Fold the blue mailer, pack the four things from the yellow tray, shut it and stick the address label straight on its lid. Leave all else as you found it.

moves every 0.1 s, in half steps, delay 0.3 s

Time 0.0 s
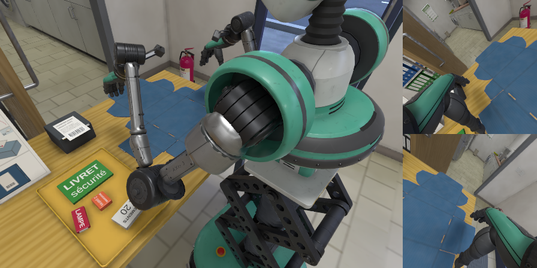C543 R515607461499600501431499572096t515488623i521606624m504606625r487607622l472604602e570629417 L441611408499600499569500428096t515512623i521394624m504394625r487393622l472396602e474618329

hold
R500492500e496492492 L500492500
R500476500e498476492 L500476500e500476496
R502458498e502458494 L502456498e502456494
R502452498e510450498 L502450498e504446492
R502458500e512454496 L502458500e506450490
R500476502e512468498 L500476502e504464492
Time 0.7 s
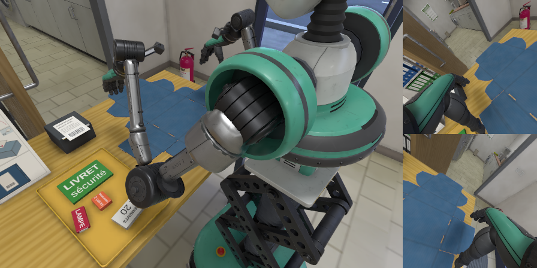C543 R514604462499600500431499572096t515488623i521606624m504606625r487607622l472604602e570627416 L441608408499600499569500428096t515512623i521394624m504394625r487393622l472396602e474616329

Re508488500 L498494502
L498504500
hold
hold
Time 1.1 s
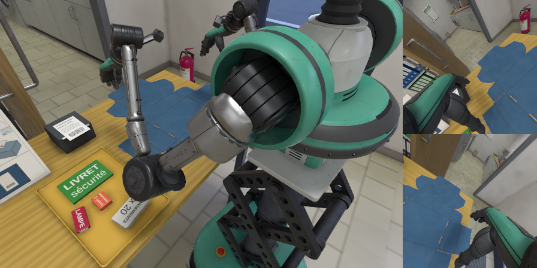C543 R515597461499600501431499572096t515488623i521606624m504606625r487607622l472604602e571617416 L441601408499600499569500428096t515512623i521394624m504394625r487393622l472396602e474606328

hold
L502498500
B494499503
B481497509
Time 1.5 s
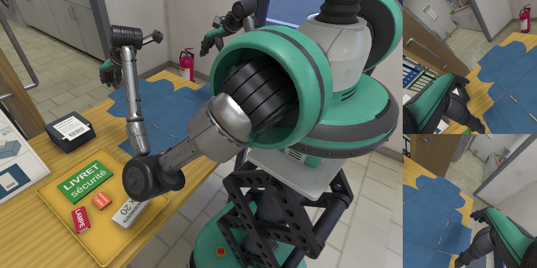C543 R515597462499600501431499572096t515488623i521606624m504606625r487607622l472604602e572618416 L441601408499600499569500428096t515512623i521394624m504394625r487393622l472396602e474606327

B465494516
B452491523
B443488527
B438487530
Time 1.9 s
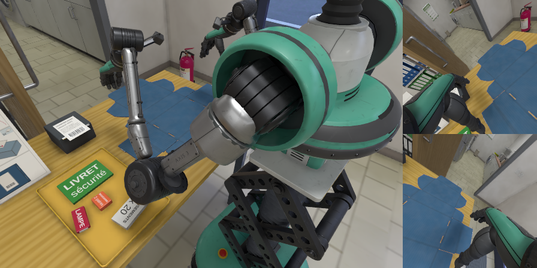C543 R515598459500600500430500571096t515488623i521606624m504606625r487607622l472604602e573617415 L443602405500600499570499429096t515512623i521394624m504394625r487393622l472396602e477606325

B440488529
B446490527
R496502502 B457492521
B470494515
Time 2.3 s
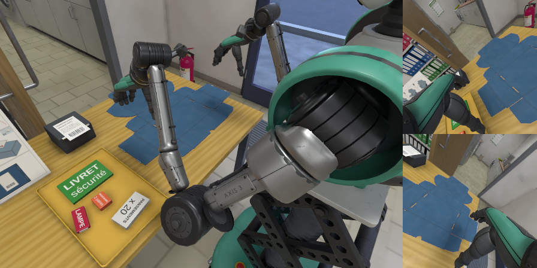C543 R529597440499600501425499566096t515488623i521606624m504606625r487607622l472604602e587617403 L461601381499600499576500435096t515512623i521394624m504394625r487393622l472396602e498606306

B486497507
hold
hold
hold
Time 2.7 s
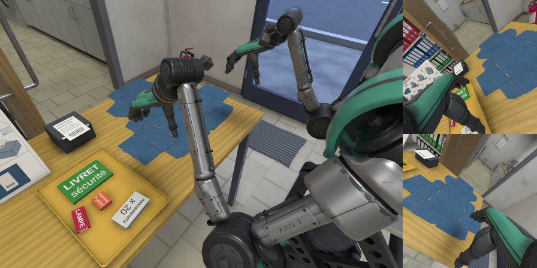C543 R539597428499600501421498562096t515488623i521606624m504606625r487607622l472604602e600618393 L474601365499600500579501439096t515512623i521394624m504394625r487393622l472396602e517606291

hold
hold
hold
hold
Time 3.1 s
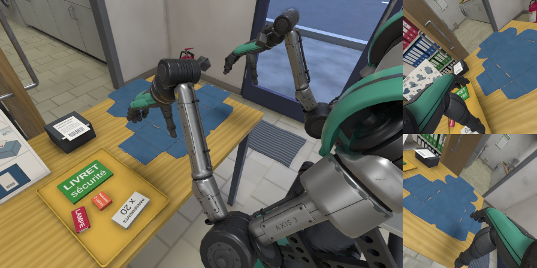C543 R537598429500600500421499562096t515488623i521606624m504606625r487607622l472604602e601618393 L472602366500600499579500439096t515512623i521394624m504394625r487393622l472396602e517606291

hold
hold
hold
R484522536e512502538 L482524528500500498500
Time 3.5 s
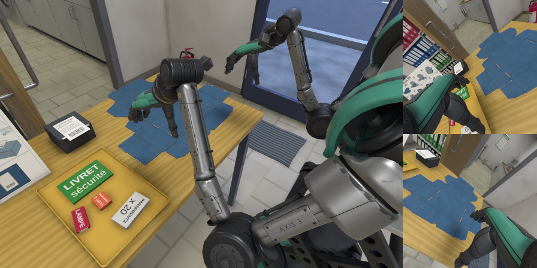C543 R538597429499600500421499562096t515488623i521606624m504606625r487607622l472604602e601618392 L473601366499600499579500439096t515512623i521394624m504394625r487393622l472396602e518606290

R466546572498500498500e526500578 L462548558498500496500
R454564598496500496500e534494602 L448564578
R452562600496500496500e532484602 L446564582498498498500
R454562598e532476598 L448566578498498498500
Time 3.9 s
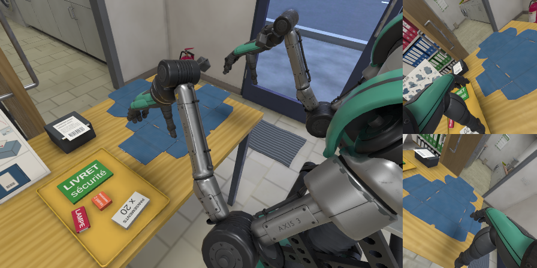C543 R536600433499600501421499561096t515488623i521606624m504606625r487607622l472604602e602618395 L471604368500600499579499439096t515512623i521394624m504394625r487393622l472396602e517606291

R458558594498498498500e526468590 L450562574498500496500
R458558594498498498500e508466566 L450562574
R456560596496500498500e488468542 L450564576500498498500
R454562596498500498500 L450566576498498498500
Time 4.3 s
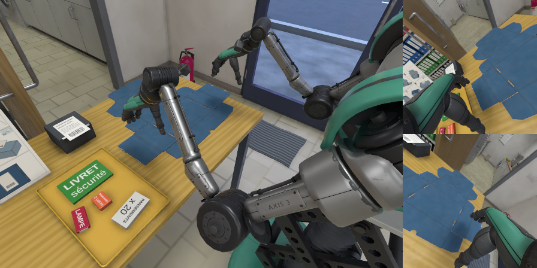C543 R526612452503600498421503561096t515488623i521606624m504606625r487607622l472604602e608615414 L461617384504600496579495439096t515512623i521394624m504394625r487393622l472396602e516605303

R454560596498500498500 L450568570498498498500
R456560594500500498500e466452538 L454580550
R458564590500500498500e466444540 L462586528
R470580576 L478562510
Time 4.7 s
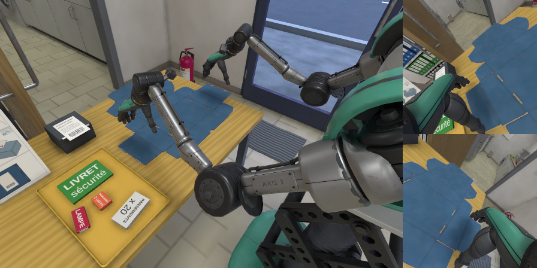C543 R518624471506600496420507560096t515488623i521606624m504606625r487607622l472604602e606608425 L451630399507600495580491440096t515512623i521394624m504394625r487393622l472396602e514600317

R478588554 L490524502
R490564528
hold
R500502502
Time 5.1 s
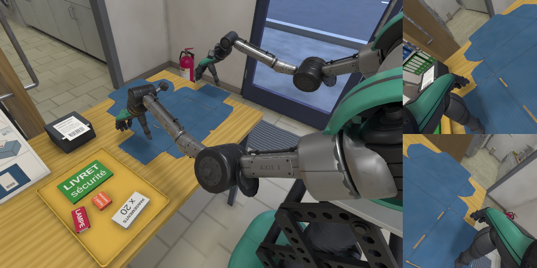C543 R511635486508600495420509560096t515488623i521606624m504606625r487607622l472604602e599598432 L445644404507600494580491440096t515512623i521394624m504394625r487393622l472396602e514596326

R502500500500500500500
hold
hold
R500518500 L500518500
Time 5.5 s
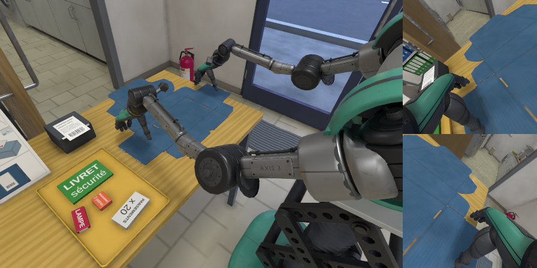C543 R509644490507600495420509560096t515488623i521606624m504606625r487607622l472604602e596596432 L444644404507600495580492440096t515512623i521394624m504394625r487393622l472396602e514596326

R500534502 L500534498
R500542500 L500542498
R498532500 L498534500
R500520498 L500520500
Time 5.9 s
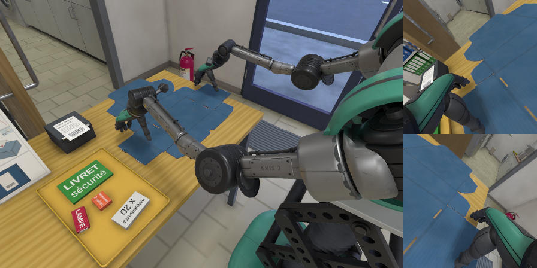C543 R509646490507600495420509560096t515488623i521606624m504606625r487607622l472604602e596596432 L444646404506600495580492440096t515512623i521394624m504394625r487393622l472396602e514596326

hold
L500504500
Rm501501501
hold
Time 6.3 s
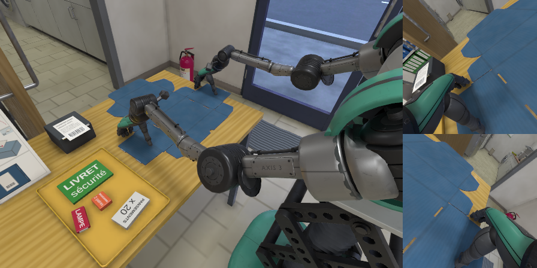C543 R509650490506600496420507560096t515488623i521606624m504605625r487607622l472604602e595595431 L444652404506600495580492440096t515512623i521394624m504393625r487393622l472396602e515596327

R504510492m501502501 L504502500
R508504482 L516502500
R520502472m501502501 L530500494
R536502466 L544500480m500502501
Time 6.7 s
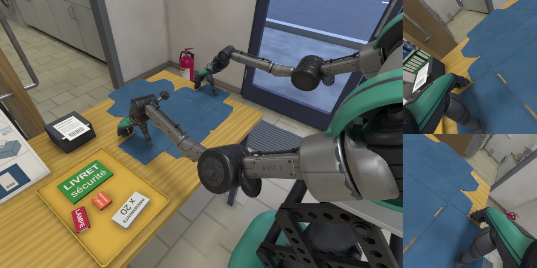C543 R509650490505600496420507560096t515488623i521606624m504605625r487607622l472604602e596596431 L444652404506600495580492440096t515512623i521394624m504393625r487393622l472396602e515597327

R550502464m501497501 L552500468500502498500
R558502464 L556500464
R558502464m500495501 L554500466
R556502466m499495500 L554502466
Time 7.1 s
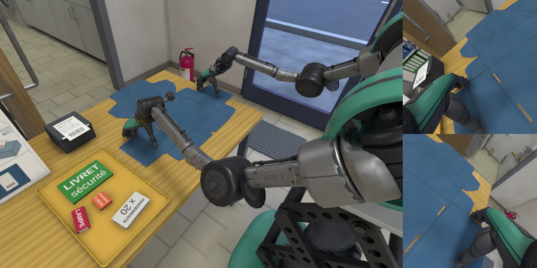C543 R512650486506600496420507560096t515488623i521606624m504611625r487607622l472604602e601602429 L449652402506600495580492440096t515512623i521394624m504393625r487393622l472396602e517602322

R556502466498502498500 L554502466
R556502464 L554502466
R556502464 L554500466m501502500
R556502464 L552500466
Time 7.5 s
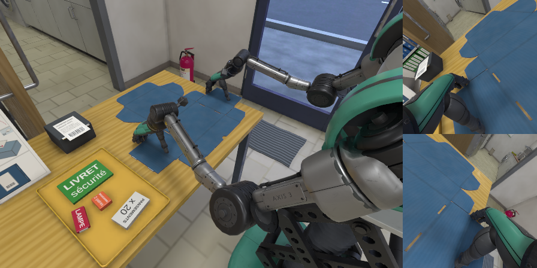C543 R524650478506600496420507560096t515488623i521606624m504607625r487607622l472604602e613610426 L461652394506600495579493440096t515512623i521394624m504393626r487393622l472396602e522609312

R556502466 L552502466
R556502466 L552502468
R556502466 L554500468
R556500466 L552500466m499501500
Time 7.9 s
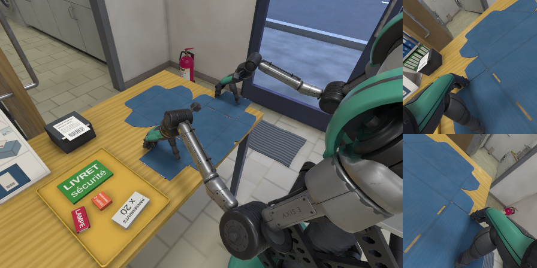C543 R535650471506600496421507561096t515488623i521606624m504606625r487607622l472604602e625616423 L472652388506600495579492440096t515512623i521394624m505394625r487393622l472396602e527614302

R556500466 L552500466e520506456
R556500466 L552500466m499500500
R554500466m500499501 L552502468
R554500466 L552502466
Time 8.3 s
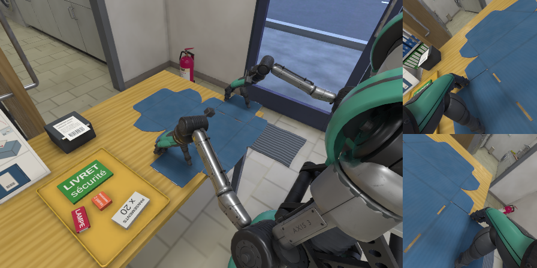C543 R546650465506600496421508561096t515488623i521606624m504606625r487607622l472604602e636618419 L482652381506600495579492439096t515512623i521394624m504394625r487393622l472396602e533617293

R544500474 L542500474
R524502486 L522500486
R506502496m500499500
hold
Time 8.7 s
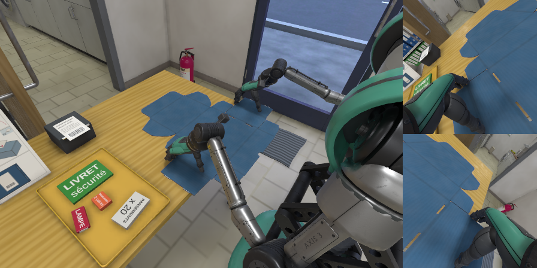C543 R557650458507600496421508561096t515488623i521606624m504606626r487607622l472604602e648619414 L493652374506600495579492439096t515512623i521394624m504393625r487393622l472396602e537618284

hold
R498482502498500500500 L498478502m501500500
R492466496m500501500 L494456502500502500500
R480466466 L486458498506514502500
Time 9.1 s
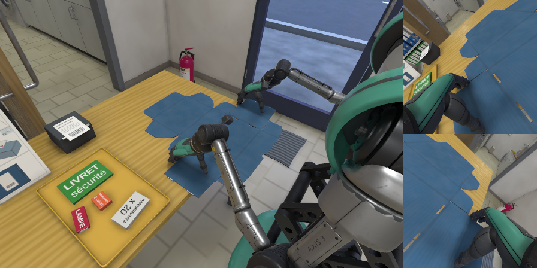C543 R558650457507600496421508561096t515488623i521606624m504605626r487607622l472604602e651619412 L494652373506600495579492439096t515512623i521394624m504394625r487393622l472396602e539618282

R468484428502500502500 L480478490512526504500m500499500
R462494404 L474492484518532506500
R462496398502500502500 L472492486518534506500
R462494400502500502500 L470492488518534506500
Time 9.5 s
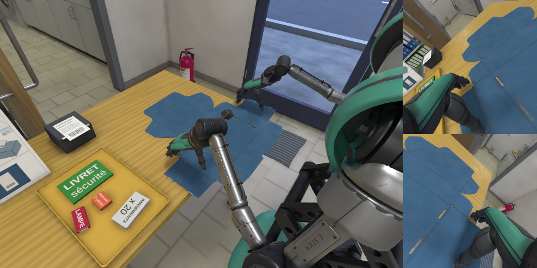C543 R556645453507600495421508561096t515488623i521606624m504606626r487607622l472604602e649619413 L493646374505600497575494435096t515512623i521394624m505394625r487393622l472396602e537617282

R462496402502500504500 L470492492518534506500
R460496404502500504500 L468494494518532506500
R462496402 L468494496518532508500
R462496402502500502500e468508470 L464494496518532508500
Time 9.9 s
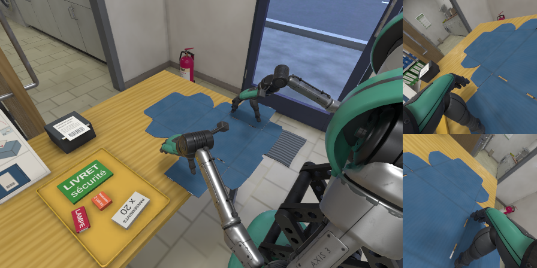C543 R548644433505600497421506561096t515488623i521606624m504606626r487607622l472604602e645622406 L487644371502600508558506419096t515512623i521394624m504393625r487393622l472396602e534613273

R462496400502500502500e468504492 L464494498518534506500
R462496402502498504500e464500510 L464494502518534506500
R462496404e456496524 L464494504518532506500
R462498404502500504500e444492530 L462494506518532508500
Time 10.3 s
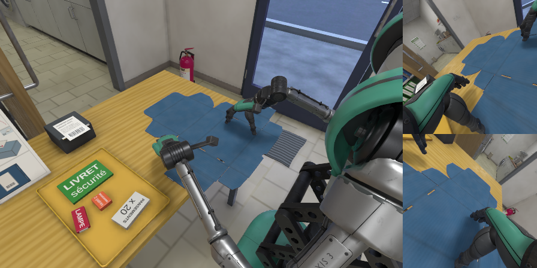C543 R540644413503600498421503561096t515488623i521606624m504606626r487607622l472604602e639625399 L480643371500598520537519409096t515512623i521394624m504393625r487393622l472396602e530607267

R466496410e442492520 L462492508518534508500
R478498440e462496504 L462492512518534506500
L462490514518534506500
L464490516518534508500
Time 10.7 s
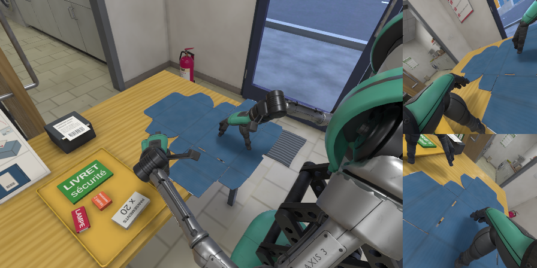C543 R532643394500600501421500561096t515488623i521606624m504606626r487607622l472604602e630624402 L472641372501595531515531406096t515512623i521394624m504393625r487393622l472396602e525604268

L468492518518532508500
L478494514512520506500
R500500500 L490498506504508502500
hold
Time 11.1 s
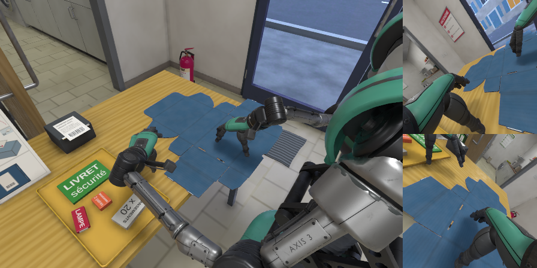C543 R530643389500600500421500561096t515488623i521606624m504606626r487607622l472604602e625623403 L465639376506590542491543410096t515512623i521394624m504393625r487393622l472396602e520605278

hold
hold
Lt505497501i500497499
Lt534476502i501487494m500492499r500497499
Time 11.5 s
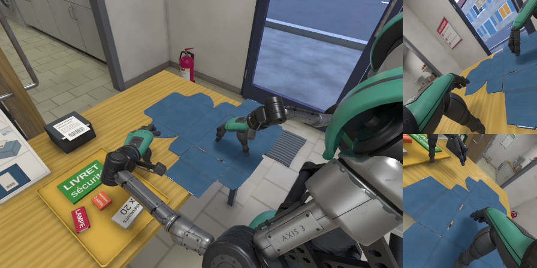C543 R530643389500600500421500561096t515488623i521606624m504606626r487607622l472604602e626623403 L463639377508589545485546412096t515512623i521394624m504393625r487393622l472396602e518605284

Lt557446489i503478488m500479495r499488496l498496497
Lt554419469i505468477m500465486r497475488l494493495
Lt517410453i505474479m500468483r496472484l491487489
Lt488432461m500480487r496480486l490484486
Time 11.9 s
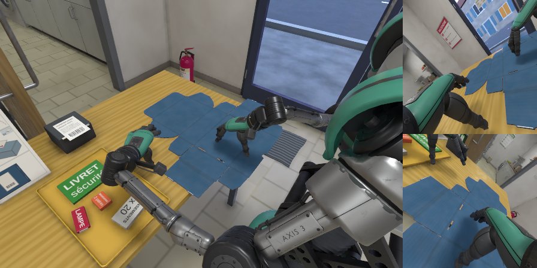C543 R530643389500600500421500561096t515488623i521606624m504606626r487607622l472604602e626623403 L463639377508589545485545412096t524507625i521391623m504392625r487393621l472396602e518605284

Li501494493m500489491r498489491l493488489
Lt484486492i500497496m500494495r499493493
Lt492495498i500497496m500495495r499494493l499497497
R498516496 L500518498t496497499m500496496l500500499
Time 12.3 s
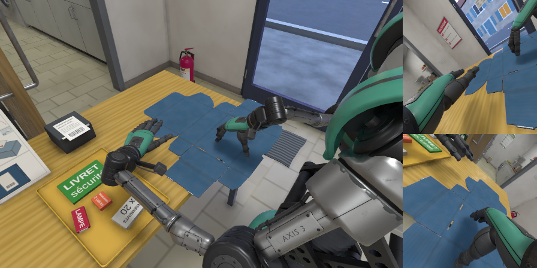C543 R530643389500600500421500561096t515488623i521606624m504606626r487607622l472604602e626623403 L463639377508589545485545412038t573411583i526361602m504355609r484364606l464386595e518605284

R494544492 L498552498
R496552490506500506500 L498580498m500499499r500499499
R500534492514500518500 L496586496496500500500l499496495
R506514494520500526500 L496584494494500502500t501500500
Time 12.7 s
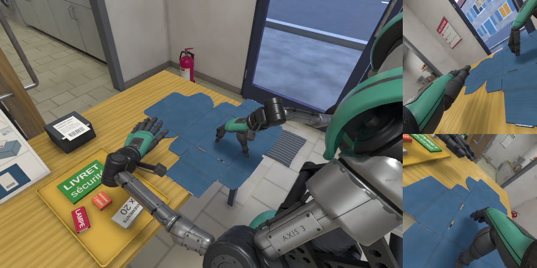C543 R530645388500600500421500561096t515488623i521606624m504606626r487607622l472604602e626623403 L463641377508589545485545412028t557397575i526360601m504347602r482356598l461380589e518605284

R510508494522500530500 L496582494492500502500t501500500
R508508494522500530500 L498568496494500502500t499500500
R506508494522500530500 L498534498496500502500t499499500
R506508496518500524500 L508508514498504502500
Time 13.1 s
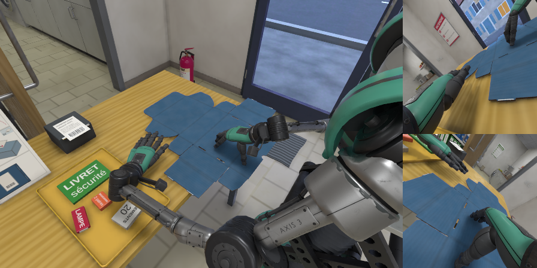C543 R529651387488599510422485561096t515488623i521606624m504606626r487607622l472604602e631624402 L462659376508590543485543411028t557396574i526360601m504347602r482355597l461380589e519608290

L526498540496508502500
L540500564498512500500
L544502572502512500500
R498498502496500494500 L546506574506514498500t499500500
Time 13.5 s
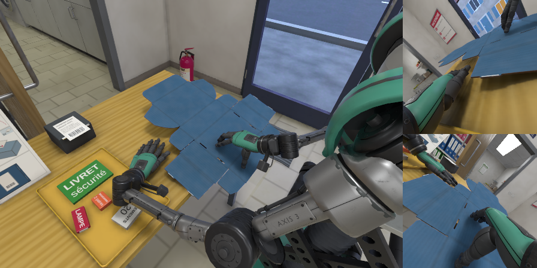C543 R530652387471593523427463557096t515487623i521606624m504606626r487607622l472604602e637624403 L463665377508591540483541410028t557396574i526360601m504347602r482355597l461379588e519608294

R496496504490500486500e484500504 L546506574506514498500t498499500e500498548
R494492504484500478500t500501500 L534504560508512502500t499500500
R494492506480500476500 L512498534510510510500t498499500
R494492504480500474500 L496494512510508516500t501500500
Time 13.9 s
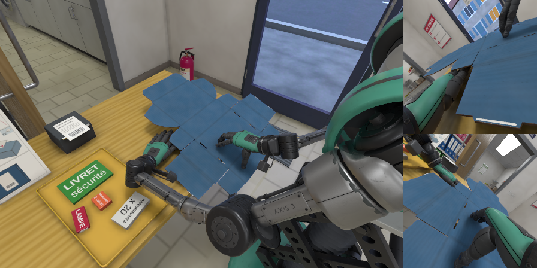C543 R530652387473594521426466558096t515487623i521606624m504606626r487607622l472604602e637624403 L472666391512591541475542413029t557397574i526360601m504347602r482355597l461379588e520609302

R494496504480500474500 L490488502510506520500t501500500i501496495
R494500504480500474500t500499500 L486482502508510522500t499500500
R496504504480500472500 L482472502510518526500t501500500i501496494
R496508504484500476500 L480462506512524528500t501500500i500496494m501498498
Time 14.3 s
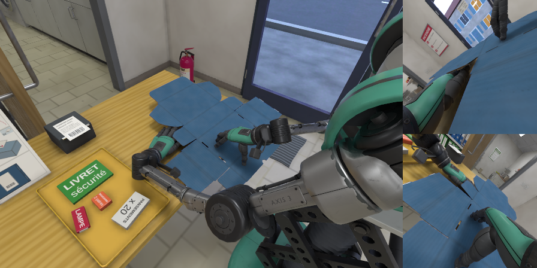C543 R530651387489599509422486561096t515488623i521606624m504606625r487607622l472604602e632624403 L474666398508589545466545417028t556396574i526360601m504347603r482355597l461379588e520608308

L482460506512526528500t500500501i500496494
R502518500494500492500 L484460506514526528500t499500500i500496493m501496496
L488460504514524528500i501496493
Rm502501502 L492460504516524528500i501496492m500497496
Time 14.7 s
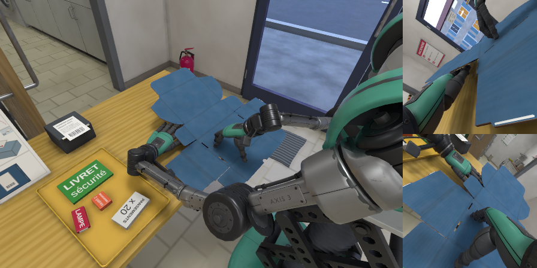C543 R529649388502600498421503562096t515487623i521606624m503606624r487607622l472604602e625624401 L471661399498586551448543426028t557397574i527358599m504349605r482355597l461379588e518607308

L494462504516526526500i501495491m500497496
L500462502518526526500i502494490m500496494
L504462500518522526500i501496492m499497495
Rm502502502 L510464496520520528500i501496493m499498497
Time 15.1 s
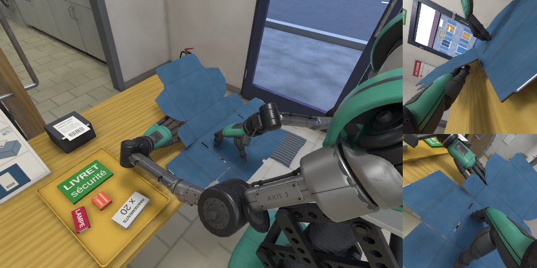C543 R529649388502600498421502562096t515487623i521606624m503606624r487607622l472604602e625624401 L468653400491580560429536440029t556396574i526357598m505348604r482355597l461379588e516604309

L514466496520520528500l500501501
L518468494520520526500l499498497
L520470492522518526500i500495495
L522474492522518526500m500502503
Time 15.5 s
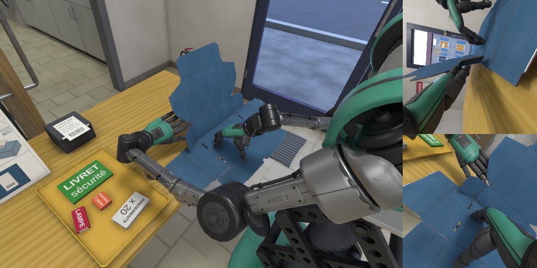C543 R529649388502600498421503562096t515488623i521606624m504606625r487607622l472604602e625624400 L469645400486569571414527456031t556396574i527357594m504345599r482355597l461379588e515604307

L524476492522518526500i499495496
L536488484518520522500m500502503e514512468
Rm502501501 L554504470512520512500i498496495l500498497e520514458
Rm502502501 L540510478504512500500t499499500i498496495e512510474
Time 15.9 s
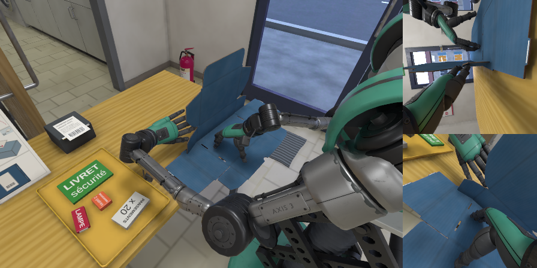C543 R529650388503600498421503562096t515488623i521606624m504607625r487607622l472604602e625624400 L473639399483555582405514471031t556397574i528357595m504345600r482355597l460379588e518607302

Rm502507500 L492500508498498494500t501500500i498495495
Rm502509500 L458498526492486488500t500499499
Rm502509500 L458504526484482480500i498497497
Rm501510499 L472518514478482472500i498496496
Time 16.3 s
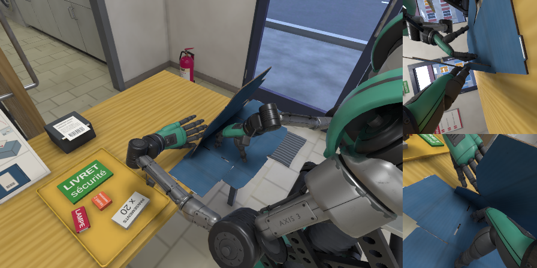C543 R529649387503600498422503562096t515488623i521606624m504601626r487607622l472604602e625624400 L479638396487548587402508481030t555397575i527357596m504346602r482355597l461380588e521609295

Rm501509499 L478524506478482470500t501500500i500497496
Rm500509499 L478528504478482470500
L480530506478482472500t499500500i501499499
L484532508480482472500t497499500i502499499
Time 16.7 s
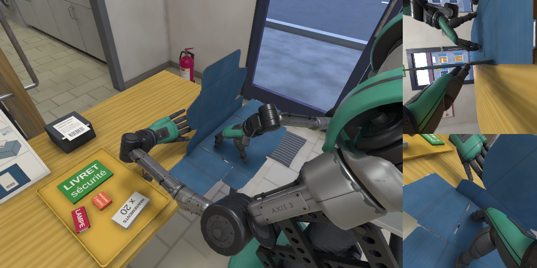C543 R529650387503600497421504562096t515488623i521606624m505605626r487607622l472604602e625624400 L472640400485558580407518469031t556396574i525354594m504346602r482355597l461380588e517607302

Rm500504499 L488534504480482472500
Rm499503499 L492534502482480472500t496498500i502500501
Rm499501500 L496534500484478474500t501500500
Rm499500500 L500534498484476474500i501500500
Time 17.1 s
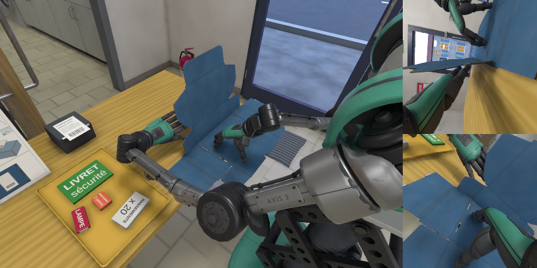C543 R529650387504600497421505561096t515488623i521606624m505610625r487607622l472604602e625624400 L469646400488572569417530454032t555396575i526353592m504346602r482355597l461380588e515604307

Rm499499501 L504534496484476474500i500501501
Rm499498501 L508534496486476474500t502501499i500503504
Rm499497501 L512536496488476474500t502501499
Rm499497501 L510528496490482478500i499502502
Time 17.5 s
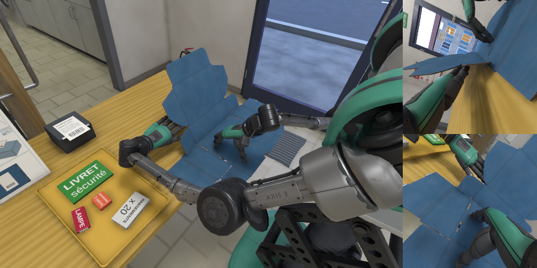C543 R529650387504600497421505561096t515488623i521606624m505611625r487607622l472604602e625624400 L468653400492580560429538440031t554396575i527353593m504346602r482355597l461380588e515604310

Rm499496501 Lt500500499
Rm499496501
Rm499495501 L500500502t501500500
Rm499494502
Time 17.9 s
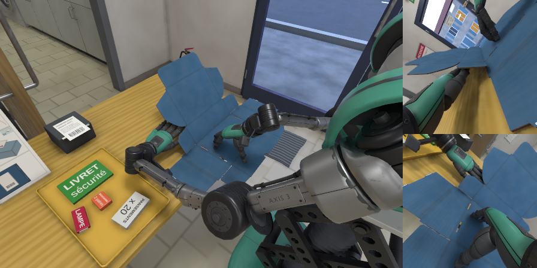C543 R529650387504600497421505561096t515488623i521606624m504610625r487607622l472604602e625624400 L470660398499586551448543426030t555397574i527356597m504346602r482355597l461379588e518606309

hold
Rm499493502 L500500496500498498500
L500508472494488492500
R504508500m499493502 L500514448490480482500
Rm498493502 L502518432486474478500
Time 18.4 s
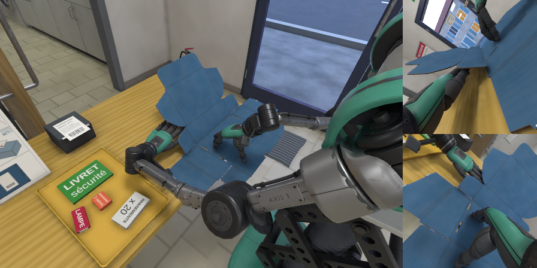C543 R529650388504600497421505561096t515488623i521606624m504609625r487607622l472604602e625624400 L470660399499586551448543426030t556396574i526357597m504346602r482355597l461379588e518606309

Rm498492502 L502516434486474476500e514512432
L502514436486474476500e514506432
L506510438488476478500
Rm500493501 L532504444492488486500t502500500
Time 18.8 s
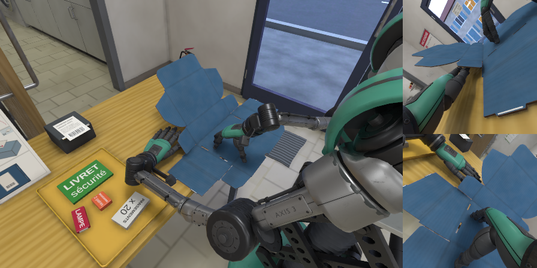C543 R529650388504600497421505561096t515488623i521606624m504608625r487607622l472604602e625624401 L471663388502590544464542417030t556396574i526357597m504346602r482355597l461379588e520609300

Rm500493501 L556490450496504494500t500499500l500501500
L554466458494520500500
L540444468490530504500l499498497
L538436490490528506500i501500500l499496495
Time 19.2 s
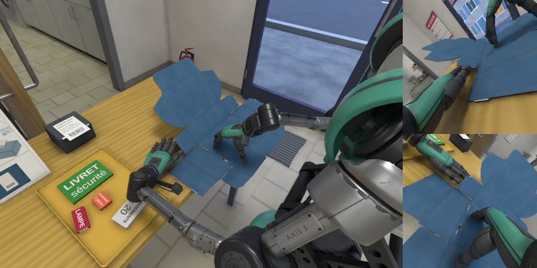C543 R529650388504600497421505561096t515488623i521606624m503606625r487607622l472604602e625624401 L475665376508592539480540410030t557397574i526357597m504346602r482355597l461379588e524611287

Rm500496501 L548444512492520508500t500500501
Rm500497501 L544464528500514518500
Rm501498501 L528484534508516528500t499500500i502499499
Rm501499501 L516498542514518534500t499500500m501499499
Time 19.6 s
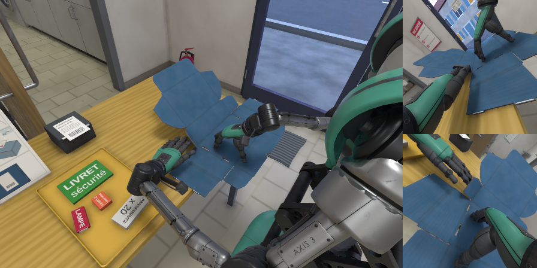C543 R529650388504600497421505561096t515487623i521606624m503603625r487607622l472604602e625624401 L484654371511594531464533413029t556396574i525357598m504346602r482355597l461380589e524608277

L512504548516518534500
Rm501499501 L506510552516516534500m501499498
Rm501500501 L504518556514516534500i499500500m501498498
L498530560512514528500m501499498
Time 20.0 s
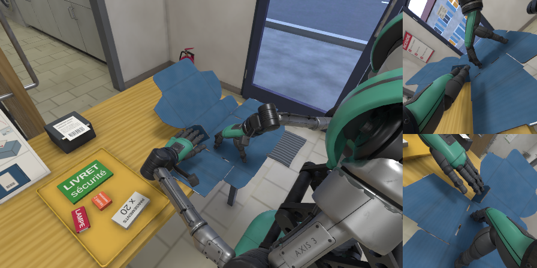C543 R529650388504600497421505561096t515487623i521606624m504604625r487607622l472604602e625624400 L489651378497593536449529419030t555396574i527356596m504347602r482355597l461380588e524608276

Rm500501501 L494534556508508518500m501500500
L490514504502498498500m501500500
R500504500 L490484444496488478500m501500500
R502480500m500502500 L492472402494484468500m501499498
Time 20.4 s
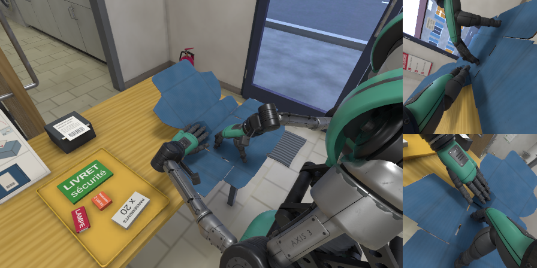C543 R529650388504600497421505562096t515487623i521606624m504604626r487607622l472604602e625624400 L489655390482587546435525428031t556396574i527356596m504345601r482355597l461380588e526611283

R500458502498498496500 L498480394492482464500m500498497
R500460512498484500500e494492524 L504494392492482464500m499498497
R502482524498470502500 L510502390492482464500m499498498
R504500532500464502500 L514508390492484464500m499498498e524470424
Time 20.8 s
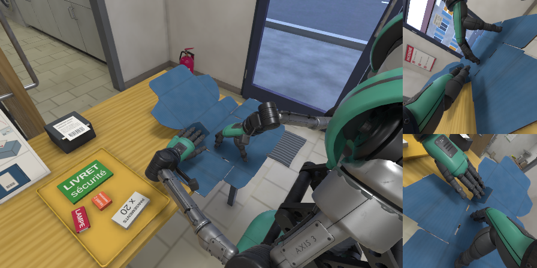C543 R529648388505600497421506561096t515487623i521606624m504605626r487607622l472604602e625624400 L488653379491590543445531423030t556396574i526356596m505348604r482355597l461379588e526611279

R502504532500462502500 L520508396492486466500
R502504532500462502500 L550510430496492474500m500497496
R502504532498462504500 L586510470500500482500m500498497
R504502532498462504500 L610510498502506488500
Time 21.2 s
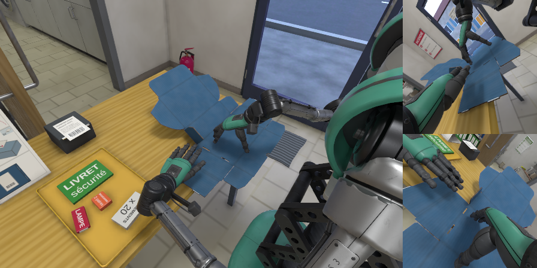C543 R530644392505600497411505545096t515487623i521606624m504606626r487607622l472604602e626622407 L491654357509592538463539415030t556396574i526356596m504347603r482355597l460379588e531606263

R504502532498462504500 L612508502502506490500
R502502534500462504500 L612508500502506490500
R502504532500462504500 L610508500502506488500m500498498
R502504532500464502500 L610508500504506488500
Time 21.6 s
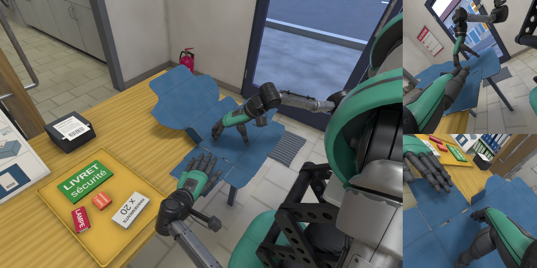C543 R530645398503600498402504519096t515487623i521606624m504606626r487607622l472604602e631620416 L508655351520590538468542415030t556396575i526356596m504347603r482355597l460379588e539603253

R504504532500464502500 L610510500504506488500m500498497e540492480
R504504532498462502500 L610510500504506488500l500501501
R502502532498462504500 L610508500502508488500m500501500l500498497
R502502532498462504500 L610508500502506490500m500501501
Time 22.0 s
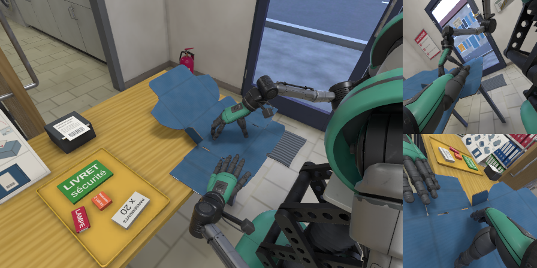C543 R530645405502600499400502493096t515487623i521606624m504606626r487607622l472604602e634615424 L530657351528588539469546417031t556396575i526356596m504346601r482355597l460379588e549602248

R502504532500462504500 L608512502504506490500
R504506530500462502500 L598530514504506488500
R502508526500464502500 L584552526504508488500
R502526520500476502500 L562574538504508488500
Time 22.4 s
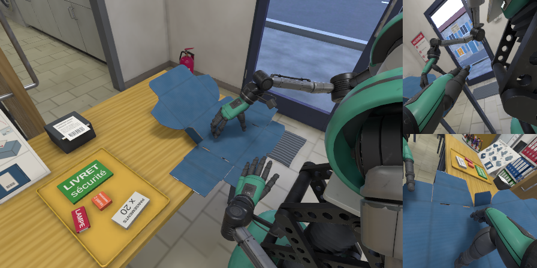C543 R531646411500600499406500466096t515487623i521606624m504606626r487607622l472604602e635610431 L553659350536585539468550419030t556396575i526356596m504346601r482355597l461380589e557600244

R502542512500488502500 L544580544502506490500
R502536504 L524554532502504492500
L510522512
Rm499501500 L500502500500500500500
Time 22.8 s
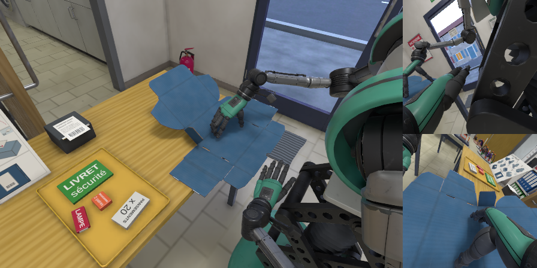C543 R531650416499600499415498447096t515487623i521606624m504606626r487607622l472604602e634607435 L569671356545581539469555422030t556396575i526356596m504346601r482355597l461379588e564607250

hold
Rt500501500m499501500
Rm499502501 L492500510
R502514500 L482500528500498500500
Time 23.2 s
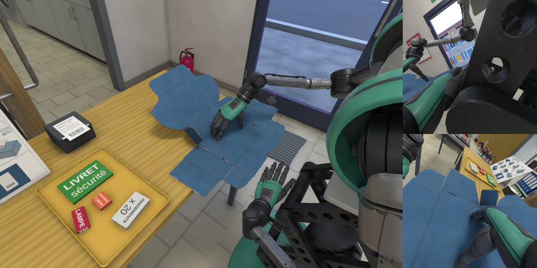C543 R531651416497600499416497447096t515487623i521606624m504605625r487607622l472604602e635608435 L572675359547579539469556423030t556396575i526356596m504346602r482355597l461379588e565612256

L474500542
L472500548500498500500
Rt500502501m499502501 L480482536498496500500
L496446514496494502500
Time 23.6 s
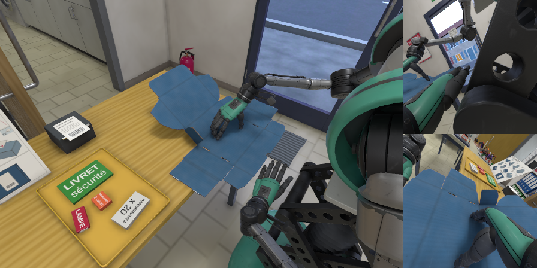C543 R531651416497600499416497447096t515487623i521606624m504606625r487607622l472604602e635608435 L570675361546580539469556423030t556396575i526356596m504346602r482355597l461379588e565613257

L500418504494490504500
L492410510492488506500
Rm500502500 L470422524494488514500l500501501
Rt501503501 L450446534498494526500l499498497
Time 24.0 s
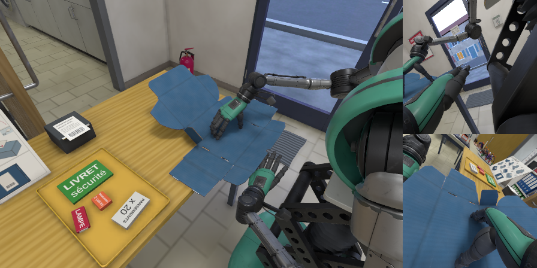C543 R531651416496600499415496447096t515487623i521606624m504606626r487607622l472604602e635608435 L567669367544581539471554421030t556396575i526356596m504346602r482357599l461379588e562615260

Rt502502501m501502500 L434470542502500534500
L424490546504504536500l497494492
L422508548502506528500l496494492
Rm502501500 L426524546496504518500l495494491
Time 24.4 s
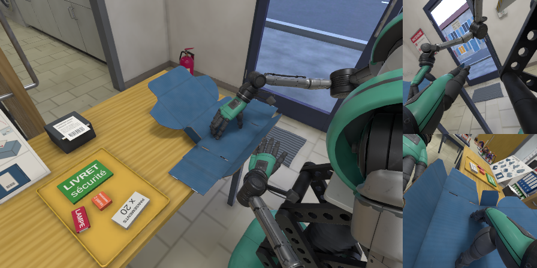C543 R531651416497600499415497447096t514488623i521606624m503607625r487607622l472604602e634608435 L562657371535586538472548417030t556396575i526356596m504346602r482355598l463383592e558611256

Rt503501500 L456518526l495495492
L510494492502498498500l494496492
Rt503501500m502499501 L552480466506496488500l494497493
L572484456502494476500l494498494
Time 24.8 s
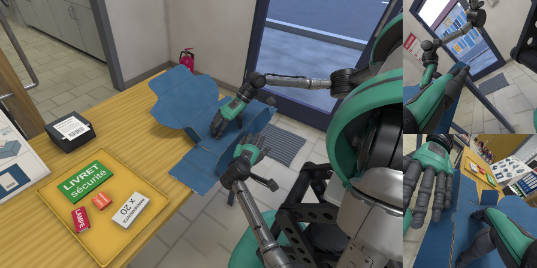C543 R531651416497600499415497447096t514489623i521606624m503608625r487607622l472604602e635608435 L546659380518591537460541418030t556396575i526356596m504346602r482355597l464379588e550615264

Rt503501500 L570500458498494468500l496498494
Rm502498501 L564516462496496466500
L548520470496500472500
Rt504502501 L524512484l501500499
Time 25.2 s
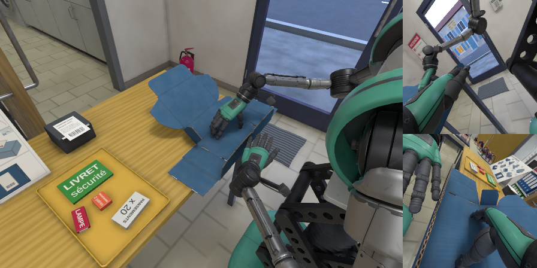C543 R531651416497600499415497447096t514488623i521606624m504608625r487607622l472604602e635608435 L555656375524589540465546419030t556396575i526356596m504346602r482355597l459377585e554612259

Rt504503501m502497501 Ll503503505
Rt504504501 Ll503501504
Rm502497501 Ll502501504
L500500500
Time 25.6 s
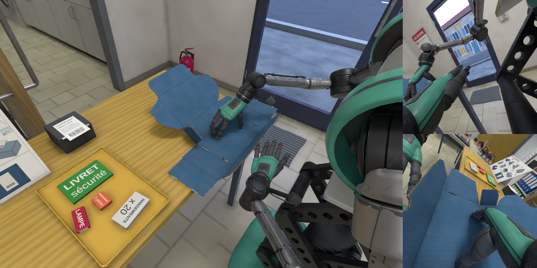C543 R531651416497600499415497447096t515488622i521606624m504608625r487607622l472604602e635608435 L565658369539584538474550417030t556396575i526356596m504346602r482355597l457376580e558610254

Rm501496502
Rm501495502
hold
Rm501494501
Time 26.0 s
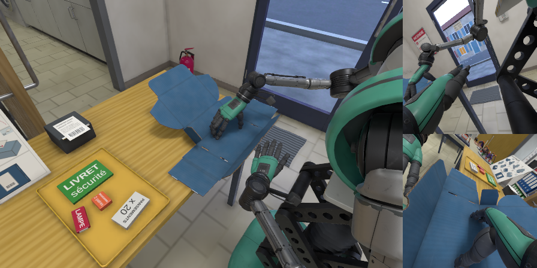C543 R531651416497600499415497447096t516489623i521606624m505609625r487607622l472604602e635608435 L565658369539584538474550417030t556396575i526356596m504346602r482355597l460377585e558610254

hold
Rt502503500
Rm500493501
hold
hold
Rt501503501m500492502
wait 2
Rm501492502
Rt501504501
Rm501492502
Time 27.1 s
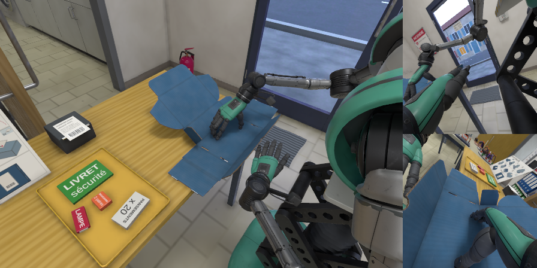C543 R531651416497600499415497447096t516488622i521606624m504607625r487607622l472604602e635608435 L565658369539584538474550417030t556396575i526356596m504346602r482355597l460377585e558610254

hold
Rt500504501
Rm501491502
hold
hold
hold
hold
Rm501491502
hold
Rt499504501m501490502
Rm501490501
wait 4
Rt499504500
hold
hold
Rt499505501m501493502
hold
hold
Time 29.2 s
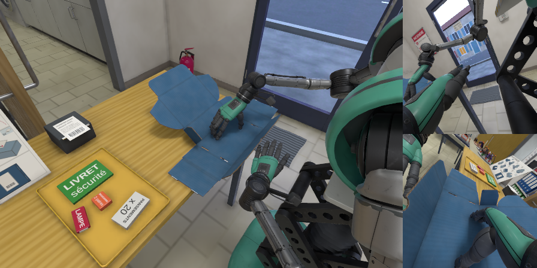C543 R531651416497600499415497447096t515489622i521606624m504605625r487607622l472604602e635608435 L565658369539584538474550417030t556396575i526356596m504346602r482355597l460377585e558610254

hold
hold
Rm500494502
hold
hold
Rt500504501
hold
Rm501494501
Rm501495501
hold
hold
hold
Rm500496501
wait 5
Rm501496501
Rm501497501
hold
hold
hold
R504514500 L470506474500502504500
R504512500m500497501 L438512446498504510500
L420516428498506514500e480466464
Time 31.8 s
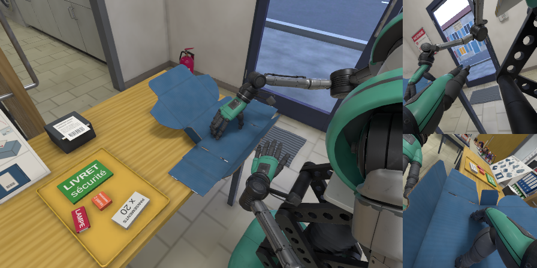C543 R531651416497600499415497447096t515490622i521606624m504606625r487607622l472604602e635608435 L565658369539584538474550417030t556396575i526356596m504346602r482355597l460377585e558610254

L420516428498506516500
L422516428500506516500
L422514428500506516500
L422516428498506514500
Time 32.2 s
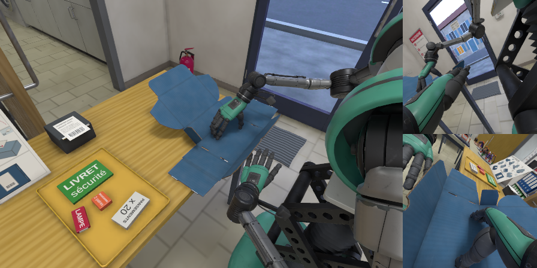C543 R531651416497600499415497447096t515490622i521606624m504606625r487607622l472604602e635608435 L553660359534586537469547418030t556396575i526356596m504346602r482355597l460377585e555606250

L420514430498506514500l500501501
L420514430498506516500l500500499
L422510438498506516500l500500499
Rm500497501 L432494478496502510500
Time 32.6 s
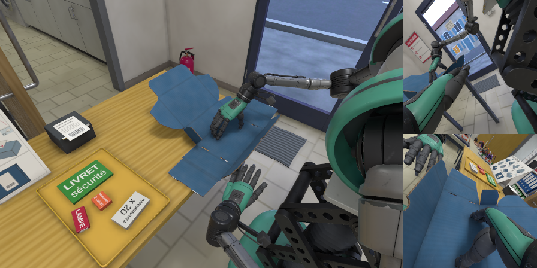C543 R531651416497600499415497447096t515490623i521606624m504606625r487607622l472604602e635608435 L537663344526590536460544419030t556396575i526356596m504346602r482355597l460377586e553600244

L442474526
L448456552492498504500
L452450558490500504500
L466452562488506504500
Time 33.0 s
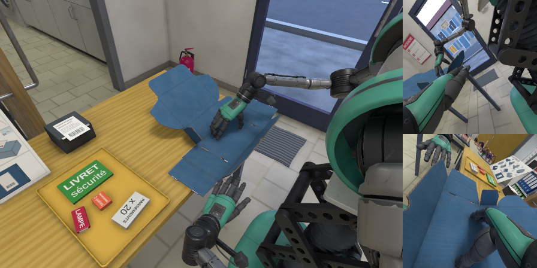C543 R531651416497600499415497447096t515490623i521606624m504606625r487607622l472604602e635608435 L524664335520592534455540420030t556396575i526356596m504346602r482355597l460378585e549597243

L484460566488508498500
Rt501503501 L504472554486504486500
Rm501498500 L518484540482496476500
L530492528480492470500
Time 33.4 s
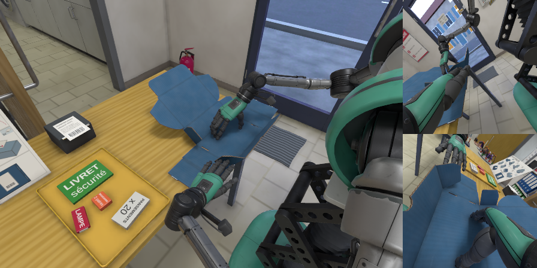C543 R531651416497600499415497447096t515490623i521606624m504606625r487607622l472604602e635608435 L515655346518594528453533418030t556396575i526356596m504346602r483356598l460377585e538598249

L534492524480492470500
L538494524480492470500
Rm500498501 L540496522480492470500
L544498520478492470500
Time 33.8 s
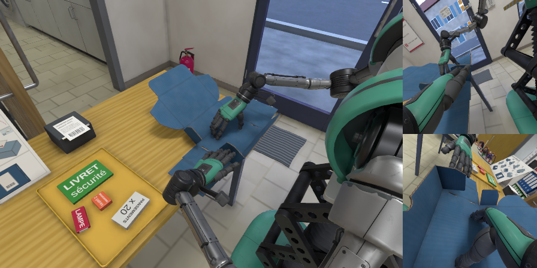C543 R531651416497600499415497447096t515490623i521606624m504606625r487607622l472604602e635608435 L518651354530594517457529414030t556396574i526356596m505347603r482355597l460377585e531601256

L546500516478492472500
L552508512482492478500
L550516506488492484500i501500500
L516510494500494500500e508490482
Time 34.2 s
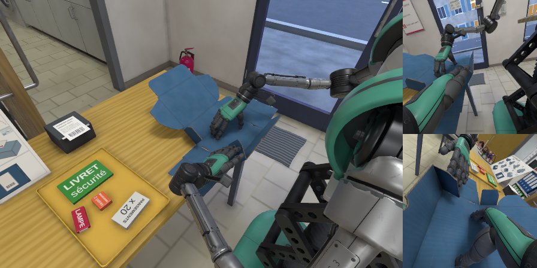C543 R531651416497600499415497447096t515490623i521606624m504606625r487607622l472604602e635608435 L528650358551586505470523408030t556396575i526356597m504346602r482355597l460377585e530604261

L470498480512494518500
Rm500498502 L442490468520494528500
L440494464522496528500i500501501
L444500458522496528500
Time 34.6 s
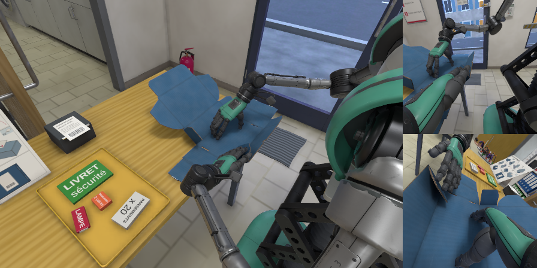C543 R531651416497600499415497447096t515490623i521606624m504607625r487607622l472604602e635608435 L534651358556583504476520405030t556396575i527356596m504346602r482355597l460377585e532605260

L446506454520494530500
L450512448520494530500
L450514446520494528500
L452516446520494528500
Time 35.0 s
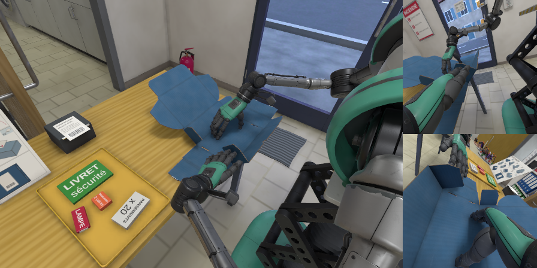C543 R531651416497600499415497447096t515490623i521606624m504606626r487607622l472604602e635608435 L523651352540590517474529408030t556396575i527357597m504346601r482355597l460377585e534598252

Rm500498500 L456516448520492526500
L484526448516482518500
L514536450512472508500
L536542452510464502500
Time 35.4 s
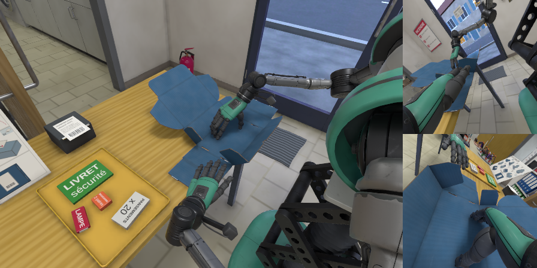C543 R531651416497600499415497447096t515490623i521606624m504606626r487607622l472604602e635608435 L511653341518592534471538412030t556396575i527357597m504346601r482355597l460377585e542595244

Rt500503500m499499501 L538542456510462500500
L536544460510462498500
Rt500502500 L534548468508464498500
L532554484510464500500e590514528
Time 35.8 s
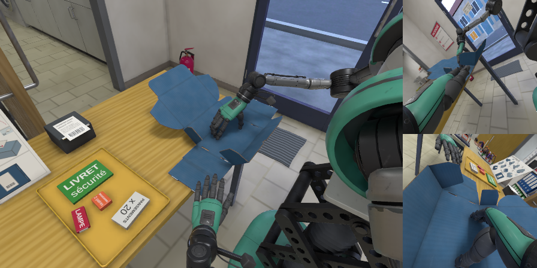C543 R531651416497600499415497447096t515490623i521606624m504606625r487607622l472604602e635608435 L514660331505589545487545412030t556396575i527357597m504346601r482355597l460377585e560596240

L530560500510464500500e584522542
L518556514508468500500
L502546524506472500500
L478526532504484500500
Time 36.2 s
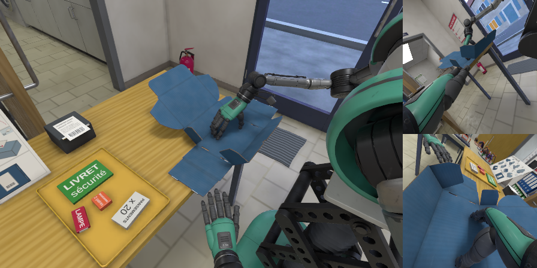C543 R531651416497600499416497447096t515490622i521606624m504607625r487607622l472604602e635608435 L520670326493586551509551415030t556396575i527357597m504346601r482355597l460377585e581598243

L460504534502496500500
Rt501502501 L452466524500514500500
L452440514496526498500
L446426520496536498500e392480452
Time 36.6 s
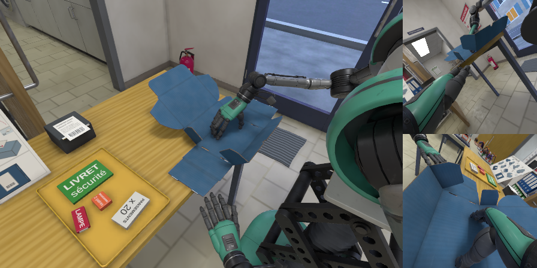C543 R531651416497600499416497447096t515490622i521606624m504607625r487607622l472604602e635608435 L519678330485584553523555419030t556396575i527357597m504346601r482355597l460377585e590604253

Rt501502500m500498500 L440428532496538500500e374486468
L444430540496540500500
L454432542496540500500i499499499
L472434540496540500500
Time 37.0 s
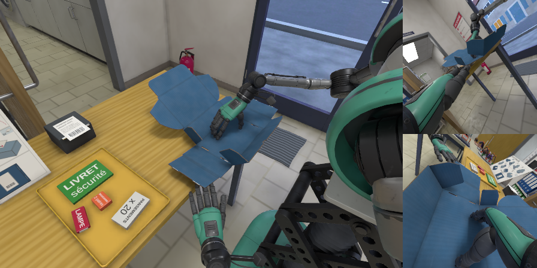C543 R531651416497600499416497447096t515490623i521606624m504606625r487607622l472604602e635608435 L509666335495585553508553416029t556396575i527358598m504347602r482355597l460377585e575604247

L486440538498540500500i499498499
Rm501498501 L498446540498538500500i500499499
L506448548496534500500
Rm501498502 L528450562494522502500m501498498
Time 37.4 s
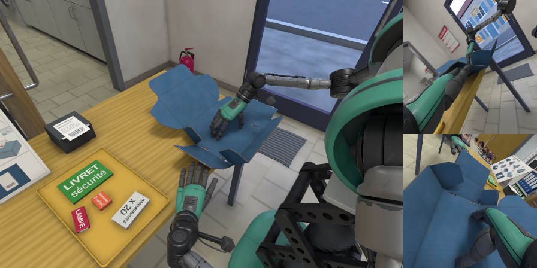C543 R531651416497600499416497447096t516490622i521606624m504607625r487607622l472604602e635608435 L502653343509587549484550415029t556396575i526357597m504348603r482355597l460377585e552601246

L548452574494510502500e468492512
L564468584m501498498e480502516
Rm500498501 L560482580
L522494528m501498498
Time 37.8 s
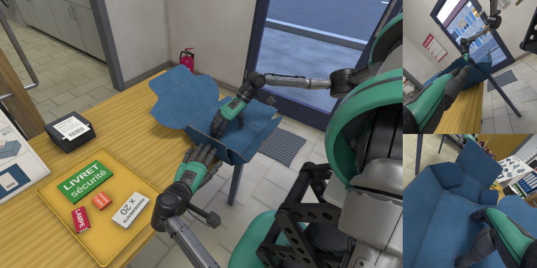C543 R531651416497600499415497447096t516490622i521606624m504607625r487607622l472604602e635608435 L505643353518588543467547418030t556396575i526357597m504347602r482355597l460377585e538600250

Rm500497501 L476500470m501498497
L448512434502500500500
R502506498 L446526430504498498500m501500500
R502474498 L454536436504494498500m500499498
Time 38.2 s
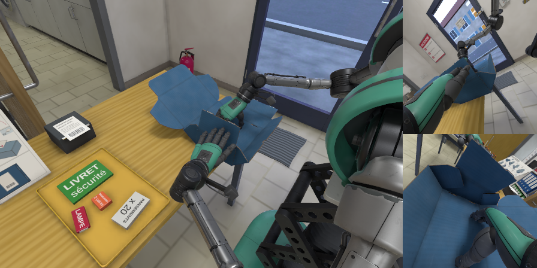C543 R531651416497600499415497447096t516491622i521606624m504607626r487607622l472604602e635608435 L514640364518589542466546418031t556396575i526357597m504345601r482355597l460377585e535600253

R506436504 L466542444504490498500m500500499
R526416526498504502500t499498501m500500499 L480544454504482500500m499498497
R554424546496506504500t499496501m500502499 L490536458500476500500m499498498
R572434558496506506500 L480504450490482504500e516472468
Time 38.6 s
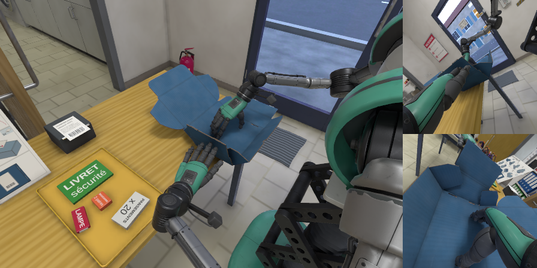C543 R531648416498600499415498447096t516492622i521606624m504604626r487607622l472604602e635607435 L503645350518587545469549418030t556396575i526357597m505346602r482355597l460377585e539599250

R570440558496504506500 L466470442482496506500e484448464
R546462538 L468468458484502504500m500499498
R516484516 Lm500500499
L496502498498502500500m500501500
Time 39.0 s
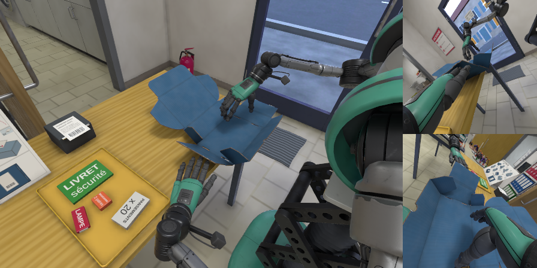C543 R542633424494600497414493450096t515488623i521606624m504606626r487607622l472604602e644601441 L499648340511589545479546414031t556396575i526357597m504346601r482355597l460377585e545598246

Lm500501501
hold
R516488514500502502500 L494480492494500502500
R544464538498504504500 L480446478482504506500
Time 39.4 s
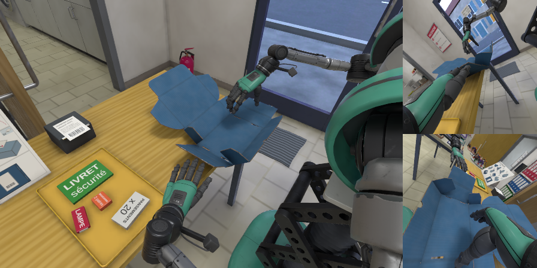C543 R546630428493600496414493450096t515488623i521606624m504606626r487607622l472604602e651597443 L496646336511591540477542412030t556396575i526357597m504346601r482355597l460377585e542593243

R558452566496506506500 L476416478472508508500
R556462586496506506500 L486400496470508508500
R542480600496506506500 L498396516470508508500
R530492608496506506500 L500394526470506508500e438424504
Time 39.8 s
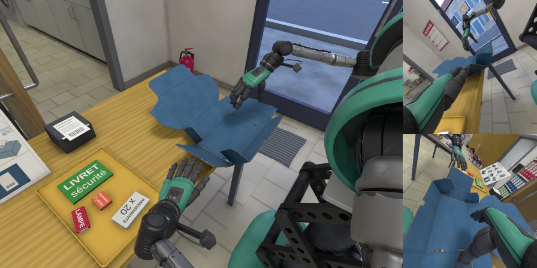C543 R551625432492600496413491451096t515488623i521606624m504606625r487607622l472604602e655594443 L493639333509594533474534410030t556396575i526357597m504346601r482355597l460377585e540589241

R524500612496506506500 L502416522476506506500e446432508
R522502612496504506500 L500456510
R522502610496504506500
R522500610498506506500 L500500498
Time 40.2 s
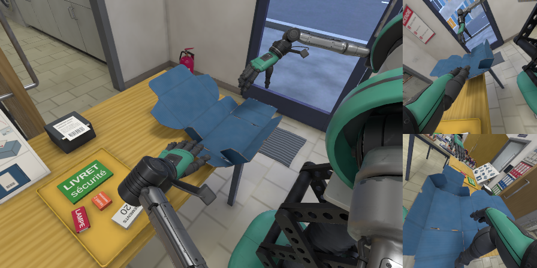C543 R559621452486599493412485455096t515488623i521606624m504606625r487607622l472604602e664585445 L492619336504599513468513406030t556396574i526357597m504346601r482355597l460377585e529575240

R518500586498506504500
R510500546
hold
hold
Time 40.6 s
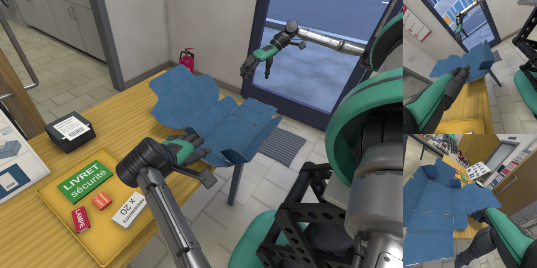C543 R562621472482598491411480458096t515488623i521606624m504606625r487607622l472604602e662586445 L492616336504599510467511406030t556396575i526357597m504346601r482355597l460377585e526570241

hold
hold
hold
Rt518511503i501507497m500503499r500501500
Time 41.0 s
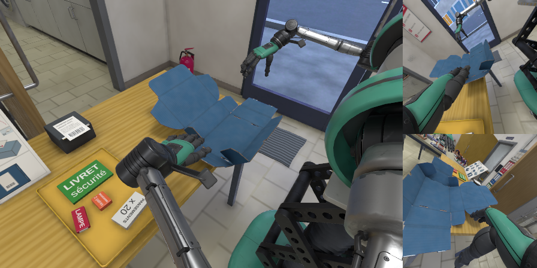C543 R564621477481598491411479459096t515488623i521606624m504606625r487607622l472604602e660587446 L492616336504599510467511406030t556396575i526357597m504346601r482355597l460377585e526570241

Rt548539497i502520490m500512497r499508497l499502499
Rt560569479i504529482m500528492r498521491l496506496
Rt539588459i505531476m500537485r496526486l492512490
Rt501581455m500530484r496527481l490514487
Rt482552469m500519485r497517486l492513487
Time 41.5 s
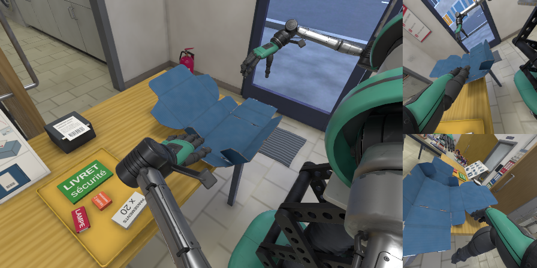C543 R564621477481598491411479459096t534498625i522612622m504610625r487609621l472605602e660587446 L492616336504599510467511406030t556396575i526357597m504346601r482355597l460377585e526570241

Rt480524486i501505494m500510490r499510491l495509490
Rt487508497r499505495
Rt493504499
Rl499503496 Lt510507504i499505506m500503503
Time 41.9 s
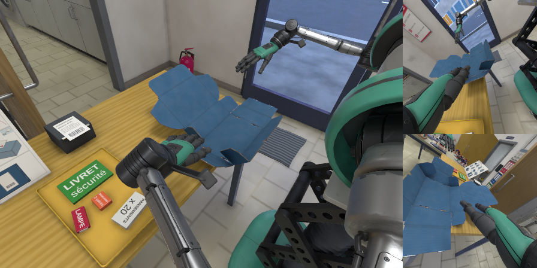C543 R564621477481598491411479459034t569595578i526639602m504648608r483640602l463617592e660587446 L492616336504599510467511406030t556396575i526357597m504346601r482355597l460377585e526570240

Lt522532520i498514514m500513512r501506506l501501502
Rt499501499 Lt514562538i496529523m500529519r503515514l503503505
Rt501500499 Lt481586545i496530521m500538519r504524518l507509511
Lt443588531i497520512m500531511r504529517l510516515
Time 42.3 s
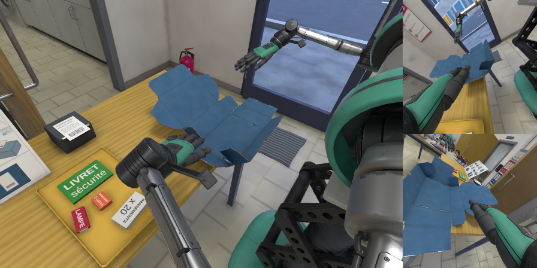C543 R564621477481598491411479459029t556603575i526640601m504654602r482645598l461620589e660587446 L492616336504599510467511406030t557397575i526357598m504347602r482355597l460377585e526570241

Rt500500499 Li498513506m500520505r502519510l508512511
Rt499500500 Lt462531500r501515506
Lt486512497l502504503
hold
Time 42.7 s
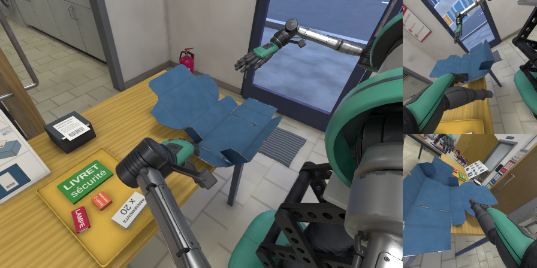C543 R564621477481598491411479459028t556604574i526640601m504654602r482645598l461620589e660587446 L492616336504599510467511406079t553480623i522388622m504385623r486379616l467386595e526570241

Ll502503502
Rt501500500 Ll501501501e504516502
Ri500503496 Le508532506
Le510546510
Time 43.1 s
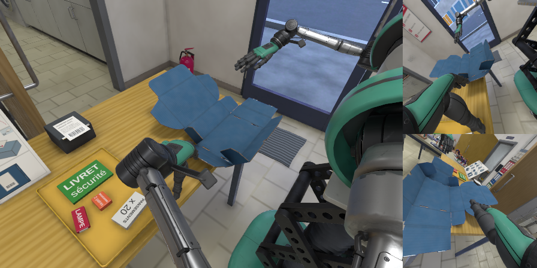C543 R564621477481598491411479459028t555604574i526640601m504654602r482645598l461620589e660587446 L492616336504599510467511406096t516512623i521394624m504393625r487393622l471394601e526570240

Le510550514
R500504500 L506500512e504542516
R498512504500500502500 L522500550498500500500e476506520
R498526506 L538504584496498502500e450476528
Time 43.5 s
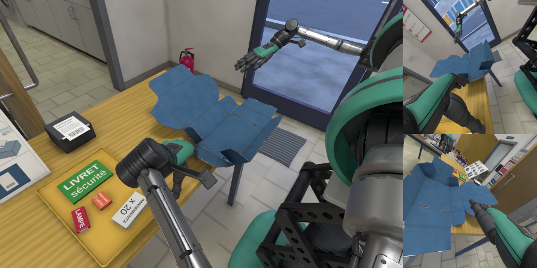C543 R564621477481598491411479459028t556604574i526640601m504654602r482645598l461620588e660586446 L492616336504599510467511406096t515513623i521394624m504393625r487393622l472396602e527576242

R498532508498500502500 L544506598494498502500e442484538
R498532510498500504500 L544506600496496502500e452526560
R496530508 L546504602498496502500
R496530506500502504500 L548504604498498502500
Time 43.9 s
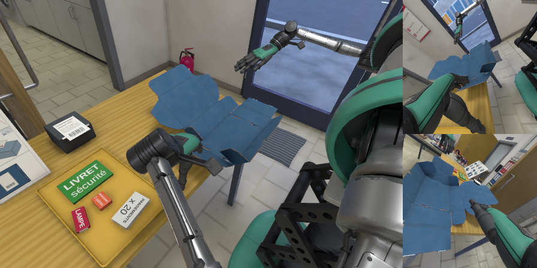C543 R563624478480598491411479459028t556604574i526640601m504654602r482645598l461620588e659588446 L496616344504600508468509406096t515513623i521394624m504393625r487393622l472396603e523578246

R498530506 L548504602498498502500
R498530508498500502500 L548506602496498502500
R498530508498500502500 L548510600496496502500
R496530506 L548518596
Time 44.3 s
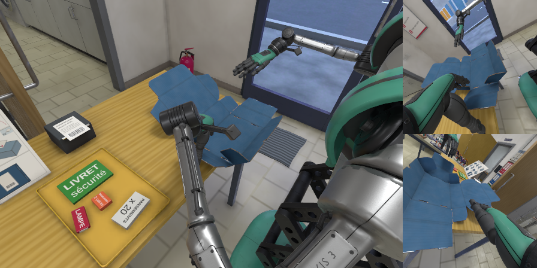C543 R563630480478597490412476460028t556604574i526640601m504654602r482645598l461620588e657591444 L505618364502600505470505405096t515513623i521394624m504393625r487393622l472396603e515587260

R498530506500502504500 L548530590500498502500
R498530506 L550544584
R498530506498500504500 L550556578
R496530506 L550562574
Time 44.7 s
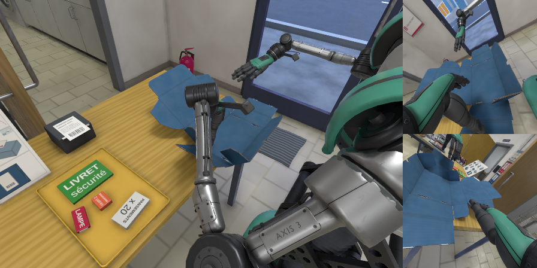C543 R562636481477597489412474461028t556604574i526640601m504654602r482645598l461620588e655593443 L514620384501600502472502404096t515513623i521394624m504393625r487393622l472396603e511597281

R498530508498500502500 L546566572
R494536508500502504500 L542572564
R478552512498504506500 L530586544
R464568514496506510500 L518594524
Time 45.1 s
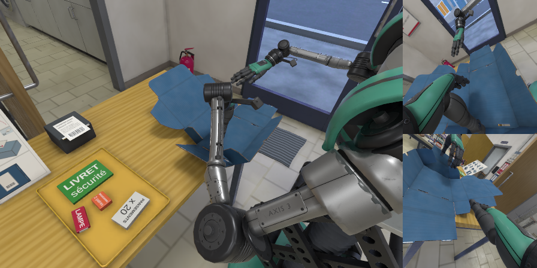C543 R561642483474596488412472461028t556604574i526640601m504654602r482645598l461620588e652596442 L524630400500600501472502404096t515513623i521394624m504393625r487393622l472396603e515604296

R454576512496508510500 L506584508
R450570504496504510500 L500560500
R446548488498490508500 L500532498
R458526472500478506500
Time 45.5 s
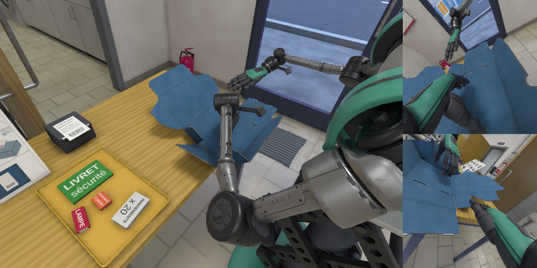C543 R557652485470594487413467464028t556604574i526640601m504654602r482645598l461620588e644600441 L531647410500600502472502404096t515513623i521394624m504393625r487393622l472396603e521609304

R500510458500480502500
R540500454500486500500 Lt500498501
R560484458502486498500e590512492
R552464466502482496500i501503496 Lm499499501
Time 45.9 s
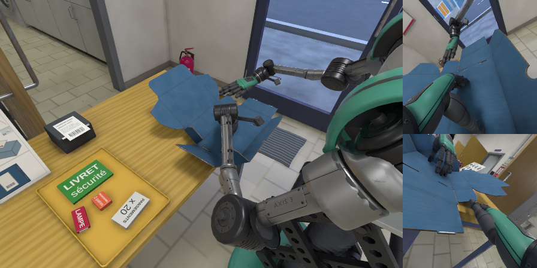C543 R547662483465592483417461460028t556604574i526640601m504654602r482645598l461620588e627601440 L531653411500600503472503404096t515514622i521394624m504394625r487393622l472396603e523611304

R534446472504476492500i501504495 Lt500497501
R516438472506474492500i502504494 L498510496498500498500
R498446464510480496500i502504494
R486464458514486504500i502504493 Lt500497501
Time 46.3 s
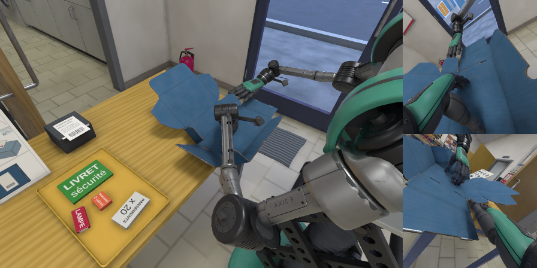C543 R556660475468593481421463451028t556604574i525640601m504654602r482645598l461620588e641603439 L532653411500600503472503404096t515514623i521394624m504394625r487393622l472396603e523611304

R476480462520488514500i502504494
R468492472524486520500i500503496m502500499
R462502478526484522500i500501499 Lt501497501m500499500
R456508480526484522500i500502498m502501498 L498512498
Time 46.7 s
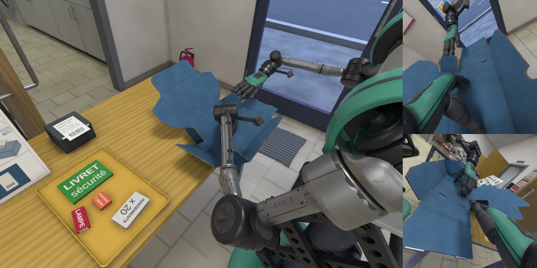C543 R557650468473595484428469438028t556604574i527641600m503653603r482645598l461621588e648601440 L531653411500600503472503404096t515513623i521394624m504394625r487393622l472396603e523611304

R454512480526484522500i500501499m501501499 Lt501496501m500498500
R452520482526484522500i500501498m501501499
R448534484522488518500m501500500
R460536492
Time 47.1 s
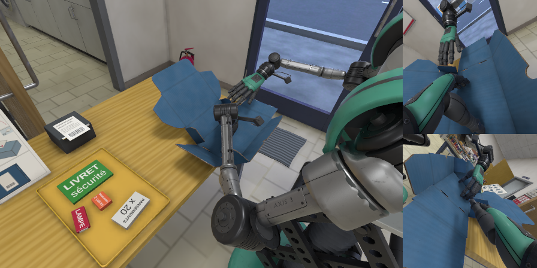C543 R550649463461592497439472426029t556604574i527643598m504653602r482645598l461621588e648603438 L531653411500600503472503404096t515513623i521394624m504394625r487393622l472396603e523611304

R508508514492506496500i500500499
R562478532476514488500i500500499m500499501
R596470540468518484500
R604480532468518484500i500501499m499500501e566470512 Lt500495501
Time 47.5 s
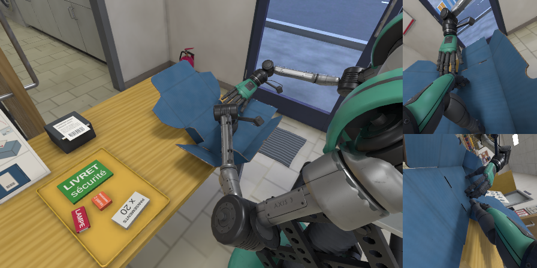C543 R541654460450587506448476418029t556604574i527641600m505654601r482645598l461621588e643607435 L531653411500600503472503404096t515513623i521394624m504394625r487393622l472396603e523611304

R608496524468518482500i500504495
R612504518468518482500
R614510514468516482500i500504495
R600508512472514486500 Lt501494502
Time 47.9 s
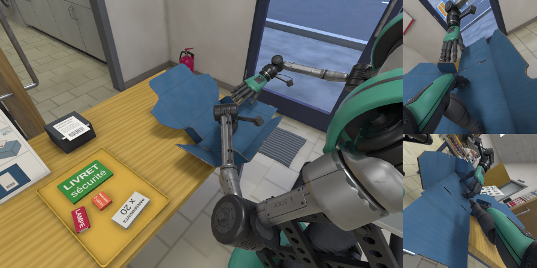C543 R556651466458591495438467429027t556604574i526639603m505653602r482645598l461621588e652603437 L531653411500600503472503404096t515513623i521394624m504394625r487393622l472396603e523611304

R560506508482510490500 Lt501493502
Lt501495501
R500500500500500498500
Lm499499501
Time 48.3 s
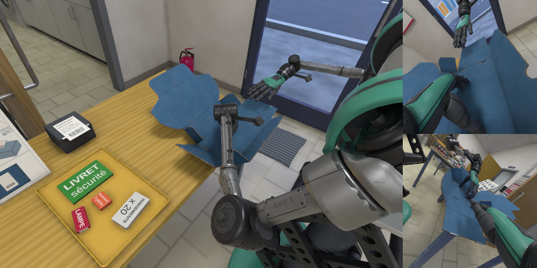C543 R576651468466592481428462442028t556604574i526640601m505654602r482645598l461621588e664598435 L531653410500600503472503404096t515513622i521394624m504393625r487393622l472396603e522611304

Lm499500501
hold
hold
R498502504 Lm500501500
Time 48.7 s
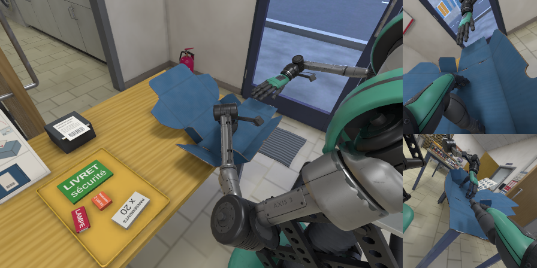C543 R581652468468592477425461446028t556604574i526641600m505654602r482645598l461621588e666597435 L531653410500600503472503404096t515512623i521394624m504392625r487393622l472396603e522611304

Lm500502500
hold
hold
hold
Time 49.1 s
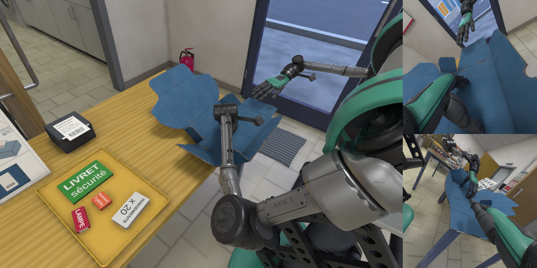C543 R581652468468592478425461446028t556604574i526641600m505654602r482645598l461621588e666597435 L531653410500600503471503404096t515511623i521394624m504392625r487393622l472396603e522611304

Lm500503501
hold
Lt500497500
Lm500504501
hold
Lt500496501
hold
Lm500504502
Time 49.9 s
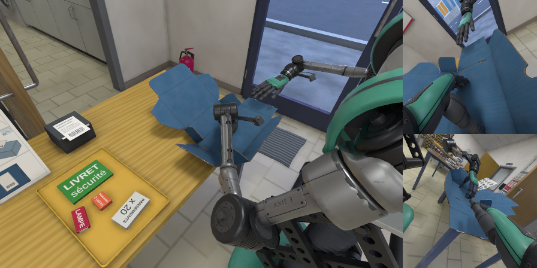C543 R581652468468592477425461446028t556604574i526641600m505654602r482645598l461621588e666597435 L531653411500600502472502404096t515512622i521394624m504392625r487393622l472396603e522611304

Lm500504502
hold
Lm500504501
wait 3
L498512496
hold
Lm500505501
hold
hold
Lm500505500
hold
hold
Lm500505501
Lt499496501
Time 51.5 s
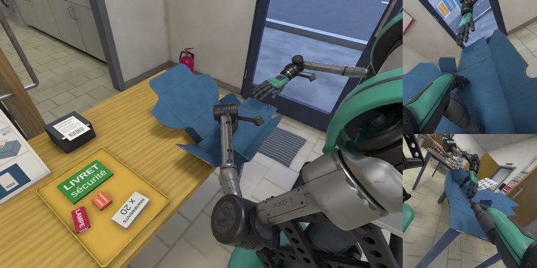C543 R581652468468592477425461446028t556604574i526641600m505654602r482645598l461621588e666597435 L531653411500600503472503404096t515512622i521394624m504393625r487393622l472396603e522611304

hold
hold
hold
Lt500495501
hold
hold
Lm500505502
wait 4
Lm500505501
hold
hold
hold
R536512480500494500500
R574522456500488500500
R598530442500484498500 L500510498t499496500m500505500
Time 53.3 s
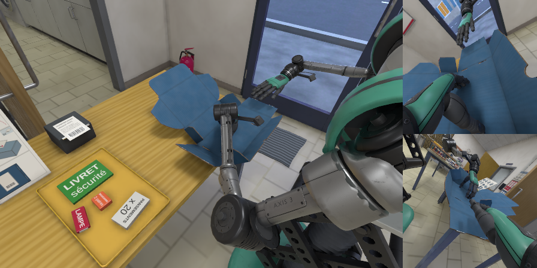C543 R581652468468592477425461446028t556604574i526641600m505654602r482645598l461621588e666597435 L531653411500600503472503404096t515511623i521394624m504394626r487393622l472396603e522611304

R596528442500482498500e560474470
R594528444500482498500e556474470 Lt499496501
R586528442500484498500e550476468 Lt500497501
R552526428498488500500 Lm500503501
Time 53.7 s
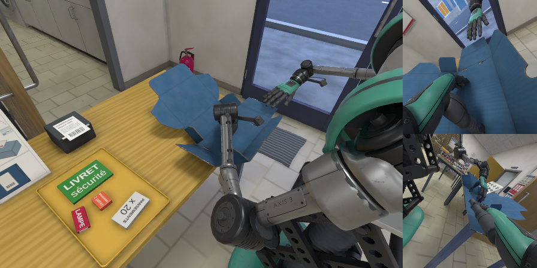C543 R593655461470592476429462441028t556604574i526641600m505654602r482645598l461621588e674595431 L531653411500600503472503404096t515511623i521394624m504394626r487393622l472396603e522611304

R506520424 Lm500502501
R464504458 Lm500501501
R438484504
R430460534502500496500 Lm500501501
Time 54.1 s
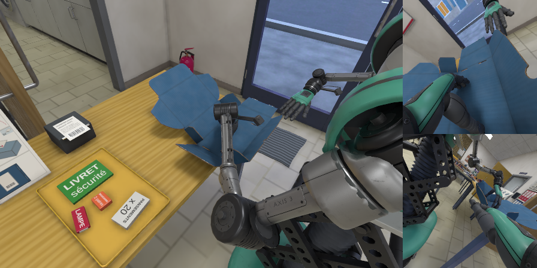C543 R609662446473592473436462434028t556604574i526641600m505654602r482645598l461621588e684591424 L532653411500600502472502404096t515511622i521394624m504396625r487393622l472396603e522611304

R432446534506500492500e472486546
R432444518506496490500 Lm500500501
R432452498502492490500
R448468482492496484500r499501498 L498512496
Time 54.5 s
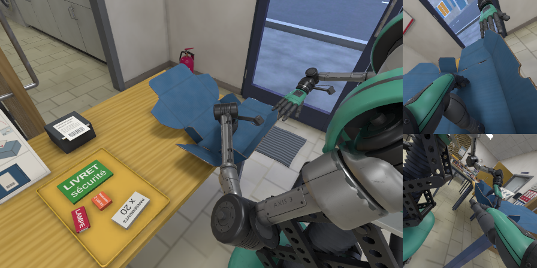C543 R598657446475593473435464433028t556604574i526641600m505654602r483644598l461621588e681593426 L531653411500600503472503404096t515511623i521394624m504395625r487393622l472396603e522611304

R468482472484504478500m499499500 Lt501498500m501499500
R482490464478508472500
R484492460476508472500m499501498
R486494458476508472500 Lm500499500
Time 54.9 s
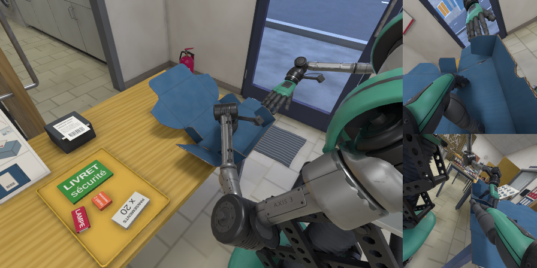C543 R587649445486595472434470431028t556604574i526641600m505652604r482645597l461621588e675591434 L531653411500600503472503404096t515510623i521394624m504395626r487393622l472396603e523611304

R490496456478510472500m499502498r500500501 Lm500499500
R494498454478510470500
R496502452480508472500m500501499 Lm500498500
R500512446482506476500i501503496
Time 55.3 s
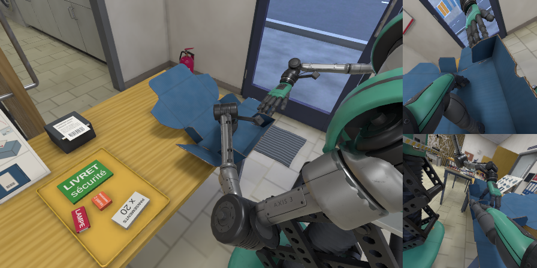C543 R585648437502590457425473440028t556604574i526641600m504652603r482645597l461621588e671592436 L531653411500600503472502404096t515510622i521394624m504395626r487393622l472396603e522611304

R506520450488506484500i501503495m501500500e508500496
R512512488500506500500i501503495e520486498
R514496536514506516500i501503495e528474500 Lm500498500
R516488564520506526500i501503495
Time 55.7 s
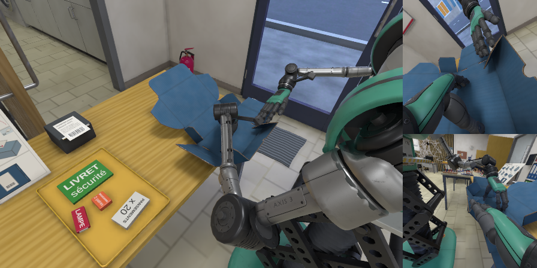C543 R585649426515582445417480448028t556604574i526641600m504653602r482645598l461621588e669594436 L531653411500600502472502404096t515510622i521394624m504395625r487393622l472396603e522611304

R518492568522506528500i501503495 Lm500498500
R524500568522506528500i500501498
R528506566522506528500i500501498 Lm500497500
R532512564522504528500i500500499
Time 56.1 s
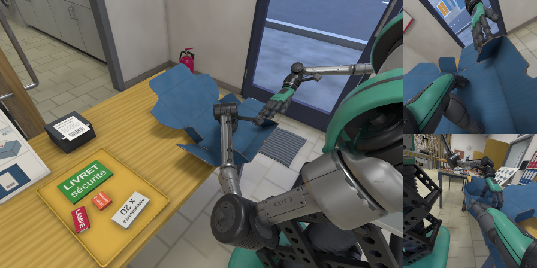C543 R588648433503588452417475450029t556604574i527642599m505653602r482645598l460621588e674590435 L531653411500600502472502404096t515510622i521394624m504394625r487393622l472396603e522611304

R534516564522504528500i500500499
R534516566522504528500i500500499
R536518560520508526500i500500499l500502498
R542526532512518520500i500504495
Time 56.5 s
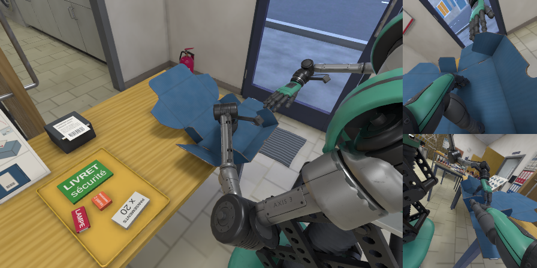C543 R592650446483593466421467448028t556604574i527640601m505653602r482645598l460621587e680588431 L531653411500600502472502404096t515510622i521394624m504393625r487393622l472396603e522611304

R552536500502528514500l500500499
R556542480498534510500l500501499e542512418
R556542476498538508500l500500499e538510414
R550544476498538508500e528514412 Lm500499500
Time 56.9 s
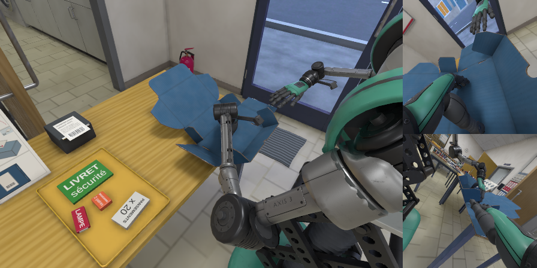C543 R598653456467592478424460449027t556604574i526638603m505653602r482645598l460623586e683592424 L531653411500600502472502404096t515510622i521394624m504393625r487393622l472396603e522611304

R542548474496536510500e516520414
R526554472496536510500
R510560470496536508500i501503496
R492556476498532508500
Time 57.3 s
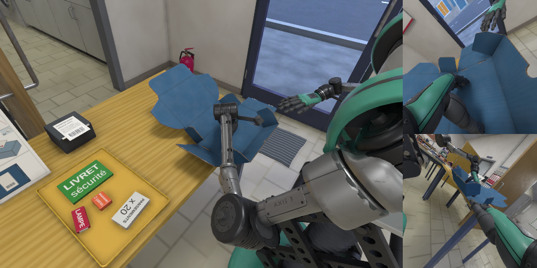C543 R610662452454588487416452473028t556604574i526640601m505653602r482645598l460622585e691595407 L531653411500600502472502404096t515510622i521394624m504393625r487393622l472396603e522611304

R478548488498526506500
R464526510498516504500 Lm500500499
R456504528i500503496
R462468540500488498500e496496554
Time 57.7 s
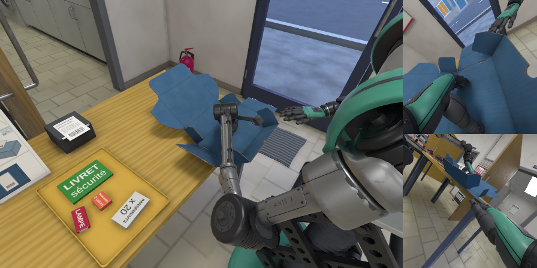C543 R611673447446584497416446494028t556604574i527640601m505653602r482645598l460623585e689601392 L531653411500600502472502404096t515510622i521394624m504393625r487393622l472396603e522611304

R472440544502474496500e508478578 Lt501498501m500501501
R464424550502464498500e500474598
R450426550500462498500
R442430546500460496500m499501499
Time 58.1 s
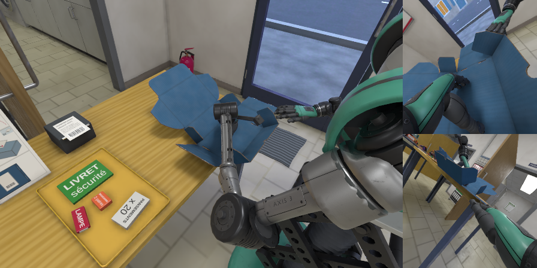C543 R604674451446584497416446497028t556604574i526640601m505653602r482645598l460623585e685605394 L531653411500600502472502404096t515510622i521394624m504393624r487393622l472396603e522611304

R446432534500460496500
R456436516500460496500
R460438502502462498500m500502498
R460444492502462498500m500503497e468478558
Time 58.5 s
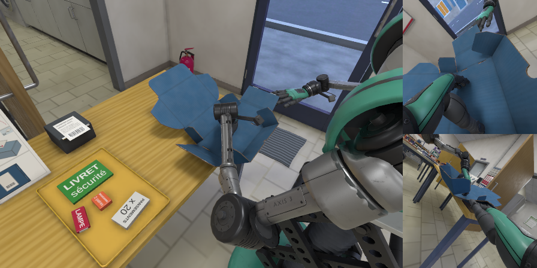C543 R595658461451586483419449472027t556604574i526640601m504652603r482645598l460623585e683600414 L531653411500600502472502404096t515510623i521394624m504394625r487393622l472396603e522611304

R454448482502466498500e468480552
R448450458502478496500
R440454432502490496500m500502497
R436468414502498496500m500502497 Lm500500501
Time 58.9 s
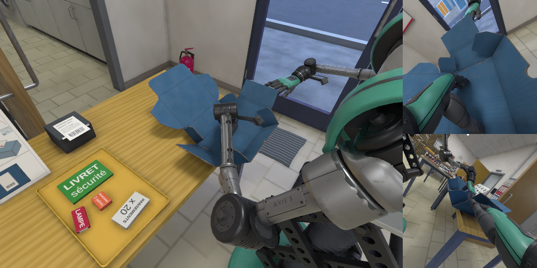C543 R587646460460587472428451450028t556604574i526640601m504653603r482645598l460623585e676596428 L531653411500600502472502404096t515510623i521394624m504393625r487393622l472396603e522611304

R442482420502500498500
R480494472e504498498
R522500532m501501500e504492504
R548514568498500504500e500494504
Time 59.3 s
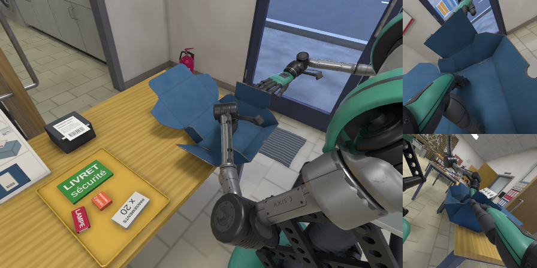C543 R577638449465589471431454444028t556604574i526640601m504654601r482645598l460623585e675594431 L531653411500600502472502404096t515510623i521394624m504393625r487393622l472396603e522611304

R552526572496502504500m501499502 Lm500501500
R548534562496506504500m501498502
R544540548498510502500 L500504496
R538542532498518502500m500499501 L500472496
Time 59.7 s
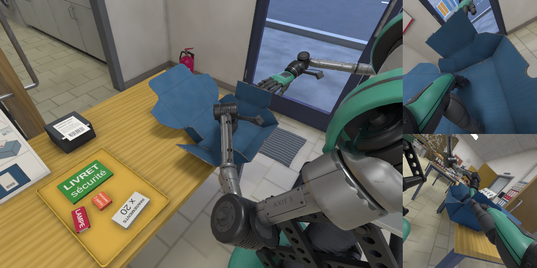C543 R578638450464589471431454444029t556604574i526640601m504656599r482645598l460623585e675593431 L531653411500600502472502404096t515510623i521394624m504393626r487393622l472396603e522611304

R538536522500524500500 L500434494t501498500
R544504536506516492500 L502406484504502504500t500501500
R548466554512504484500e522452524 L508406470506506506500t499503500
R540432562518494476500 L510412462508510508500t499504500
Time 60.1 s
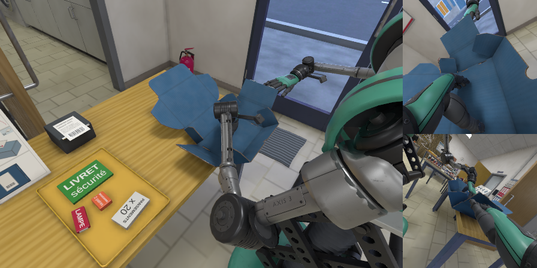C543 R588647461459587472427450453028t556604574i526640601m505654601r482645598l460623585e675596429 L531650410501600502472502404096t516509623i521394624m504394626r487393622l472396603e522611304

R528424550516492474500 L508420462506510508500
R514444530512494482500 L504448474
R504476510 L502478488
L500498498500500500500
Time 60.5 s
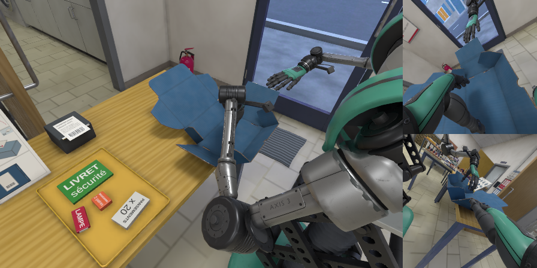C543 R597640471469593481421463450028t556604574i526640601m505654602r482645598l460623585e680588431 L533631405496600507467505406096t515512623i521394624m504394626r487393622l472396603e518607300

hold
hold
hold
hold
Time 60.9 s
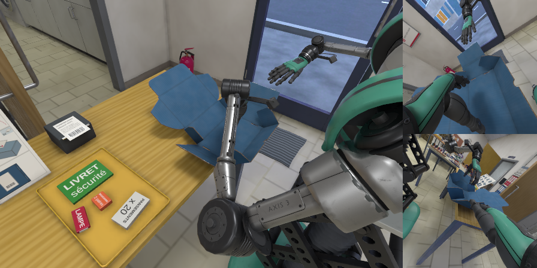C543 R598635474474595484420470448028t556604574i526641601m505654602r482645598l460623585e681583435 L533627403494600508466506406096t515512623i521394624m504394626r487393622l472396603e516606298

R502500498
hold
hold
R500498500
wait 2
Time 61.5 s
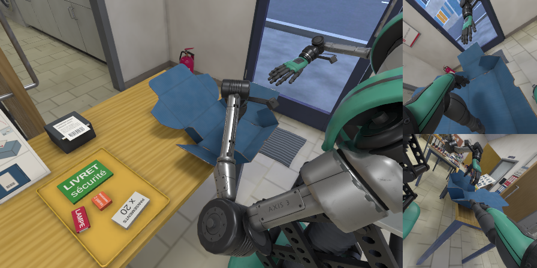C543 R598635473474595484420469448028t556604574i526641601m505654602r482645598l460623585e681583434 L533627403495600508466505406096t515512623i521394624m504394626r487393622l472396603e516606298

R492458498506498490500 L498488464504504504500
R484416496512494480500 L498480428506508506500
R476388492516492476500 L496482404508510508500
R476396488514494478500 L494494400508510508500
R484434494510496486500 L492500400508510508500
R494474498 L492502408506508508500
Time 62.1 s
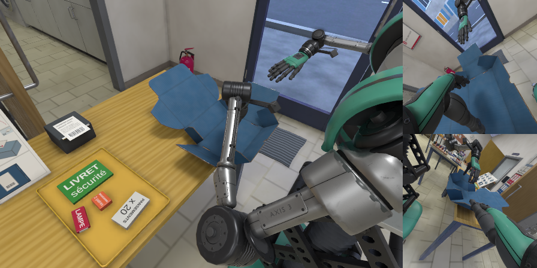C543 R597627474480597487419477446028t556604574i526641601m505654602r482645598l460623585e681579436 L533625397492599510463507407096t515512623i521394624m504394626r487393622l472396603e515604291

R500498502 L496502442504506506500
L500500478
L500500498
hold
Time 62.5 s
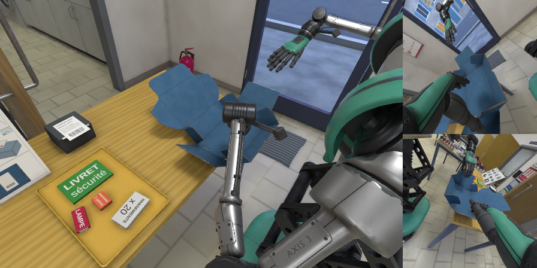C543 R594613472492599494419490442028t556604574i526641601m505654602r482645598l460623585e680572440 L531624379488598516457510410096t515512623i521394624m504394626r487393622l472396603e516595267

hold
hold
hold
Rt510492505i499498502m500497503
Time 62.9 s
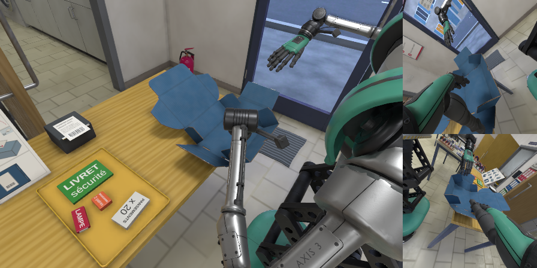C543 R594613472491599494419489442028t556604574i526641601m505654602r482645598l460623585e680572440 L531624374487598518455510411096t515512623i521394624m504394626r487393622l472396603e516592263

Rt522467521i497487512m499490510r501494505l500499502
Rt514437538i496474519m499474518r503484514l503494507
Rt481414545i496473517m499462519r504474519l507488513
Rt442412531m500464514r504473517l510486513
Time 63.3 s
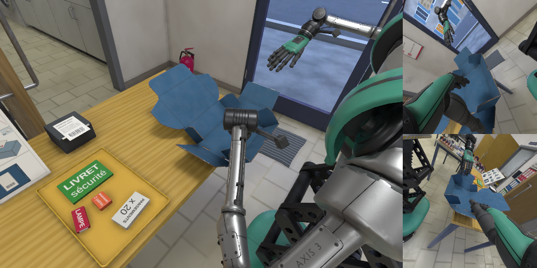C543 R594613472491599494419489442029t557603575i526640601m505653602r482645598l460623585e680572440 L531624374487598518455510411096t515512623i521394624m504394626r487393622l472396603e516592263

Rt449443514i499488506m500477506r503478511
Rt464469500r501487505l504495504
Rt488488497i500497502m500497500l502495503
Rt493494498
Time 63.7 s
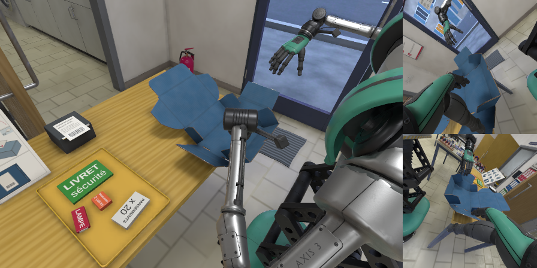C543 R594613472491599494419489442079t553519624i522611622m504616624r486620617l467613596e680572440 L531624374487598517455510411096t515512623i521394624m504394626r487393622l472396603e516592263

Rr500499500
R494500498t498502501i500498501m500497500r500496500l501498501 Lt500497501i500507501m500502500r500503500l500502501
R468502486500494500500t499508501i500493501m500492500r500491500l501495503e484464524 Lt500492501i500512501m500508499r500508500l500507503
R438506474498486498500t500512501i500488500m500488500r500488500l501492505e466420546 Lt500489501i500515501m500511500r500512500l500510505
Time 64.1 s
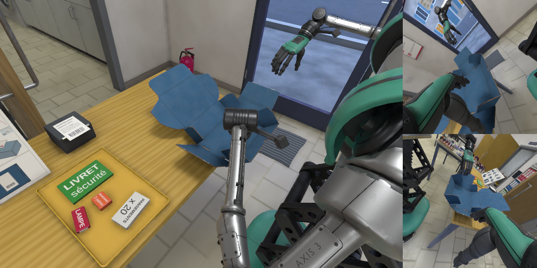C543 R594613472491599494419489442096t517488623i521605624m504606625r487608622l471604602e680572440 L531624374487598517455510411096t515512623i521394624m504394626r487393622l472396603e516592263

R424506470500484498500t500514501i500488500m500488500r500488500e446366558 Lt500489501i500512500m500512500r500512500l500511504
R426506474500486500500i500490499m500488500r500488500l500495503e426348554 Lt500488500i500512500m500513500r500512500l500512502
R424508472500486500500i500489500m500488500r500488500l500493503e410374542 Lt500488500i500510500m500512500r500512500l500508501
R418512468500484500500i500494500m500489500r500489500l500489502e400418534 Lt500489500i500505500m500511500r500511500l500505500
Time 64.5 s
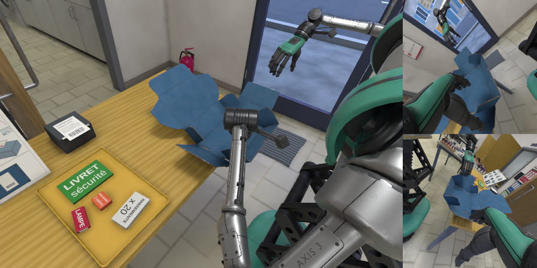C543 R589614469492599493422489438089t515493624i521597626m504599625r487599622l472600605e677565444 L531624374486598517455510411086t515505624i521406625m504401625r487401622l473405607e516592263

R416510468500484500500t499500498i500494500m500495500r500495500e398452528 Lt500496500i500503500m500505500r500505500
R416508468498484502500t499506499i500497500m500496500r500497500e406468520 Lt500496500m500504500r500503500
R418510466498484502500t499500500i500498500m500499500l500498500e406484516 Lt500499500i500502500m500501500
R418508466500484502500t501512500i500493500m500495500e408488510 Lt500488499i500507499m500503499
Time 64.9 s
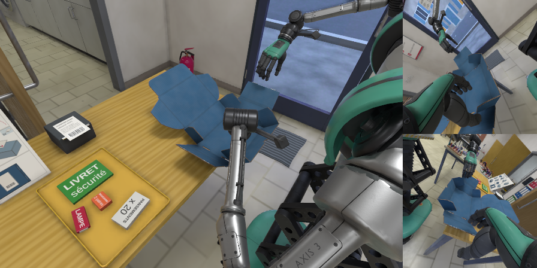C543 R574616464495600492429490431064t516505625i521584625m504584625r487584622l473590609e660540454 L531624374487598517455510411059t515491625i521419625m504416625r487416622l473416609e516592263

R418510466500484500500t500502500i500499500m500499500 Lt499500500i500501500m500501500
R418508466500484500500t500503500 Lt499500500i500498500
R420510466498484500500t500501500e420520500 Lt500504500
R424510468498486500500m500501500e426528498 Li500498500
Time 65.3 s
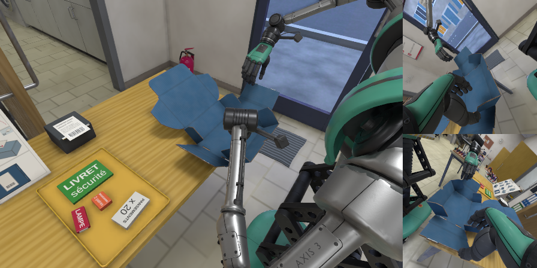C543 R557618457496599490437490423057t515508625i521580625m504580625r487581622l473583609e641535457 L531624374487598517455510411052t515487625i521421625m504419625r487419622l473417609e516592263

R448508478498490500500e450520496
R478502490500496502500
hold
hold
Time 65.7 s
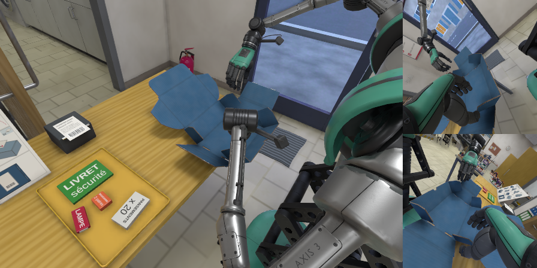C543 R541620450498599489446489417052t515512625i521580625m504580625r487581622l473583609e623538457 L531624374487598517455510411052t515487624i521420625m504420625r487419622l473417609e516592263

hold
hold
hold
R496500504 L496500504 B498500500
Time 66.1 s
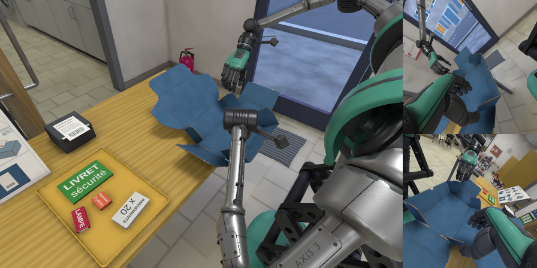C543 R538621449497599489447489416052t515513625i521580625m504580625r487581622l473583609e621539457 L531624374487598517455510411052t515487624i521420625m504420625r487419622l473417609e516592263

R492500506 L492498508 B495500500
R488498508 L488498510 B492500500
R490498508 L490498508 B491500500
R492498506e486496498 L494500504 B493500500
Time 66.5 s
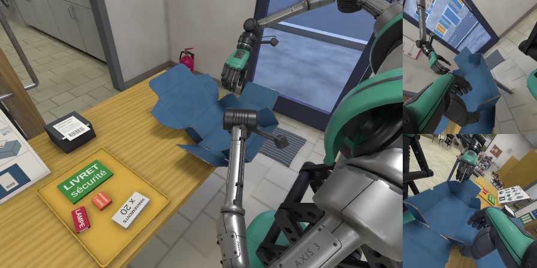C543 R538621449497599489447489416052t515513625i521580625m504580625r487581622l473583609e621539457 L530624374487598517455510411052t515487624i521420625m504420625r487419622l473417609e516592264

L496500502
hold
hold
hold
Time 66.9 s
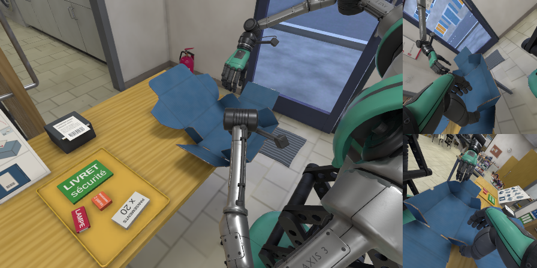C543 R539621449497599489447489416052t515513625i521580625m504580625r487581622l473583609e621540455 L531624374487598517456510411052t515487624i521420625m504420625r487419622l473417609e518593263

L502498500
hold
hold
hold
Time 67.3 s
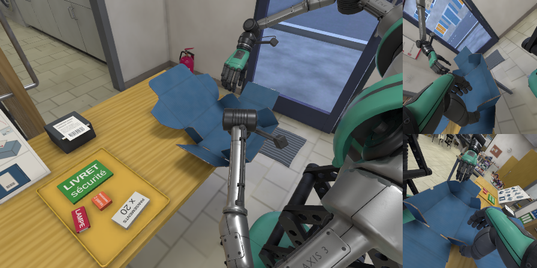C543 R538621449497599489447489416052t515513625i521580625m504580625r487581622l473583609e620539454 L530624374487598517456510411052t515487624i521420625m504420625r487419622l473417609e518593263

hold
hold
hold
hold
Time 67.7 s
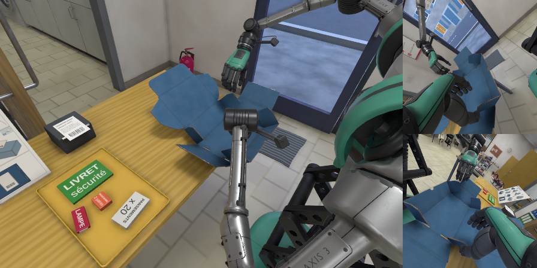C543 R538621449497599489447489416052t515513625i521580625m504580625r487581622l473583609e620539454 L531624374487598517455510411052t515487624i521420625m504420625r487419622l473417609e518593263

hold
hold
hold
R500498500
L498500500 B499500500
L498500502
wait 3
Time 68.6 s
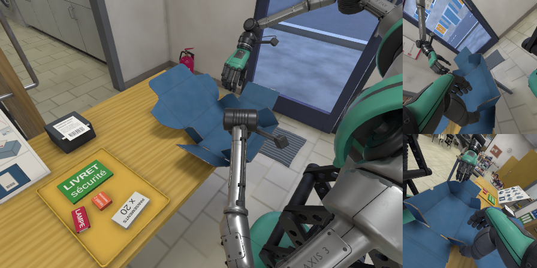C543 R538621449497599489447489416052t515513625i521580625m504580625r487581622l473583609e620539454 L531624374487598517455510411052t515487624i521420625m504420625r487419622l473417609e518593263

R514472508e524494504
R528442514e544484506
R536424518500500500500
R536424518
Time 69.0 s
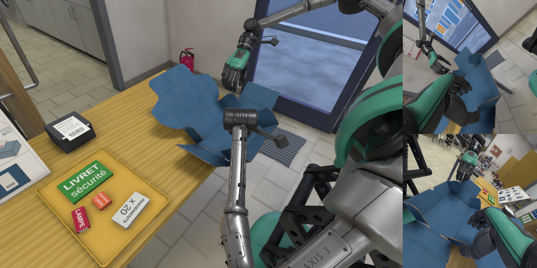C543 R538620449497599489447489416052t515513625i521580625m504580625r487581622l473583609e620539454 L531624374487598517455510411052t515487624i521420625m504420625r487419622l473417609e518593264

R536426520498498498500
R532430518
R520454512
hold
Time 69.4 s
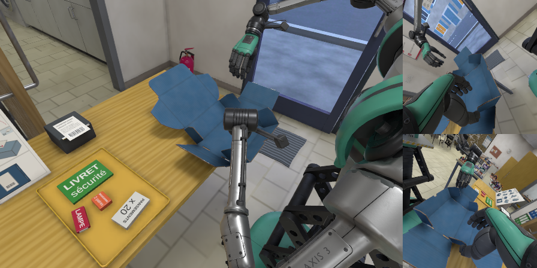C543 R546606452497599489447489416052t515513625i521580625m504580625r487581622l473583609e630535455 L531624374487598517455510411052t515487624i521420625m504420625r487419622l473417609e518593264

R502500500500500498500
hold
hold
R500498500
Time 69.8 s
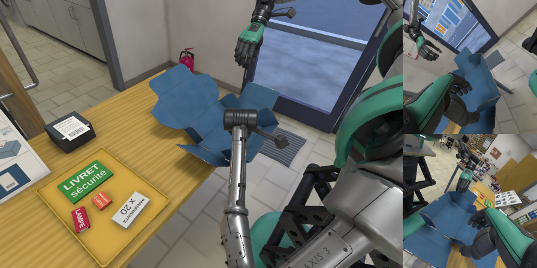C543 R549598455498599488448489415052t515513625i521580625m504580625r487581622l473583609e635532455 L531624374487598517456510411052t515487624i521420625m504420625r487419622l473417609e518593264

R506498506500504498500
R516496518502508496500
R530494530502514494500
R544490542502522492500
R556490550502528490500e552494496
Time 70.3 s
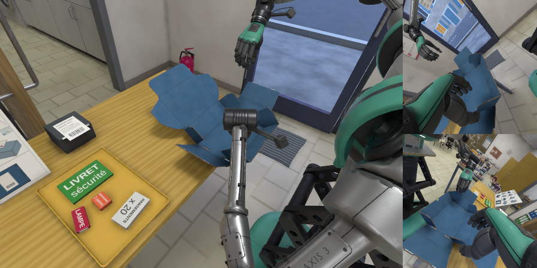C543 R550598455499599488447489416052t515513625i521580625m504580625r487581622l473583609e635532454 L531624374487598517455510411052t515487624i521420625m504420625r487419622l473417609e518593264

R568488556500534490500e560494494
R578492558498538488500
R586498556496542486500
R590504550492546486500
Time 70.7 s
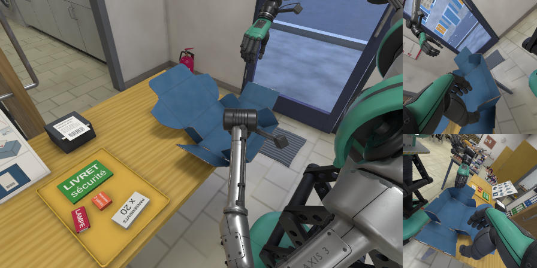C543 R556597461502599490438493422052t515513625i521580625m504580625r487581622l473583609e642531454 L531624374487598518455510411052t515487624i521420625m504420625r487419622l473417609e518593264

R590512540486550486500e580530484
R586522528480550488500e580542480
R576530512476548490500e572554480
R560538498470542492500e564572480
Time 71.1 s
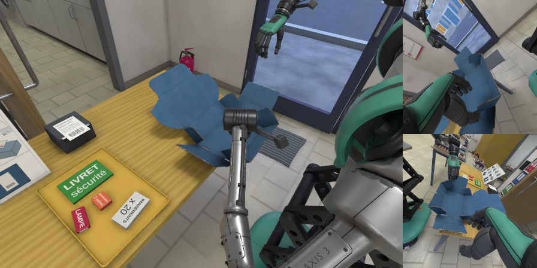C543 R572596472507599487419498442052t515513625i521580625m504580625r487581622l473583609e657534452 L531624374487598518455510411052t515487624i521420625m504420625r487419622l473417609e518593264

R540542482464536496500e550586482
R520542468462526502500e534590480
R498538456462514506500e514598486
R478530452468500510500e496600490
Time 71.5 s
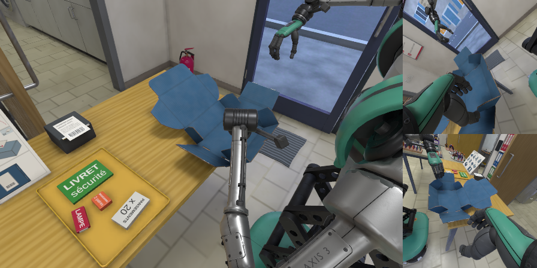C543 R590601476506594467403498477052t515513625i521580625m504580625r487581622l473583609e672545448 L531624374487598517455510411052t515487624i521420625m504420625r487419622l473417609e518593264

R458522450476488514500e474598496
R448520452488478516500e458592500
R440510460500470520500
R432506466512464522500
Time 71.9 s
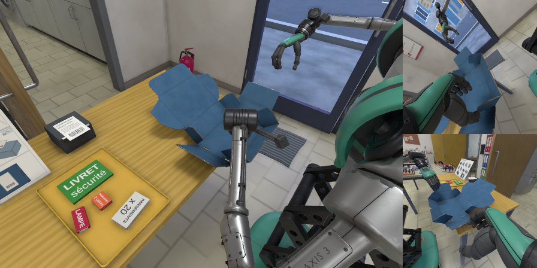C543 R590608468498583445401490490052t515513625i521580625m504580625r487581622l473583609e676564445 L531624375487598518455510411052t515487624i521420625m504420625r487419622l473417609e518593264

R426500472520462520500
R422494474526462520500
R422488474528462520500
R422482476530462518500
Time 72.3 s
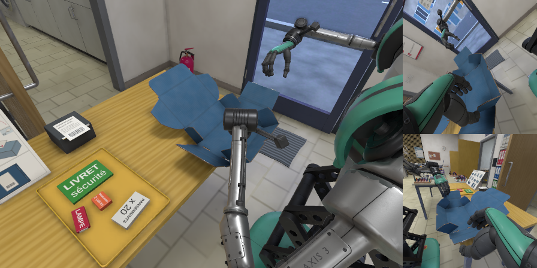C543 R581611461498581441406479475052t515513625i521580625m504580625r487581622l473583609e666581446 L531624374487598517456510411052t515487624i521420625m504420625r487419622l473417609e518594264

R426474478530464516500
R430470478528468514500
R438470480526470512500
R444470482524474510500
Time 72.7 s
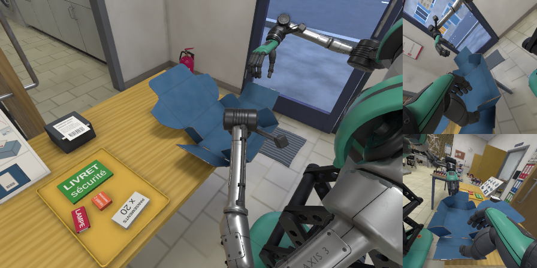C543 R564610456501591459422475443052t515513625i521580625m504580625r487581622l473583609e649587448 L531624374487598517456510411052t515487624i521420625m504420625r487419622l473417609e518594264

R452470484522478508500
R462472486518482508500
R472478488514486506500
R480484492510490504500
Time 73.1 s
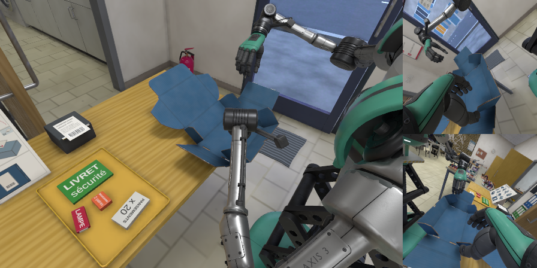C543 R552605453500597475436481426052t515513625i521580625m504580625r487581622l473583609e634586450 L531624374487598517456510411052t515487624i521420625m504420625r487419622l473417609e518594264

R490490496506494502500
R496496500
hold
hold
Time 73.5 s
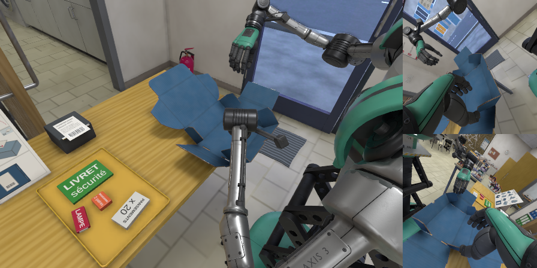C543 R544600451499599487447488416052t515513625i521580625m504580625r487581622l473583609e627583450 L531624374487598517455510411052t515487624i521420625m504420625r487419622l473417609e518594264

R498506498
R490540496
R480580492
R474604490
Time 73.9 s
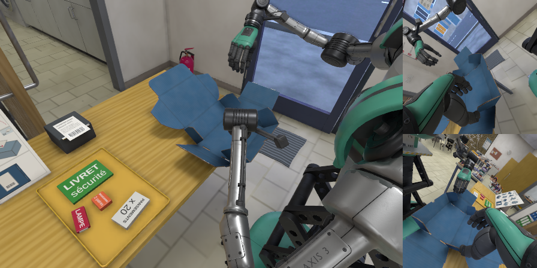C543 R544600451498599488448489415052t515513625i521580625m504580625r487581622l473583609e626583450 L531624374487598517455510411052t515487624i521420625m504420625r487419622l473417609e518594264

R476600492
R484564494502500500500
hold
hold
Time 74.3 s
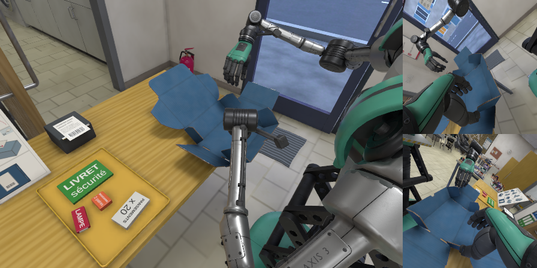C543 R539615449498599488448489416052t515513625i521580625m504580625r487581622l473583609e625587448 L531624374487598517456510411052t515487624i521420625m504420625r487419622l473417609e518594264

R502498500
hold
R496510502t500504499i500495500m500495500r500495500l500496500 L500512500502500504500t500495500i500505500m500505500r500505500l500506500
R490528508 L500532500508498510500
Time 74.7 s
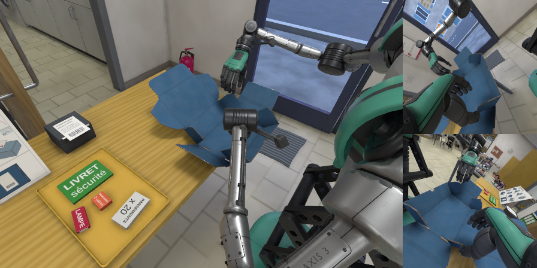C543 R538621449498599488448489415052t515513625i521580625m504580625r487581622l473583609e623590446 L531624374487598517455510411052t515487624i521420625m504420625r487419622l473417609e518594264

R488546508502500502500t500505500i500495500m500495500r500495500l500496500 L502548498512496514500t500495500i500505500m500505500r500505500l500506500
R492552506t500504500i500495500m500495500r500495500l500496500 L502554498514496516500t500496500i500505500m500505500r500505500l500505500
R498554502i500495500m500495500r500495500l500496500 L504554498514498516500t500496500i500505500m500505500r500505500l500505500
R500556500502502500500t500504500i500495500m500495500r500495500l500496500 L504554498514498516500t500496500i500505500m500505500r500505500l500505500
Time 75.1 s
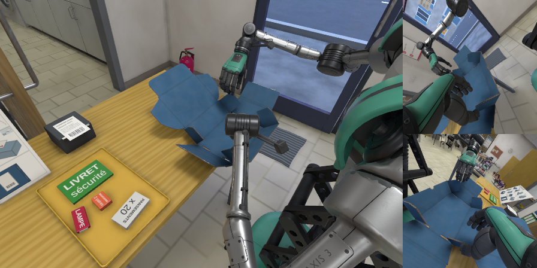C543 R537624450498599488448489415044t515517624i521576625m504576625r487577622l473580609e623590445 L530628375482596520456511411044t515483624i521424625m504424625r487423622l473422609e519594262

R500544500t500504500i500495500m500495500r500495500l500496500 L502544498512498514500t500496500i500505500m500505500r500505500l500505500
R500522500502500502500t500504500i500495500m500495500r500495500l500496500 Lt500496500i500505500m500505500r500505500l500505500
R500504500t500504500i500495500m500495500r500495500l500496500 L500506500t500496500i500505500m500505500r500505500l500505500
Rt500504500i500495500m500495500r500495500l500495500 Lt500496500i500505500m500505500r500505500l500505500
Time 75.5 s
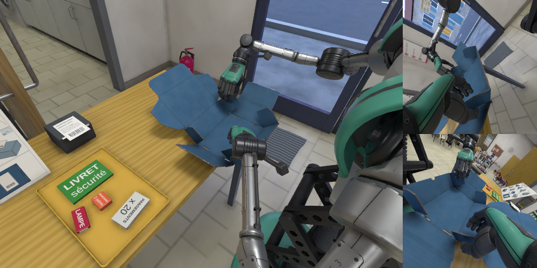C543 R536636451498599490447490416035t515521624i521570625m504570625r487571622l473575609e622593443 L531639375472591529456515411034t515479624i521430625m504430625r487429622l473428609e525595257

Rt500504500i500495500m500495500r500495500l500495500 Lt500496500i500505500m500505500r500505500l500505500
Rt500504500i500495500m500495500r500495500l500495500 Lt500495500i500505500m500505500r500505500l500505500
Rt499505500i500495500m500495500r500495500l500495500 Lt500495500i500505500m500505500r500505500l500505500
Rt499505500i500495500m500495500r500495500l500495500 Lt500495500i500505500m500505500r500506500l500505500
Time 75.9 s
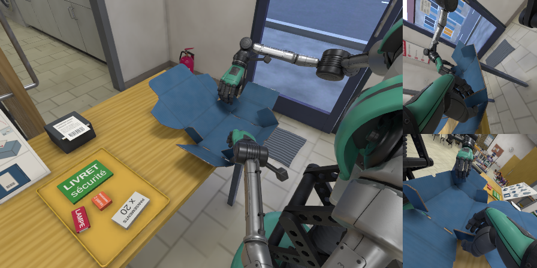C543 R536637451497599490447490416024t515525624i521564625m504564625r487565622l473570609e622594443 L531641375470590531456515412024t515474624i521436625m504436625r487435622l472434609e527596256

Rt500505500i500495500m500495500r500495500l500495500 Lt500495500i500505500m500505500r500506500l500505500
Rt500505500i500495500m500495500r500495500l500495500 Lt500495500i500505500m500505500r500506500l500505500
R504500496506500506500t500505500i500495500m500495500r500495500l500495500 L498500502494500496500t500495500i500505500m500505500r500506500l500505500
R512500490514502518500t500505500i500495500m500494500r500495500l500495500 L492500508486504486500t499495500i500506500m500505500r500505500l500505500
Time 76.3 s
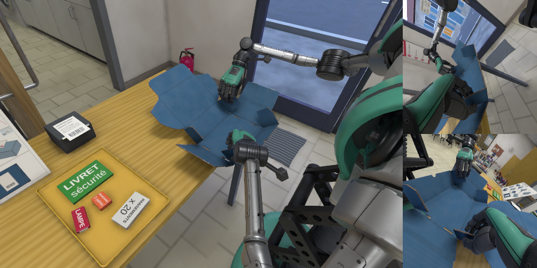C543 R536637451497599490447490416012t515531624i521558625m504558626r487559622l472563609e622594443 L531641375470590531456515412012t515469624i521442625m504442625r487441622l472440609e527596256

R520502484522502528500t500505500i500496500r500495500l500494500 L488498516480506480500t499495500m500504500
R524504482526504532500t500505500r500497500l500495500 L486498518478508478500t500499499i500502499m500501499r500503500l500503500
R522506480526504532500t501508497i500496498m500498498r500494500l500492500 L486502518476508476500t502485495i500507497m500503498r500505499l500504500
R522510480526502532500t503522491i499489495m500494496 L486504516476510476500t504471487i499513494m500506496r501505498
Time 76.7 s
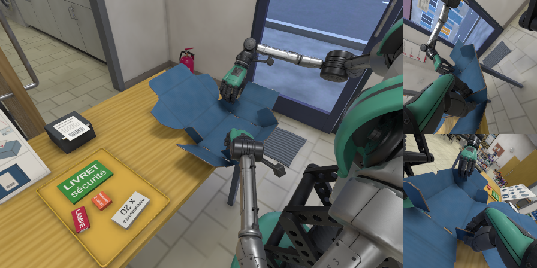C543 R536637450492600495448491415003t515535625i521553626m504553626r487554622l472558609e626595443 L530641375473593527456513411002t515464625i521447626m504447626r487448622l472446609e525597258

R520512482524502532500t505534482i498482491m501491494r501494497 L486504516478510476500t505463480i498518491m501509495r501506497
R522514484524502532500t505536480i498481490m501490494r502493496 L486506516480508476500m501509495r502506497
R520518484524504532500t505535481i498480490m501490495r502492496 L486508518480508476500t504465481i498519490m501510495
R520520484526504534500t505534482r502494497 L488510518478508476500i497520490r501505498
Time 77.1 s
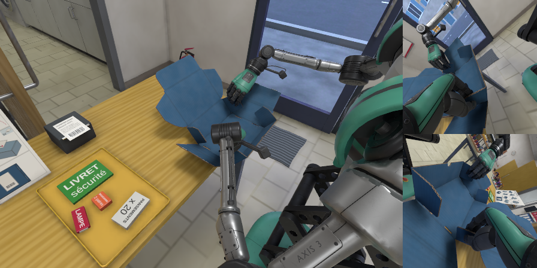C543 R540638447470595513447495415000t515537624i521551625m504551625r487550623l472550610e644598441 L528641378490599512452506412000t515462624i521449625m504449625r487450622l472450609e519599269

R518522484524504534500i498479490 L488512516478510476500
R518524486524504532500r502493497 L488514516480510474500
R516526488524504532500 L488516516480508474500
R516530488524504532500 L490522516480508476500
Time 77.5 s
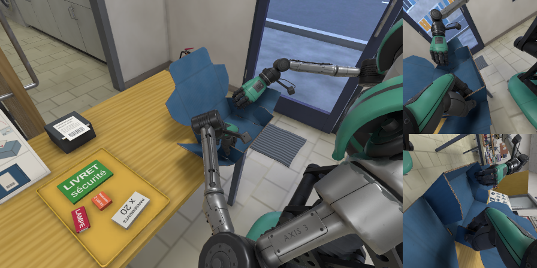C543 R543640443448579532446498416000t515540624i520552625m503551625r487550622l472548609e659598437 L526643381509599496447502415000t516461624i521449625m504450624r488451622l472451609e516601280

R504526498520504526500 L484520518484508482500
R482518514510504514500 L470514526
R464512530502504504500 L456510532498502500500
R456508536 L450508534500502502500
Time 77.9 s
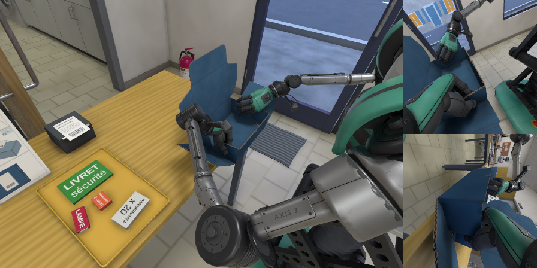C543 R546643441433559544445500417000t515539624i522551626m503550625r488549622l472548609e670597432 L524645384526595482442500419000t516461624i521449625m504450624r487451622l472451609e515602293

R456508536498504498500 L450508534500502502500
R456508536 L450508534500502502500
R466508528502502502500 L460508528
R482510516506502508500 L476508514
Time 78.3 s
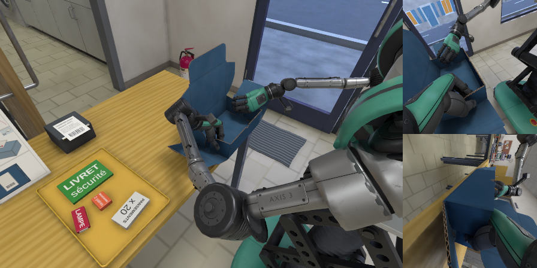C543 R540644445431555547443500418000t515539624i522551626m503550625r488549622l472548609e667601431 L518645389528594479440501420000t516461624i521449625m504450625r487451622l472451609e514600303

R494510506506502510500 L490508504
R500508502
hold
hold
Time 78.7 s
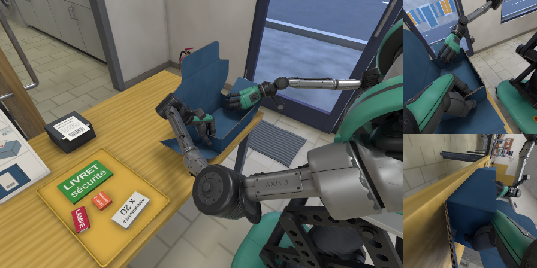C543 R534644450430551550442500419000t515539624i522551626m503550625r488549622l472548609e661604431 L510645394528594479438501421000t516461624i521449625m504450625r487451622l472451609e513597312

hold
R500508502502500502500 Lt501482493i499511496m500505498r501503499
Lt500499500i500501500m500501500r500501500
R498510502 Lt500501500i500499500m500499500r500499500l500499500
R498512502t504533483i497478489r501492496 Lt500501500i500498500m500498500r500498500l500498500
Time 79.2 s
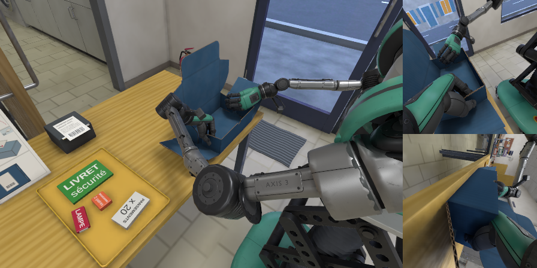C543 R534644450430550551442500419000t515539624i522551626m503551625r488550623l472548609e661604430 L510645394528594479438501421000t516461624i521449625m504450625r487451622l472451609e513597312

Lt500501499i500498499m500498499r500497500l500497500
L498500498502500502500t500502499i500498499m500497499r500497500l500496500
L502464496510500508500t499508500i500490499m500490500r500490500l499489500
R500512502 L502426492520498516500t499513500i500483499m500485500r500485500l500482500
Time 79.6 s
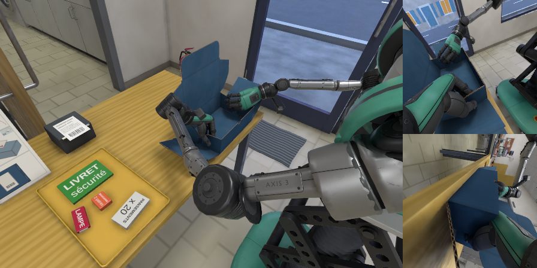C543 R534644450430550551441500419000t515539624i522551626m503551625r488550623l472548609e661604430 L510646394528594479439501421001t517463624i521447626m504448625r487450622l472450609e513597312

L494410482526498520500t499517501i499480500m500481501r500482500l500480500
L480422470528498520500t499518500i499482500m500485500r500483500l500481500
L456450454528500518500t500519501i500484501m500483501r500481500l501480500
L434472442528500518500t500512500m500487500r500485500e496484416
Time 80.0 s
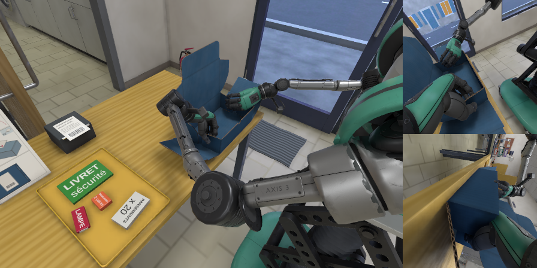C543 R534644450430550551441500419000t515539624i521551626m503550625r487549622l472548609e661604430 L510639393522596486439502421016t516470624i522438625m504439625r487441622l471440609e512597306

L424486436526500516500r500490499
L422488434526500518500m500496500
L424492434526500518500
Rr502491495 L422490434526498518500
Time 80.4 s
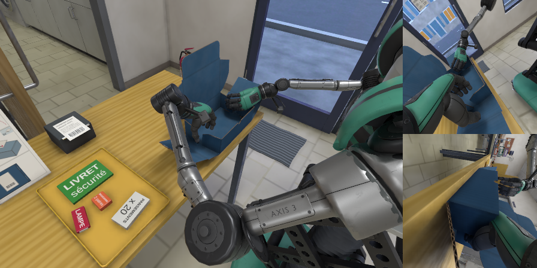C543 R534644450430550551441501419000t515539624i521551626m503550625r487549622l472548609e661604430 L502628386509599505438510422059t515491625i521416626m504418625r487418622l472414610e510595291

L422490436526498518500
L426490440524500516500
L452494462514500510500
L480498486506500504500
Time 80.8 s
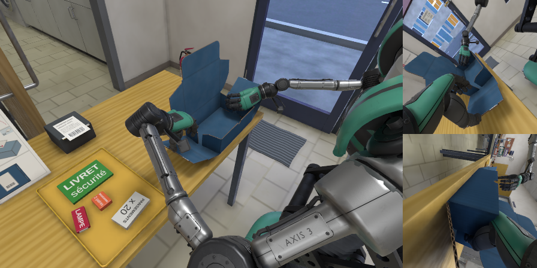C543 R534644450430550551441501419000t515539624i521551626m503550625r487549622l472548609e661604430 L486625373496597524437516424063t515492624i521415626m504414625r487414621l472412609e512592275

L498502502500500502500
hold
L500500502
hold
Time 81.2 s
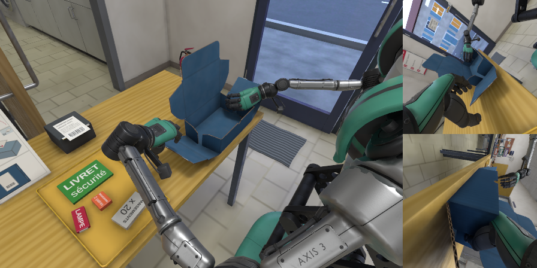C543 R534644450430550551441501419000t515539624i521551626m503550625r487549622l472548609e661604430 L476623365489593535436520426063t515492624i521415626m504414625r487414621l472412609e514591268

L496504498502500500500
L478520484514504502500
L458540468526508506500
L454558466534510508500
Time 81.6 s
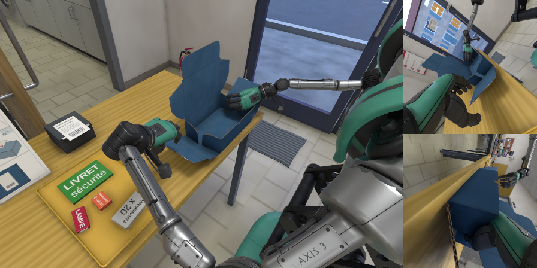C543 R534644450430550551441501419000t515539624i521551626m503550625r487549622l472548609e661604430 L476623365488593535436520426063t515492624i521415626m504414625r487414621l472412609e514591268

L466566478536512510500
L488574498536512510500
L506574520534510510500e522542532
L530562548522506506500
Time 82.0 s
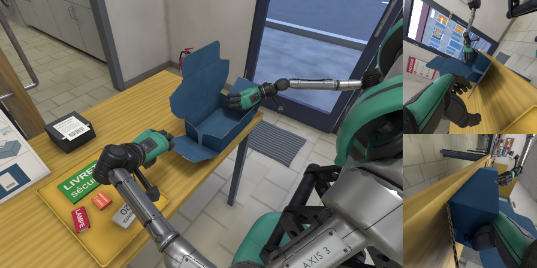C543 R534644450430550551441501419000t515539624i521551626m503550625r487549622l472548609e661604430 L470630360487586549432528433063t515492624i521415626m504414625r487414621l472412609e517594267

L544538566510504502500
L546496564508508494500
L534460552510514486500
L530442548512516480500
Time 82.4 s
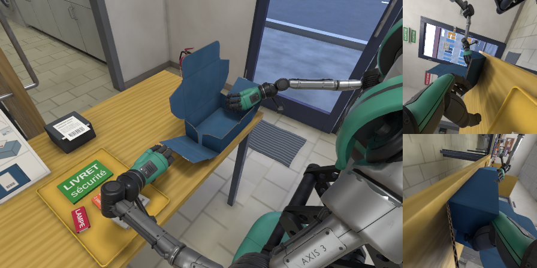C543 R534644450430550551441501419000t515539624i521551626m503550625r487549622l472548609e661604430 L470643364487572568426538445063t515492624i521415626m504414625r487414621l472412609e522603273

Rt503532483 L536444554514516478500
L544454562514516476500
L548464568514516476500
L552476572510512480500e500510548
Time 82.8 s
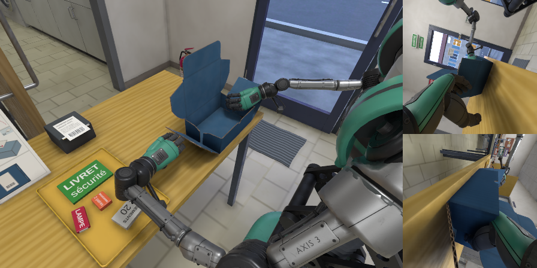C543 R534644450430550551441501419000t515539624i521551626m503550625r488549622l472548609e661604430 L479638375498568573425547454063t515492624i521415626m504415625r487414621l472412609e522605280

L558486574506508484500e506512540
L558502572500504490500e510514536
L556516570498502494500e516516536
L550532558498500496500e518516530
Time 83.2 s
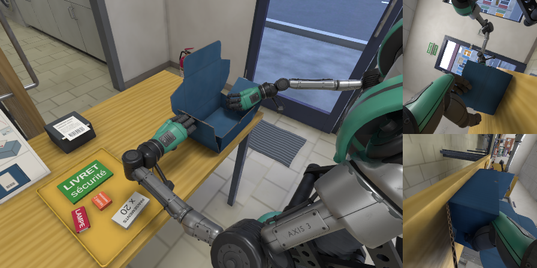C543 R534644450430550551442501419000t515539624i521551626m503550625r488549622l472548609e661604430 L489630388516560578430563466063t515492624i521415626m504415625r487414621l472412609e522607290

L544544544i500498500
L528536524i500497500
R498510500 Li500498500
L500504502
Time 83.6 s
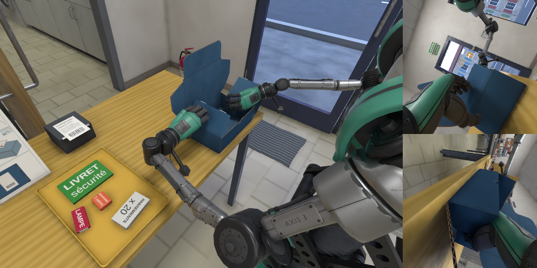C543 R534644450430550551442501419000t515539624i521551626m503550625r488549622l472548609e661604430 L500632401521559578433566468062t515492624i521417626m504415625r487414621l472412609e524610296

hold
hold
L502512504486494508500i501504500m500505500r500505500l500505500
L502520506474488514500
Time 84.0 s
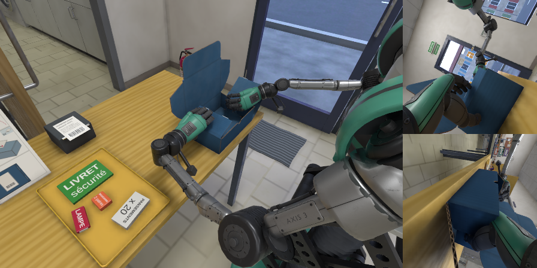C543 R534644450430550551441501419000t515539624i521551626m503550625r488549622l472548609e661604430 L504636404521559578433567468063t515492624i520414625m504415625r487414621l472412609e526612298

L502524506466484518500i501500500m500505500r500505500
L500524506466484518500i500499500m500505500r500505500l500504500
L500522506468484518500m500505500r500505500l500504500
L500524506468484518500m500505500r500505500l500504500
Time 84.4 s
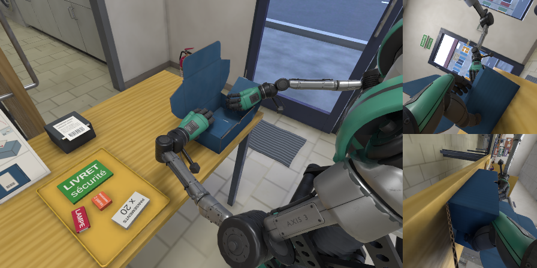C543 R534644450430550551441501419000t515539624i521551626m503550625r488549622l472548609e661604430 L504639405514568572431559457061t515492624i521415625m504419625r487419621l473417609e526611296

L500524506466484518500t500492500i500504500m500502499r500501500l500501500
L500526506466484518500t500491500
L500526506466484518500
L500524506468484518500t500494500i500505500m500504500r500502500l500503500
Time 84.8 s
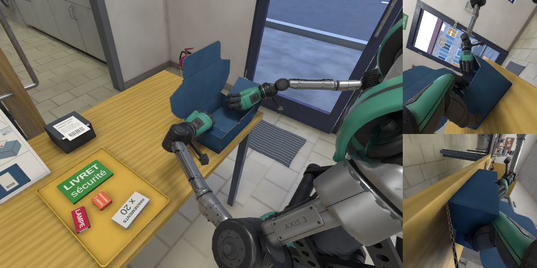C543 R534644450430550551441501419000t515539624i521551626m503550625r488549622l472548609e661604430 L504644405497584555431538439060t515492624i521413625m504422625r487424621l472421609e523609292

L498516506474488516500t500495500i500505500m500505501r500503500l500504500
L498510502480490512500i500505500r500504500l500504500
L498504502482492510500t500496499i500505500m500505500r500504500l500504500
L498504500484492510500t500496499i500505499m500506499r500504500l500504500
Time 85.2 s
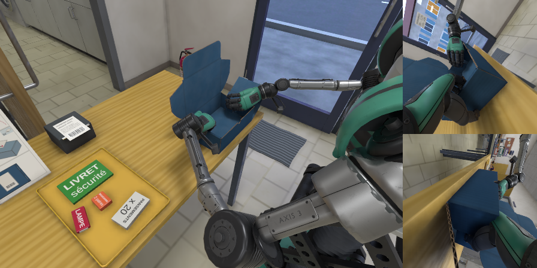C543 R534644450430550551441501419000t515539624i521551626m503550625r488549622l472548609e661604430 L503649405481592534435514425047t515483624i521418625m504423625r487424621l472422609e519605293

L498502502484494510500t500496499r500504500l500504500
L498502502484494510500t500496500i500503500m500505500r500503500l500503500
Lt500496500i500503500m500504500r500503500l500502500
L498502500m500504500l500502500
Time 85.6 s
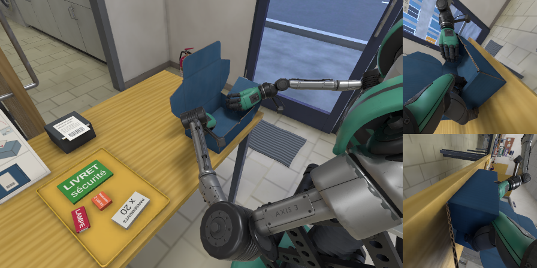C543 R534644450430550551441501419000t515539624i521551626m503550625r488549622l472548609e661604430 L503650405473594522439500421037t515478624i521424625m504428625r487429621l472427609e517604296

L496502496506502494500t500496500i500504500m500505500r500503500l500503500
L494500496514506488500t500494499i500504500m500506499r500503500l500503500
L492500494518508484500t500493499i500505500m500506499l500503500
L492498494520508484500t501492498i500505499m500507498r500503500l500503500
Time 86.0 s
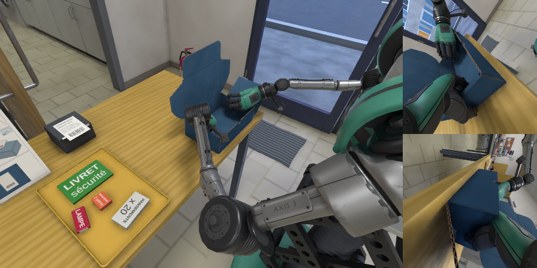C543 R534644450430550551441501419000t515539624i521551626m503550625r488549622l472548609e661604430 L503650405469594516440494420030t515474624i521427625m504431625r487432621l472430609e516603298

L492498494520508484500t501491498i500506499m500508498
Rt503532484i498478488m502492496r502491495 L492498494520508484500t501491498i500506499m501508498l500502500
L492500496520510484500t500491498i499506499m501508498r501503499l500502500
L492500496520510484500t500490497i499507498m501509497r501504499
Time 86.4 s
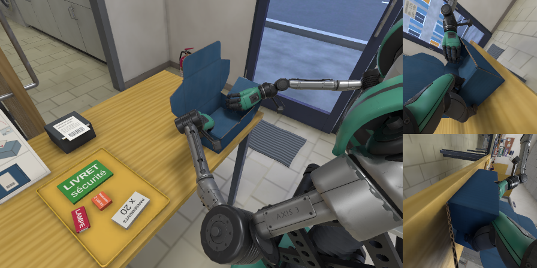C543 R534644450430550551441501419000t515539624i521551626m503550625r488549622l472548609e661604430 L502650404478594527437508423025t515471623i521430625m504432626r487434621l472434609e517604295

Rm499494497 L490500494520508484500t500489497i499509498m500510497
L492498494518506484500t500488497m500511497l501501500
L494498496512504490500t500487497i500510498m500511496r500505498l501503499
Rm501492496 Lt500486496i500510497m500512495
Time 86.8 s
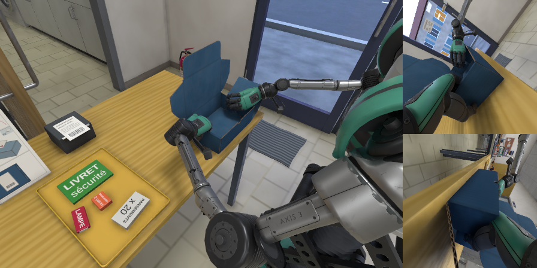C543 R534644450430550551441501419000t515539624i521551625m506550625r488549622l472548609e661604430 L501649403492590542433527430021t516469623i521431625m504433626r488435622l472436610e519606293

Lt500485495i500510497m500511495r500505498
L498498502502500498500t500484495i500510498m501511496
Rm500493496 Lt500483494i500509498m501510496
Lt501482494
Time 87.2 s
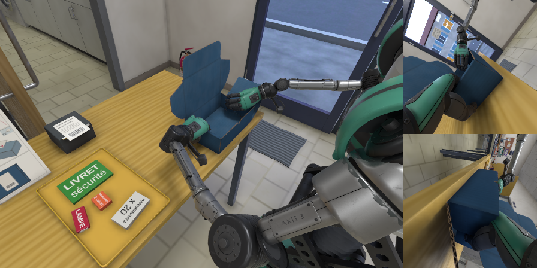C543 R534644450430550551441501419000t515539624i521551625m504550625r488549622l472548609e661604430 L501649403499588548433535434016t516467623i521435624m504436626r488436621l472436609e521607293

Lt501480493
L498498500i499509497
L500498502496496504500t501479492m500510496
L502498506484492514500t501478491i500510496m500510495r500504499
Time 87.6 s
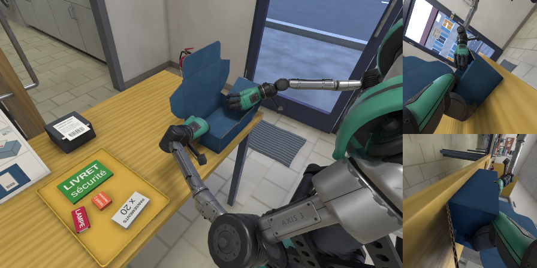C543 R534644450430550551441501419000t515539624i521551625m505550625r488549622l472548609e661604430 L501649403499588548433535434015t516467623i521437625m504438626r488437621l472436609e521607293

L506500510474488520500t501476490i500512496m500512495
L508500512470486522500
L508502510468486522500t502473489i499512497m501512496r501504499
L508502510468486524500t502470487m501512496
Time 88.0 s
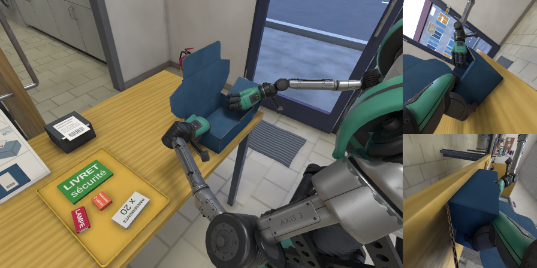C543 R534644450430550551441501419000t515539624i521551625m505550625r488549622l472548609e661604430 L501649403492591541434525430013t516466623i521438624m504439625r487438621l472437609e520606293

L506502508480490516500t503468486i500511497
L500502502498498502500t503465484i500511497m501512496r500501500
L498502498512506490500t503463482i500510497
L496502496518508486500
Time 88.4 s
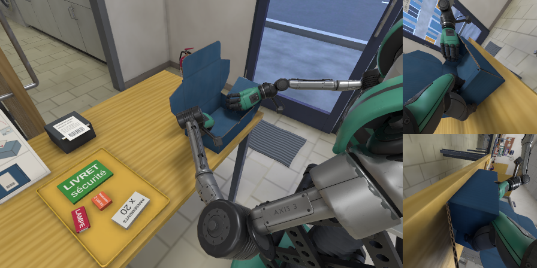C543 R534644450430550551441501419000t515539624i521551625m505550625r488549622l472548609e661604430 L502649404474595519439499421012t515468624i520441623m504442625r488441620l473439609e516603296

L498500498520508484500t503465482i499510496m500512495r500501500
L498498498520508484500t503469484i499511496
L496498498520508484500m500513494r500502499
L496498498520508486500i500512495r500503499
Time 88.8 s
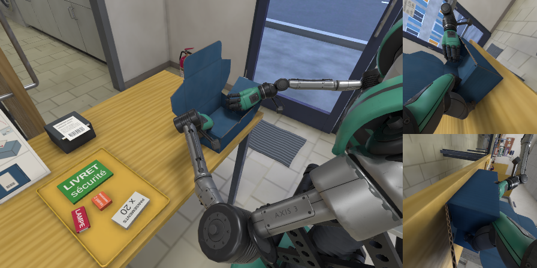C543 R534644450430550551441501419000t515539624i521551625m505550625r488548622l472548609e661604430 L501650403479594526437507423004t515462623i521444623m505444625r488442620l473439609e516603295

L496498498520508486500t504470485i500513495
L494498498520508484500
L494496498518506486500
hold
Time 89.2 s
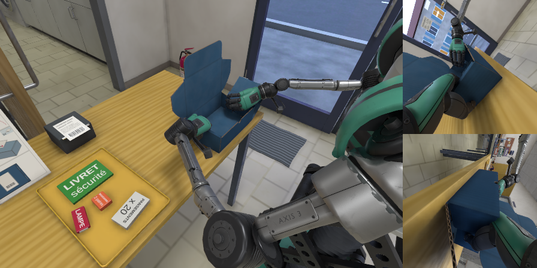C543 R534644450430550551441501419000t515539624i521551625m505550625r488548622l472548609e661604430 L501650403491591540434525429004t515462622i521443624m503443626r488441621l473438609e518605293

Li499510496m501511495
hold
hold
L500496498508500508500t503473488i499507498m502509495
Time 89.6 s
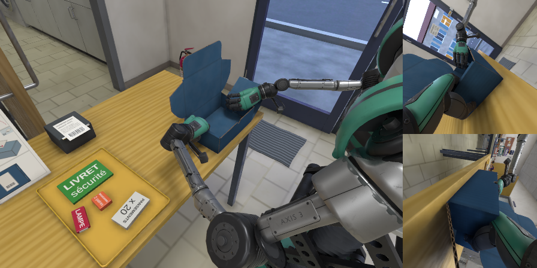C543 R534644450430550551441501419000t515539624i521551625m505550625r488548622l472548609e661604430 L501650403496589545434532432005t515464623i521444623m503445625r488442620l473438609e520606293

L500498496510496522500t503477491i499505499r500501500e504498470
Rt503531485m500493497r501492495 L500498496512494530500t502480492i500503499m501508495
L498498498510494532500t501483494i500503499m500509495
L496500498508492536500t500486495r500503499l500501500
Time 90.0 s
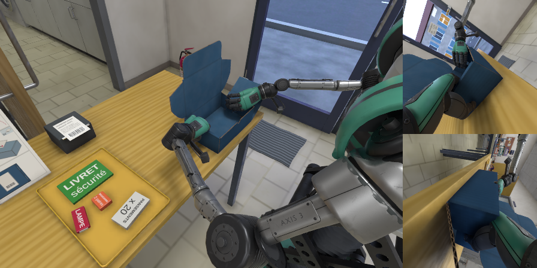C543 R534644450430550551441501419000t515539624i521551625m505550625r488548622l472548609e661604430 L500650403491589545433528431005t515463623i521443624m504444626r488441621l473438609e520606292

L496500498508492534500t499488496r500504498
L496506498506494522500t499489496i500504499
L494510500t498490496i500504499
L494516500504498506500t498491497
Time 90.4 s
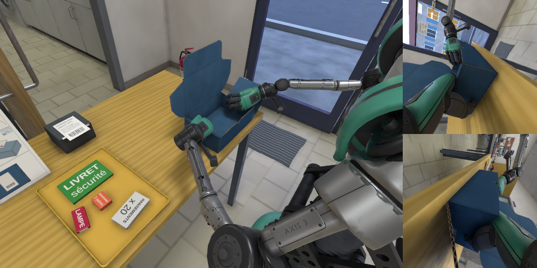C543 R534644450430550551441501419000t515539624i521551625m505550626r487548621l472548609e661604430 L500649403472584547432517429005t516461623i521442624m504442627r487440622l472437609e520606286

L494520500i500503499
L494526498
L494530498
L494530498t500489496i499505498m500508496r501501500
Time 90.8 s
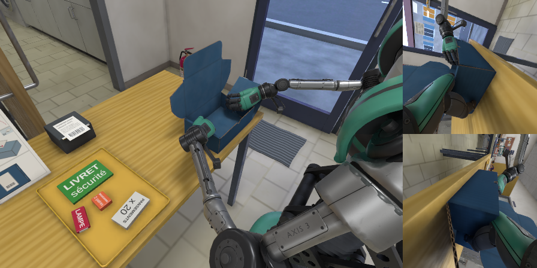C543 R534644450430550551441501419000t515539624i521551625m505550626r487548621l472548609e661604430 L500650403465580548432513428005t517461623i521441625m504442627r487440621l472438609e521606285

hold
hold
hold
Rt501517494i499488495m500496498r501496498 L494532498t500493497i500503499m500507497
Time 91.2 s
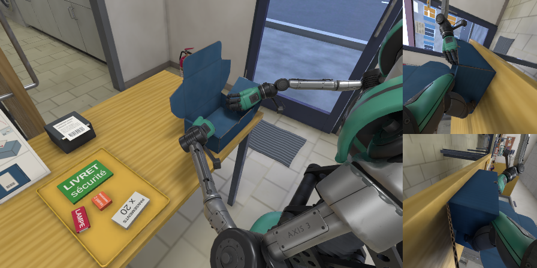C543 R534644450431550552441501419000t515539624i521551625m505550626r487548621l472548609e661604430 L500650403465581548432514428005t516461623i521442624m504442627r487440621l472438609e521606285

Rt499500500i500499500m500499500r500499500 Lt500495498
Rt500499500i500501500m500501500r500501500l500501500 Lt500496499i500502500
Rt500499500i500502500m500502500r500502500l500502500 L494532498t500497500i500501500m500506498
Rt500499500i500503500m500503500r500503500l500503500
R498502500t500498500i500503500m500503500r500503500l500504500 Lt500498500
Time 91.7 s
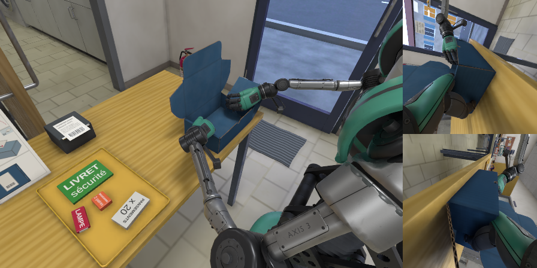C543 R534644450431550552441501419000t515538624i521552626m504550626r487549622l472548609e661604430 L500650403465581548433514428005t516462623i521441624m504442627r488440622l472438609e521606285

R498468500496496502500t500492500i500509500m500511500r500511500l499514501 L496532498
R500428502492494500500t500486499i500514500m500515500r500516500l500515500 Lr500501500
R506402514488494496500t500481499i500516500m500519500r500519500l500521500
R518408526486494494500t500482500i500518500m500519500r500518500l500517500 Li499500500
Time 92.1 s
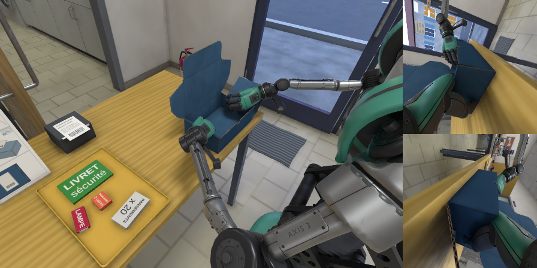C543 R534644450430550551441501419004t515535625i521555626m504553626r487552622l472551609e661604430 L500650403465580548432514428006t516462623i521441625m504442627r488440622l473438609e521606285

R538434548486494492500t500483501i500518500m500518500r500519500l500520500 Lt500498499
R556460566486494492500t500490501i500514500l501513500
R566476578486494494500t500496500r500509500
R568480580486494494500l501504499
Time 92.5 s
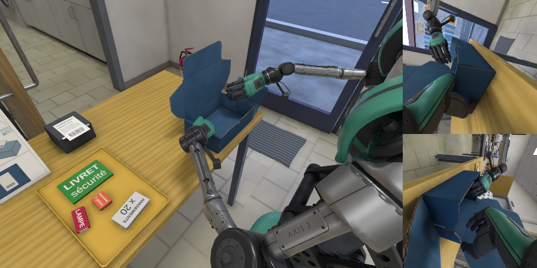C543 R537628452430555545444496417040t515517624i521572626m504573626r487572622l472573610e664597436 L500650403465580548432514428006t516463624i521441625m504442627r488440622l473438609e521606285

R568482580486496492500m500501500 L494528496
R568482580488496492500 L494524496
R568482580488496492500 L494520498
R566482574488496492500 L496516498
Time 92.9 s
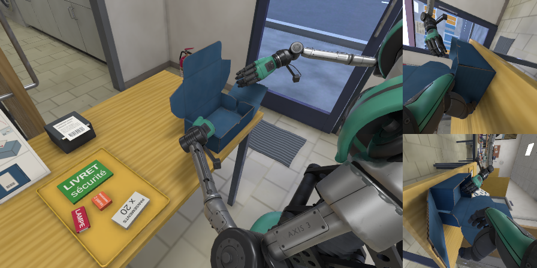C543 R550621464430562536448491415062t515508625i521585626m504585626r487585622l472586610e671589438 L500650403465580548432514428007t516463623i520441625m504442627r488440622l473438609e521606285

R542490550
R516498522
R500504506500500498500
hold
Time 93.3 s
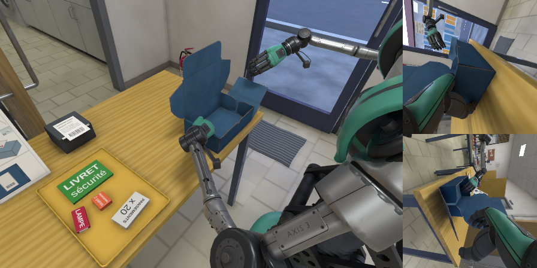C543 R562617477432567529450486414062t515508624i521585626m504585626r487586622l472588609e673585439 L500650403465580548432514428007t516463623i520441625m504442627r488440622l473438609e521606285

hold
hold
hold
Lt499498500i501500500m500505498
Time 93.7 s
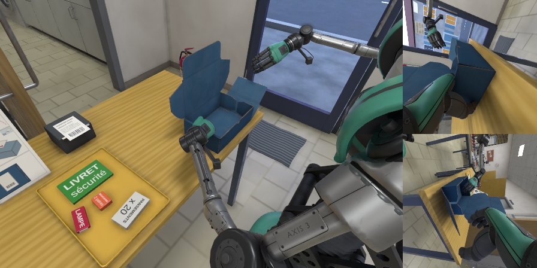C543 R566616482433569527451485414062t515508624i521585626m504585626r487586622l472588609e673585440 L500650403465580548432514428007t517463623i520441625m504443627r488440622l473438609e521606285

R496504502
hold
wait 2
R510528538486496500500
R518556570472490502500
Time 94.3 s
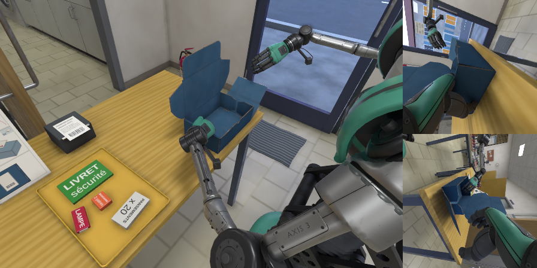C543 R566617482433569527451486414062t515508624i521585626m504585626r487586622l472588609e672585440 L500650403464580548432514428007t516464624i521441625m503443627r488440622l473438609e521606285

R508584562464486504500
R488594522466484502500 Lt498496499i500501500
R464586472476490500500
R450560442486494500500e468530488
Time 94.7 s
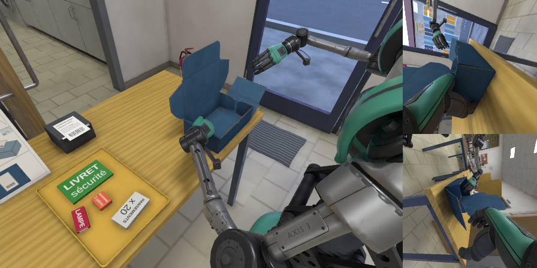C543 R568623490431571516454475415062t515508624i521585626m504585626r487586622l472588609e665588441 L500650403464580548432514428007t516464624i521441625m503443627r488441622l473438609e521606285

R452518440486490502500e480518492
R458478454482482506500e464504504
R458458462476478508500m500501499e452500508
R454460456474478510500e446502504
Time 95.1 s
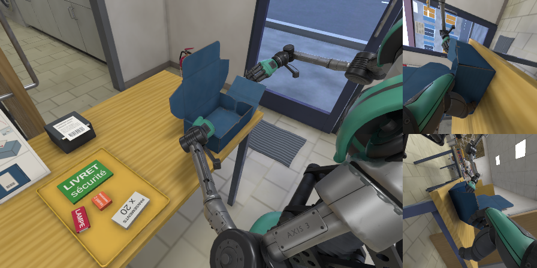C543 R562638484429571500461461417062t515508624i521585626m504585626r487586622l472588609e650596442 L500650403464580548432514428007t516464624i521441625m503443627r488441622l473438609e521606284

R452468448474478510500
R448474442476478508500
R448486436478482504500
R446494432484486500500m499500501
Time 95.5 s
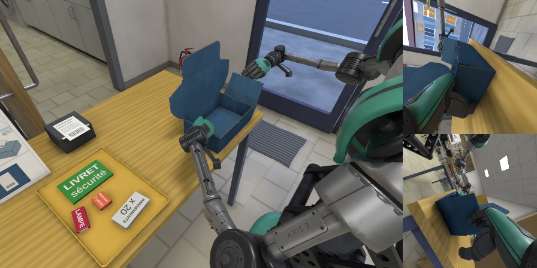C543 R553631474427565478476446419062t515508624i521585626m504585625r487586622l472588609e642597443 L500650403464580548432514428007t516464624i521441625m503443627r488441622l473438609e521606284

R446506430490494496500
R448518430494498496500
R460536436496500496500e498522480
R472544448m501500500
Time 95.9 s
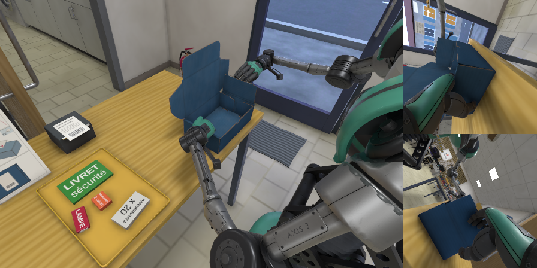C543 R543628461429559461487435425062t515508624i521585626m504586625r487586622l472588609e632599440 L500650403464580548432514428007t516464624i521441625m503443627r488441622l473438609e521606285

R484534468i501503500
R492516488
Ri501501499
Rt502501500
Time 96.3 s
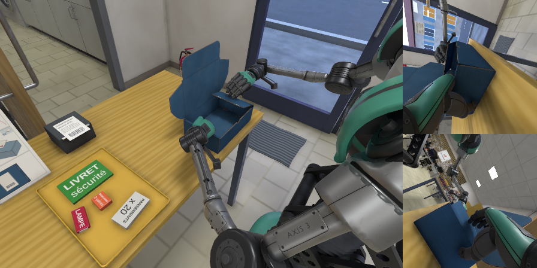C543 R537633450430559460486433427062t515508624i520585626m504585626r487586622l472588609e631603437 L500650403464580548432513428007t516464624i521441625m503443627r488441622l473438609e521606285

R496506498
R496510498506502494500i501494500m500495499r500495500l500495500
R494518498514508484500i500493501
R494524498522514476500i500497501m500495500l500495500
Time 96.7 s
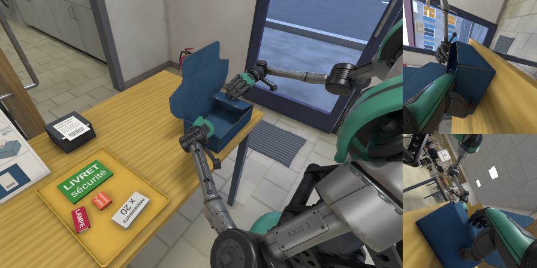C543 R536634449430560460485434427064t514507624i521587625m504585626r487586622l472588609e631604436 L500650403464580548432513428007t516464624i521441625m503443627r488441622l473438609e521606285

R494526500526516474500m500495500r500495500l500495500
R494524502528516474500m500495500r500495500l500495500
R494522502526516474500m500495500r500495500l500495500
R494522500526516474500t500502500i500499500m499500500r500498500l500499500
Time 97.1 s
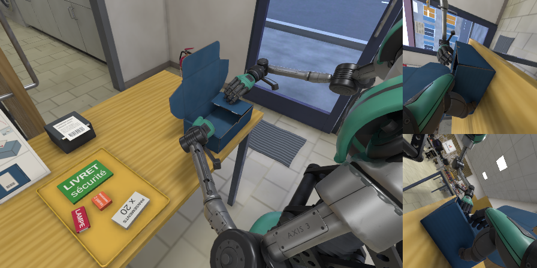C543 R535638448436571471473444421060t515507624i521585625m504580625r487581622l473583609e635604436 L499650403464580548432514428007t516464624i521441625m503443627r488441622l473438609e521606285

R494524500526516472500t500509500i500496500m500499500
R492526500526514472500
R492526500526514474500t500508500i500496500m500497500r500499500l500499500
R492522502524514476500t500506500i500495500m500495500r500497500l500497500
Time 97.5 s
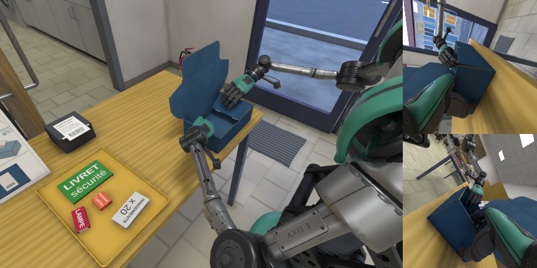C543 R535643449448585492456465417058t515509624i521585625m504578625r487576622l472578609e641602438 L499650403464580548432514428007t516464624i521441625m503443627r488441622l473438609e521606285

R496512502520510482500t500505500i500495500m500495500r500496500l500496500
R498504504516508486500t500505500i500495500m500495500r500496500l500496500
R498502504514508488500t500504500i500495500m500495500r500496500l500496500
R498504504514508488500t500504499i500495499m500494499r500496500l500496500
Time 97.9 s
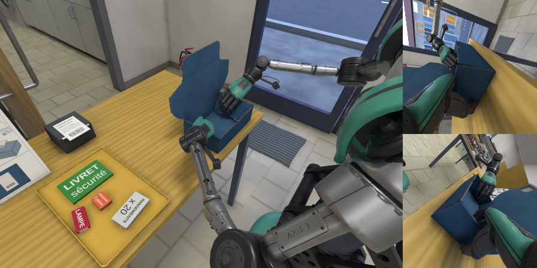C543 R534647449464593512444488418044t515518624i521580625m504576625r487575622l472577609e642599440 L499650403464580548432514428007t516464624i521441625m503443627r488441622l473438609e521606285

R496504504514506486500t500504499i500495499m500494499r500496500l500496500
R498502502510504490500t500504499m500494499r500496500l500496500
R498500502504502494500i500497500
R500500504498500502500t500504500i500497500m500496500r500498500l500498500
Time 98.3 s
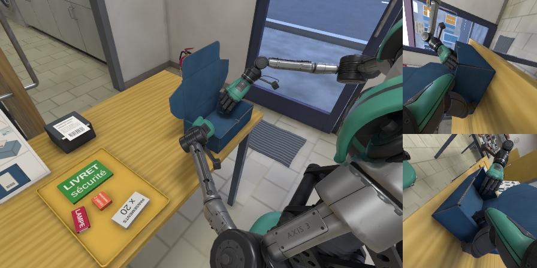C543 R535648450473594523439501421035t516523624i521575625m504571625r487570622l472572609e641597442 L499650403464580548432514428007t516464624i521441625m503443627r488441622l473438609e521606285

R500500506488496508500t500505499i500497500m500495499
R502500508482494512500t500507499i500496500m500495499r500498500l500498500
R504500510480492514500t500508499i500495500m500493499r500497500l500497500
R504502508480492514500t500508498i500495499
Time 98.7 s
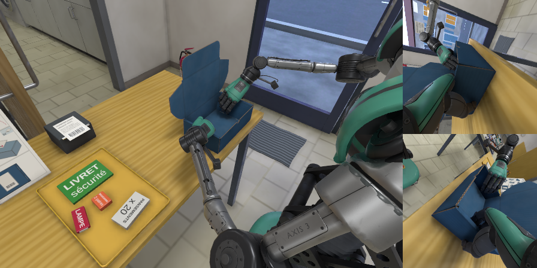C543 R535648450475594525438504421029t516526624i521571625m504569625r487566622l472568609e640597442 L499650403464580548432514428007t516464624i521441625m503443627r488441622l473438609e521606285

R504500508480492514500t500509498i500494499m500492498r501497499l500497500
R502500508478492514500t500510497i500493498m500491497r501496499
R502500508478490514500t500511498l500498500
R502500508480492514500t500512497i500493498m501491497e488506496
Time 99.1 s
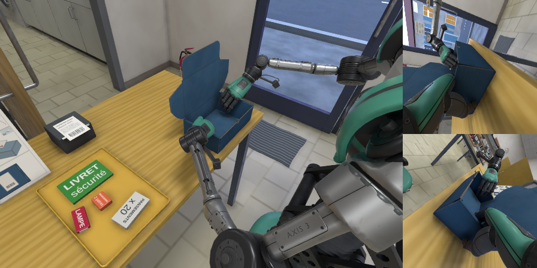C543 R535648451465593510443488419023t516529623i521568625m504567626r487565622l472566609e641598441 L499650403464580548432514428007t516464624i521441625m503443627r488441622l473438609e521606285

R504500508480492514500t501513497i500492499m501491497
R502502506484494510500t501514496i499491498m501489496r500495498l501498500
R500502504490496506500i499490498
R500500504t500515495i499490497
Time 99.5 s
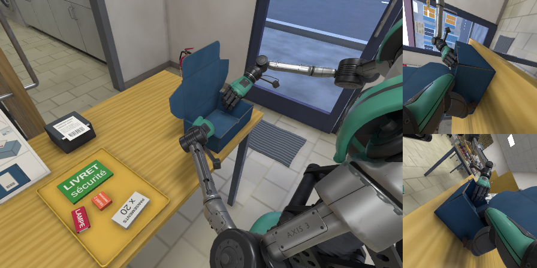C543 R536647452457590496450473418021t516531623i521568625m504566626r488565622l472564609e639600440 L499650403464580548432514428007t516464624i521441625m503443627r488441622l473438609e521606285

Rt501516495i500490497m500489495l500497499
Rt501518495i500490497m500489496l500497499
hold
Rt501519494i500490497m501489496
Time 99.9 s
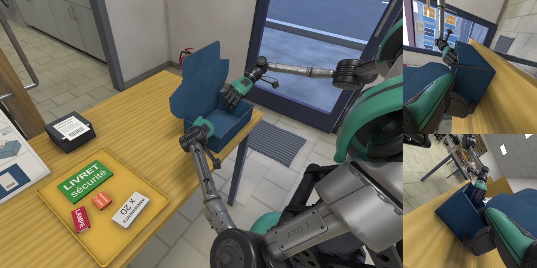C543 R536647452453588488454465418018t516532623i521566625m504564626r487564622l472564610e638601439 L499650403464580548432514428007t516464624i521441625m503443627r488441622l473438609e521606285

Rt501520492r500496499
hold
Rt501522491i499491497m500490495l501497500
hold
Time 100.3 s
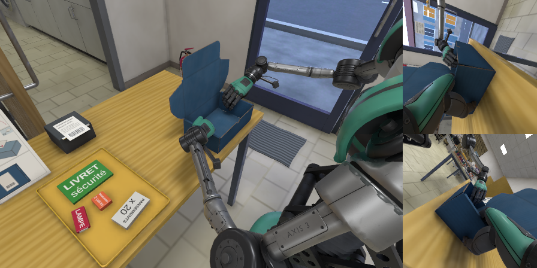C543 R536647452453588489454465418014t516533623i521563624m504562626r487562621l472563609e638601439 L499650403464580548432514428007t516464624i521441625m503443627r488441622l473438609e521606285

R498500498500502500500t501523491i499490497m500489495r501496499
R496500496512506492500t501524490l501496499 Lt499495498m501504498r500501500
R494500494522510482500t502525489i500490496
R492502490530514478500t502529488i500488496m500487495r500496499
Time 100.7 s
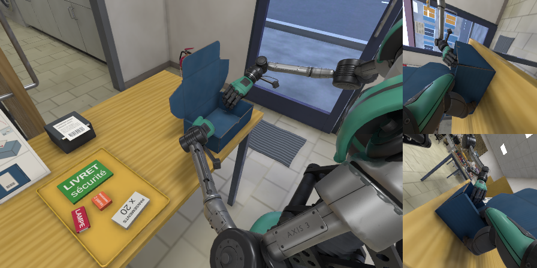C543 R536647452453588489454465418013t516534623i521562624m504561625r487562621l472563610e638601439 L499650403464580548432514428007t516464624i521441625m503443627r488441622l473438609e521606285

R490502490530514476500t502530487i499487496
R490502490530514476500t503532485
R490504492528512478500t503534484m501489495
R494504496512506492500i500492497
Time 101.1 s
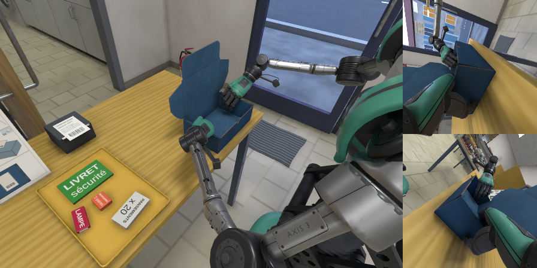C543 R536647452464593507445484418011t516533623i521559623m504559624r488559621l473560609e640598441 L499650403464580548432513428007t516463624i521441625m504443627r488441622l473438609e521606285

R498502500494498504500t504535483r500498500
R502502502482494512500
R502500502480492514500t504535483i500492498m501490497
R500500500480492514500t504532484m501489496r500497499 Lt500495499m500503499r500501499
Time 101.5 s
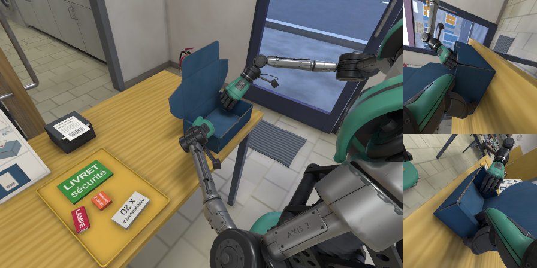C543 R535648451474594521439501421007t515533624i520556622m503555623r488557620l473559609e640596443 L499650403464580548432513428007t516464624i521441625m504443627r488441622l473438609e521606285

R500500500480492514500i500491497
R500500502478492514500r501496498
R500500502478492516500 Lr499500500
R500500502480492516500
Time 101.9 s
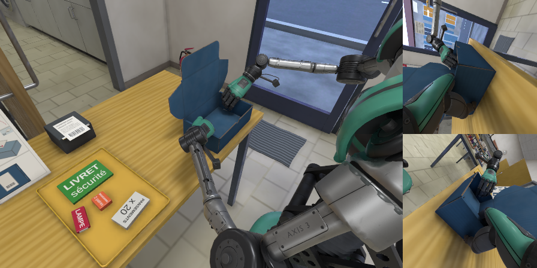C543 R536648452465593508444486418004t515537623i521556623m504556624r487557621l473559609e641597442 L499650403464580548432513428007t516464624i521442625m504443627r488442622l473438609e521606284

R502500502480492514500
R500500502486494510500
Lr501501500
hold
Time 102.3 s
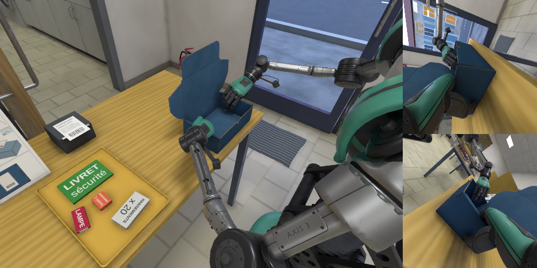C543 R536648452456590494451470418004t515537623i521556624m503556625r488557621l473561609e639600440 L499650403464580548432513428007t516464624i521442625m504443627r487441621l473438609e521606284

hold
R502500502506502510500t503526488i499494498m501491495r500497499
R502500504520506514500t502522491i500497499m501492496r500498499
R502500504528508518500t501519493i500498500m501492496e548498498
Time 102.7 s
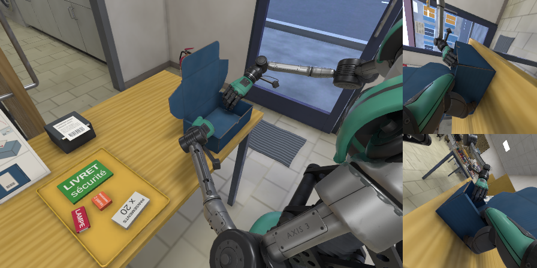C543 R536647452455589491452468418004t515536623i521556623m504555625r488557621l473561609e638600439 L499650403464580548432514428007t516464624i521442625m504443627r488441622l473438609e521606285

R500500506530508518500t501516495i500498500m501492496
R500500506532508518500t500513496i500498500l500498500 L500518498
R500500506530508516500t500511496
R500504506520506512500t499510496
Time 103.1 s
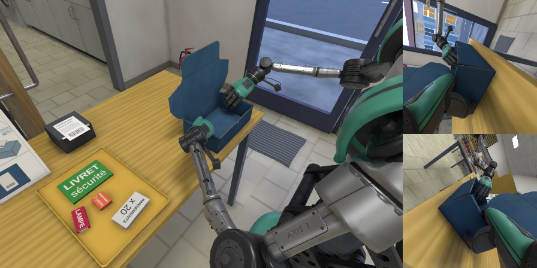C543 R536648452450586507450477416004t516538622i521558624m504557626r488559621l473561609e644600439 L499650403464580548432514428007t516464624i521442625m504443627r488441622l473438609e521606285

R500510506t498509497l501497499
R498516506t498508497
R500522506i500498499
R500528506i500497499m500489495l501498500
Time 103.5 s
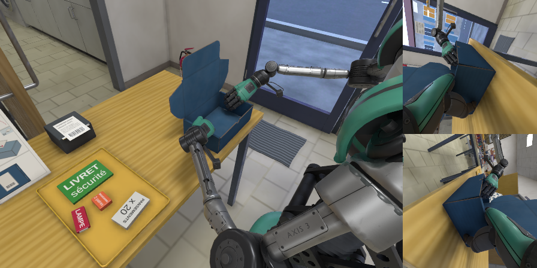C543 R536647453444580522449487415005t517539623i521559625m505558626r488559622l472561609e651599439 L499650403464580549432513428007t516464624i521441625m504443627r488441622l473438609e521606285

R500532506t497509497
R500532506506502504500t500511496i499495498m500492497r500499500l500499500
hold
hold
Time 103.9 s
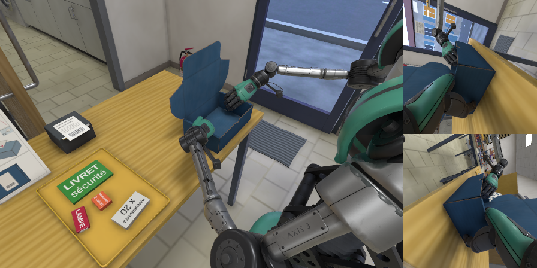C543 R536648453444580521448486415005t517538623i521559625m504558626r488559621l473560609e650600438 L499650403464580548433513427007t516463624i521441625m504443627r488441622l473438609e521606285

hold
R500532506t500508498i500496499m500493498r500498499 L500526498
R500534506t500506499i500497500 L500532498
R500536506t500504500i500498500m500494498 Lt499497499m500505498
Rt500502500i500499500
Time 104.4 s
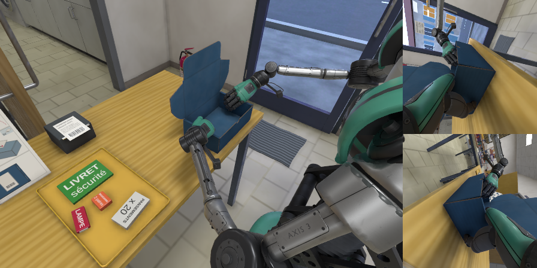C543 R536648453445581521448486416004t516539622i521558624m504558626r488560622l472561609e650600438 L499650403464580548433513427007t516463624i521441625m504443627r488441622l473438609e521606285

Rt500502499r500499500 L498532498t500498499
R500532506t500501499 L498530498
R500520508m500495498 L498516498
R494506504t500501500i500500499 L494504494
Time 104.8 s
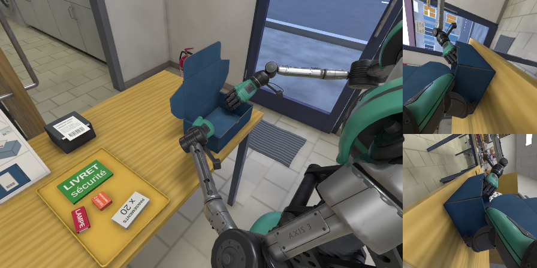C543 R536648453445580521448486416005t516538623i521559625m504558627r487560622l472561609e650600438 L499650403464580548433514427007t516464624i521441625m504443627r488441622l473438609e521606285

R470504492r500498499 L468502484
R444504476506502506500 L440502470
R428506464t499501500 L422504460502502504500
R428506464504504504500i500500501r500499500 L422504460t499498500
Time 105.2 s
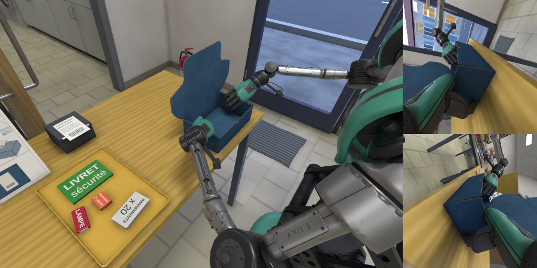C543 R536648453445581521448487416006t516537623i521559625m504558627r487560622l472561609e650600438 L499650403464580548433513427007t516464624i521441625m504443627r488441622l473438609e521606285

R452506478 L448504474502502502500
L476504488
hold
Lt499497499
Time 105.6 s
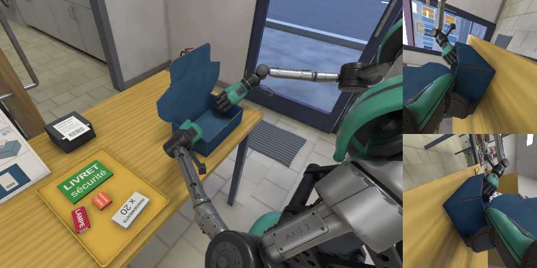C543 R524648447444580522448487416007t516537624i521560624m504558627r487559622l472561609e641603437 L487650397464580548432513428007t516464624i521441625m504443627r488441622l473438609e519604283

hold
R498508502t500501500m500498499l500499500 Lt500499500m500503499
Rt501500500m500500501r501500500l500501500 L498506500t500501500m500501500r500501500
R498506500t500499500i500501500m500501500r500501500 L500504500i500499500m500499500r500499500l500499500
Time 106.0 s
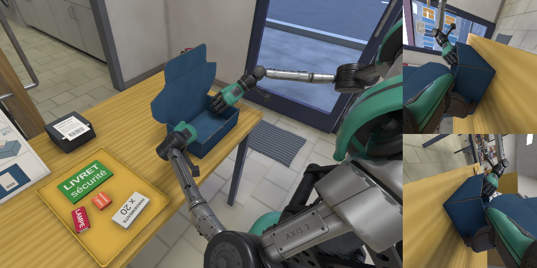C543 R521648446444580523447487416007t516537624i521560625m504558627r487560622l472561609e639603437 L484649396464579549431513428007t516464624i521441625m504443627r488441622l473438609e518603283

Rt500498500i500502500m500502500r500502500l500502500 L500504502t500502500i500498500m500498500r500498500l500498500
R500492494t499497500i500503500m500502499r499503500l500502500 L504490500t500502500i500497500m500497499r500497500l500497500
R502470488t499497500i500504500m500503499r500504500l500503500 L512468500t500503500i500496500m500497499r500496500l500496500
R504440484t499491500i500509500m500510499r500508500l500508500 L518438496t500508500i500491500m500489499r500492500l500491500
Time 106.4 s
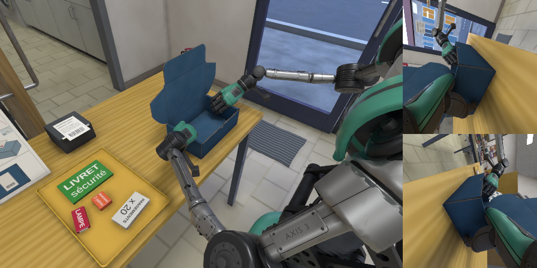C543 R521648446444579523447487416008t516536624i521560625m504559628r488560622l473562610e639604437 L484650396464579549431513428008t516465624i521441625m504443628r488442622l473438609e518603283

R510414482t499485500i500513500m500513499r501509499l500510500 L522416494t499515500i500486501m500488499r500487500l500488500
R522402486498500500500t500478499i500517500m500517499r500515499l500513500e526464530 L518412490500492498500t499521499i500482501m500487499l500483500
R536404494494498498500t500485500i500511500m500513499r500511500l500512500 L508426488500478490500t499514499m500487499r500487500l500490500
R554422514490498494500t500493500m500507500r500509500l500510499 L490448478498468484500t500507500i500494500l500494500
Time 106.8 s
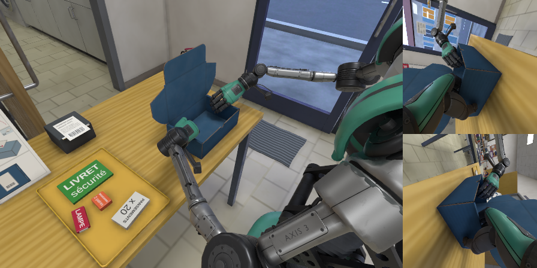C543 R521642444444579524447487416018t515531624i521565625m504563626r487565622l473566610e641602438 L486644396464579549431513429018t516470625i521436625m504438626r488437622l473433609e517602281

R576446538490498494500 L472472462498464482500
R592468554490498494500 L458488450498464482500t500499501
R598476558490498494500 L454496446500464482500t500499500
R598478558490498494500 L452496448500462482500
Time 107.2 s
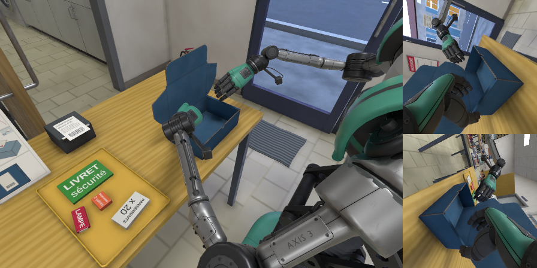C543 R528624442444580521447486416053t515512624i521580625m504580625r487579622l473581610e648595443 L488629393462581544442516420052t515488624i521419626m504421625r488421622l473418609e515597275

R598480560490498494500 L450500450498462482500
R600480562490498494500 L446502452498462484500
R600478562490498494500e558432498 L442504456498464484500
R600478562490498494500 L440508458498464482500
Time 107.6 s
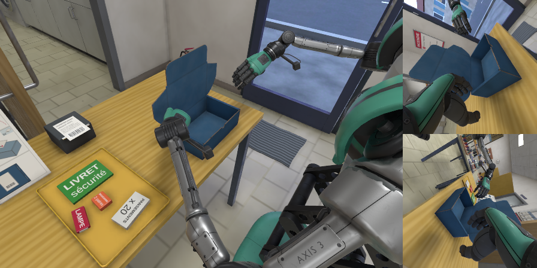C543 R547618452447584515448482417052t515513624i521580625m504580626r488581622l473583609e663585445 L479627383462586534466521408052t515487624i521420626m504420625r488420622l473417609e516594267

R600478560490498494500 L438506460498464482500
R580482548492498496500 L438506460498462484500
R544490526 L438506460498462484500
L438508458498462482500
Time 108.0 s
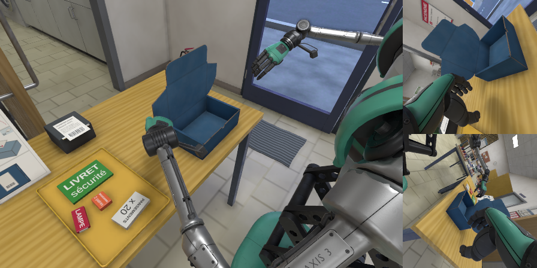C543 R567613464450586509449478417052t515513624i521580625m504580626r488581622l473583609e675572444 L468628373466591524493523403052t515487624i521420626m504420625r488420622l473417609e517592263

L436508460498464482500
L436508460498464484500
L438504460498464484500
L440506458498464484500
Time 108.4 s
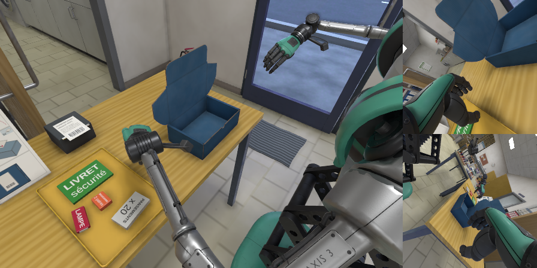C543 R577611469451587505449476417052t515513624i521580625m504580626r488581622l473583609e678568443 L455629365472595515521521405052t515487624i521420626m504420625r488420622l473417609e517591263

L438506458498462484500
L438508460498462484500
L436506460498464484500
L436506458498464484500
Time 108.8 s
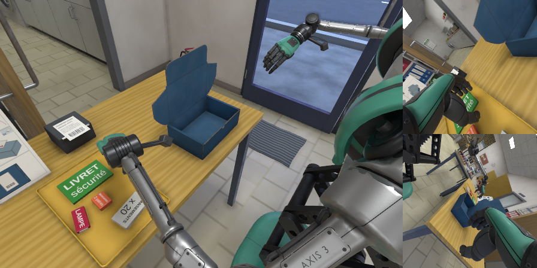C543 R577611469451587505449476417052t515513624i521580625m504580626r488581622l473583609e678568443 L445630357480598509544517412052t515487624i521420626m504420625r488420622l473417609e515591266

L438506458498464484500
L452504468498470486500
R500500500 L474502484
hold
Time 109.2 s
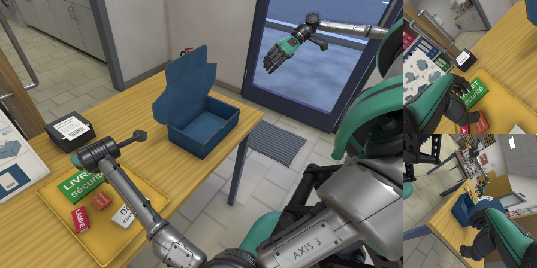C543 R577611470452587505449476417052t515513624i521580625m504580626r488581622l473583609e678568443 L431632348492600503569508428052t515487624i521420626m504420625r488420622l473417609e512591271

L502500500500500502500
hold
hold
hold
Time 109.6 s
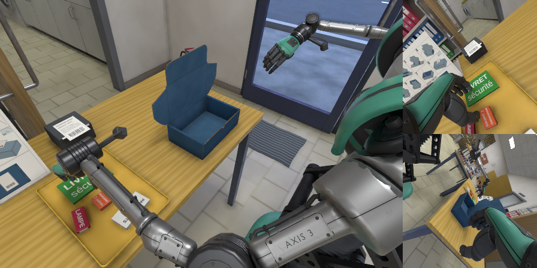C543 R577611470452587505449476417052t515513624i521580625m504580626r488581622l473583609e678568443 L424633343498600502578503438052t515487624i521420626m504420625r488420622l473417609e510590275

hold
hold
R502498498
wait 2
R500498500
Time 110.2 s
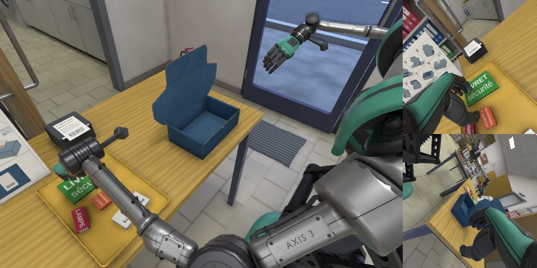C543 R577611470452587505449476417052t515513624i521580625m504580626r488581622l473583609e678568443 L425633343497600502578504438052t515487624i521420626m504420625r488420622l473417609e510590275

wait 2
Lt500503500i500496500m500499500r500501499
Lt500510501i501488501m501492501r500514495l501506500
Lt500519500i502481500m502483501r501534477l504527493
Lt500522499i502482499m502478500r502538458l506542473
Lt500516498m502482499r502525454l505535457
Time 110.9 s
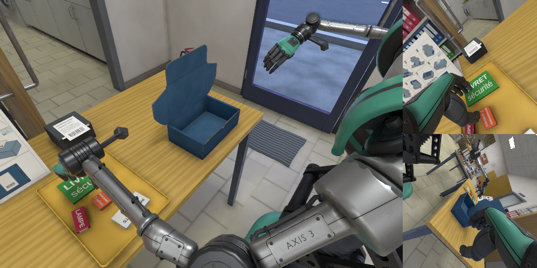C543 R577611469452587505449476417052t515513624i521580625m504580626r488581622l473583609e679568443 L425633343497600502578504438053t515487624i521419626m504419625r488420622l473417609e510590275

Li501493498r501509470l502517461
Ll500502476
Ll500500491
Lm500499500r500499496l501500496
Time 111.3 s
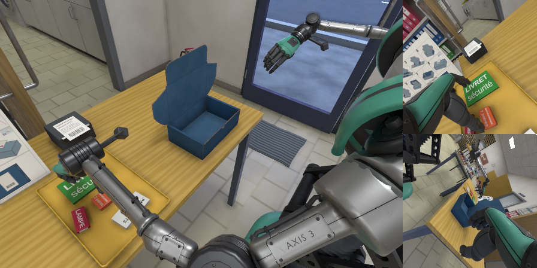C543 R577611469452587505449476417052t515513624i521580625m504580626r488581622l473583609e679568443 L425633343497600502578504438096t515511623i523398625m506396626r490460576l479461576e510590275

Rt500498501i500504501m500502500r500499500
Rt500490501i501512501m501508500r500485495l501493500 Lr500500498
Rt500481501i502517501m502517501r501469479l503475494 Lr500500499
Rt500479498i503521498m502522500r502461456l506456472
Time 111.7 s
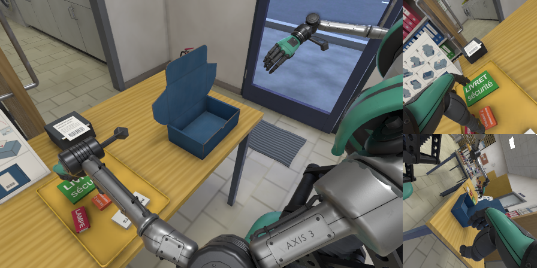C543 R577611469452587505449476417052t515513624i521580625m504580626r488581622l473583609e679568443 L425633343497600502578504438096t515512623i524395624m506394625r490461568l479461560e510590275

Rt500484497m502519499r502475452l505464455 Lr500499499
Ri501508498r501490467l502481461
Rt500497499l500499479
Rm500501500r500500496l501500495
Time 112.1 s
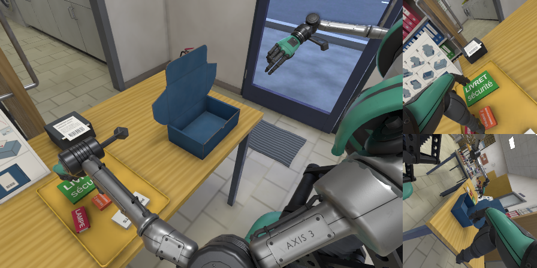C543 R577611469452587505449476417086t515495625i523598626m505596627r489550601l476557602e679568443 L425633343497600502578504438096t515512623i524395624m506394625r490460567l479461560e510590275

Rl501500498
Rl501500498
hold
Rl500500498 B506500500
B515500501
Rl500500499 B525500502
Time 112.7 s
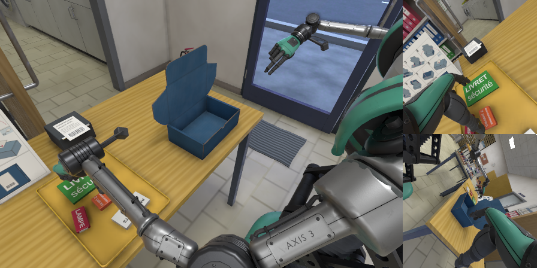C543 R577611469452587505449476417096t515488623i524606624m506607625r490540567l479538562e679568443 L425633343497600502578504438096t515512623i524395624m506394625r490460566l479461560e510590275

L492506504 B531500502
B532500502
B528500501
B519500501
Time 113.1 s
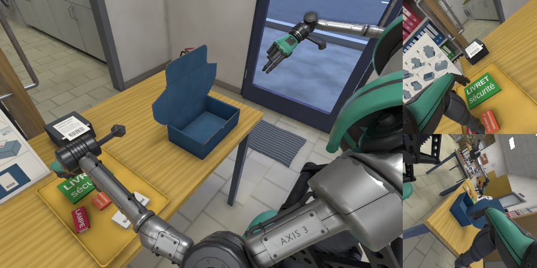C543 R574610472451587505449476417096t515488623i524606624m506607625r490540567l479538560e674568446 L421632345497600502578504438096t515512623i524395624m506394625r490460566l479461560e507590278

hold
hold
hold
hold
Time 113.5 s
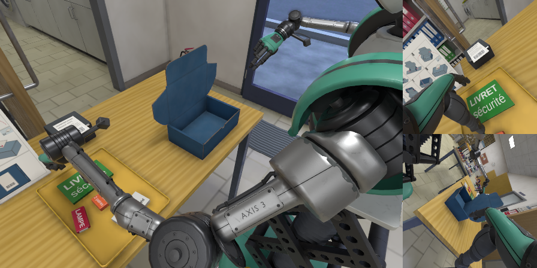C543 R563611479452588504449476417096t515488623i524606624m506607625r490540567l479539560e665568453 L411634352498600502579503438096t515512623i524395624m506394625r490460566l479461560e498590284

hold
hold
hold
hold
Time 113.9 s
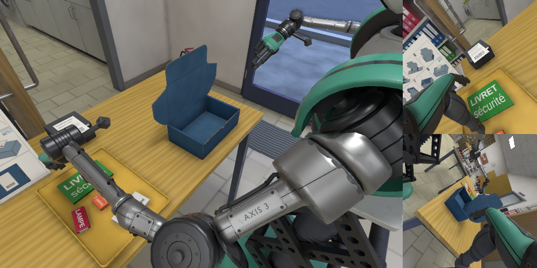C543 R564610479451587505450476417096t515488623i524606624m506607625r490540567l479539560e665568453 L412632352497600502579504438096t515512623i524395624m506394625r490460566l479461560e498590284

hold
hold
L500506502
L500536512498500498500
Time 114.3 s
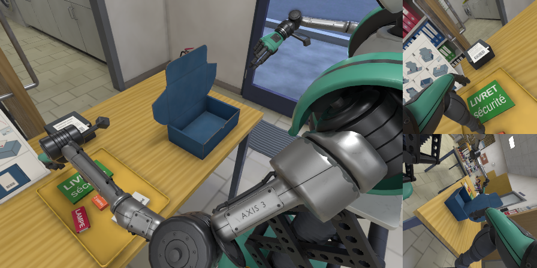C543 R563611479452587505450476417096t515488623i524606624m506607625r490540567l479539560e665568453 L411633352497600502579503438096t515512623i524395624m506394625r490460566l479461560e498590284

L502568520496500498500
L502578522496500498500
L500570514496498500500
L500556506
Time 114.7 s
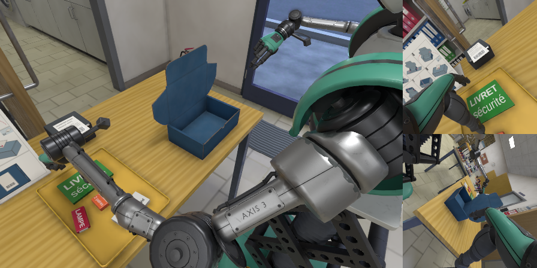C543 R563611479451587505450476417096t515488623i524606624m506607625r490540567l479539560e665568453 L411634352497600502579504439096t515512623i524395624m506394625r490460566l479461560e498591285

L502544502
L502526500
hold
hold
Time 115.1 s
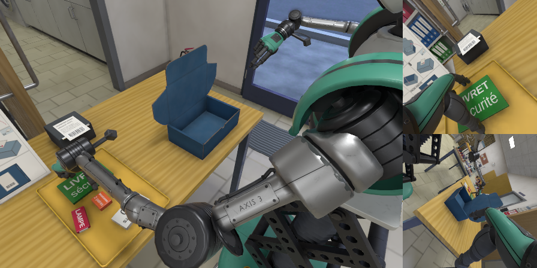C543 R563611479452587505450476417096t515488623i524606624m506607625r490540567l479539560e665568453 L412650356499600499579501439096t515512623i524395624m506394625r490460566l479461560e499595291

hold
Lt500498500i500507501m500503500
Lt500495501i500509501m500506500
L500504498t500496501i500508501
Lt500491502i500506501m500507501
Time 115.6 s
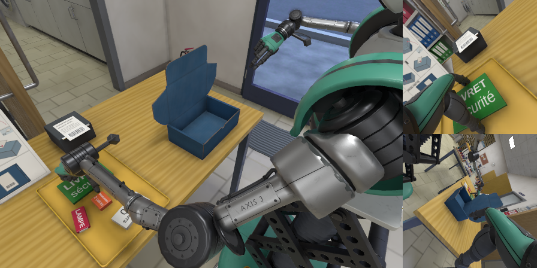C543 R564611479451587505450476417096t515488623i524606624m506607625r490540567l479539560e665568453 L412652356497600500579502439096t515512623i524395624m506394625r490460566l479461560e499596292

Lt500491501i500506500m500507501
Lt500496501i500501500m500507501
hold
Lm500506501
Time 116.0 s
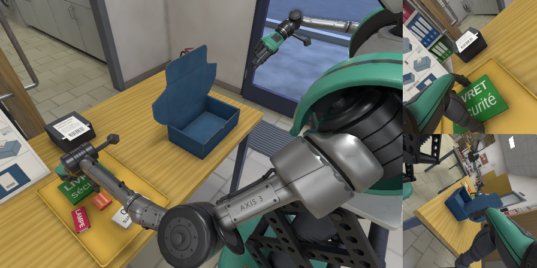C543 R564611479451587505450476417096t515488623i524606624m506607625r490540567l479539560e665568453 L411652356497600499579502439096t515510623i524403625m506396624r490460566l479461560e499596292

Lm500506501
hold
hold
Lm500505500
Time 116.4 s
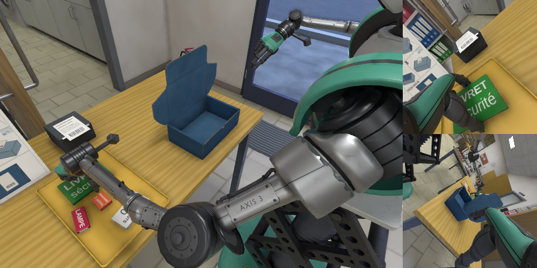C543 R564611479451587505450476417096t515488623i524606624m506607625r490540567l479539560e665568453 L411652356497600500579502439093t514509624i524402625m506400625r490460566l479461560e499596292

Lm500505500
Lm500505500
Lt501491502i500505501m500503501r500500499
Lt501479503i499511501m500508500r500500497l500500498
Lt501467502i499516501m500514500
Lt501466502i499517501m500516500r500500497l501500497
Li499518501m500516500r500500497l501499497
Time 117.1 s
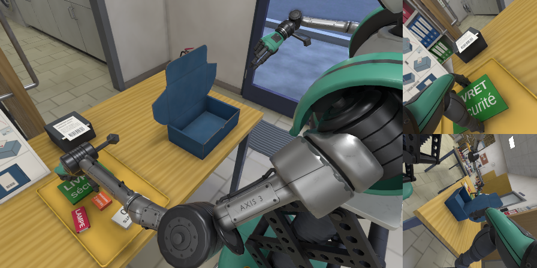C543 R564611479451587505450476417096t515488623i524606624m506607625r490540567l479539560e665568453 L411652356497600500579502439092t515509624i524403625m506402625r490460566l479461560e499596292

Lr500500497
Lr500500497l500500498
Lr500500497l500500498
hold
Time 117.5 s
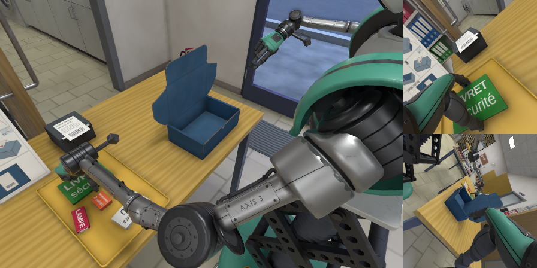C543 R564611479451587505450476417096t515488623i524606624m506607625r490540567l479539560e665568453 L411652356497600499579502439088t514506624i524404625m506403625r490460563l479461557e499596292

Lr500499497l500499498
hold
hold
Lr500499498l500499498
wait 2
Lr499498499
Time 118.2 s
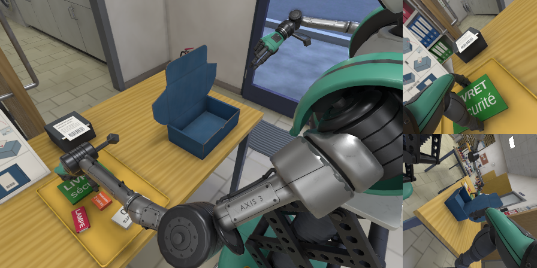C543 R564611479451587505450476417096t515488623i524606624m506607625r490540567l479539560e665568453 L411652356497600499579502439088t514507624i524404625m506403625r490459558l478460553e499596292

hold
hold
Lt502459500i499522501m499520499
Lt502457499i498523501m499521499
Lt502456499
Lt503456499
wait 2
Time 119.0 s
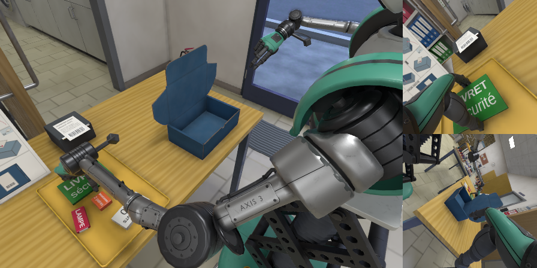C543 R564611479451587505450476417096t515488623i524606624m506607625r490540567l479539560e665568453 L411652356497600499579502439088t514506624i524404625m506403625r490457556l478459551e499596292

Lt501478502i500512501m500511500
L500504498t499500500i500501500m500501500
Lt500501500i500499500m500499500
L500502498t500501500i500498500m500498500
L502500500t501500500i500497500m500497500
L502492498t500501500i500497500m500497500
L500462496502500500500t500503499i500495500m500491500r500501504l500500502
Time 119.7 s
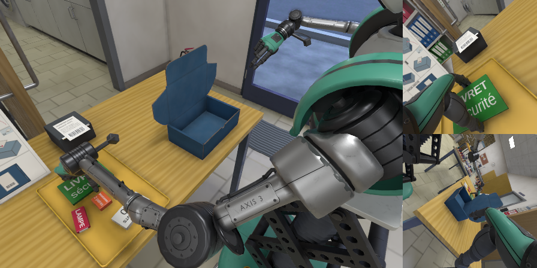C543 R564611479451587505450476417096t515488623i524606624m506607625r490540567l479539560e665568453 L412652356498600499579502439091t514509624i524403625m506403625r490457556l478459551e499596292

L498426492504500500500t500503499l500501503
L498406480504500500500i500496499m500495500r500502507l501502506
L500410470504500500500t501501500r500500504
L500442476r500499504l500500503
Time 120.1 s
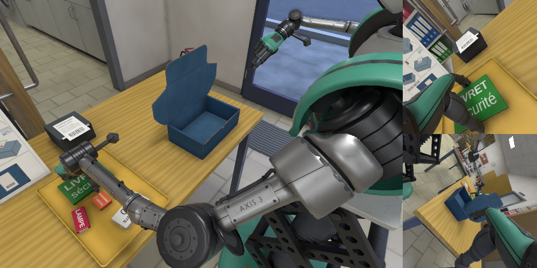C543 R563611479452587505450476417096t515488623i524606624m506607625r490540567l479539560e665568453 L412650356498600500579501439096t514510623i524398625m506398625r490457556l478459551e499595291

Lr500500502l500500502
Lr500500502
Ll501500502
L500500500r500501501
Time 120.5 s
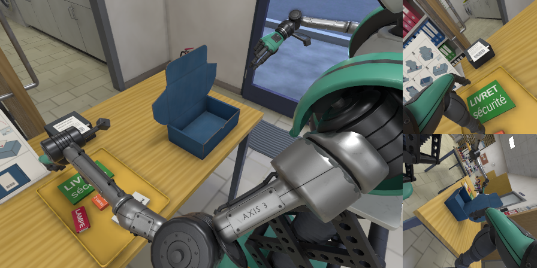C543 R563611479451587505450476417096t515488623i524606624m506607625r490540567l479539560e665568453 L411633351497600502579504439096t515513623i524398626m506393625r490458563l478461557e498591284

L502518506498502500500r500501501l501500501
L504552516496502500500
L504576524496504500500r500501501
L504576520496502498500
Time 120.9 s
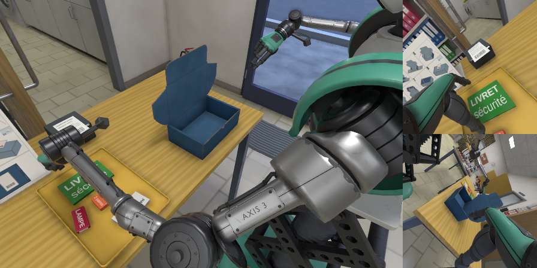C543 R563611479451587505450476417096t515488623i524606624m506607625r490540567l479539560e665568453 L411633351498600502579503439096t515512623i524398626m506393625r490458565l479460559e498591284

L502564512
L502552506
L502536500
L502518498
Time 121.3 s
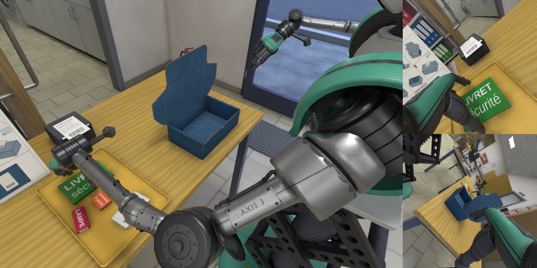C543 R563611479451587505450476417096t515488623i524606624m506607625r490540567l479539560e665568453 L412644354498600500578502438096t515512623i524398626m506393625r490460566l479461559e499594289

Lm500500501
Li500495498
Lm500501501
Lt500497501i500499500m500504501
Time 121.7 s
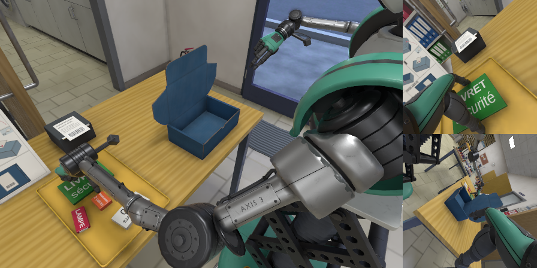C543 R564611479451587505450476417096t515488623i524606624m506607625r490540567l479539560e665568453 L412652356498600500578502438096t515512623i524398626m506393624r490460566l479461559e500596292

L500506498t500495502i500503500m500506501
Lm500506500
Li500503500
Lt500494501i500504500m500506501
Lt500492501i500505500m500507501
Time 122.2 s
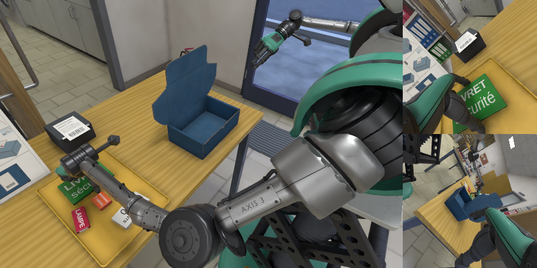C543 R564611479451587505450476417096t515488623i524606624m506607625r490540567l479539560e665568453 L412652356497600500578502438096t515512623i523398625m506393625r490460566l479461559e500596291

hold
Lt500498501i500499500
Lm500506501
Lm500507501
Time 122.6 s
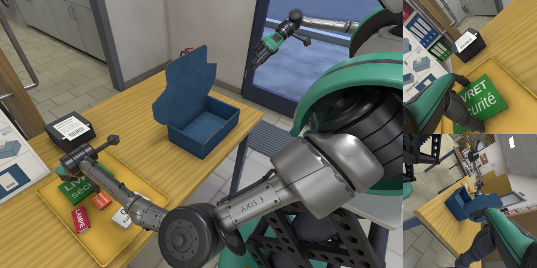C543 R564611479451587505450476417096t515488623i524606624m506607625r490540567l479539560e665568453 L412652356498600500578502438095t515509624i523402625m506396625r490460566l479461559e500596292

L502506498t500499500
hold
Lm500506500
hold
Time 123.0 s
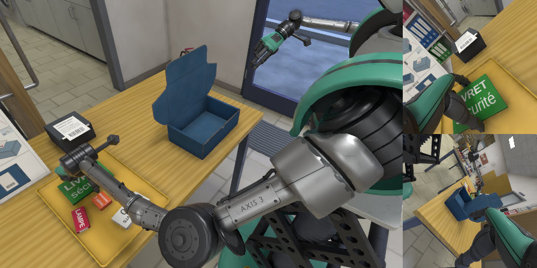C543 R564611479451587505450476417096t515488623i524606624m506607625r490540567l479539560e665568453 L412652356498600500578502438094t515508624i523401625m506399625r490460566l479461559e499596292

hold
Lt500492502i500503501m500503501
Lt500480503i500509501m500509501r500500498l500500498
Lt501469503i499514502m500514501r500500497
Lt501467502i499516502m500517500l501500497
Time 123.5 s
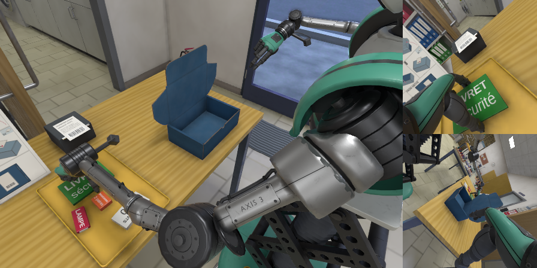C543 R564611479451587505450476417096t515488623i524606624m506607625r490540567l479539560e665568453 L412652356498600500578502438092t515508624i523401625m506401624r490460566l479461559e499596292

Lr500500497
Lt502460500i499520501m499521499r500500497l501499498
Lt502458499i499521501l500500498
Lm499522499r500500497l500500498
L502508498l500500498
hold
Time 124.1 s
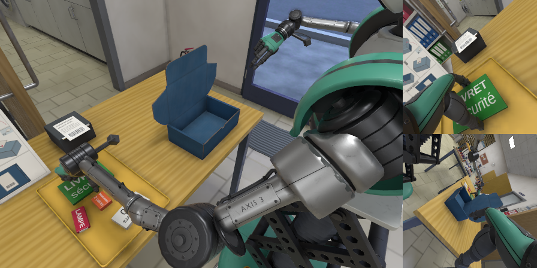C543 R564611479451587505450476417096t515488623i524606624m506607625r490540567l479539560e665568453 L412652356498600500578502438088t515506625i523403626m506402625r490460562l479460556e499596292

Lt502458499r500499497l500499498
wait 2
L502506498t501479502i499511501m500511500r500500501
Lt501500500i500500501m500501500l500500501
L502504498t500501500i500499500m500499500
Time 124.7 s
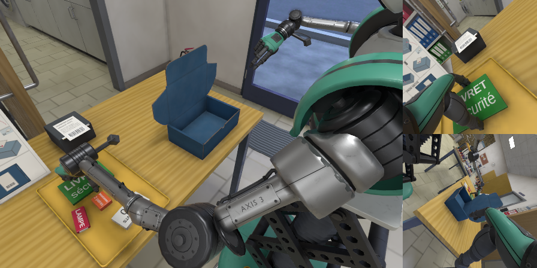C543 R564611479451587505450476417096t515488623i524606624m506607625r490540567l479539560e665568453 L412652356498600500578502438088t515505625i523403626m506402625r490460558l478459552e499596292

L502502498t500501500i500498500m500498500
Lt500501500i500498500m500498500
L500494498t500501500i500497500m500497501
L500462496500500500500t500504499i500495499m500492501r500500502l500500502
L498426492502500502500t500504499r500502503l500500503
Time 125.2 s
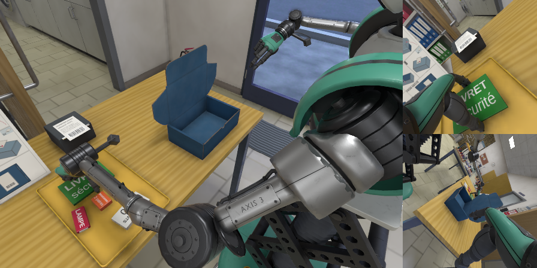C543 R564611479451587505450476417096t515488623i524606624m506607625r490540567l479539560e665568453 L412652356498600500578501438092t515508624i523401626m506401625r490460558l478459553e500596291

L498404480504500502500i500497499m500496500r500500505l501502505
L498410470504502500500r500500504l501501504
L500444476r500499503l501501503e496476470
L500478490502500500500r500500502
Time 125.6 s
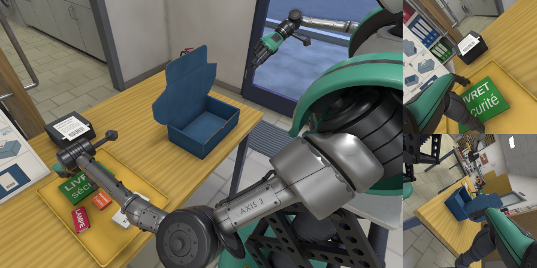C543 R563611479452587505450476417096t515488623i524606624m506607625r490540567l479539560e665568453 L412645355498600500578502438096t515511623i523396625m506394626r490460560l478459555e499595289

Lr500500502l500500501
hold
hold
L502534512498500498500
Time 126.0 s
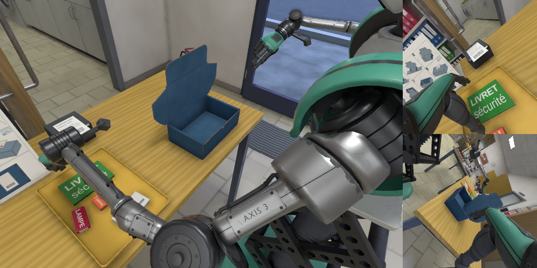C543 R563611479451587505450476417096t515488623i524606624m506607625r490540567l479539560e665568453 L412633351497600502578503437096t515513623i524395624m506393625r490460565l479461559e498590283

L502570522496500498500
L504584524494500498500
L502570518
L502556510
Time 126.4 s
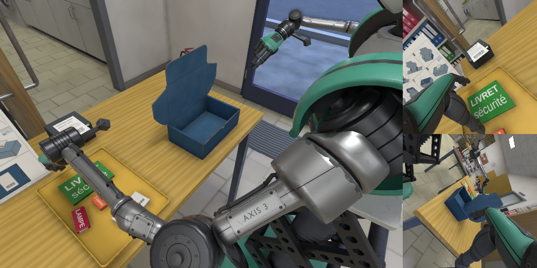C543 R563611479451587505450476417096t515488623i524606624m506607625r490540567l479539560e665568453 L412635352497600502578503438096t515513623i524395624m506393625r490460566l479461559e498591284

L502548502
L500528498
hold
hold
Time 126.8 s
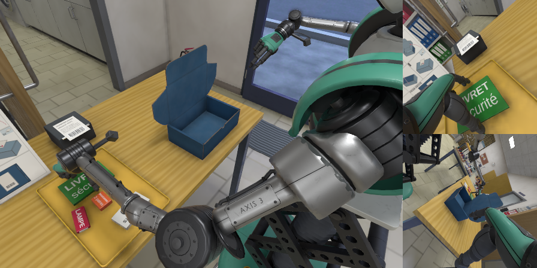C543 R563611479452587505450476417096t515488623i524606624m506607625r490540567l479539560e665568453 L413650355498600499578501437096t515513623i524395624m506393625r490460566l479461559e499595290

hold
L500506498t500497501i500503501m500504501
Lt500495501i500505501m500506500
hold
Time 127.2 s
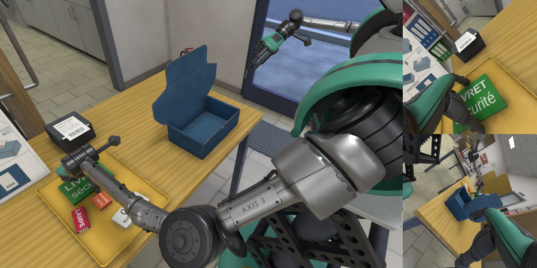C543 R564611479451587505450476417096t515488623i524606624m506607625r490540567l479539560e665568453 L412652355497600500578502437096t515513623i524395624m506394625r490460566l479461559e500596291

Li500505500
Lt500492501i500505500m500507501
Lt500491501i500505500m500507501
Lt500491501i500505500
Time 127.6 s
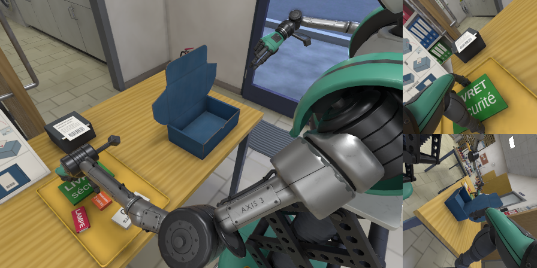C543 R564611479451587505450476417096t515488623i524606624m506607625r490540567l479539560e665568453 L412652355497600500578502437096t515511623i523399625m506396624r490460566l479461559e500596291

L502506498t501497501i501500500m500506501
Li500501501m500506501
hold
L502506498
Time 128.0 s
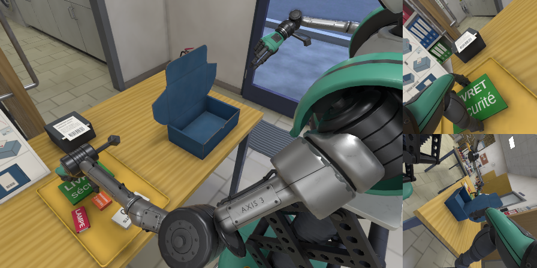C543 R564611479451587505450476417096t515488623i524606624m506607625r490540567l479539560e665568453 L412652355497600500578502437091t514507624i524401625m506399625r490460566l479461559e500596291

Li500501500m500506500
hold
Lt501487502i500505501r500500499l500500499
Lt501475503i499511502m500510501r500500497l500500497
Lt501465501i499515502m500515500l501500497
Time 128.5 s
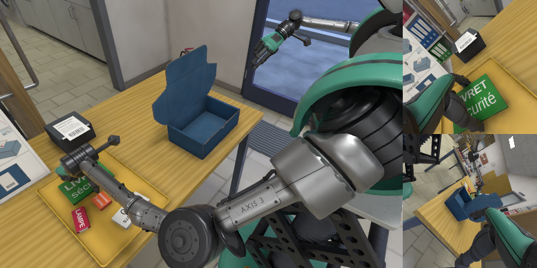C543 R564611479451587505450476417096t515488623i524606624m506607625r490540567l479539560e665568453 L412652355497600500578502437092t515508624i524401625m506401625r490460566l479461559e500596291

Li499515502r500500497
Li499516502m500516500r500500497l501499498
Ll500500498
Lt502460499i499521502m500520500r500500497l500500498
Lt502458498m499521499r500500497l500500498
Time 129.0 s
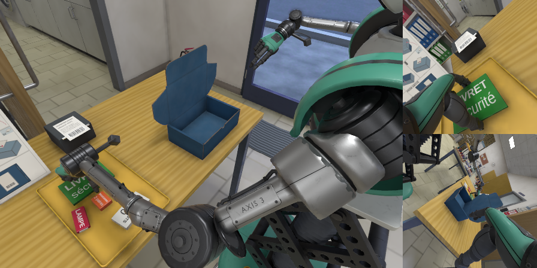C543 R564611479451587505450476417096t515488623i524606624m506607625r490540567l479539560e665568453 L412652355498600499578502437088t514505624i524402626m506401625r490460563l479461557e499596291

Lt502457498i499522501l500499498
Lr500499498l500499498
hold
hold
Lt501478501i499511501m500511500
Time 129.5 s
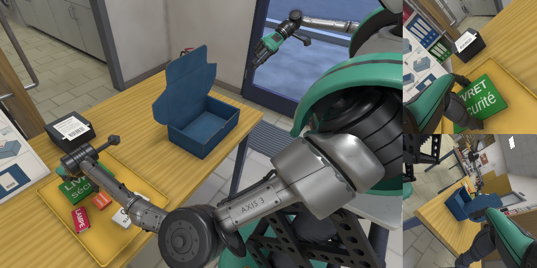C543 R564611479451587505450476417096t515488623i524606624m506607625r490540567l479539560e665568453 L412652355497600500578502437088t514505624i524402626m506402625r491460558l479459553e500596291

Lt500499500i500500501m500500501r500501501l500500501
L500502498t500501500i500499500m500499500
L502498498t500501500i500498500m500498500
Lt500501501i500498500m500498500
L500498500t500502500i500498500m500497500
Lt500502500i500498500m500497500
L500498500
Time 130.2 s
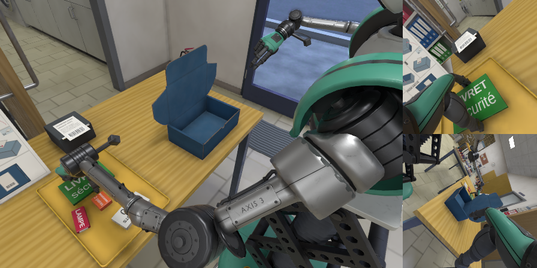C543 R564611479451587505450476417096t515488623i524606624m506607625r490540567l479539560e665568453 L412652355497600500578502437092t514507624i524401626m506401625r491460559l478459553e500596291

Lm500498500r500500503l500500502
Lt501500500i500499500
Lt501496501i500501500m500504500r499499507l501502506
Lt501494501i500503500m500506500
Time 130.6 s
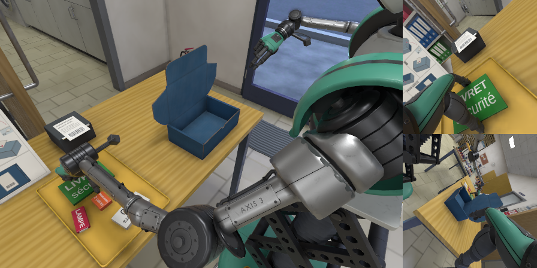C543 R563611479451587505450476417096t515488623i524606624m506607625r490540567l479539560e665568453 L413652355498600499578501437096t514510624i524397625m506397625r491460559l478459553e499596291

Lt500494500
Lt501500500i500496499m500506500
Lt500494501i500497499m500503500
Lt501482503i499503501m500508501r500500498l500499498
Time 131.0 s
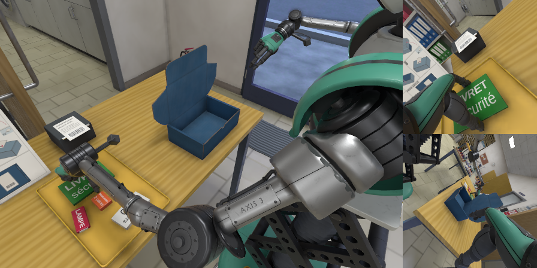C543 R563611479451587505450476417096t515488623i524606624m506607625r490540567l479539560e665568453 L413652355498600499578501438091t515507624i524401626m506400625r490460566l479461559e499596291

Lt500469502i499511502m500512500r500500497l500500497
Lt500468502i499513503m500516500l501500497
Lt500471501m500518499r500500497l501500497
Lt500478501i500509502m500515500r500500497
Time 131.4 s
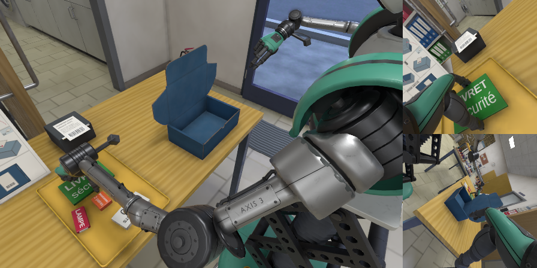C543 R563611479451587505450476417096t515488623i524606624m506607625r490540567l479539560e665568453 L413652355498600499578501438090t515506624i524399626m506401625r490460566l479461559e499596291

Lt499485501i500506501m500511500l500500498
L500504500t499491501i500502500m500508500r500499497l500499498
L500506500t499495501i500499500m500505500r500499499l500499499
L502508500
L502508498t500492501r500500502l500500502
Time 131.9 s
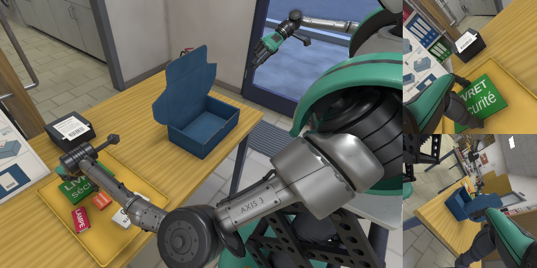C543 R563611479451587505450476417096t515488623i524606624m506607625r490540567l479539560e665568453 L413651355498600499578501438087t515503625i523401626m506402625r490460561l479461555e499596291

L502508498t500492501
L500510498
Lt500493501
hold
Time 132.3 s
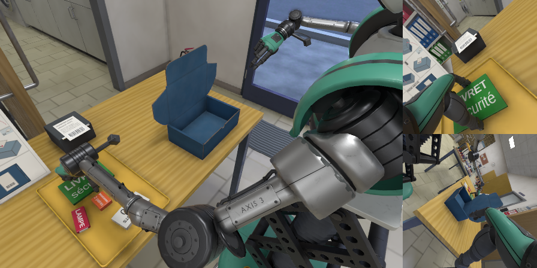C543 R564611479451587505450476417096t515488623i524606624m506607625r490540567l479539560e665568453 L412652355498600500578502438090t514505625i524400626m506401625r490459560l479460554e500596291

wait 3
L502502500
L502498500
L500494498
L500490498
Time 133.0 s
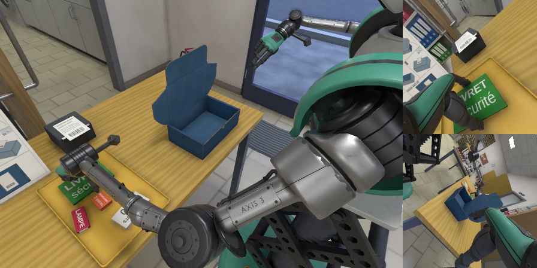C543 R564611479451587505450476417096t515488623i524606624m506607625r490540567l479539560e665568453 L412652355498600500578502438090t515505624i524400626m506401625r490459562l478460556e500596291

L500486500
L500484502
Lt500494501i500501500
L500496500t500495500i500502500m500503500
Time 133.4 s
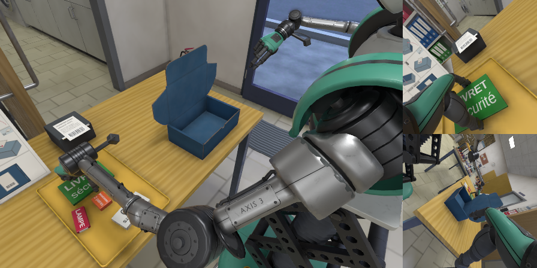C543 R563611479451587505450476417096t515488623i524606624m506607625r490540567l479539560e665568453 L413651355498600499578501438089t515505624i524400626m506401625r490459562l478460556e499596290

Lt500495500i500503500m500502500
Lt500504499i500498499m500502500r500500504l500501504
Lt500500499i500501499m500505500
Li500502499m500505500
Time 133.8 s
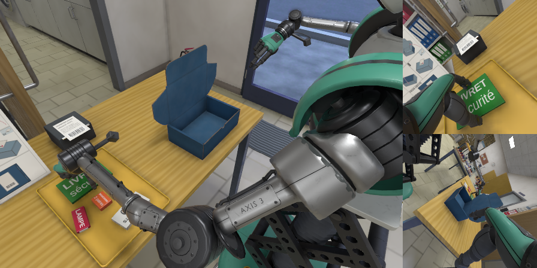C543 R563611479451587505450476417096t515488623i524606624m506607625r490540567l479539560e665568453 L413649355498600499578501438077t515497625i523402626m506407625r490459562l478460556e499595290

Lm500505500
Lt500496500i500504500m500505500
Lt500496500i500505500m500505500
Lt500496500i500505500m500505500
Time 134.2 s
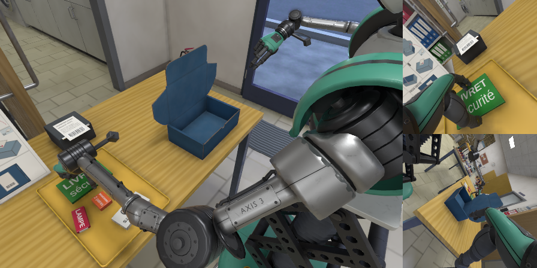C543 R563611479451587505450476417096t515488623i524606624m506607625r490540567l479539560e665568453 L413649355498600499578501438073t515496624i523404625m506412625r490459566l478461559e499595290

Lt500496500i500505500m500505500
Lt500496500i500505500m500505500
Lt500496500i500505500m500505500
Lt500496500i500505500m500505500
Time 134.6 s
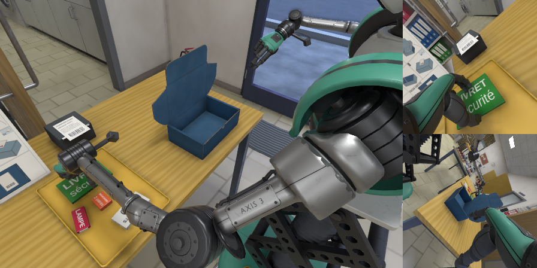C543 R563611479451587505450476417096t515488623i524606624m506607625r490540567l479539560e665568453 L413649355498600499578501438065t515493624i523409625m506417625r490459566l478461559e499595290

Lt500496500i500505500m500505500
Lt500496500i500505500m500505500
Lt500496500i500505500m500505500
Lt500496500i500505500m500505500
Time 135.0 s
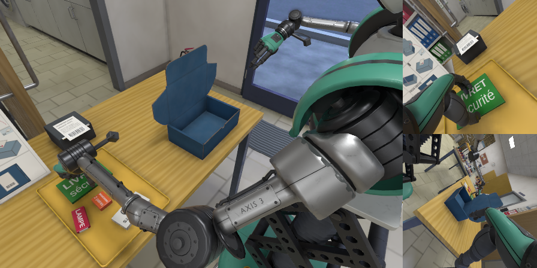C543 R563611479451587505450476417096t515488623i524606624m506607625r490540567l479539560e665568453 L413649355498600499578501438053t515488624i523416625m506424625r490459566l478461559e499595290

Lt500496500i500505500m500505500
Lt500496500i500505500m500505500
Lt500496500i500505500m500505500
Lt500495500i500505500m500505500
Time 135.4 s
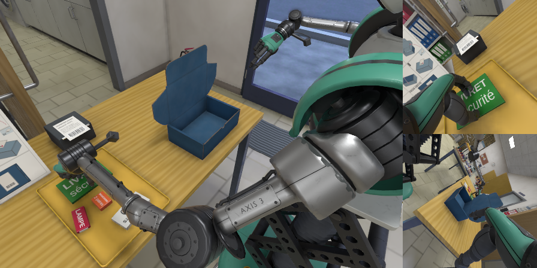C543 R563611479451587505450476417096t515488623i524606624m506607625r490540567l479539560e665568453 L413649355498600499578501438043t515483624i523422625m506430625r490459566l478461559e499595290

Lt500495500i500505500m500505500
Lt500495500i500505500m500505500
Lt500495500i500505500m500505500
Lt500495500i500505500m500505500
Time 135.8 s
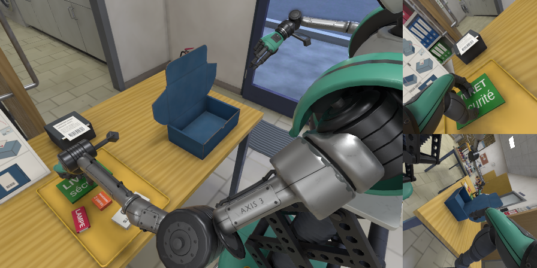C543 R563611479451587505450476417096t515488623i524606624m506607625r490540567l479539560e665568453 L413649355498600499578501438032t515478625i523428625m506436625r490459566l478461559e499595290

Lt500495500i500505500m500505500
Lt500495500i500505500m500505500
Lt500495500i500505500m500505500
Lt500495500i500505500m500505500
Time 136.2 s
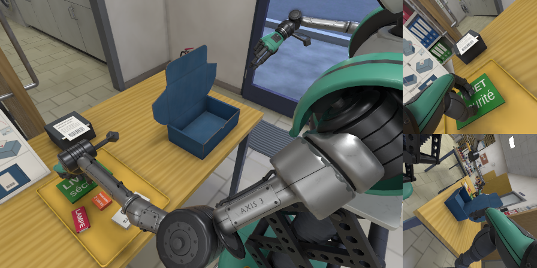C543 R563611479451587505450476417096t515488623i524606624m506607625r490540567l479539560e665568453 L413649355498600499578501438020t515473625i523434625m506442625r490459566l478461559e499595290

Lt500495500i500505500
Lt500495500i500505500
Lt500495500i500505500
L500494500t500504500i500495500m500488500
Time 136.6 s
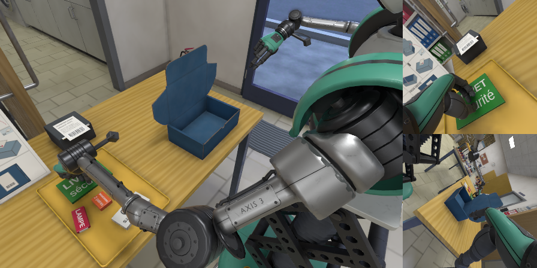C543 R563611479451587505450476417096t515488623i524606624m506607625r490540567l479539560e665568453 L413649355498600499578501438008t515467625i523440626m506448626r490459566l478461559e499595290

L502486502t500511500i500488500m500483500
L502480504t500517500i500484500m500480500
L504478506502500500500t500519500i500482500m500480500
L506480508t500519500i500482500m500481500
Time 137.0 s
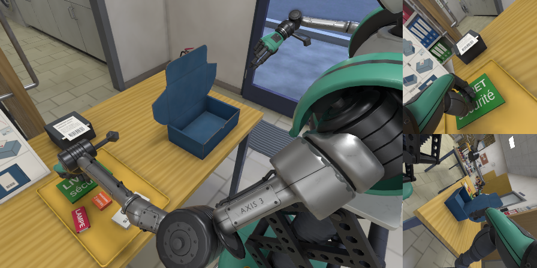C543 R563611479451587505450476417096t515488623i524606624m506607625r490540567l479539560e665568453 L413648355498600499578501438007t515465625i523442626m506444625r490459566l478461559e499595290

L508482510502500500500t500519500i500481500m500481500
L508486512t500519500i500481500m500482500
L510488514502500500500t500518500i500482500m500482500
L510490516t500517498i500486499m500483500
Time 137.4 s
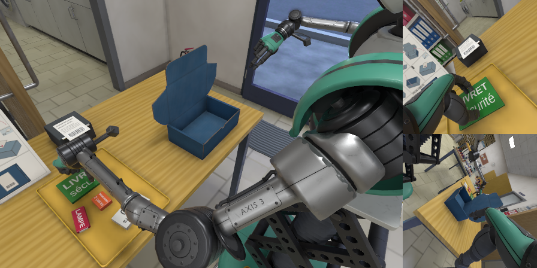C543 R563611479451587505450476417096t515488623i524606624m506607625r490540567l479539560e665568453 L413645357498600500578502438047t515484625i523422626m506422626r490459566l478461559e499594289

L512490518i500492499
L510492518502500500500i500496499
L512492518
L508494512
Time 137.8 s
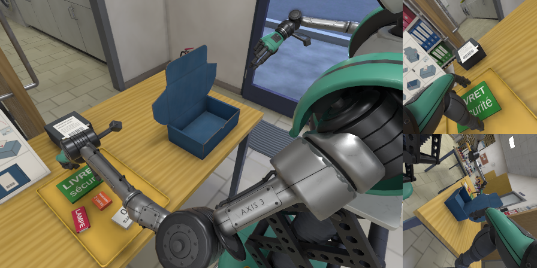C543 R563611479451587505450476417096t515488623i524606624m506607625r490540567l479539560e665568453 L415642359498600501578502438093t515507624i523399626m506399626r490459566l478461559e499595289

L504496506
hold
hold
hold
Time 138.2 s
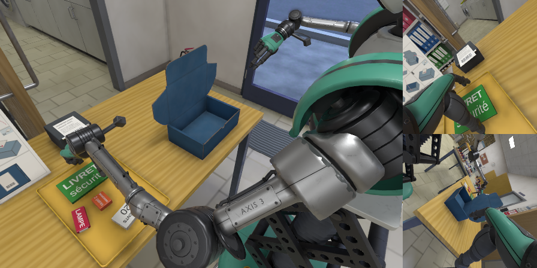C543 R563611479451587505450476417096t515488623i524606624m506607625r490540567l479539560e665568453 L417641363498600502578503438096t515512623i524396625m506394626r490459566l478461559e499595289

L500530510496498500500
L500558516494498500500
L502568516
L500552506498500500500
L500530500
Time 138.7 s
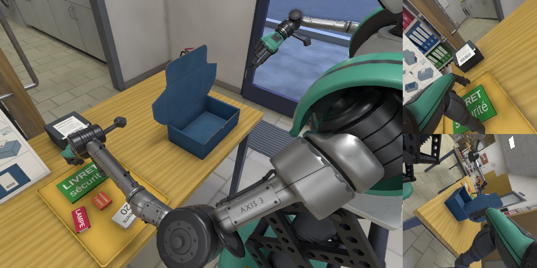C543 R563611479451587505450476417096t515488623i524606624m506607625r490540567l479539560e665568453 L417644364498600501579502438096t515512623i523396625m506394626r490459566l478461559e499595291

hold
L502510498m500499500
hold
hold
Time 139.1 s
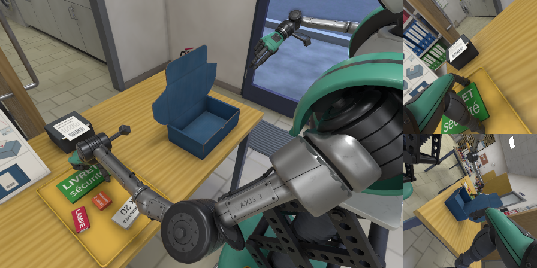C543 R564611479451587505450476417096t515488623i524606624m506607625r490540567l479539560e665568453 L417652365497600500579502438096t515512623i523396625m506394625r490459566l478461559e500598295

Lt500495501i500505500m500505500
L502506498m500506500
Li500504500
Lt500491501m500507501
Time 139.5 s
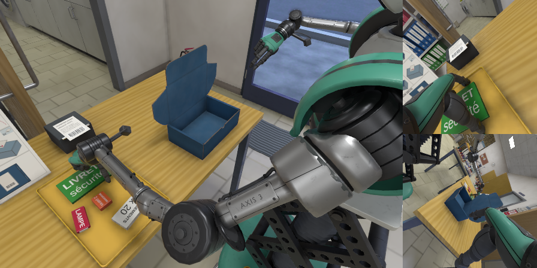C543 R564611479451587505450476417096t515488623i524606624m506607625r490540567l479539560e665568453 L417652365497600500579502438096t515512623i523396625m506394625r490459566l478461559e500598295

Lt500491501i501499499m500507501
Lt500496501i501494498
hold
Lm500506501
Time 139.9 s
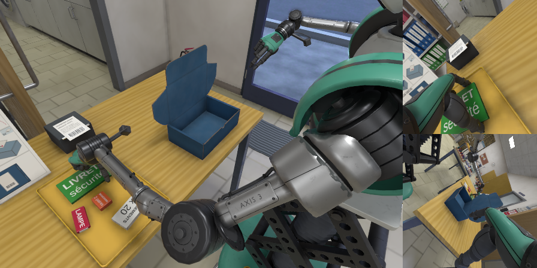C543 R564611479451587505450476417096t515488623i524606624m506607625r490540567l479539560e665568453 L417652365497600500579502438095t515510623i523402627m506397625r490459566l478461559e500598295

Li500496499
hold
Lt500497501m500501500
Lt500486502i500504501m500506500r500500499l501500499
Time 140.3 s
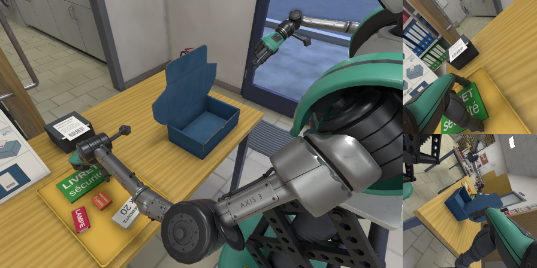C543 R564611479451587505450476417096t515488623i524606624m506607625r490540567l479539560e665568453 L417652365497600500579502438093t515508624i524400626m506400625r490459566l478461559e500598295

Lt501474503i499511503m500512501r500500497l501500497
Lt501466501i499514503m500517500
Lm500517500r500500497
Lm500518500r500500497l501499498
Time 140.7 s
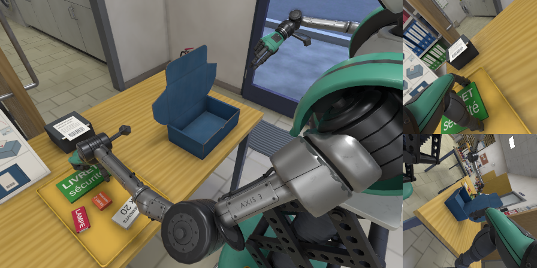C543 R564611479451587505450476417096t515488623i524606624m506607625r490540567l479539560e665568453 L417652365497600499579502438092t515506624i524399626m506400625r490459565l479461559e500598295

Li499512503l501499498
Lt501476498i500509500m500511499r500500497l500499498
L498512500t501481497i500510499m500510498r500500497l500500498
Lt502475495i500513499m500512498l500500498
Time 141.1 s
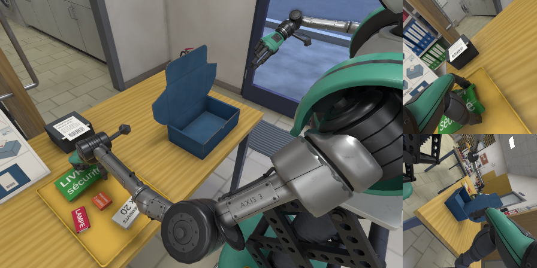C543 R564611479451587505450476417096t515488623i524606624m506607625r490540567l479539560e665568453 L418652365498600499579501438071t515495626i523408628m506410625r490459562l479461556e500598295

Lt502477495i500511498m500511498r500499497l500500498
Lt501474491i499523494m500522495l500499498
Lt500479491i499523493m499522494
Lt500478490i499525492m499526492r499499499l500499499
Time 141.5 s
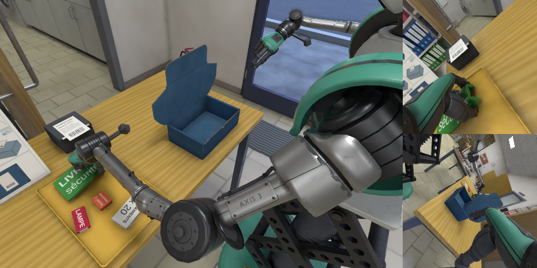C543 R564611479451587505450476417096t515488623i524606624m506607625r490540567l479539560e665568453 L417651366498600500579501438044t516476624i523416628m506418624r490460559l479460553e500598295

Lt499485494i499515496m499522493l500499499
Lr499498499
Lt499488495i500506499m499513496
Lt499485494i500507499m499513496
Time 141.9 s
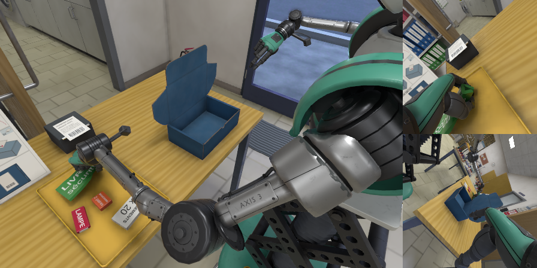C543 R564611479451587505450476417096t515488623i524606624m506607625r490540567l479539560e665568453 L417653365498600500579502438002t518454617i522438622m506437622r490458556l478459551e500598295

L502498498t498486495i500505499m499509497
L502480498t497493498i500502500m500507498
L506456498t496497500i500502500m499505499
L526434496t496503502i500498502m500503500
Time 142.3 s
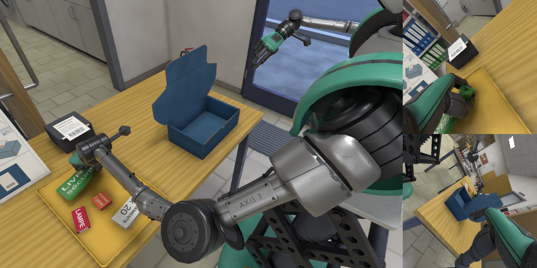C543 R563611479451587505450476417096t515488623i524606624m506607625r490540567l479539560e665568453 L417653365498600499579501438000t517454619i522444621m506443622r490457555l478458551e500598295

L552430490t496505502i501496502
L570430486t498502501m500505498e510482434
L572434486t502496499i500499500m500504498
L548458492
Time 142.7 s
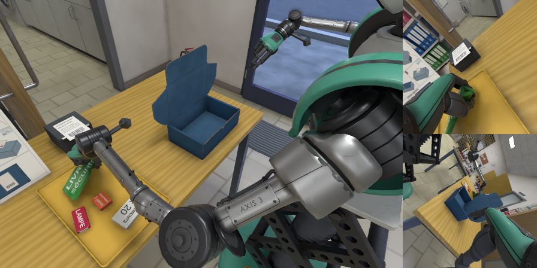C543 R563611479452587505450476417096t515488623i524606624m506607625r490540567l479539560e665568453 L419645365498600499579501438000t514457621i523444623m506443624r490457556l478458551e500597291

L520484498
L502498500m500504499
Lt500499500i500499501m500503499r500501501l500500501
Lt499500500r500501502l501501502
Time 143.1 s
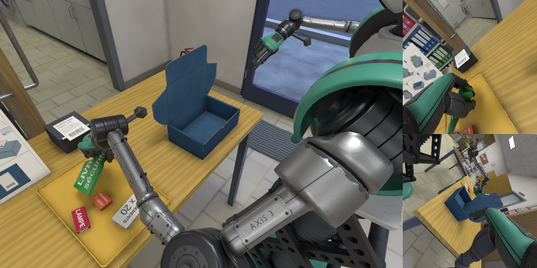C543 R564611479451587505450476417096t515488623i524606624m506607625r490540567l479539560e665568453 L432633362497600499579502438004t515460623i523440624m507442625r490457556l478458551e502594280

L524492502500502498500
L566478510500504498500m499503499r500501502l501501502
L600468514500506500500
L614464516500508500500t499495499
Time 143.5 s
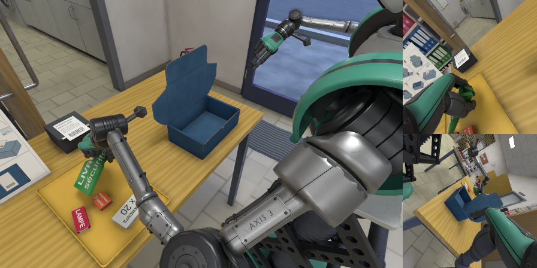C543 R563611479451587505450476417096t515488623i524606624m506607625r490540567l479539560e665568453 L432633362498600499579501438008t516462623i523439625m507441626r490457557l478459552e502594280

L614464516500508500500
L614464516500508498500t499493499m500504498
L612466520500508498500t499493498l500500499
L610468532500508498500m500505498r500499500
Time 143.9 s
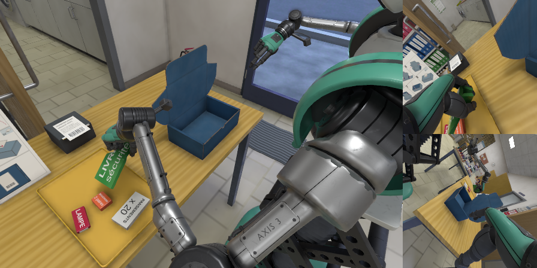C543 R563611479451587505450476417096t515488623i524606624m506607625r490540567l479539560e665568453 L449628365498600499576501435010t516464624i523438625m506440626r490458558l479459553e505593273

L600476552500508498500i500502499
L588484574500510498500t499496498
L576492590500510498500
L570496598502508500500
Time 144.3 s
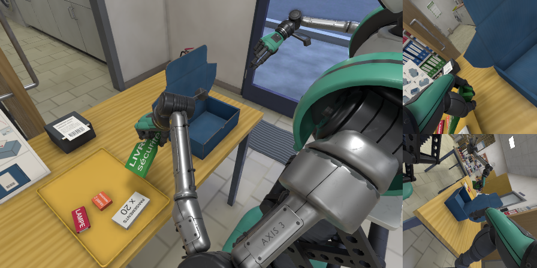C543 R563611479451587505450476417096t515488623i524606624m506607625r490540567l479539560e665568453 L474621370498600500572501431008t516462624i523438625m507440626r490458557l478459552e507593271

L566498600502508500500t498498499i500499500m499503498
L566498600502508500500t498497500i500499501r500501501l501500501
L566498600500508500500r500501502
L566500598500508500500
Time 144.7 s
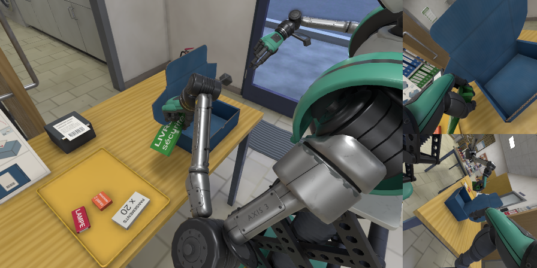C543 R563611479452587505450476417096t515488623i524606624m506607625r490540567l479539560e665568453 L487619386499600500569501427007t516462623i523440624m507441626r490457557l478459552e505601288

L564500598502508500500
L564500598502508500500
L560512594502508500500t499494498i500502499m500505498e520498586
L554538582502506500500t499493497e524500566
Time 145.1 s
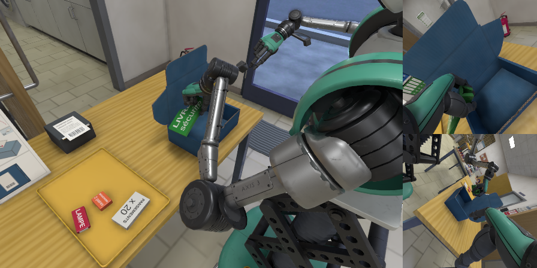C543 R563611479452587505450476417096t515488623i524606624m506607625r490540567l479539560e665568453 L502620408499600500564501423011t515464625i523437625m506440626r490458558l479459553e507606310

L538568560502504500500r500500499
L522590536l500500499
L508592516m500505498
L502580504t498495499
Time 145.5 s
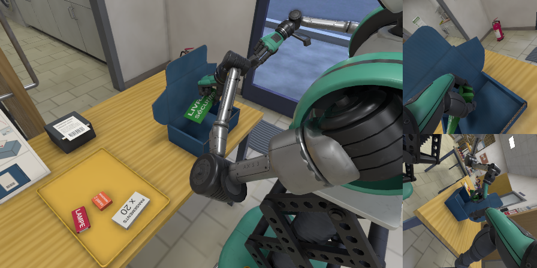C543 R563611479452587505450476417096t515488623i524606624m506607625r490540567l479539560e665568453 L514624426499600501560501420009t515463624i524439625m506440626r490458558l479459553e511606327

L500560500
L500552498
L498546500
L498544500
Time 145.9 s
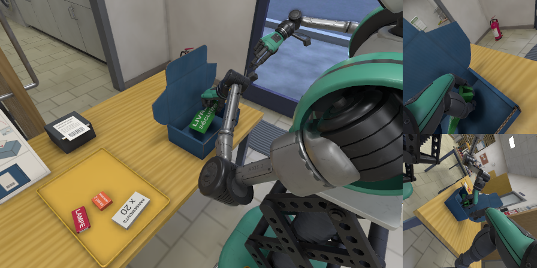C543 R563611479452587505450476417096t515488623i524606624m506607625r490540567l479539560e665568453 L516641430499600501560502420008t515462623i524439625m507440626r490458557l478459552e516610327

L500534500
hold
L500504498
hold
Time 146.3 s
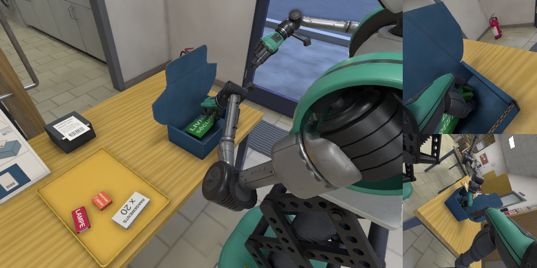C543 R563611479451587505450476417096t515488623i524606624m506607625r490540567l479539560e665568453 L515650430499600501560502420008t515462624i524439625m507440626r490458557l478459552e518612325

hold
Lt499497499m500504499
Lt500499500m500501500
Lt500501500i500499500m500499500
Lt500501500i500498500
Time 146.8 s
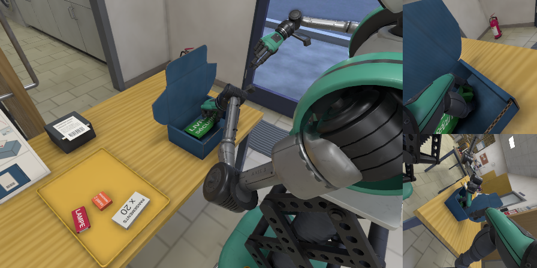C543 R563611479451587505450476417096t515488623i524606624m506607625r490540567l479539560e665568453 L516652430499600502560502420008t515462624i524439625m507440626r490458557l478459552e519612325

Lt500501499i500498500m500499499
Lt500500499i500498500m500499499
Lt499504499i500495500m500496498r500500501l500500501
Lt499511500i500487500m499490498r500502504
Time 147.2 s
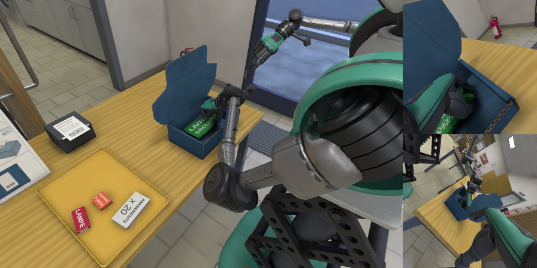C543 R563611479451587505450476417096t515488623i524606624m506607625r490540567l479539560e665568453 L515652430499600502560502420015t516467625i524436625m507437627r490458557l478459552e519612325

Lt499518500i500480500m499485498r500502508l501501505
Lt500523499i499475499m499481497r500501508
Lt500525497i499473497m499480496r500500507l500500503
Lt500526496i499473495m499478496r500500503l500500502
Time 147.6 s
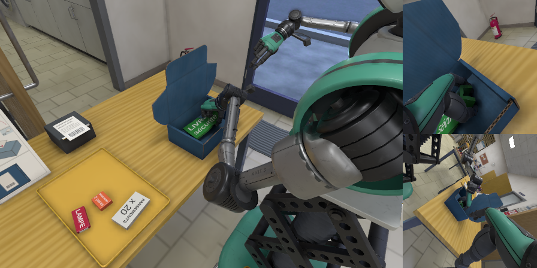C543 R563611479451587505450476417096t515488623i524606624m506607625r490540567l479539560e665568453 L515652430499600502560502420036t515477624i524427625m507426626r490459560l478459553e519612325

Lt501523496i499482497m499478497r500500501l500500502
Lt502519496i500496501m500479498r500500499l501501502
Lt500502501i501506503m501495502
Lt499494503i501506503m501504504
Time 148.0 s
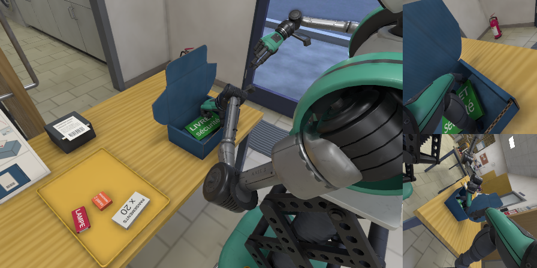C543 R563611479451587505450476417096t515488623i524606624m506607625r490540567l479539560e665568453 L515652430499600502560502420096t515509622i523393622m505399622r490460567l478460558e519612325

Lm501508504
Lm500505502
hold
Lm500501500
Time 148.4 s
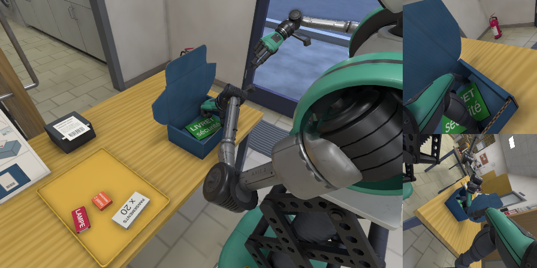C543 R563611479451587505450476417096t515488623i524606624m506607625r490540567l479539560e665568453 L515652430499600502560502420096t515515622i523394624m506390624r490460567l479461559e519612325

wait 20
L500492500
L502456500500496500500e488490510
L500414496500492500500
L494392486500490500500
L484398470500488500500
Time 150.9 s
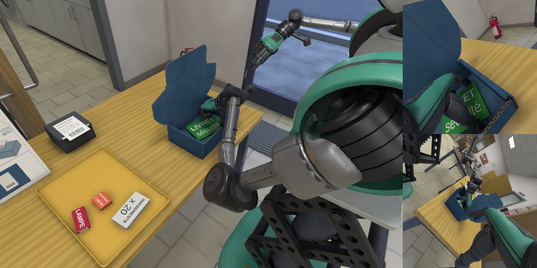C543 R563611479451587505450476417096t515488623i524606624m506607625r490540567l479539560e665568453 L516651430499600501560502420096t515513623i523394624m506393625r490460567l479461559e518612325

L466428444500488500500
L448462418498490500500
L438488402498490500500e472496412
L434494400500490500500e474492404
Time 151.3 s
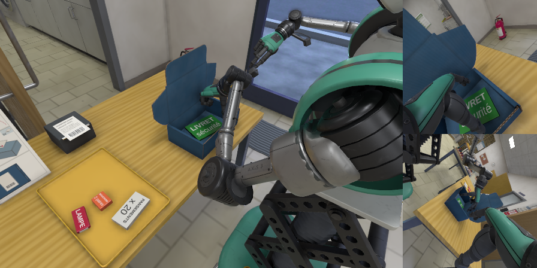C543 R563611479451587505450476417096t515488623i524606624m506607625r490540567l479539560e665568453 L514633427499600502565502424096t515513623i523394624m506393625r490460566l479461559e515610327

L436498402500490500500e480488400
L438500402498490500500e486486400
L438498402498490500500e490478400
L436498402500490500500e492472398
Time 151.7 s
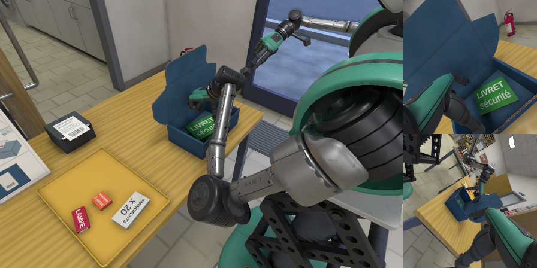C543 R563611479451587505450476417096t515488623i524606624m506607625r490540567l479539560e665568453 L505628412498600502570502428096t515513623i523394624m506393625r490460566l479461559e510609311

L436500402500490500500e496462398
L438502402500490500500
L440504402500490500500
L442508400498490500500
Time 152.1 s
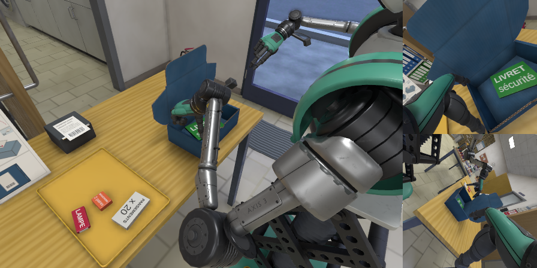C543 R563611479451587505450476417096t515488623i524606624m506607625r490540567l479539560e665568453 L492627392498600502574503433096t515513623i523394624m506393625r490460566l479461559e507605291

L442512398498490500500
L442512398500488500500
L442514398500488500500e506378416
L444514398500490500500e494336434
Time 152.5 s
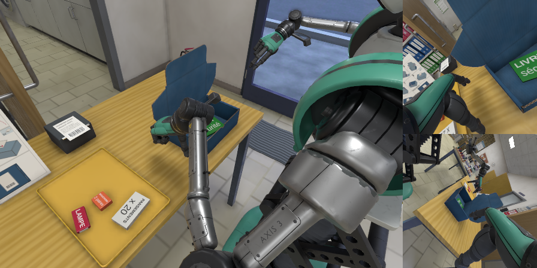C543 R563611479451587505450476417096t515488623i524606624m506607625r490540567l479539560e665568453 L478628370498600502579503439096t515513623i523394624m506393625r490460566l479461559e508594270

L452510414500492502500e474302472
L464508434500494500500e472314508
L464506438498494500500e486356518
L460510428498492500500e502398514
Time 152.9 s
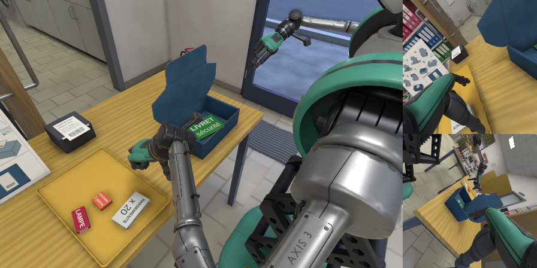C543 R563611479451587505450476417096t515488623i524606624m506607625r490540567l479539560e665568453 L466631350498600502583503445096t515513623i523394624m506393625r490460566l479461559e509570253

L452510412500490500500
L462508426500492500500
L480504462
L496500492
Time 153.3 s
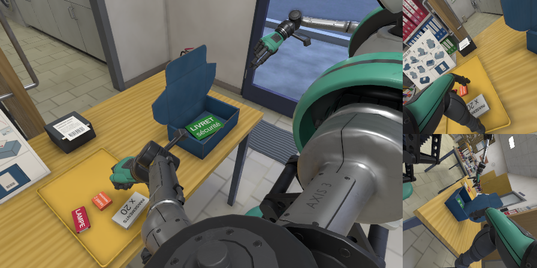C543 R563611479451587505450476417096t515488623i524606624m506607625r490540567l479539560e665568453 L459632337497600502586503448096t515513623i523394624m506393625r490460566l479461559e506539255

hold
hold
hold
L500520508t500499500i500501500m500502500
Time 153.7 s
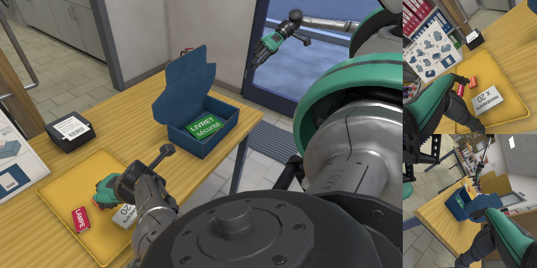C543 R563611479451587505450476417096t515488623i524606624m506607625r490540567l479539560e665568453 L454633327497600502587504451096t515513623i523394624m506393625r490460566l479461559e508533255

L498540516498500500500t500493501i500507501m500507500
L498554522t500488501i500512501m500512500
L496550520498502500500t500487501i500507500m500512500
L498542514498502500500t500491501i500505500m500505500
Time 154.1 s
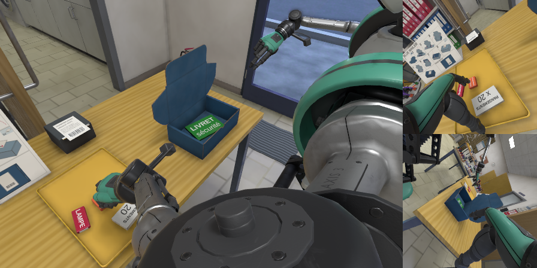C543 R563611479451587505450476417096t515488623i524606624m506607625r490540567l479539560e665568453 L453634327497600502587504451096t515513623i523395624m506394625r490460566l479461559e507535255

L500534508t500501501i501500500
L500528504t500492499i500506500m500505500r500500498l500500499
L500526502t500506499i500503500m500503500r500500499l500500501
L498524500t500498501i500506501m500506500r500499498l500500499
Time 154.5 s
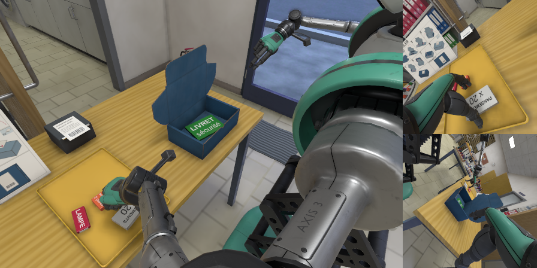C543 R563611479452587505450476417096t515488623i524606624m506607625r490540567l479539560e665568453 L453643331498600500587502451081t515501624i523405625m506406625r490460566l479461559e507553253

L500522500t500502499i500499500m500499500r500500501l500500501
L500514500t500498499i500501500m500501500r500500501
L500506500t500494500i500502500m500502500r500500498l500500499
Lt501489501i500506501m500505500l501500497
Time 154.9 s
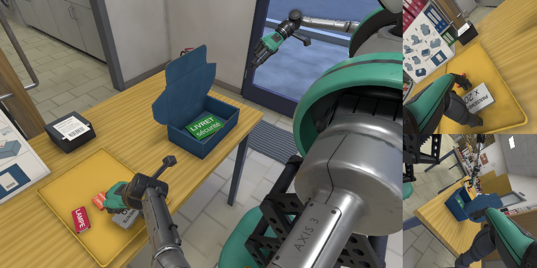C543 R563611479451587505450476417096t515488623i524606624m506607625r490540567l479539560e665568453 L453650331497600500587502451077t515501626i524409625m506409625r490460565l479461559e508562252

Lt500499499i500498500m500498500r500500501l501500500
Lr500500502l500500502
Lt500501499i500501499m500505500l500500502
Lt500495500i500503500m500505500
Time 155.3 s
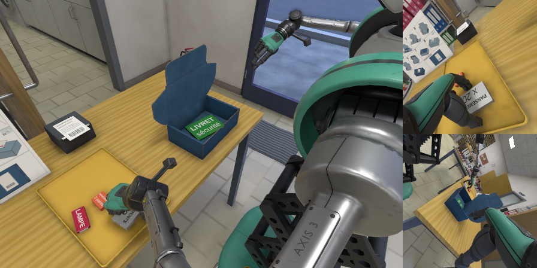C543 R564611479451587505450476417096t515488623i524606624m506607625r490540567l479539560e665568453 L453651332498600500587502451072t515499625i524412626m506412625r490460564l479461558e509564252

Lt500493500i500504500
Li500505500m500505500
L500502500
Lt500494500i500504500m500505500
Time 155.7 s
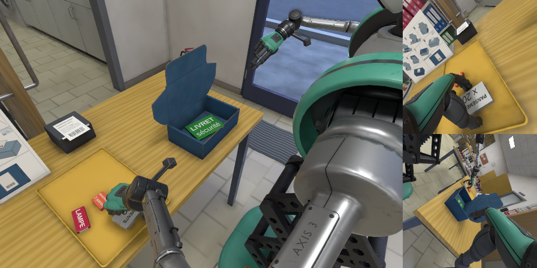C543 R563611479451587505450476417096t515488623i524606624m506607625r490540567l479539560e665568453 L453652332498600500587502451070t515499624i524412625m506414625r490460566l479461560e509564252

Lt500493500i500505500m500505500
Li500505500m500505500
Lt500493501i500505500m500505500
Li500505500m500505500
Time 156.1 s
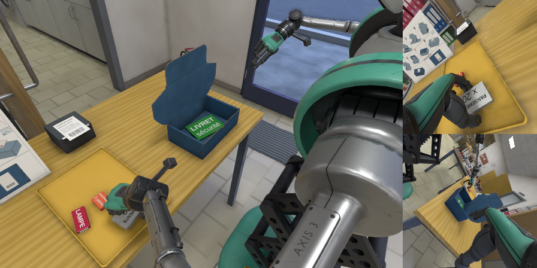C543 R563611479451587505450476417096t515488623i524606624m506607625r490540567l479539560e665568453 L453651332498600500587502451061t515494624i524417625m506419625r490460566l479461559e509564252

Lt500499500i500505500m501500500
Li500505500m500499500
Lt501496500i500501500m500502500
Lt501490500i500503499m500505499r500500498l500500498
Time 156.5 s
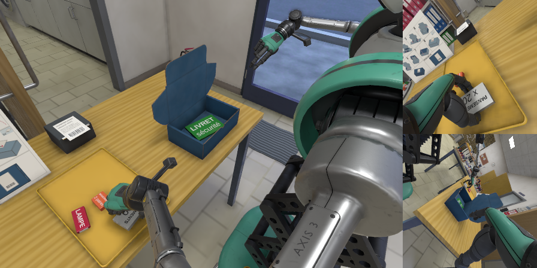C543 R564611479451587505450476417096t515488623i524606624m506607625r490540567l479539560e665568453 L453651332498600500587502451053t514491625i524423626m506424626r490460566l479461559e509564252

Lt501485499i499505499m500507498r500500497
Lt501485499l501500497
Lt501484499i499506499m500507498r500500497
Li500507499r500500497l501499497
hold
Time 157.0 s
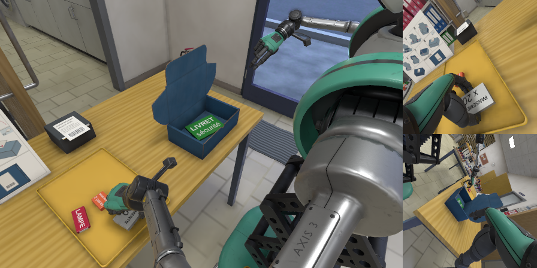C543 R564611479451587505450476417096t515488623i524606624m506607625r490540567l479539560e665568453 L453651332498600500587502451051t515491624i524425625m506425625r490460564l479461558e509564252

Lr500500497l500500498
Ll500500498
Lr500499497l500500498
hold
Ll500499498
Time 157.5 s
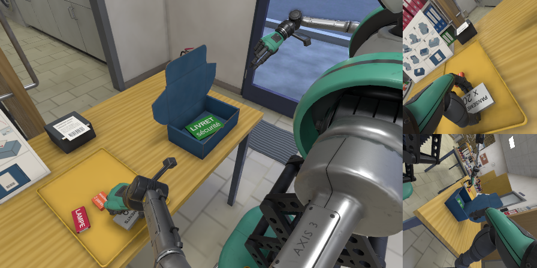C543 R564611479451587505450476417096t515488623i524606624m506607625r490540567l479539560e665568453 L453651332498600500587502451050t515490624i524426625m507426625r490460560l479460554e509564252

L500492498r499499498
L500470500
L504448512
L512436532r500498499l500499499
L520434552
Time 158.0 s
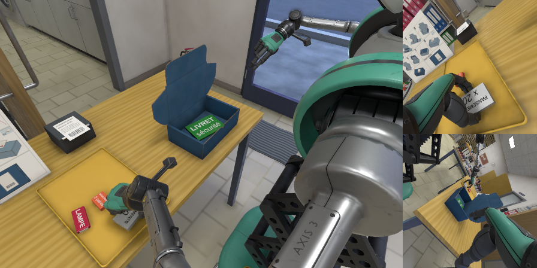C543 R563611479451587505450476417096t515488623i524606624m506607625r490540567l479539560e665568453 L453650331497600500587502451050t515490624i524426625m507426625r490459557l478459551e509563252

L524434564
L520448554e508570506
L512474530e506548504
hold
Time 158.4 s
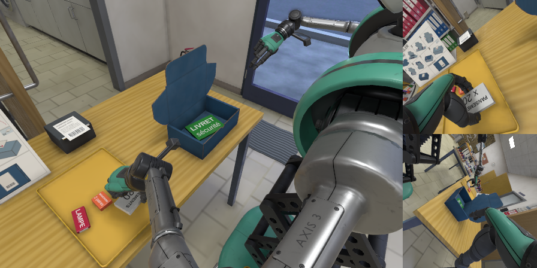C543 R563611479451587505450476417096t515488623i524606624m506607625r490540567l479539560e665568453 L456638339497600500587502451050t515490624i524426625m507426625r490457556l478458550e507558252

L500500500
hold
L504498506500502500500
L520494534500516500500
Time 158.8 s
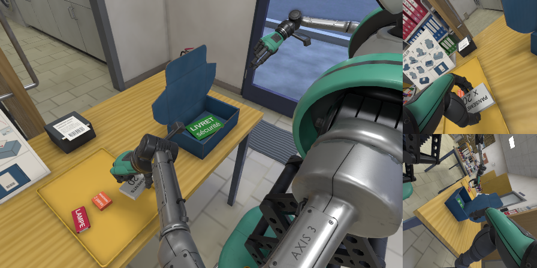C543 R563611479451587505450476417096t515488623i524606624m506607625r490540567l479539560e665568453 L458633344497600500587502451050t515490624i524426625m507426625r490457556l478458550e508567253

L538488564500532500500
L550484584500540500500
L552482586500542500500
L552482586502542500500
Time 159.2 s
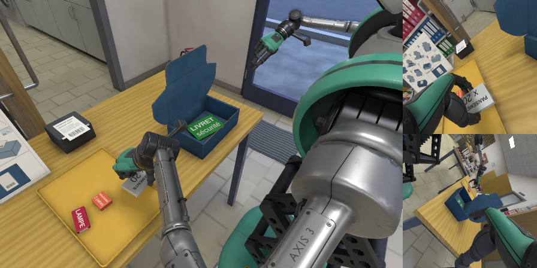C543 R563611479451587505450476417096t515488623i524606624m506607625r490540567l479539560e665568453 L460633348497600500584502445050t515490624i524426625m507426625r490457556l478458550e509570254

L552484586502542500500
L552486586502540500500
L552486584500540500500
L554488584500542498500
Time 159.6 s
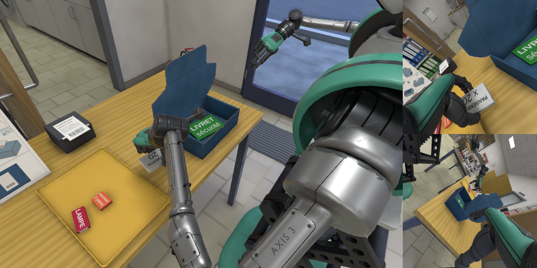C543 R563611479452587505450476417096t515488623i524606624m506607625r490540567l479539560e665568453 L471629365497600501564502423050t515490624i524426625m507426625r490457556l478458550e507583262

L558492584500542498500
L558496582502540498500
L560498580502540500500
L560498580502542500500
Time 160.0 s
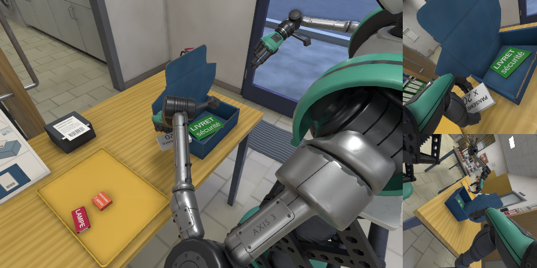C543 R563611479452587505450476417096t515488623i524606624m506607625r490540567l479539560e665568453 L482627382499600501540501408050t515490624i524426625m507426625r490457556l478458550e504593275

L560498582500542500500
L558498582500540500500
L558500580502540498500
L558502578502540498500
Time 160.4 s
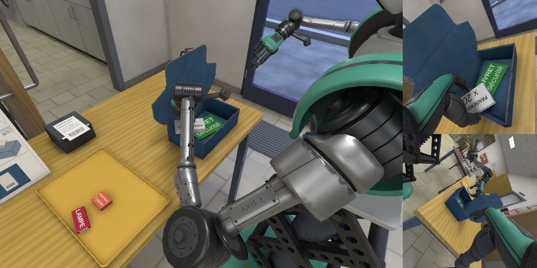C543 R563611479452587505450476417096t515488623i524606624m506607625r490540567l479539560e665568453 L492627397499600501516501401050t515490624i524426625m507426625r490457556l478458550e501599291

L556508574502540500500
L548528564502530500500
L536554550502518500500
L524576534500508500500
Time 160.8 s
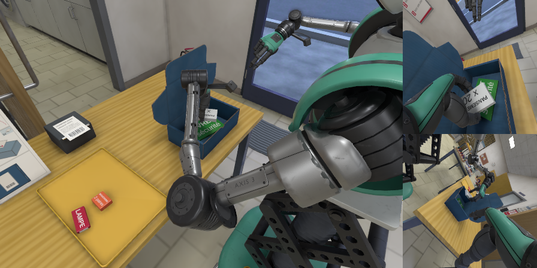C543 R563611479452587505450476417096t515488623i524606624m506607625r490540567l479539560e665568453 L505628415500600501484501401050t515490624i524426625m507426625r490457556l478458550e501601308

L516586520
L508576510
L502556504
L500530500
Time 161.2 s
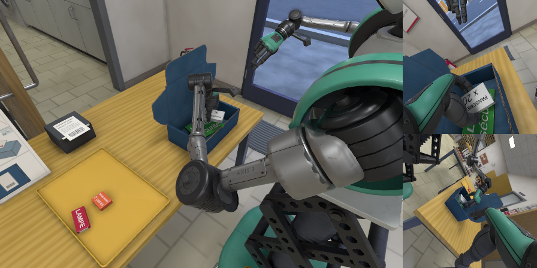C543 R563611479452587505450476417096t515488623i524606624m506607625r490540567l479539560e665568453 L512637424500600501472501404050t515490624i524426625m507426625r490457556l478458550e504603319

hold
hold
hold
hold
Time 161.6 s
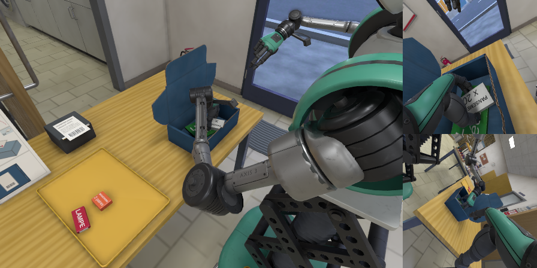C543 R563611479451587505450476417096t515488623i524606624m506607625r490540567l479539560e665568453 L513649425500600501472501404050t515490624i524426625m507426625r490457556l478458550e508606319

Lt502489499i499505499m499505499
Lt501496500i500502500m500502500
Lt500501500i500499500m500499500
Lt499501500i500499500m500499500
Lt499502500i500498500m500498500
Lt500502500i500498500m500498500
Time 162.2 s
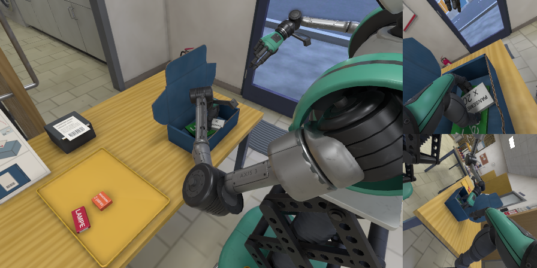C543 R563611479451587505450476417096t515488623i524606624m506607625r490540567l479539560e665568453 L513649425500600501472501404050t515490624i524425625m506425625r490457556l478458550e508606319

Lt500505500i500493500m500493500r500501501l500501501
Lt500509500i500486500m500486500r500501502l501503503
Li500486500m500486500r500502506l500501504
Lt500503500r500501504l501501503
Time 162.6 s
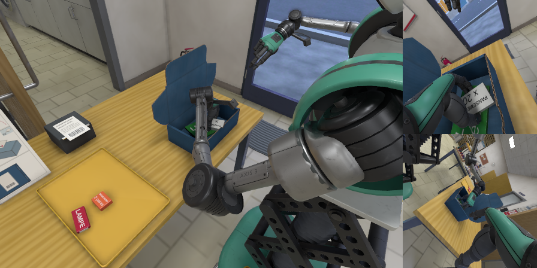C543 R563611479451587505450476417096t515488623i524606624m506607625r490540567l479539560e665568453 L513649425500600501472501404055t515493624i524423625m506423625r490457556l478458550e508606319

Lt500499500r500502507l501500506
Lr500501505
hold
Lr500500502l500500502
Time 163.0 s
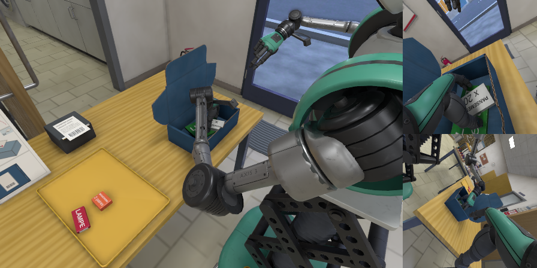C543 R563611479451587505450476417096t515488623i524606624m506607625r490540567l479539560e665568453 L513649425500600501472501404078t515501624i524409626m507409625r490459560l478460554e508606319

L500492500500498500500
L500454500500490500500
L496414496500480500500
L484396478502472500500
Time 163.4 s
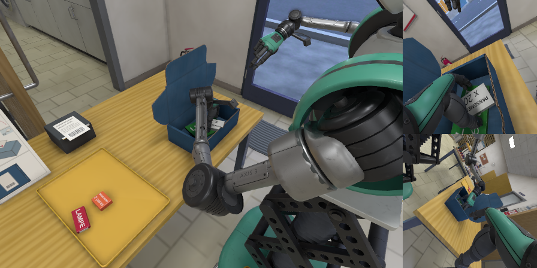C543 R563611479451587505450476417096t515488623i524606624m506607625r490540567l479539560e665568453 L513649425500600501472501404077t515499624i524408625m507408625r490460565l479461559e508606319

L470410458500468500500
L452444432500468500500
L440474416500470500500
L430494404500472500500
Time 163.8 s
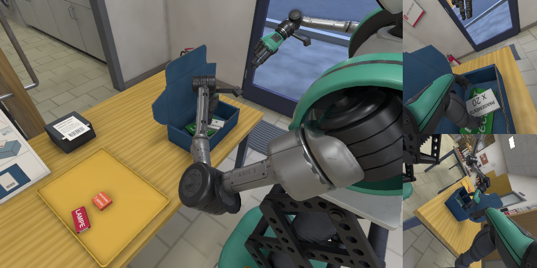C543 R563611479451587505450476417096t515488623i524606624m506607625r490540567l479539560e665568453 L512638425500600502481502402077t515499624i524408625m507408625r490460566l479461560e505604317

L430498404500474498500
L430500404498474498500
L430500404498474500500e500464404
L430500404498474500500
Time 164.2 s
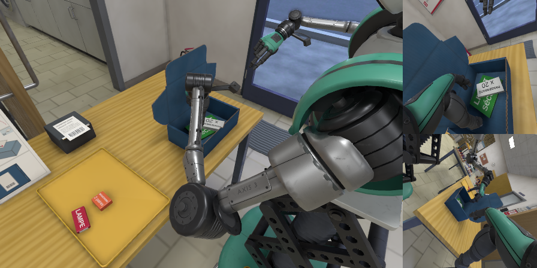C543 R563611479451587505450476417096t515488623i524606624m506607625r490540567l479539560e665568453 L502628411499600503503503400077t515499624i524408625m507408625r490460566l479461560e502602302

L430498406500474500500
L432500406500474500500
L430500406500472500500
L426502408500472500500
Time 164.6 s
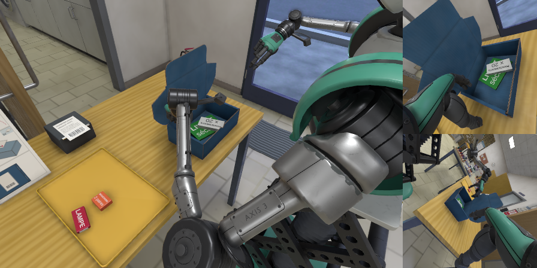C543 R563611479451587505450476417096t515488623i524606624m506607625r490540567l479539560e665568453 L488628392499600503521503402077t515499624i524408625m507408625r490460566l479461560e502596282

L422504412500472500500
L416508418498474500500
L414512422498474500500
L410516424500474500500
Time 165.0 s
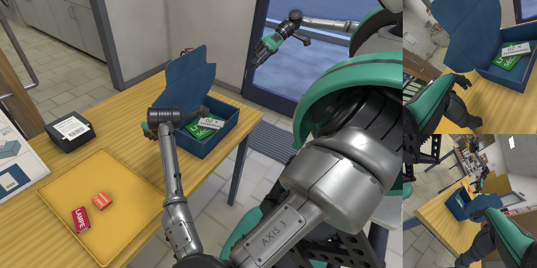C543 R563611479451587505450476417096t515488623i524606624m506607625r490540567l479539560e665568453 L472627371499600503541503409077t515499624i524408625m507408625r490460566l479461560e505585266

L410516424500472500500
L410514426500472500500
L410514426500472500500
L410514426500474500500
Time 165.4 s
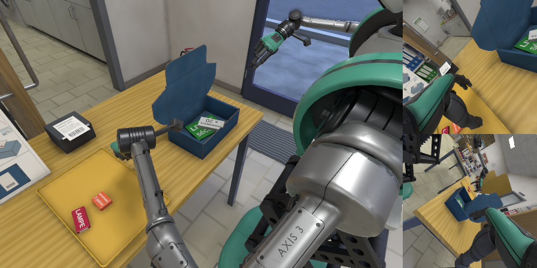C543 R563611479451587505450476417096t515488623i524606624m506607625r490540567l479539560e665568453 L455629355498600503557503418077t515499624i524408625m507408625r490460566l479461560e507575258

L416514430500476502500
L446508456498484502500
L478502482
hold
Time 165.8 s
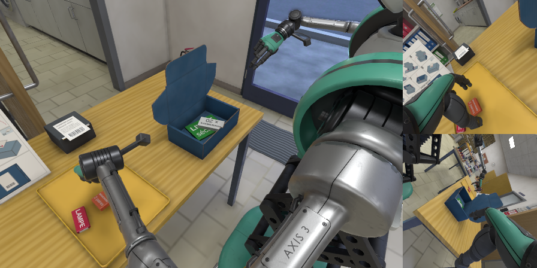C543 R563611479451587505450476417096t515488623i524606624m506607625r490540567l479539560e665568453 L437632340498600503572503430077t515499624i524408625m507408625r490460566l479461560e507572256

hold
L502500502500500500500
L500518506t500498500i499501500m500501500
L498550516498498500500t501493501i499503501m500504500r500500499l500500499
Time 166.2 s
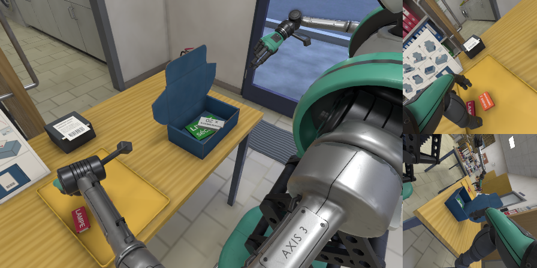C543 R563611479451587505450476417096t515488623i524606624m506607625r490540567l479539560e665568453 L429633334498600502576503436077t515499624i524408625m507408625r490460566l479461560e507572257

L498570520t500498500i500501500m500501500r499500500l501500500
L498568518498498502500t500501500r500500501l501500500
L500556510r500500501l500500501
L500546504
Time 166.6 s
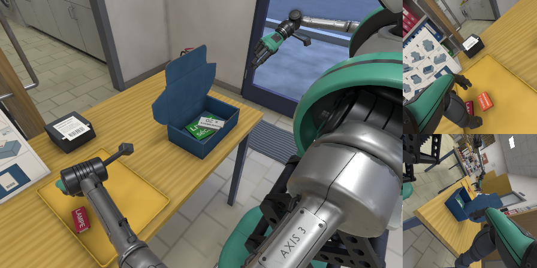C543 R563611479451587505450476417096t515488623i524606624m506607625r490540567l479539560e665568453 L429635335498600502576503436075t515498624i524408625m507408625r490460566l479461560e507576258

L500534500
hold
L500504500
Lt500499500
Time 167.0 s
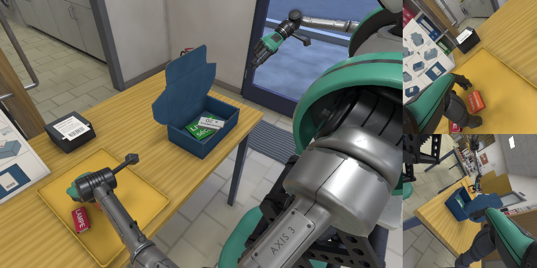C543 R563611479452587505450476417096t515488623i524606624m506607625r490540567l479539560e665568453 L429649338497600501577503436074t515498625i524409625m507409625r490460566l479461560e507585263

hold
Lt500498500i500502500m500503500
L502504500500500500500t500495500i500505500m500505500
hold
Lt500495500i500505500m500505500
Lt501494500i500505500m500505500
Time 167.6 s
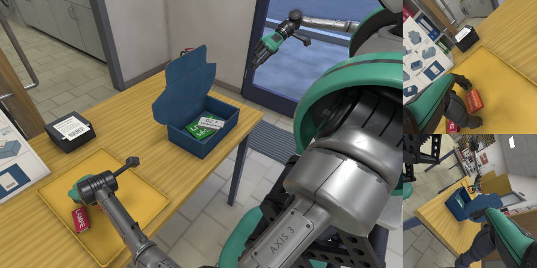C543 R563611479451587505450476417096t515488623i524606624m506607625r490540567l479539560e665568453 L429651337497600501577503436074t515499624i524409625m507409625r490460566l478461560e507586264

Li500505500m500505500
Lt500494500i500505500m500505500
Lt500494500i500505500m500505500
Lt500494500i500505500m500505500
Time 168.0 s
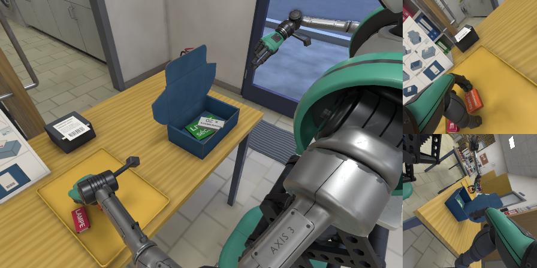C543 R564611479451587505450476417096t515488623i524606624m506607625r490540567l479539560e665568453 L429651337497600500577502436066t515497624i524415625m506416625r490460566l478461560e507586264

Lt500493500i500505500m500505500
Li500505500m500505500
Lt501493500i500505500m500505500
Lt501493500i500505500m500505500
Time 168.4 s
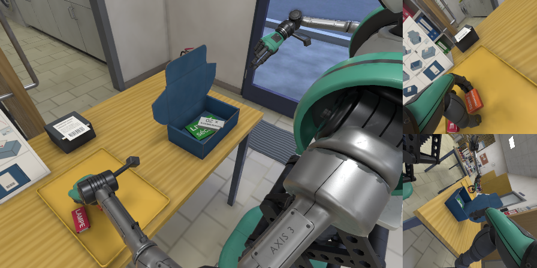C543 R564611479451587505450476417096t515488623i524606624m506607625r490540567l479539560e665568453 L429651338497600500577502436057t515494624i524422625m506422625r490460566l478461560e507586264

Li500505500m500505500
Lt500498501i500506500m500505500
Lt500495500i500502499m500502499r500500499l500500499
Lt501489500i499503499m500503499r500500497l500500498
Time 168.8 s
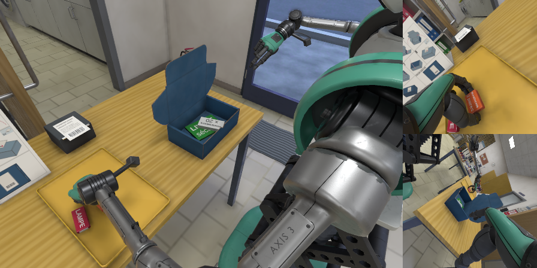C543 R564611479451587505450476417096t515488623i524606624m506607625r490540567l479539560e665568453 L429651338497600500577502436048t515490624i524427626m506428625r490460566l478461560e507586264

Lt501483499i499504499m500504498l501500497
Li499505499r500500497
Li499507499m500506498r500500497l501499497
Lt501484498m499507498r500500497
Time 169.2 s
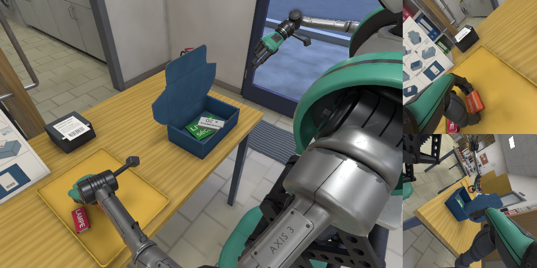C543 R564611479451587505450476417096t515488623i524606624m506607625r490540567l479539560e665568453 L429651338497600500577502436046t515490624i524429625m506430625r490460565l478461559e507586264

Lr500500497l501500498
Lr500500497l500500498
hold
Lm500507498r500499497l500500498
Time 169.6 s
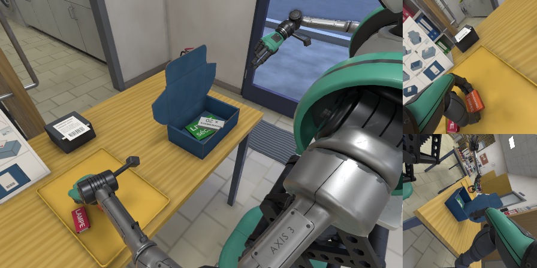C543 R564611479451587505450476417096t515488623i524606624m506607625r490540567l479539560e665568453 L429651338497600500577502436044t515489625i523429626m506429625r490460561l479460555e507586264

hold
Ll500499498
hold
L500500498r499499499
L502480500
L506458502
L522438512r500498499l500499499
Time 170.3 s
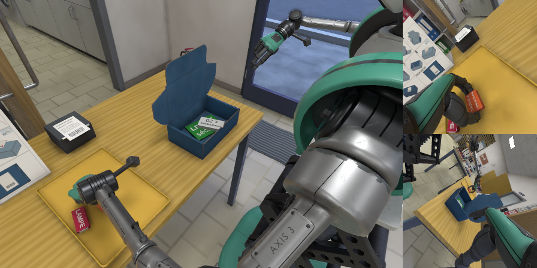C543 R564611479451587505450476417096t515488623i524606624m506607625r490540567l479539560e665568453 L429651338497600500577502436044t515489624i523429626m506429625r490459557l478459552e507586264

L544434524
L560434536
L564442536e498464484
L542464524e496476492
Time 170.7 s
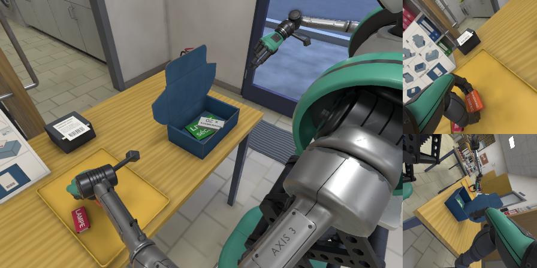C543 R563611479452587505450476417096t515488623i524606624m506607625r490540567l479539560e665568453 L431645338497600500577503436044t515488624i523429626m506429625r490458556l478459551e507582261

L518486510
hold
hold
hold
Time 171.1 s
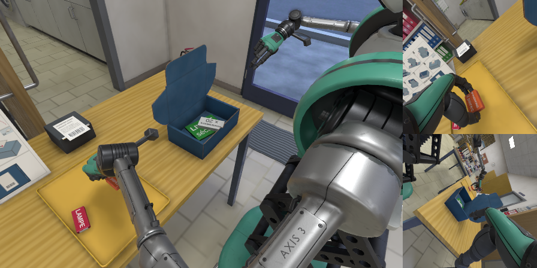C543 R563611479451587505450476417096t515488623i524606624m506607625r490540567l479539560e665568453 L442633345496600500577503437044t515488624i523429626m506429625r490457556l478458551e507575257

hold
L532492530
L566488560
L586484580500502498500
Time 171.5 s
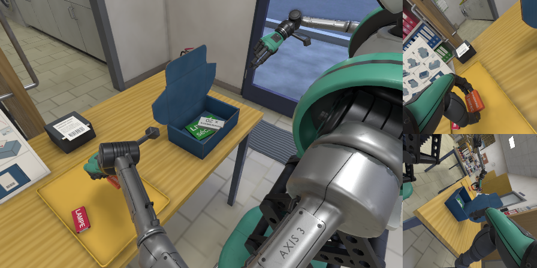C543 R563611479452587505450476417096t515488623i524606624m506607625r490540567l479539560e665568453 L442633345497600501577503436044t515488624i523429626m506429625r490457556l478458551e507575257

L586484580t500485498
L584482582
L586484580
L584486580500502500500
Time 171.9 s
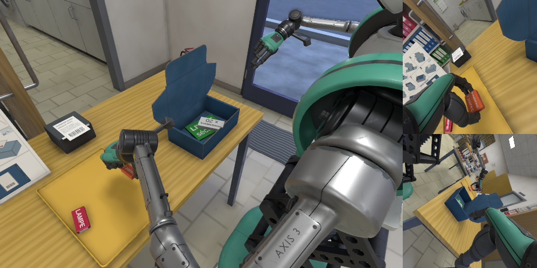C543 R563611479452587505450476417096t515488623i524606624m506607625r490540567l479539560e665568453 L452632354497600501577503436044t515488624i523429626m506429625r490457556l478458551e507581260

L584486580
L580488584500502498500
L578492588500502498500
L574496590
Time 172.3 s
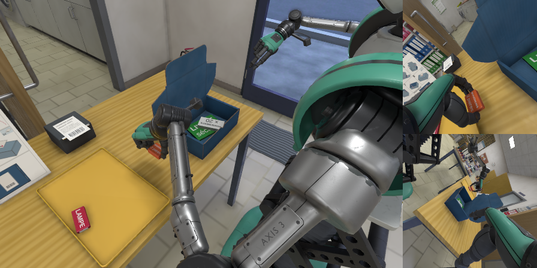C543 R563611479452587505450476417096t515488623i524606624m506607625r490540567l479539560e665568453 L470629370498600501577502436044t514488624i523429626m506429625r490457556l478458551e506592271

L570498592502502500500
L568500594
L566508592e512522596
L556530578500502498500
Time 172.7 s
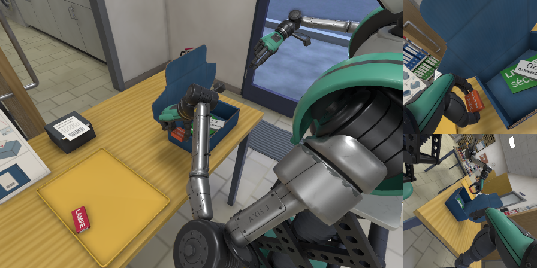C543 R563611479452587505450476417096t515488623i524606624m506607625r490540567l479539560e665568453 L485627388498600500576502435044t514488624i523429626m506429625r490457556l478458551e506603289

L544556558
L528580536
L518586522
L508576510
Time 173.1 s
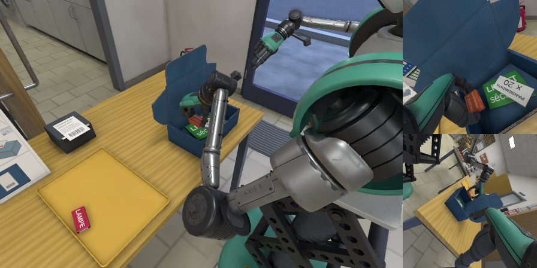C543 R563611479452587505450476417096t515488623i524606624m506607625r490540567l479539560e665568453 L498629406499600501575502434044t514488624i523429626m506429625r490457556l478458551e509608308

L502556502
L498530498
L500510498
hold
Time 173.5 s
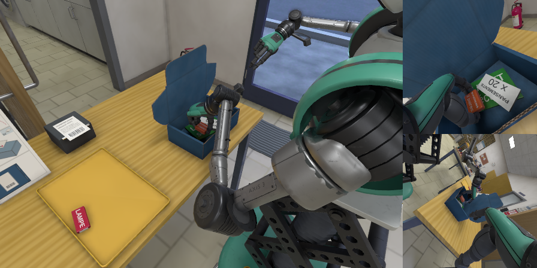C543 R563611479451587505450476417096t515488623i524606624m506607625r490540567l479539560e665568453 L503645411499600501575501434044t514488624i523429626m506429625r490457556l478458551e514612311

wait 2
Lt500492499i500504499m500503499
Lt501500500i500501500m500501500
L500500500t500501500i500499500m500499500
Lt500501500i500498500m500498500
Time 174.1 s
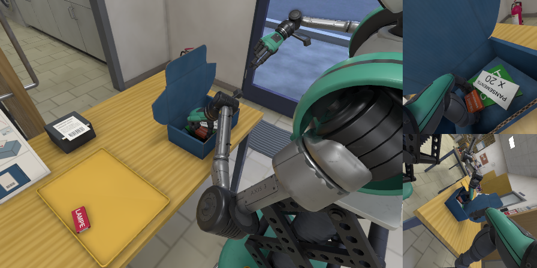C543 R563611479451587505450476417096t515488623i524606624m506607625r490540567l479539560e665568453 L503649411499600501575501434044t514488624i523429626m506429625r490457556l478458551e515613310

Lt500501500i500497500m500497500
Lt500502500i500497500m500497500
Lt500507500i500488500m500488500r500502504l500501503
Lt500509500i500485500m500485500r500501503
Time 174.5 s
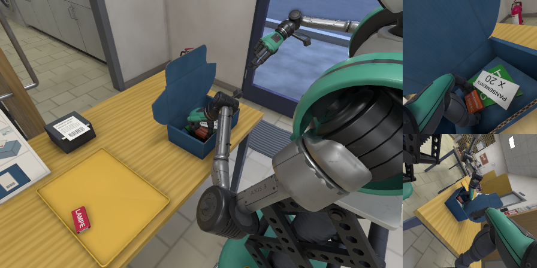C543 R563611479451587505450476417096t515488623i524606624m506607625r490540567l479539560e665568453 L503649411499600501575501434048t514491624i524428626m506428626r490457556l478458551e515613310

Lt501505500r500502507l501502506
Lt501500500r500500504l501501503
Lt501497500r500500504
Lr500500502l500500502
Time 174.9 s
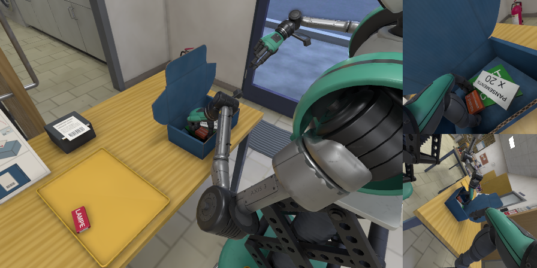C543 R563611479451587505450476417096t515488623i524606624m506607625r490540567l479539560e665568453 L503649411499600501575501434064t514496624i524417626m506417626r490458558l478459553e515613310

Lr500500502
Lr500500502
L500474500r500500502l500500501
L500432500500504502500r500501501e478484508
L492400488500506502500r500501501l501500501
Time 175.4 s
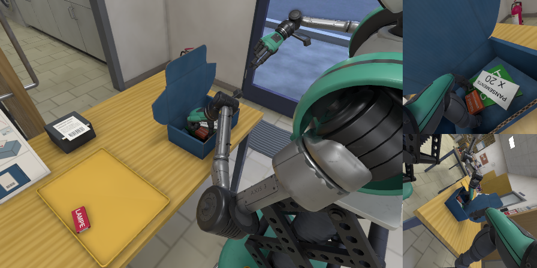C543 R563611479451587505450476417096t515488623i524606624m506607625r490540567l479539560e665568453 L503649411499600501575501434069t515496624i524411626m506411626r490459564l478460557e515613310

L476400468500508500500
L458426444500508500500
L442460422500508500500l500501501
L434486408500506500500
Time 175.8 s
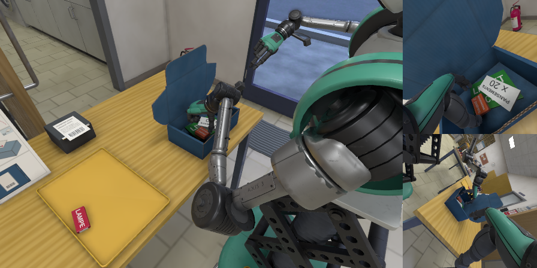C543 R563611479451587505450476417096t515488623i524606624m506607625r490540567l479539560e665568453 L502638411498600501574502432069t515495624i524411626m506411626r490459566l478460558e512610310

L430498402500506500500
L430500402500506500500e488450388
L430498404500506500500e492438390
L430498404500506500500
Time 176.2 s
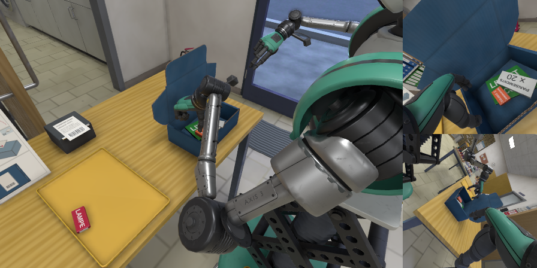C543 R563611479451587505450476417096t515488623i524606624m506607625r490540567l479539560e665568453 L494628399498600502570502429069t515495624i524411626m506411626r490460566l479461559e507605297

L430498404500506500500
L430500402500506500500
L430500402500506500500
L428500404500506500500
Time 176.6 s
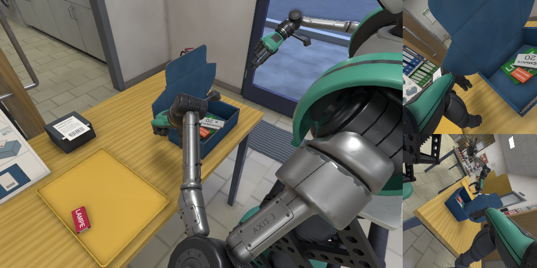C543 R563611479451587505450476417096t515488623i524606624m506607625r490540567l479539560e665568453 L478628377498600502567503426069t515495624i524411626m506411626r490460566l478461560e505594274

L426502408500506500500
L422504412500506500500
L416508418
L410510424500504500500
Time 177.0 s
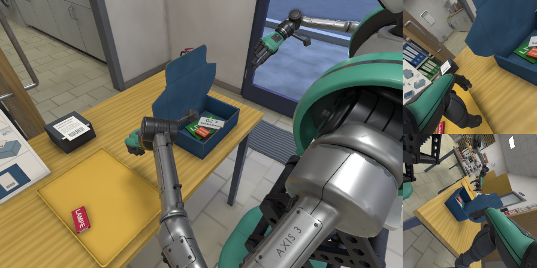C543 R563611479451587505450476417096t515488623i524606624m506607625r490540567l479539560e665568453 L464627358498600502563503423069t515495624i524411626m506411626r490460566l478461560e507574257

L406514428500506500500
L404516430500506500500
L406516430500506500500
L406516430500508502500
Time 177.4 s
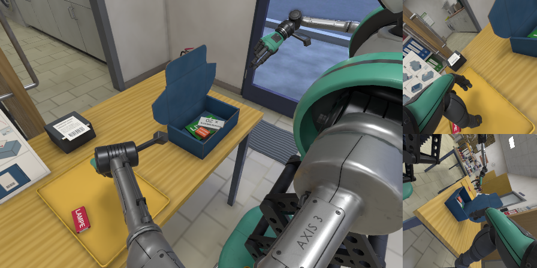C543 R563611479451587505450476417096t515488623i524606624m506607625r490540567l479539560e665568453 L447629342498600502560503420069t515495624i524411626m506411626r490460566l478461560e507559253

L406514430500508502500
L426512446
L462508472
L490502492498502502500
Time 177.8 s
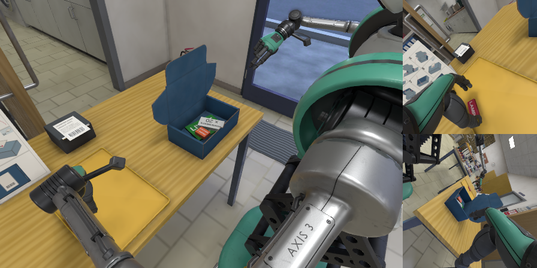C543 R563611479451587505450476417096t515488623i524606624m506607625r490540567l479539560e665568453 L428632327498600503557503418069t515495624i524411626m506411626r490460566l478461560e506569256

hold
hold
hold
hold
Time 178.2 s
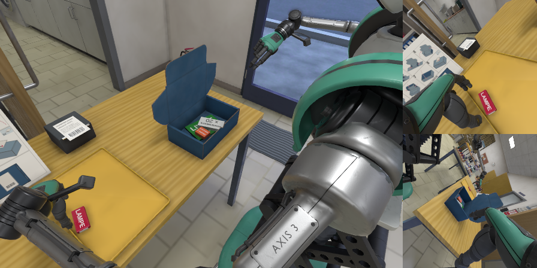C543 R563611479452587505450476417096t515488623i524606624m506607625r490540567l479539560e665568453 L418634320498600503555503417069t515495624i524411626m506411626r490460566l478461560e504576261

L506520508t500505500i500494500m500494500
L510540514498500500500t500511501i500489500m500489500
L512554518
L510550516498500502500
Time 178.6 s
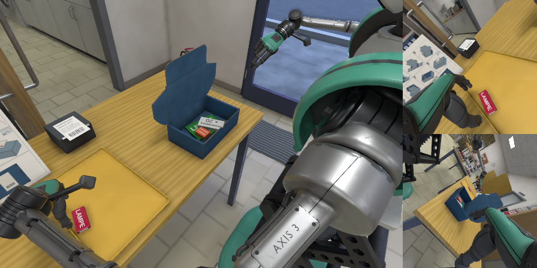C543 R563611479451587505450476417096t515488623i524606624m506607625r490540567l479539560e665568453 L418633320498600503555504416069t515495624i524411626m506411626r490460566l478461560e504576261

L508544512
L506534506
L502530504
L502528502
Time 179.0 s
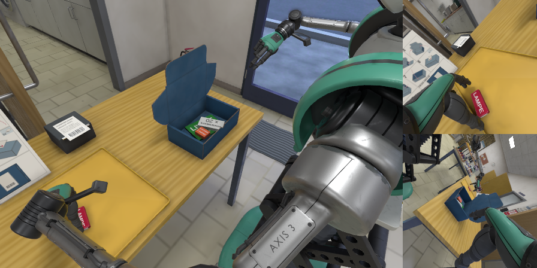C543 R563611479451587505450476417096t515488623i524606624m506607625r490540567l479539560e665568453 L420643323497600502554503416091t515506625i524400626m506401626r490460566l478461560e505580263

L500526500
L500522500
L500514500
hold
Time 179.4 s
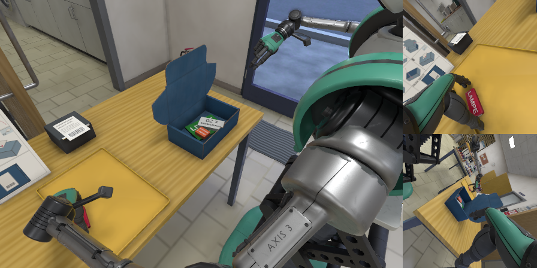C543 R563611479451587505450476417096t515488623i524606624m506607625r490540567l479539560e665568453 L421650324497600502554503416091t515506625i524400626m506401626r490460566l478461560e505584264

Lt500499500
hold
hold
Lt500495500i500504500m500504500
hold
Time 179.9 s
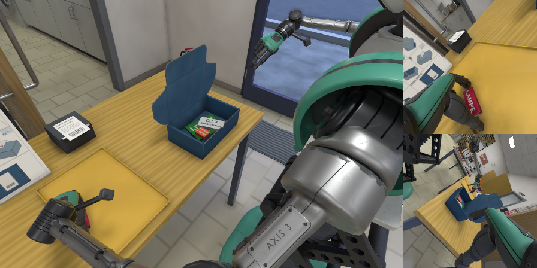C543 R564611479451587505450476417096t515488623i524606624m506607625r490540567l479539560e665568453 L421652324497600501554502416092t515507624i524400626m506400626r490460566l478461560e505585265

Lt500494500m500504500
Lt500493501i500503500m500505500
Lt500492501i500504500
Lm500505500
Li500503500m500505500
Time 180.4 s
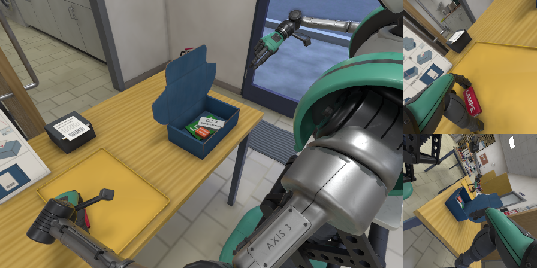C543 R564611479451587505450476417096t515488623i524606624m506607625r490540567l479539560e665568453 L421652324497600501555502416087t515506624i524404626m506404625r490460566l478461560e505585265

Lt501493501i500503500m500505500
Li500503500m500505500
Li500503500m500505500
Lt501494500i500503500m500505500
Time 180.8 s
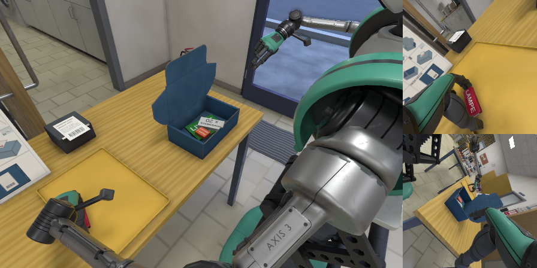C543 R564611479451587505450476417096t515488623i524606624m506607625r490540567l479539560e665568453 L421652324498600501555502416080t514503624i524408626m506409625r490460566l478461560e505585265

Li500503500m500505500
Lt500494500i500504500m500505500
Lt500496501m500502500
Lt500498501i500504500m500500499
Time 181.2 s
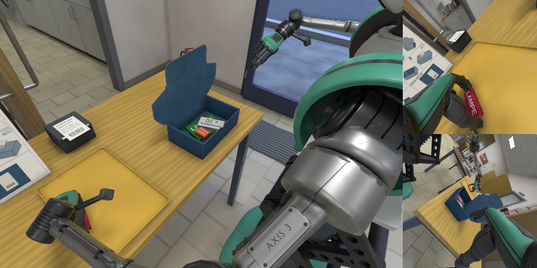C543 R564611479451587505450476417096t515488623i524606624m506607625r490540567l479539560e665568453 L421651324498600501555502416074t515502624i523411626m506414625r490460566l478461560e505585265

Li500504500
Li500504500
Lt500495500i500500499m500502500
Lt501489501i500502500m500504500r500500498l500500498
Lt501484501i500504500m500506500r500500497l501500497
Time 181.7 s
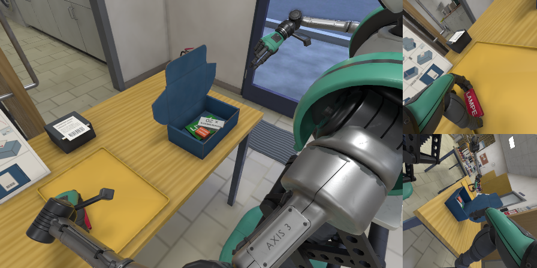C543 R564611479451587505450476417096t515488623i524606624m506607625r490540567l479539560e665568453 L421651324497600501555502416070t515501624i523417626m506416625r490460566l478461560e505585266

hold
Li500506499m500507499r500500497l501499497
Lr500500497
Lt501485501l501499498
Li499505500r500500497l500500498
Lm500506499l500500498
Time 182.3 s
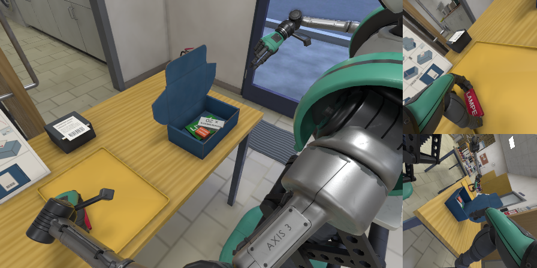C543 R564611479451587505450476417096t515488623i524606624m506607625r490540567l479539560e665568453 L421651324498600501555502416067t515500624i524417626m506418625r490460563l479461557e505585265

hold
Lr500499497l500499498
hold
hold
L500492500
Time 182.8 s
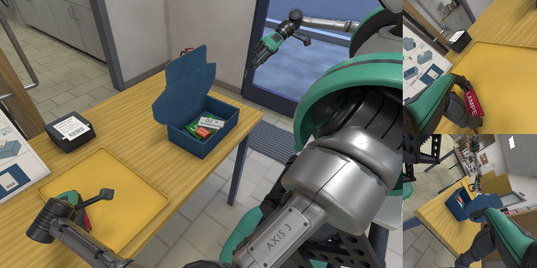C543 R564611479451587505450476417096t515488623i524606624m506607625r490540567l479539560e665568453 L421651324498600501555502416067t515500625i523418625m506418625r490460559l479460553e505585265

L502470502r499499499l500499499
L510446510e500462474
L530436522
L550434536
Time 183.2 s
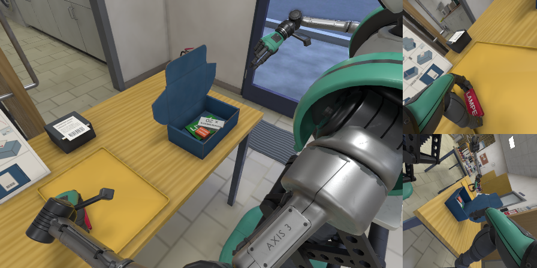C543 R564611479451587505450476417096t515488623i524606624m506607625r490540567l479539560e665568453 L421651324498600501554502416067t515499625i523417625m506418625r490459557l479459552e505585265

L560434546
L550450538
L528476520
hold
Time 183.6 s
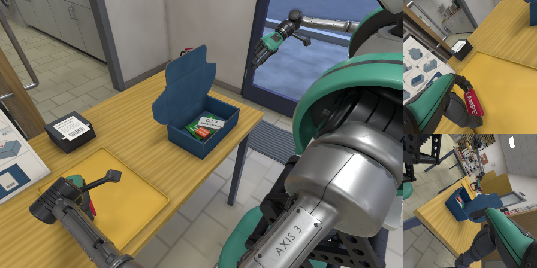C543 R563611479451587505450476417096t515488623i524606624m506607625r490540567l479539560e665568453 L427638329497600501554503416067t515499625i523417625m506418625r490458556l478458551e506576259

hold
hold
hold
hold
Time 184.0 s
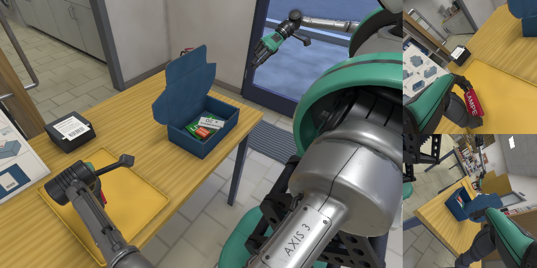C543 R563611479451587505450476417096t515488623i524606624m506607625r490540567l479539560e665568453 L433634333497600501554503416067t515499625i523417625m506418625r490458556l478458551e506570256

L532494532500504500500
L562490562500508500500
L582488580498510500500
L582486582500508500500t499486500r500499500
L582486582500508498500
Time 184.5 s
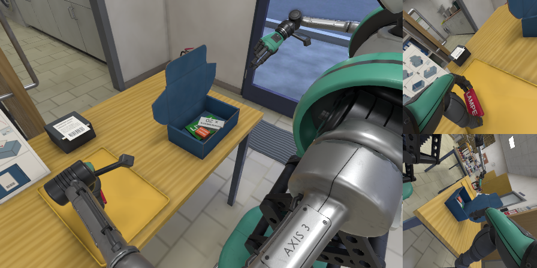C543 R563611479451587505450476417096t515488623i524606624m506607625r490540567l479539560e665568453 L434633335497600502554503416067t515499625i523417625m506418625r490458556l478458551e506570256

L582488580500510498500
L580488580500510498500
L580488580500510500500
L580488580502510500500
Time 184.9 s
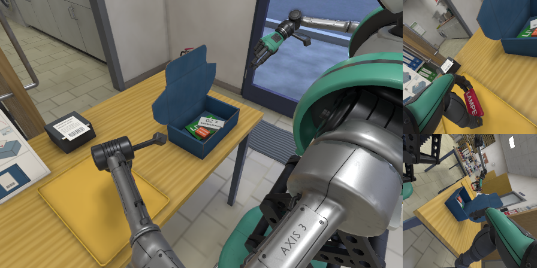C543 R563611479451587505450476417096t515488623i524606624m506607625r490540567l479539560e665568453 L451631351497600501549502413067t515499625i523417625m506418625r490458556l478458551e506573258

L582488580502510500500
L580490580500510498500
L580490582500508498500
L578494584500508500500t501486501
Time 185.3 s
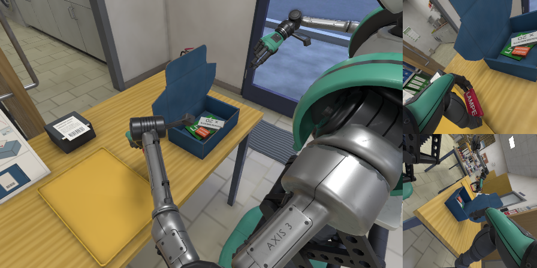C543 R563611479452587505450476417096t515488623i524606624m506607625r490540567l479539560e665568453 L467629367498600501543502410067t514499624i523417625m506418625r490457556l478458551e505583264

L576496584500510500500
L576498584500510500500
L576498586500510500500
L576498586500508500500
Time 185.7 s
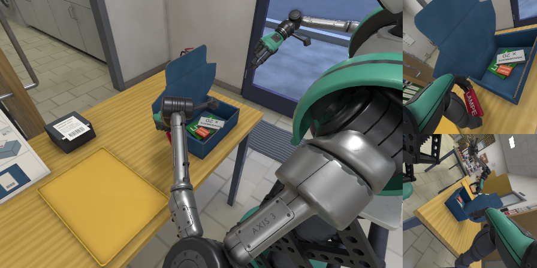C543 R563611479452587505450476417096t515488623i524606624m506607625r490540567l479539560e665568453 L483627383499600502537502407067t514499624i523417625m506418625r490457556l478458551e503594277

L574498586502508498500
L576498584502510498500
L574502584500510500500
L568518576500508500500
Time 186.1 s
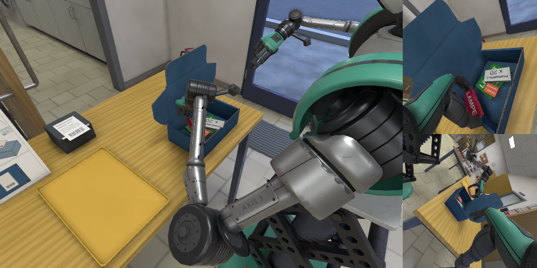C543 R563611479452587505450476417096t515488623i524606624m506607625r490540567l479539560e665568453 L498627401499600501531501405067t515499625i523417625m506418625r490457556l478458551e503602295

L558540566502506500500
L540562546
L522576528
L508570512
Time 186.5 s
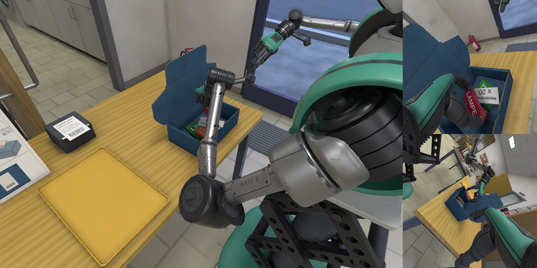C543 R563611479452587505450476417096t515488623i524606624m506607625r490540567l479539560e665568453 L511628416499600501526501403067t515499625i523417625m506418625r490457556l478458551e507606313

L502556502
L500530500
L500512498
L500500500500500500500
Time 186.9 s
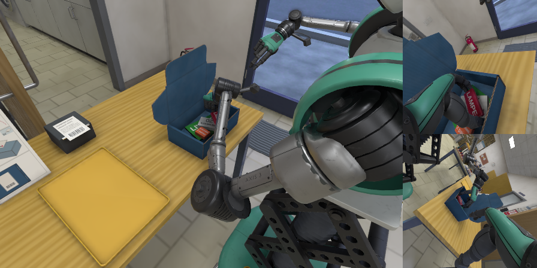C543 R563611479451587505450476417096t515488623i524606624m506607625r490540567l479539560e665568453 L518640424500600501524502403067t515499625i523417625m506418625r490457556l478458551e512610318

hold
hold
Re498520496
Re494546490
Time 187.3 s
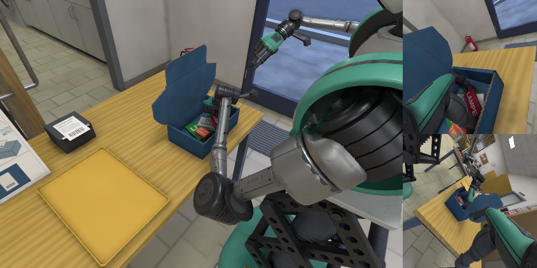C543 R563611479451587505450476417096t515488623i524606624m506607625r490540567l479539560e665568453 L519646424500600502524502403067t515499625i523417625m506418625r490457556l478458551e513611317

Re488570484
R498500498e480578480
Re474580478
Re468576478
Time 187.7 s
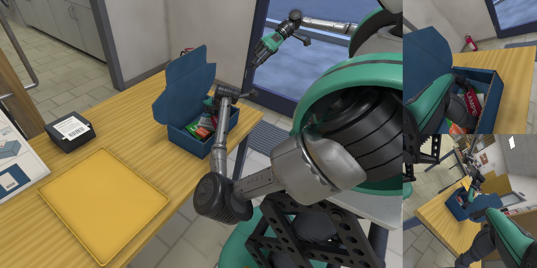C543 R563611479451587505450476417096t515488623i524606624m506607625r490540567l479539560e664572452 L519646424500600502524502403067t515499625i523417625m506418625r490457556l478458551e513611317

R500500498e460574476
Re454572476
R498498498498500500500e458556480
Re476530490
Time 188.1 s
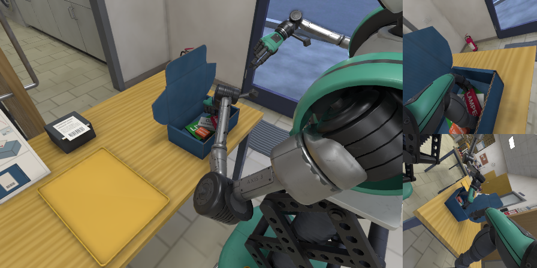C543 R563611479451587505449477417096t515488623i524606624m506607625r490540567l479539560e660587448 L519646424500600502524502403067t515499625i523417625m506418625r490457556l478458551e513611317

hold
hold
Rt500502501i500499500m500499500 Lt502487500i500505500m499507499
R492494496490510498500t500511502i500494501m500494500 Lt501494500i500502500m500503499
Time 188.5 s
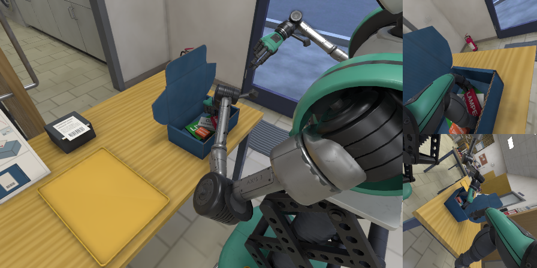C543 R563611479451587505449476417096t515488623i524606624m506607625r490540567l479539560e652599444 L518646424500600502524502403067t515499625i523417625m506418625r490457556l478458551e513611317

R484486492478522494500t500517501i500489501m500488500 Lt499500500i500499500m501500500
R480482488472528494500t500514501i500486501m500488500 Lt499501500m500499500
R480480488472530494500t500510500i500488500m500488500 L500492500500498498500t499502500i500498500m500498500
R480482488470530494500t500510500i500489500m500488500 L500456498506492492500t500502500i500498500m500498500e492492496
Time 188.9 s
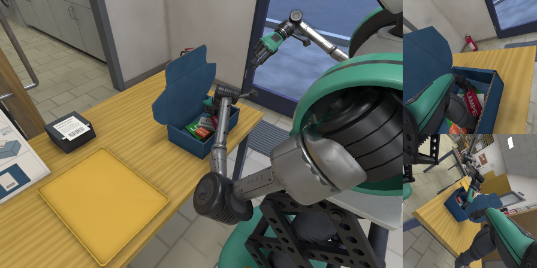C543 R563611479451587504449476417096t515489623i524605625m506606625r490540567l479539560e652599444 L518646424500600502524502403067t515499625i523417625m506418625r490457556l478458551e513611317

R480480490470530494500t500514500i500489500m500488500 L496416496514484486500t500503500i500496500m500496500e488492490
R480482490472530494500i500488500m500488500 L486396484518478482500t500508499i500486500m500486500r500501504l500501501e488492480
R480482490472530494500t500501500i500499500m500499500 L476402472518476480500i500488500m500486500l501502505
R480482490472530494500t501509498i500495499m500495499r500501498l500501498 L458418452518476480500t500504500i500490500r500503505l500502504
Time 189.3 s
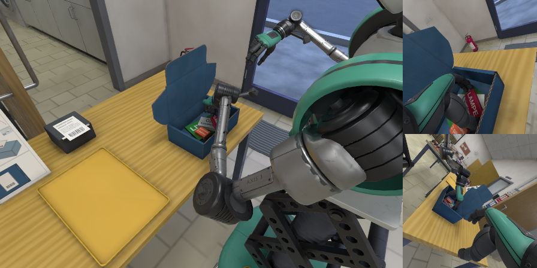C543 R559607477456590495431463437067t515507625i524588625m506589625r490540567l479539560e652600443 L519643424502600503526502403072t514502624i523415625m506415625r490457556l478458551e513611317

R480482490472530494500t500501500i500496500m500496500r500500499l500501500 L442438434518476480500t500499501r500501505l501502504
R480482488472528494500t500505499i500495499m500496499l501500499 L432450424518478482500t501497501r500501505l500501504
R480482488472528494500t501514497i499491499m500491498r500500498l501500498 L430452420518478482500r500499503l501500504
R480484490472530494500t500501500i500499500m500499500r500500501l501500500 L430454422518478482500r500500502
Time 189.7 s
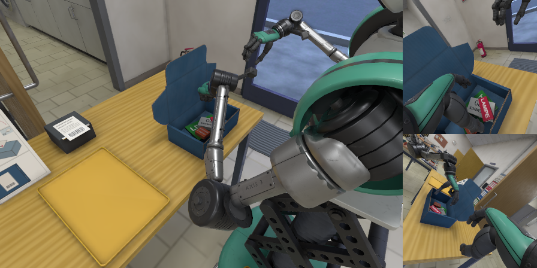C543 R556604475458590487420456458050t515516625i524580626m506581625r490540567l479539560e652600442 L516625421512598515539510409091t514509623i524403626m507403625r490459560l478460554e511609310

R482482490472530494500t500508499i500496500m500496500r500500499l500500499 L432454422516478480500r500500501
R482482490470530494500t499491502i501504501m500502502r500500502l500500502 L432454422516478480500l500500501
R482482490470530494500m500501501 L432454422516478482500r500500501
R482484490472530494500 L432456422518478482500
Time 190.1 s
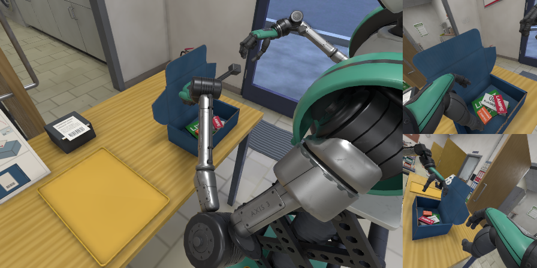C543 R551600472458588477412454488029t516528623i523571624m506573624r490540564l479539558e653601441 L501613405521592532557515419091t515506625i524400626m507401625r490459565l479461559e510607292

R482484488472528494500i500501500 L432456422518478482500
R482484488472528494500 L432456422518478482500
R482482490472530494500 L432456422516478482500
R482482490472530494500 L432456422516478482500
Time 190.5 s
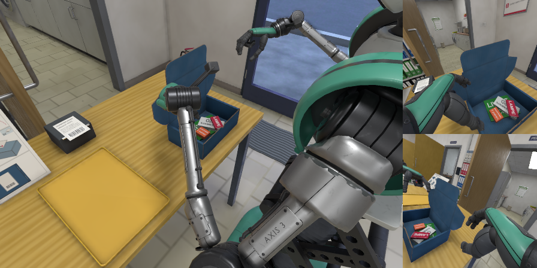C543 R548597470456584469410458512039t515520624i524575625m506574625r490540566l479539560e654601441 L489605392526586545569516429091t515506625i524400626m507401625r490460566l479461560e512602275

R480484488472530494500 L436458428516480482500
R480484488470530494500 L458472452512486488500
R482482490470530494500
R482482490470530494500
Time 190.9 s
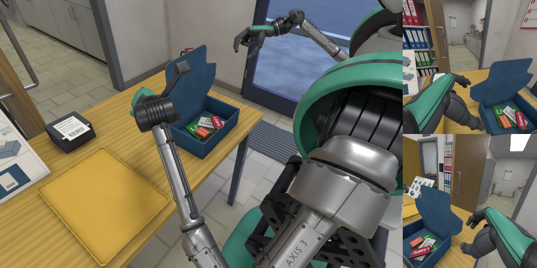C543 R544593467452579462414466537041t515519625i524575625m506575625r490540566l479539560e655600441 L476596377529576559581514442091t515506625i524400626m507401625r490460566l479461560e518598264

R484486490474528494500
R488490492484518498500
hold
R500498500498500500500
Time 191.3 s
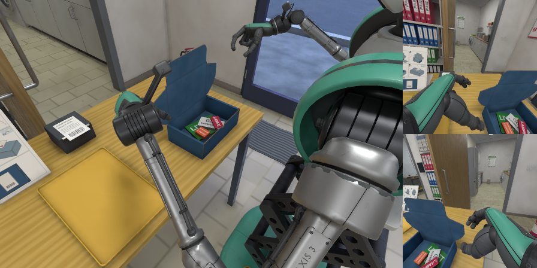C543 R539589464447572456424482563041t515519625i524575625m506575625r490540566l479539560e654599442 L469591369529569566586512450091t515506625i524400626m507401625r490460566l479461560e520598262

hold
hold
hold
B496499500
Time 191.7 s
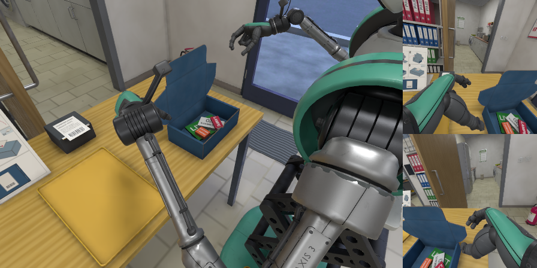C543 R538588463444570455429487570041t515519625i524575625m506575625r490540566l479539560e653599443 L469591369529569566586512450091t515506625i524400626m507401625r490460566l479461560e520598262

B485497501
R502498498 L502498498 B469495502
B455492504
B445490504
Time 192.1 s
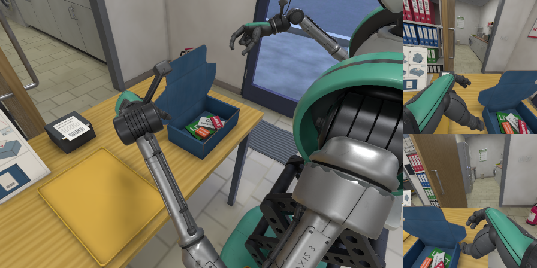C543 R538588464444570455429488569041t515519625i524575625m506575625r490540566l479539560e654599443 L469591369528569566586512450091t515506625i524400626m507401625r490460566l479461560e520598262

B441489504
B444490504
B454492504
B468495503
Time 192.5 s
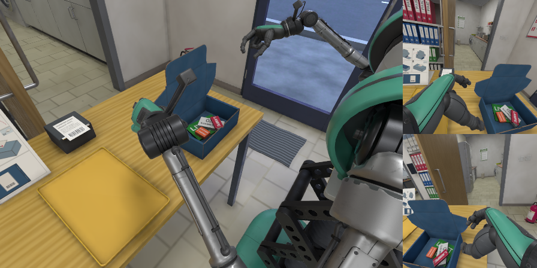C543 R548588457445570454428488569041t515519625i524575625m506575625r490540566l479539560e667599436 L479591362528569566586512451091t515506625i524400626m507401625r490460566l479461560e535598254

B484498501
hold
hold
hold
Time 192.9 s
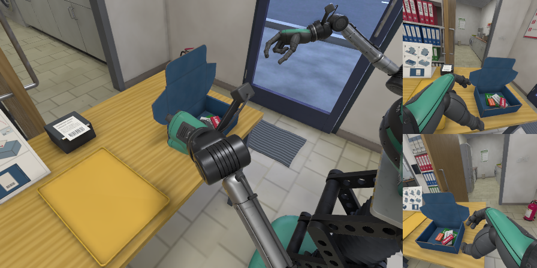C543 R569587446445569454428487568041t515519625i524575625m506575625r490540566l479539560e684599428 L502590350527569567587513452091t515506625i524400626m507401625r490460566l479461560e554598245

hold
hold
hold
hold
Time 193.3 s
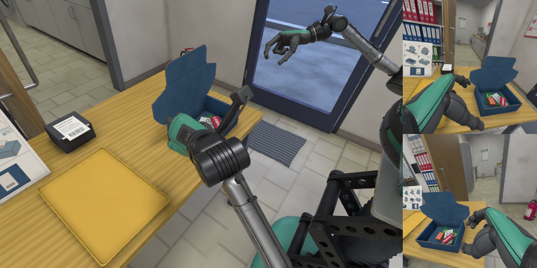C543 R568588446445570454428488568041t515519625i524575625m506575625r490540566l479539560e684599427 L501591350527569567587512452091t515506625i524400626m507401625r490460566l479461560e555598244

hold
hold
hold
R502502500 L502502500
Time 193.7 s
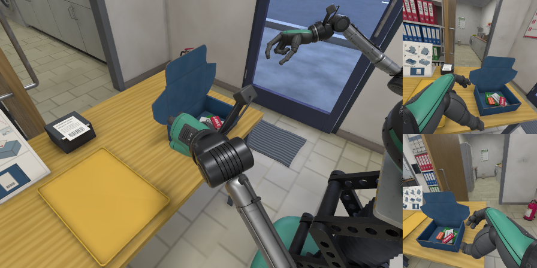C543 R569588445445570454428488568041t515519625i524575625m506575625r490540566l479539560e684599427 L501590350527569567587512452091t515506625i524400626m507401625r490460566l479461560e555598244

R500516500e498518500 L500516500e500520504
R498536500e496536500 L498536500e500542508
R498550500e496552500 L498550500e500558508
R498546502e496552502 L498544502e498558508
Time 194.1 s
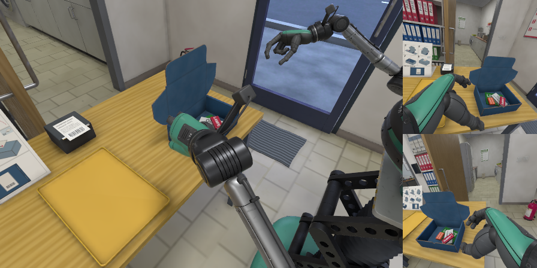C543 R569588445445570454428488568041t515519625i524575625m506575625r490540566l479539560e684599427 L501591350527569567587512452091t515506625i524400626m507401625r490460566l479461560e555598244

R500534500e496546502 L500534500e498550508
R502514498e496528502 Le498532506
L502500498
hold
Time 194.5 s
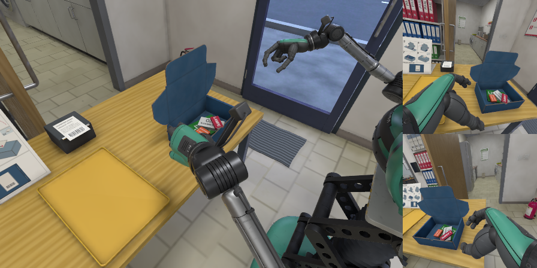C543 R568597446445570454428488568041t515519625i524575625m506575625r490540566l479539560e684607427 L501600350527570566587512452091t515506625i524400626m507401625r490460566l479461560e555608245

hold
hold
hold
R464502522496500502500 L468500528504500498500t500497500i500503500m500504500
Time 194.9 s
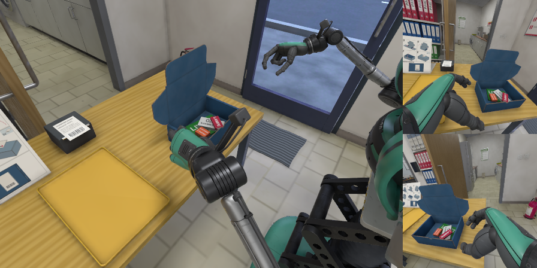C543 R569599445445570454428488568041t515519625i524575625m506575625r490540566l479539560e683611427 L501601350527569567587513452091t515506625i524400626m507401625r490460566l479461560e555612246

R430502542494498506500 L438500554506500496500t500491500i500508500m500510500
R408504556492498506500 L416500570508500494500t500489500i500511500m500512501
R406506558492500506500 L412504572508500494500t500489499i500510499m500512500
R408502556492500506500 L414500570510500496500t500490500i500510500m500512500
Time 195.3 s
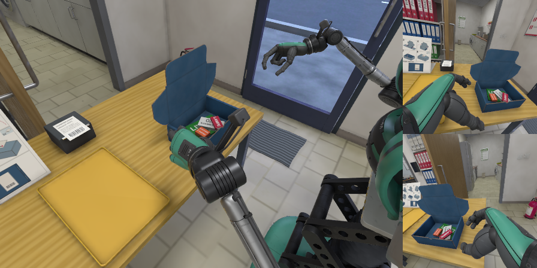C543 R567599446445569453428488568041t515519625i524575625m506575625r490540566l479539560e682611429 L500601351528569567587512452090t515506625i524401626m507401625r490460566l479461560e553612247

R410500554494500508500 L418498568510498496500t500489500i500511500m500512500
R408502552494500508500 L418498568510498496500t500499500i500501500m500501500
R408506552492500508500 L420502570510498496500t500492499i500504499m500502499r500500499l500500499
R410510542492500506500 L428506574508498496500t499500500i500502500m500503500r500501500l501500500
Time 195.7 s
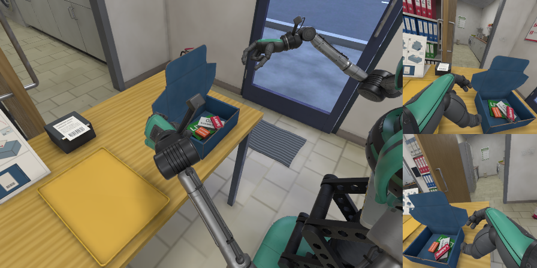C543 R548599458443564449427489568041t515519625i524575625m506575625r490540566l479539560e665610436 L483602365531564570587511452063t515493624i523414625m507416625r490460566l479461560e539610261

R416518526494500506500 L444514574508498496500t500496500i500505500r500501500
R430526498 L474522568t500496500i500505500r500500501
R446532478 L500530560t501488499i500505500m500504499r500499499l500500499
R456534466 L516532554t500499500i500502500m500501500r500499500l499500500
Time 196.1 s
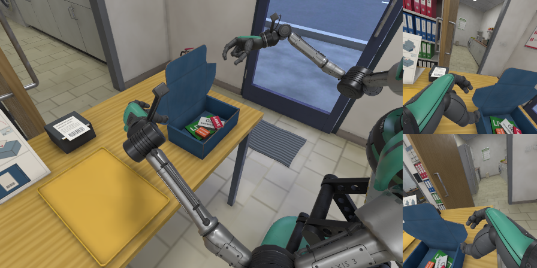C543 R530599468440558444427489567041t515519625i524575625m506575625r490540566l479539560e645608438 L467602379533558574587511453050t515485624i523420625m507422625r490460566l479461559e531609279

R464534466 L520534548t500497500i500502500m500502500
R476524476 L514524530t499503500i500499500m500498500l500500501
L506510512m500499500l501500500
Li500499500
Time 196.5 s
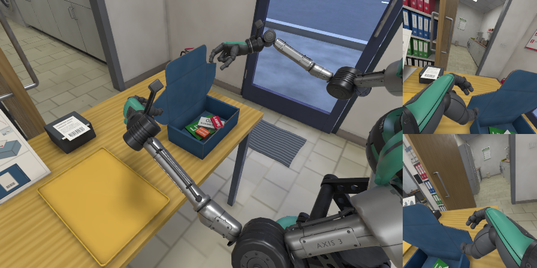C543 R518605466439556444427489568041t515519625i524575625m506575625r490540566l479539560e635608435 L465607392533556576588511453038t516478624i523425625m507426625r490460566l479461559e530609290

hold
hold
hold
Rt500504500i500497500m500497500 Lt500498500i500502500m500503500
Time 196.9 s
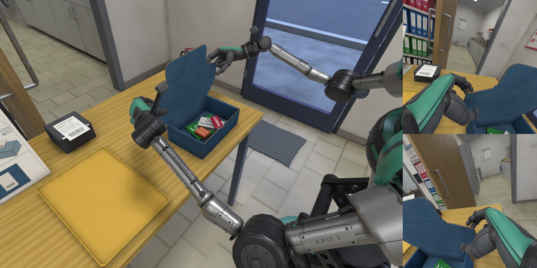C543 R515608463439556444427489568041t515519625i524575625m506575625r490540566l479539560e633609434 L467610396533556576588511454041t515481624i523425625m507425625r490459566l479461560e531611292

Rt500506500i500495500m500495500 Lt500496500i500505500m500505500
Rt500506500i500495500m500495500
Rt500505500i500495500m500495500 Lt500496500i500505500m500505500
Rt500505500i500495500m500495500 Li500505500m500505500
Rt500505500i500495500m500495500 Lt500497500i500505500m500505500
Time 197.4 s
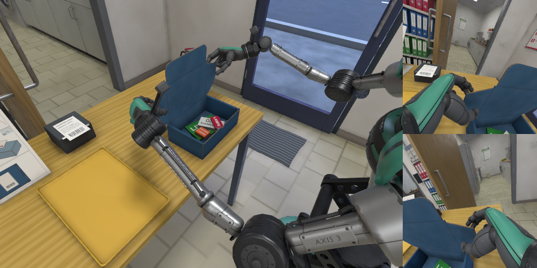C543 R515608463439556444427489568036t515522625i524573625m506572626r490540566l479539560e633610434 L467610396533556576588511454038t515480624i523426625m507427625r490459566l479461559e531611292

Rt500505500i500495500m500495500 Lt500497500i500505500m500505500
Rt500505500i500495500m500495500 Lt500497500i500505500m500505500
Rt500505500i500495500m500494500 Lt500497500i500505500m500505500
Rt500505500i500495500m500494500 Lt500497500i500505500m500505500
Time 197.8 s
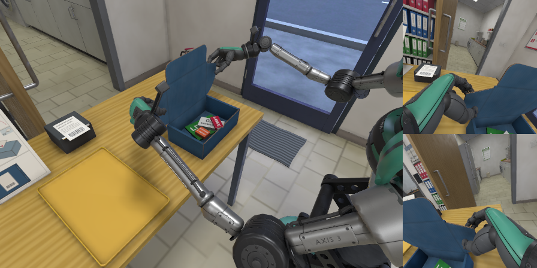C543 R515608463439556444427489568023t515528625i524566625m506566626r490540566l479539560e633610434 L467610396533556576588511454028t515476624i523433625m507434625r490459566l479461559e531611292

Rt500505500i500495500m500494500 Lt500496500i500505500m500505500
Rt500505500i500495500m500494500 Li500505500m500505500
Rt500505500i500494500m500494500 Lt500496500i500505500m500505500
Rt500505500i500494500m500494500 Lt500496500i500505500m500505500
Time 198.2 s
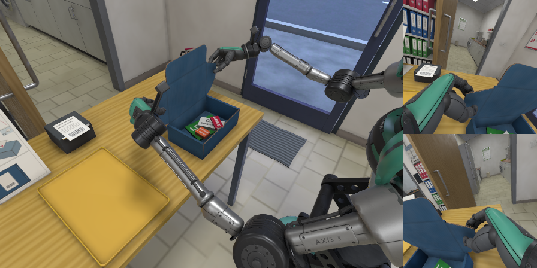C543 R515608463439556444427489568011t515534625i524560625m506560626r490540566l479539560e633610434 L467610396533556576588511454019t515473624i523439625m507440625r490459566l479461559e531611292

Ri500494500m500498500 Lt500496500i500506500m500505500
Rt501511496i498496498m500495497r500500499l500500499 Lt500496501i500505500m500504500
Rt502521490i497492495m499490493r500500497l500500497 Lt500496501
Rt503529485i496488493m499487491l501500497 Lt500495500
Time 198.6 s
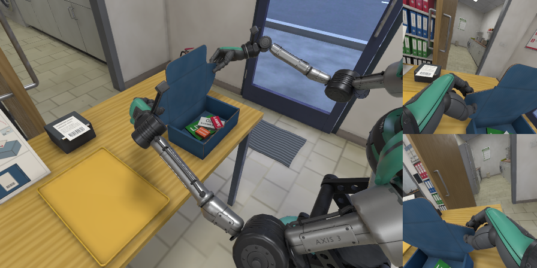C543 R515608463439556444427489568001t515538625i524554626m506554626r490540566l479539560e633609434 L467610396533556576588511454009t515468624i524445626m507445626r490459566l479461559e531611292

Rt503527487r500500497 Lt500497499i500502499
Rm498486493r500500497l501501497 Lt500488496i498507497m499506497r500500499l500500499
Rm496486493 Lt502479492i497512495m499511494r500500497l500500497
Rr500500497 Lt503472487i496515493m498514491
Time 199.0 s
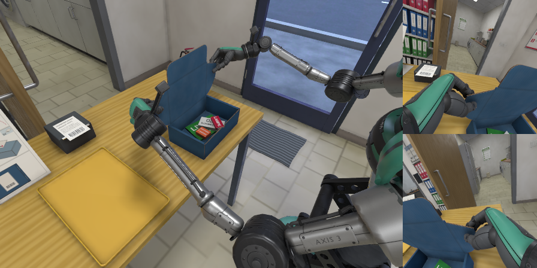C543 R515608463439556444427489568000t515541624i523553625m507553625r490540564l478539558e633610434 L467610396533556576588511454001t515465625i524448626m507448626r490459566l479461559e531611292

Rr500500497l500500498 Lm498513492r500500497
Lt503472488i494514494m497513493r500500497l501499498
Rt505526488r500501497l500500498 Lt502472487l501499498
Li493514494r500500497l501499498
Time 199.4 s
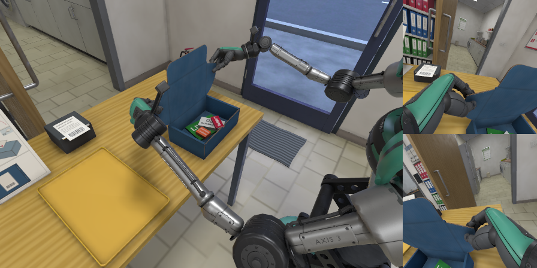C543 R515608463439556444427489568000t514541624i523553625m504553625r490540561l479540555e633610434 L467610396533556576588511454000t516463624i525450625m508450625r490460564l479461557e531611292

Rl500501498 Li496515493r500500497l500500498
hold
R502500500500502498500t504526488r500501499 Lt504473488m499514492r500499497l500500498
R502500500498510496500 L500500498496490496500
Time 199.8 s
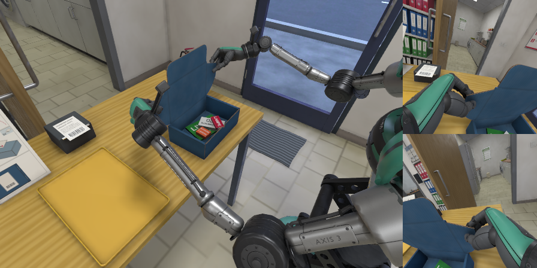C543 R515608463439556444427488568000t514541624i522553625m503553625r490541557l478540552e633610434 L467610396533556576588511454000t515462624i522450626m506450625r490460560l479460554e531611292

R504500498496520492500 L502500498494480492500
R508500494496528494500r500501499l500501499 L508500494496472494500r499499499l500499499
R512500490500530498500 L514502492498470498500
R514500488502530500500 L518502492500470502500
R514500486502530500500 L518502492500472502500t504473488m500514491r500499499l500499499
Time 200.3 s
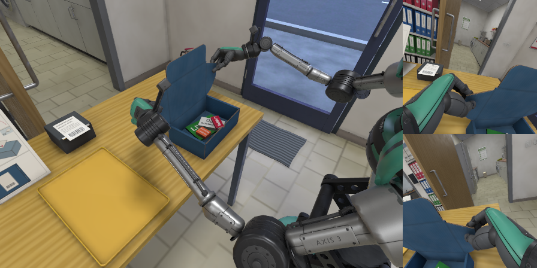C543 R515608463437557447432491572000t514541624i522553625m503553625r490542557l478541551e635610433 L467610396529557577591508459000t514462624i521450625m505450625r490459557l479460552e532611291

R512500484500530500500 L518502494500472500500
R510500482498530500500m502484491r499501500 L520502494500470496500
R510500478494528498500 L524502496500470494500
R510500476492528498500 L526500498500472492500
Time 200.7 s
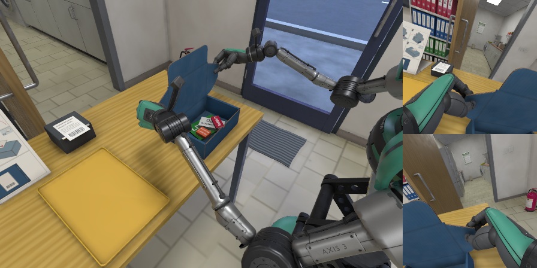C543 R517608461428557462448491585000t513541624i522552625m503553626r490542556l478542550e640615431 L469610395513557581597509478000t514462624i521451625m505449626r490458557l478459551e536616287

R508500472492528498500 L528500500502472490500m498517490r500499500
R506500470490528500500 L530502502502472490500
R504502468488528500500 L530502506504472490500
R502502468488528502500 L530502510504474490500
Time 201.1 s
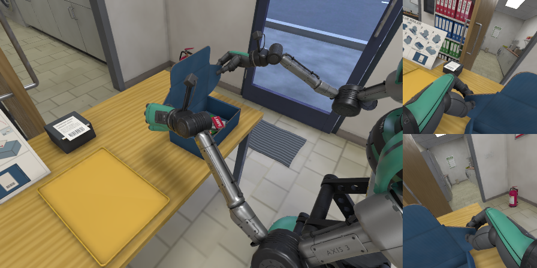C543 R520608458422557476467494594000t512541623i522552624m504554626r490543556l478542550e640621424 L473610393498557582600506498000t513462624i521451625m507449626r490457556l478458551e543622290

R498502468490526502500 L530504512506474490500
R496502468490526502500e476512464 L528504512506474490500
R496502468488526504500e480506476 L528504512508472490500e522508528
R496502470488526506500e484500488 L526504514508474490500e508502520
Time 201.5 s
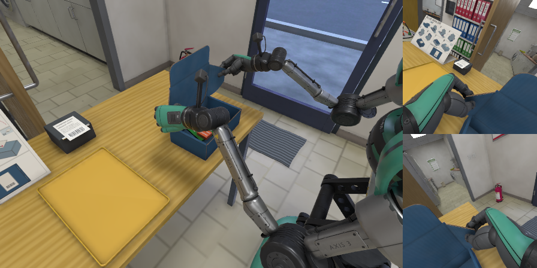C543 R522608454418555489487501599000t513541624i522553625m504553625r490543556l478542550e637625416 L477610392485556582598499518000t513462624i521451625m506449625r490457556l478458551e549626295

R494504472488526506500e484498496 L526506516510474490500e500498516
R492504470488526506500e482494500 L524506518510474490500e496496516
R490504470490526508500e478492500 L524506518510474492500e494494518
R488504472490524508500e478490500 L522506520512476492500i499513494m499514492e492492520
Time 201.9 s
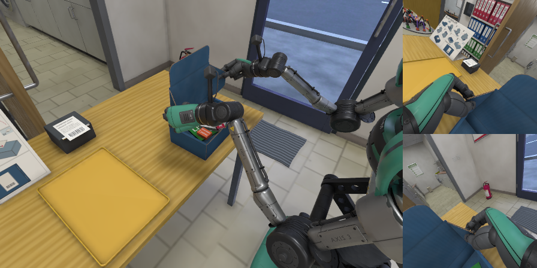C543 R522609450415552501506508600000t514540624i522553625m504552625r490543556l478542550e634627411 L481611394473553581593492537000t514463624i521451625m506450625r490457556l478458551e554628300

R486504472488524510500e472490498 L522506522512476492500e494492524
R482502472488524510500e468492486 L520504526512476492500e502494534
R480502472488522510500e462496474 L520502528514478492500i495510495
R480502470488520510500e464498468 L520502528514480492500
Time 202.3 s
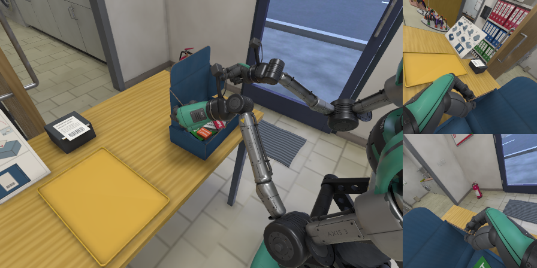C543 R521609446414548515525514596000t514540624i522553625m504553625r490543556l478542550e630626411 L485611395459548578584485553000t514463624i522451625m506450625r490457556l478458551e553627303

R490508470488510506500 L526508518508490492500
R502514470 L530512506
R514524468498494506500 L534524496506506500500i494513495
R520534466502492512500 L538534492510506506500m499519489
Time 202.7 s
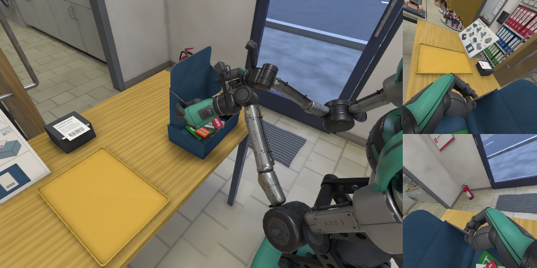C543 R520610444415544529542522588000t514540624i523553625m504555625r490543556l478542550e624625408 L486612398447544572571477567000t515463624i526451625m506448626r490457556l478458551e554626310

R522544466504492514500t504525489i498487495m500480489 L538542492512506510500
R520548468506492512500 L534546494510508512500i492514494
R516552474508492508500 L530550494506508512500
R514554478510492504500 L524552492500508512500t505474489i494516493e512510452
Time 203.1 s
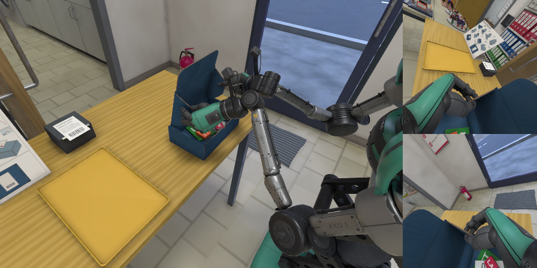C543 R523612440414540532543523587000t514541624i523554625m505556626r490543556l478542550e628628405 L491615395443541572569476568000t515462624i527450626m506447626r490457556l478458551e558629307

R514552488518494496500 L514552488490506516500t505475489i500519492m499520488
R514548496522496490500e534502516 L506546486484504518500
R506534500516496490500 L502532492488502512500
Rt504527488m498484490 Lt502473488i496515493m499516490
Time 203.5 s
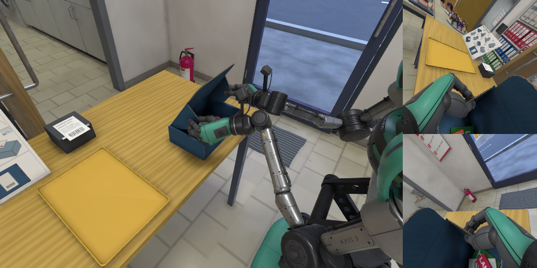C543 R528620436411530534541519589000t514541624i524554625m507555626r490543556l478542550e639632403 L496622392440530574573481566000t514462624i517448626m506447626r490457556l478458551e563632297

L502504504498504498500
R496510498 Li494513494m499514492
hold
hold
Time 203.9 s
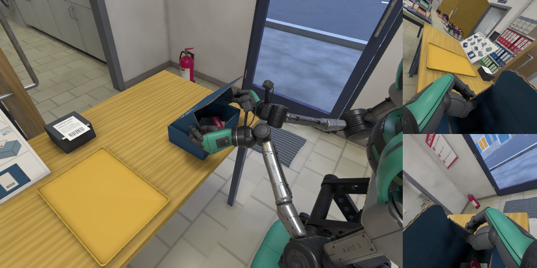C543 R531625436412528538541507591000t514540624i524553625m507553625r490543556l478542550e643632405 L497628389437529572574493567000t517463624i525450626m506451625r490457556l478458551e563633293

L500504504t501473488i499516493m498515491
hold
hold
Lt498472488i496513494
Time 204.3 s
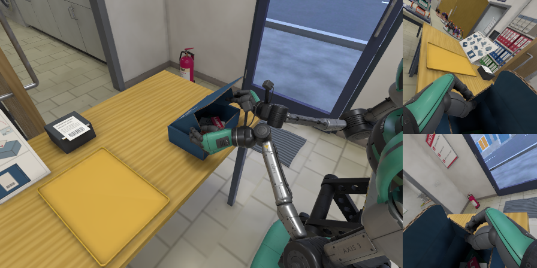C543 R531625436412529537541507591000t515540624i524553625m507553626r490543556l478542550e643632405 L497628389438530573574493566000t517463624i519450625m506450625r490457556l478458551e563633292

hold
hold
Rt502514495i498494498m498491496
Rt501500500i500500501m500499500
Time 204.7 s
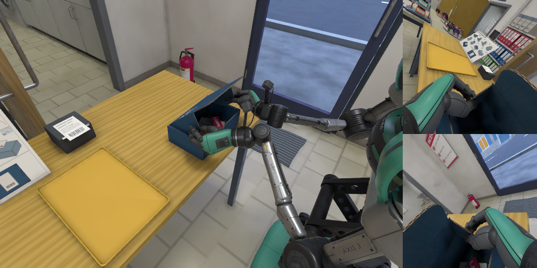C543 R531625436412529537541507591000t515540624i524553625m507553626r490543556l478542550e643632405 L497628389438530573574493566000t519463624i526451625m507451625r490457556l478458551e563633292

Rt500499500i500501500m500501500 Lt496472487
Rt500498500i500501500m501502500
Rt499498500i500502499m500502499
Ri500502499m500502499
Rt500492500i500509500m500510499r500498504l501498503
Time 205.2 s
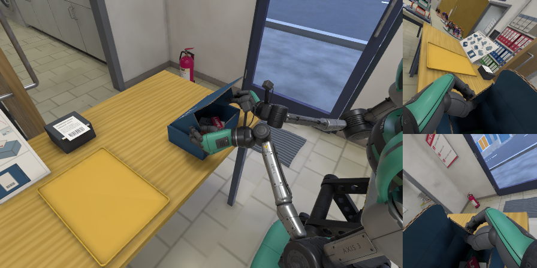C543 R531625436412529537541507591001t515538625i524554626m507554626r490543556l478542550e643632405 L497628389438530573574493566000t518463625i524450625m507450625r490457556l478458551e563633292

Rt500487500i500515499m500516499r500499503l500499503
Rt500483500i500521499m500522498r500498507l501498506
Rt500481500i499521499m498521499r500500504l500499503
Rt500481499i499517500m499516500r500500504l501498505 Lt496472488i496512495m498514491
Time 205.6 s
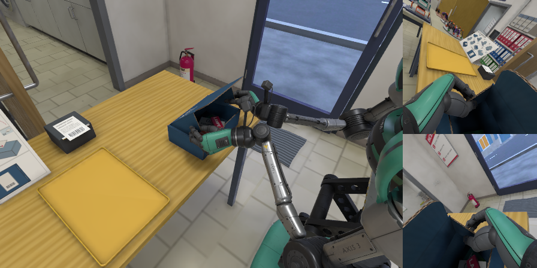C543 R530626436412530536540507591012t515534625i524561625m508561625r490542558l478541552e643632405 L497628390438530573574493566000t518463624i524450625m507450625r490457556l478458551e563633292

R500500502t500481500i499515501m499514501r500500502l501499504
Rt500481500i500515501m500514501r500500502l501499504
Rt501484500i500514501m500516501r500500502l500500502
Rt500485498i500514499m500515500
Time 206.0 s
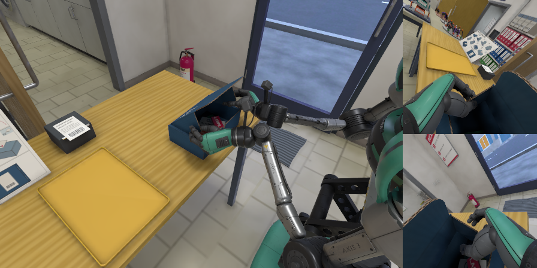C543 R530626436412530536540507591058t515512624i523585625m506585624r490541563l478539557e643632405 L497628390439530573575493566000t517463625i524450625m506450625r490457556l478458551e563633292

Rt500491498r500499501
Lt496472487
Rr500499501
hold
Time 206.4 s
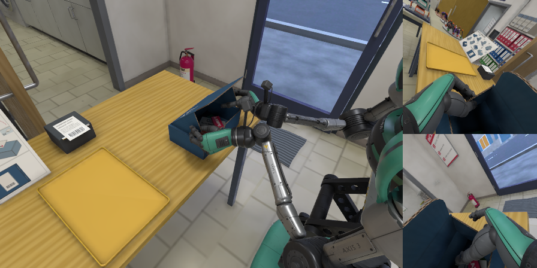C543 R530626436412530536540507591096t515491624i524604625m507604625r490541565l478539560e643632405 L497628390439530573575493566000t517463625i524451625m506450625r490457556l478458551e563633292

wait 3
Lt495473487
hold
R514492490
R536482474
R560472470
R572470482
R572470512e562492522
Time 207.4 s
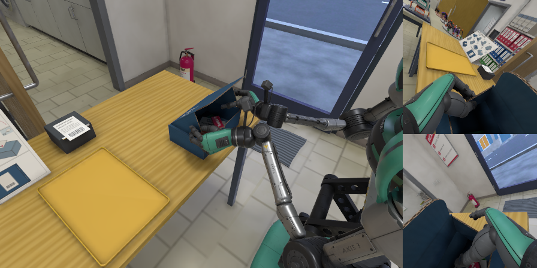C543 R531626435412531536540507591096t515488623i523604625m507606625r490540566l478539560e644632405 L497628390439530573575493566000t516463624i524451625m506450625r490457556l478458551e563633292

R562472548500498498500e562482540
R544474560502490494500e558474550
R524478546502478488500e550470552
R510478526504470482500e542466554
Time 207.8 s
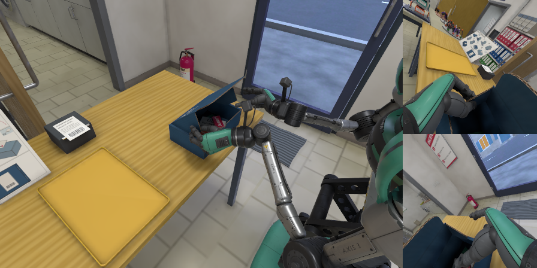C543 R544620432412531536540507591096t515488623i523604625m507606625r490540566l478539560e654633406 L497628390439530573575493566000t516463624i524451625m506450625r490457556l478458551e563633292

R504478516504466480500e534462554
R502476514504466480500e530458554
R500474514504466482500e528454554
R500472514504466482500e524448554
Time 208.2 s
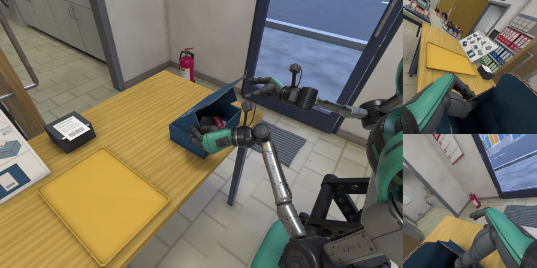C543 R550616440410537525528503596096t515488623i523604625m507606625r490540566l478539560e665627416 L497628390439530573575493566000t516463624i524451625m506450625r490457556l478458551e563633292

R498472512504466480500e520444554
R498472512504466480500
R498474512504466480500
R498474512504466480500
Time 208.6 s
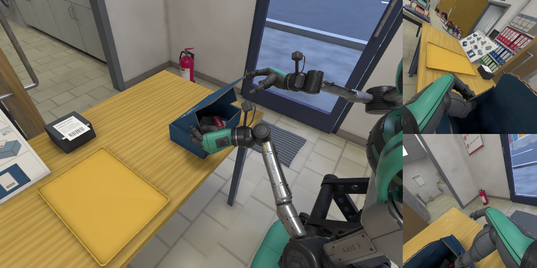C543 R550611442413548505504498600096t515488623i523604625m507606625r490540566l478539560e671618427 L497628390439530573575493566000t515463624i524451625m506450625r490457556l478458551e563633292

R498472510504466480500
R496472510502466482500
R496476508502466482500 Lt495472488
R494476508504466480500
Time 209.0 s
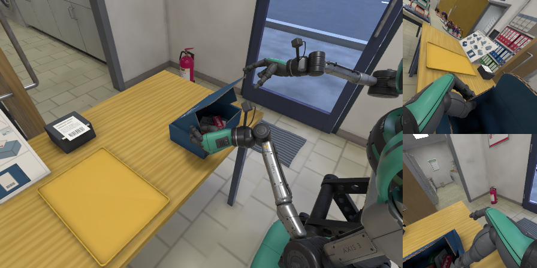C543 R550607444422561487480495598096t515488623i523604625m507606625r490540566l478539560e673606436 L497628390439530573575493566000t515463624i524451625m506450625r490457556l478458551e563633292

R492478504504466480500
R478476496506468478500
R458470480508472476500
R436464462512476472500
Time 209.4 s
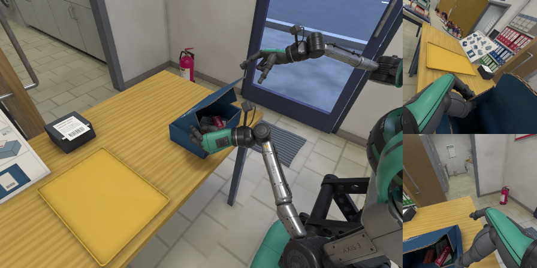C543 R550602445435571472458497590096t515488623i523604625m507606625r490540566l478539560e673597442 L497628390439530573575493566000t515463624i524451625m506450625r490457556l478458551e563633292

R420466448514480470500
R410468440516480470500
R408468438518480470500
R408468438518480470500
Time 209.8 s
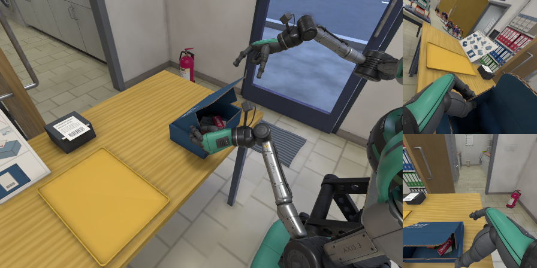C543 R543597441455582465440501580096t515488623i523604625m507606625r490540566l478539560e657595446 L497628390439530573575493566000t515463625i524451625m506450625r490457556l478458551e563633292

R410470438518482470500
R412480434518482470500
R418494430516482472500e390436440
R424508424516480472500
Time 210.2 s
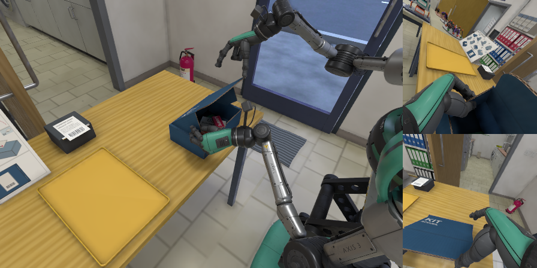C543 R528592431475592469432506573096t515488623i523604625m507606625r490540566l478539560e626588443 L497628390439530573575493566000t515463625i524451625m506450625r490457556l478458551e563633292

R428520422516482472500
R442532430514484476500
R464544448510490484500
R486540472506494492500
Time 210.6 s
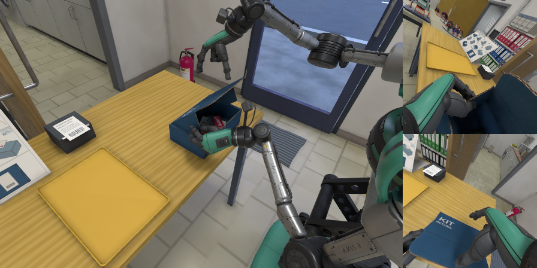C543 R510589416502598479424515563096t515488623i523604625m507606625r490540566l478539560e603576431 L497628390439530573575493566000t515463625i524451625m506450625r490457556l478458551e563633292

hold
R500506500
hold
hold
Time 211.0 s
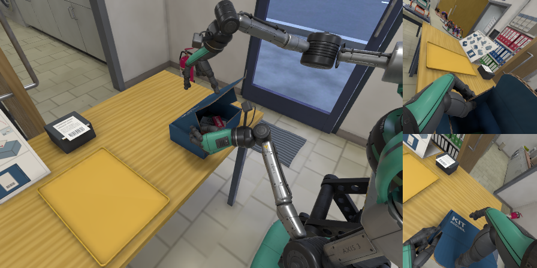C543 R503597406517598488421521558096t515488623i523604625m507606625r490540566l478539560e592572419 L497628390439530573575492566000t515463625i524451625m506450625r490457556l478458551e563633292

hold
hold
hold
hold
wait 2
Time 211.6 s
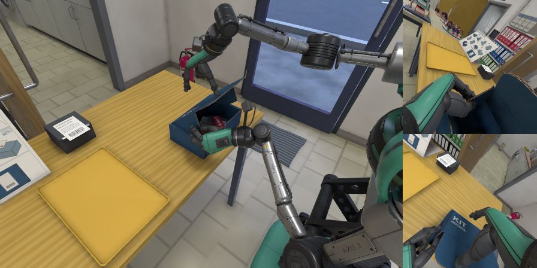C543 R503597406517598488421521558096t515488623i523604625m507606625r490540566l478539560e592572419 L497628390439530573575493566000t515463625i524451625m506450625r490457556l478458551e563633292

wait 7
Lt495472486i496512494m499513492
hold
hold
Lt495472487i496512495m498512494
hold
hold
Lt496471487m497510494
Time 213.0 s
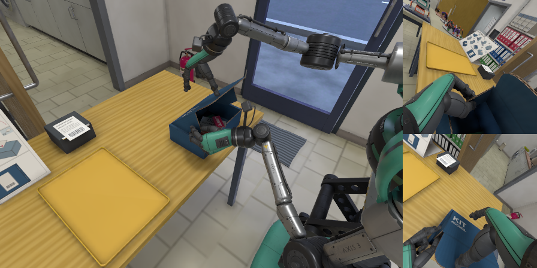C543 R503597406517598488421521558096t515488623i523604625m507606625r490540566l478539560e592572419 L497628390439530573575492566000t515463624i524452625m507451625r490457556l478458551e563633292

hold
hold
Lm499513492
hold
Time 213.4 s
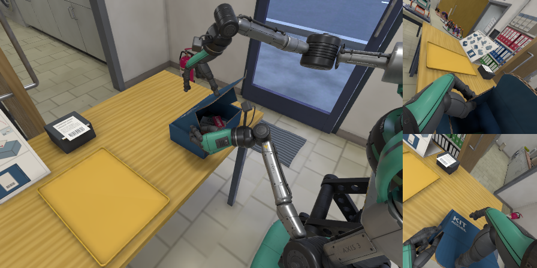C543 R502597406517598488421521558096t515488623i523604625m507606625r490540566l478539560e592572419 L497628390439530573575492566000t515464624i526452625m507451625r490457556l478458551e563633292

Lt498475490i495510496m500512493
Lt498489497i498504499m500505498
Lt500501500i500499500m500499500
Lm500498500
Lt500501499i501497501m500497500
Lt499501499i501495501m499497500
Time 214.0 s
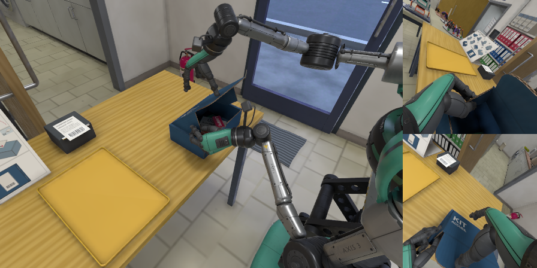C543 R502597405517598488421521558096t515488623i523604625m507606625r490540566l478539560e592572419 L497628390439530573575492566000t515465625i525453625m505451625r490457556l478458551e563633292

Lt499503499i501494501m500495500
Lt499508499i500483499m500489500r500500503l500501501
Lt500512500i499473498m501484500r500502506l501502505
Lt500515500i499475498m501481500r500502504l500502504
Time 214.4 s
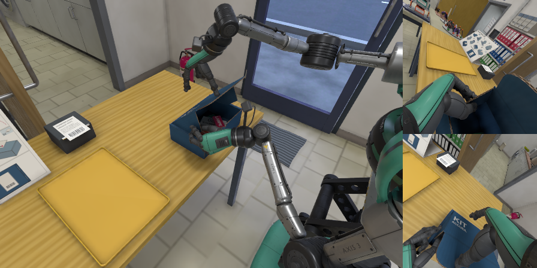C543 R502597406517598488421521558096t515488623i523604625m507606625r490540566l478539560e592572419 L497628390439530573575492566003t515468625i525451625m505448625r490457556l478458551e563633292

Lt501517500i499480499m501481500r500502506l501502506
Lt500518500i499485501m500481500
Lt500518500i499484501m500482500r500501504l501501504
Lt500516501i499486501m500482500r500500502
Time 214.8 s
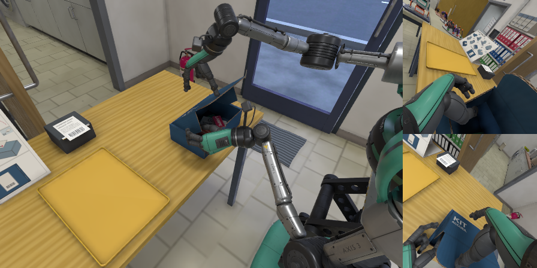C543 R502597406517598488421521558096t515488623i523604625m507606625r490540566l478539560e592572419 L497628390439530573575492566033t515479624i525429624m506433625r490458561l478460555e563633292

Lt500516499i500486501m500482500
Lt500512498i500486499m500484500r500500501
Rt501499499
Li500494498
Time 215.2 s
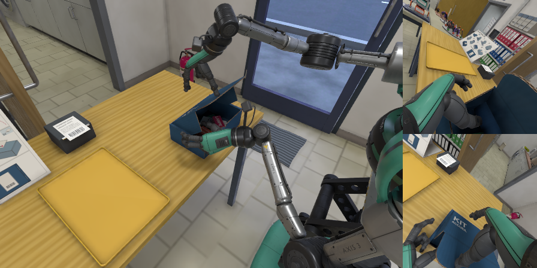C543 R502597406517598488421521558096t515488623i523604625m507606625r490540566l478539560e592572419 L497628390439530573575493566076t515501625i523409625m506410625r490460565l479461559e563633292

hold
Rt500502500 Li500499500
Rt501504501
Rt501505501
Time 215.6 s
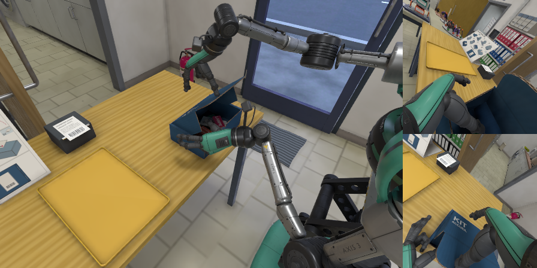C543 R503597406517598488421521558096t515488622i523604625m507606625r490540566l478539560e592572419 L497628390439530573575493566096t515512623i524395624m506394625r490460566l479461559e563633292

Rt501504501
Rt500502501
hold
hold
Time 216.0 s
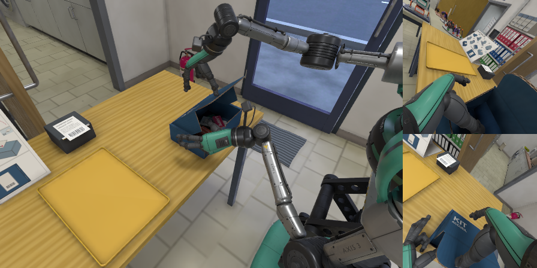C543 R503597406517598488421521558096t516490622i523604625m507606625r490540566l478539560e592572419 L497628390439530573575493566096t515512623i524394624m506394625r490460566l479461559e563633292

L502498498
Rt499500500 L520488484
L544478464
L546470442e516504448
L528470426e508498434
Rt499499499 L486476416e494488424
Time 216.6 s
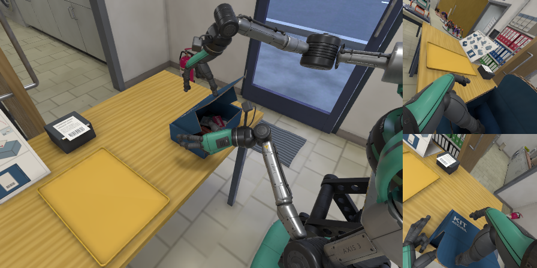C543 R502597406517598488421521558096t516493624i523604625m507606625r490540566l478539560e592572419 L498628389439530573575493566096t515512623i524394624m506394625r490460566l479461559e564633291

L450484414e482478420
L440486434494508500500e470470424
L454488462486520500500
L472488484482530500500
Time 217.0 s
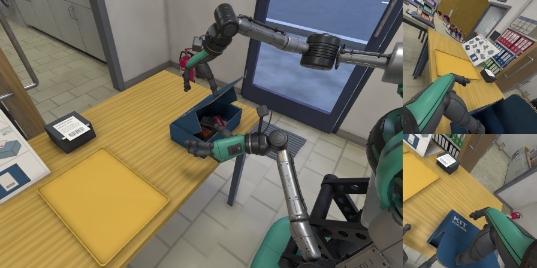C543 R503597406517598488421521558096t516493624i523604625m507606625r490540566l478539560e592572419 L503622375439531573575492566096t515512623i524394624m506394625r490460566l479461559e566633279

L480490494480534500500
Rt501500500 L482488496480536500500
L480488498478536500500e450442448
L480488498478536500500e448436452
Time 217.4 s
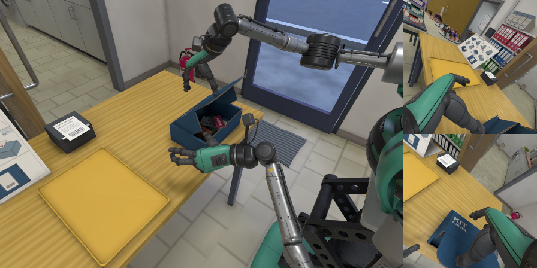C543 R502597405517598488421521558096t515493623i523604625m507606625r490540566l478539560e592572419 L494620366446535576581496559096t515512623i524394624m506394625r490460566l479461559e559626265

L480490500480536500500e450432458
L482490502480536500500
L480488502478536500500
L480488502478536500500
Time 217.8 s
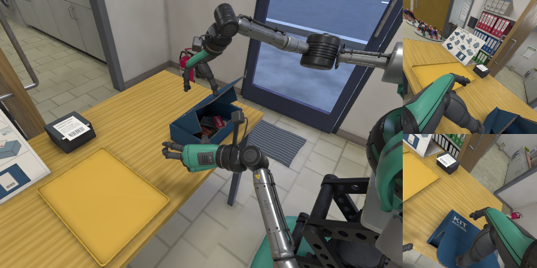C543 R503597406517598488421521558096t515493623i523604625m507606625r490540566l478539560e592572419 L491619366465547581593503538096t515512623i524394624m506394625r490460566l479461559e549615255

L480490502478536498500
L482490502480536498500
L480490504480536498500
L482490504480536500500
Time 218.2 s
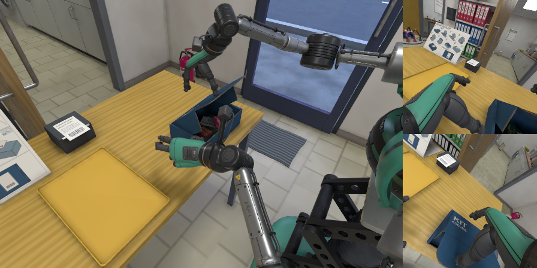C543 R503597406517598488421521558096t516493623i523604625m507606625r490540566l478539560e592572419 L487617367488560579599507510096t515512623i524394624m506394625r490460566l479461559e541602250

L482490506478536500500
L484492508478536500500
L484494510478536500500
L482496512480536502500
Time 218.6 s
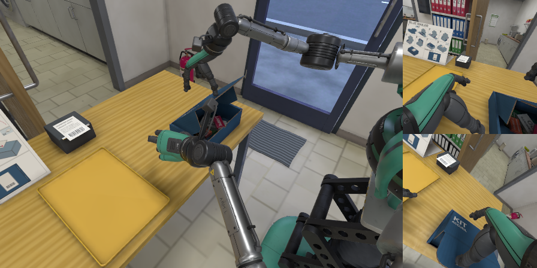C543 R502597406517598488421521558096t516493623i523604625m507606625r490540566l478539560e592572419 L484615367507571570599506484096t515512623i524394624m506394625r490460566l479461559e534592249

L478496518484536506500
L474500528488536512500
L472506538490536518500
L472512546492536522500
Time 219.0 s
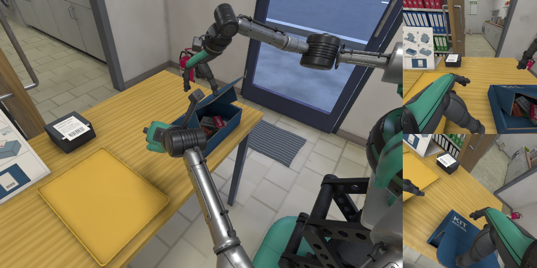C543 R502597406517598488421521558096t516493623i523604625m507606625r490540566l478539560e592572419 L481615368522580555592502460096t515512623i524394624m506394625r490460566l479461559e529590255

L472516548492534524500
R512510496502502504500 L472516550494534524500
R528524490504502508500 L474516550494534522500
R536538486506502508500 L474516548494534522500
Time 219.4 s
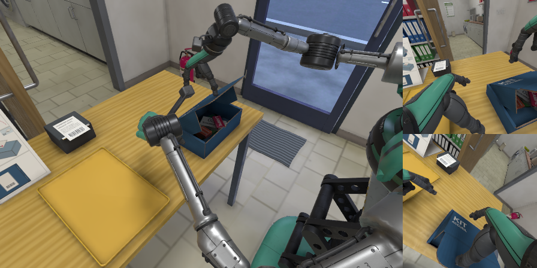C543 R502597406517598488421521558096t516493623i523604625m507606625r490540566l478539560e592572419 L475616375526587543578507438096t515512623i524394624m506394625r490460566l479461559e525593267

R536540484506500508500 L476516548492534522500
R532542482506500508500 L484514548492534524500
R528544482506500510500e528530522 L494516548494534524500
R524546482506500508500 L508516548494534522500
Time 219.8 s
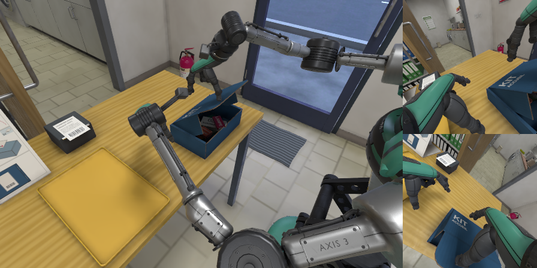C543 R506601404513599490421516559096t516492623i523604625m507606625r490540566l478539560e596577423 L470620384522592533560514421096t515512623i524394624m506394625r490460566l479461559e522594282

R522548484506500508500 L520516548494534522500
R518550486508500508500 L528516548492534522500
R516552488508500510500 L530518546492534522500
R514552488506500510500 L530520544494534522500
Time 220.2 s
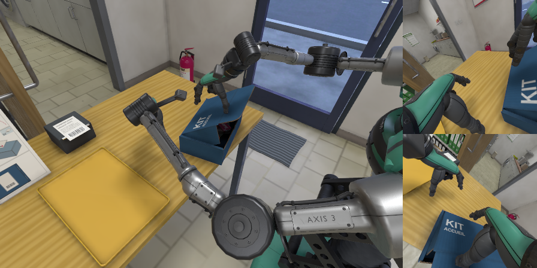C543 R511609401508600494420510560096t516492623i523604625m507606625r490540566l478539560e601584427 L467623392516596525540517410096t515512623i524394624m506394625r490460566l479461559e521592296

R512552490506500510500 L530526540494534520500
R510552492506500508500 L528540534496522514500
R508552494508500510500 L526556528498510506500
R508544494514500516500 L526560514
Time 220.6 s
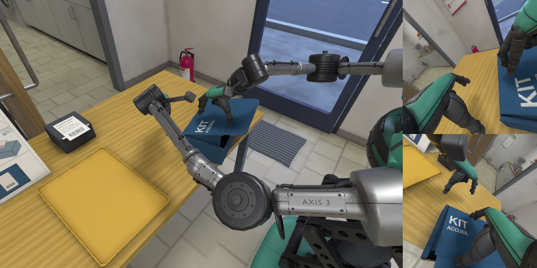C543 R515620398501600499420501560096t515492623i523604625m507606625r490540566l478539560e605590428 L473627403505599516511515402096t515512623i524394624m506394625r490460566l479461559e522591305

R510534494520500526500e522518508 L528548500
R512526490524500532500e522516508 L522528494
R514540490526500532500t502502501 L510514496
R512552494528500534500 L498504500
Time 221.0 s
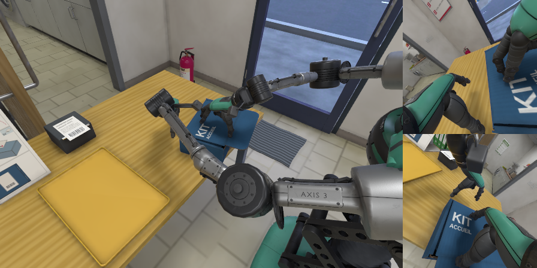C543 R516629397495600503420494560096t515492623i523604625m507606625r490540566l478539560e609596429 L478636408500599514500514401096t515512623i524394624m506394625r490460566l479461559e524594310

R506560502530502536500t504508502
R502574506532502536500t506511503
R488508508496500494500t507516505i500498500m500496500e498498500 L490510506
Rt508518506m501495501
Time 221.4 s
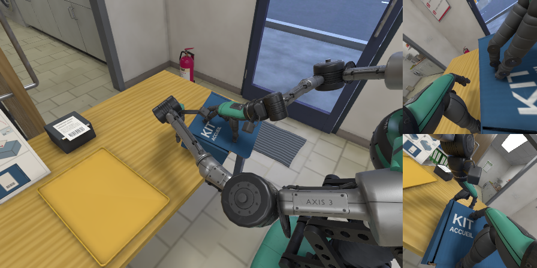C543 R519629394473595518424468557096t512482620i523604625m506606625r490540566l478539560e613598430 L482640407500599514500514401096t515512623i524394624m506394625r490460566l479461559e525597308

Rt506512504
Rt503505502m500498500
Rt503509503i501503499
R500512504t503510503m500501500
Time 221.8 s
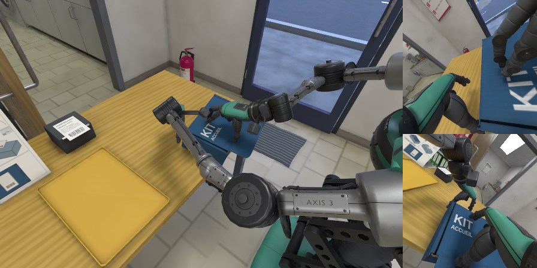C543 R520628393474595517423469556096t515490623i523602626m506605625r490540566l478539560e613598430 L482641407500599514500514401096t515512623i524394624m506394625r490460566l479461559e525597308

R496510506t502508502
R496510506 L496504502
R498510504t501505501
R498508504
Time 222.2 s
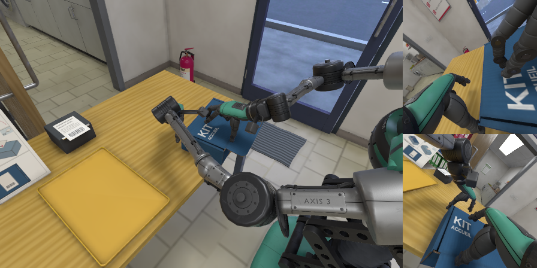C543 R519627394472595517424467556093t516492624i523598627m506601625r490540566l478539560e613598430 L482641407500599514500514401096t515512623i524394624m506394625r490460566l479461559e525597308

R498506504t501505501
R498504504
R500504504t500504500
R500502502
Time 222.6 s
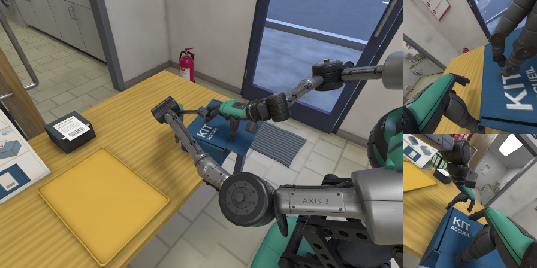C543 R519627394472594518424467556092t516493624i524598627m506602625r490540566l478539560e613597430 L481641407500599514500514401096t515512623i524394624m506394625r490460566l479461559e525597308

Rt499502500
Rt498502500
R500502502
Rt498502500
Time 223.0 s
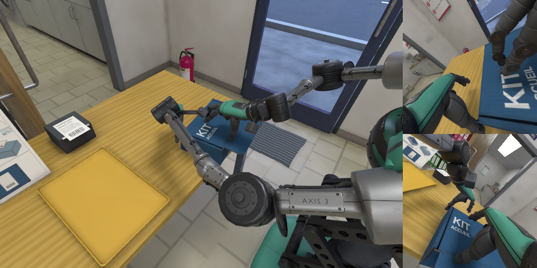C543 R519627394472594518424466556091t517494624i524598627m506602625r490540566l478539560e613597431 L481641407500599514500514401096t515512623i524394624m506394625r490460566l479461559e525597308

hold
Rt498502500
Rt497502500
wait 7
Rt497502501
Rt497502500
hold
hold
hold
hold
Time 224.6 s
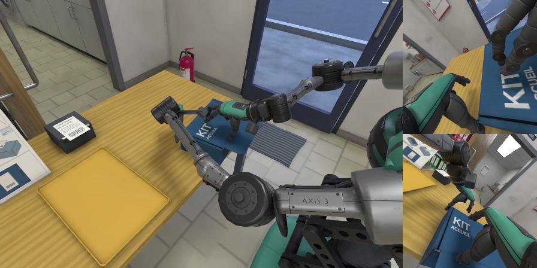C543 R519627394471594519425466556090t515495624i524598627m506602625r490540566l478539560e613598430 L481641407500599514500514401096t515512623i524394624m506394625r490460566l479461559e525597308

hold
Rt498501501
hold
Rt499501500
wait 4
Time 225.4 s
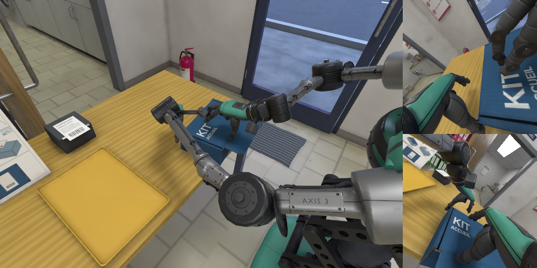C543 R519627394471594519425466556090t515495624i524599627m506602625r490540566l478539560e613598430 L481641407500599514500514401096t515512623i524394624m506394625r490460566l479461559e525597308

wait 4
Rt500501501
hold
Rt500501500
hold
Lt501500500
hold
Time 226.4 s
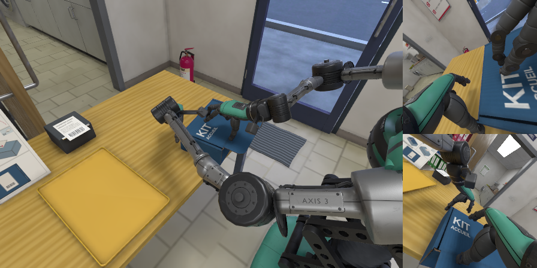C543 R519627394471594519425465556091t515495624i524599626m506602625r490540566l478539560e613598430 L481641407500599514500514401096t515512623i524394624m506394625r490460566l479461559e525597308

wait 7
Lt500500499
Lt500499500
Lt500498500
Lt500500501
hold
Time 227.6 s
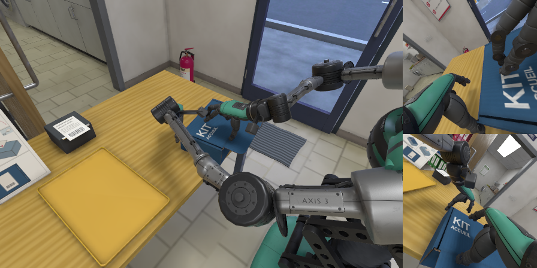C543 R519627394471594519425466556091t515495624i524599626m506602625r490540566l478539560e613598430 L481641407500599514500514401096t515512623i524394624m506394625r490460566l479461559e525597308

Lt500501500
hold
R494502508 L496500496
R486502514 L492500490
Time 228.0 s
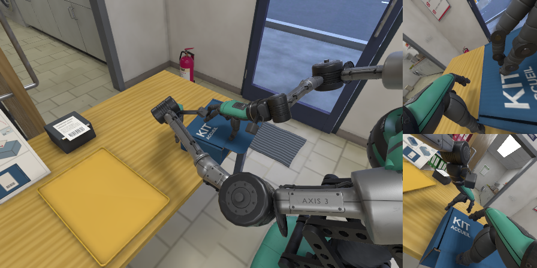C543 R519627394471594519425466556091t515495624i524600626m506602625r490540566l478539560e613598430 L481641407500599514500514401096t515512623i524394624m506394625r490460566l479461559e525597308

R478504520
R474504522
R474504524 L500500500
R474504526
R474504526
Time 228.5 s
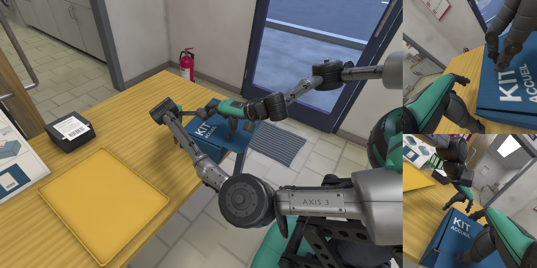C543 R516627396471594519425465556091t516495624i524600626m506602625r490540566l478539560e613597430 L480641406500599514500514401096t515512623i524394624m506394625r490460566l479461559e525597307

R474502524e494490502
R480482518e492482504
R488454512e490476506
R488436508496500494500t499499500
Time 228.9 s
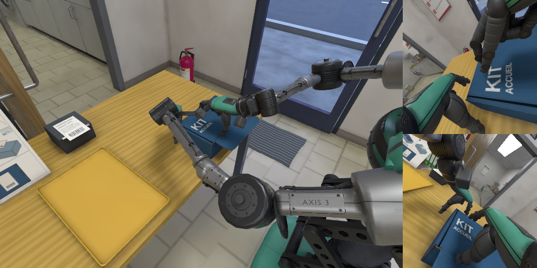C543 R511627400471594519425466556090t516496624i524600626m506602625r490540566l478539560e612596430 L480641406500599514500514401096t515512623i524394624m506394625r490460566l479461559e525597307

R484440506488502482500t500497501
R488450502484502474500t500496501
R500460496482502472500
R516466488482500472500
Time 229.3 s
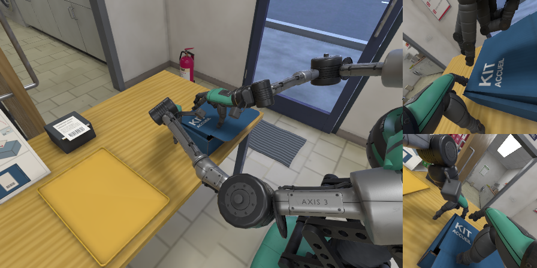C543 R508620403473594518424467556090t515496624i524600626m506602625r490540566l478539560e609592431 L480641406500599514500514401096t515512623i524394624m506394625r490460566l479461559e525597307

R526468482482500474500
R522478486488500482500
hold
hold
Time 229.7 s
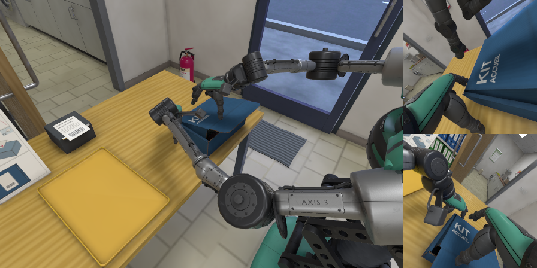C543 R509612402491599507421489560094t515492624i524600626m506602625r490540566l478539560e604587428 L480641406500599514500514401096t515512623i524394624m506394625r490460566l479461559e525597307

R502500500
hold
hold
hold
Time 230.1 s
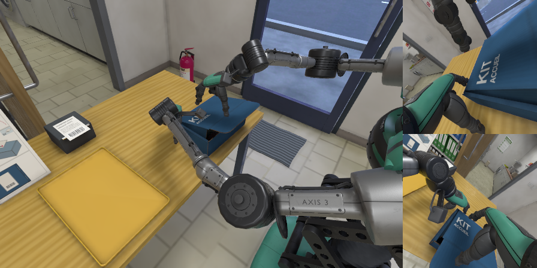C543 R512609400499600501420498560094t515492624i524600626m506602625r490540566l478539560e602585428 L480641406500599514500514401096t515512623i524394624m506394625r490460566l479461559e525597307

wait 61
R516518502498506496500 L506498506500502500500
R528538504496510494500e516514510 L512498512500504500500
R534550502496510496500 L518498518500506500500
R528550500500506500500 L518498518500506500500
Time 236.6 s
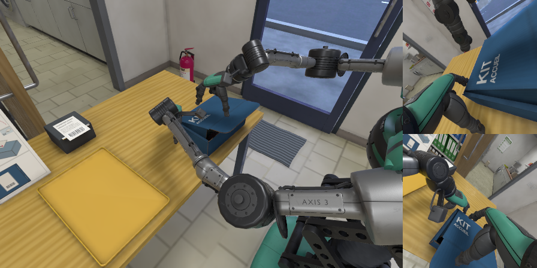C543 R512609400499600501420498560094t515492624i524600626m506602625r490540566l478539560e603585428 L480641406500599514500514401096t515512623i524394624m506394625r490460566l479461559e525597307

R522552494504504504500 L516498516500506502500
R516554492506502506500 L514498514500506502500
R510554492508500508500 L510498510
R508552494508500508500
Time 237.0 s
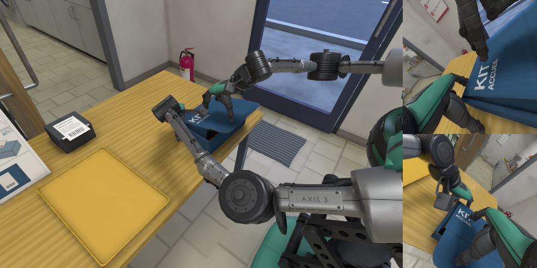C543 R518618400501600500424501565094t515492624i524600626m506602625r490540566l478539560e606589430 L483641409501599514497514401096t515512623i523394624m506394625r490460566l479461559e525597309

R504534496506500506500
R502514498502500504500
hold
hold
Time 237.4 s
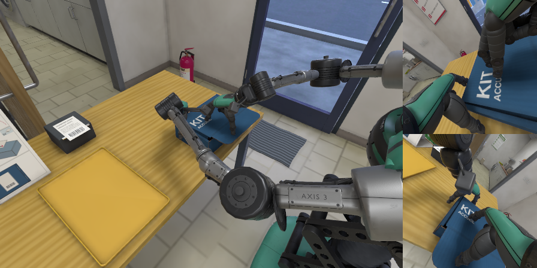C543 R519627399497600504424495565095t515491624i524600626m506602625r490540566l478539560e610595430 L485641411500599514494514401096t515512623i523394624m506394625r490460566l479461559e526597311

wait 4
Rt499501500
hold
Rt500502500
Rt500502500
hold
Rt500503500
Rt500504501
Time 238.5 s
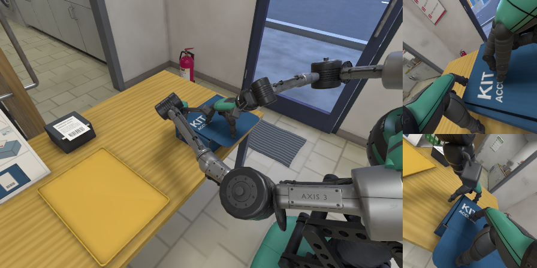C543 R520630399495600505425492565095t515491624i524600626m506602625r490540566l478539560e611596430 L485641411500599514494514401096t515512623i523394624m506394625r490460566l479461559e526597311

hold
hold
hold
Rt501502500
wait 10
R506508496510500512500 L502500500500502500500
R510518492522500524500 L504500500
R514526488528500530500e516516504 L504500500500502500500
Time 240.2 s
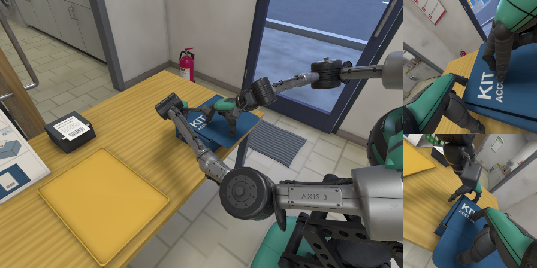C543 R520630399495600505424493565091t515495624i524600626m506602625r490540566l478539560e611596430 L485641411500599514494514401096t515512623i523394624m506394625r490460566l479461559e526597311

R514528486528502532500e514516500
R514528490528502532500e512518496
R512530490528500532500e512520494
R508532492528498532500
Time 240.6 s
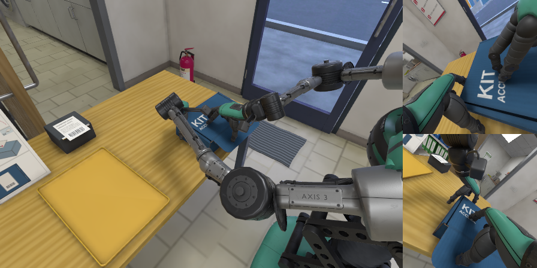C543 R521633398480596519427473563092t515494624i524600626m506602625r490540566l478539560e613598430 L486641411500599514493514401096t515512623i523394624m506394625r490460566l479461559e526597311

R506532496526500530500i500502499
R502526500518500520500
Rt502498500
Rm500498500
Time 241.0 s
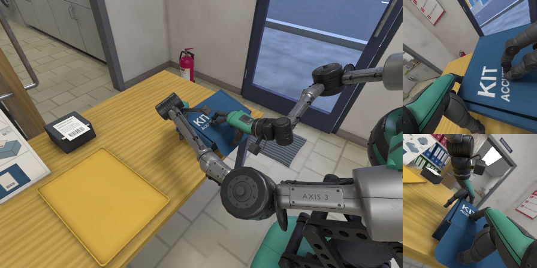C543 R523636396460585535437447556089t515498624i523601626m506603625r490540566l478539560e615601429 L486641411501599514493514401096t515512623i524394624m506394625r490460566l479461559e526597311

Ri501501499 L498500502
Rm501497500
Ri501501498
Ri501502498
Ri501502498m500496501
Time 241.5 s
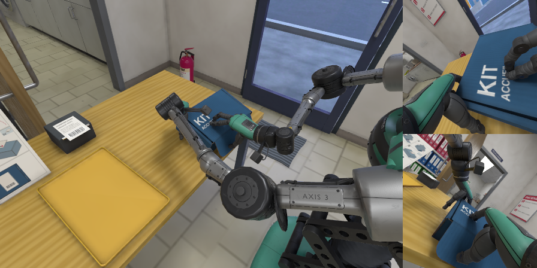C543 R523637396455580540440440553090t516497624i523602625m506604625r490540566l478539560e615603428 L486641411501599514493514401096t515512623i524394624m506394625r490460566l479461559e526597311

hold
Ri500499501
Rm500495501
Ri499497502m500494501
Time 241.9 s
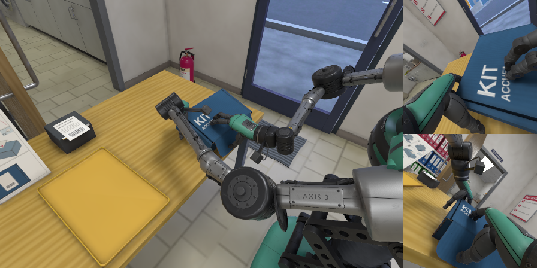C543 R523637396455580540440440553091t516497624i524604624m506604625r490540566l478539560e615603428 L486641411501599514493514401096t515512623i524394624m506394625r490460566l479461559e526597311

hold
hold
Rm501493501
hold
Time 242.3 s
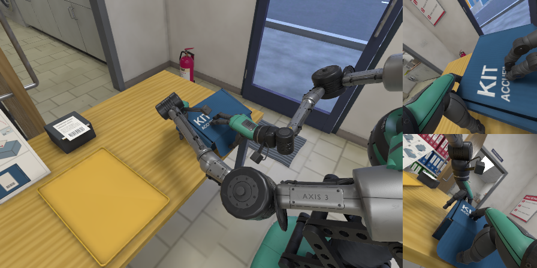C543 R523637396455580540440440553091t516498624i524604624m506604625r490540566l478539560e615603428 L486641411500599514493514401096t515512623i524394624m506394625r490460566l479461559e526597311

hold
Ri500498501m500493501
hold
Rm500493501
Rm500493501
hold
Rm500493501
Rm500492501
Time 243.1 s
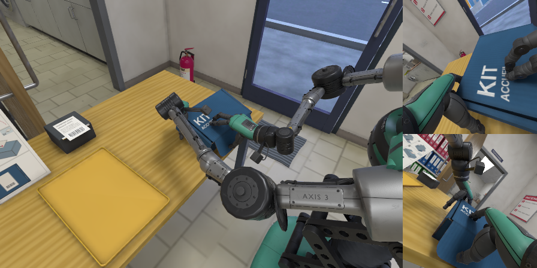C543 R523637396455580540440440553090t516497624i524602625m506603625r490540566l478539560e615603428 L486641411501599514493514401096t515512623i524394624m506394625r490460566l479461559e526597311

Ri500498500
Rt502499500
hold
hold
Rm500492500
Ri500499500
Rt502499500
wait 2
Ri500499501
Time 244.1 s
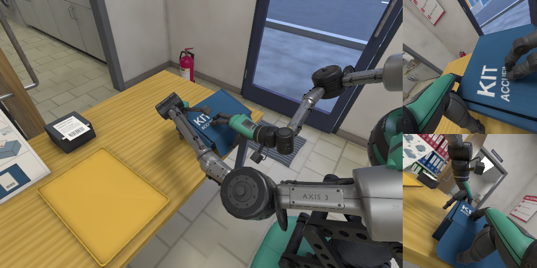C543 R522637396455580540440439553090t516497624i524602625m506602625r490540566l478539560e615603428 L486641411501599514493514401096t515512623i524394624m506394625r490460566l479461559e526597311

hold
hold
Rm500493501
Ri500499500
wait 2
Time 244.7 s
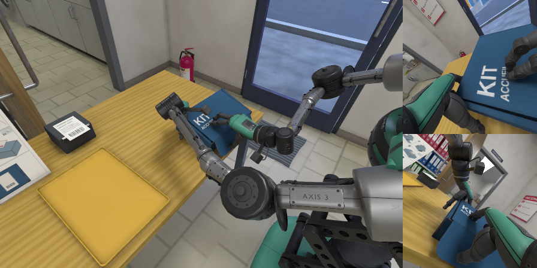C543 R523637396455580540440439553090t516497624i524602626m506602625r490540566l478539560e615603428 L486641411501599514493514401096t515512623i524394624m506394625r490460566l479461559e526597311

hold
hold
Rm500494501
Rt501499500
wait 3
Rm499494501
hold
Rt501500501i500498500
R498504504502502502500t500509501i500493500m500492500
R496488504506502504500t500513500i500487500m500488500
R492474506508502508500t499510500i500488500m500488500 L500502500
R492462506510502512500t500511500i500488500m500488500e488486502 L504500498500502498500
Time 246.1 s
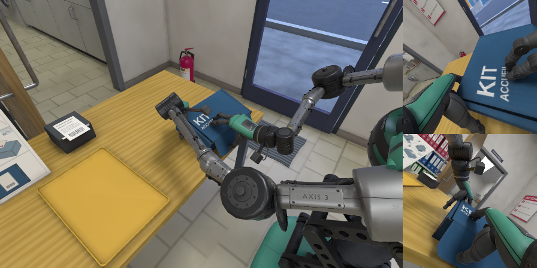C543 R522637396455580540440439553089t516498624i524602625m506602625r490540566l478539560e615603428 L486641411501599514493514401096t515512623i524394624m506394625r490460566l479461559e526597311

R492460506508504512500i500497500m500496500r500500499l501500499
R492462504508502508500t501521499i499492500m500492499r500500497l501500498
R490462506506502506500t502532496i499487499m500488498l501500497 L506502498i501500500r500501500
R490462508506500506500t502531495i499485499m500486497r500500497
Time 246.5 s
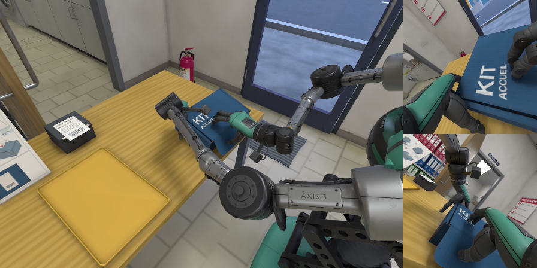C543 R522633397452576544443435551070t515503624i524588625m506588625r490540566l478539560e614602428 L485641411501599514493514401096t515512623i523394624m506394625r490459566l479461559e526597311

R488468512502500504500t500490500i501503500m500502500r500500502l500500501 L504502498500502502500
R482470520500500502500t501485501m500507502r500500502 L506502498
R476486522492500492500t499480502 L504500496
R470500526486500484500t499487501r500500501e496484506
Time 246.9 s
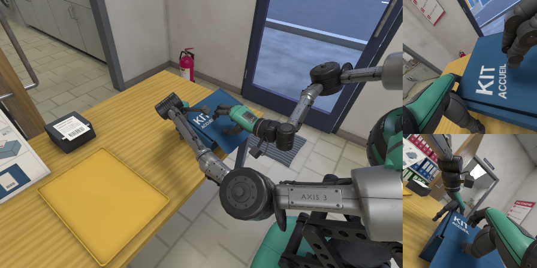C543 R520626398449572547446431548037t514522623i523574625m506576624r490540563l479539557e612600429 L486641411502599514493514401096t515512623i523393624m506394625r490460566l479461559e526597311

R474506522488500486500t499493500 L502500498
R488504512494500494500
L504500498
L504500498500502500500
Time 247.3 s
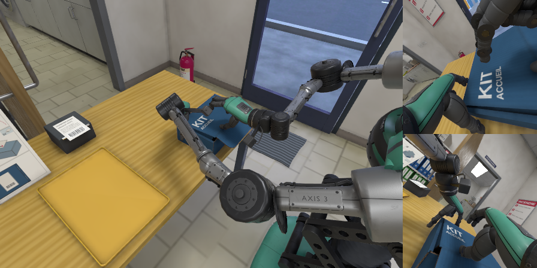C543 R517622401451575545445434551056t515512624i524583625m506582625r490540565l479539559e612597430 L487641410501599514491514401096t515512623i524394624m506394625r490460566l479461559e526597310

R500500500t500499500
Rt500501500 L502500498
hold
Rt500502500
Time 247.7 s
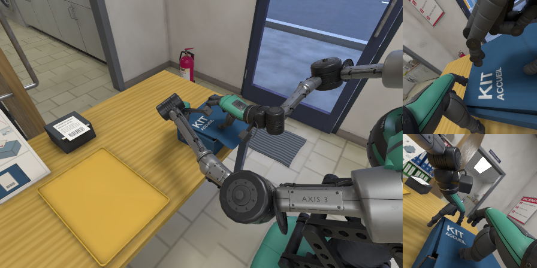C543 R514623404455579542442439553061t515507624i524583625m506582626r490540566l479539559e612596430 L487641410501599514491514401096t515512623i523394624m506394625r490460566l479461559e526597309

R500500500t500502500 L502500500
Rt500502500
Rt500502500
Li501501500
hold
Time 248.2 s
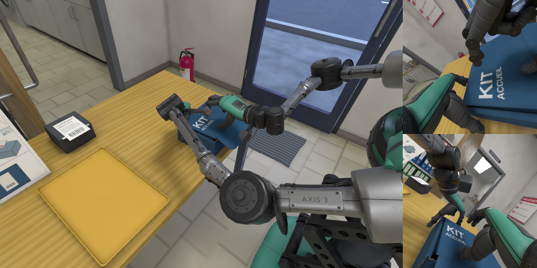C543 R514623404455579542442439553059t515509624i524583625m506582626r490540566l479539559e612596430 L487641410501599514491514401096t515512623i524394624m506394625r490460566l479461559e526598309

L502498500
hold
L502500498i500496499
Li500495498
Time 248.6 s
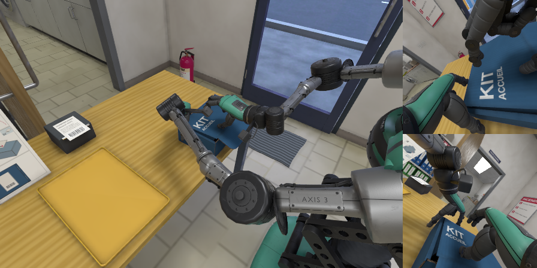C543 R514623404455579542442438553057t515510624i524583625m506582626r490540566l479539559e612596430 L487641410501599514491514401096t515512623i524397625m506394625r490460566l479461559e526598309

Li500494498
Li501495498
Li501495498
Li500499500
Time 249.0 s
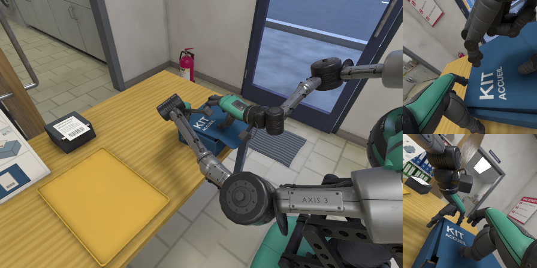C543 R514623404455579542442438553057t515511624i524583625m506582626r490540566l479539559e612596430 L488641410501599514491514401096t515512623i523397625m506394625r490460566l479461559e526598309

hold
hold
hold
Li500501500
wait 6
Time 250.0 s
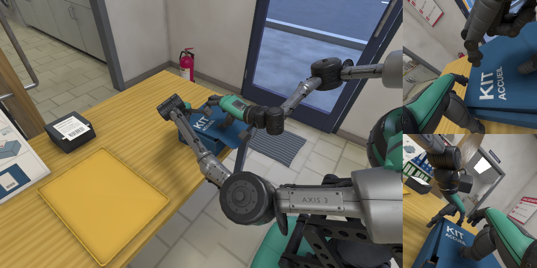C543 R514623404455579542442438553057t515511624i524583625m506582626r490540566l479539559e612596430 L488641410501599514491514401096t515512623i524395624m506394625r490460566l479461559e526598309

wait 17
Rt501500500
hold
hold
hold
Rt499500500
hold
hold
hold
hold
hold
hold
hold
hold
hold
hold
hold
R504506502492492488500
R508514504484484478500
R512520504478480472500t500498500
R512520502476482472500
R510516500476488470500t500497500e508484514
R508512498476496466500t500496500
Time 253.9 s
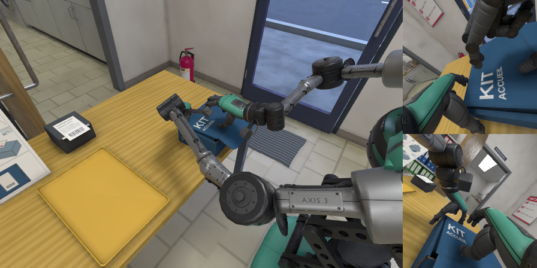C543 R515624404457582538437443553055t515513624i524583625m506582626r490540566l479539559e614595432 L488641409501599514491514401096t515512623i524395624m506394625r490460566l479461559e526598309

R510512494478500466500
R514514490476500466500t500495500
R512516492476500466500t500494500
R506516496478500468500
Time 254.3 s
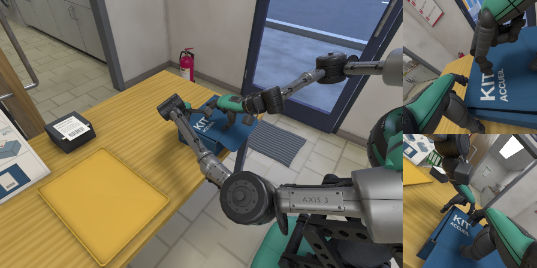C543 R517628403475595518422469554054t515513624i524583625m506582626r490540566l479539559e616593435 L488641410501599514491514401096t515512623i524395624m506394625r490460566l479461559e526598309

R500508500486500478500t500498500
Rt500501500
Rt500502500
R502506498t500502500m501500500
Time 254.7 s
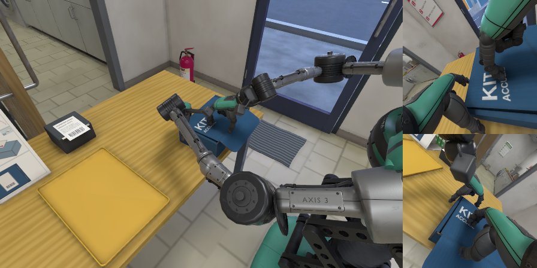C543 R520631401498600502418497557059t515509624i524583625m506583625r490540566l479539559e613592434 L488641410501599514491514401096t515512623i524395624m506394625r490460566l479461559e526598309

Ri500499500
Rm501499500
hold
hold
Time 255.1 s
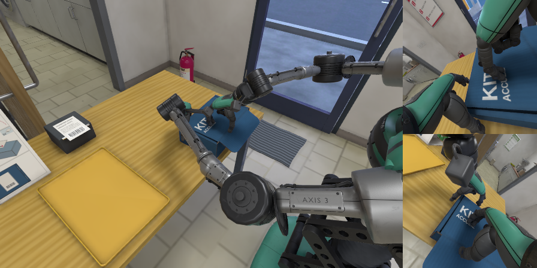C543 R520631401502600499418502557059t515510624i524583625m506583625r490540566l479539559e612592433 L488641410501599514491514401096t515512623i524395624m506394625r490460566l479461559e526598309

hold
Ri499498500m500499501
hold
hold
R500506500
hold
hold
Ri501499501m500499501
hold
hold
Ri501500500
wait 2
Ri500501499
Rm500499500
hold
Ri500501500
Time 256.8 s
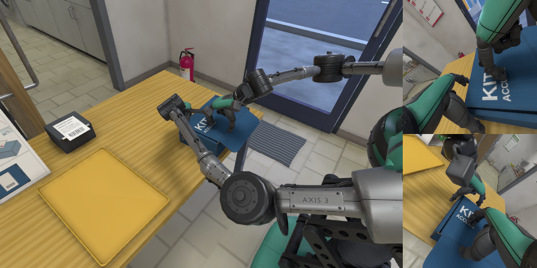C543 R520631401501600499418502557057t515510624i524582625m506583626r490540566l479539559e612592433 L488641410501599514491514401096t515512623i524395624m506394625r490460566l479461559e526598309

hold
hold
hold
hold
hold
hold
hold
Rm501500501
hold
hold
hold
hold
hold
hold
Rm500500501
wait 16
Rm500500501
hold
hold
hold
hold
hold
hold
hold
hold
hold
hold
hold
hold
hold
hold
hold
Rt500499500i500501500m500501500 L498500500500496500500
Rt500493500i500507500m500508500 L494500498500492500500
Rt500488500i500512500m500516500 L494500498500490500500
R500504502t500483500i500519500m500524500 L492500498500490500500
Rt500483499i499518499m500527499 L494500498500490500500
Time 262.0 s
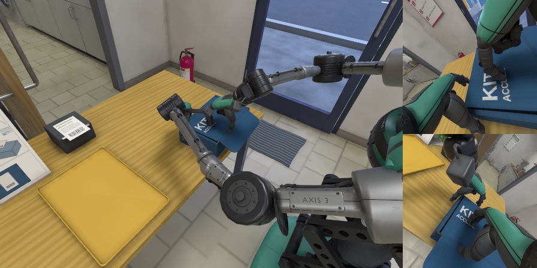C543 R520631401502600499418502557058t515510624i524583625m506583625r490540566l479539559e612592433 L488641410501599514491514401096t515512623i524395624m506394625r490460566l479461559e526598309

Ri499509499m500526497 L492500498500490500500
R500504502i500504499m500518497 L494502498500490500500
L494500498500492500500
R500498500500500498500m500495502 L498500500500494500500
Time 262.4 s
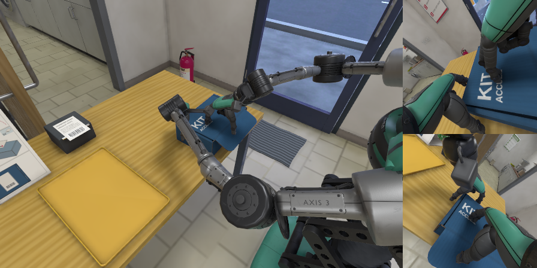C543 R520631401502600499417502556094t515493624i524602625m506603625r490540566l479539559e612592433 L486641409500599514498514401096t515512623i523394624m506394625r490460566l479461559e526598307

Rm500488503
Rm500488503 L500500500
R500500500498500500500m500490501
R500500500m500492501
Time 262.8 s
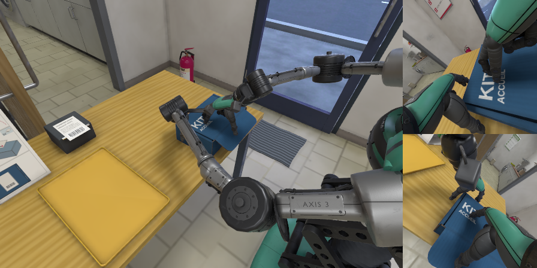C543 R520631401502600499418503557096t515488623i524606624m506619623r490540566l479539559e612592433 L485641409499599514504514401096t515512623i524394624m506394625r490460566l479461559e526598306

R500500500498500498500m500492501
hold
Rm500494501
R502502498m500495501
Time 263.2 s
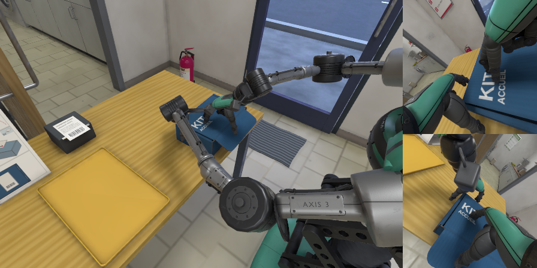C543 R520631401502600499418503557096t515488623i524606624m506609624r490540566l479539559e612592433 L485641409499599514504514401096t515512623i524394624m506394625r490460566l479461559e526599306

hold
hold
hold
Rm500497501
hold
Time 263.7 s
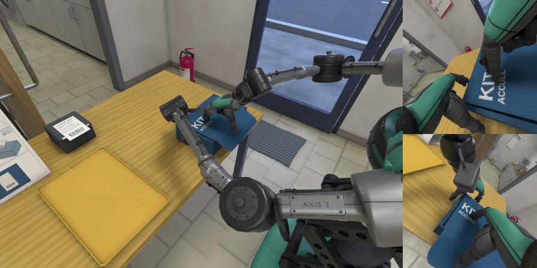C543 R520630401503600499418503557096t515488623i524606624m506606625r490540566l479539559e612592433 L485641409499599514504514401096t515512623i524394624m506394625r490460566l479461559e526599306

hold
Rm500497501
hold
hold
Rm500498501
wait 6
Rm500499501
hold
hold
hold
hold
Rm501499500
hold
hold
hold
hold
Rm500500499
hold
hold
hold
Rm500500501
hold
hold
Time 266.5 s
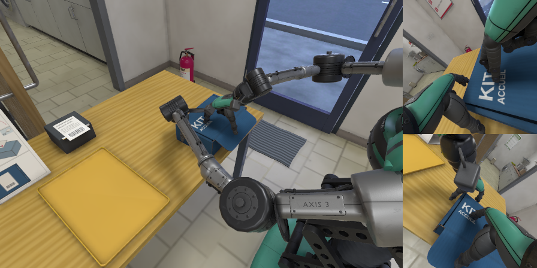C543 R520630401503600499418503557096t515488623i524606624m506606625r490540566l479539559e612592433 L485641409499599514504514401096t515512623i524394624m506394625r490460566l479461559e526599306

Rm500500501
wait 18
Rm501501500
hold
hold
R502506498508502512500 L504500498500504500500
R504510494518504524500e514508508 L508500496500506500500
R506514492524504532500e518512508
R506516492524504534500e518516504
R508520492524502534500m499499500
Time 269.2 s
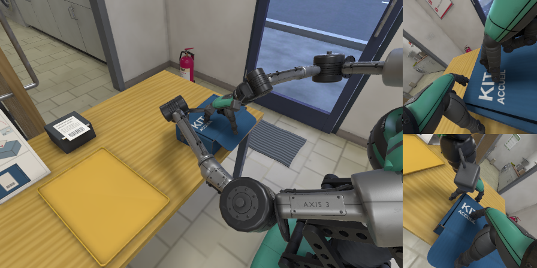C543 R520630401502600499418503557096t515488623i524606624m507606625r490540566l479539559e612592433 L485641409499599514504514401096t515512623i524394624m506394625r490460566l479461559e526599306

R510524492524500534500
R512526492524498534500
R516526490524500534500
R520528488526500534500e512526492 Lr500499500
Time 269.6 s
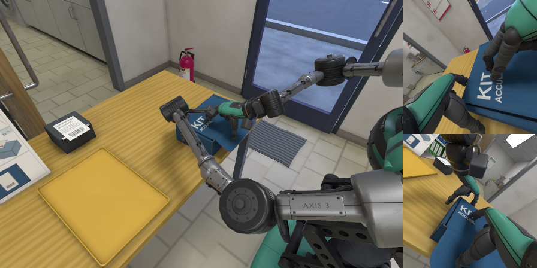C543 R521634400478596517423472557096t514488623i524606624m507607625r490540566l479539559e616595434 L486641408499599514502514401096t515512623i524394624m506394625r490460566l479461559e526599305

R520528486524500534500e508524488
R512522490516500522500
R504512498508500510500t502501501
hold
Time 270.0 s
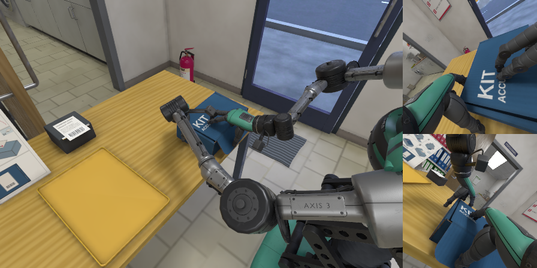C543 R523637399457585532432447550096t514487623i524606624m506606625r490540566l479539559e619600433 L486641408499599514502514401096t515512623i524394624m506394625r490460566l479461559e526599305

Rt501504501
hold
Rt500506502 L502500500500502500500
hold
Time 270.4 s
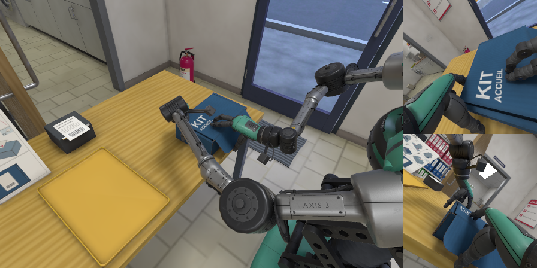C543 R524639398449578538437437546096t516485622i524606624m506606625r490540566l479539559e620602432 L486641408499599514502514401096t515512623i523394624m506394625r490459566l479461559e526599305

Rt500506503 Li502501501
Rt500506502
Rt500506502 Li502503501
L502500498i502505501
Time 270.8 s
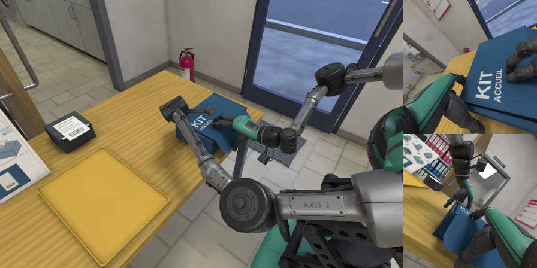C543 R524639398449578538437437546096t516486622i524606624m506606625r490540566l479539559e620602432 L486641408500599514502514401096t515512623i523393624m506394625r490459566l479461559e526599306

Li502505501
Rt500505502 Li502504501
Li502504501
Rt499506502 Li502506502
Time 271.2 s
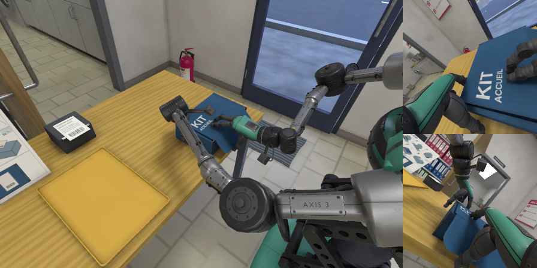C543 R524640398449578538437437546096t516487623i524606624m506606625r490540566l479539559e620602432 L486641408500599514502514401096t515512623i523393624m506394625r490459566l479461559e526599306

Li501507502
Li501508502
Li501508502
Rt500507502 Li501507502
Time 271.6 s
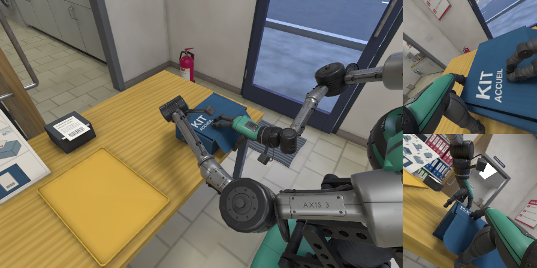C543 R524640398449578538437437546096t515487623i524606624m506606625r490540566l479539559e620602432 L486641408500599514502514401096t515512623i524396624m506394625r490459566l479461559e526599306

Li501507502
hold
Rt500507502 Li501506501
Li501505501
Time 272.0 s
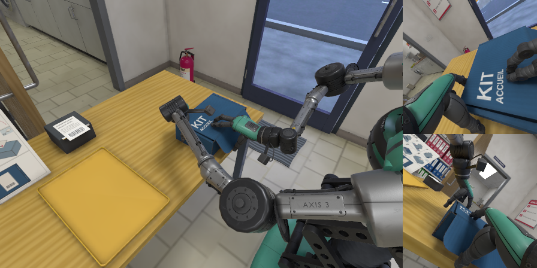C543 R525640397449578538437437546096t515487623i524606624m506606625r490540566l479539559e620602432 L486641408500599514502514401096t515512623i523402626m506394625r490459566l479461559e526599306

Rt501507502
Li502502501
Rt501508502
Li502502500
Li502502500
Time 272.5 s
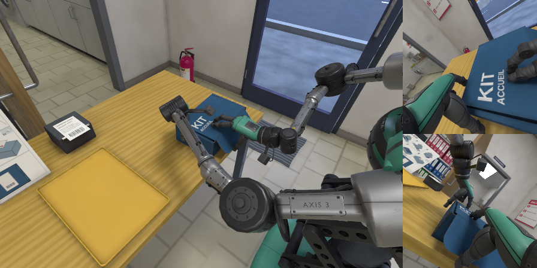C543 R525640397449578538437437546096t515487623i524606624m506606625r490540566l479539559e620602432 L486641408500599514502514401096t515512623i523405627m506394625r490459566l479461559e526599306

Li502501500
Li502500500
Rt501506502
hold
Li501502501
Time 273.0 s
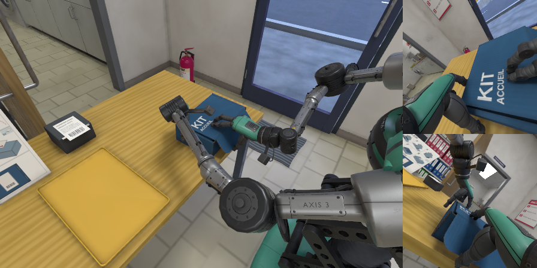C543 R524640397449578538437437545096t515489623i524606624m506607625r490540566l479539559e620602432 L486641408500599514502514401096t515512623i523403626m506394625r490459566l479461559e526599306

hold
Rt501506501 Li501502500
hold
Li502501500
Li502502501
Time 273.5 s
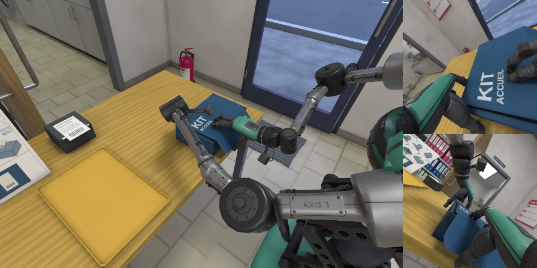C543 R525640397449578538437437546096t515488623i524606624m506607625r490540566l479539559e620602432 L486641408500599514502514401096t515512623i523401626m506394625r490459566l479461559e526599306

Li502504501
Rt500503500 Li502503501
hold
hold
hold
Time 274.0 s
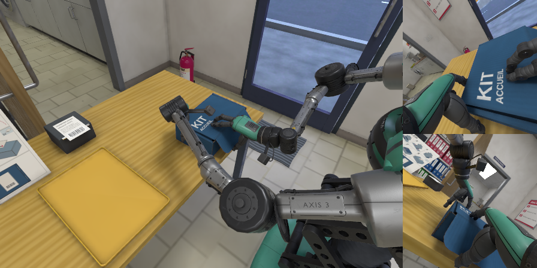C543 R524640398449578538437437545096t516490623i524606624m506607625r490540566l479539559e620602432 L486641408500599514502514401096t515512623i523400626m506394625r490459566l479461559e526599306

Rt500503501m501500500 Li501502500
hold
Rt500503501
Li501503501
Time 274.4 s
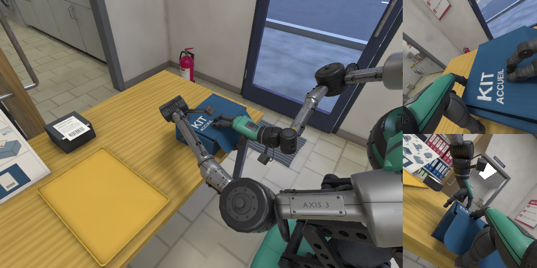C543 R524640398449577538437437545096t516490622i524606624m506607625r490540566l479539559e620602432 L486641408500599514502514401096t515512623i523401626m506394625r490459566l479461559e526599306

Li501504501
Rt500504501m499500500
Li501503501
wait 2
Li501502500
Li501501500
R498498502
hold
Li501502501
hold
Li501502500
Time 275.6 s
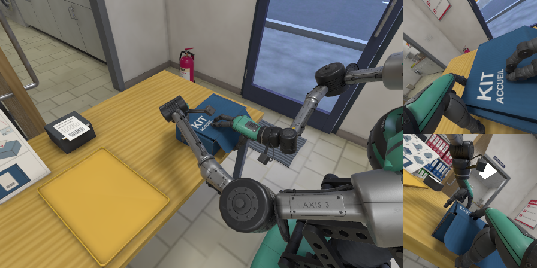C543 R524640398449578538437437546096t515490623i524606624m506607625r490540566l479539559e620602432 L486641408500599514502514401096t515512623i523401626m506394625r490459566l479461559e526599306

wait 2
Li501501500
hold
Li501502501
Li501503501
hold
Li501505501
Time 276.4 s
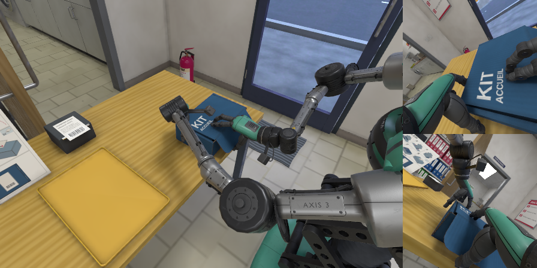C543 R524640398449577538437437546096t515490623i524606624m506607625r490540566l479539559e620602432 L486641408500599514502514401096t515512623i523401626m506394625r490459566l479461559e526599306

Li501504501
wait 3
Li501504501
hold
hold
Li502503500
Li502502500
hold
Li501500500
Li501501501
hold
Li501503501
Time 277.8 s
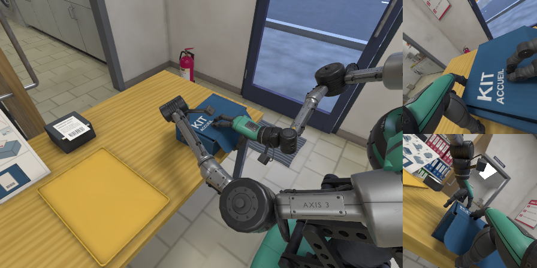C543 R524640397449578538437437545096t515490623i524606624m506607625r490540566l479539559e620602432 L486641408500599514502514401096t515512623i523403626m506394625r490459566l479461559e526599306

hold
Li501503500
Li501501500
Li501501500
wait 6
Li501502501
hold
Rt501503501 Li501503501
hold
Li502503500
Li502502500
Rt500504501 Li502501500
R496490502502500502500t500508503i500495501m500494500
R494476504502498504500t499507502i500489501m500488500 L502500498500500500500
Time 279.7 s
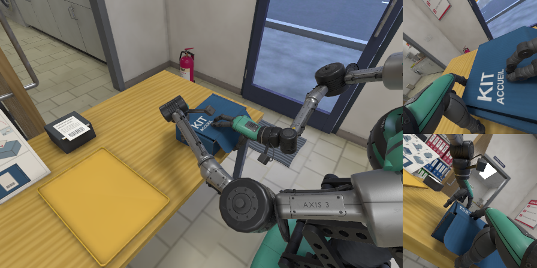C543 R524640397449578538437437546096t516489623i524606624m506607625r490540566l479539559e620602432 L486641408500599514502514401096t515512623i523403626m506394625r490459566l479461559e526599306

R490464506504498506500i500488501m500488500
R490458508504498506500t500506501i500497500m501494500 L504500496i501503501
R490458508504498506500t501518504i500499501m500499500r500500499
R488458508504498508500t501530504i499493502m500496500r500500497l501501498 L504500496i501504501
R488458510506500508500t501537503i499487502m500489500e492482508 L506500496
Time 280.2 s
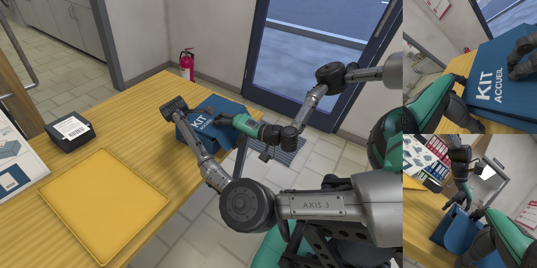C543 R524636398447576538438435544095t515487623i524598625m506598625r490540566l479539559e620601432 L486641408500599514503514401096t515512623i523401626m506394625r490459566l479461559e526599306

R488458510t501530502i499487502m500488500r500500497l501500497 L506498496500500500500
R486464510502500504500t501524499i499483501m500483499r500500497l501500497 Li502503501
R482468512500500500500i499483501 L502498498i501503501
R476480518496500494500r500500497l500500498 L502500498i501501500
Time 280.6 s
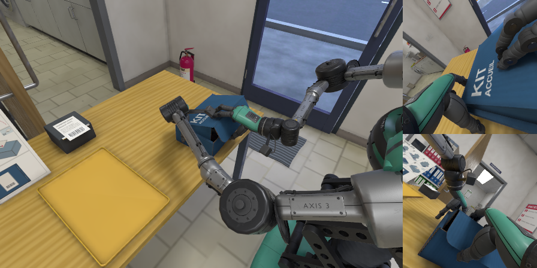C543 R522628399443572539440431541079t515502626i523596626m506596625r490540563l479539558e619599434 L486641408500599513503513401096t515512623i523403626m506394625r490459566l479461559e526599305

R466496524488502482500i499485500r500501497l500500498 L500500496i500500499
R468510524486502480500 L500500496i500499500
R480514518r500501498l500501498 L502500498500500500500
Rt502521498i499491500m500492500r500501498 Li503504501
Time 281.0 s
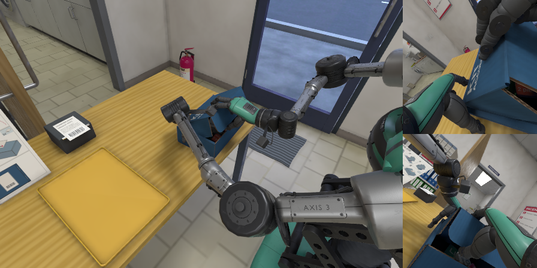C543 R518621401443572540441430541067t515509626i523591627m506591625r490540560l479539555e618596435 L487641407500599513503513401096t515512623i524404627m506394625r490459566l479461559e525599304

R492522510 L504500498502502500500i504508502
L506500498
Rr499501499l500501499 L506498498i504508502
L506498498i505509503
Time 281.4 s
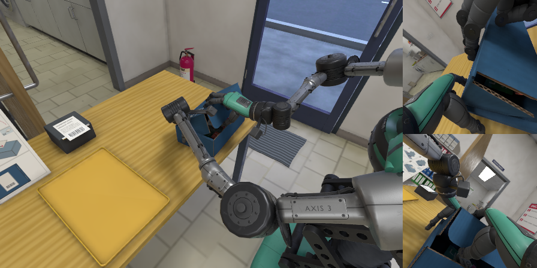C543 R515620403447576537437435544067t515508625i523590626m506590624r490541557l479540552e617594435 L487641407499599513505513401096t515512623i520396625m506394625r490459566l479461559e525599304

Li505510503
Li505511503
Li506513503
hold
hold
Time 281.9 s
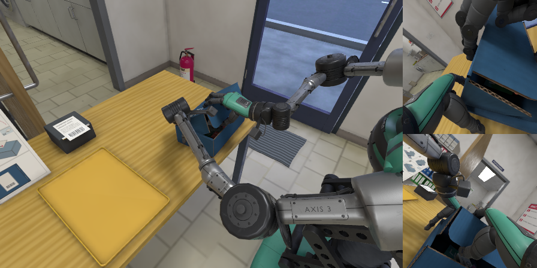C543 R515620403447576538438435544066t515510625i523591626m507591624r490542556l478541551e617595435 L487641407499599513505513401096t515512623i520396624m506394625r490459566l479461559e525599303

L504500498502504500500i507511503
hold
Li507511503
Li507512503
L506500498
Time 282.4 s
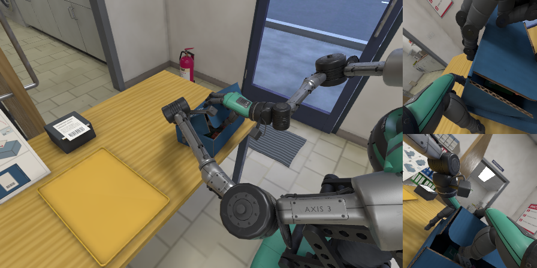C543 R515620403447576538438435544065t515510625i523591626m507591624r490542556l478541551e617595435 L487641407499599513506513401096t515512623i521398625m506394625r490459566l479461559e525599303

hold
hold
hold
Li506511502
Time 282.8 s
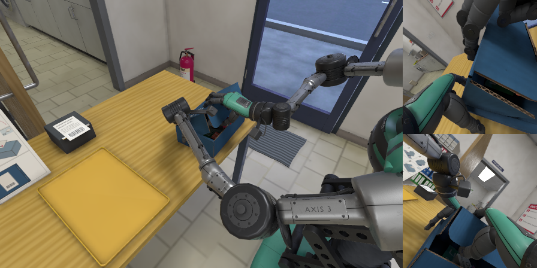C543 R515620403447576538438435544065t515511625i523591626m507591624r490542556l478541551e616595435 L486641407499599513506513401096t515512623i523397625m506394625r490459566l479461559e525599303

hold
hold
hold
Li505510502
hold
hold
L506500498i505510502
hold
hold
hold
hold
hold
hold
hold
Li504510502
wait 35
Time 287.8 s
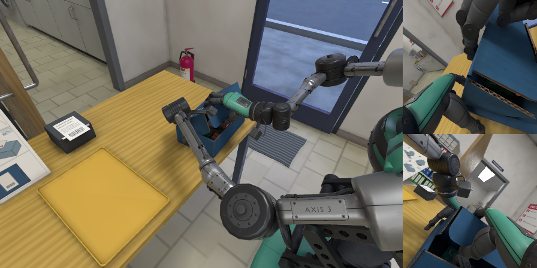C543 R515620403447576538438435543065t515511625i523591626m507591624r490542556l478541551e616594435 L487641407499599513506513401096t515512623i523400626m506394625r490459566l479461559e525599303

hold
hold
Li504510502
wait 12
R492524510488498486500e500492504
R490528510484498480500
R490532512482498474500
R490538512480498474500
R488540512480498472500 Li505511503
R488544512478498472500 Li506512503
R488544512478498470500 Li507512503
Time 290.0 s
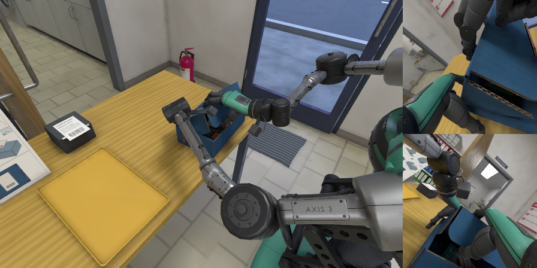C543 R515620403451579536435439545066t516511625i523592626m507592624r490541555l478541551e616593435 L487641406499599513506513401096t515512623i522399625m506394625r490459566l479461559e525599303

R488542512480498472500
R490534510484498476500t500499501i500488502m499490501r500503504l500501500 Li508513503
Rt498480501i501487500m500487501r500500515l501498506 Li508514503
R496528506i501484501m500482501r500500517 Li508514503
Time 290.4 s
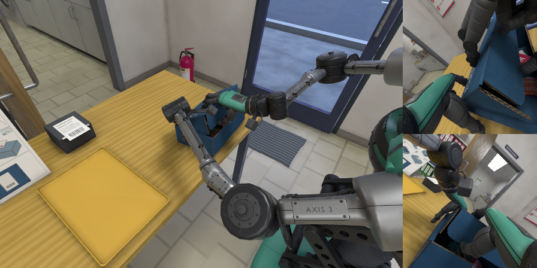C543 R515622403459586529429450549059t516520625i523595625m507594624r490540552l478541551e615592435 L486640407499599514507514401096t515512623i521396625m506394625r490459566l479461559e525599303

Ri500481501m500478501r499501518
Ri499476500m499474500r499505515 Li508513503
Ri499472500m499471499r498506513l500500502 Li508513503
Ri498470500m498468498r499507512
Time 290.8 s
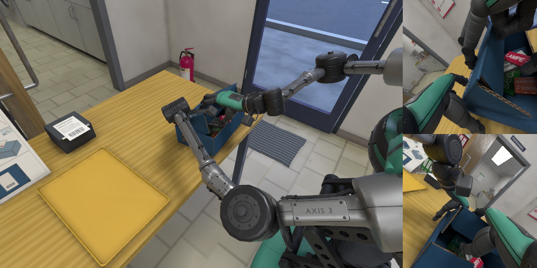C543 R514623404464590525427456552067t516518625i524600624m507601625r491538553l478540553e615592435 L486640406499599515507515401096t515512623i522396625m506394625r490459566l479461559e525599303

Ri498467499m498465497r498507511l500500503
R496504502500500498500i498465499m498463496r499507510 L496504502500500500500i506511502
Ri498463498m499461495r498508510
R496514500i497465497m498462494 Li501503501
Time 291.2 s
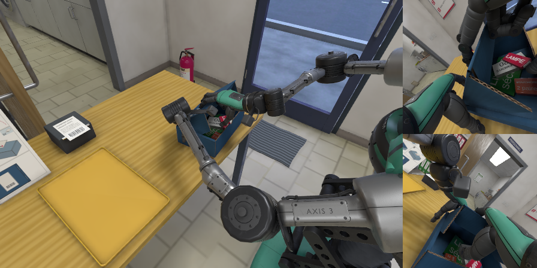C543 R514622404463589526428454553077t515508625i525600623m507601625r491536565l479539558e615592435 L486639406499599515507515401096t515512623i525399625m506394625r490459566l479461559e525600302

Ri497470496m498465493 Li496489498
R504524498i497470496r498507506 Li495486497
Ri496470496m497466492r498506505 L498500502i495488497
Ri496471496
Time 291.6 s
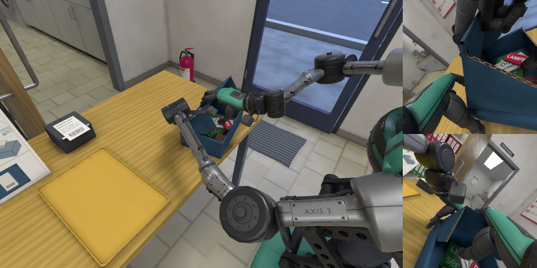C543 R513619405458586529433449553067t515508625i525589624m508592625r490540571l479539560e614592435 L486640407499599515507515401096t515512623i530409627m506394625r490459566l479461559e525600302

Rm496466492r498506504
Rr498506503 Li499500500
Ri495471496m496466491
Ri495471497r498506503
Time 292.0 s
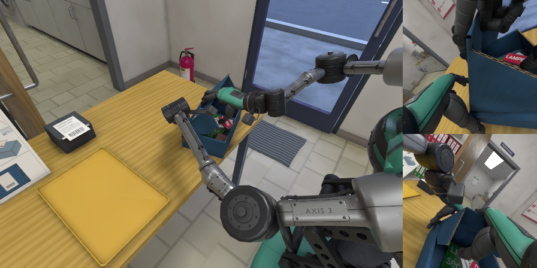C543 R513619404457586528432449553065t515508625i526586624m509590625r490540570l479539560e615592435 L486640407499599515506515401096t515512623i525394624m506394625r490459566l479461559e525600302

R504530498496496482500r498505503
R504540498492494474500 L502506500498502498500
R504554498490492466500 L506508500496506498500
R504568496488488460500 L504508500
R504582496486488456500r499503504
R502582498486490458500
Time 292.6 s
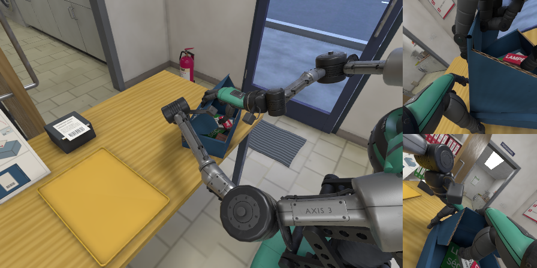C543 R513619404457586527432449553065t515508625i525586625m508590625r490542567l479539560e615592435 L486640407499599515506515401096t515512623i524394624m506394625r490459566l479461559e525600302

Rm496457492r499502504
Ri495458497m496455493
Ri496456496m497455493
R506558498494496464500 Li504504501
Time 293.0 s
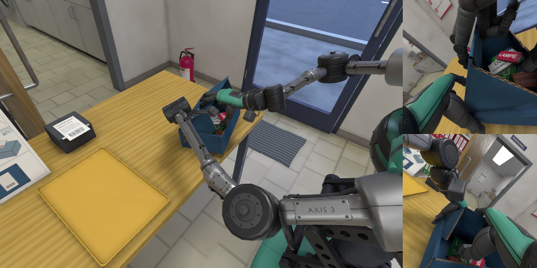C543 R514622404462590521426457552077t515508625i525598624m508602623r490541566l478539560e616593436 L487640406499599514504514401096t515512623i521392623m506394625r490459566l479461559e525599303

Li504504502
hold
Rt500499499m497455494 Li505504502
hold
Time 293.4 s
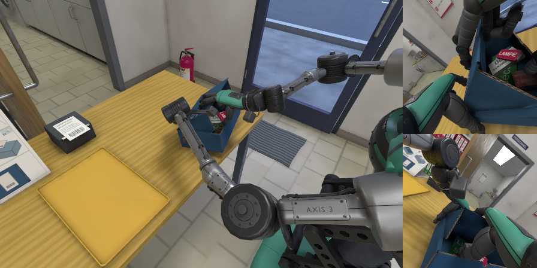C543 R514623404462590520425457551077t515509625i524599624m507602623r490540565l478539560e617593436 L487640406500599513505513401096t515512623i520392623m506394625r490459566l479461559e525599303

Li506506502
Rr498504506 L502504502500504500500i506506502
Rt500498500 Li507506502
Li507506502
R502556500
Rr498505506 Li507506502
hold
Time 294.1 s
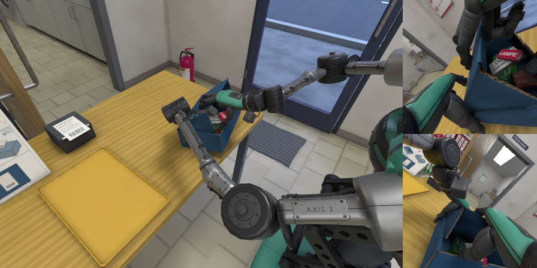C543 R514623404462590520425457551077t515509624i524599623m507602623r490540566l478539560e617593436 L487640406499599513505514401096t515512623i522393624m506394625r490459566l479461559e525599303

hold
Li507507502
hold
Rt499498501
L504504500
Rr498506507
Li506507502
Li506508502
Li506509502
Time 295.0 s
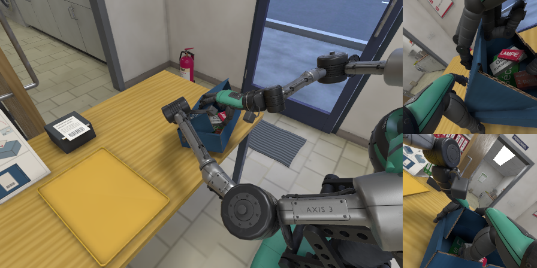C543 R514622403462590520425457551078t515508625i524599623m507602623r490540566l478539560e616593436 L487640406499599513506514401096t515512623i524394624m506394625r490459566l479461559e525599303

Rt498499499 Li506510502
Li506511503
Li505513503
hold
Li505514503
Rt500500499 Li505514503
Ri497455496
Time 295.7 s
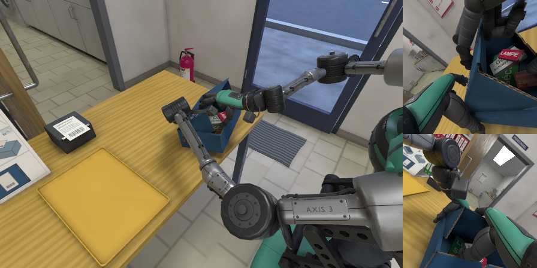C543 R514622403462590521425457551078t514507624i524599623m507602623r490540566l478539560e616593436 L487640406499599513506513401096t515512623i524395624m506394625r490459566l479461559e525599303

Rt501500500
Rt501501501 Li505513503
Rr498506507
hold
Li505512503
Lt501500500
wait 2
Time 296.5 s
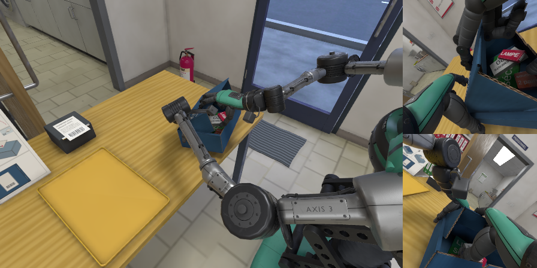C543 R514622404462590521426457551077t515508624i525599623m507602623r489540566l478539560e616593436 L487640407499599514506514401096t515512623i524397625m506394625r490459566l479461559e525599303

Lt500499499
Lt500498500
Rr499507506
Lt500500501
hold
Rr499506507 Lt500501500
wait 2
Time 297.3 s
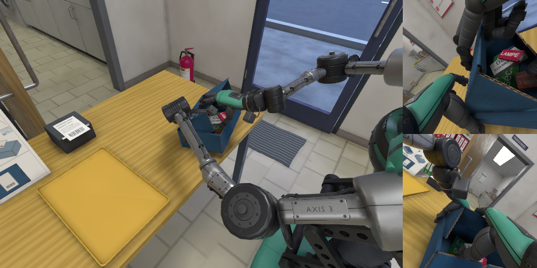C543 R514622403462590521426457551077t515508624i525599623m507602623r490541566l478539560e616593435 L487640407499599514506514401096t515511623i524397625m506394625r490459566l479461559e525599303

hold
Rr498505507
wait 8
Rr499505507
hold
Lt500498500
Lt500497500
Rr498506506 Lt500499501
Lt500501501
hold
Lt501500500
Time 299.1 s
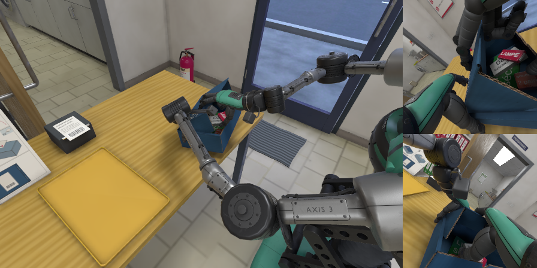C543 R514622403463590521426457551077t515508624i525599623m507602623r490540567l478539560e616593435 L487640406499599514506514401096t515510623i524397625m506394625r490459566l479461559e525599303

Ri496456496r499505506 Lt500498501
Lt500497501
Li504512503
Rr498505505 Lt500497501
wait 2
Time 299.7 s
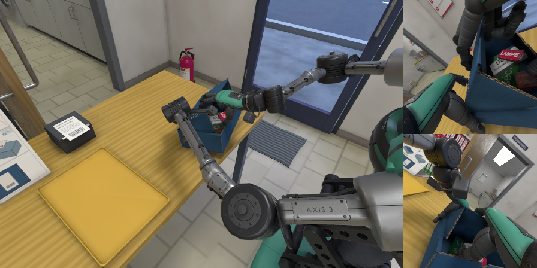C543 R514622403462590521425457551077t515508624i525599623m507602623r490540567l478539560e616593435 L487640406499599514506514401096t515514622i524397625m506394625r490459566l479461559e525599303

Lt501497501
hold
hold
Lt501497501
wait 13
Rr498504506 Lt500497500
hold
Lt500498500
Lt500499500
Lt500499500
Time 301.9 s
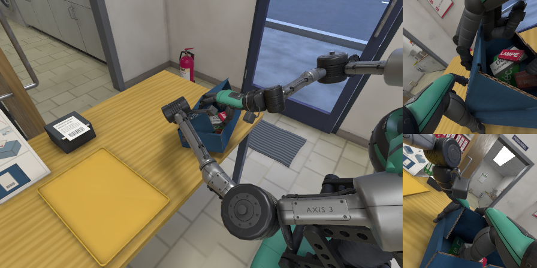C543 R514622403463590521425457551077t515508624i525599623m507602623r490540566l479539560e616593435 L487640406499599514506514401096t515512623i524397625m506394625r490459566l479461559e525599303

hold
Rr499505505 Lt501498500
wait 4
Li504511502
hold
hold
hold
Li504511502
Li504511503
hold
hold
hold
Rm496455493
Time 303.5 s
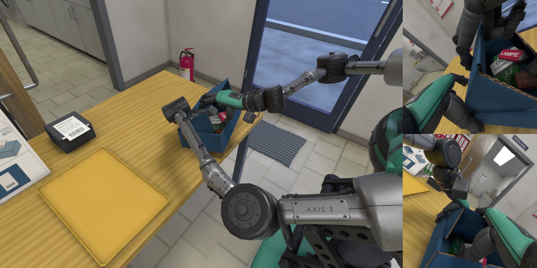C543 R514622403463590521425457551077t515508624i525599623m507602623r490540566l478539560e616593435 L487640406499599514506514401096t516508623i524398625m506394625r490459566l479461559e525599303

Li504511502
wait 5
Rm498455494
hold
hold
Rr498504505
hold
hold
Li504511502
hold
hold
Rr498504506 Li503511503
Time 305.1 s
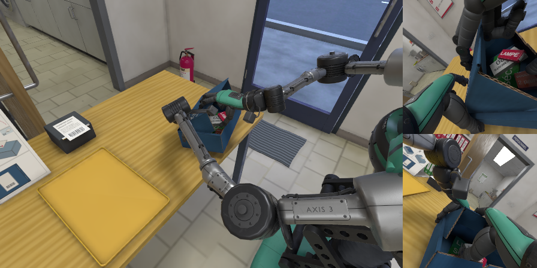C543 R514622403462590521425457551077t515508624i525599623m507602623r490540566l478539560e616593436 L487640406499599514506514401096t516508623i523398625m506394625r490459566l479461559e525599303

Li503512503
Li504511503
Li504511502
Ri496456496r499505505
hold
hold
hold
Lt501500500
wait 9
Li505511502
hold
hold
Li505511503
Rr499505506 Lt500499500
hold
Li504511502
hold
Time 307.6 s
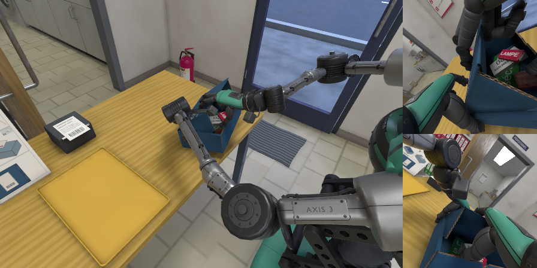C543 R514622403463590521425457551077t515508624i525599623m507602623r490540566l478539560e616593436 L487640406499599514506514401096t516509623i524398625m506394625r490459566l479461559e525599303

hold
hold
hold
hold
Rr498505506
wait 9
Lt499500500
hold
hold
hold
hold
hold
hold
Lt501500500
hold
hold
hold
hold
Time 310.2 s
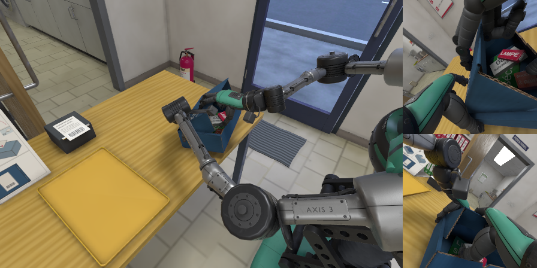C543 R514622403463590521425457551077t515508624i525599623m507602623r490540566l478539560e616593435 L487640406499599514506514401096t516509623i523399625m506394625r490459566l479461559e525599303

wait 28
Rr498506506
hold
hold
hold
hold
Lt501500500
Rr498505507
hold
hold
Rr499505506
hold
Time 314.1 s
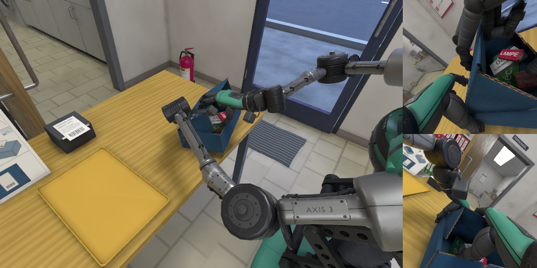C543 R514622403462590521425457551077t515509624i525599623m507602623r489540566l478539560e616593436 L487640406499599514506514401096t516509623i523399625m506394625r490459566l479461559e525599303

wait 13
Rr499505505
hold
hold
Ri496456496
hold
hold
hold
hold
hold
Rr498504506
hold
hold
hold
hold
hold
hold
hold
hold
hold
hold
hold
Rr498505505
Rt500499500
hold
hold
Rr499504505
hold
hold
hold
hold
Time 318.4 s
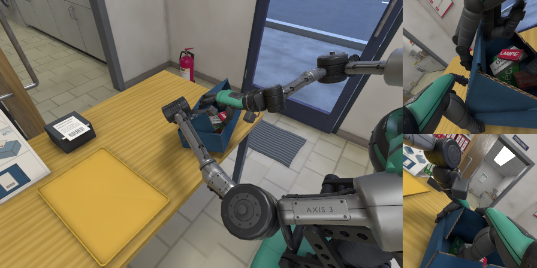C543 R514622403463590521425457551077t515508625i525599623m507602623r490540566l478539560e616593436 L487640406499599514506514401096t516509623i523399625m506394625r490459566l479461559e525599303

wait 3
R508554500494498468500t500489500i496464500m496462497
R512550498496498472500t500481499i496468503m495467499
R514544496496498474500t500478498i496472505m495468500 Li503510502
R514538496498500474500t500481496i496474504m495469500e492494498 Lt500499500
R512536496498500474500t500486495i497475503m496469500 Li501509502
R512532498498500476500i497474503m496468500r498504505 Li500506501
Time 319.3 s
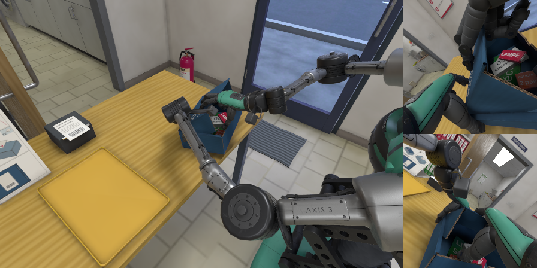C543 R515622402461590521426456550087t515499625i524600624m506602623r490540566l478539560e617593436 L487640406499599514505514401096t517509622i525401626m506394625r490459566l479461559e525599303

R514530498498500478500t499488496m497469501
R514528498i498474503 Li499504501
R514528498498500478500t498490497 Li499504501
R512528498498500480500t497492497r499504505 Lt498501501i499491499
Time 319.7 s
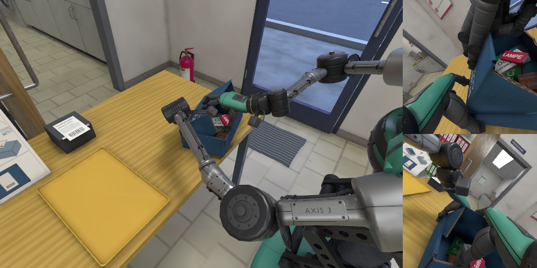C543 R516623401461589523426455549095t517492624i523601625m505603624r490540566l478539560e617593436 L487640406500599514504514401095t517509622i526406627m506394625r490459566l479461559e525600303

R510528498 Lt498503501i499487497
Rt497495498 Li499487497
Rt498498499 Li499493498
Rt499499500m498470500
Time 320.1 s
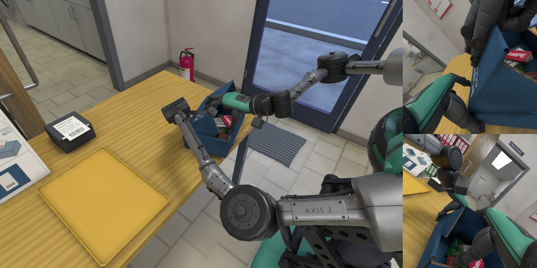C543 R518622401460588524426453549096t516488623i523600626m505602625r490540566l478539560e618593436 L487640406500599514504514401096t516510623i525404627m506394625r490459566l479461559e525600303

Rt499500500i499476503
Ri501512496m500512498r499503504
Ri502510497
Ri503508497m500512497 Lt500497501
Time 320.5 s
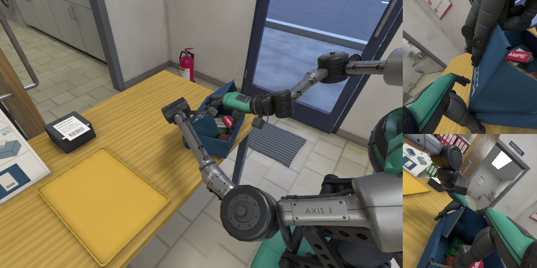C543 R518622401460589524426454549096t515488623i523600626m505602625r490540566l478539560e618593437 L487640406500599514504514401096t515514622i524395625m506394625r490459566l479461559e525600303

Ri504505498m500512496
Ri505504498m500512496 Lt502497501
Ri504504497m499512495r500501502
Ri502504497m500511494r500502502 Lt503497501
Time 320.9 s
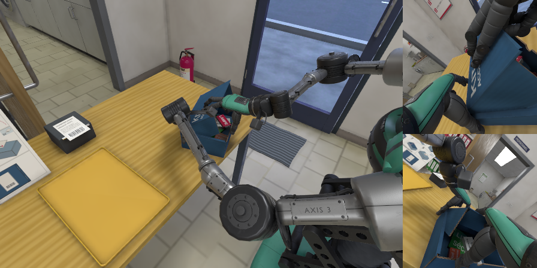C543 R519625401465591523424458550096t514488623i524612622m506616622r489542569l478539560e618593436 L487641406500599514503514401096t513514622i523395624m506394625r490459566l479461559e525600303

Ri499505497m500507497r500502503 Li501499500
Ri496505497 Li502499500
Ri494505497r499502503 Lt503498501
Ri494505497m500502500r499502502
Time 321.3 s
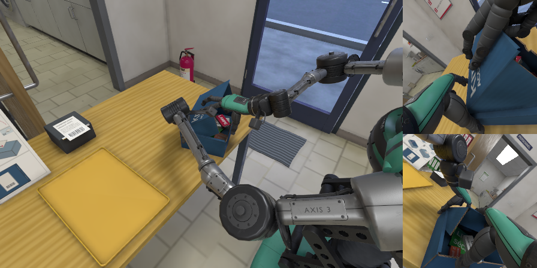C543 R519625401467592523423460550096t514488623i529617619m505631616r489543570l478539560e617593436 L487640406500599514504514401096t514512623i523394624m506394625r490459566l479461559e525600303

Ri497505497m500503499r499503503 Lt503498500i502500500
Ri501505497m500503499
Ri506504497m500503498 Li502500500
R502514498502498504500i509504497m500503499r500502502 L504502500t502499500
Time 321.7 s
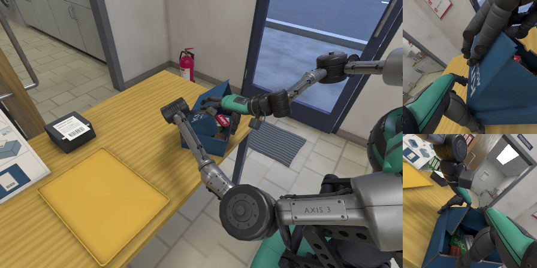C543 R519626401468592523423460550096t514488623i522623616m505635615r489544571l478539560e617593436 L487640406500599514504514401096t515513623i523394624m506394625r490459566l479461559e525600303

R506524496504498512500i509504497m500503499r500502503 L506502496t502499500
R510532496506498514500i508503497m500502499r500503503 L506502494t502499500i503500500
R508532498506498516500i504504496m500503498 L506502494t501498500
R506534498506500514500i498504496m500502499 Lt498501500
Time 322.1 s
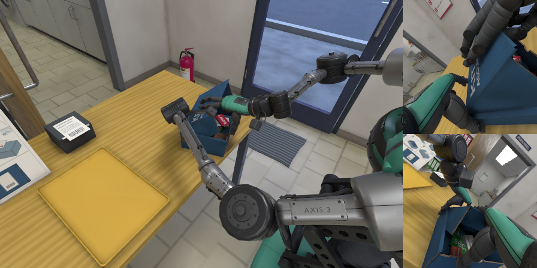C543 R519626401465591523424458550096t514488623i529628612m505639613r489545573l478539560e617593436 L487640406500599514504514401096t516510623i523394624m506394625r490459566l479461559e525600303

R504534498506500514500i492505496r499503502e510514496 Lt497503500
R504534498506498514500i492505496r499503503
R504532500506498514500i492505496
R508524498504496508500i494504496
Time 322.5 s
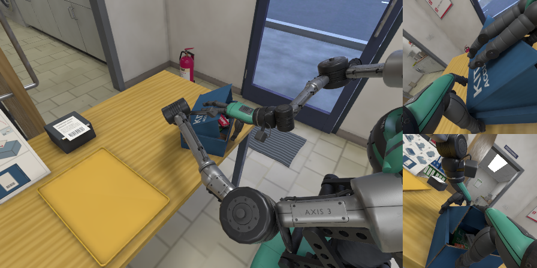C543 R521632400455585527430448548096t514488623i531631609m505642612r489546574l478539560e621598436 L487640405499599514504514401096t517510623i523394624m506394625r490459566l479461559e525600301

R514514496502494502500i497504496r500503502
R518506494500492500500i503503496 Li503501500
R520504494500492500500i509500499r500503502
R522502494500492500500i509499501
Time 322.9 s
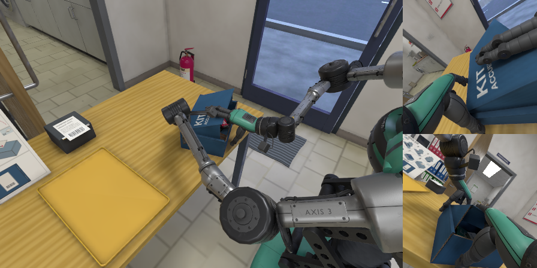C543 R522636400447580529434440546096t514488623i523638604m505642612r488548576l478539560e623600435 L487640405500599514504514401096t515513623i524394624m506394625r490459566l479461559e525600301

R520502494500492498500i504500499r499503502 Li500498499
R514502496i498502498r499503502 Li500496499
Ri497500500 Lt500499500
R500500498r500502502 Li500495498
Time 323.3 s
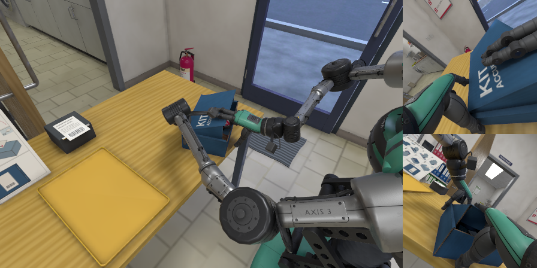C543 R525637399446580526433440543096t514488623i530638603m505642612r489549577l478539560e627600437 L488641405500599514504514401096t515513623i526398625m506394625r490459566l479461559e525600301

Ri500499501r500502502 Lt500498500i499496498
Rr500503502 Lt500499500i499496498
Ri500500499 Lt500500501
Ri499500499 Li500495498
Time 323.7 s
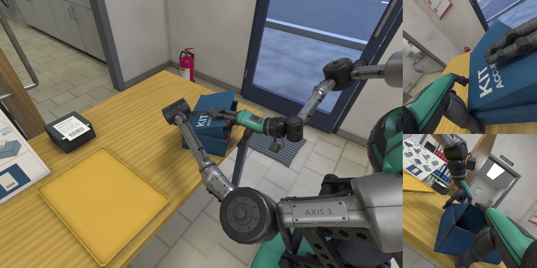C543 R527637398446580525431441542096t514488623i528639603m505642612r488551578l478539560e628600438 L488641405500599513504513401096t515512623i525396625m506394625r490459566l479461559e525600301

Ri498500500
Ri498500500r500503501 L500500500i500495498
R500500500502498500500i498500500 Li500497499
Lt501498500i500499500
Ri499500500r500502501
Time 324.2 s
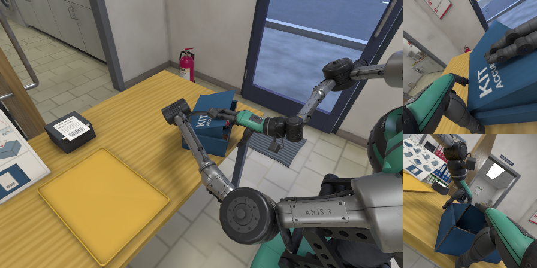C543 R527637398446580525431441542096t514488623i527639603m505642612r488551579l479539560e628600438 L488641405500599514504514401096t515513622i524395624m506394625r490459566l479461559e525600301

Rr500502501
Ri499500500r500502501
L500500500t500501500i501499500
Ri498499501r500503501
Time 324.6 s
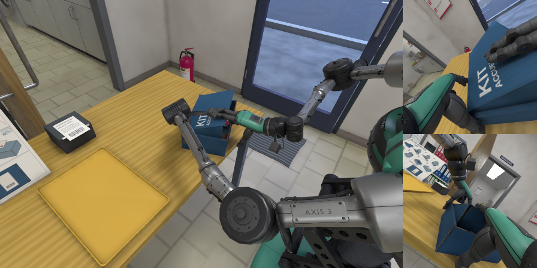C543 R527637398446580525431440542096t514488623i525638603m505642612r488553579l479539560e628600438 L488641405500599514504514401096t516511623i523394624m506394625r490459566l479461559e525600301

Ri497499501
Rr500503501 Li503501500
hold
Rr500502500
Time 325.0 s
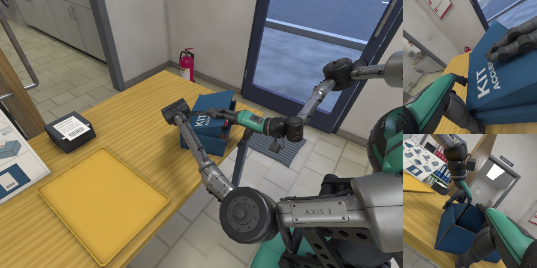C543 R527637398446580525431440542096t514488623i524639603m505642612r488555580l479539560e628600438 L487641405500599514504514401096t516512623i522393624m506394625r490459566l479461559e525600301

Ri499498502r500502500 Lt499500500i503501500
Rr500503500
Ri498498501
Lt499498501i504500500
Li504499500
Rr500503500 Lt500497501
Ri499500500
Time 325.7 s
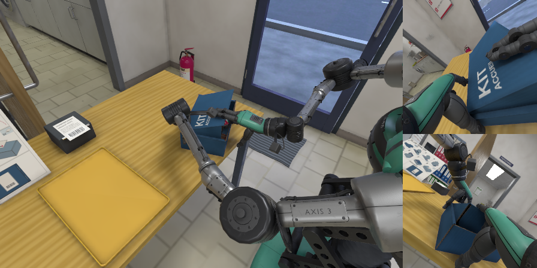C543 R527637398445580525432440542096t514488623i522639603m505642612r488556579l479539560e628600438 L487640405500599514504514401096t515513622i523395624m506394625r490459566l479461559e525600302

hold
R508502500500496494500r500503501 Lt500498500
R518498500500492488500i499499501
R524496498500492486500r500503500e512478518
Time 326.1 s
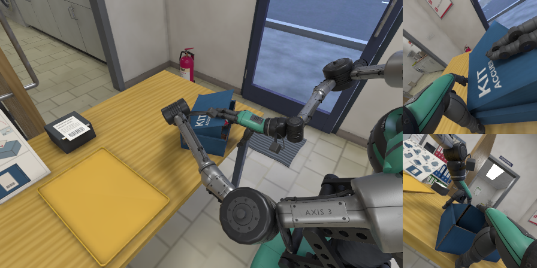C543 R527637398445580525432440542096t514488623i521638603m505642612r488557578l479539560e628600438 L487641405500599513505513401096t515512623i524393624m506394625r490459566l479461559e525600301

R526496498500492486500e510478518 Lt500501500i501501500
R526496498500492486500r500502500 Li500501500
R524496498500492486500i510500500r500502502 Li498500500
R516496498500494492500r500502502 Lt500501500
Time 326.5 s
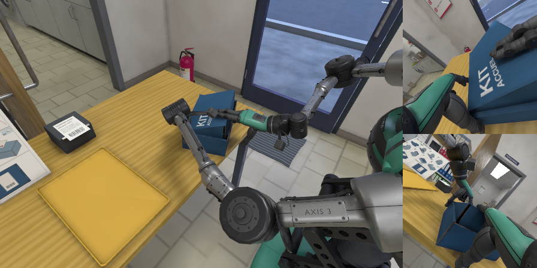C543 R531636398450583523427445540096t514488623i520638603m505642612r488560578l479539560e630598440 L488641405500599514504514401096t515510623i526394624m506394625r490459566l479461559e525600301

Ri508500500 Li498499500
Ri503500500 Li499500500
Ri503500500
Ri504499500 Lt500499500
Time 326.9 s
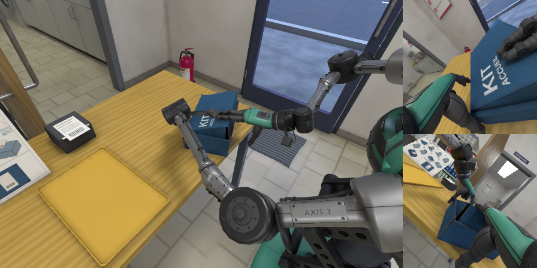C543 R535636397455587521421450536096t514488623i527637604m505642612r488562580l479539560e633595442 L488641405500599513504513401096t515512623i525394624m506394625r490459566l479461559e525600301

Ri505499500
Rt501501501i498485512m501475512r500492497 Lt500498501
R500498500t501500500i491470520m501464513r502478487
R502498500m501464512
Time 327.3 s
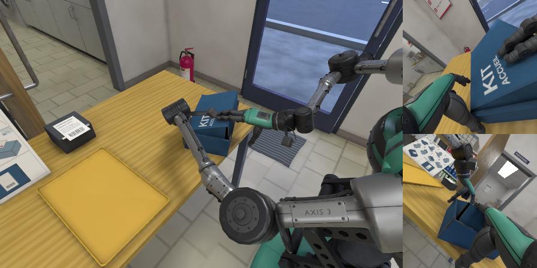C543 R535636397455587521421451536096t514488623i531637604m505642612r488562580l479539560e633595442 L488641405500599514504514401096t515513623i524394624m506394625r490459566l479461559e525600301

R504498498m501474504r502487490
R502498500500500498500m500484502
R500498502498498494500m500489501 Lt500501500
R496496504496498488500r500499499
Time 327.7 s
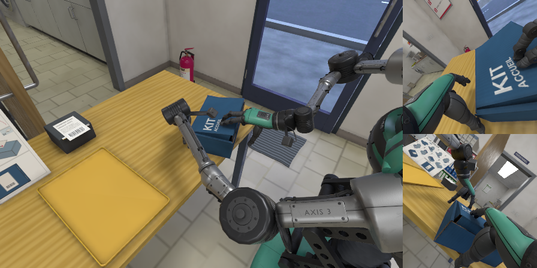C543 R535636397455587521421450536096t515488623i525609623m506610625r489542569l478539560e633595442 L488641405500599514504514401096t515511623i524394624m506394625r490459566l479461559e525600301

R496496506494498486500m500496500
R494494506494496486500m500499500
R494496506494496486500m500501500
R492496506494498486500m500503501
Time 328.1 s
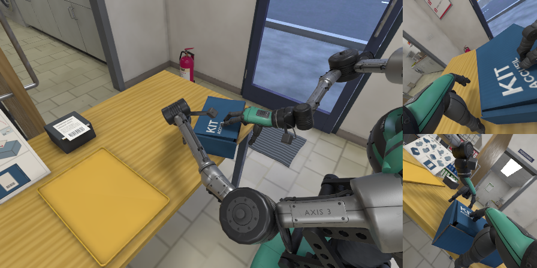C543 R535635398459589519418455536096t515488623i524606624m506599626r490541567l478539560e633594443 L488641405500599514504514401096t515512623i524394624m506394625r490459566l479461559e525600301

R492496506494498486500m500504501
R492496506494496486500m500504500
R496500504494498488500m499504500
R498504504494500490500m499503500
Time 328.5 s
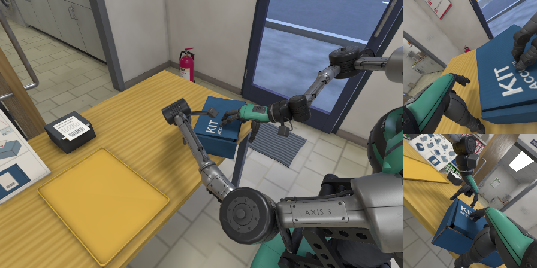C543 R534634398467593515414464536096t515488623i524606624m507601626r490540567l478539560e632592444 L488641405500599514504514401096t515512623i524394624m506394625r490459566l479461559e525600301

R498506502496500490500m499503500
R498508502496500490500
R498510502496500492500
Rm500499501
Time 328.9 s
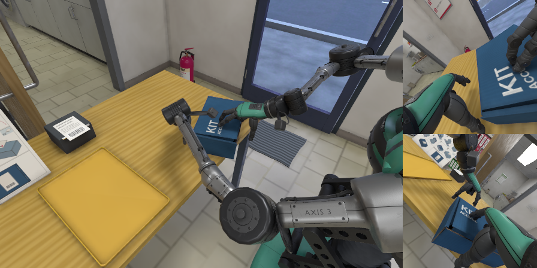C543 R534634399474596511411471536096t515488623i524606624m506606625r490540567l478539560e631590444 L488641405500599514504514401096t515512623i524394624m506394625r490459566l479461559e525600301

Ri500499500
Rm501497501
hold
Rm501496502
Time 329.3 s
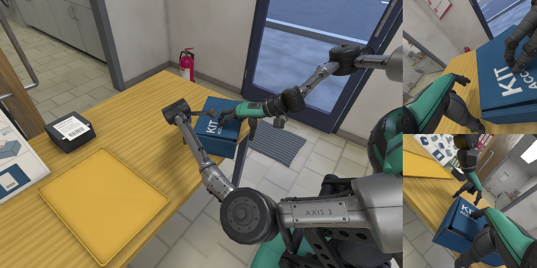C543 R534634399476597510410475536096t515488623i524606624m506609625r490540567l478539560e630589444 L488641405500599514504514401096t515512623i524394624m506394625r490459566l479461559e525600301

R500510500
Rm500496502
Ri499499500m500495501
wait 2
Ri500499501m501494502
Ri500500501
hold
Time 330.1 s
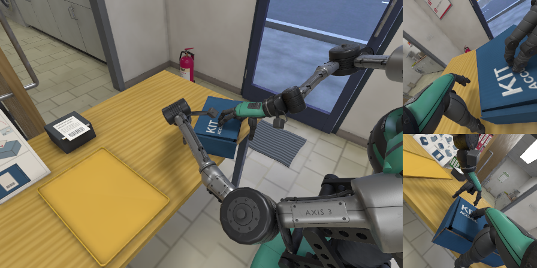C543 R534634399476597510410474536096t515488623i523606624m506608625r490540567l478539560e630589444 L488641405500599514504514401096t515512623i524394624m506394625r490459566l479461559e525600301

Rm501493502
hold
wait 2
Ri501501499m501493501
hold
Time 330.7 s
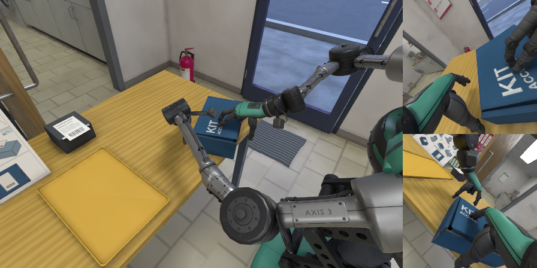C543 R534634399476597510410474536096t515488623i523605625m506608625r490540567l478539560e630589444 L488641405500599514504514401096t515512623i524394624m506394625r490459566l479461559e525600301

Rm501492501
Ri500503499
Rm501492502
hold
Ri500502499
hold
Ri499500500
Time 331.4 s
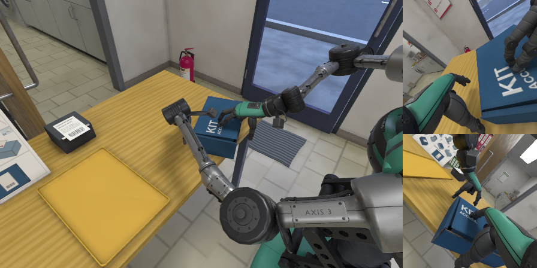C543 R534634399476597510410474536096t515488623i524606624m506607625r490540567l478539560e630589444 L488641405500599514504514401096t515512623i524394624m506394625r490459566l479461559e525600301

Ri500501500
Rm501491502
hold
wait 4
Rm500490501
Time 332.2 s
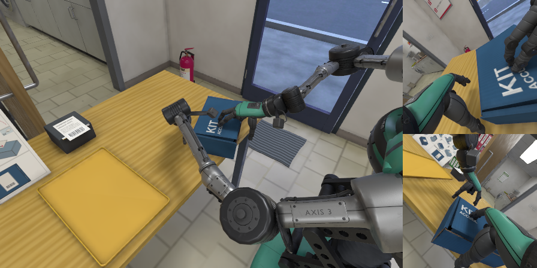C543 R534634399476597510410474536096t515488623i524606624m507607625r490540567l478539560e630589444 L488641405500599514504514401096t515512623i524394624m506394625r490459566l479461559e525600301

hold
hold
Rm500490502
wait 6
Rm501489502
hold
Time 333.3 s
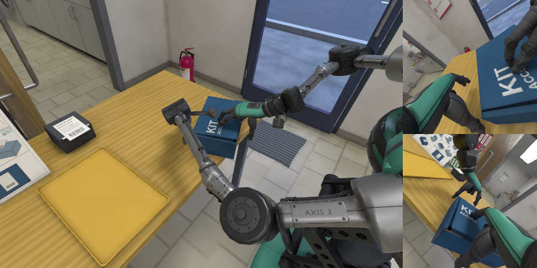C543 R533634399476597510410474536096t515488623i524606624m506607625r490540567l478539560e630589444 L488641405500599514504514401096t515512623i524394624m506394625r490459566l479461559e525600301

hold
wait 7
Rm500488503
hold
hold
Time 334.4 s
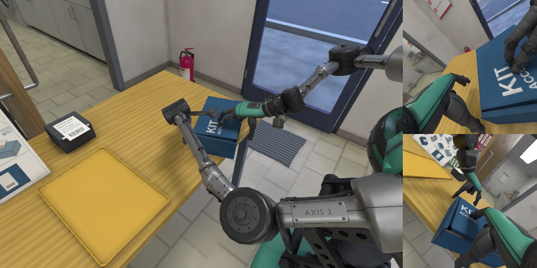C543 R533634399476597510410474536096t515488623i524606624m506607625r490540567l478539560e630589444 L488641405500599514504514401096t515512623i524394624m506394625r490459566l479461559e525600301

hold
hold
hold
Rm500489501
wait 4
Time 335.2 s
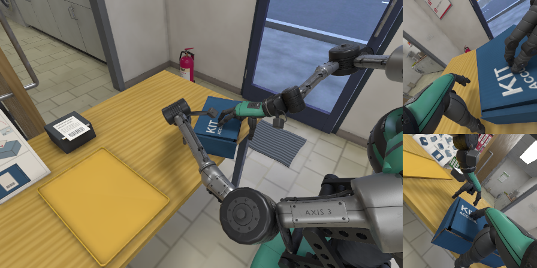C543 R533634399476597510410474536096t515488623i524606624m506606626r490540567l478539560e630589444 L488641405500599514504514401096t515512623i524394624m506394625r490459566l479461559e525600301

hold
Rm501489501
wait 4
Rm500489502
R504510498498500494500t500504501i500496501 Lt500495501i500504501m500501500
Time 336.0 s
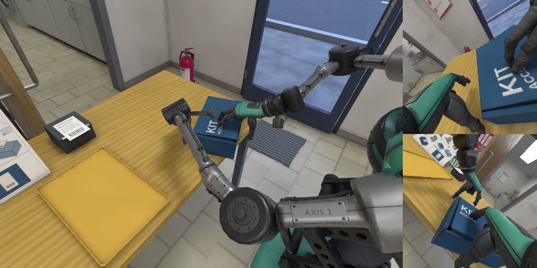C543 R533634399476597510410474536096t515488623i524606624m506606625r490540567l478539560e630589444 L488641405500599514504514401096t515512623i524394624m506394625r490459566l479461559e525600301

R490506502494504486500t500513502i500491501m500490501 L486472498502492500500t500489501i500510501m500507500
R474498504490510474500t500518502i500486501m500487500e454480488 L468432492504482500500t500484501i500514501m500512500
R460494508484514466500t500515501i500486501m500487501 L450416472504474502500t500487500i500512500m500512500
R454494508482514462500t500512500i500487500m500486501 L440430444504470502500t500488500i500511500m500512500
R452496510482514462500t500512500i500488500m500487501 L438454422504470500500t500487500i500512500m500512500
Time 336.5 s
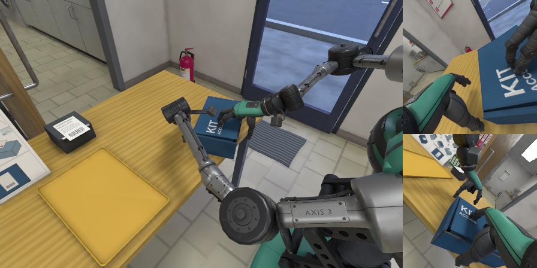C543 R533634399478597509410476537096t515492623i524603625m506605625r490540567l478539560e629589444 L487639405500599514505514401095t515507624i524399625m506395625r490459566l479461559e525600301

R452498512482514464500t500503500i500489500m501488501 L440466410506472500500t500485500i500512500m500512500
R454502512486514474500t501502500i500489500m501488501 L440474406504472500500t500487500i500512500m500512500
R456502510492514488500t501509500i500498500m500497500r500500499l501500499 L442476406504472502500t500490500i500511500m500512500
R460502510498514496500t501512499i500499500m500499500r500500497l501500498 L458480432504480502500t500498500i500505500m500511500
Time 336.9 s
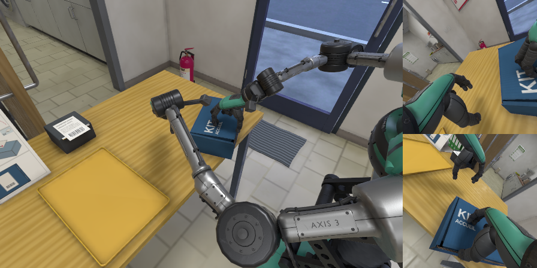C543 R525630401503600499412503547064t514505624i524584625m506585624r490540567l478539560e617584440 L475624393495598517526518405059t515489624i524417626m506413625r490459566l479461559e522595292

R462502510500514500500t500515499i500499500m500499500l501500497 L482490466t500498500i500504500m500505500
R462502512500514500500t500512498i500497499m500495499r500500497 Lt500502500m501500500
R460502514500514500500t500511498i500495499m500493499r500500497l500500498 Lt501492499i499506499m500503499r500500499l500499499
R460502514500514500500t500496501i501502501m500500501r500500502l500500502 Lt500498500i500501500m500502500r500501500l500499500
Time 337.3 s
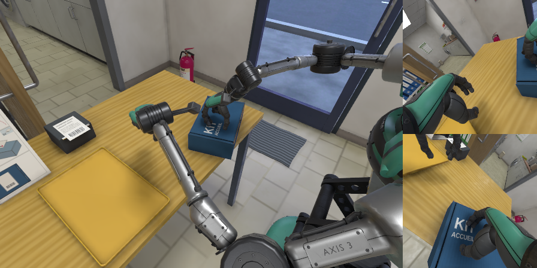C543 R516630402511599493417513555044t516517624i523575625m506578625r490540565l479539559e608583434 L465619377491598519541522411036t515478624i524428626m506427625r490459566l479461559e523594278

R462500512502514502500m500502501r500500502l500500502e472488474 Lt500492499i499504499m500505499r500500499
R472500508502510502500i501506502 Lt499502500i500498500m500501500r500500501l500500501
R484502508i500506501r500500501l500500501
R492504506
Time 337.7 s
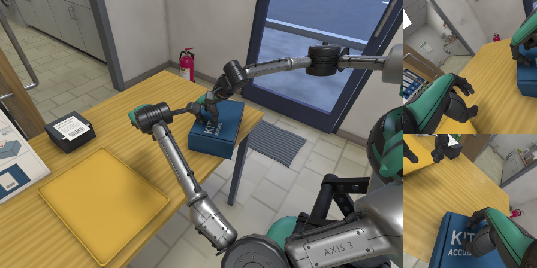C543 R508630405511599491423514562032t515524623i523571625m506573625r490540564l479539558e602582428 L465619377491598519541521411029t515474624i523432625m506430625r490460566l479461559e523594277

R494504506502500502500i500506500
R496506506504500504500
R496506506504500504500
R498508504508500508500
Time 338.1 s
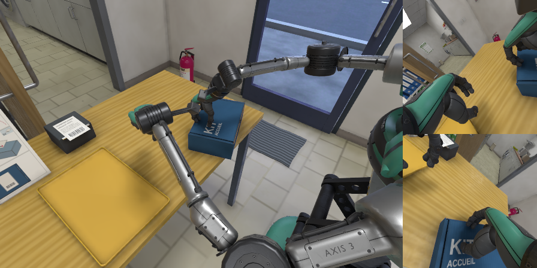C543 R505630406510599492425513565040t515519625i523573625m506575625r490540566l478539559e599581425 L465619377491598519541521411030t515476624i523430625m506431625r490460566l479461560e523594277

R502510500512500514500i501504501
R506510496516500520500i500498500m500502501
R506510496518500520500i500497500m500503501
R504510496514500514500i500496500m500501501
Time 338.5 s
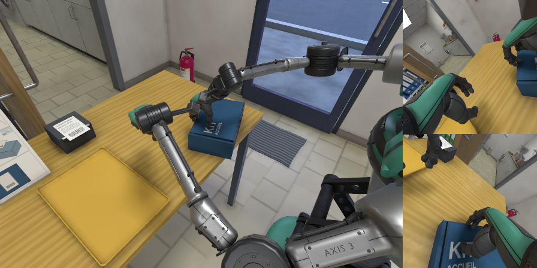C543 R504631407505600496425506566042t515519625i524578625m506573624r490540566l478539559e599581426 L465619377491598519541521411031t515476624i523430625m506431625r490460566l479461560e523594277

Ri500498500
R502512500502500502500m500499500
hold
hold
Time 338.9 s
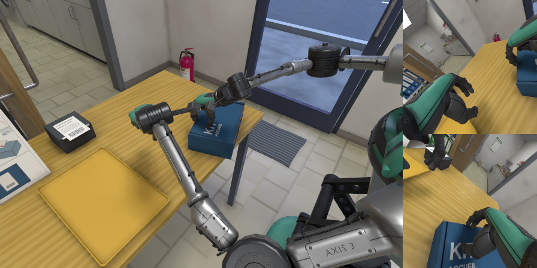C543 R504631407493600506425491566042t515518624i524576626m506576626r490540566l478539559e602583428 L465619377491598519541521411031t515476624i523430625m506431625r490460566l479461560e523594277

hold
hold
L498502502
L496502502
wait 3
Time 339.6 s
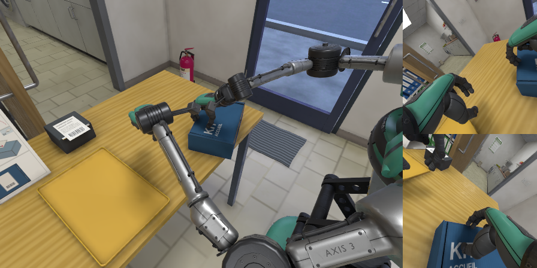C543 R504631407493600506425491566041t514519624i524575626m506575626r490540566l478539559e602583428 L465619377491598519541521411031t515476624i523430625m506431625r490460566l479461560e523594277

R522488496506496506500t501495501i500504500m500504500
R546468492510494512500t502488500i500509500m500509500
R572462484516490520500t501488500m500509500e552490552
R590472478520486526500t500494500e564494554
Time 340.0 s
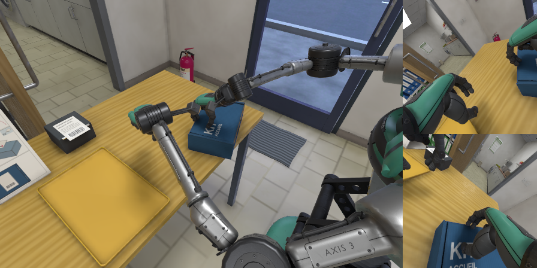C543 R504631407493600506425491566041t515519624i524575626m506575626r490540566l478539559e602583428 L465619377491598519541521411031t515476624i523430625m506431625r490460566l479461560e523594278

R600484474522484528500t499499500e570502550
R598490476520484528500e568508540
R580510480520486528500e556516528
R558530482520488528500e540524514 Le498494498
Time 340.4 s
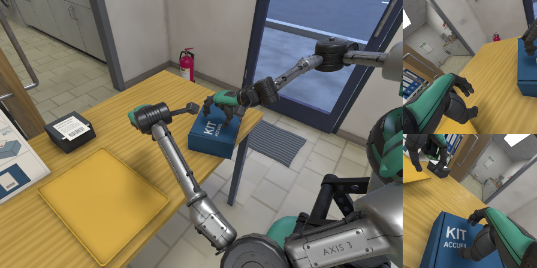C543 R518625404478596516423472558061t516508625i524584626m506584626r490540566l478539559e611582437 L465619377491598519541521411031t515476624i523430625m506431625r490460566l479461560e523594278

R534548486518492526500e524532500
R512550492514494522500e510532492
R488538502508498514500e496522490
R470518510
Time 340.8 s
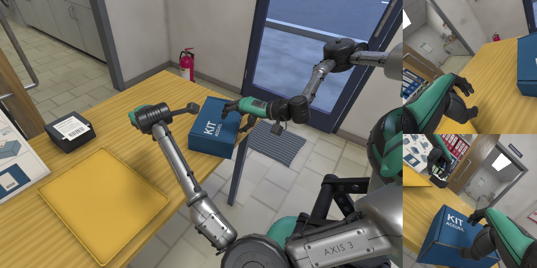C543 R532628400458587527426450545061t515509625i524584626m506584626r490540566l478539559e623585443 L465620377491598519541521411031t515476624i523430625m506431625r490460566l479461560e522594278

R460504516502504502500
R458500518500506500500t500501500
R458500518500506500500
R458500520500506500500
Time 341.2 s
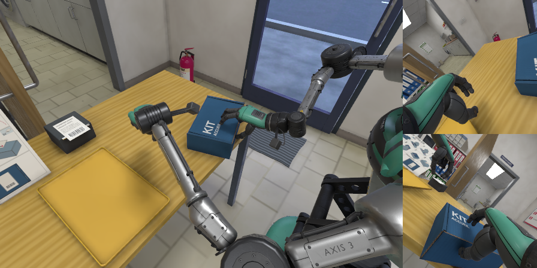C543 R529634401451581530430442542061t515508625i524584626m506584626r490540566l478539559e623589441 L465620377491598519541521411031t515476624i523430625m506431625r490460566l479461560e522593277

R458498518500506500500e474496486
R458498520500508500500e474494486
R460500518500508500500t500502500e474496484
R462500516500506500500
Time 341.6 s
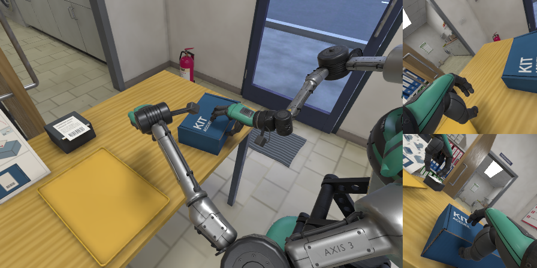C543 R520634405452581533432442545061t515508625i524584626m506584626r490540566l478539559e619590439 L465619377491598519541521411031t515476624i523430625m506431625r490460566l479461560e522593277

R476500510
hold
hold
hold
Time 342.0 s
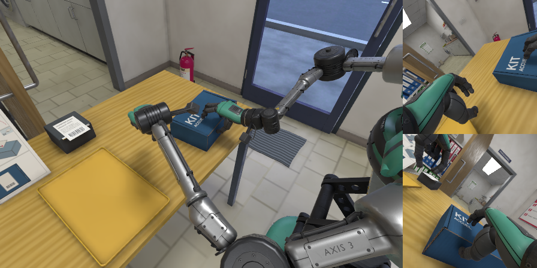C543 R512634409454582535434442548060t515509625i524584626m506584626r490540566l478539559e614589436 L465620377491598519541521411031t515476624i523430625m506431625r490460566l479461560e522593277

R518484496502492496500 L490500490510492508500
R532468492502484492500t499500500 L480500478522486516500
R532460498502474486500t500499500 L476502470528482522500
R522464506500468482500 L476500472530480524500
R512468514502466480500e542446538 L474502474530480524500
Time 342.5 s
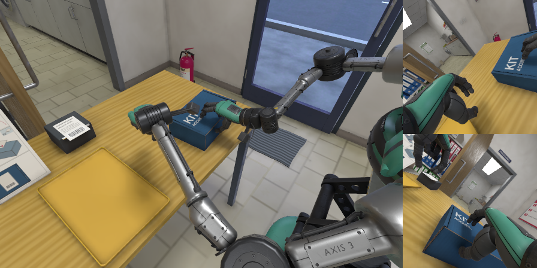C543 R513633409454582534433443547059t515510625i524584626m506584626r490540566l478539559e614588436 L464619377489597521542524412031t515476624i523430625m506431625r490460566l479461560e523594276

R508468518502464480500e538444532 L474502474530482522500
R506468518502464480500e536444528 L474502474528482522500
R508468518500464480500e536446524 L474504476528482522500
R506466516500466482500e530444518 L474504476530482524500
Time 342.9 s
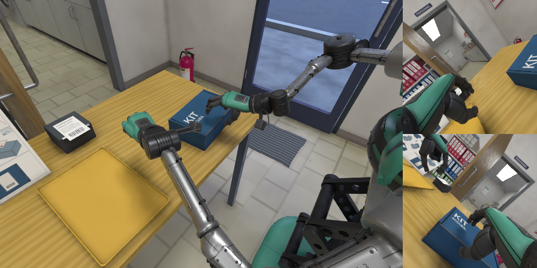C543 R518626409457586527419450531060t515509625i524584626m506584626r490540566l478539559e622580444 L458619372470588537547547425031t515476624i523430625m506431625r490460566l479461560e528597266

R506466518500466482500 L474504476530480524500
R504472520502464480500 L472504474528480524500
R502480524502464480500 L472506476528480524500
R500486526502464480500 L472506476528480524500
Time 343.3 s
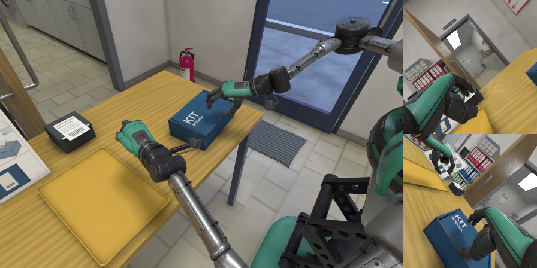C543 R520620412464592518408462509060t515509625i524584626m506584626r490540566l478539559e629569449 L452619368453573549545568442031t515476624i523430625m506431625r490460566l479461560e536607263

R502492530502466480500 L474508478526480520500
R500498532502466482500 L482504486518486514500
R498504534502466482500
R498508534502464480500
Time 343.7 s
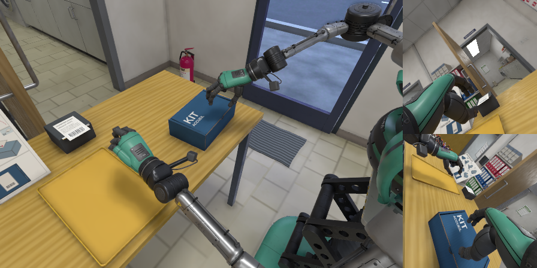C543 R521616416473596512404475485060t515509625i524584626m506584626r490540566l478539559e632558449 L446619363436554555539584463031t515476624i523430625m506431625r490460566l479461560e548622272

R498508532502464480500
R498510528500464480500
R496510530502464480500
R494510530502464480500
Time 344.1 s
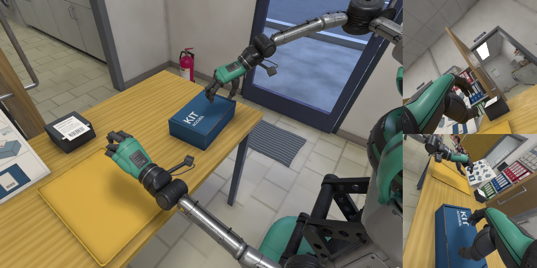C543 R521616422482598508407486465060t515509625i524584626m506584626r490540566l478539559e630554448 L444619361429545554536589472031t515476624i523430625m506431625r490460566l479461560e553626278

R494508530502464480500
R494508528502464480500
R494508526502466482500
R496506516502478488500
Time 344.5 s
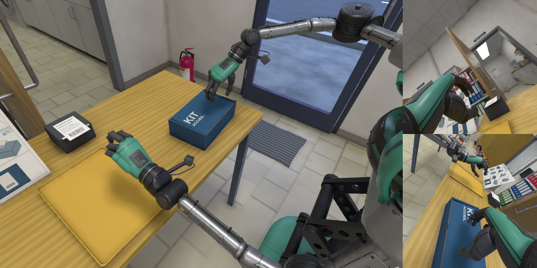C543 R520618429496600506420500440060t515509625i524584626m506584626r490540566l478539559e623560446 L444619362429545554536589472031t515476624i523430625m506431625r490460566l479461560e553626278

hold
hold
hold
hold
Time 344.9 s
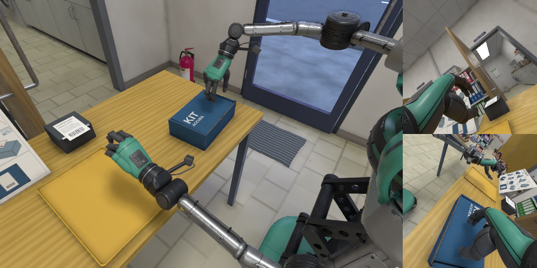C543 R519620434506600507435509424060t515509625i524584626m506584626r490540566l478539559e612563440 L444620362429545554536589472031t515476624i523430625m506431625r490460566l479461560e553626278

L500500498
R498500502 L502500498
L502498498
hold
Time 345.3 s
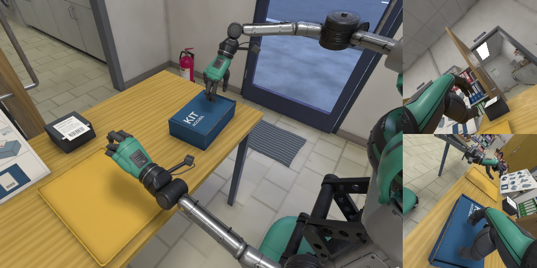C543 R520620434506600507436510424060t515509625i524584626m506584626r490540566l478539559e611563440 L444619362429545554536589472031t515476624i523430625m506431625r490460566l479461560e553626278

hold
hold
hold
R500498500 B503500500
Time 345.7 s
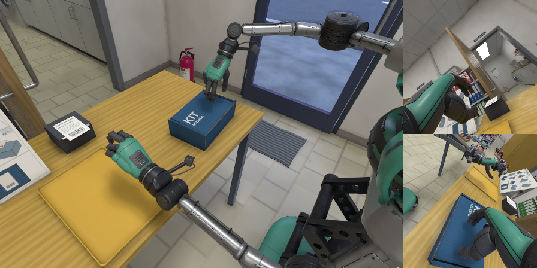C543 R519620434506600508435510424060t515509625i524584626m506584626r490540566l478539559e611563439 L444619361429545554536589472031t515476624i523430625m506431625r490460566l479461560e553626278

B509501500
B517501500
B524501500
B530501500
B534502500
B537502500
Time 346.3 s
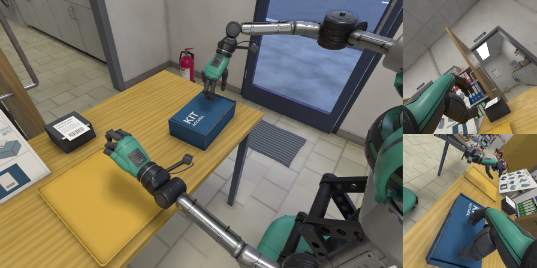C543 R517619436506600508435510424060t515509625i524584626m506584626r490540566l478539559e608563441 L442619363429545555536589472031t515476624i523430625m506431625r490460566l479461560e550626279

B539502500
B540502500
B539502500
B536502500
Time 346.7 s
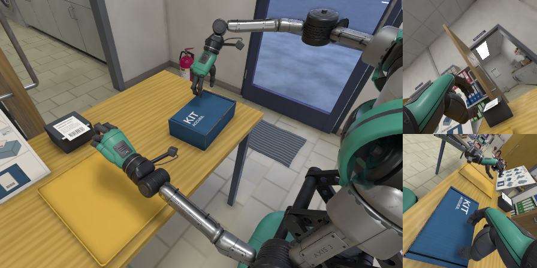C543 R507620442506600507435510424060t515509625i524584626m506584626r490540566l478539559e597563448 L432619369429545554536589472031t515476624i523430625m506431625r490460566l479461560e539626287

B533502500
B528502500
B523501500
B516501500
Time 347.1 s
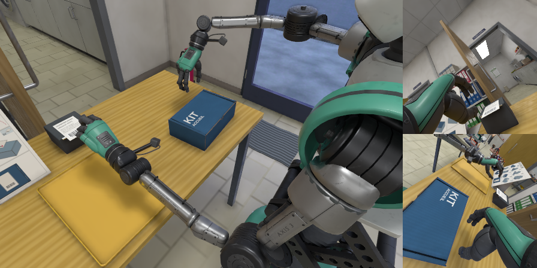C543 R492620452506600507435510424060t515509625i524584626m506584626r490540566l478539559e584563457 L417620379430546554536589472031t515476624i523430625m506431625r490460566l479461560e526626295

B509500500
hold
hold
hold
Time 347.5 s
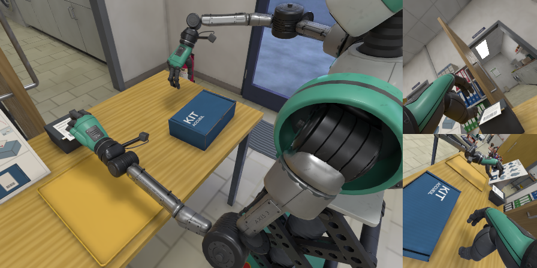C543 R484620457506600507435510424060t515509625i524584626m506584626r490540566l478539559e576563462 L409620384430546554536589472031t515476624i523430625m506431625r490460566l479461560e518626301

hold
hold
L492542508
L484580514
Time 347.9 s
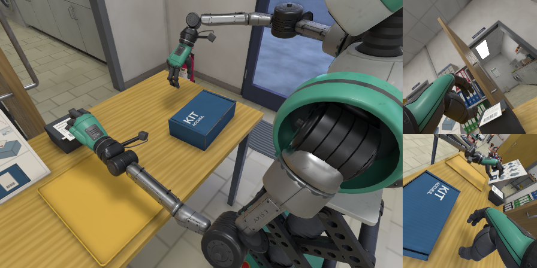C543 R484620457506600508435510424060t515509625i524584626m506584626r490540566l478539559e576563463 L409619384429545554536589472031t515476624i523430625m506431625r490460566l479461560e518626301

L474586522
L466556528
L460534532
L462524530
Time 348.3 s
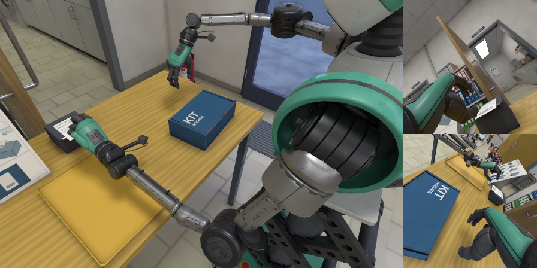C543 R484620458506600508435510424060t515509625i524584626m506584626r490540566l478539559e576563463 L407627386430545555536589472031t515476624i523430625m506431625r490460566l479461560e517627304

L476512520
hold
hold
L500498498
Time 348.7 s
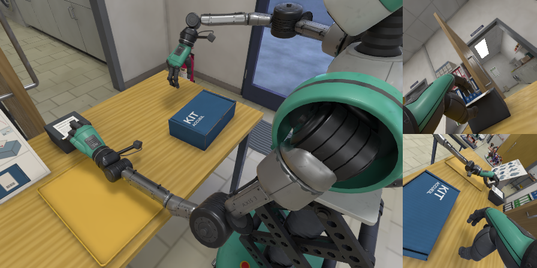C543 R484620458506600508435510424060t515509625i524584626m506584626r490540566l478539559e576563463 L400636392429545555536589472031t515476624i523430625m506431625r490460566l479461560e510623313

hold
Lt500496500i500504500m500504500
hold
Lm500504500
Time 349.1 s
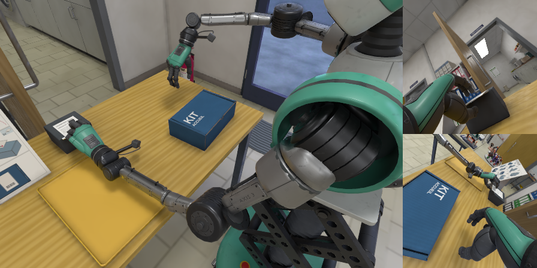C543 R484620458506600508435510424060t515509625i524584626m506584626r490540566l478539559e576563463 L399637393429545555536589472031t515476624i523430625m506431625r490460566l479461560e509622314

Lt500497500i500504500m500504500
Lt500497500m500504500
Li500504500m500504500
Lt500497500i500504500m500504500
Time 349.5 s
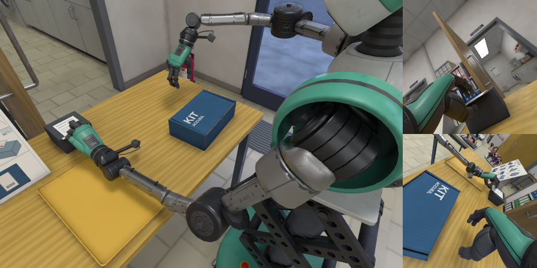C543 R484620458506600508435510424060t515509625i524584626m506584626r490540566l478539559e576563463 L399637393429545554536589472023t515472624i523434625m506435625r490460566l479461560e509622314

Lt500497500i500504500m500504500
Lt500497500i500504500m500504500
Lt500497500i500504500m500504500
Lt500497500i500504500m500504500
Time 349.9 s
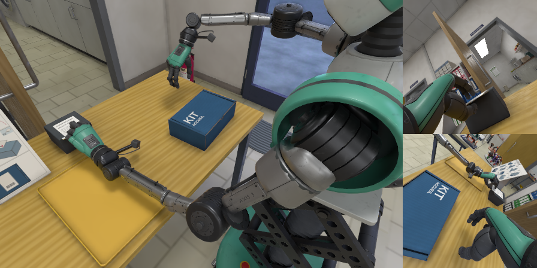C543 R484620458506600508435510424060t515509625i524584626m506584626r490540566l478539559e576563463 L399637393429545554536589472017t515470624i523438625m506439625r490460566l479461560e509622314

Lt500497500i500504500m500504500
Lt500496500i500504500m500504500
Li500505500m500504500
Lt500496500i500505500m500504500
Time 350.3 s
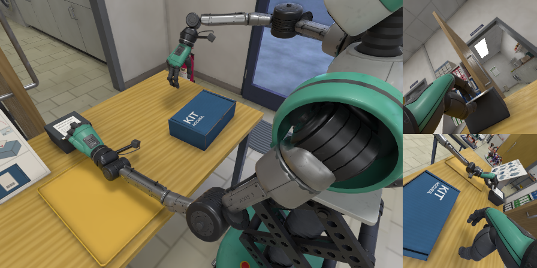C543 R484620458506600508435510424060t515509625i524584626m506584626r490540566l478539559e576563463 L399637393429545554536589472007t515466624i523443625m506444625r490460566l479461560e509622314

Lt500496500m500499500
Lt500495500i500500499
Lt500496499i499502499m500503499r500500499
Lt501492497i499505498m500506498r500500497l500500498
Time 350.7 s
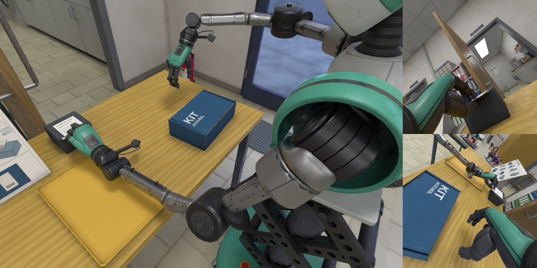C543 R484620457506600508435510424060t515509625i524584626m506584626r490540566l478539559e576563463 L399636392429545554536589472002t515464625i524448626m506447626r490460566l479461560e509622314

Lt501490496i498508497m499508497l501500497
Lr500500497
Lr500500497l501499497
Lm500506497r500500497
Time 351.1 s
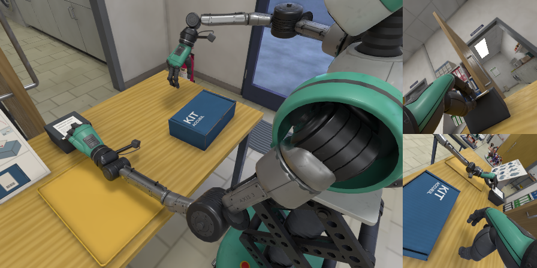C543 R484620457506600508435510424060t515509625i524584626m506584626r490540566l478539559e576563463 L399636392429545554536589472000t515462625i524447626m506447626r490460565l478461559e509622314

Lr500500497l500500498
Lr500500497l500500498
Ll500500498
Lr500499497l500499498
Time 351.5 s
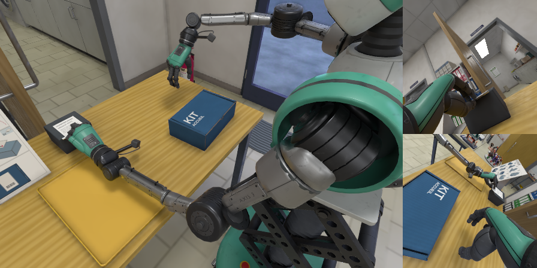C543 R484620458506600508435510424060t515509625i524584626m506584626r490540566l478539559e576563463 L399636393429545555536589473000t515461624i524449625m506448625r490460561l479460555e509622314

hold
Ll500499498
Lr499499499
hold
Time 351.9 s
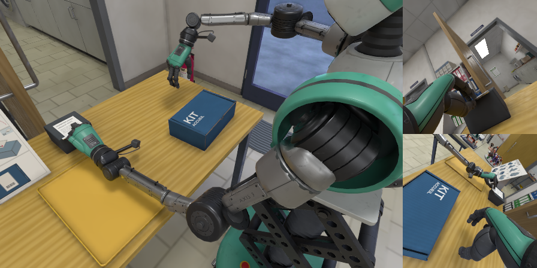C543 R484620458506600508435510424060t515509625i524584626m506584626r490540566l478539559e576563463 L399636393429545555536589473000t515461624i524449625m506448625r490459558l479459553e509622314

hold
L502494500r500499499l500499499
L502476498
L504458498
L506442496
L508432494
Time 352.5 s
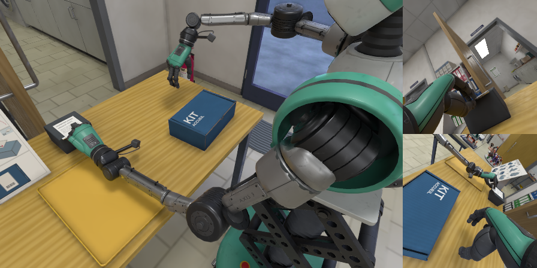C543 R484620458506600508435510424060t515509625i524584626m506584626r490540566l478539559e576563463 L399636393429545555536589473000t515461624i524449625m506448625r490458557l478459551e509622314

L506422494
L506418494
L506416494
L506432496
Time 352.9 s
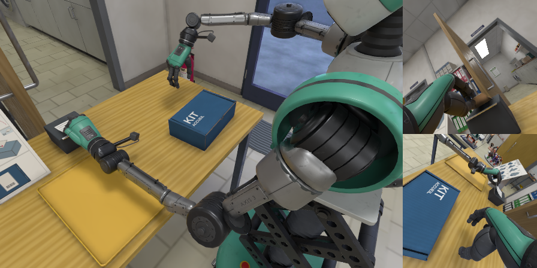C543 R484620458506600507435510424060t515509625i524584626m506584626r490540566l478539559e576563463 L399626392429545554536589472000t515460624i523449625m506449625r490458556l478458551e510623311

L504462498
hold
hold
hold
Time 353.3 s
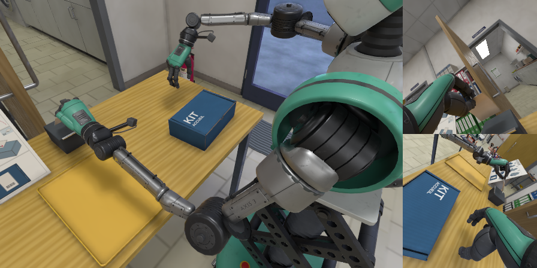C543 R484620458506600507435510424060t515509625i524584626m506584626r490540566l478539559e576563463 L401610391429545554536589472000t515460624i523449625m506449625r490458556l478458551e509621307

hold
hold
hold
hold
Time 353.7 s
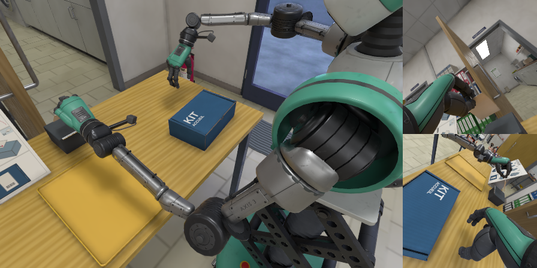C543 R484620458506600507435510424060t515509625i524584626m506584626r490540566l478539559e576563463 L401609391429545554536589472000t515460624i523449625m506449625r490458556l478458551e508621307

Le494494490
hold
Li499504499m499506497r500499500
hold
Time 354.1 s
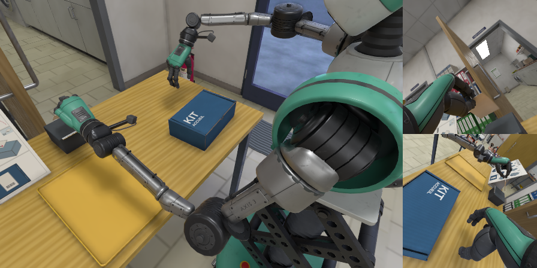C543 R484620458506600508435510424060t515509625i524584626m506584626r490540566l478539559e576563463 L401609391429545554536589472000t515460624i523449625m506449625r490458556l478458551e508621307

L520500510e506504494
L556500528500498500500e528520496
L586500542500496500500
L598500548500496500500
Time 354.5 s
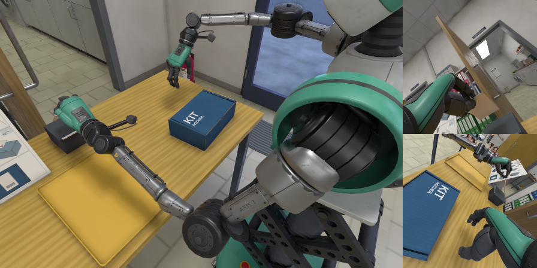C543 R484620458506600508435510424060t515509625i524584626m506584626r490540566l478539559e576563463 L401609391429545554536589472000t515461624i524449625m506449625r490457556l478458551e508621306

L598500548500496500500
L596500550500496500500
L596500550500496500500
L594500548500494500500e562526530
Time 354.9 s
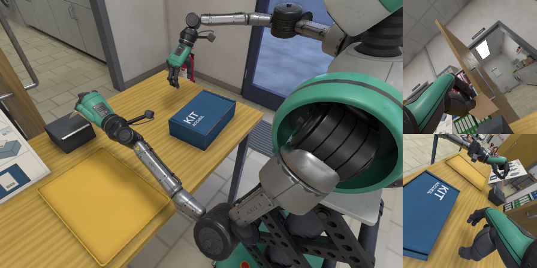C543 R484620458506600507435510424060t515509625i524584626m506584626r490540566l478539559e576563463 L415609398428545553536589473000t515461624i523449625m506450625r490457556l478458551e515626306

L596500548e544516516
L596500550500496500500e524508504
L596502550500496500500e512504500
L596502548500496500500t499491497i499505498m500504498e506502504
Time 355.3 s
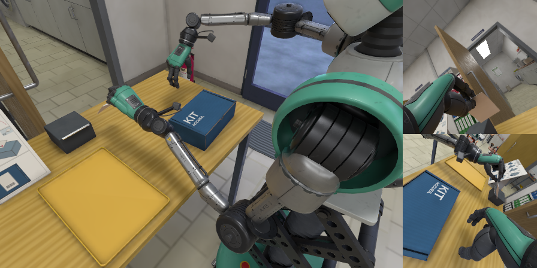C543 R484620458506600507435510424060t515509625i524584626m506584626r490540566l478539559e576563463 L434610408427546550537589474000t515461624i524449625m506450625r490457556l478458551e528633312

L596500548500496500500e496498506
L596500550500496500500e494498514
L596500550500496500500e486494522
L596502550500496498500e478492528
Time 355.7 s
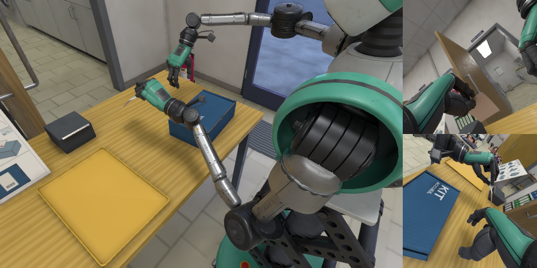C543 R484620457506600508435510424060t515509625i524584626m506584626r490540566l478539559e576563463 L454610417425545548538589475000t515461624i524449625m506450625r490457556l478458551e532634313

L576500538e476490524
L540502520e486494514
hold
hold
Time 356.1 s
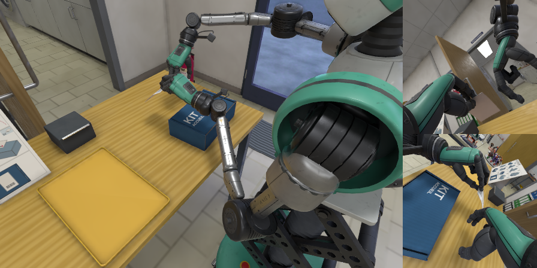C543 R484620458506600508435510424060t515509625i524584626m506584626r490540566l478539559e576563463 L473610427423545546539589477000t515461624i524450625m506450625r490457556l478458551e530633317

hold
B499500500
B494496500
B484489500
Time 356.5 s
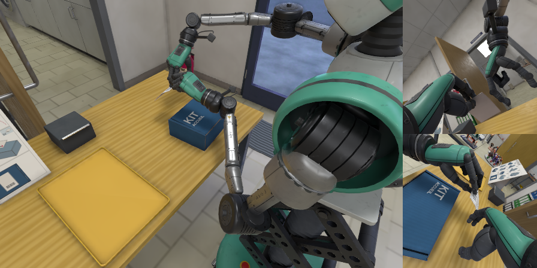C543 R484620458506600508435510424060t515509625i524584626m506584626r490540566l478539559e576563463 L478610429424546545539589477000t515461624i524450625m506450625r490457556l478458551e528632319

B473481500
L512494500500500502500 B464475500
L512492500 B459471499
B458469499
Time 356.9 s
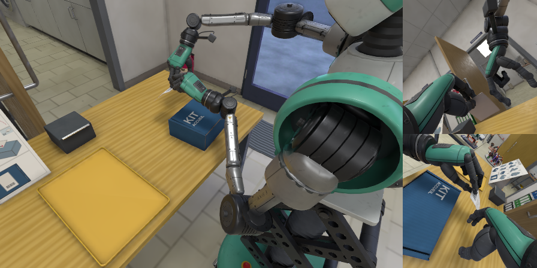C543 R486621457507599508436510424060t515509625i524584626m506584626r490540566l478539559e579563462 L479611429424546546540589477000t515461624i524450625m506450625r490457556l478458551e531632319

B460471500
B466476500
B475483500
B487491500
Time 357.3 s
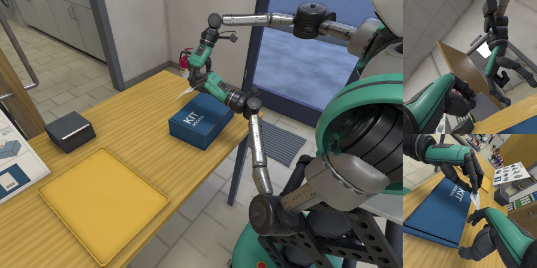C543 R506620457506600508435510424060t515509625i524584626m506584626r490540566l478539559e598563462 L500610429424545546539589477000t515461624i524450625m506450625r490457556l478458551e550632319

hold
hold
hold
hold
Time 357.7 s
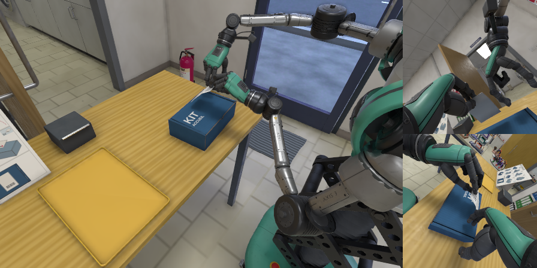C543 R520619457506600508435509424060t515509625i524584626m506584626r490540566l478539559e611563462 L514610429423545546539589477000t515461624i524450625m506450625r490457556l478458551e563632318

hold
hold
hold
hold
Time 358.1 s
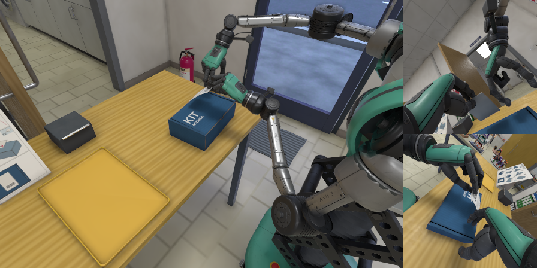C543 R518620457506600507435510424060t515509625i524584626m506584626r490540566l478539559e611563462 L512611429424546546539589477000t515461624i524450625m506450625r490457556l478458551e563632318

L500508502500504504500
L504518502500510508500
L506526500500508508500
L502530500500504504500
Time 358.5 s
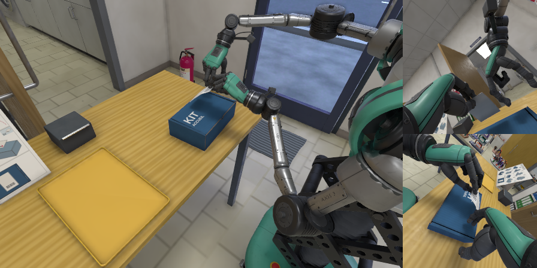C543 R519620457506600508435510424060t515509625i524584626m506584626r490540566l478539559e611563462 L513610429424546546539589477000t515461624i524450625m506450625r490457556l478458551e563632318

L502530500
L502530500
L508528496
L514528492
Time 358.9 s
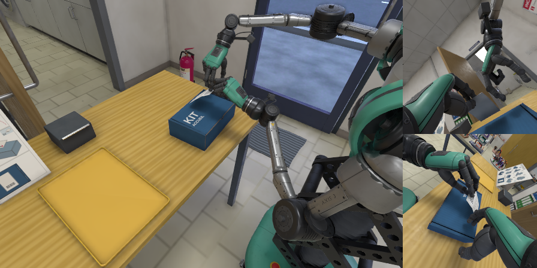C543 R519620457506600508435510424060t515509625i524584626m506584626r490540566l478539559e611563462 L514615429424542549534591475000t515461624i524450625m506450625r490457556l478458551e562632315

L516528490
L514530490
L512530492
L512530494
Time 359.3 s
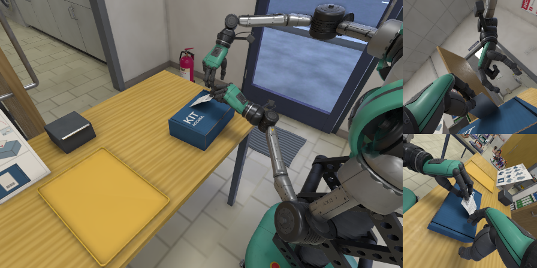C543 R519620457506600507435510424060t515509625i524584626m506584626r490540566l478539559e611563462 L515620429424542549534591475000t515461624i524450625m506450625r490457556l478458551e563632314

L508518496
hold
L500500498
hold
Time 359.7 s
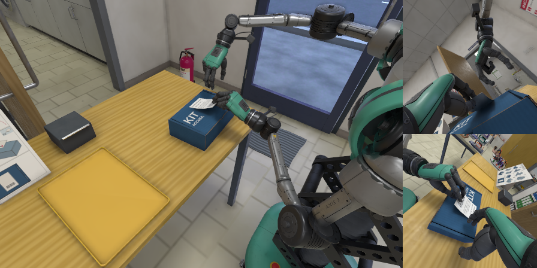C543 R519620457506600507435510424060t515509625i524584626m506584626r490540566l478539559e611563462 L518627427424542549534591475000t515461624i524450625m506450625r490457556l478458551e565633311

hold
R484504470
R466510440498502500500
R458518424498504500500
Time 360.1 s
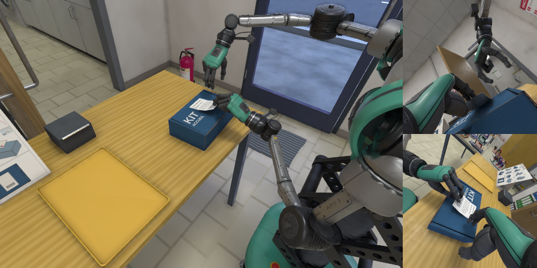C543 R519620457506600508435510424060t515509625i524584626m506584626r490540566l478539559e611563462 L518628427424542549534591475000t515461624i524450625m506450625r490457556l478458551e565633311

R464524436
R478532460500502502500
R492540484e492514492
R500544500
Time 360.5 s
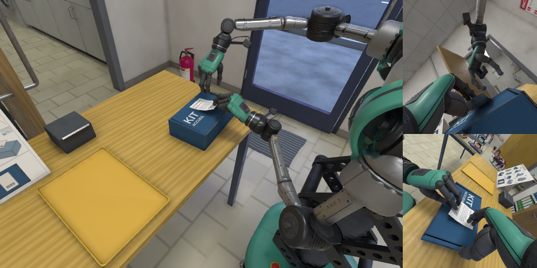C543 R514622448507600506434509425060t515509625i524584626m506584626r490540566l478539559e606565458 L518628427424542549534591475000t515461624i524450625m506450625r490457556l478458551e565633311

R502542500
R500526500
R502520500 L500498500t499490496m500504498
Ri500503500
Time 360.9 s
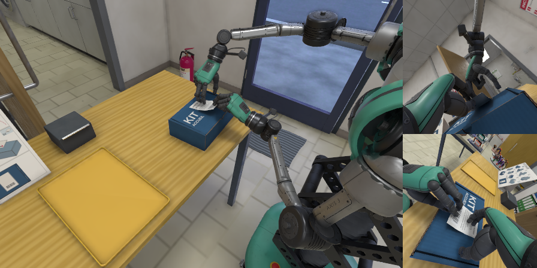C543 R511629443506600506434509426060t515509625i524584626m506584626r490540566l478539559e604568456 L518628427424542549534591475000t515461624i524450625m506450625r490457556l478458551e565633311

Li498505498
Ri499505501 Lt499490497
Lt500495499i499503499m500502499
Ri499506501 Lt501500500i501500500m499500500
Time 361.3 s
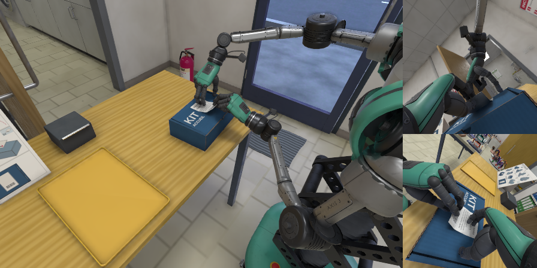C543 R510631442504600505433506426059t515509625i524581625m506584625r490540566l478539559e604569456 L518628427424542549534591475000t515461624i524450625m506450625r490457556l478458551e565633311

Lt500501500i501499500m500499500
Ri501504500 Lt500502500i500498500m500498500
R504516502 Lt500501500i500497500m500497500
Lt500502499i500496500m500496500
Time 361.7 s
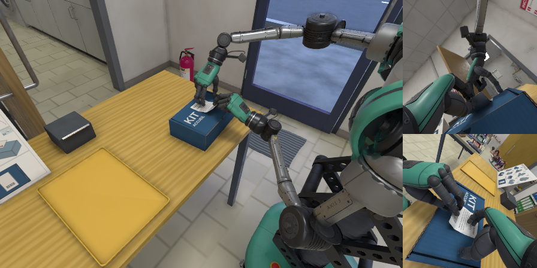C543 R510631442504600505433506426060t515509625i523584626m506584625r490540566l478539559e604569456 L518628427424542549534591475000t514462624i523449625m506449625r490457556l478458551e565633311

Ri502503500 Lt501507499i500489500m500489500r500502503l500502503
Lt501508499r500503504l500501503
Lt501507499r500502507l501502506
Lt501504500l501501503
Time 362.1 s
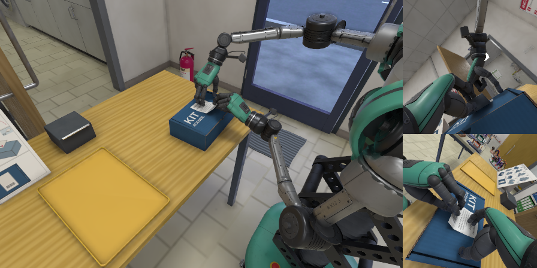C543 R510631442504600505433506426061t515509625i523585625m506585625r490540566l478539559e604569456 L518628427424542549534591475004t514466625i524447625m506447625r490457556l478458551e565633311

Ri502503500 Lt501502500r500501503
Lr500500502l500500502
Lt501499500r500500502
Rm499500501 Lt501498500r500500502
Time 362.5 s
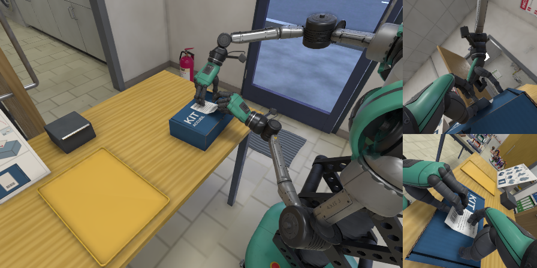C543 R510631442504600505433506426061t515509625i523585625m507585625r490540566l478539559e604569456 L518628427424542549534591475023t515475624i524437625m506437625r490459562l479460556e565633311

Ri502501501 Lt501497500r500500502l500500502
Lt501497500
Lt501497500
Ri501501500 Lt501497500l501501501
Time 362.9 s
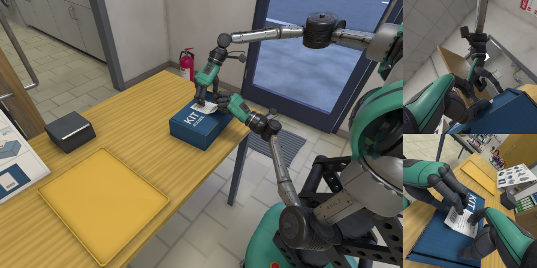C543 R510631442504600505433506426061t515509625i524586625m507585625r490540566l478539559e604569456 L518628427424542549534591475024t515476624i524437625m506437625r490460565l478460558e565633311

L498500502
Ri501500500 Lt501497500
Ri501500500 Lt501498501
L500502502
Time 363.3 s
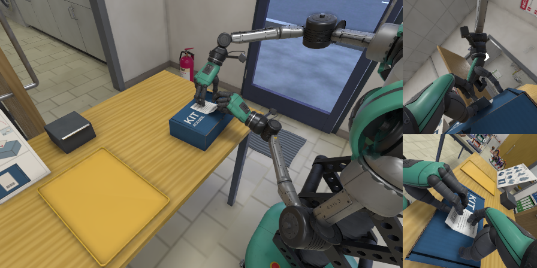C543 R510631442504600505433506426061t515509625i524586626m506585625r490540566l478539559e604569456 L518628427424542549534591475022t515473624i524437625m506437625r490460566l478460559e565633311

hold
hold
Ri501499500 L504500498t501501500
L510500494
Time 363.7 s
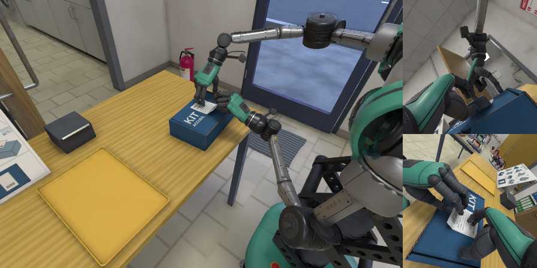C543 R510631442504600505433506426061t515509625i524585626m506584625r490540566l478539559e604569456 L518628427424542549534591475019t515471625i524437625m506437625r490460566l479461560e565633311

L516500492
L518498490t500499499
L520496490
Ri500499500m500502501 L516498490t499498499
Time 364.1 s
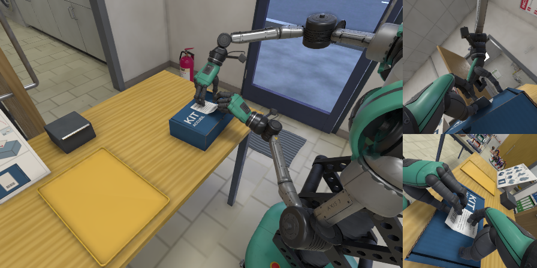C543 R510631442504600505433506426061t515509625i524585625m506584625r490540566l478539559e604569456 L519628426424542549534591475021t515472625i524437625m506437625r490460566l479461560e566633311

Ri500499500 L514502492t499498500
L514500490
Ri499499500m500502502 L524498484
Rm500503502 L534498478t500499500
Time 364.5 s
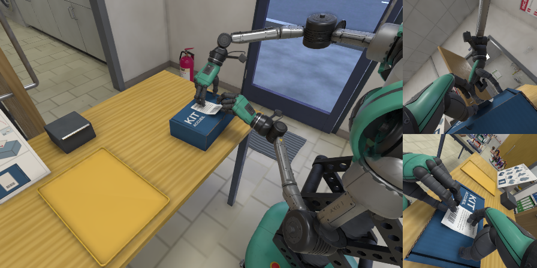C543 R510631442504600505433506426060t515509625i524585625m506584625r490540566l478539559e604569456 L523628424424542549534591475020t516472624i524437625m506437625r490460566l479461560e567634309

L540496476
L538496474500500498500e508498474
L522490466494506490500e500492458
R504510504 L504484458488512482500
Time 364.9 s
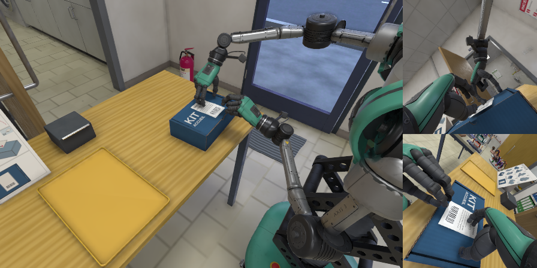C543 R510631442504600505433506426060t515509625i524585625m506583625r490540566l478539559e604569456 L528627421424542549534591475018t515470625i524437625m506437625r490460566l479461560e569634305

R506484500m500503502 L494478452484516478500
R512458496 L494478452484518476500
R532454482m500501500 L496476452484518476500
R554474468m500498499e546466538 L498476454486516478500
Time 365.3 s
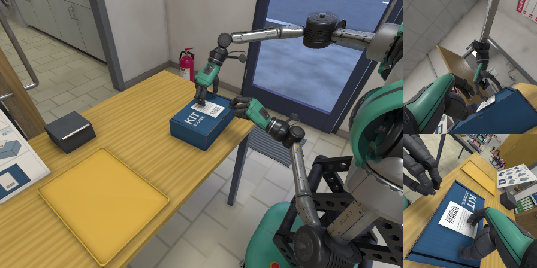C543 R510631442504600505434506426060t515509625i524584625m506584625r490540566l478539559e604569456 L533626415427547550537588472018t515470624i524437625m506437625r490460566l479461560e570633297

R558504466e548482536 L502486468490510486500
R546522474m500498499e534496524
R524538486
R508538496
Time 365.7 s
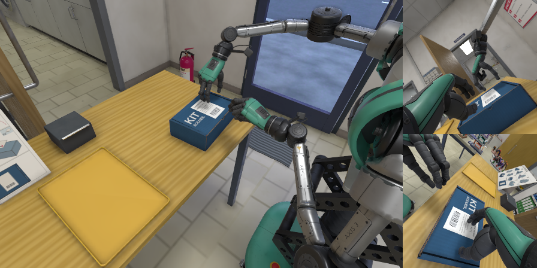C543 R516625439505600507434509426061t515509625i524584625m506586626r490540566l478539559e610564461 L532621404444565552547576456018t515470624i524437625m506437625r490460566l479461560e565627285

R502530498
R498508500
R492476506
R478450514m500502501
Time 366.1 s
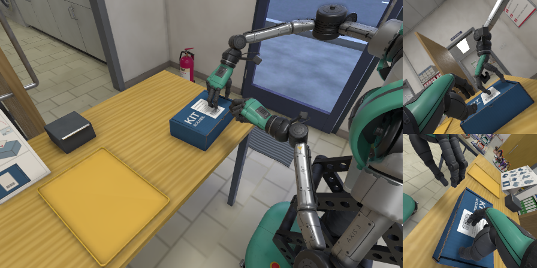C543 R523630436506600506434509426060t515509625i524584625m506584625r490540566l478539559e614565464 L533621403447567551548574454018t515470624i524437625m506437625r490460566l479461560e564626283

R454452528m500501500
R436480538
R432508540
R442522534
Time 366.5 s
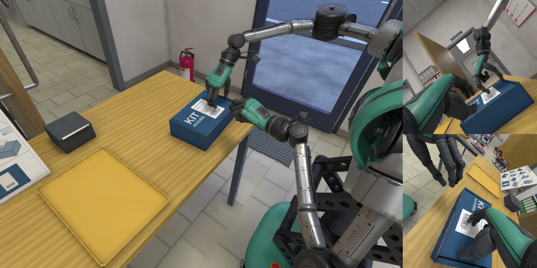C543 R521627437506600506434509426060t515509625i524584625m506584625r490540566l478539559e613564464 L533621403446567551548574454018t515470624i524437625m506437625r490460566l479461560e564626283

R466536522
R488542510e480516476
R498530502
R500506500
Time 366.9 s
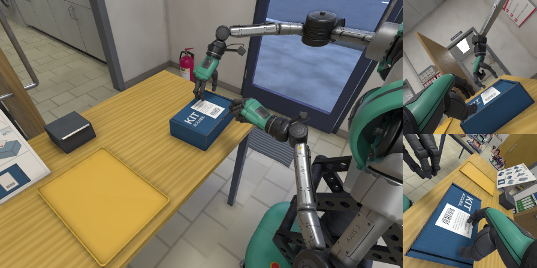C543 R508626444506600506434508426060t515509625i524584625m506585625r490540566l478539559e601568454 L532621403446567551549574454018t515470624i524437625m506437625r490460566l479461560e564626283

R506470504i500501500
R514434508500502500500
R538422516498512504500
R568440524494522508500
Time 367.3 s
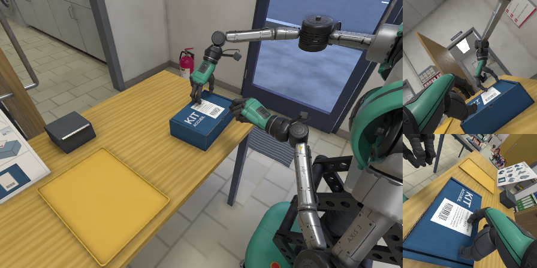C543 R507631445505600506434508426060t515509625i523584625m506584625r490540566l478539559e599570450 L533621403446567552548574454018t515470624i524437625m506437625r490460566l479461560e564625283

R590456532490530512500e628470590
R598462534488530514500e636472576
R600466532488530512500
R598466532490530512500
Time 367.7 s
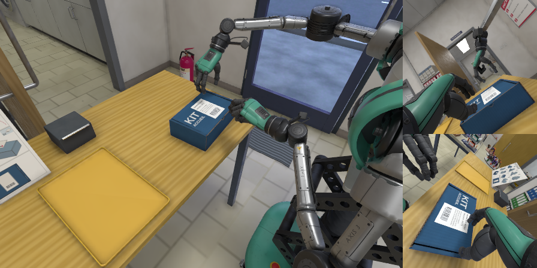C543 R513619448503600505428506431061t515509625i524585625m506585625r490540566l478539559e610563461 L532621403447567552549574454018t515470624i524437625m506437625r490460566l479461560e564625283

R596464532490532512500
R592466530490530512500
R564476520492520508500
hold
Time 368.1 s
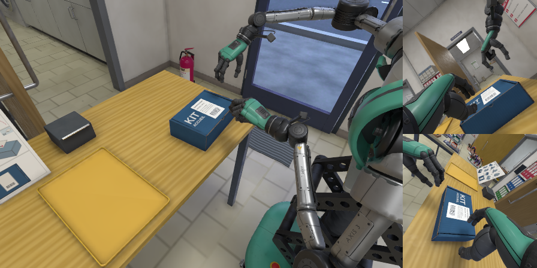C543 R533611454494600498415494447061t515509625i524585625m506585625r490540566l478539559e638559474 L532621403447567552548574454018t515470624i524437625m506437625r490460566l479461560e564626283

L498500500
R496502500
hold
hold
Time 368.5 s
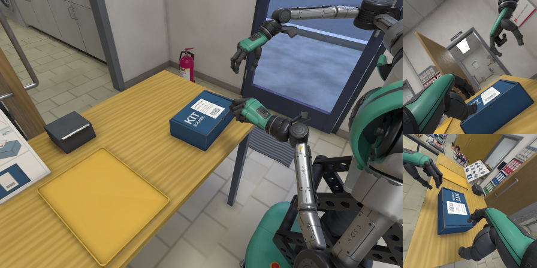C543 R546606458486599495409485461061t515509625i524585625m506585625r490540566l478539559e656559475 L533621403446567552548574454018t515470624i524437625m506437625r490460566l479461560e564626283

R500500504 L502498504 B499501500
R498500508 L500500508 B498502500
R498500510 L498500510 B496504500
R498498512 L498500512 B495505500
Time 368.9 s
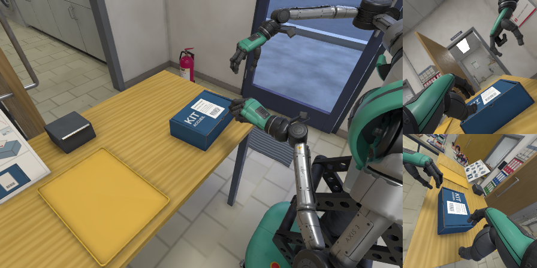C543 R545607458487599494409486461061t515509625i524585625m506585625r490540566l478539559e656559475 L532621403446567551549574454018t515470624i524437625m506437625r490460566l479461560e564626283

R498498516 L498498516 B493507500
R498498520 L498498520 B493508500
R498500524 L496498524 B492509500
R496500526 L496500526 B491510500
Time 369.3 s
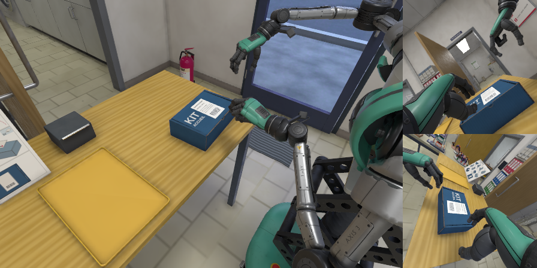C543 R545607458487599494409486461061t515509625i524585625m506585625r490540566l478539559e656559474 L532621403446567551549574454018t515470624i524437625m506437625r490460566l479461560e564627284

R496500528 L496500530 B490511500
R498500530e494496500 L498500530 B489511500
R498498532 L498498530 B488512500
R496500534 L496498532 B488512500
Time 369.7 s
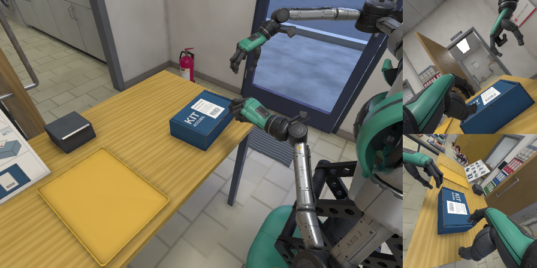C543 R545607458487599494409486461061t515509625i524585625m506585625r490540566l478539559e655560469 L532621403446567551549574454018t515470624i524437625m506437625r490460566l479461560e564629284

R496498534 L496498534 B488513500
R494500534 L494500534 B488513500
R494500536 L496500536 B488513500
R496500534 L496498534 B488513500
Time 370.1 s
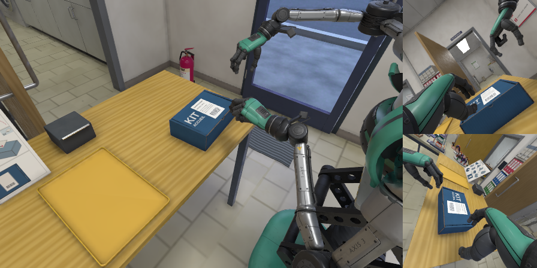C543 R546607458487599494409486461061t515509625i524585625m506585625r490540566l478539559e655560462 L533621403446567551549574454018t515470624i524437625m506437625r490460566l479461560e565631285

R496498534 L498498534e492500534 B488512500
R498500532 L496500532 B489512500
R496500530 L496500528 B490511501
R496502528 L496500528 B491510501
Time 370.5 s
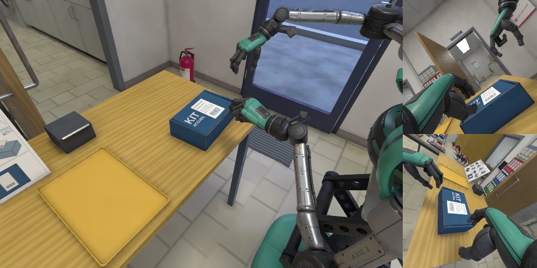C543 R545607458487599494409486461061t515509625i524585625m506585625r490540566l478539559e653560455 L532621403446567551549574454018t515470624i524437625m506437625r490460566l479461560e566632285

R496500526 L496498526 B491509500
R498498522 L498498522 B492508500
R500498520 L500500518 B493507500
R498500514 L500500514 B494506500
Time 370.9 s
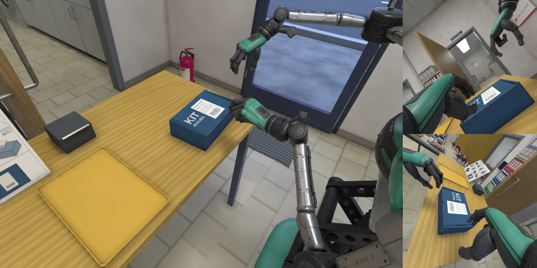C543 R545607458487599494409486460061t515509625i524585625m506585625r490540566l478539559e651561449 L532621403446567551549574454018t515470624i524437625m506437625r490460566l479461560e566632285

R498500512 L498500512 B496505500
R498502508 L498500510 B497503500
hold
R500500504
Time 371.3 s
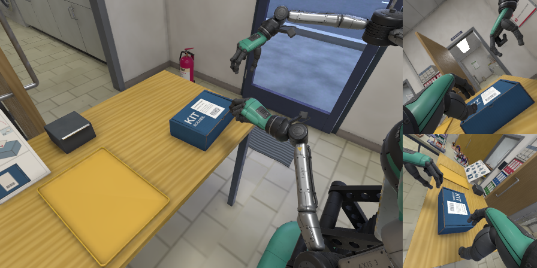C543 R545606458487599494409486461061t515509625i524585625m506585625r490540566l478539559e650562445 L533621403446567551549574454018t515470624i524437625m506437625r490460566l479461560e567632285

hold
hold
hold
L500498496t500503500i500497500m500497500
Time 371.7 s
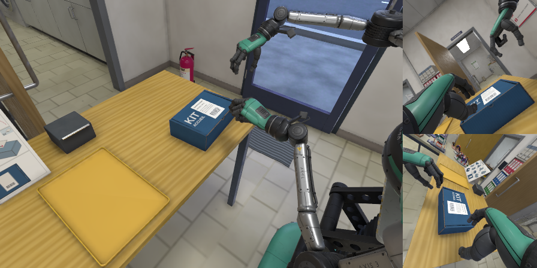C543 R545607458487599494409486460061t515509625i524585625m506585625r490540566l478539559e650562444 L532621403446567551549574454018t515470624i524437625m506437625r490460566l479461560e567632285

L502494492t500508500i500491500m500491500
L494482470t500514500i500486500m500486500
L486470448t500514500i500486500m500486500
L480464432t500510500
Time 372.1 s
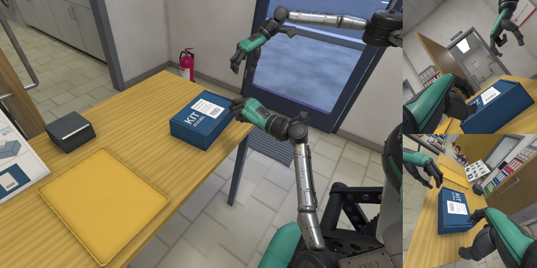C543 R545607458487599494409486460061t515509625i524585625m506585625r490540566l478539559e650562444 L532621403446567551549574454018t515470624i524437625m506437625r490460566l479461560e567632285

L480462430
L480464430e476482438
L480462432
L480464434
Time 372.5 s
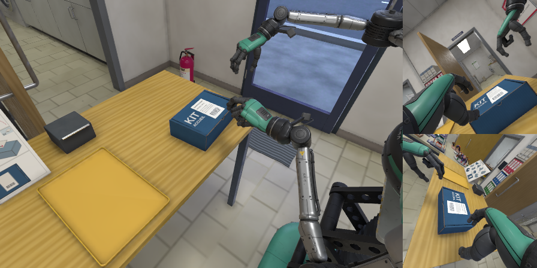C543 R545607458487599494409486460061t515509625i524585625m506585625r490540566l478539559e650562444 L530616394446567551549574454049t515485625i524421625m506421625r490460566l479461560e565631277

L480466438
L488478458
L496490482
hold
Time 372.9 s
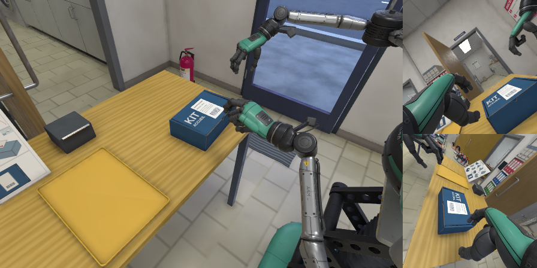C543 R545607458487599494409486460061t515509625i524585625m506585625r490540566l478539559e650562444 L526608380447567552549574454052t515486625i524420625m506420625r490460566l479461560e560627265

hold
hold
hold
hold
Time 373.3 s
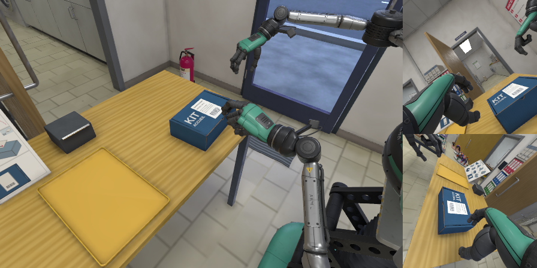C543 R545607458487599494409486461061t515509625i524585625m506585625r490540566l478539559e650562444 L525606375446567551549574454052t515486625i524420625m506420625r490460566l479461560e559625260

hold
hold
hold
hold
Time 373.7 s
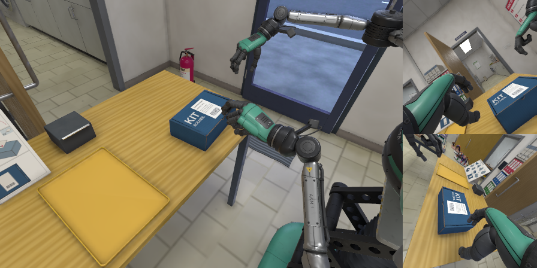C543 R545607458487599494409486460061t515509625i524585625m506585625r490540566l478539559e650562444 L525606375446567551549574454052t515486625i524420625m506420625r490460566l479461560e559625260

hold
hold
hold
hold
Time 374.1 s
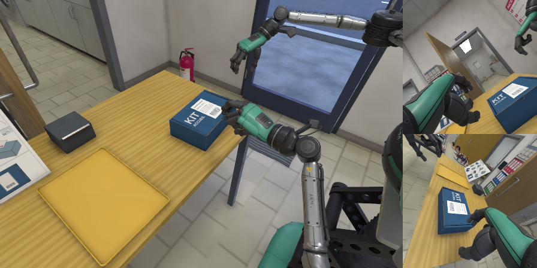C543 R545607458487599494409486460061t515509625i524585625m506585625r490540566l478539559e650562444 L525606375446567551549574454052t515486625i524420625m506420625r490460566l479461560e559625260

done
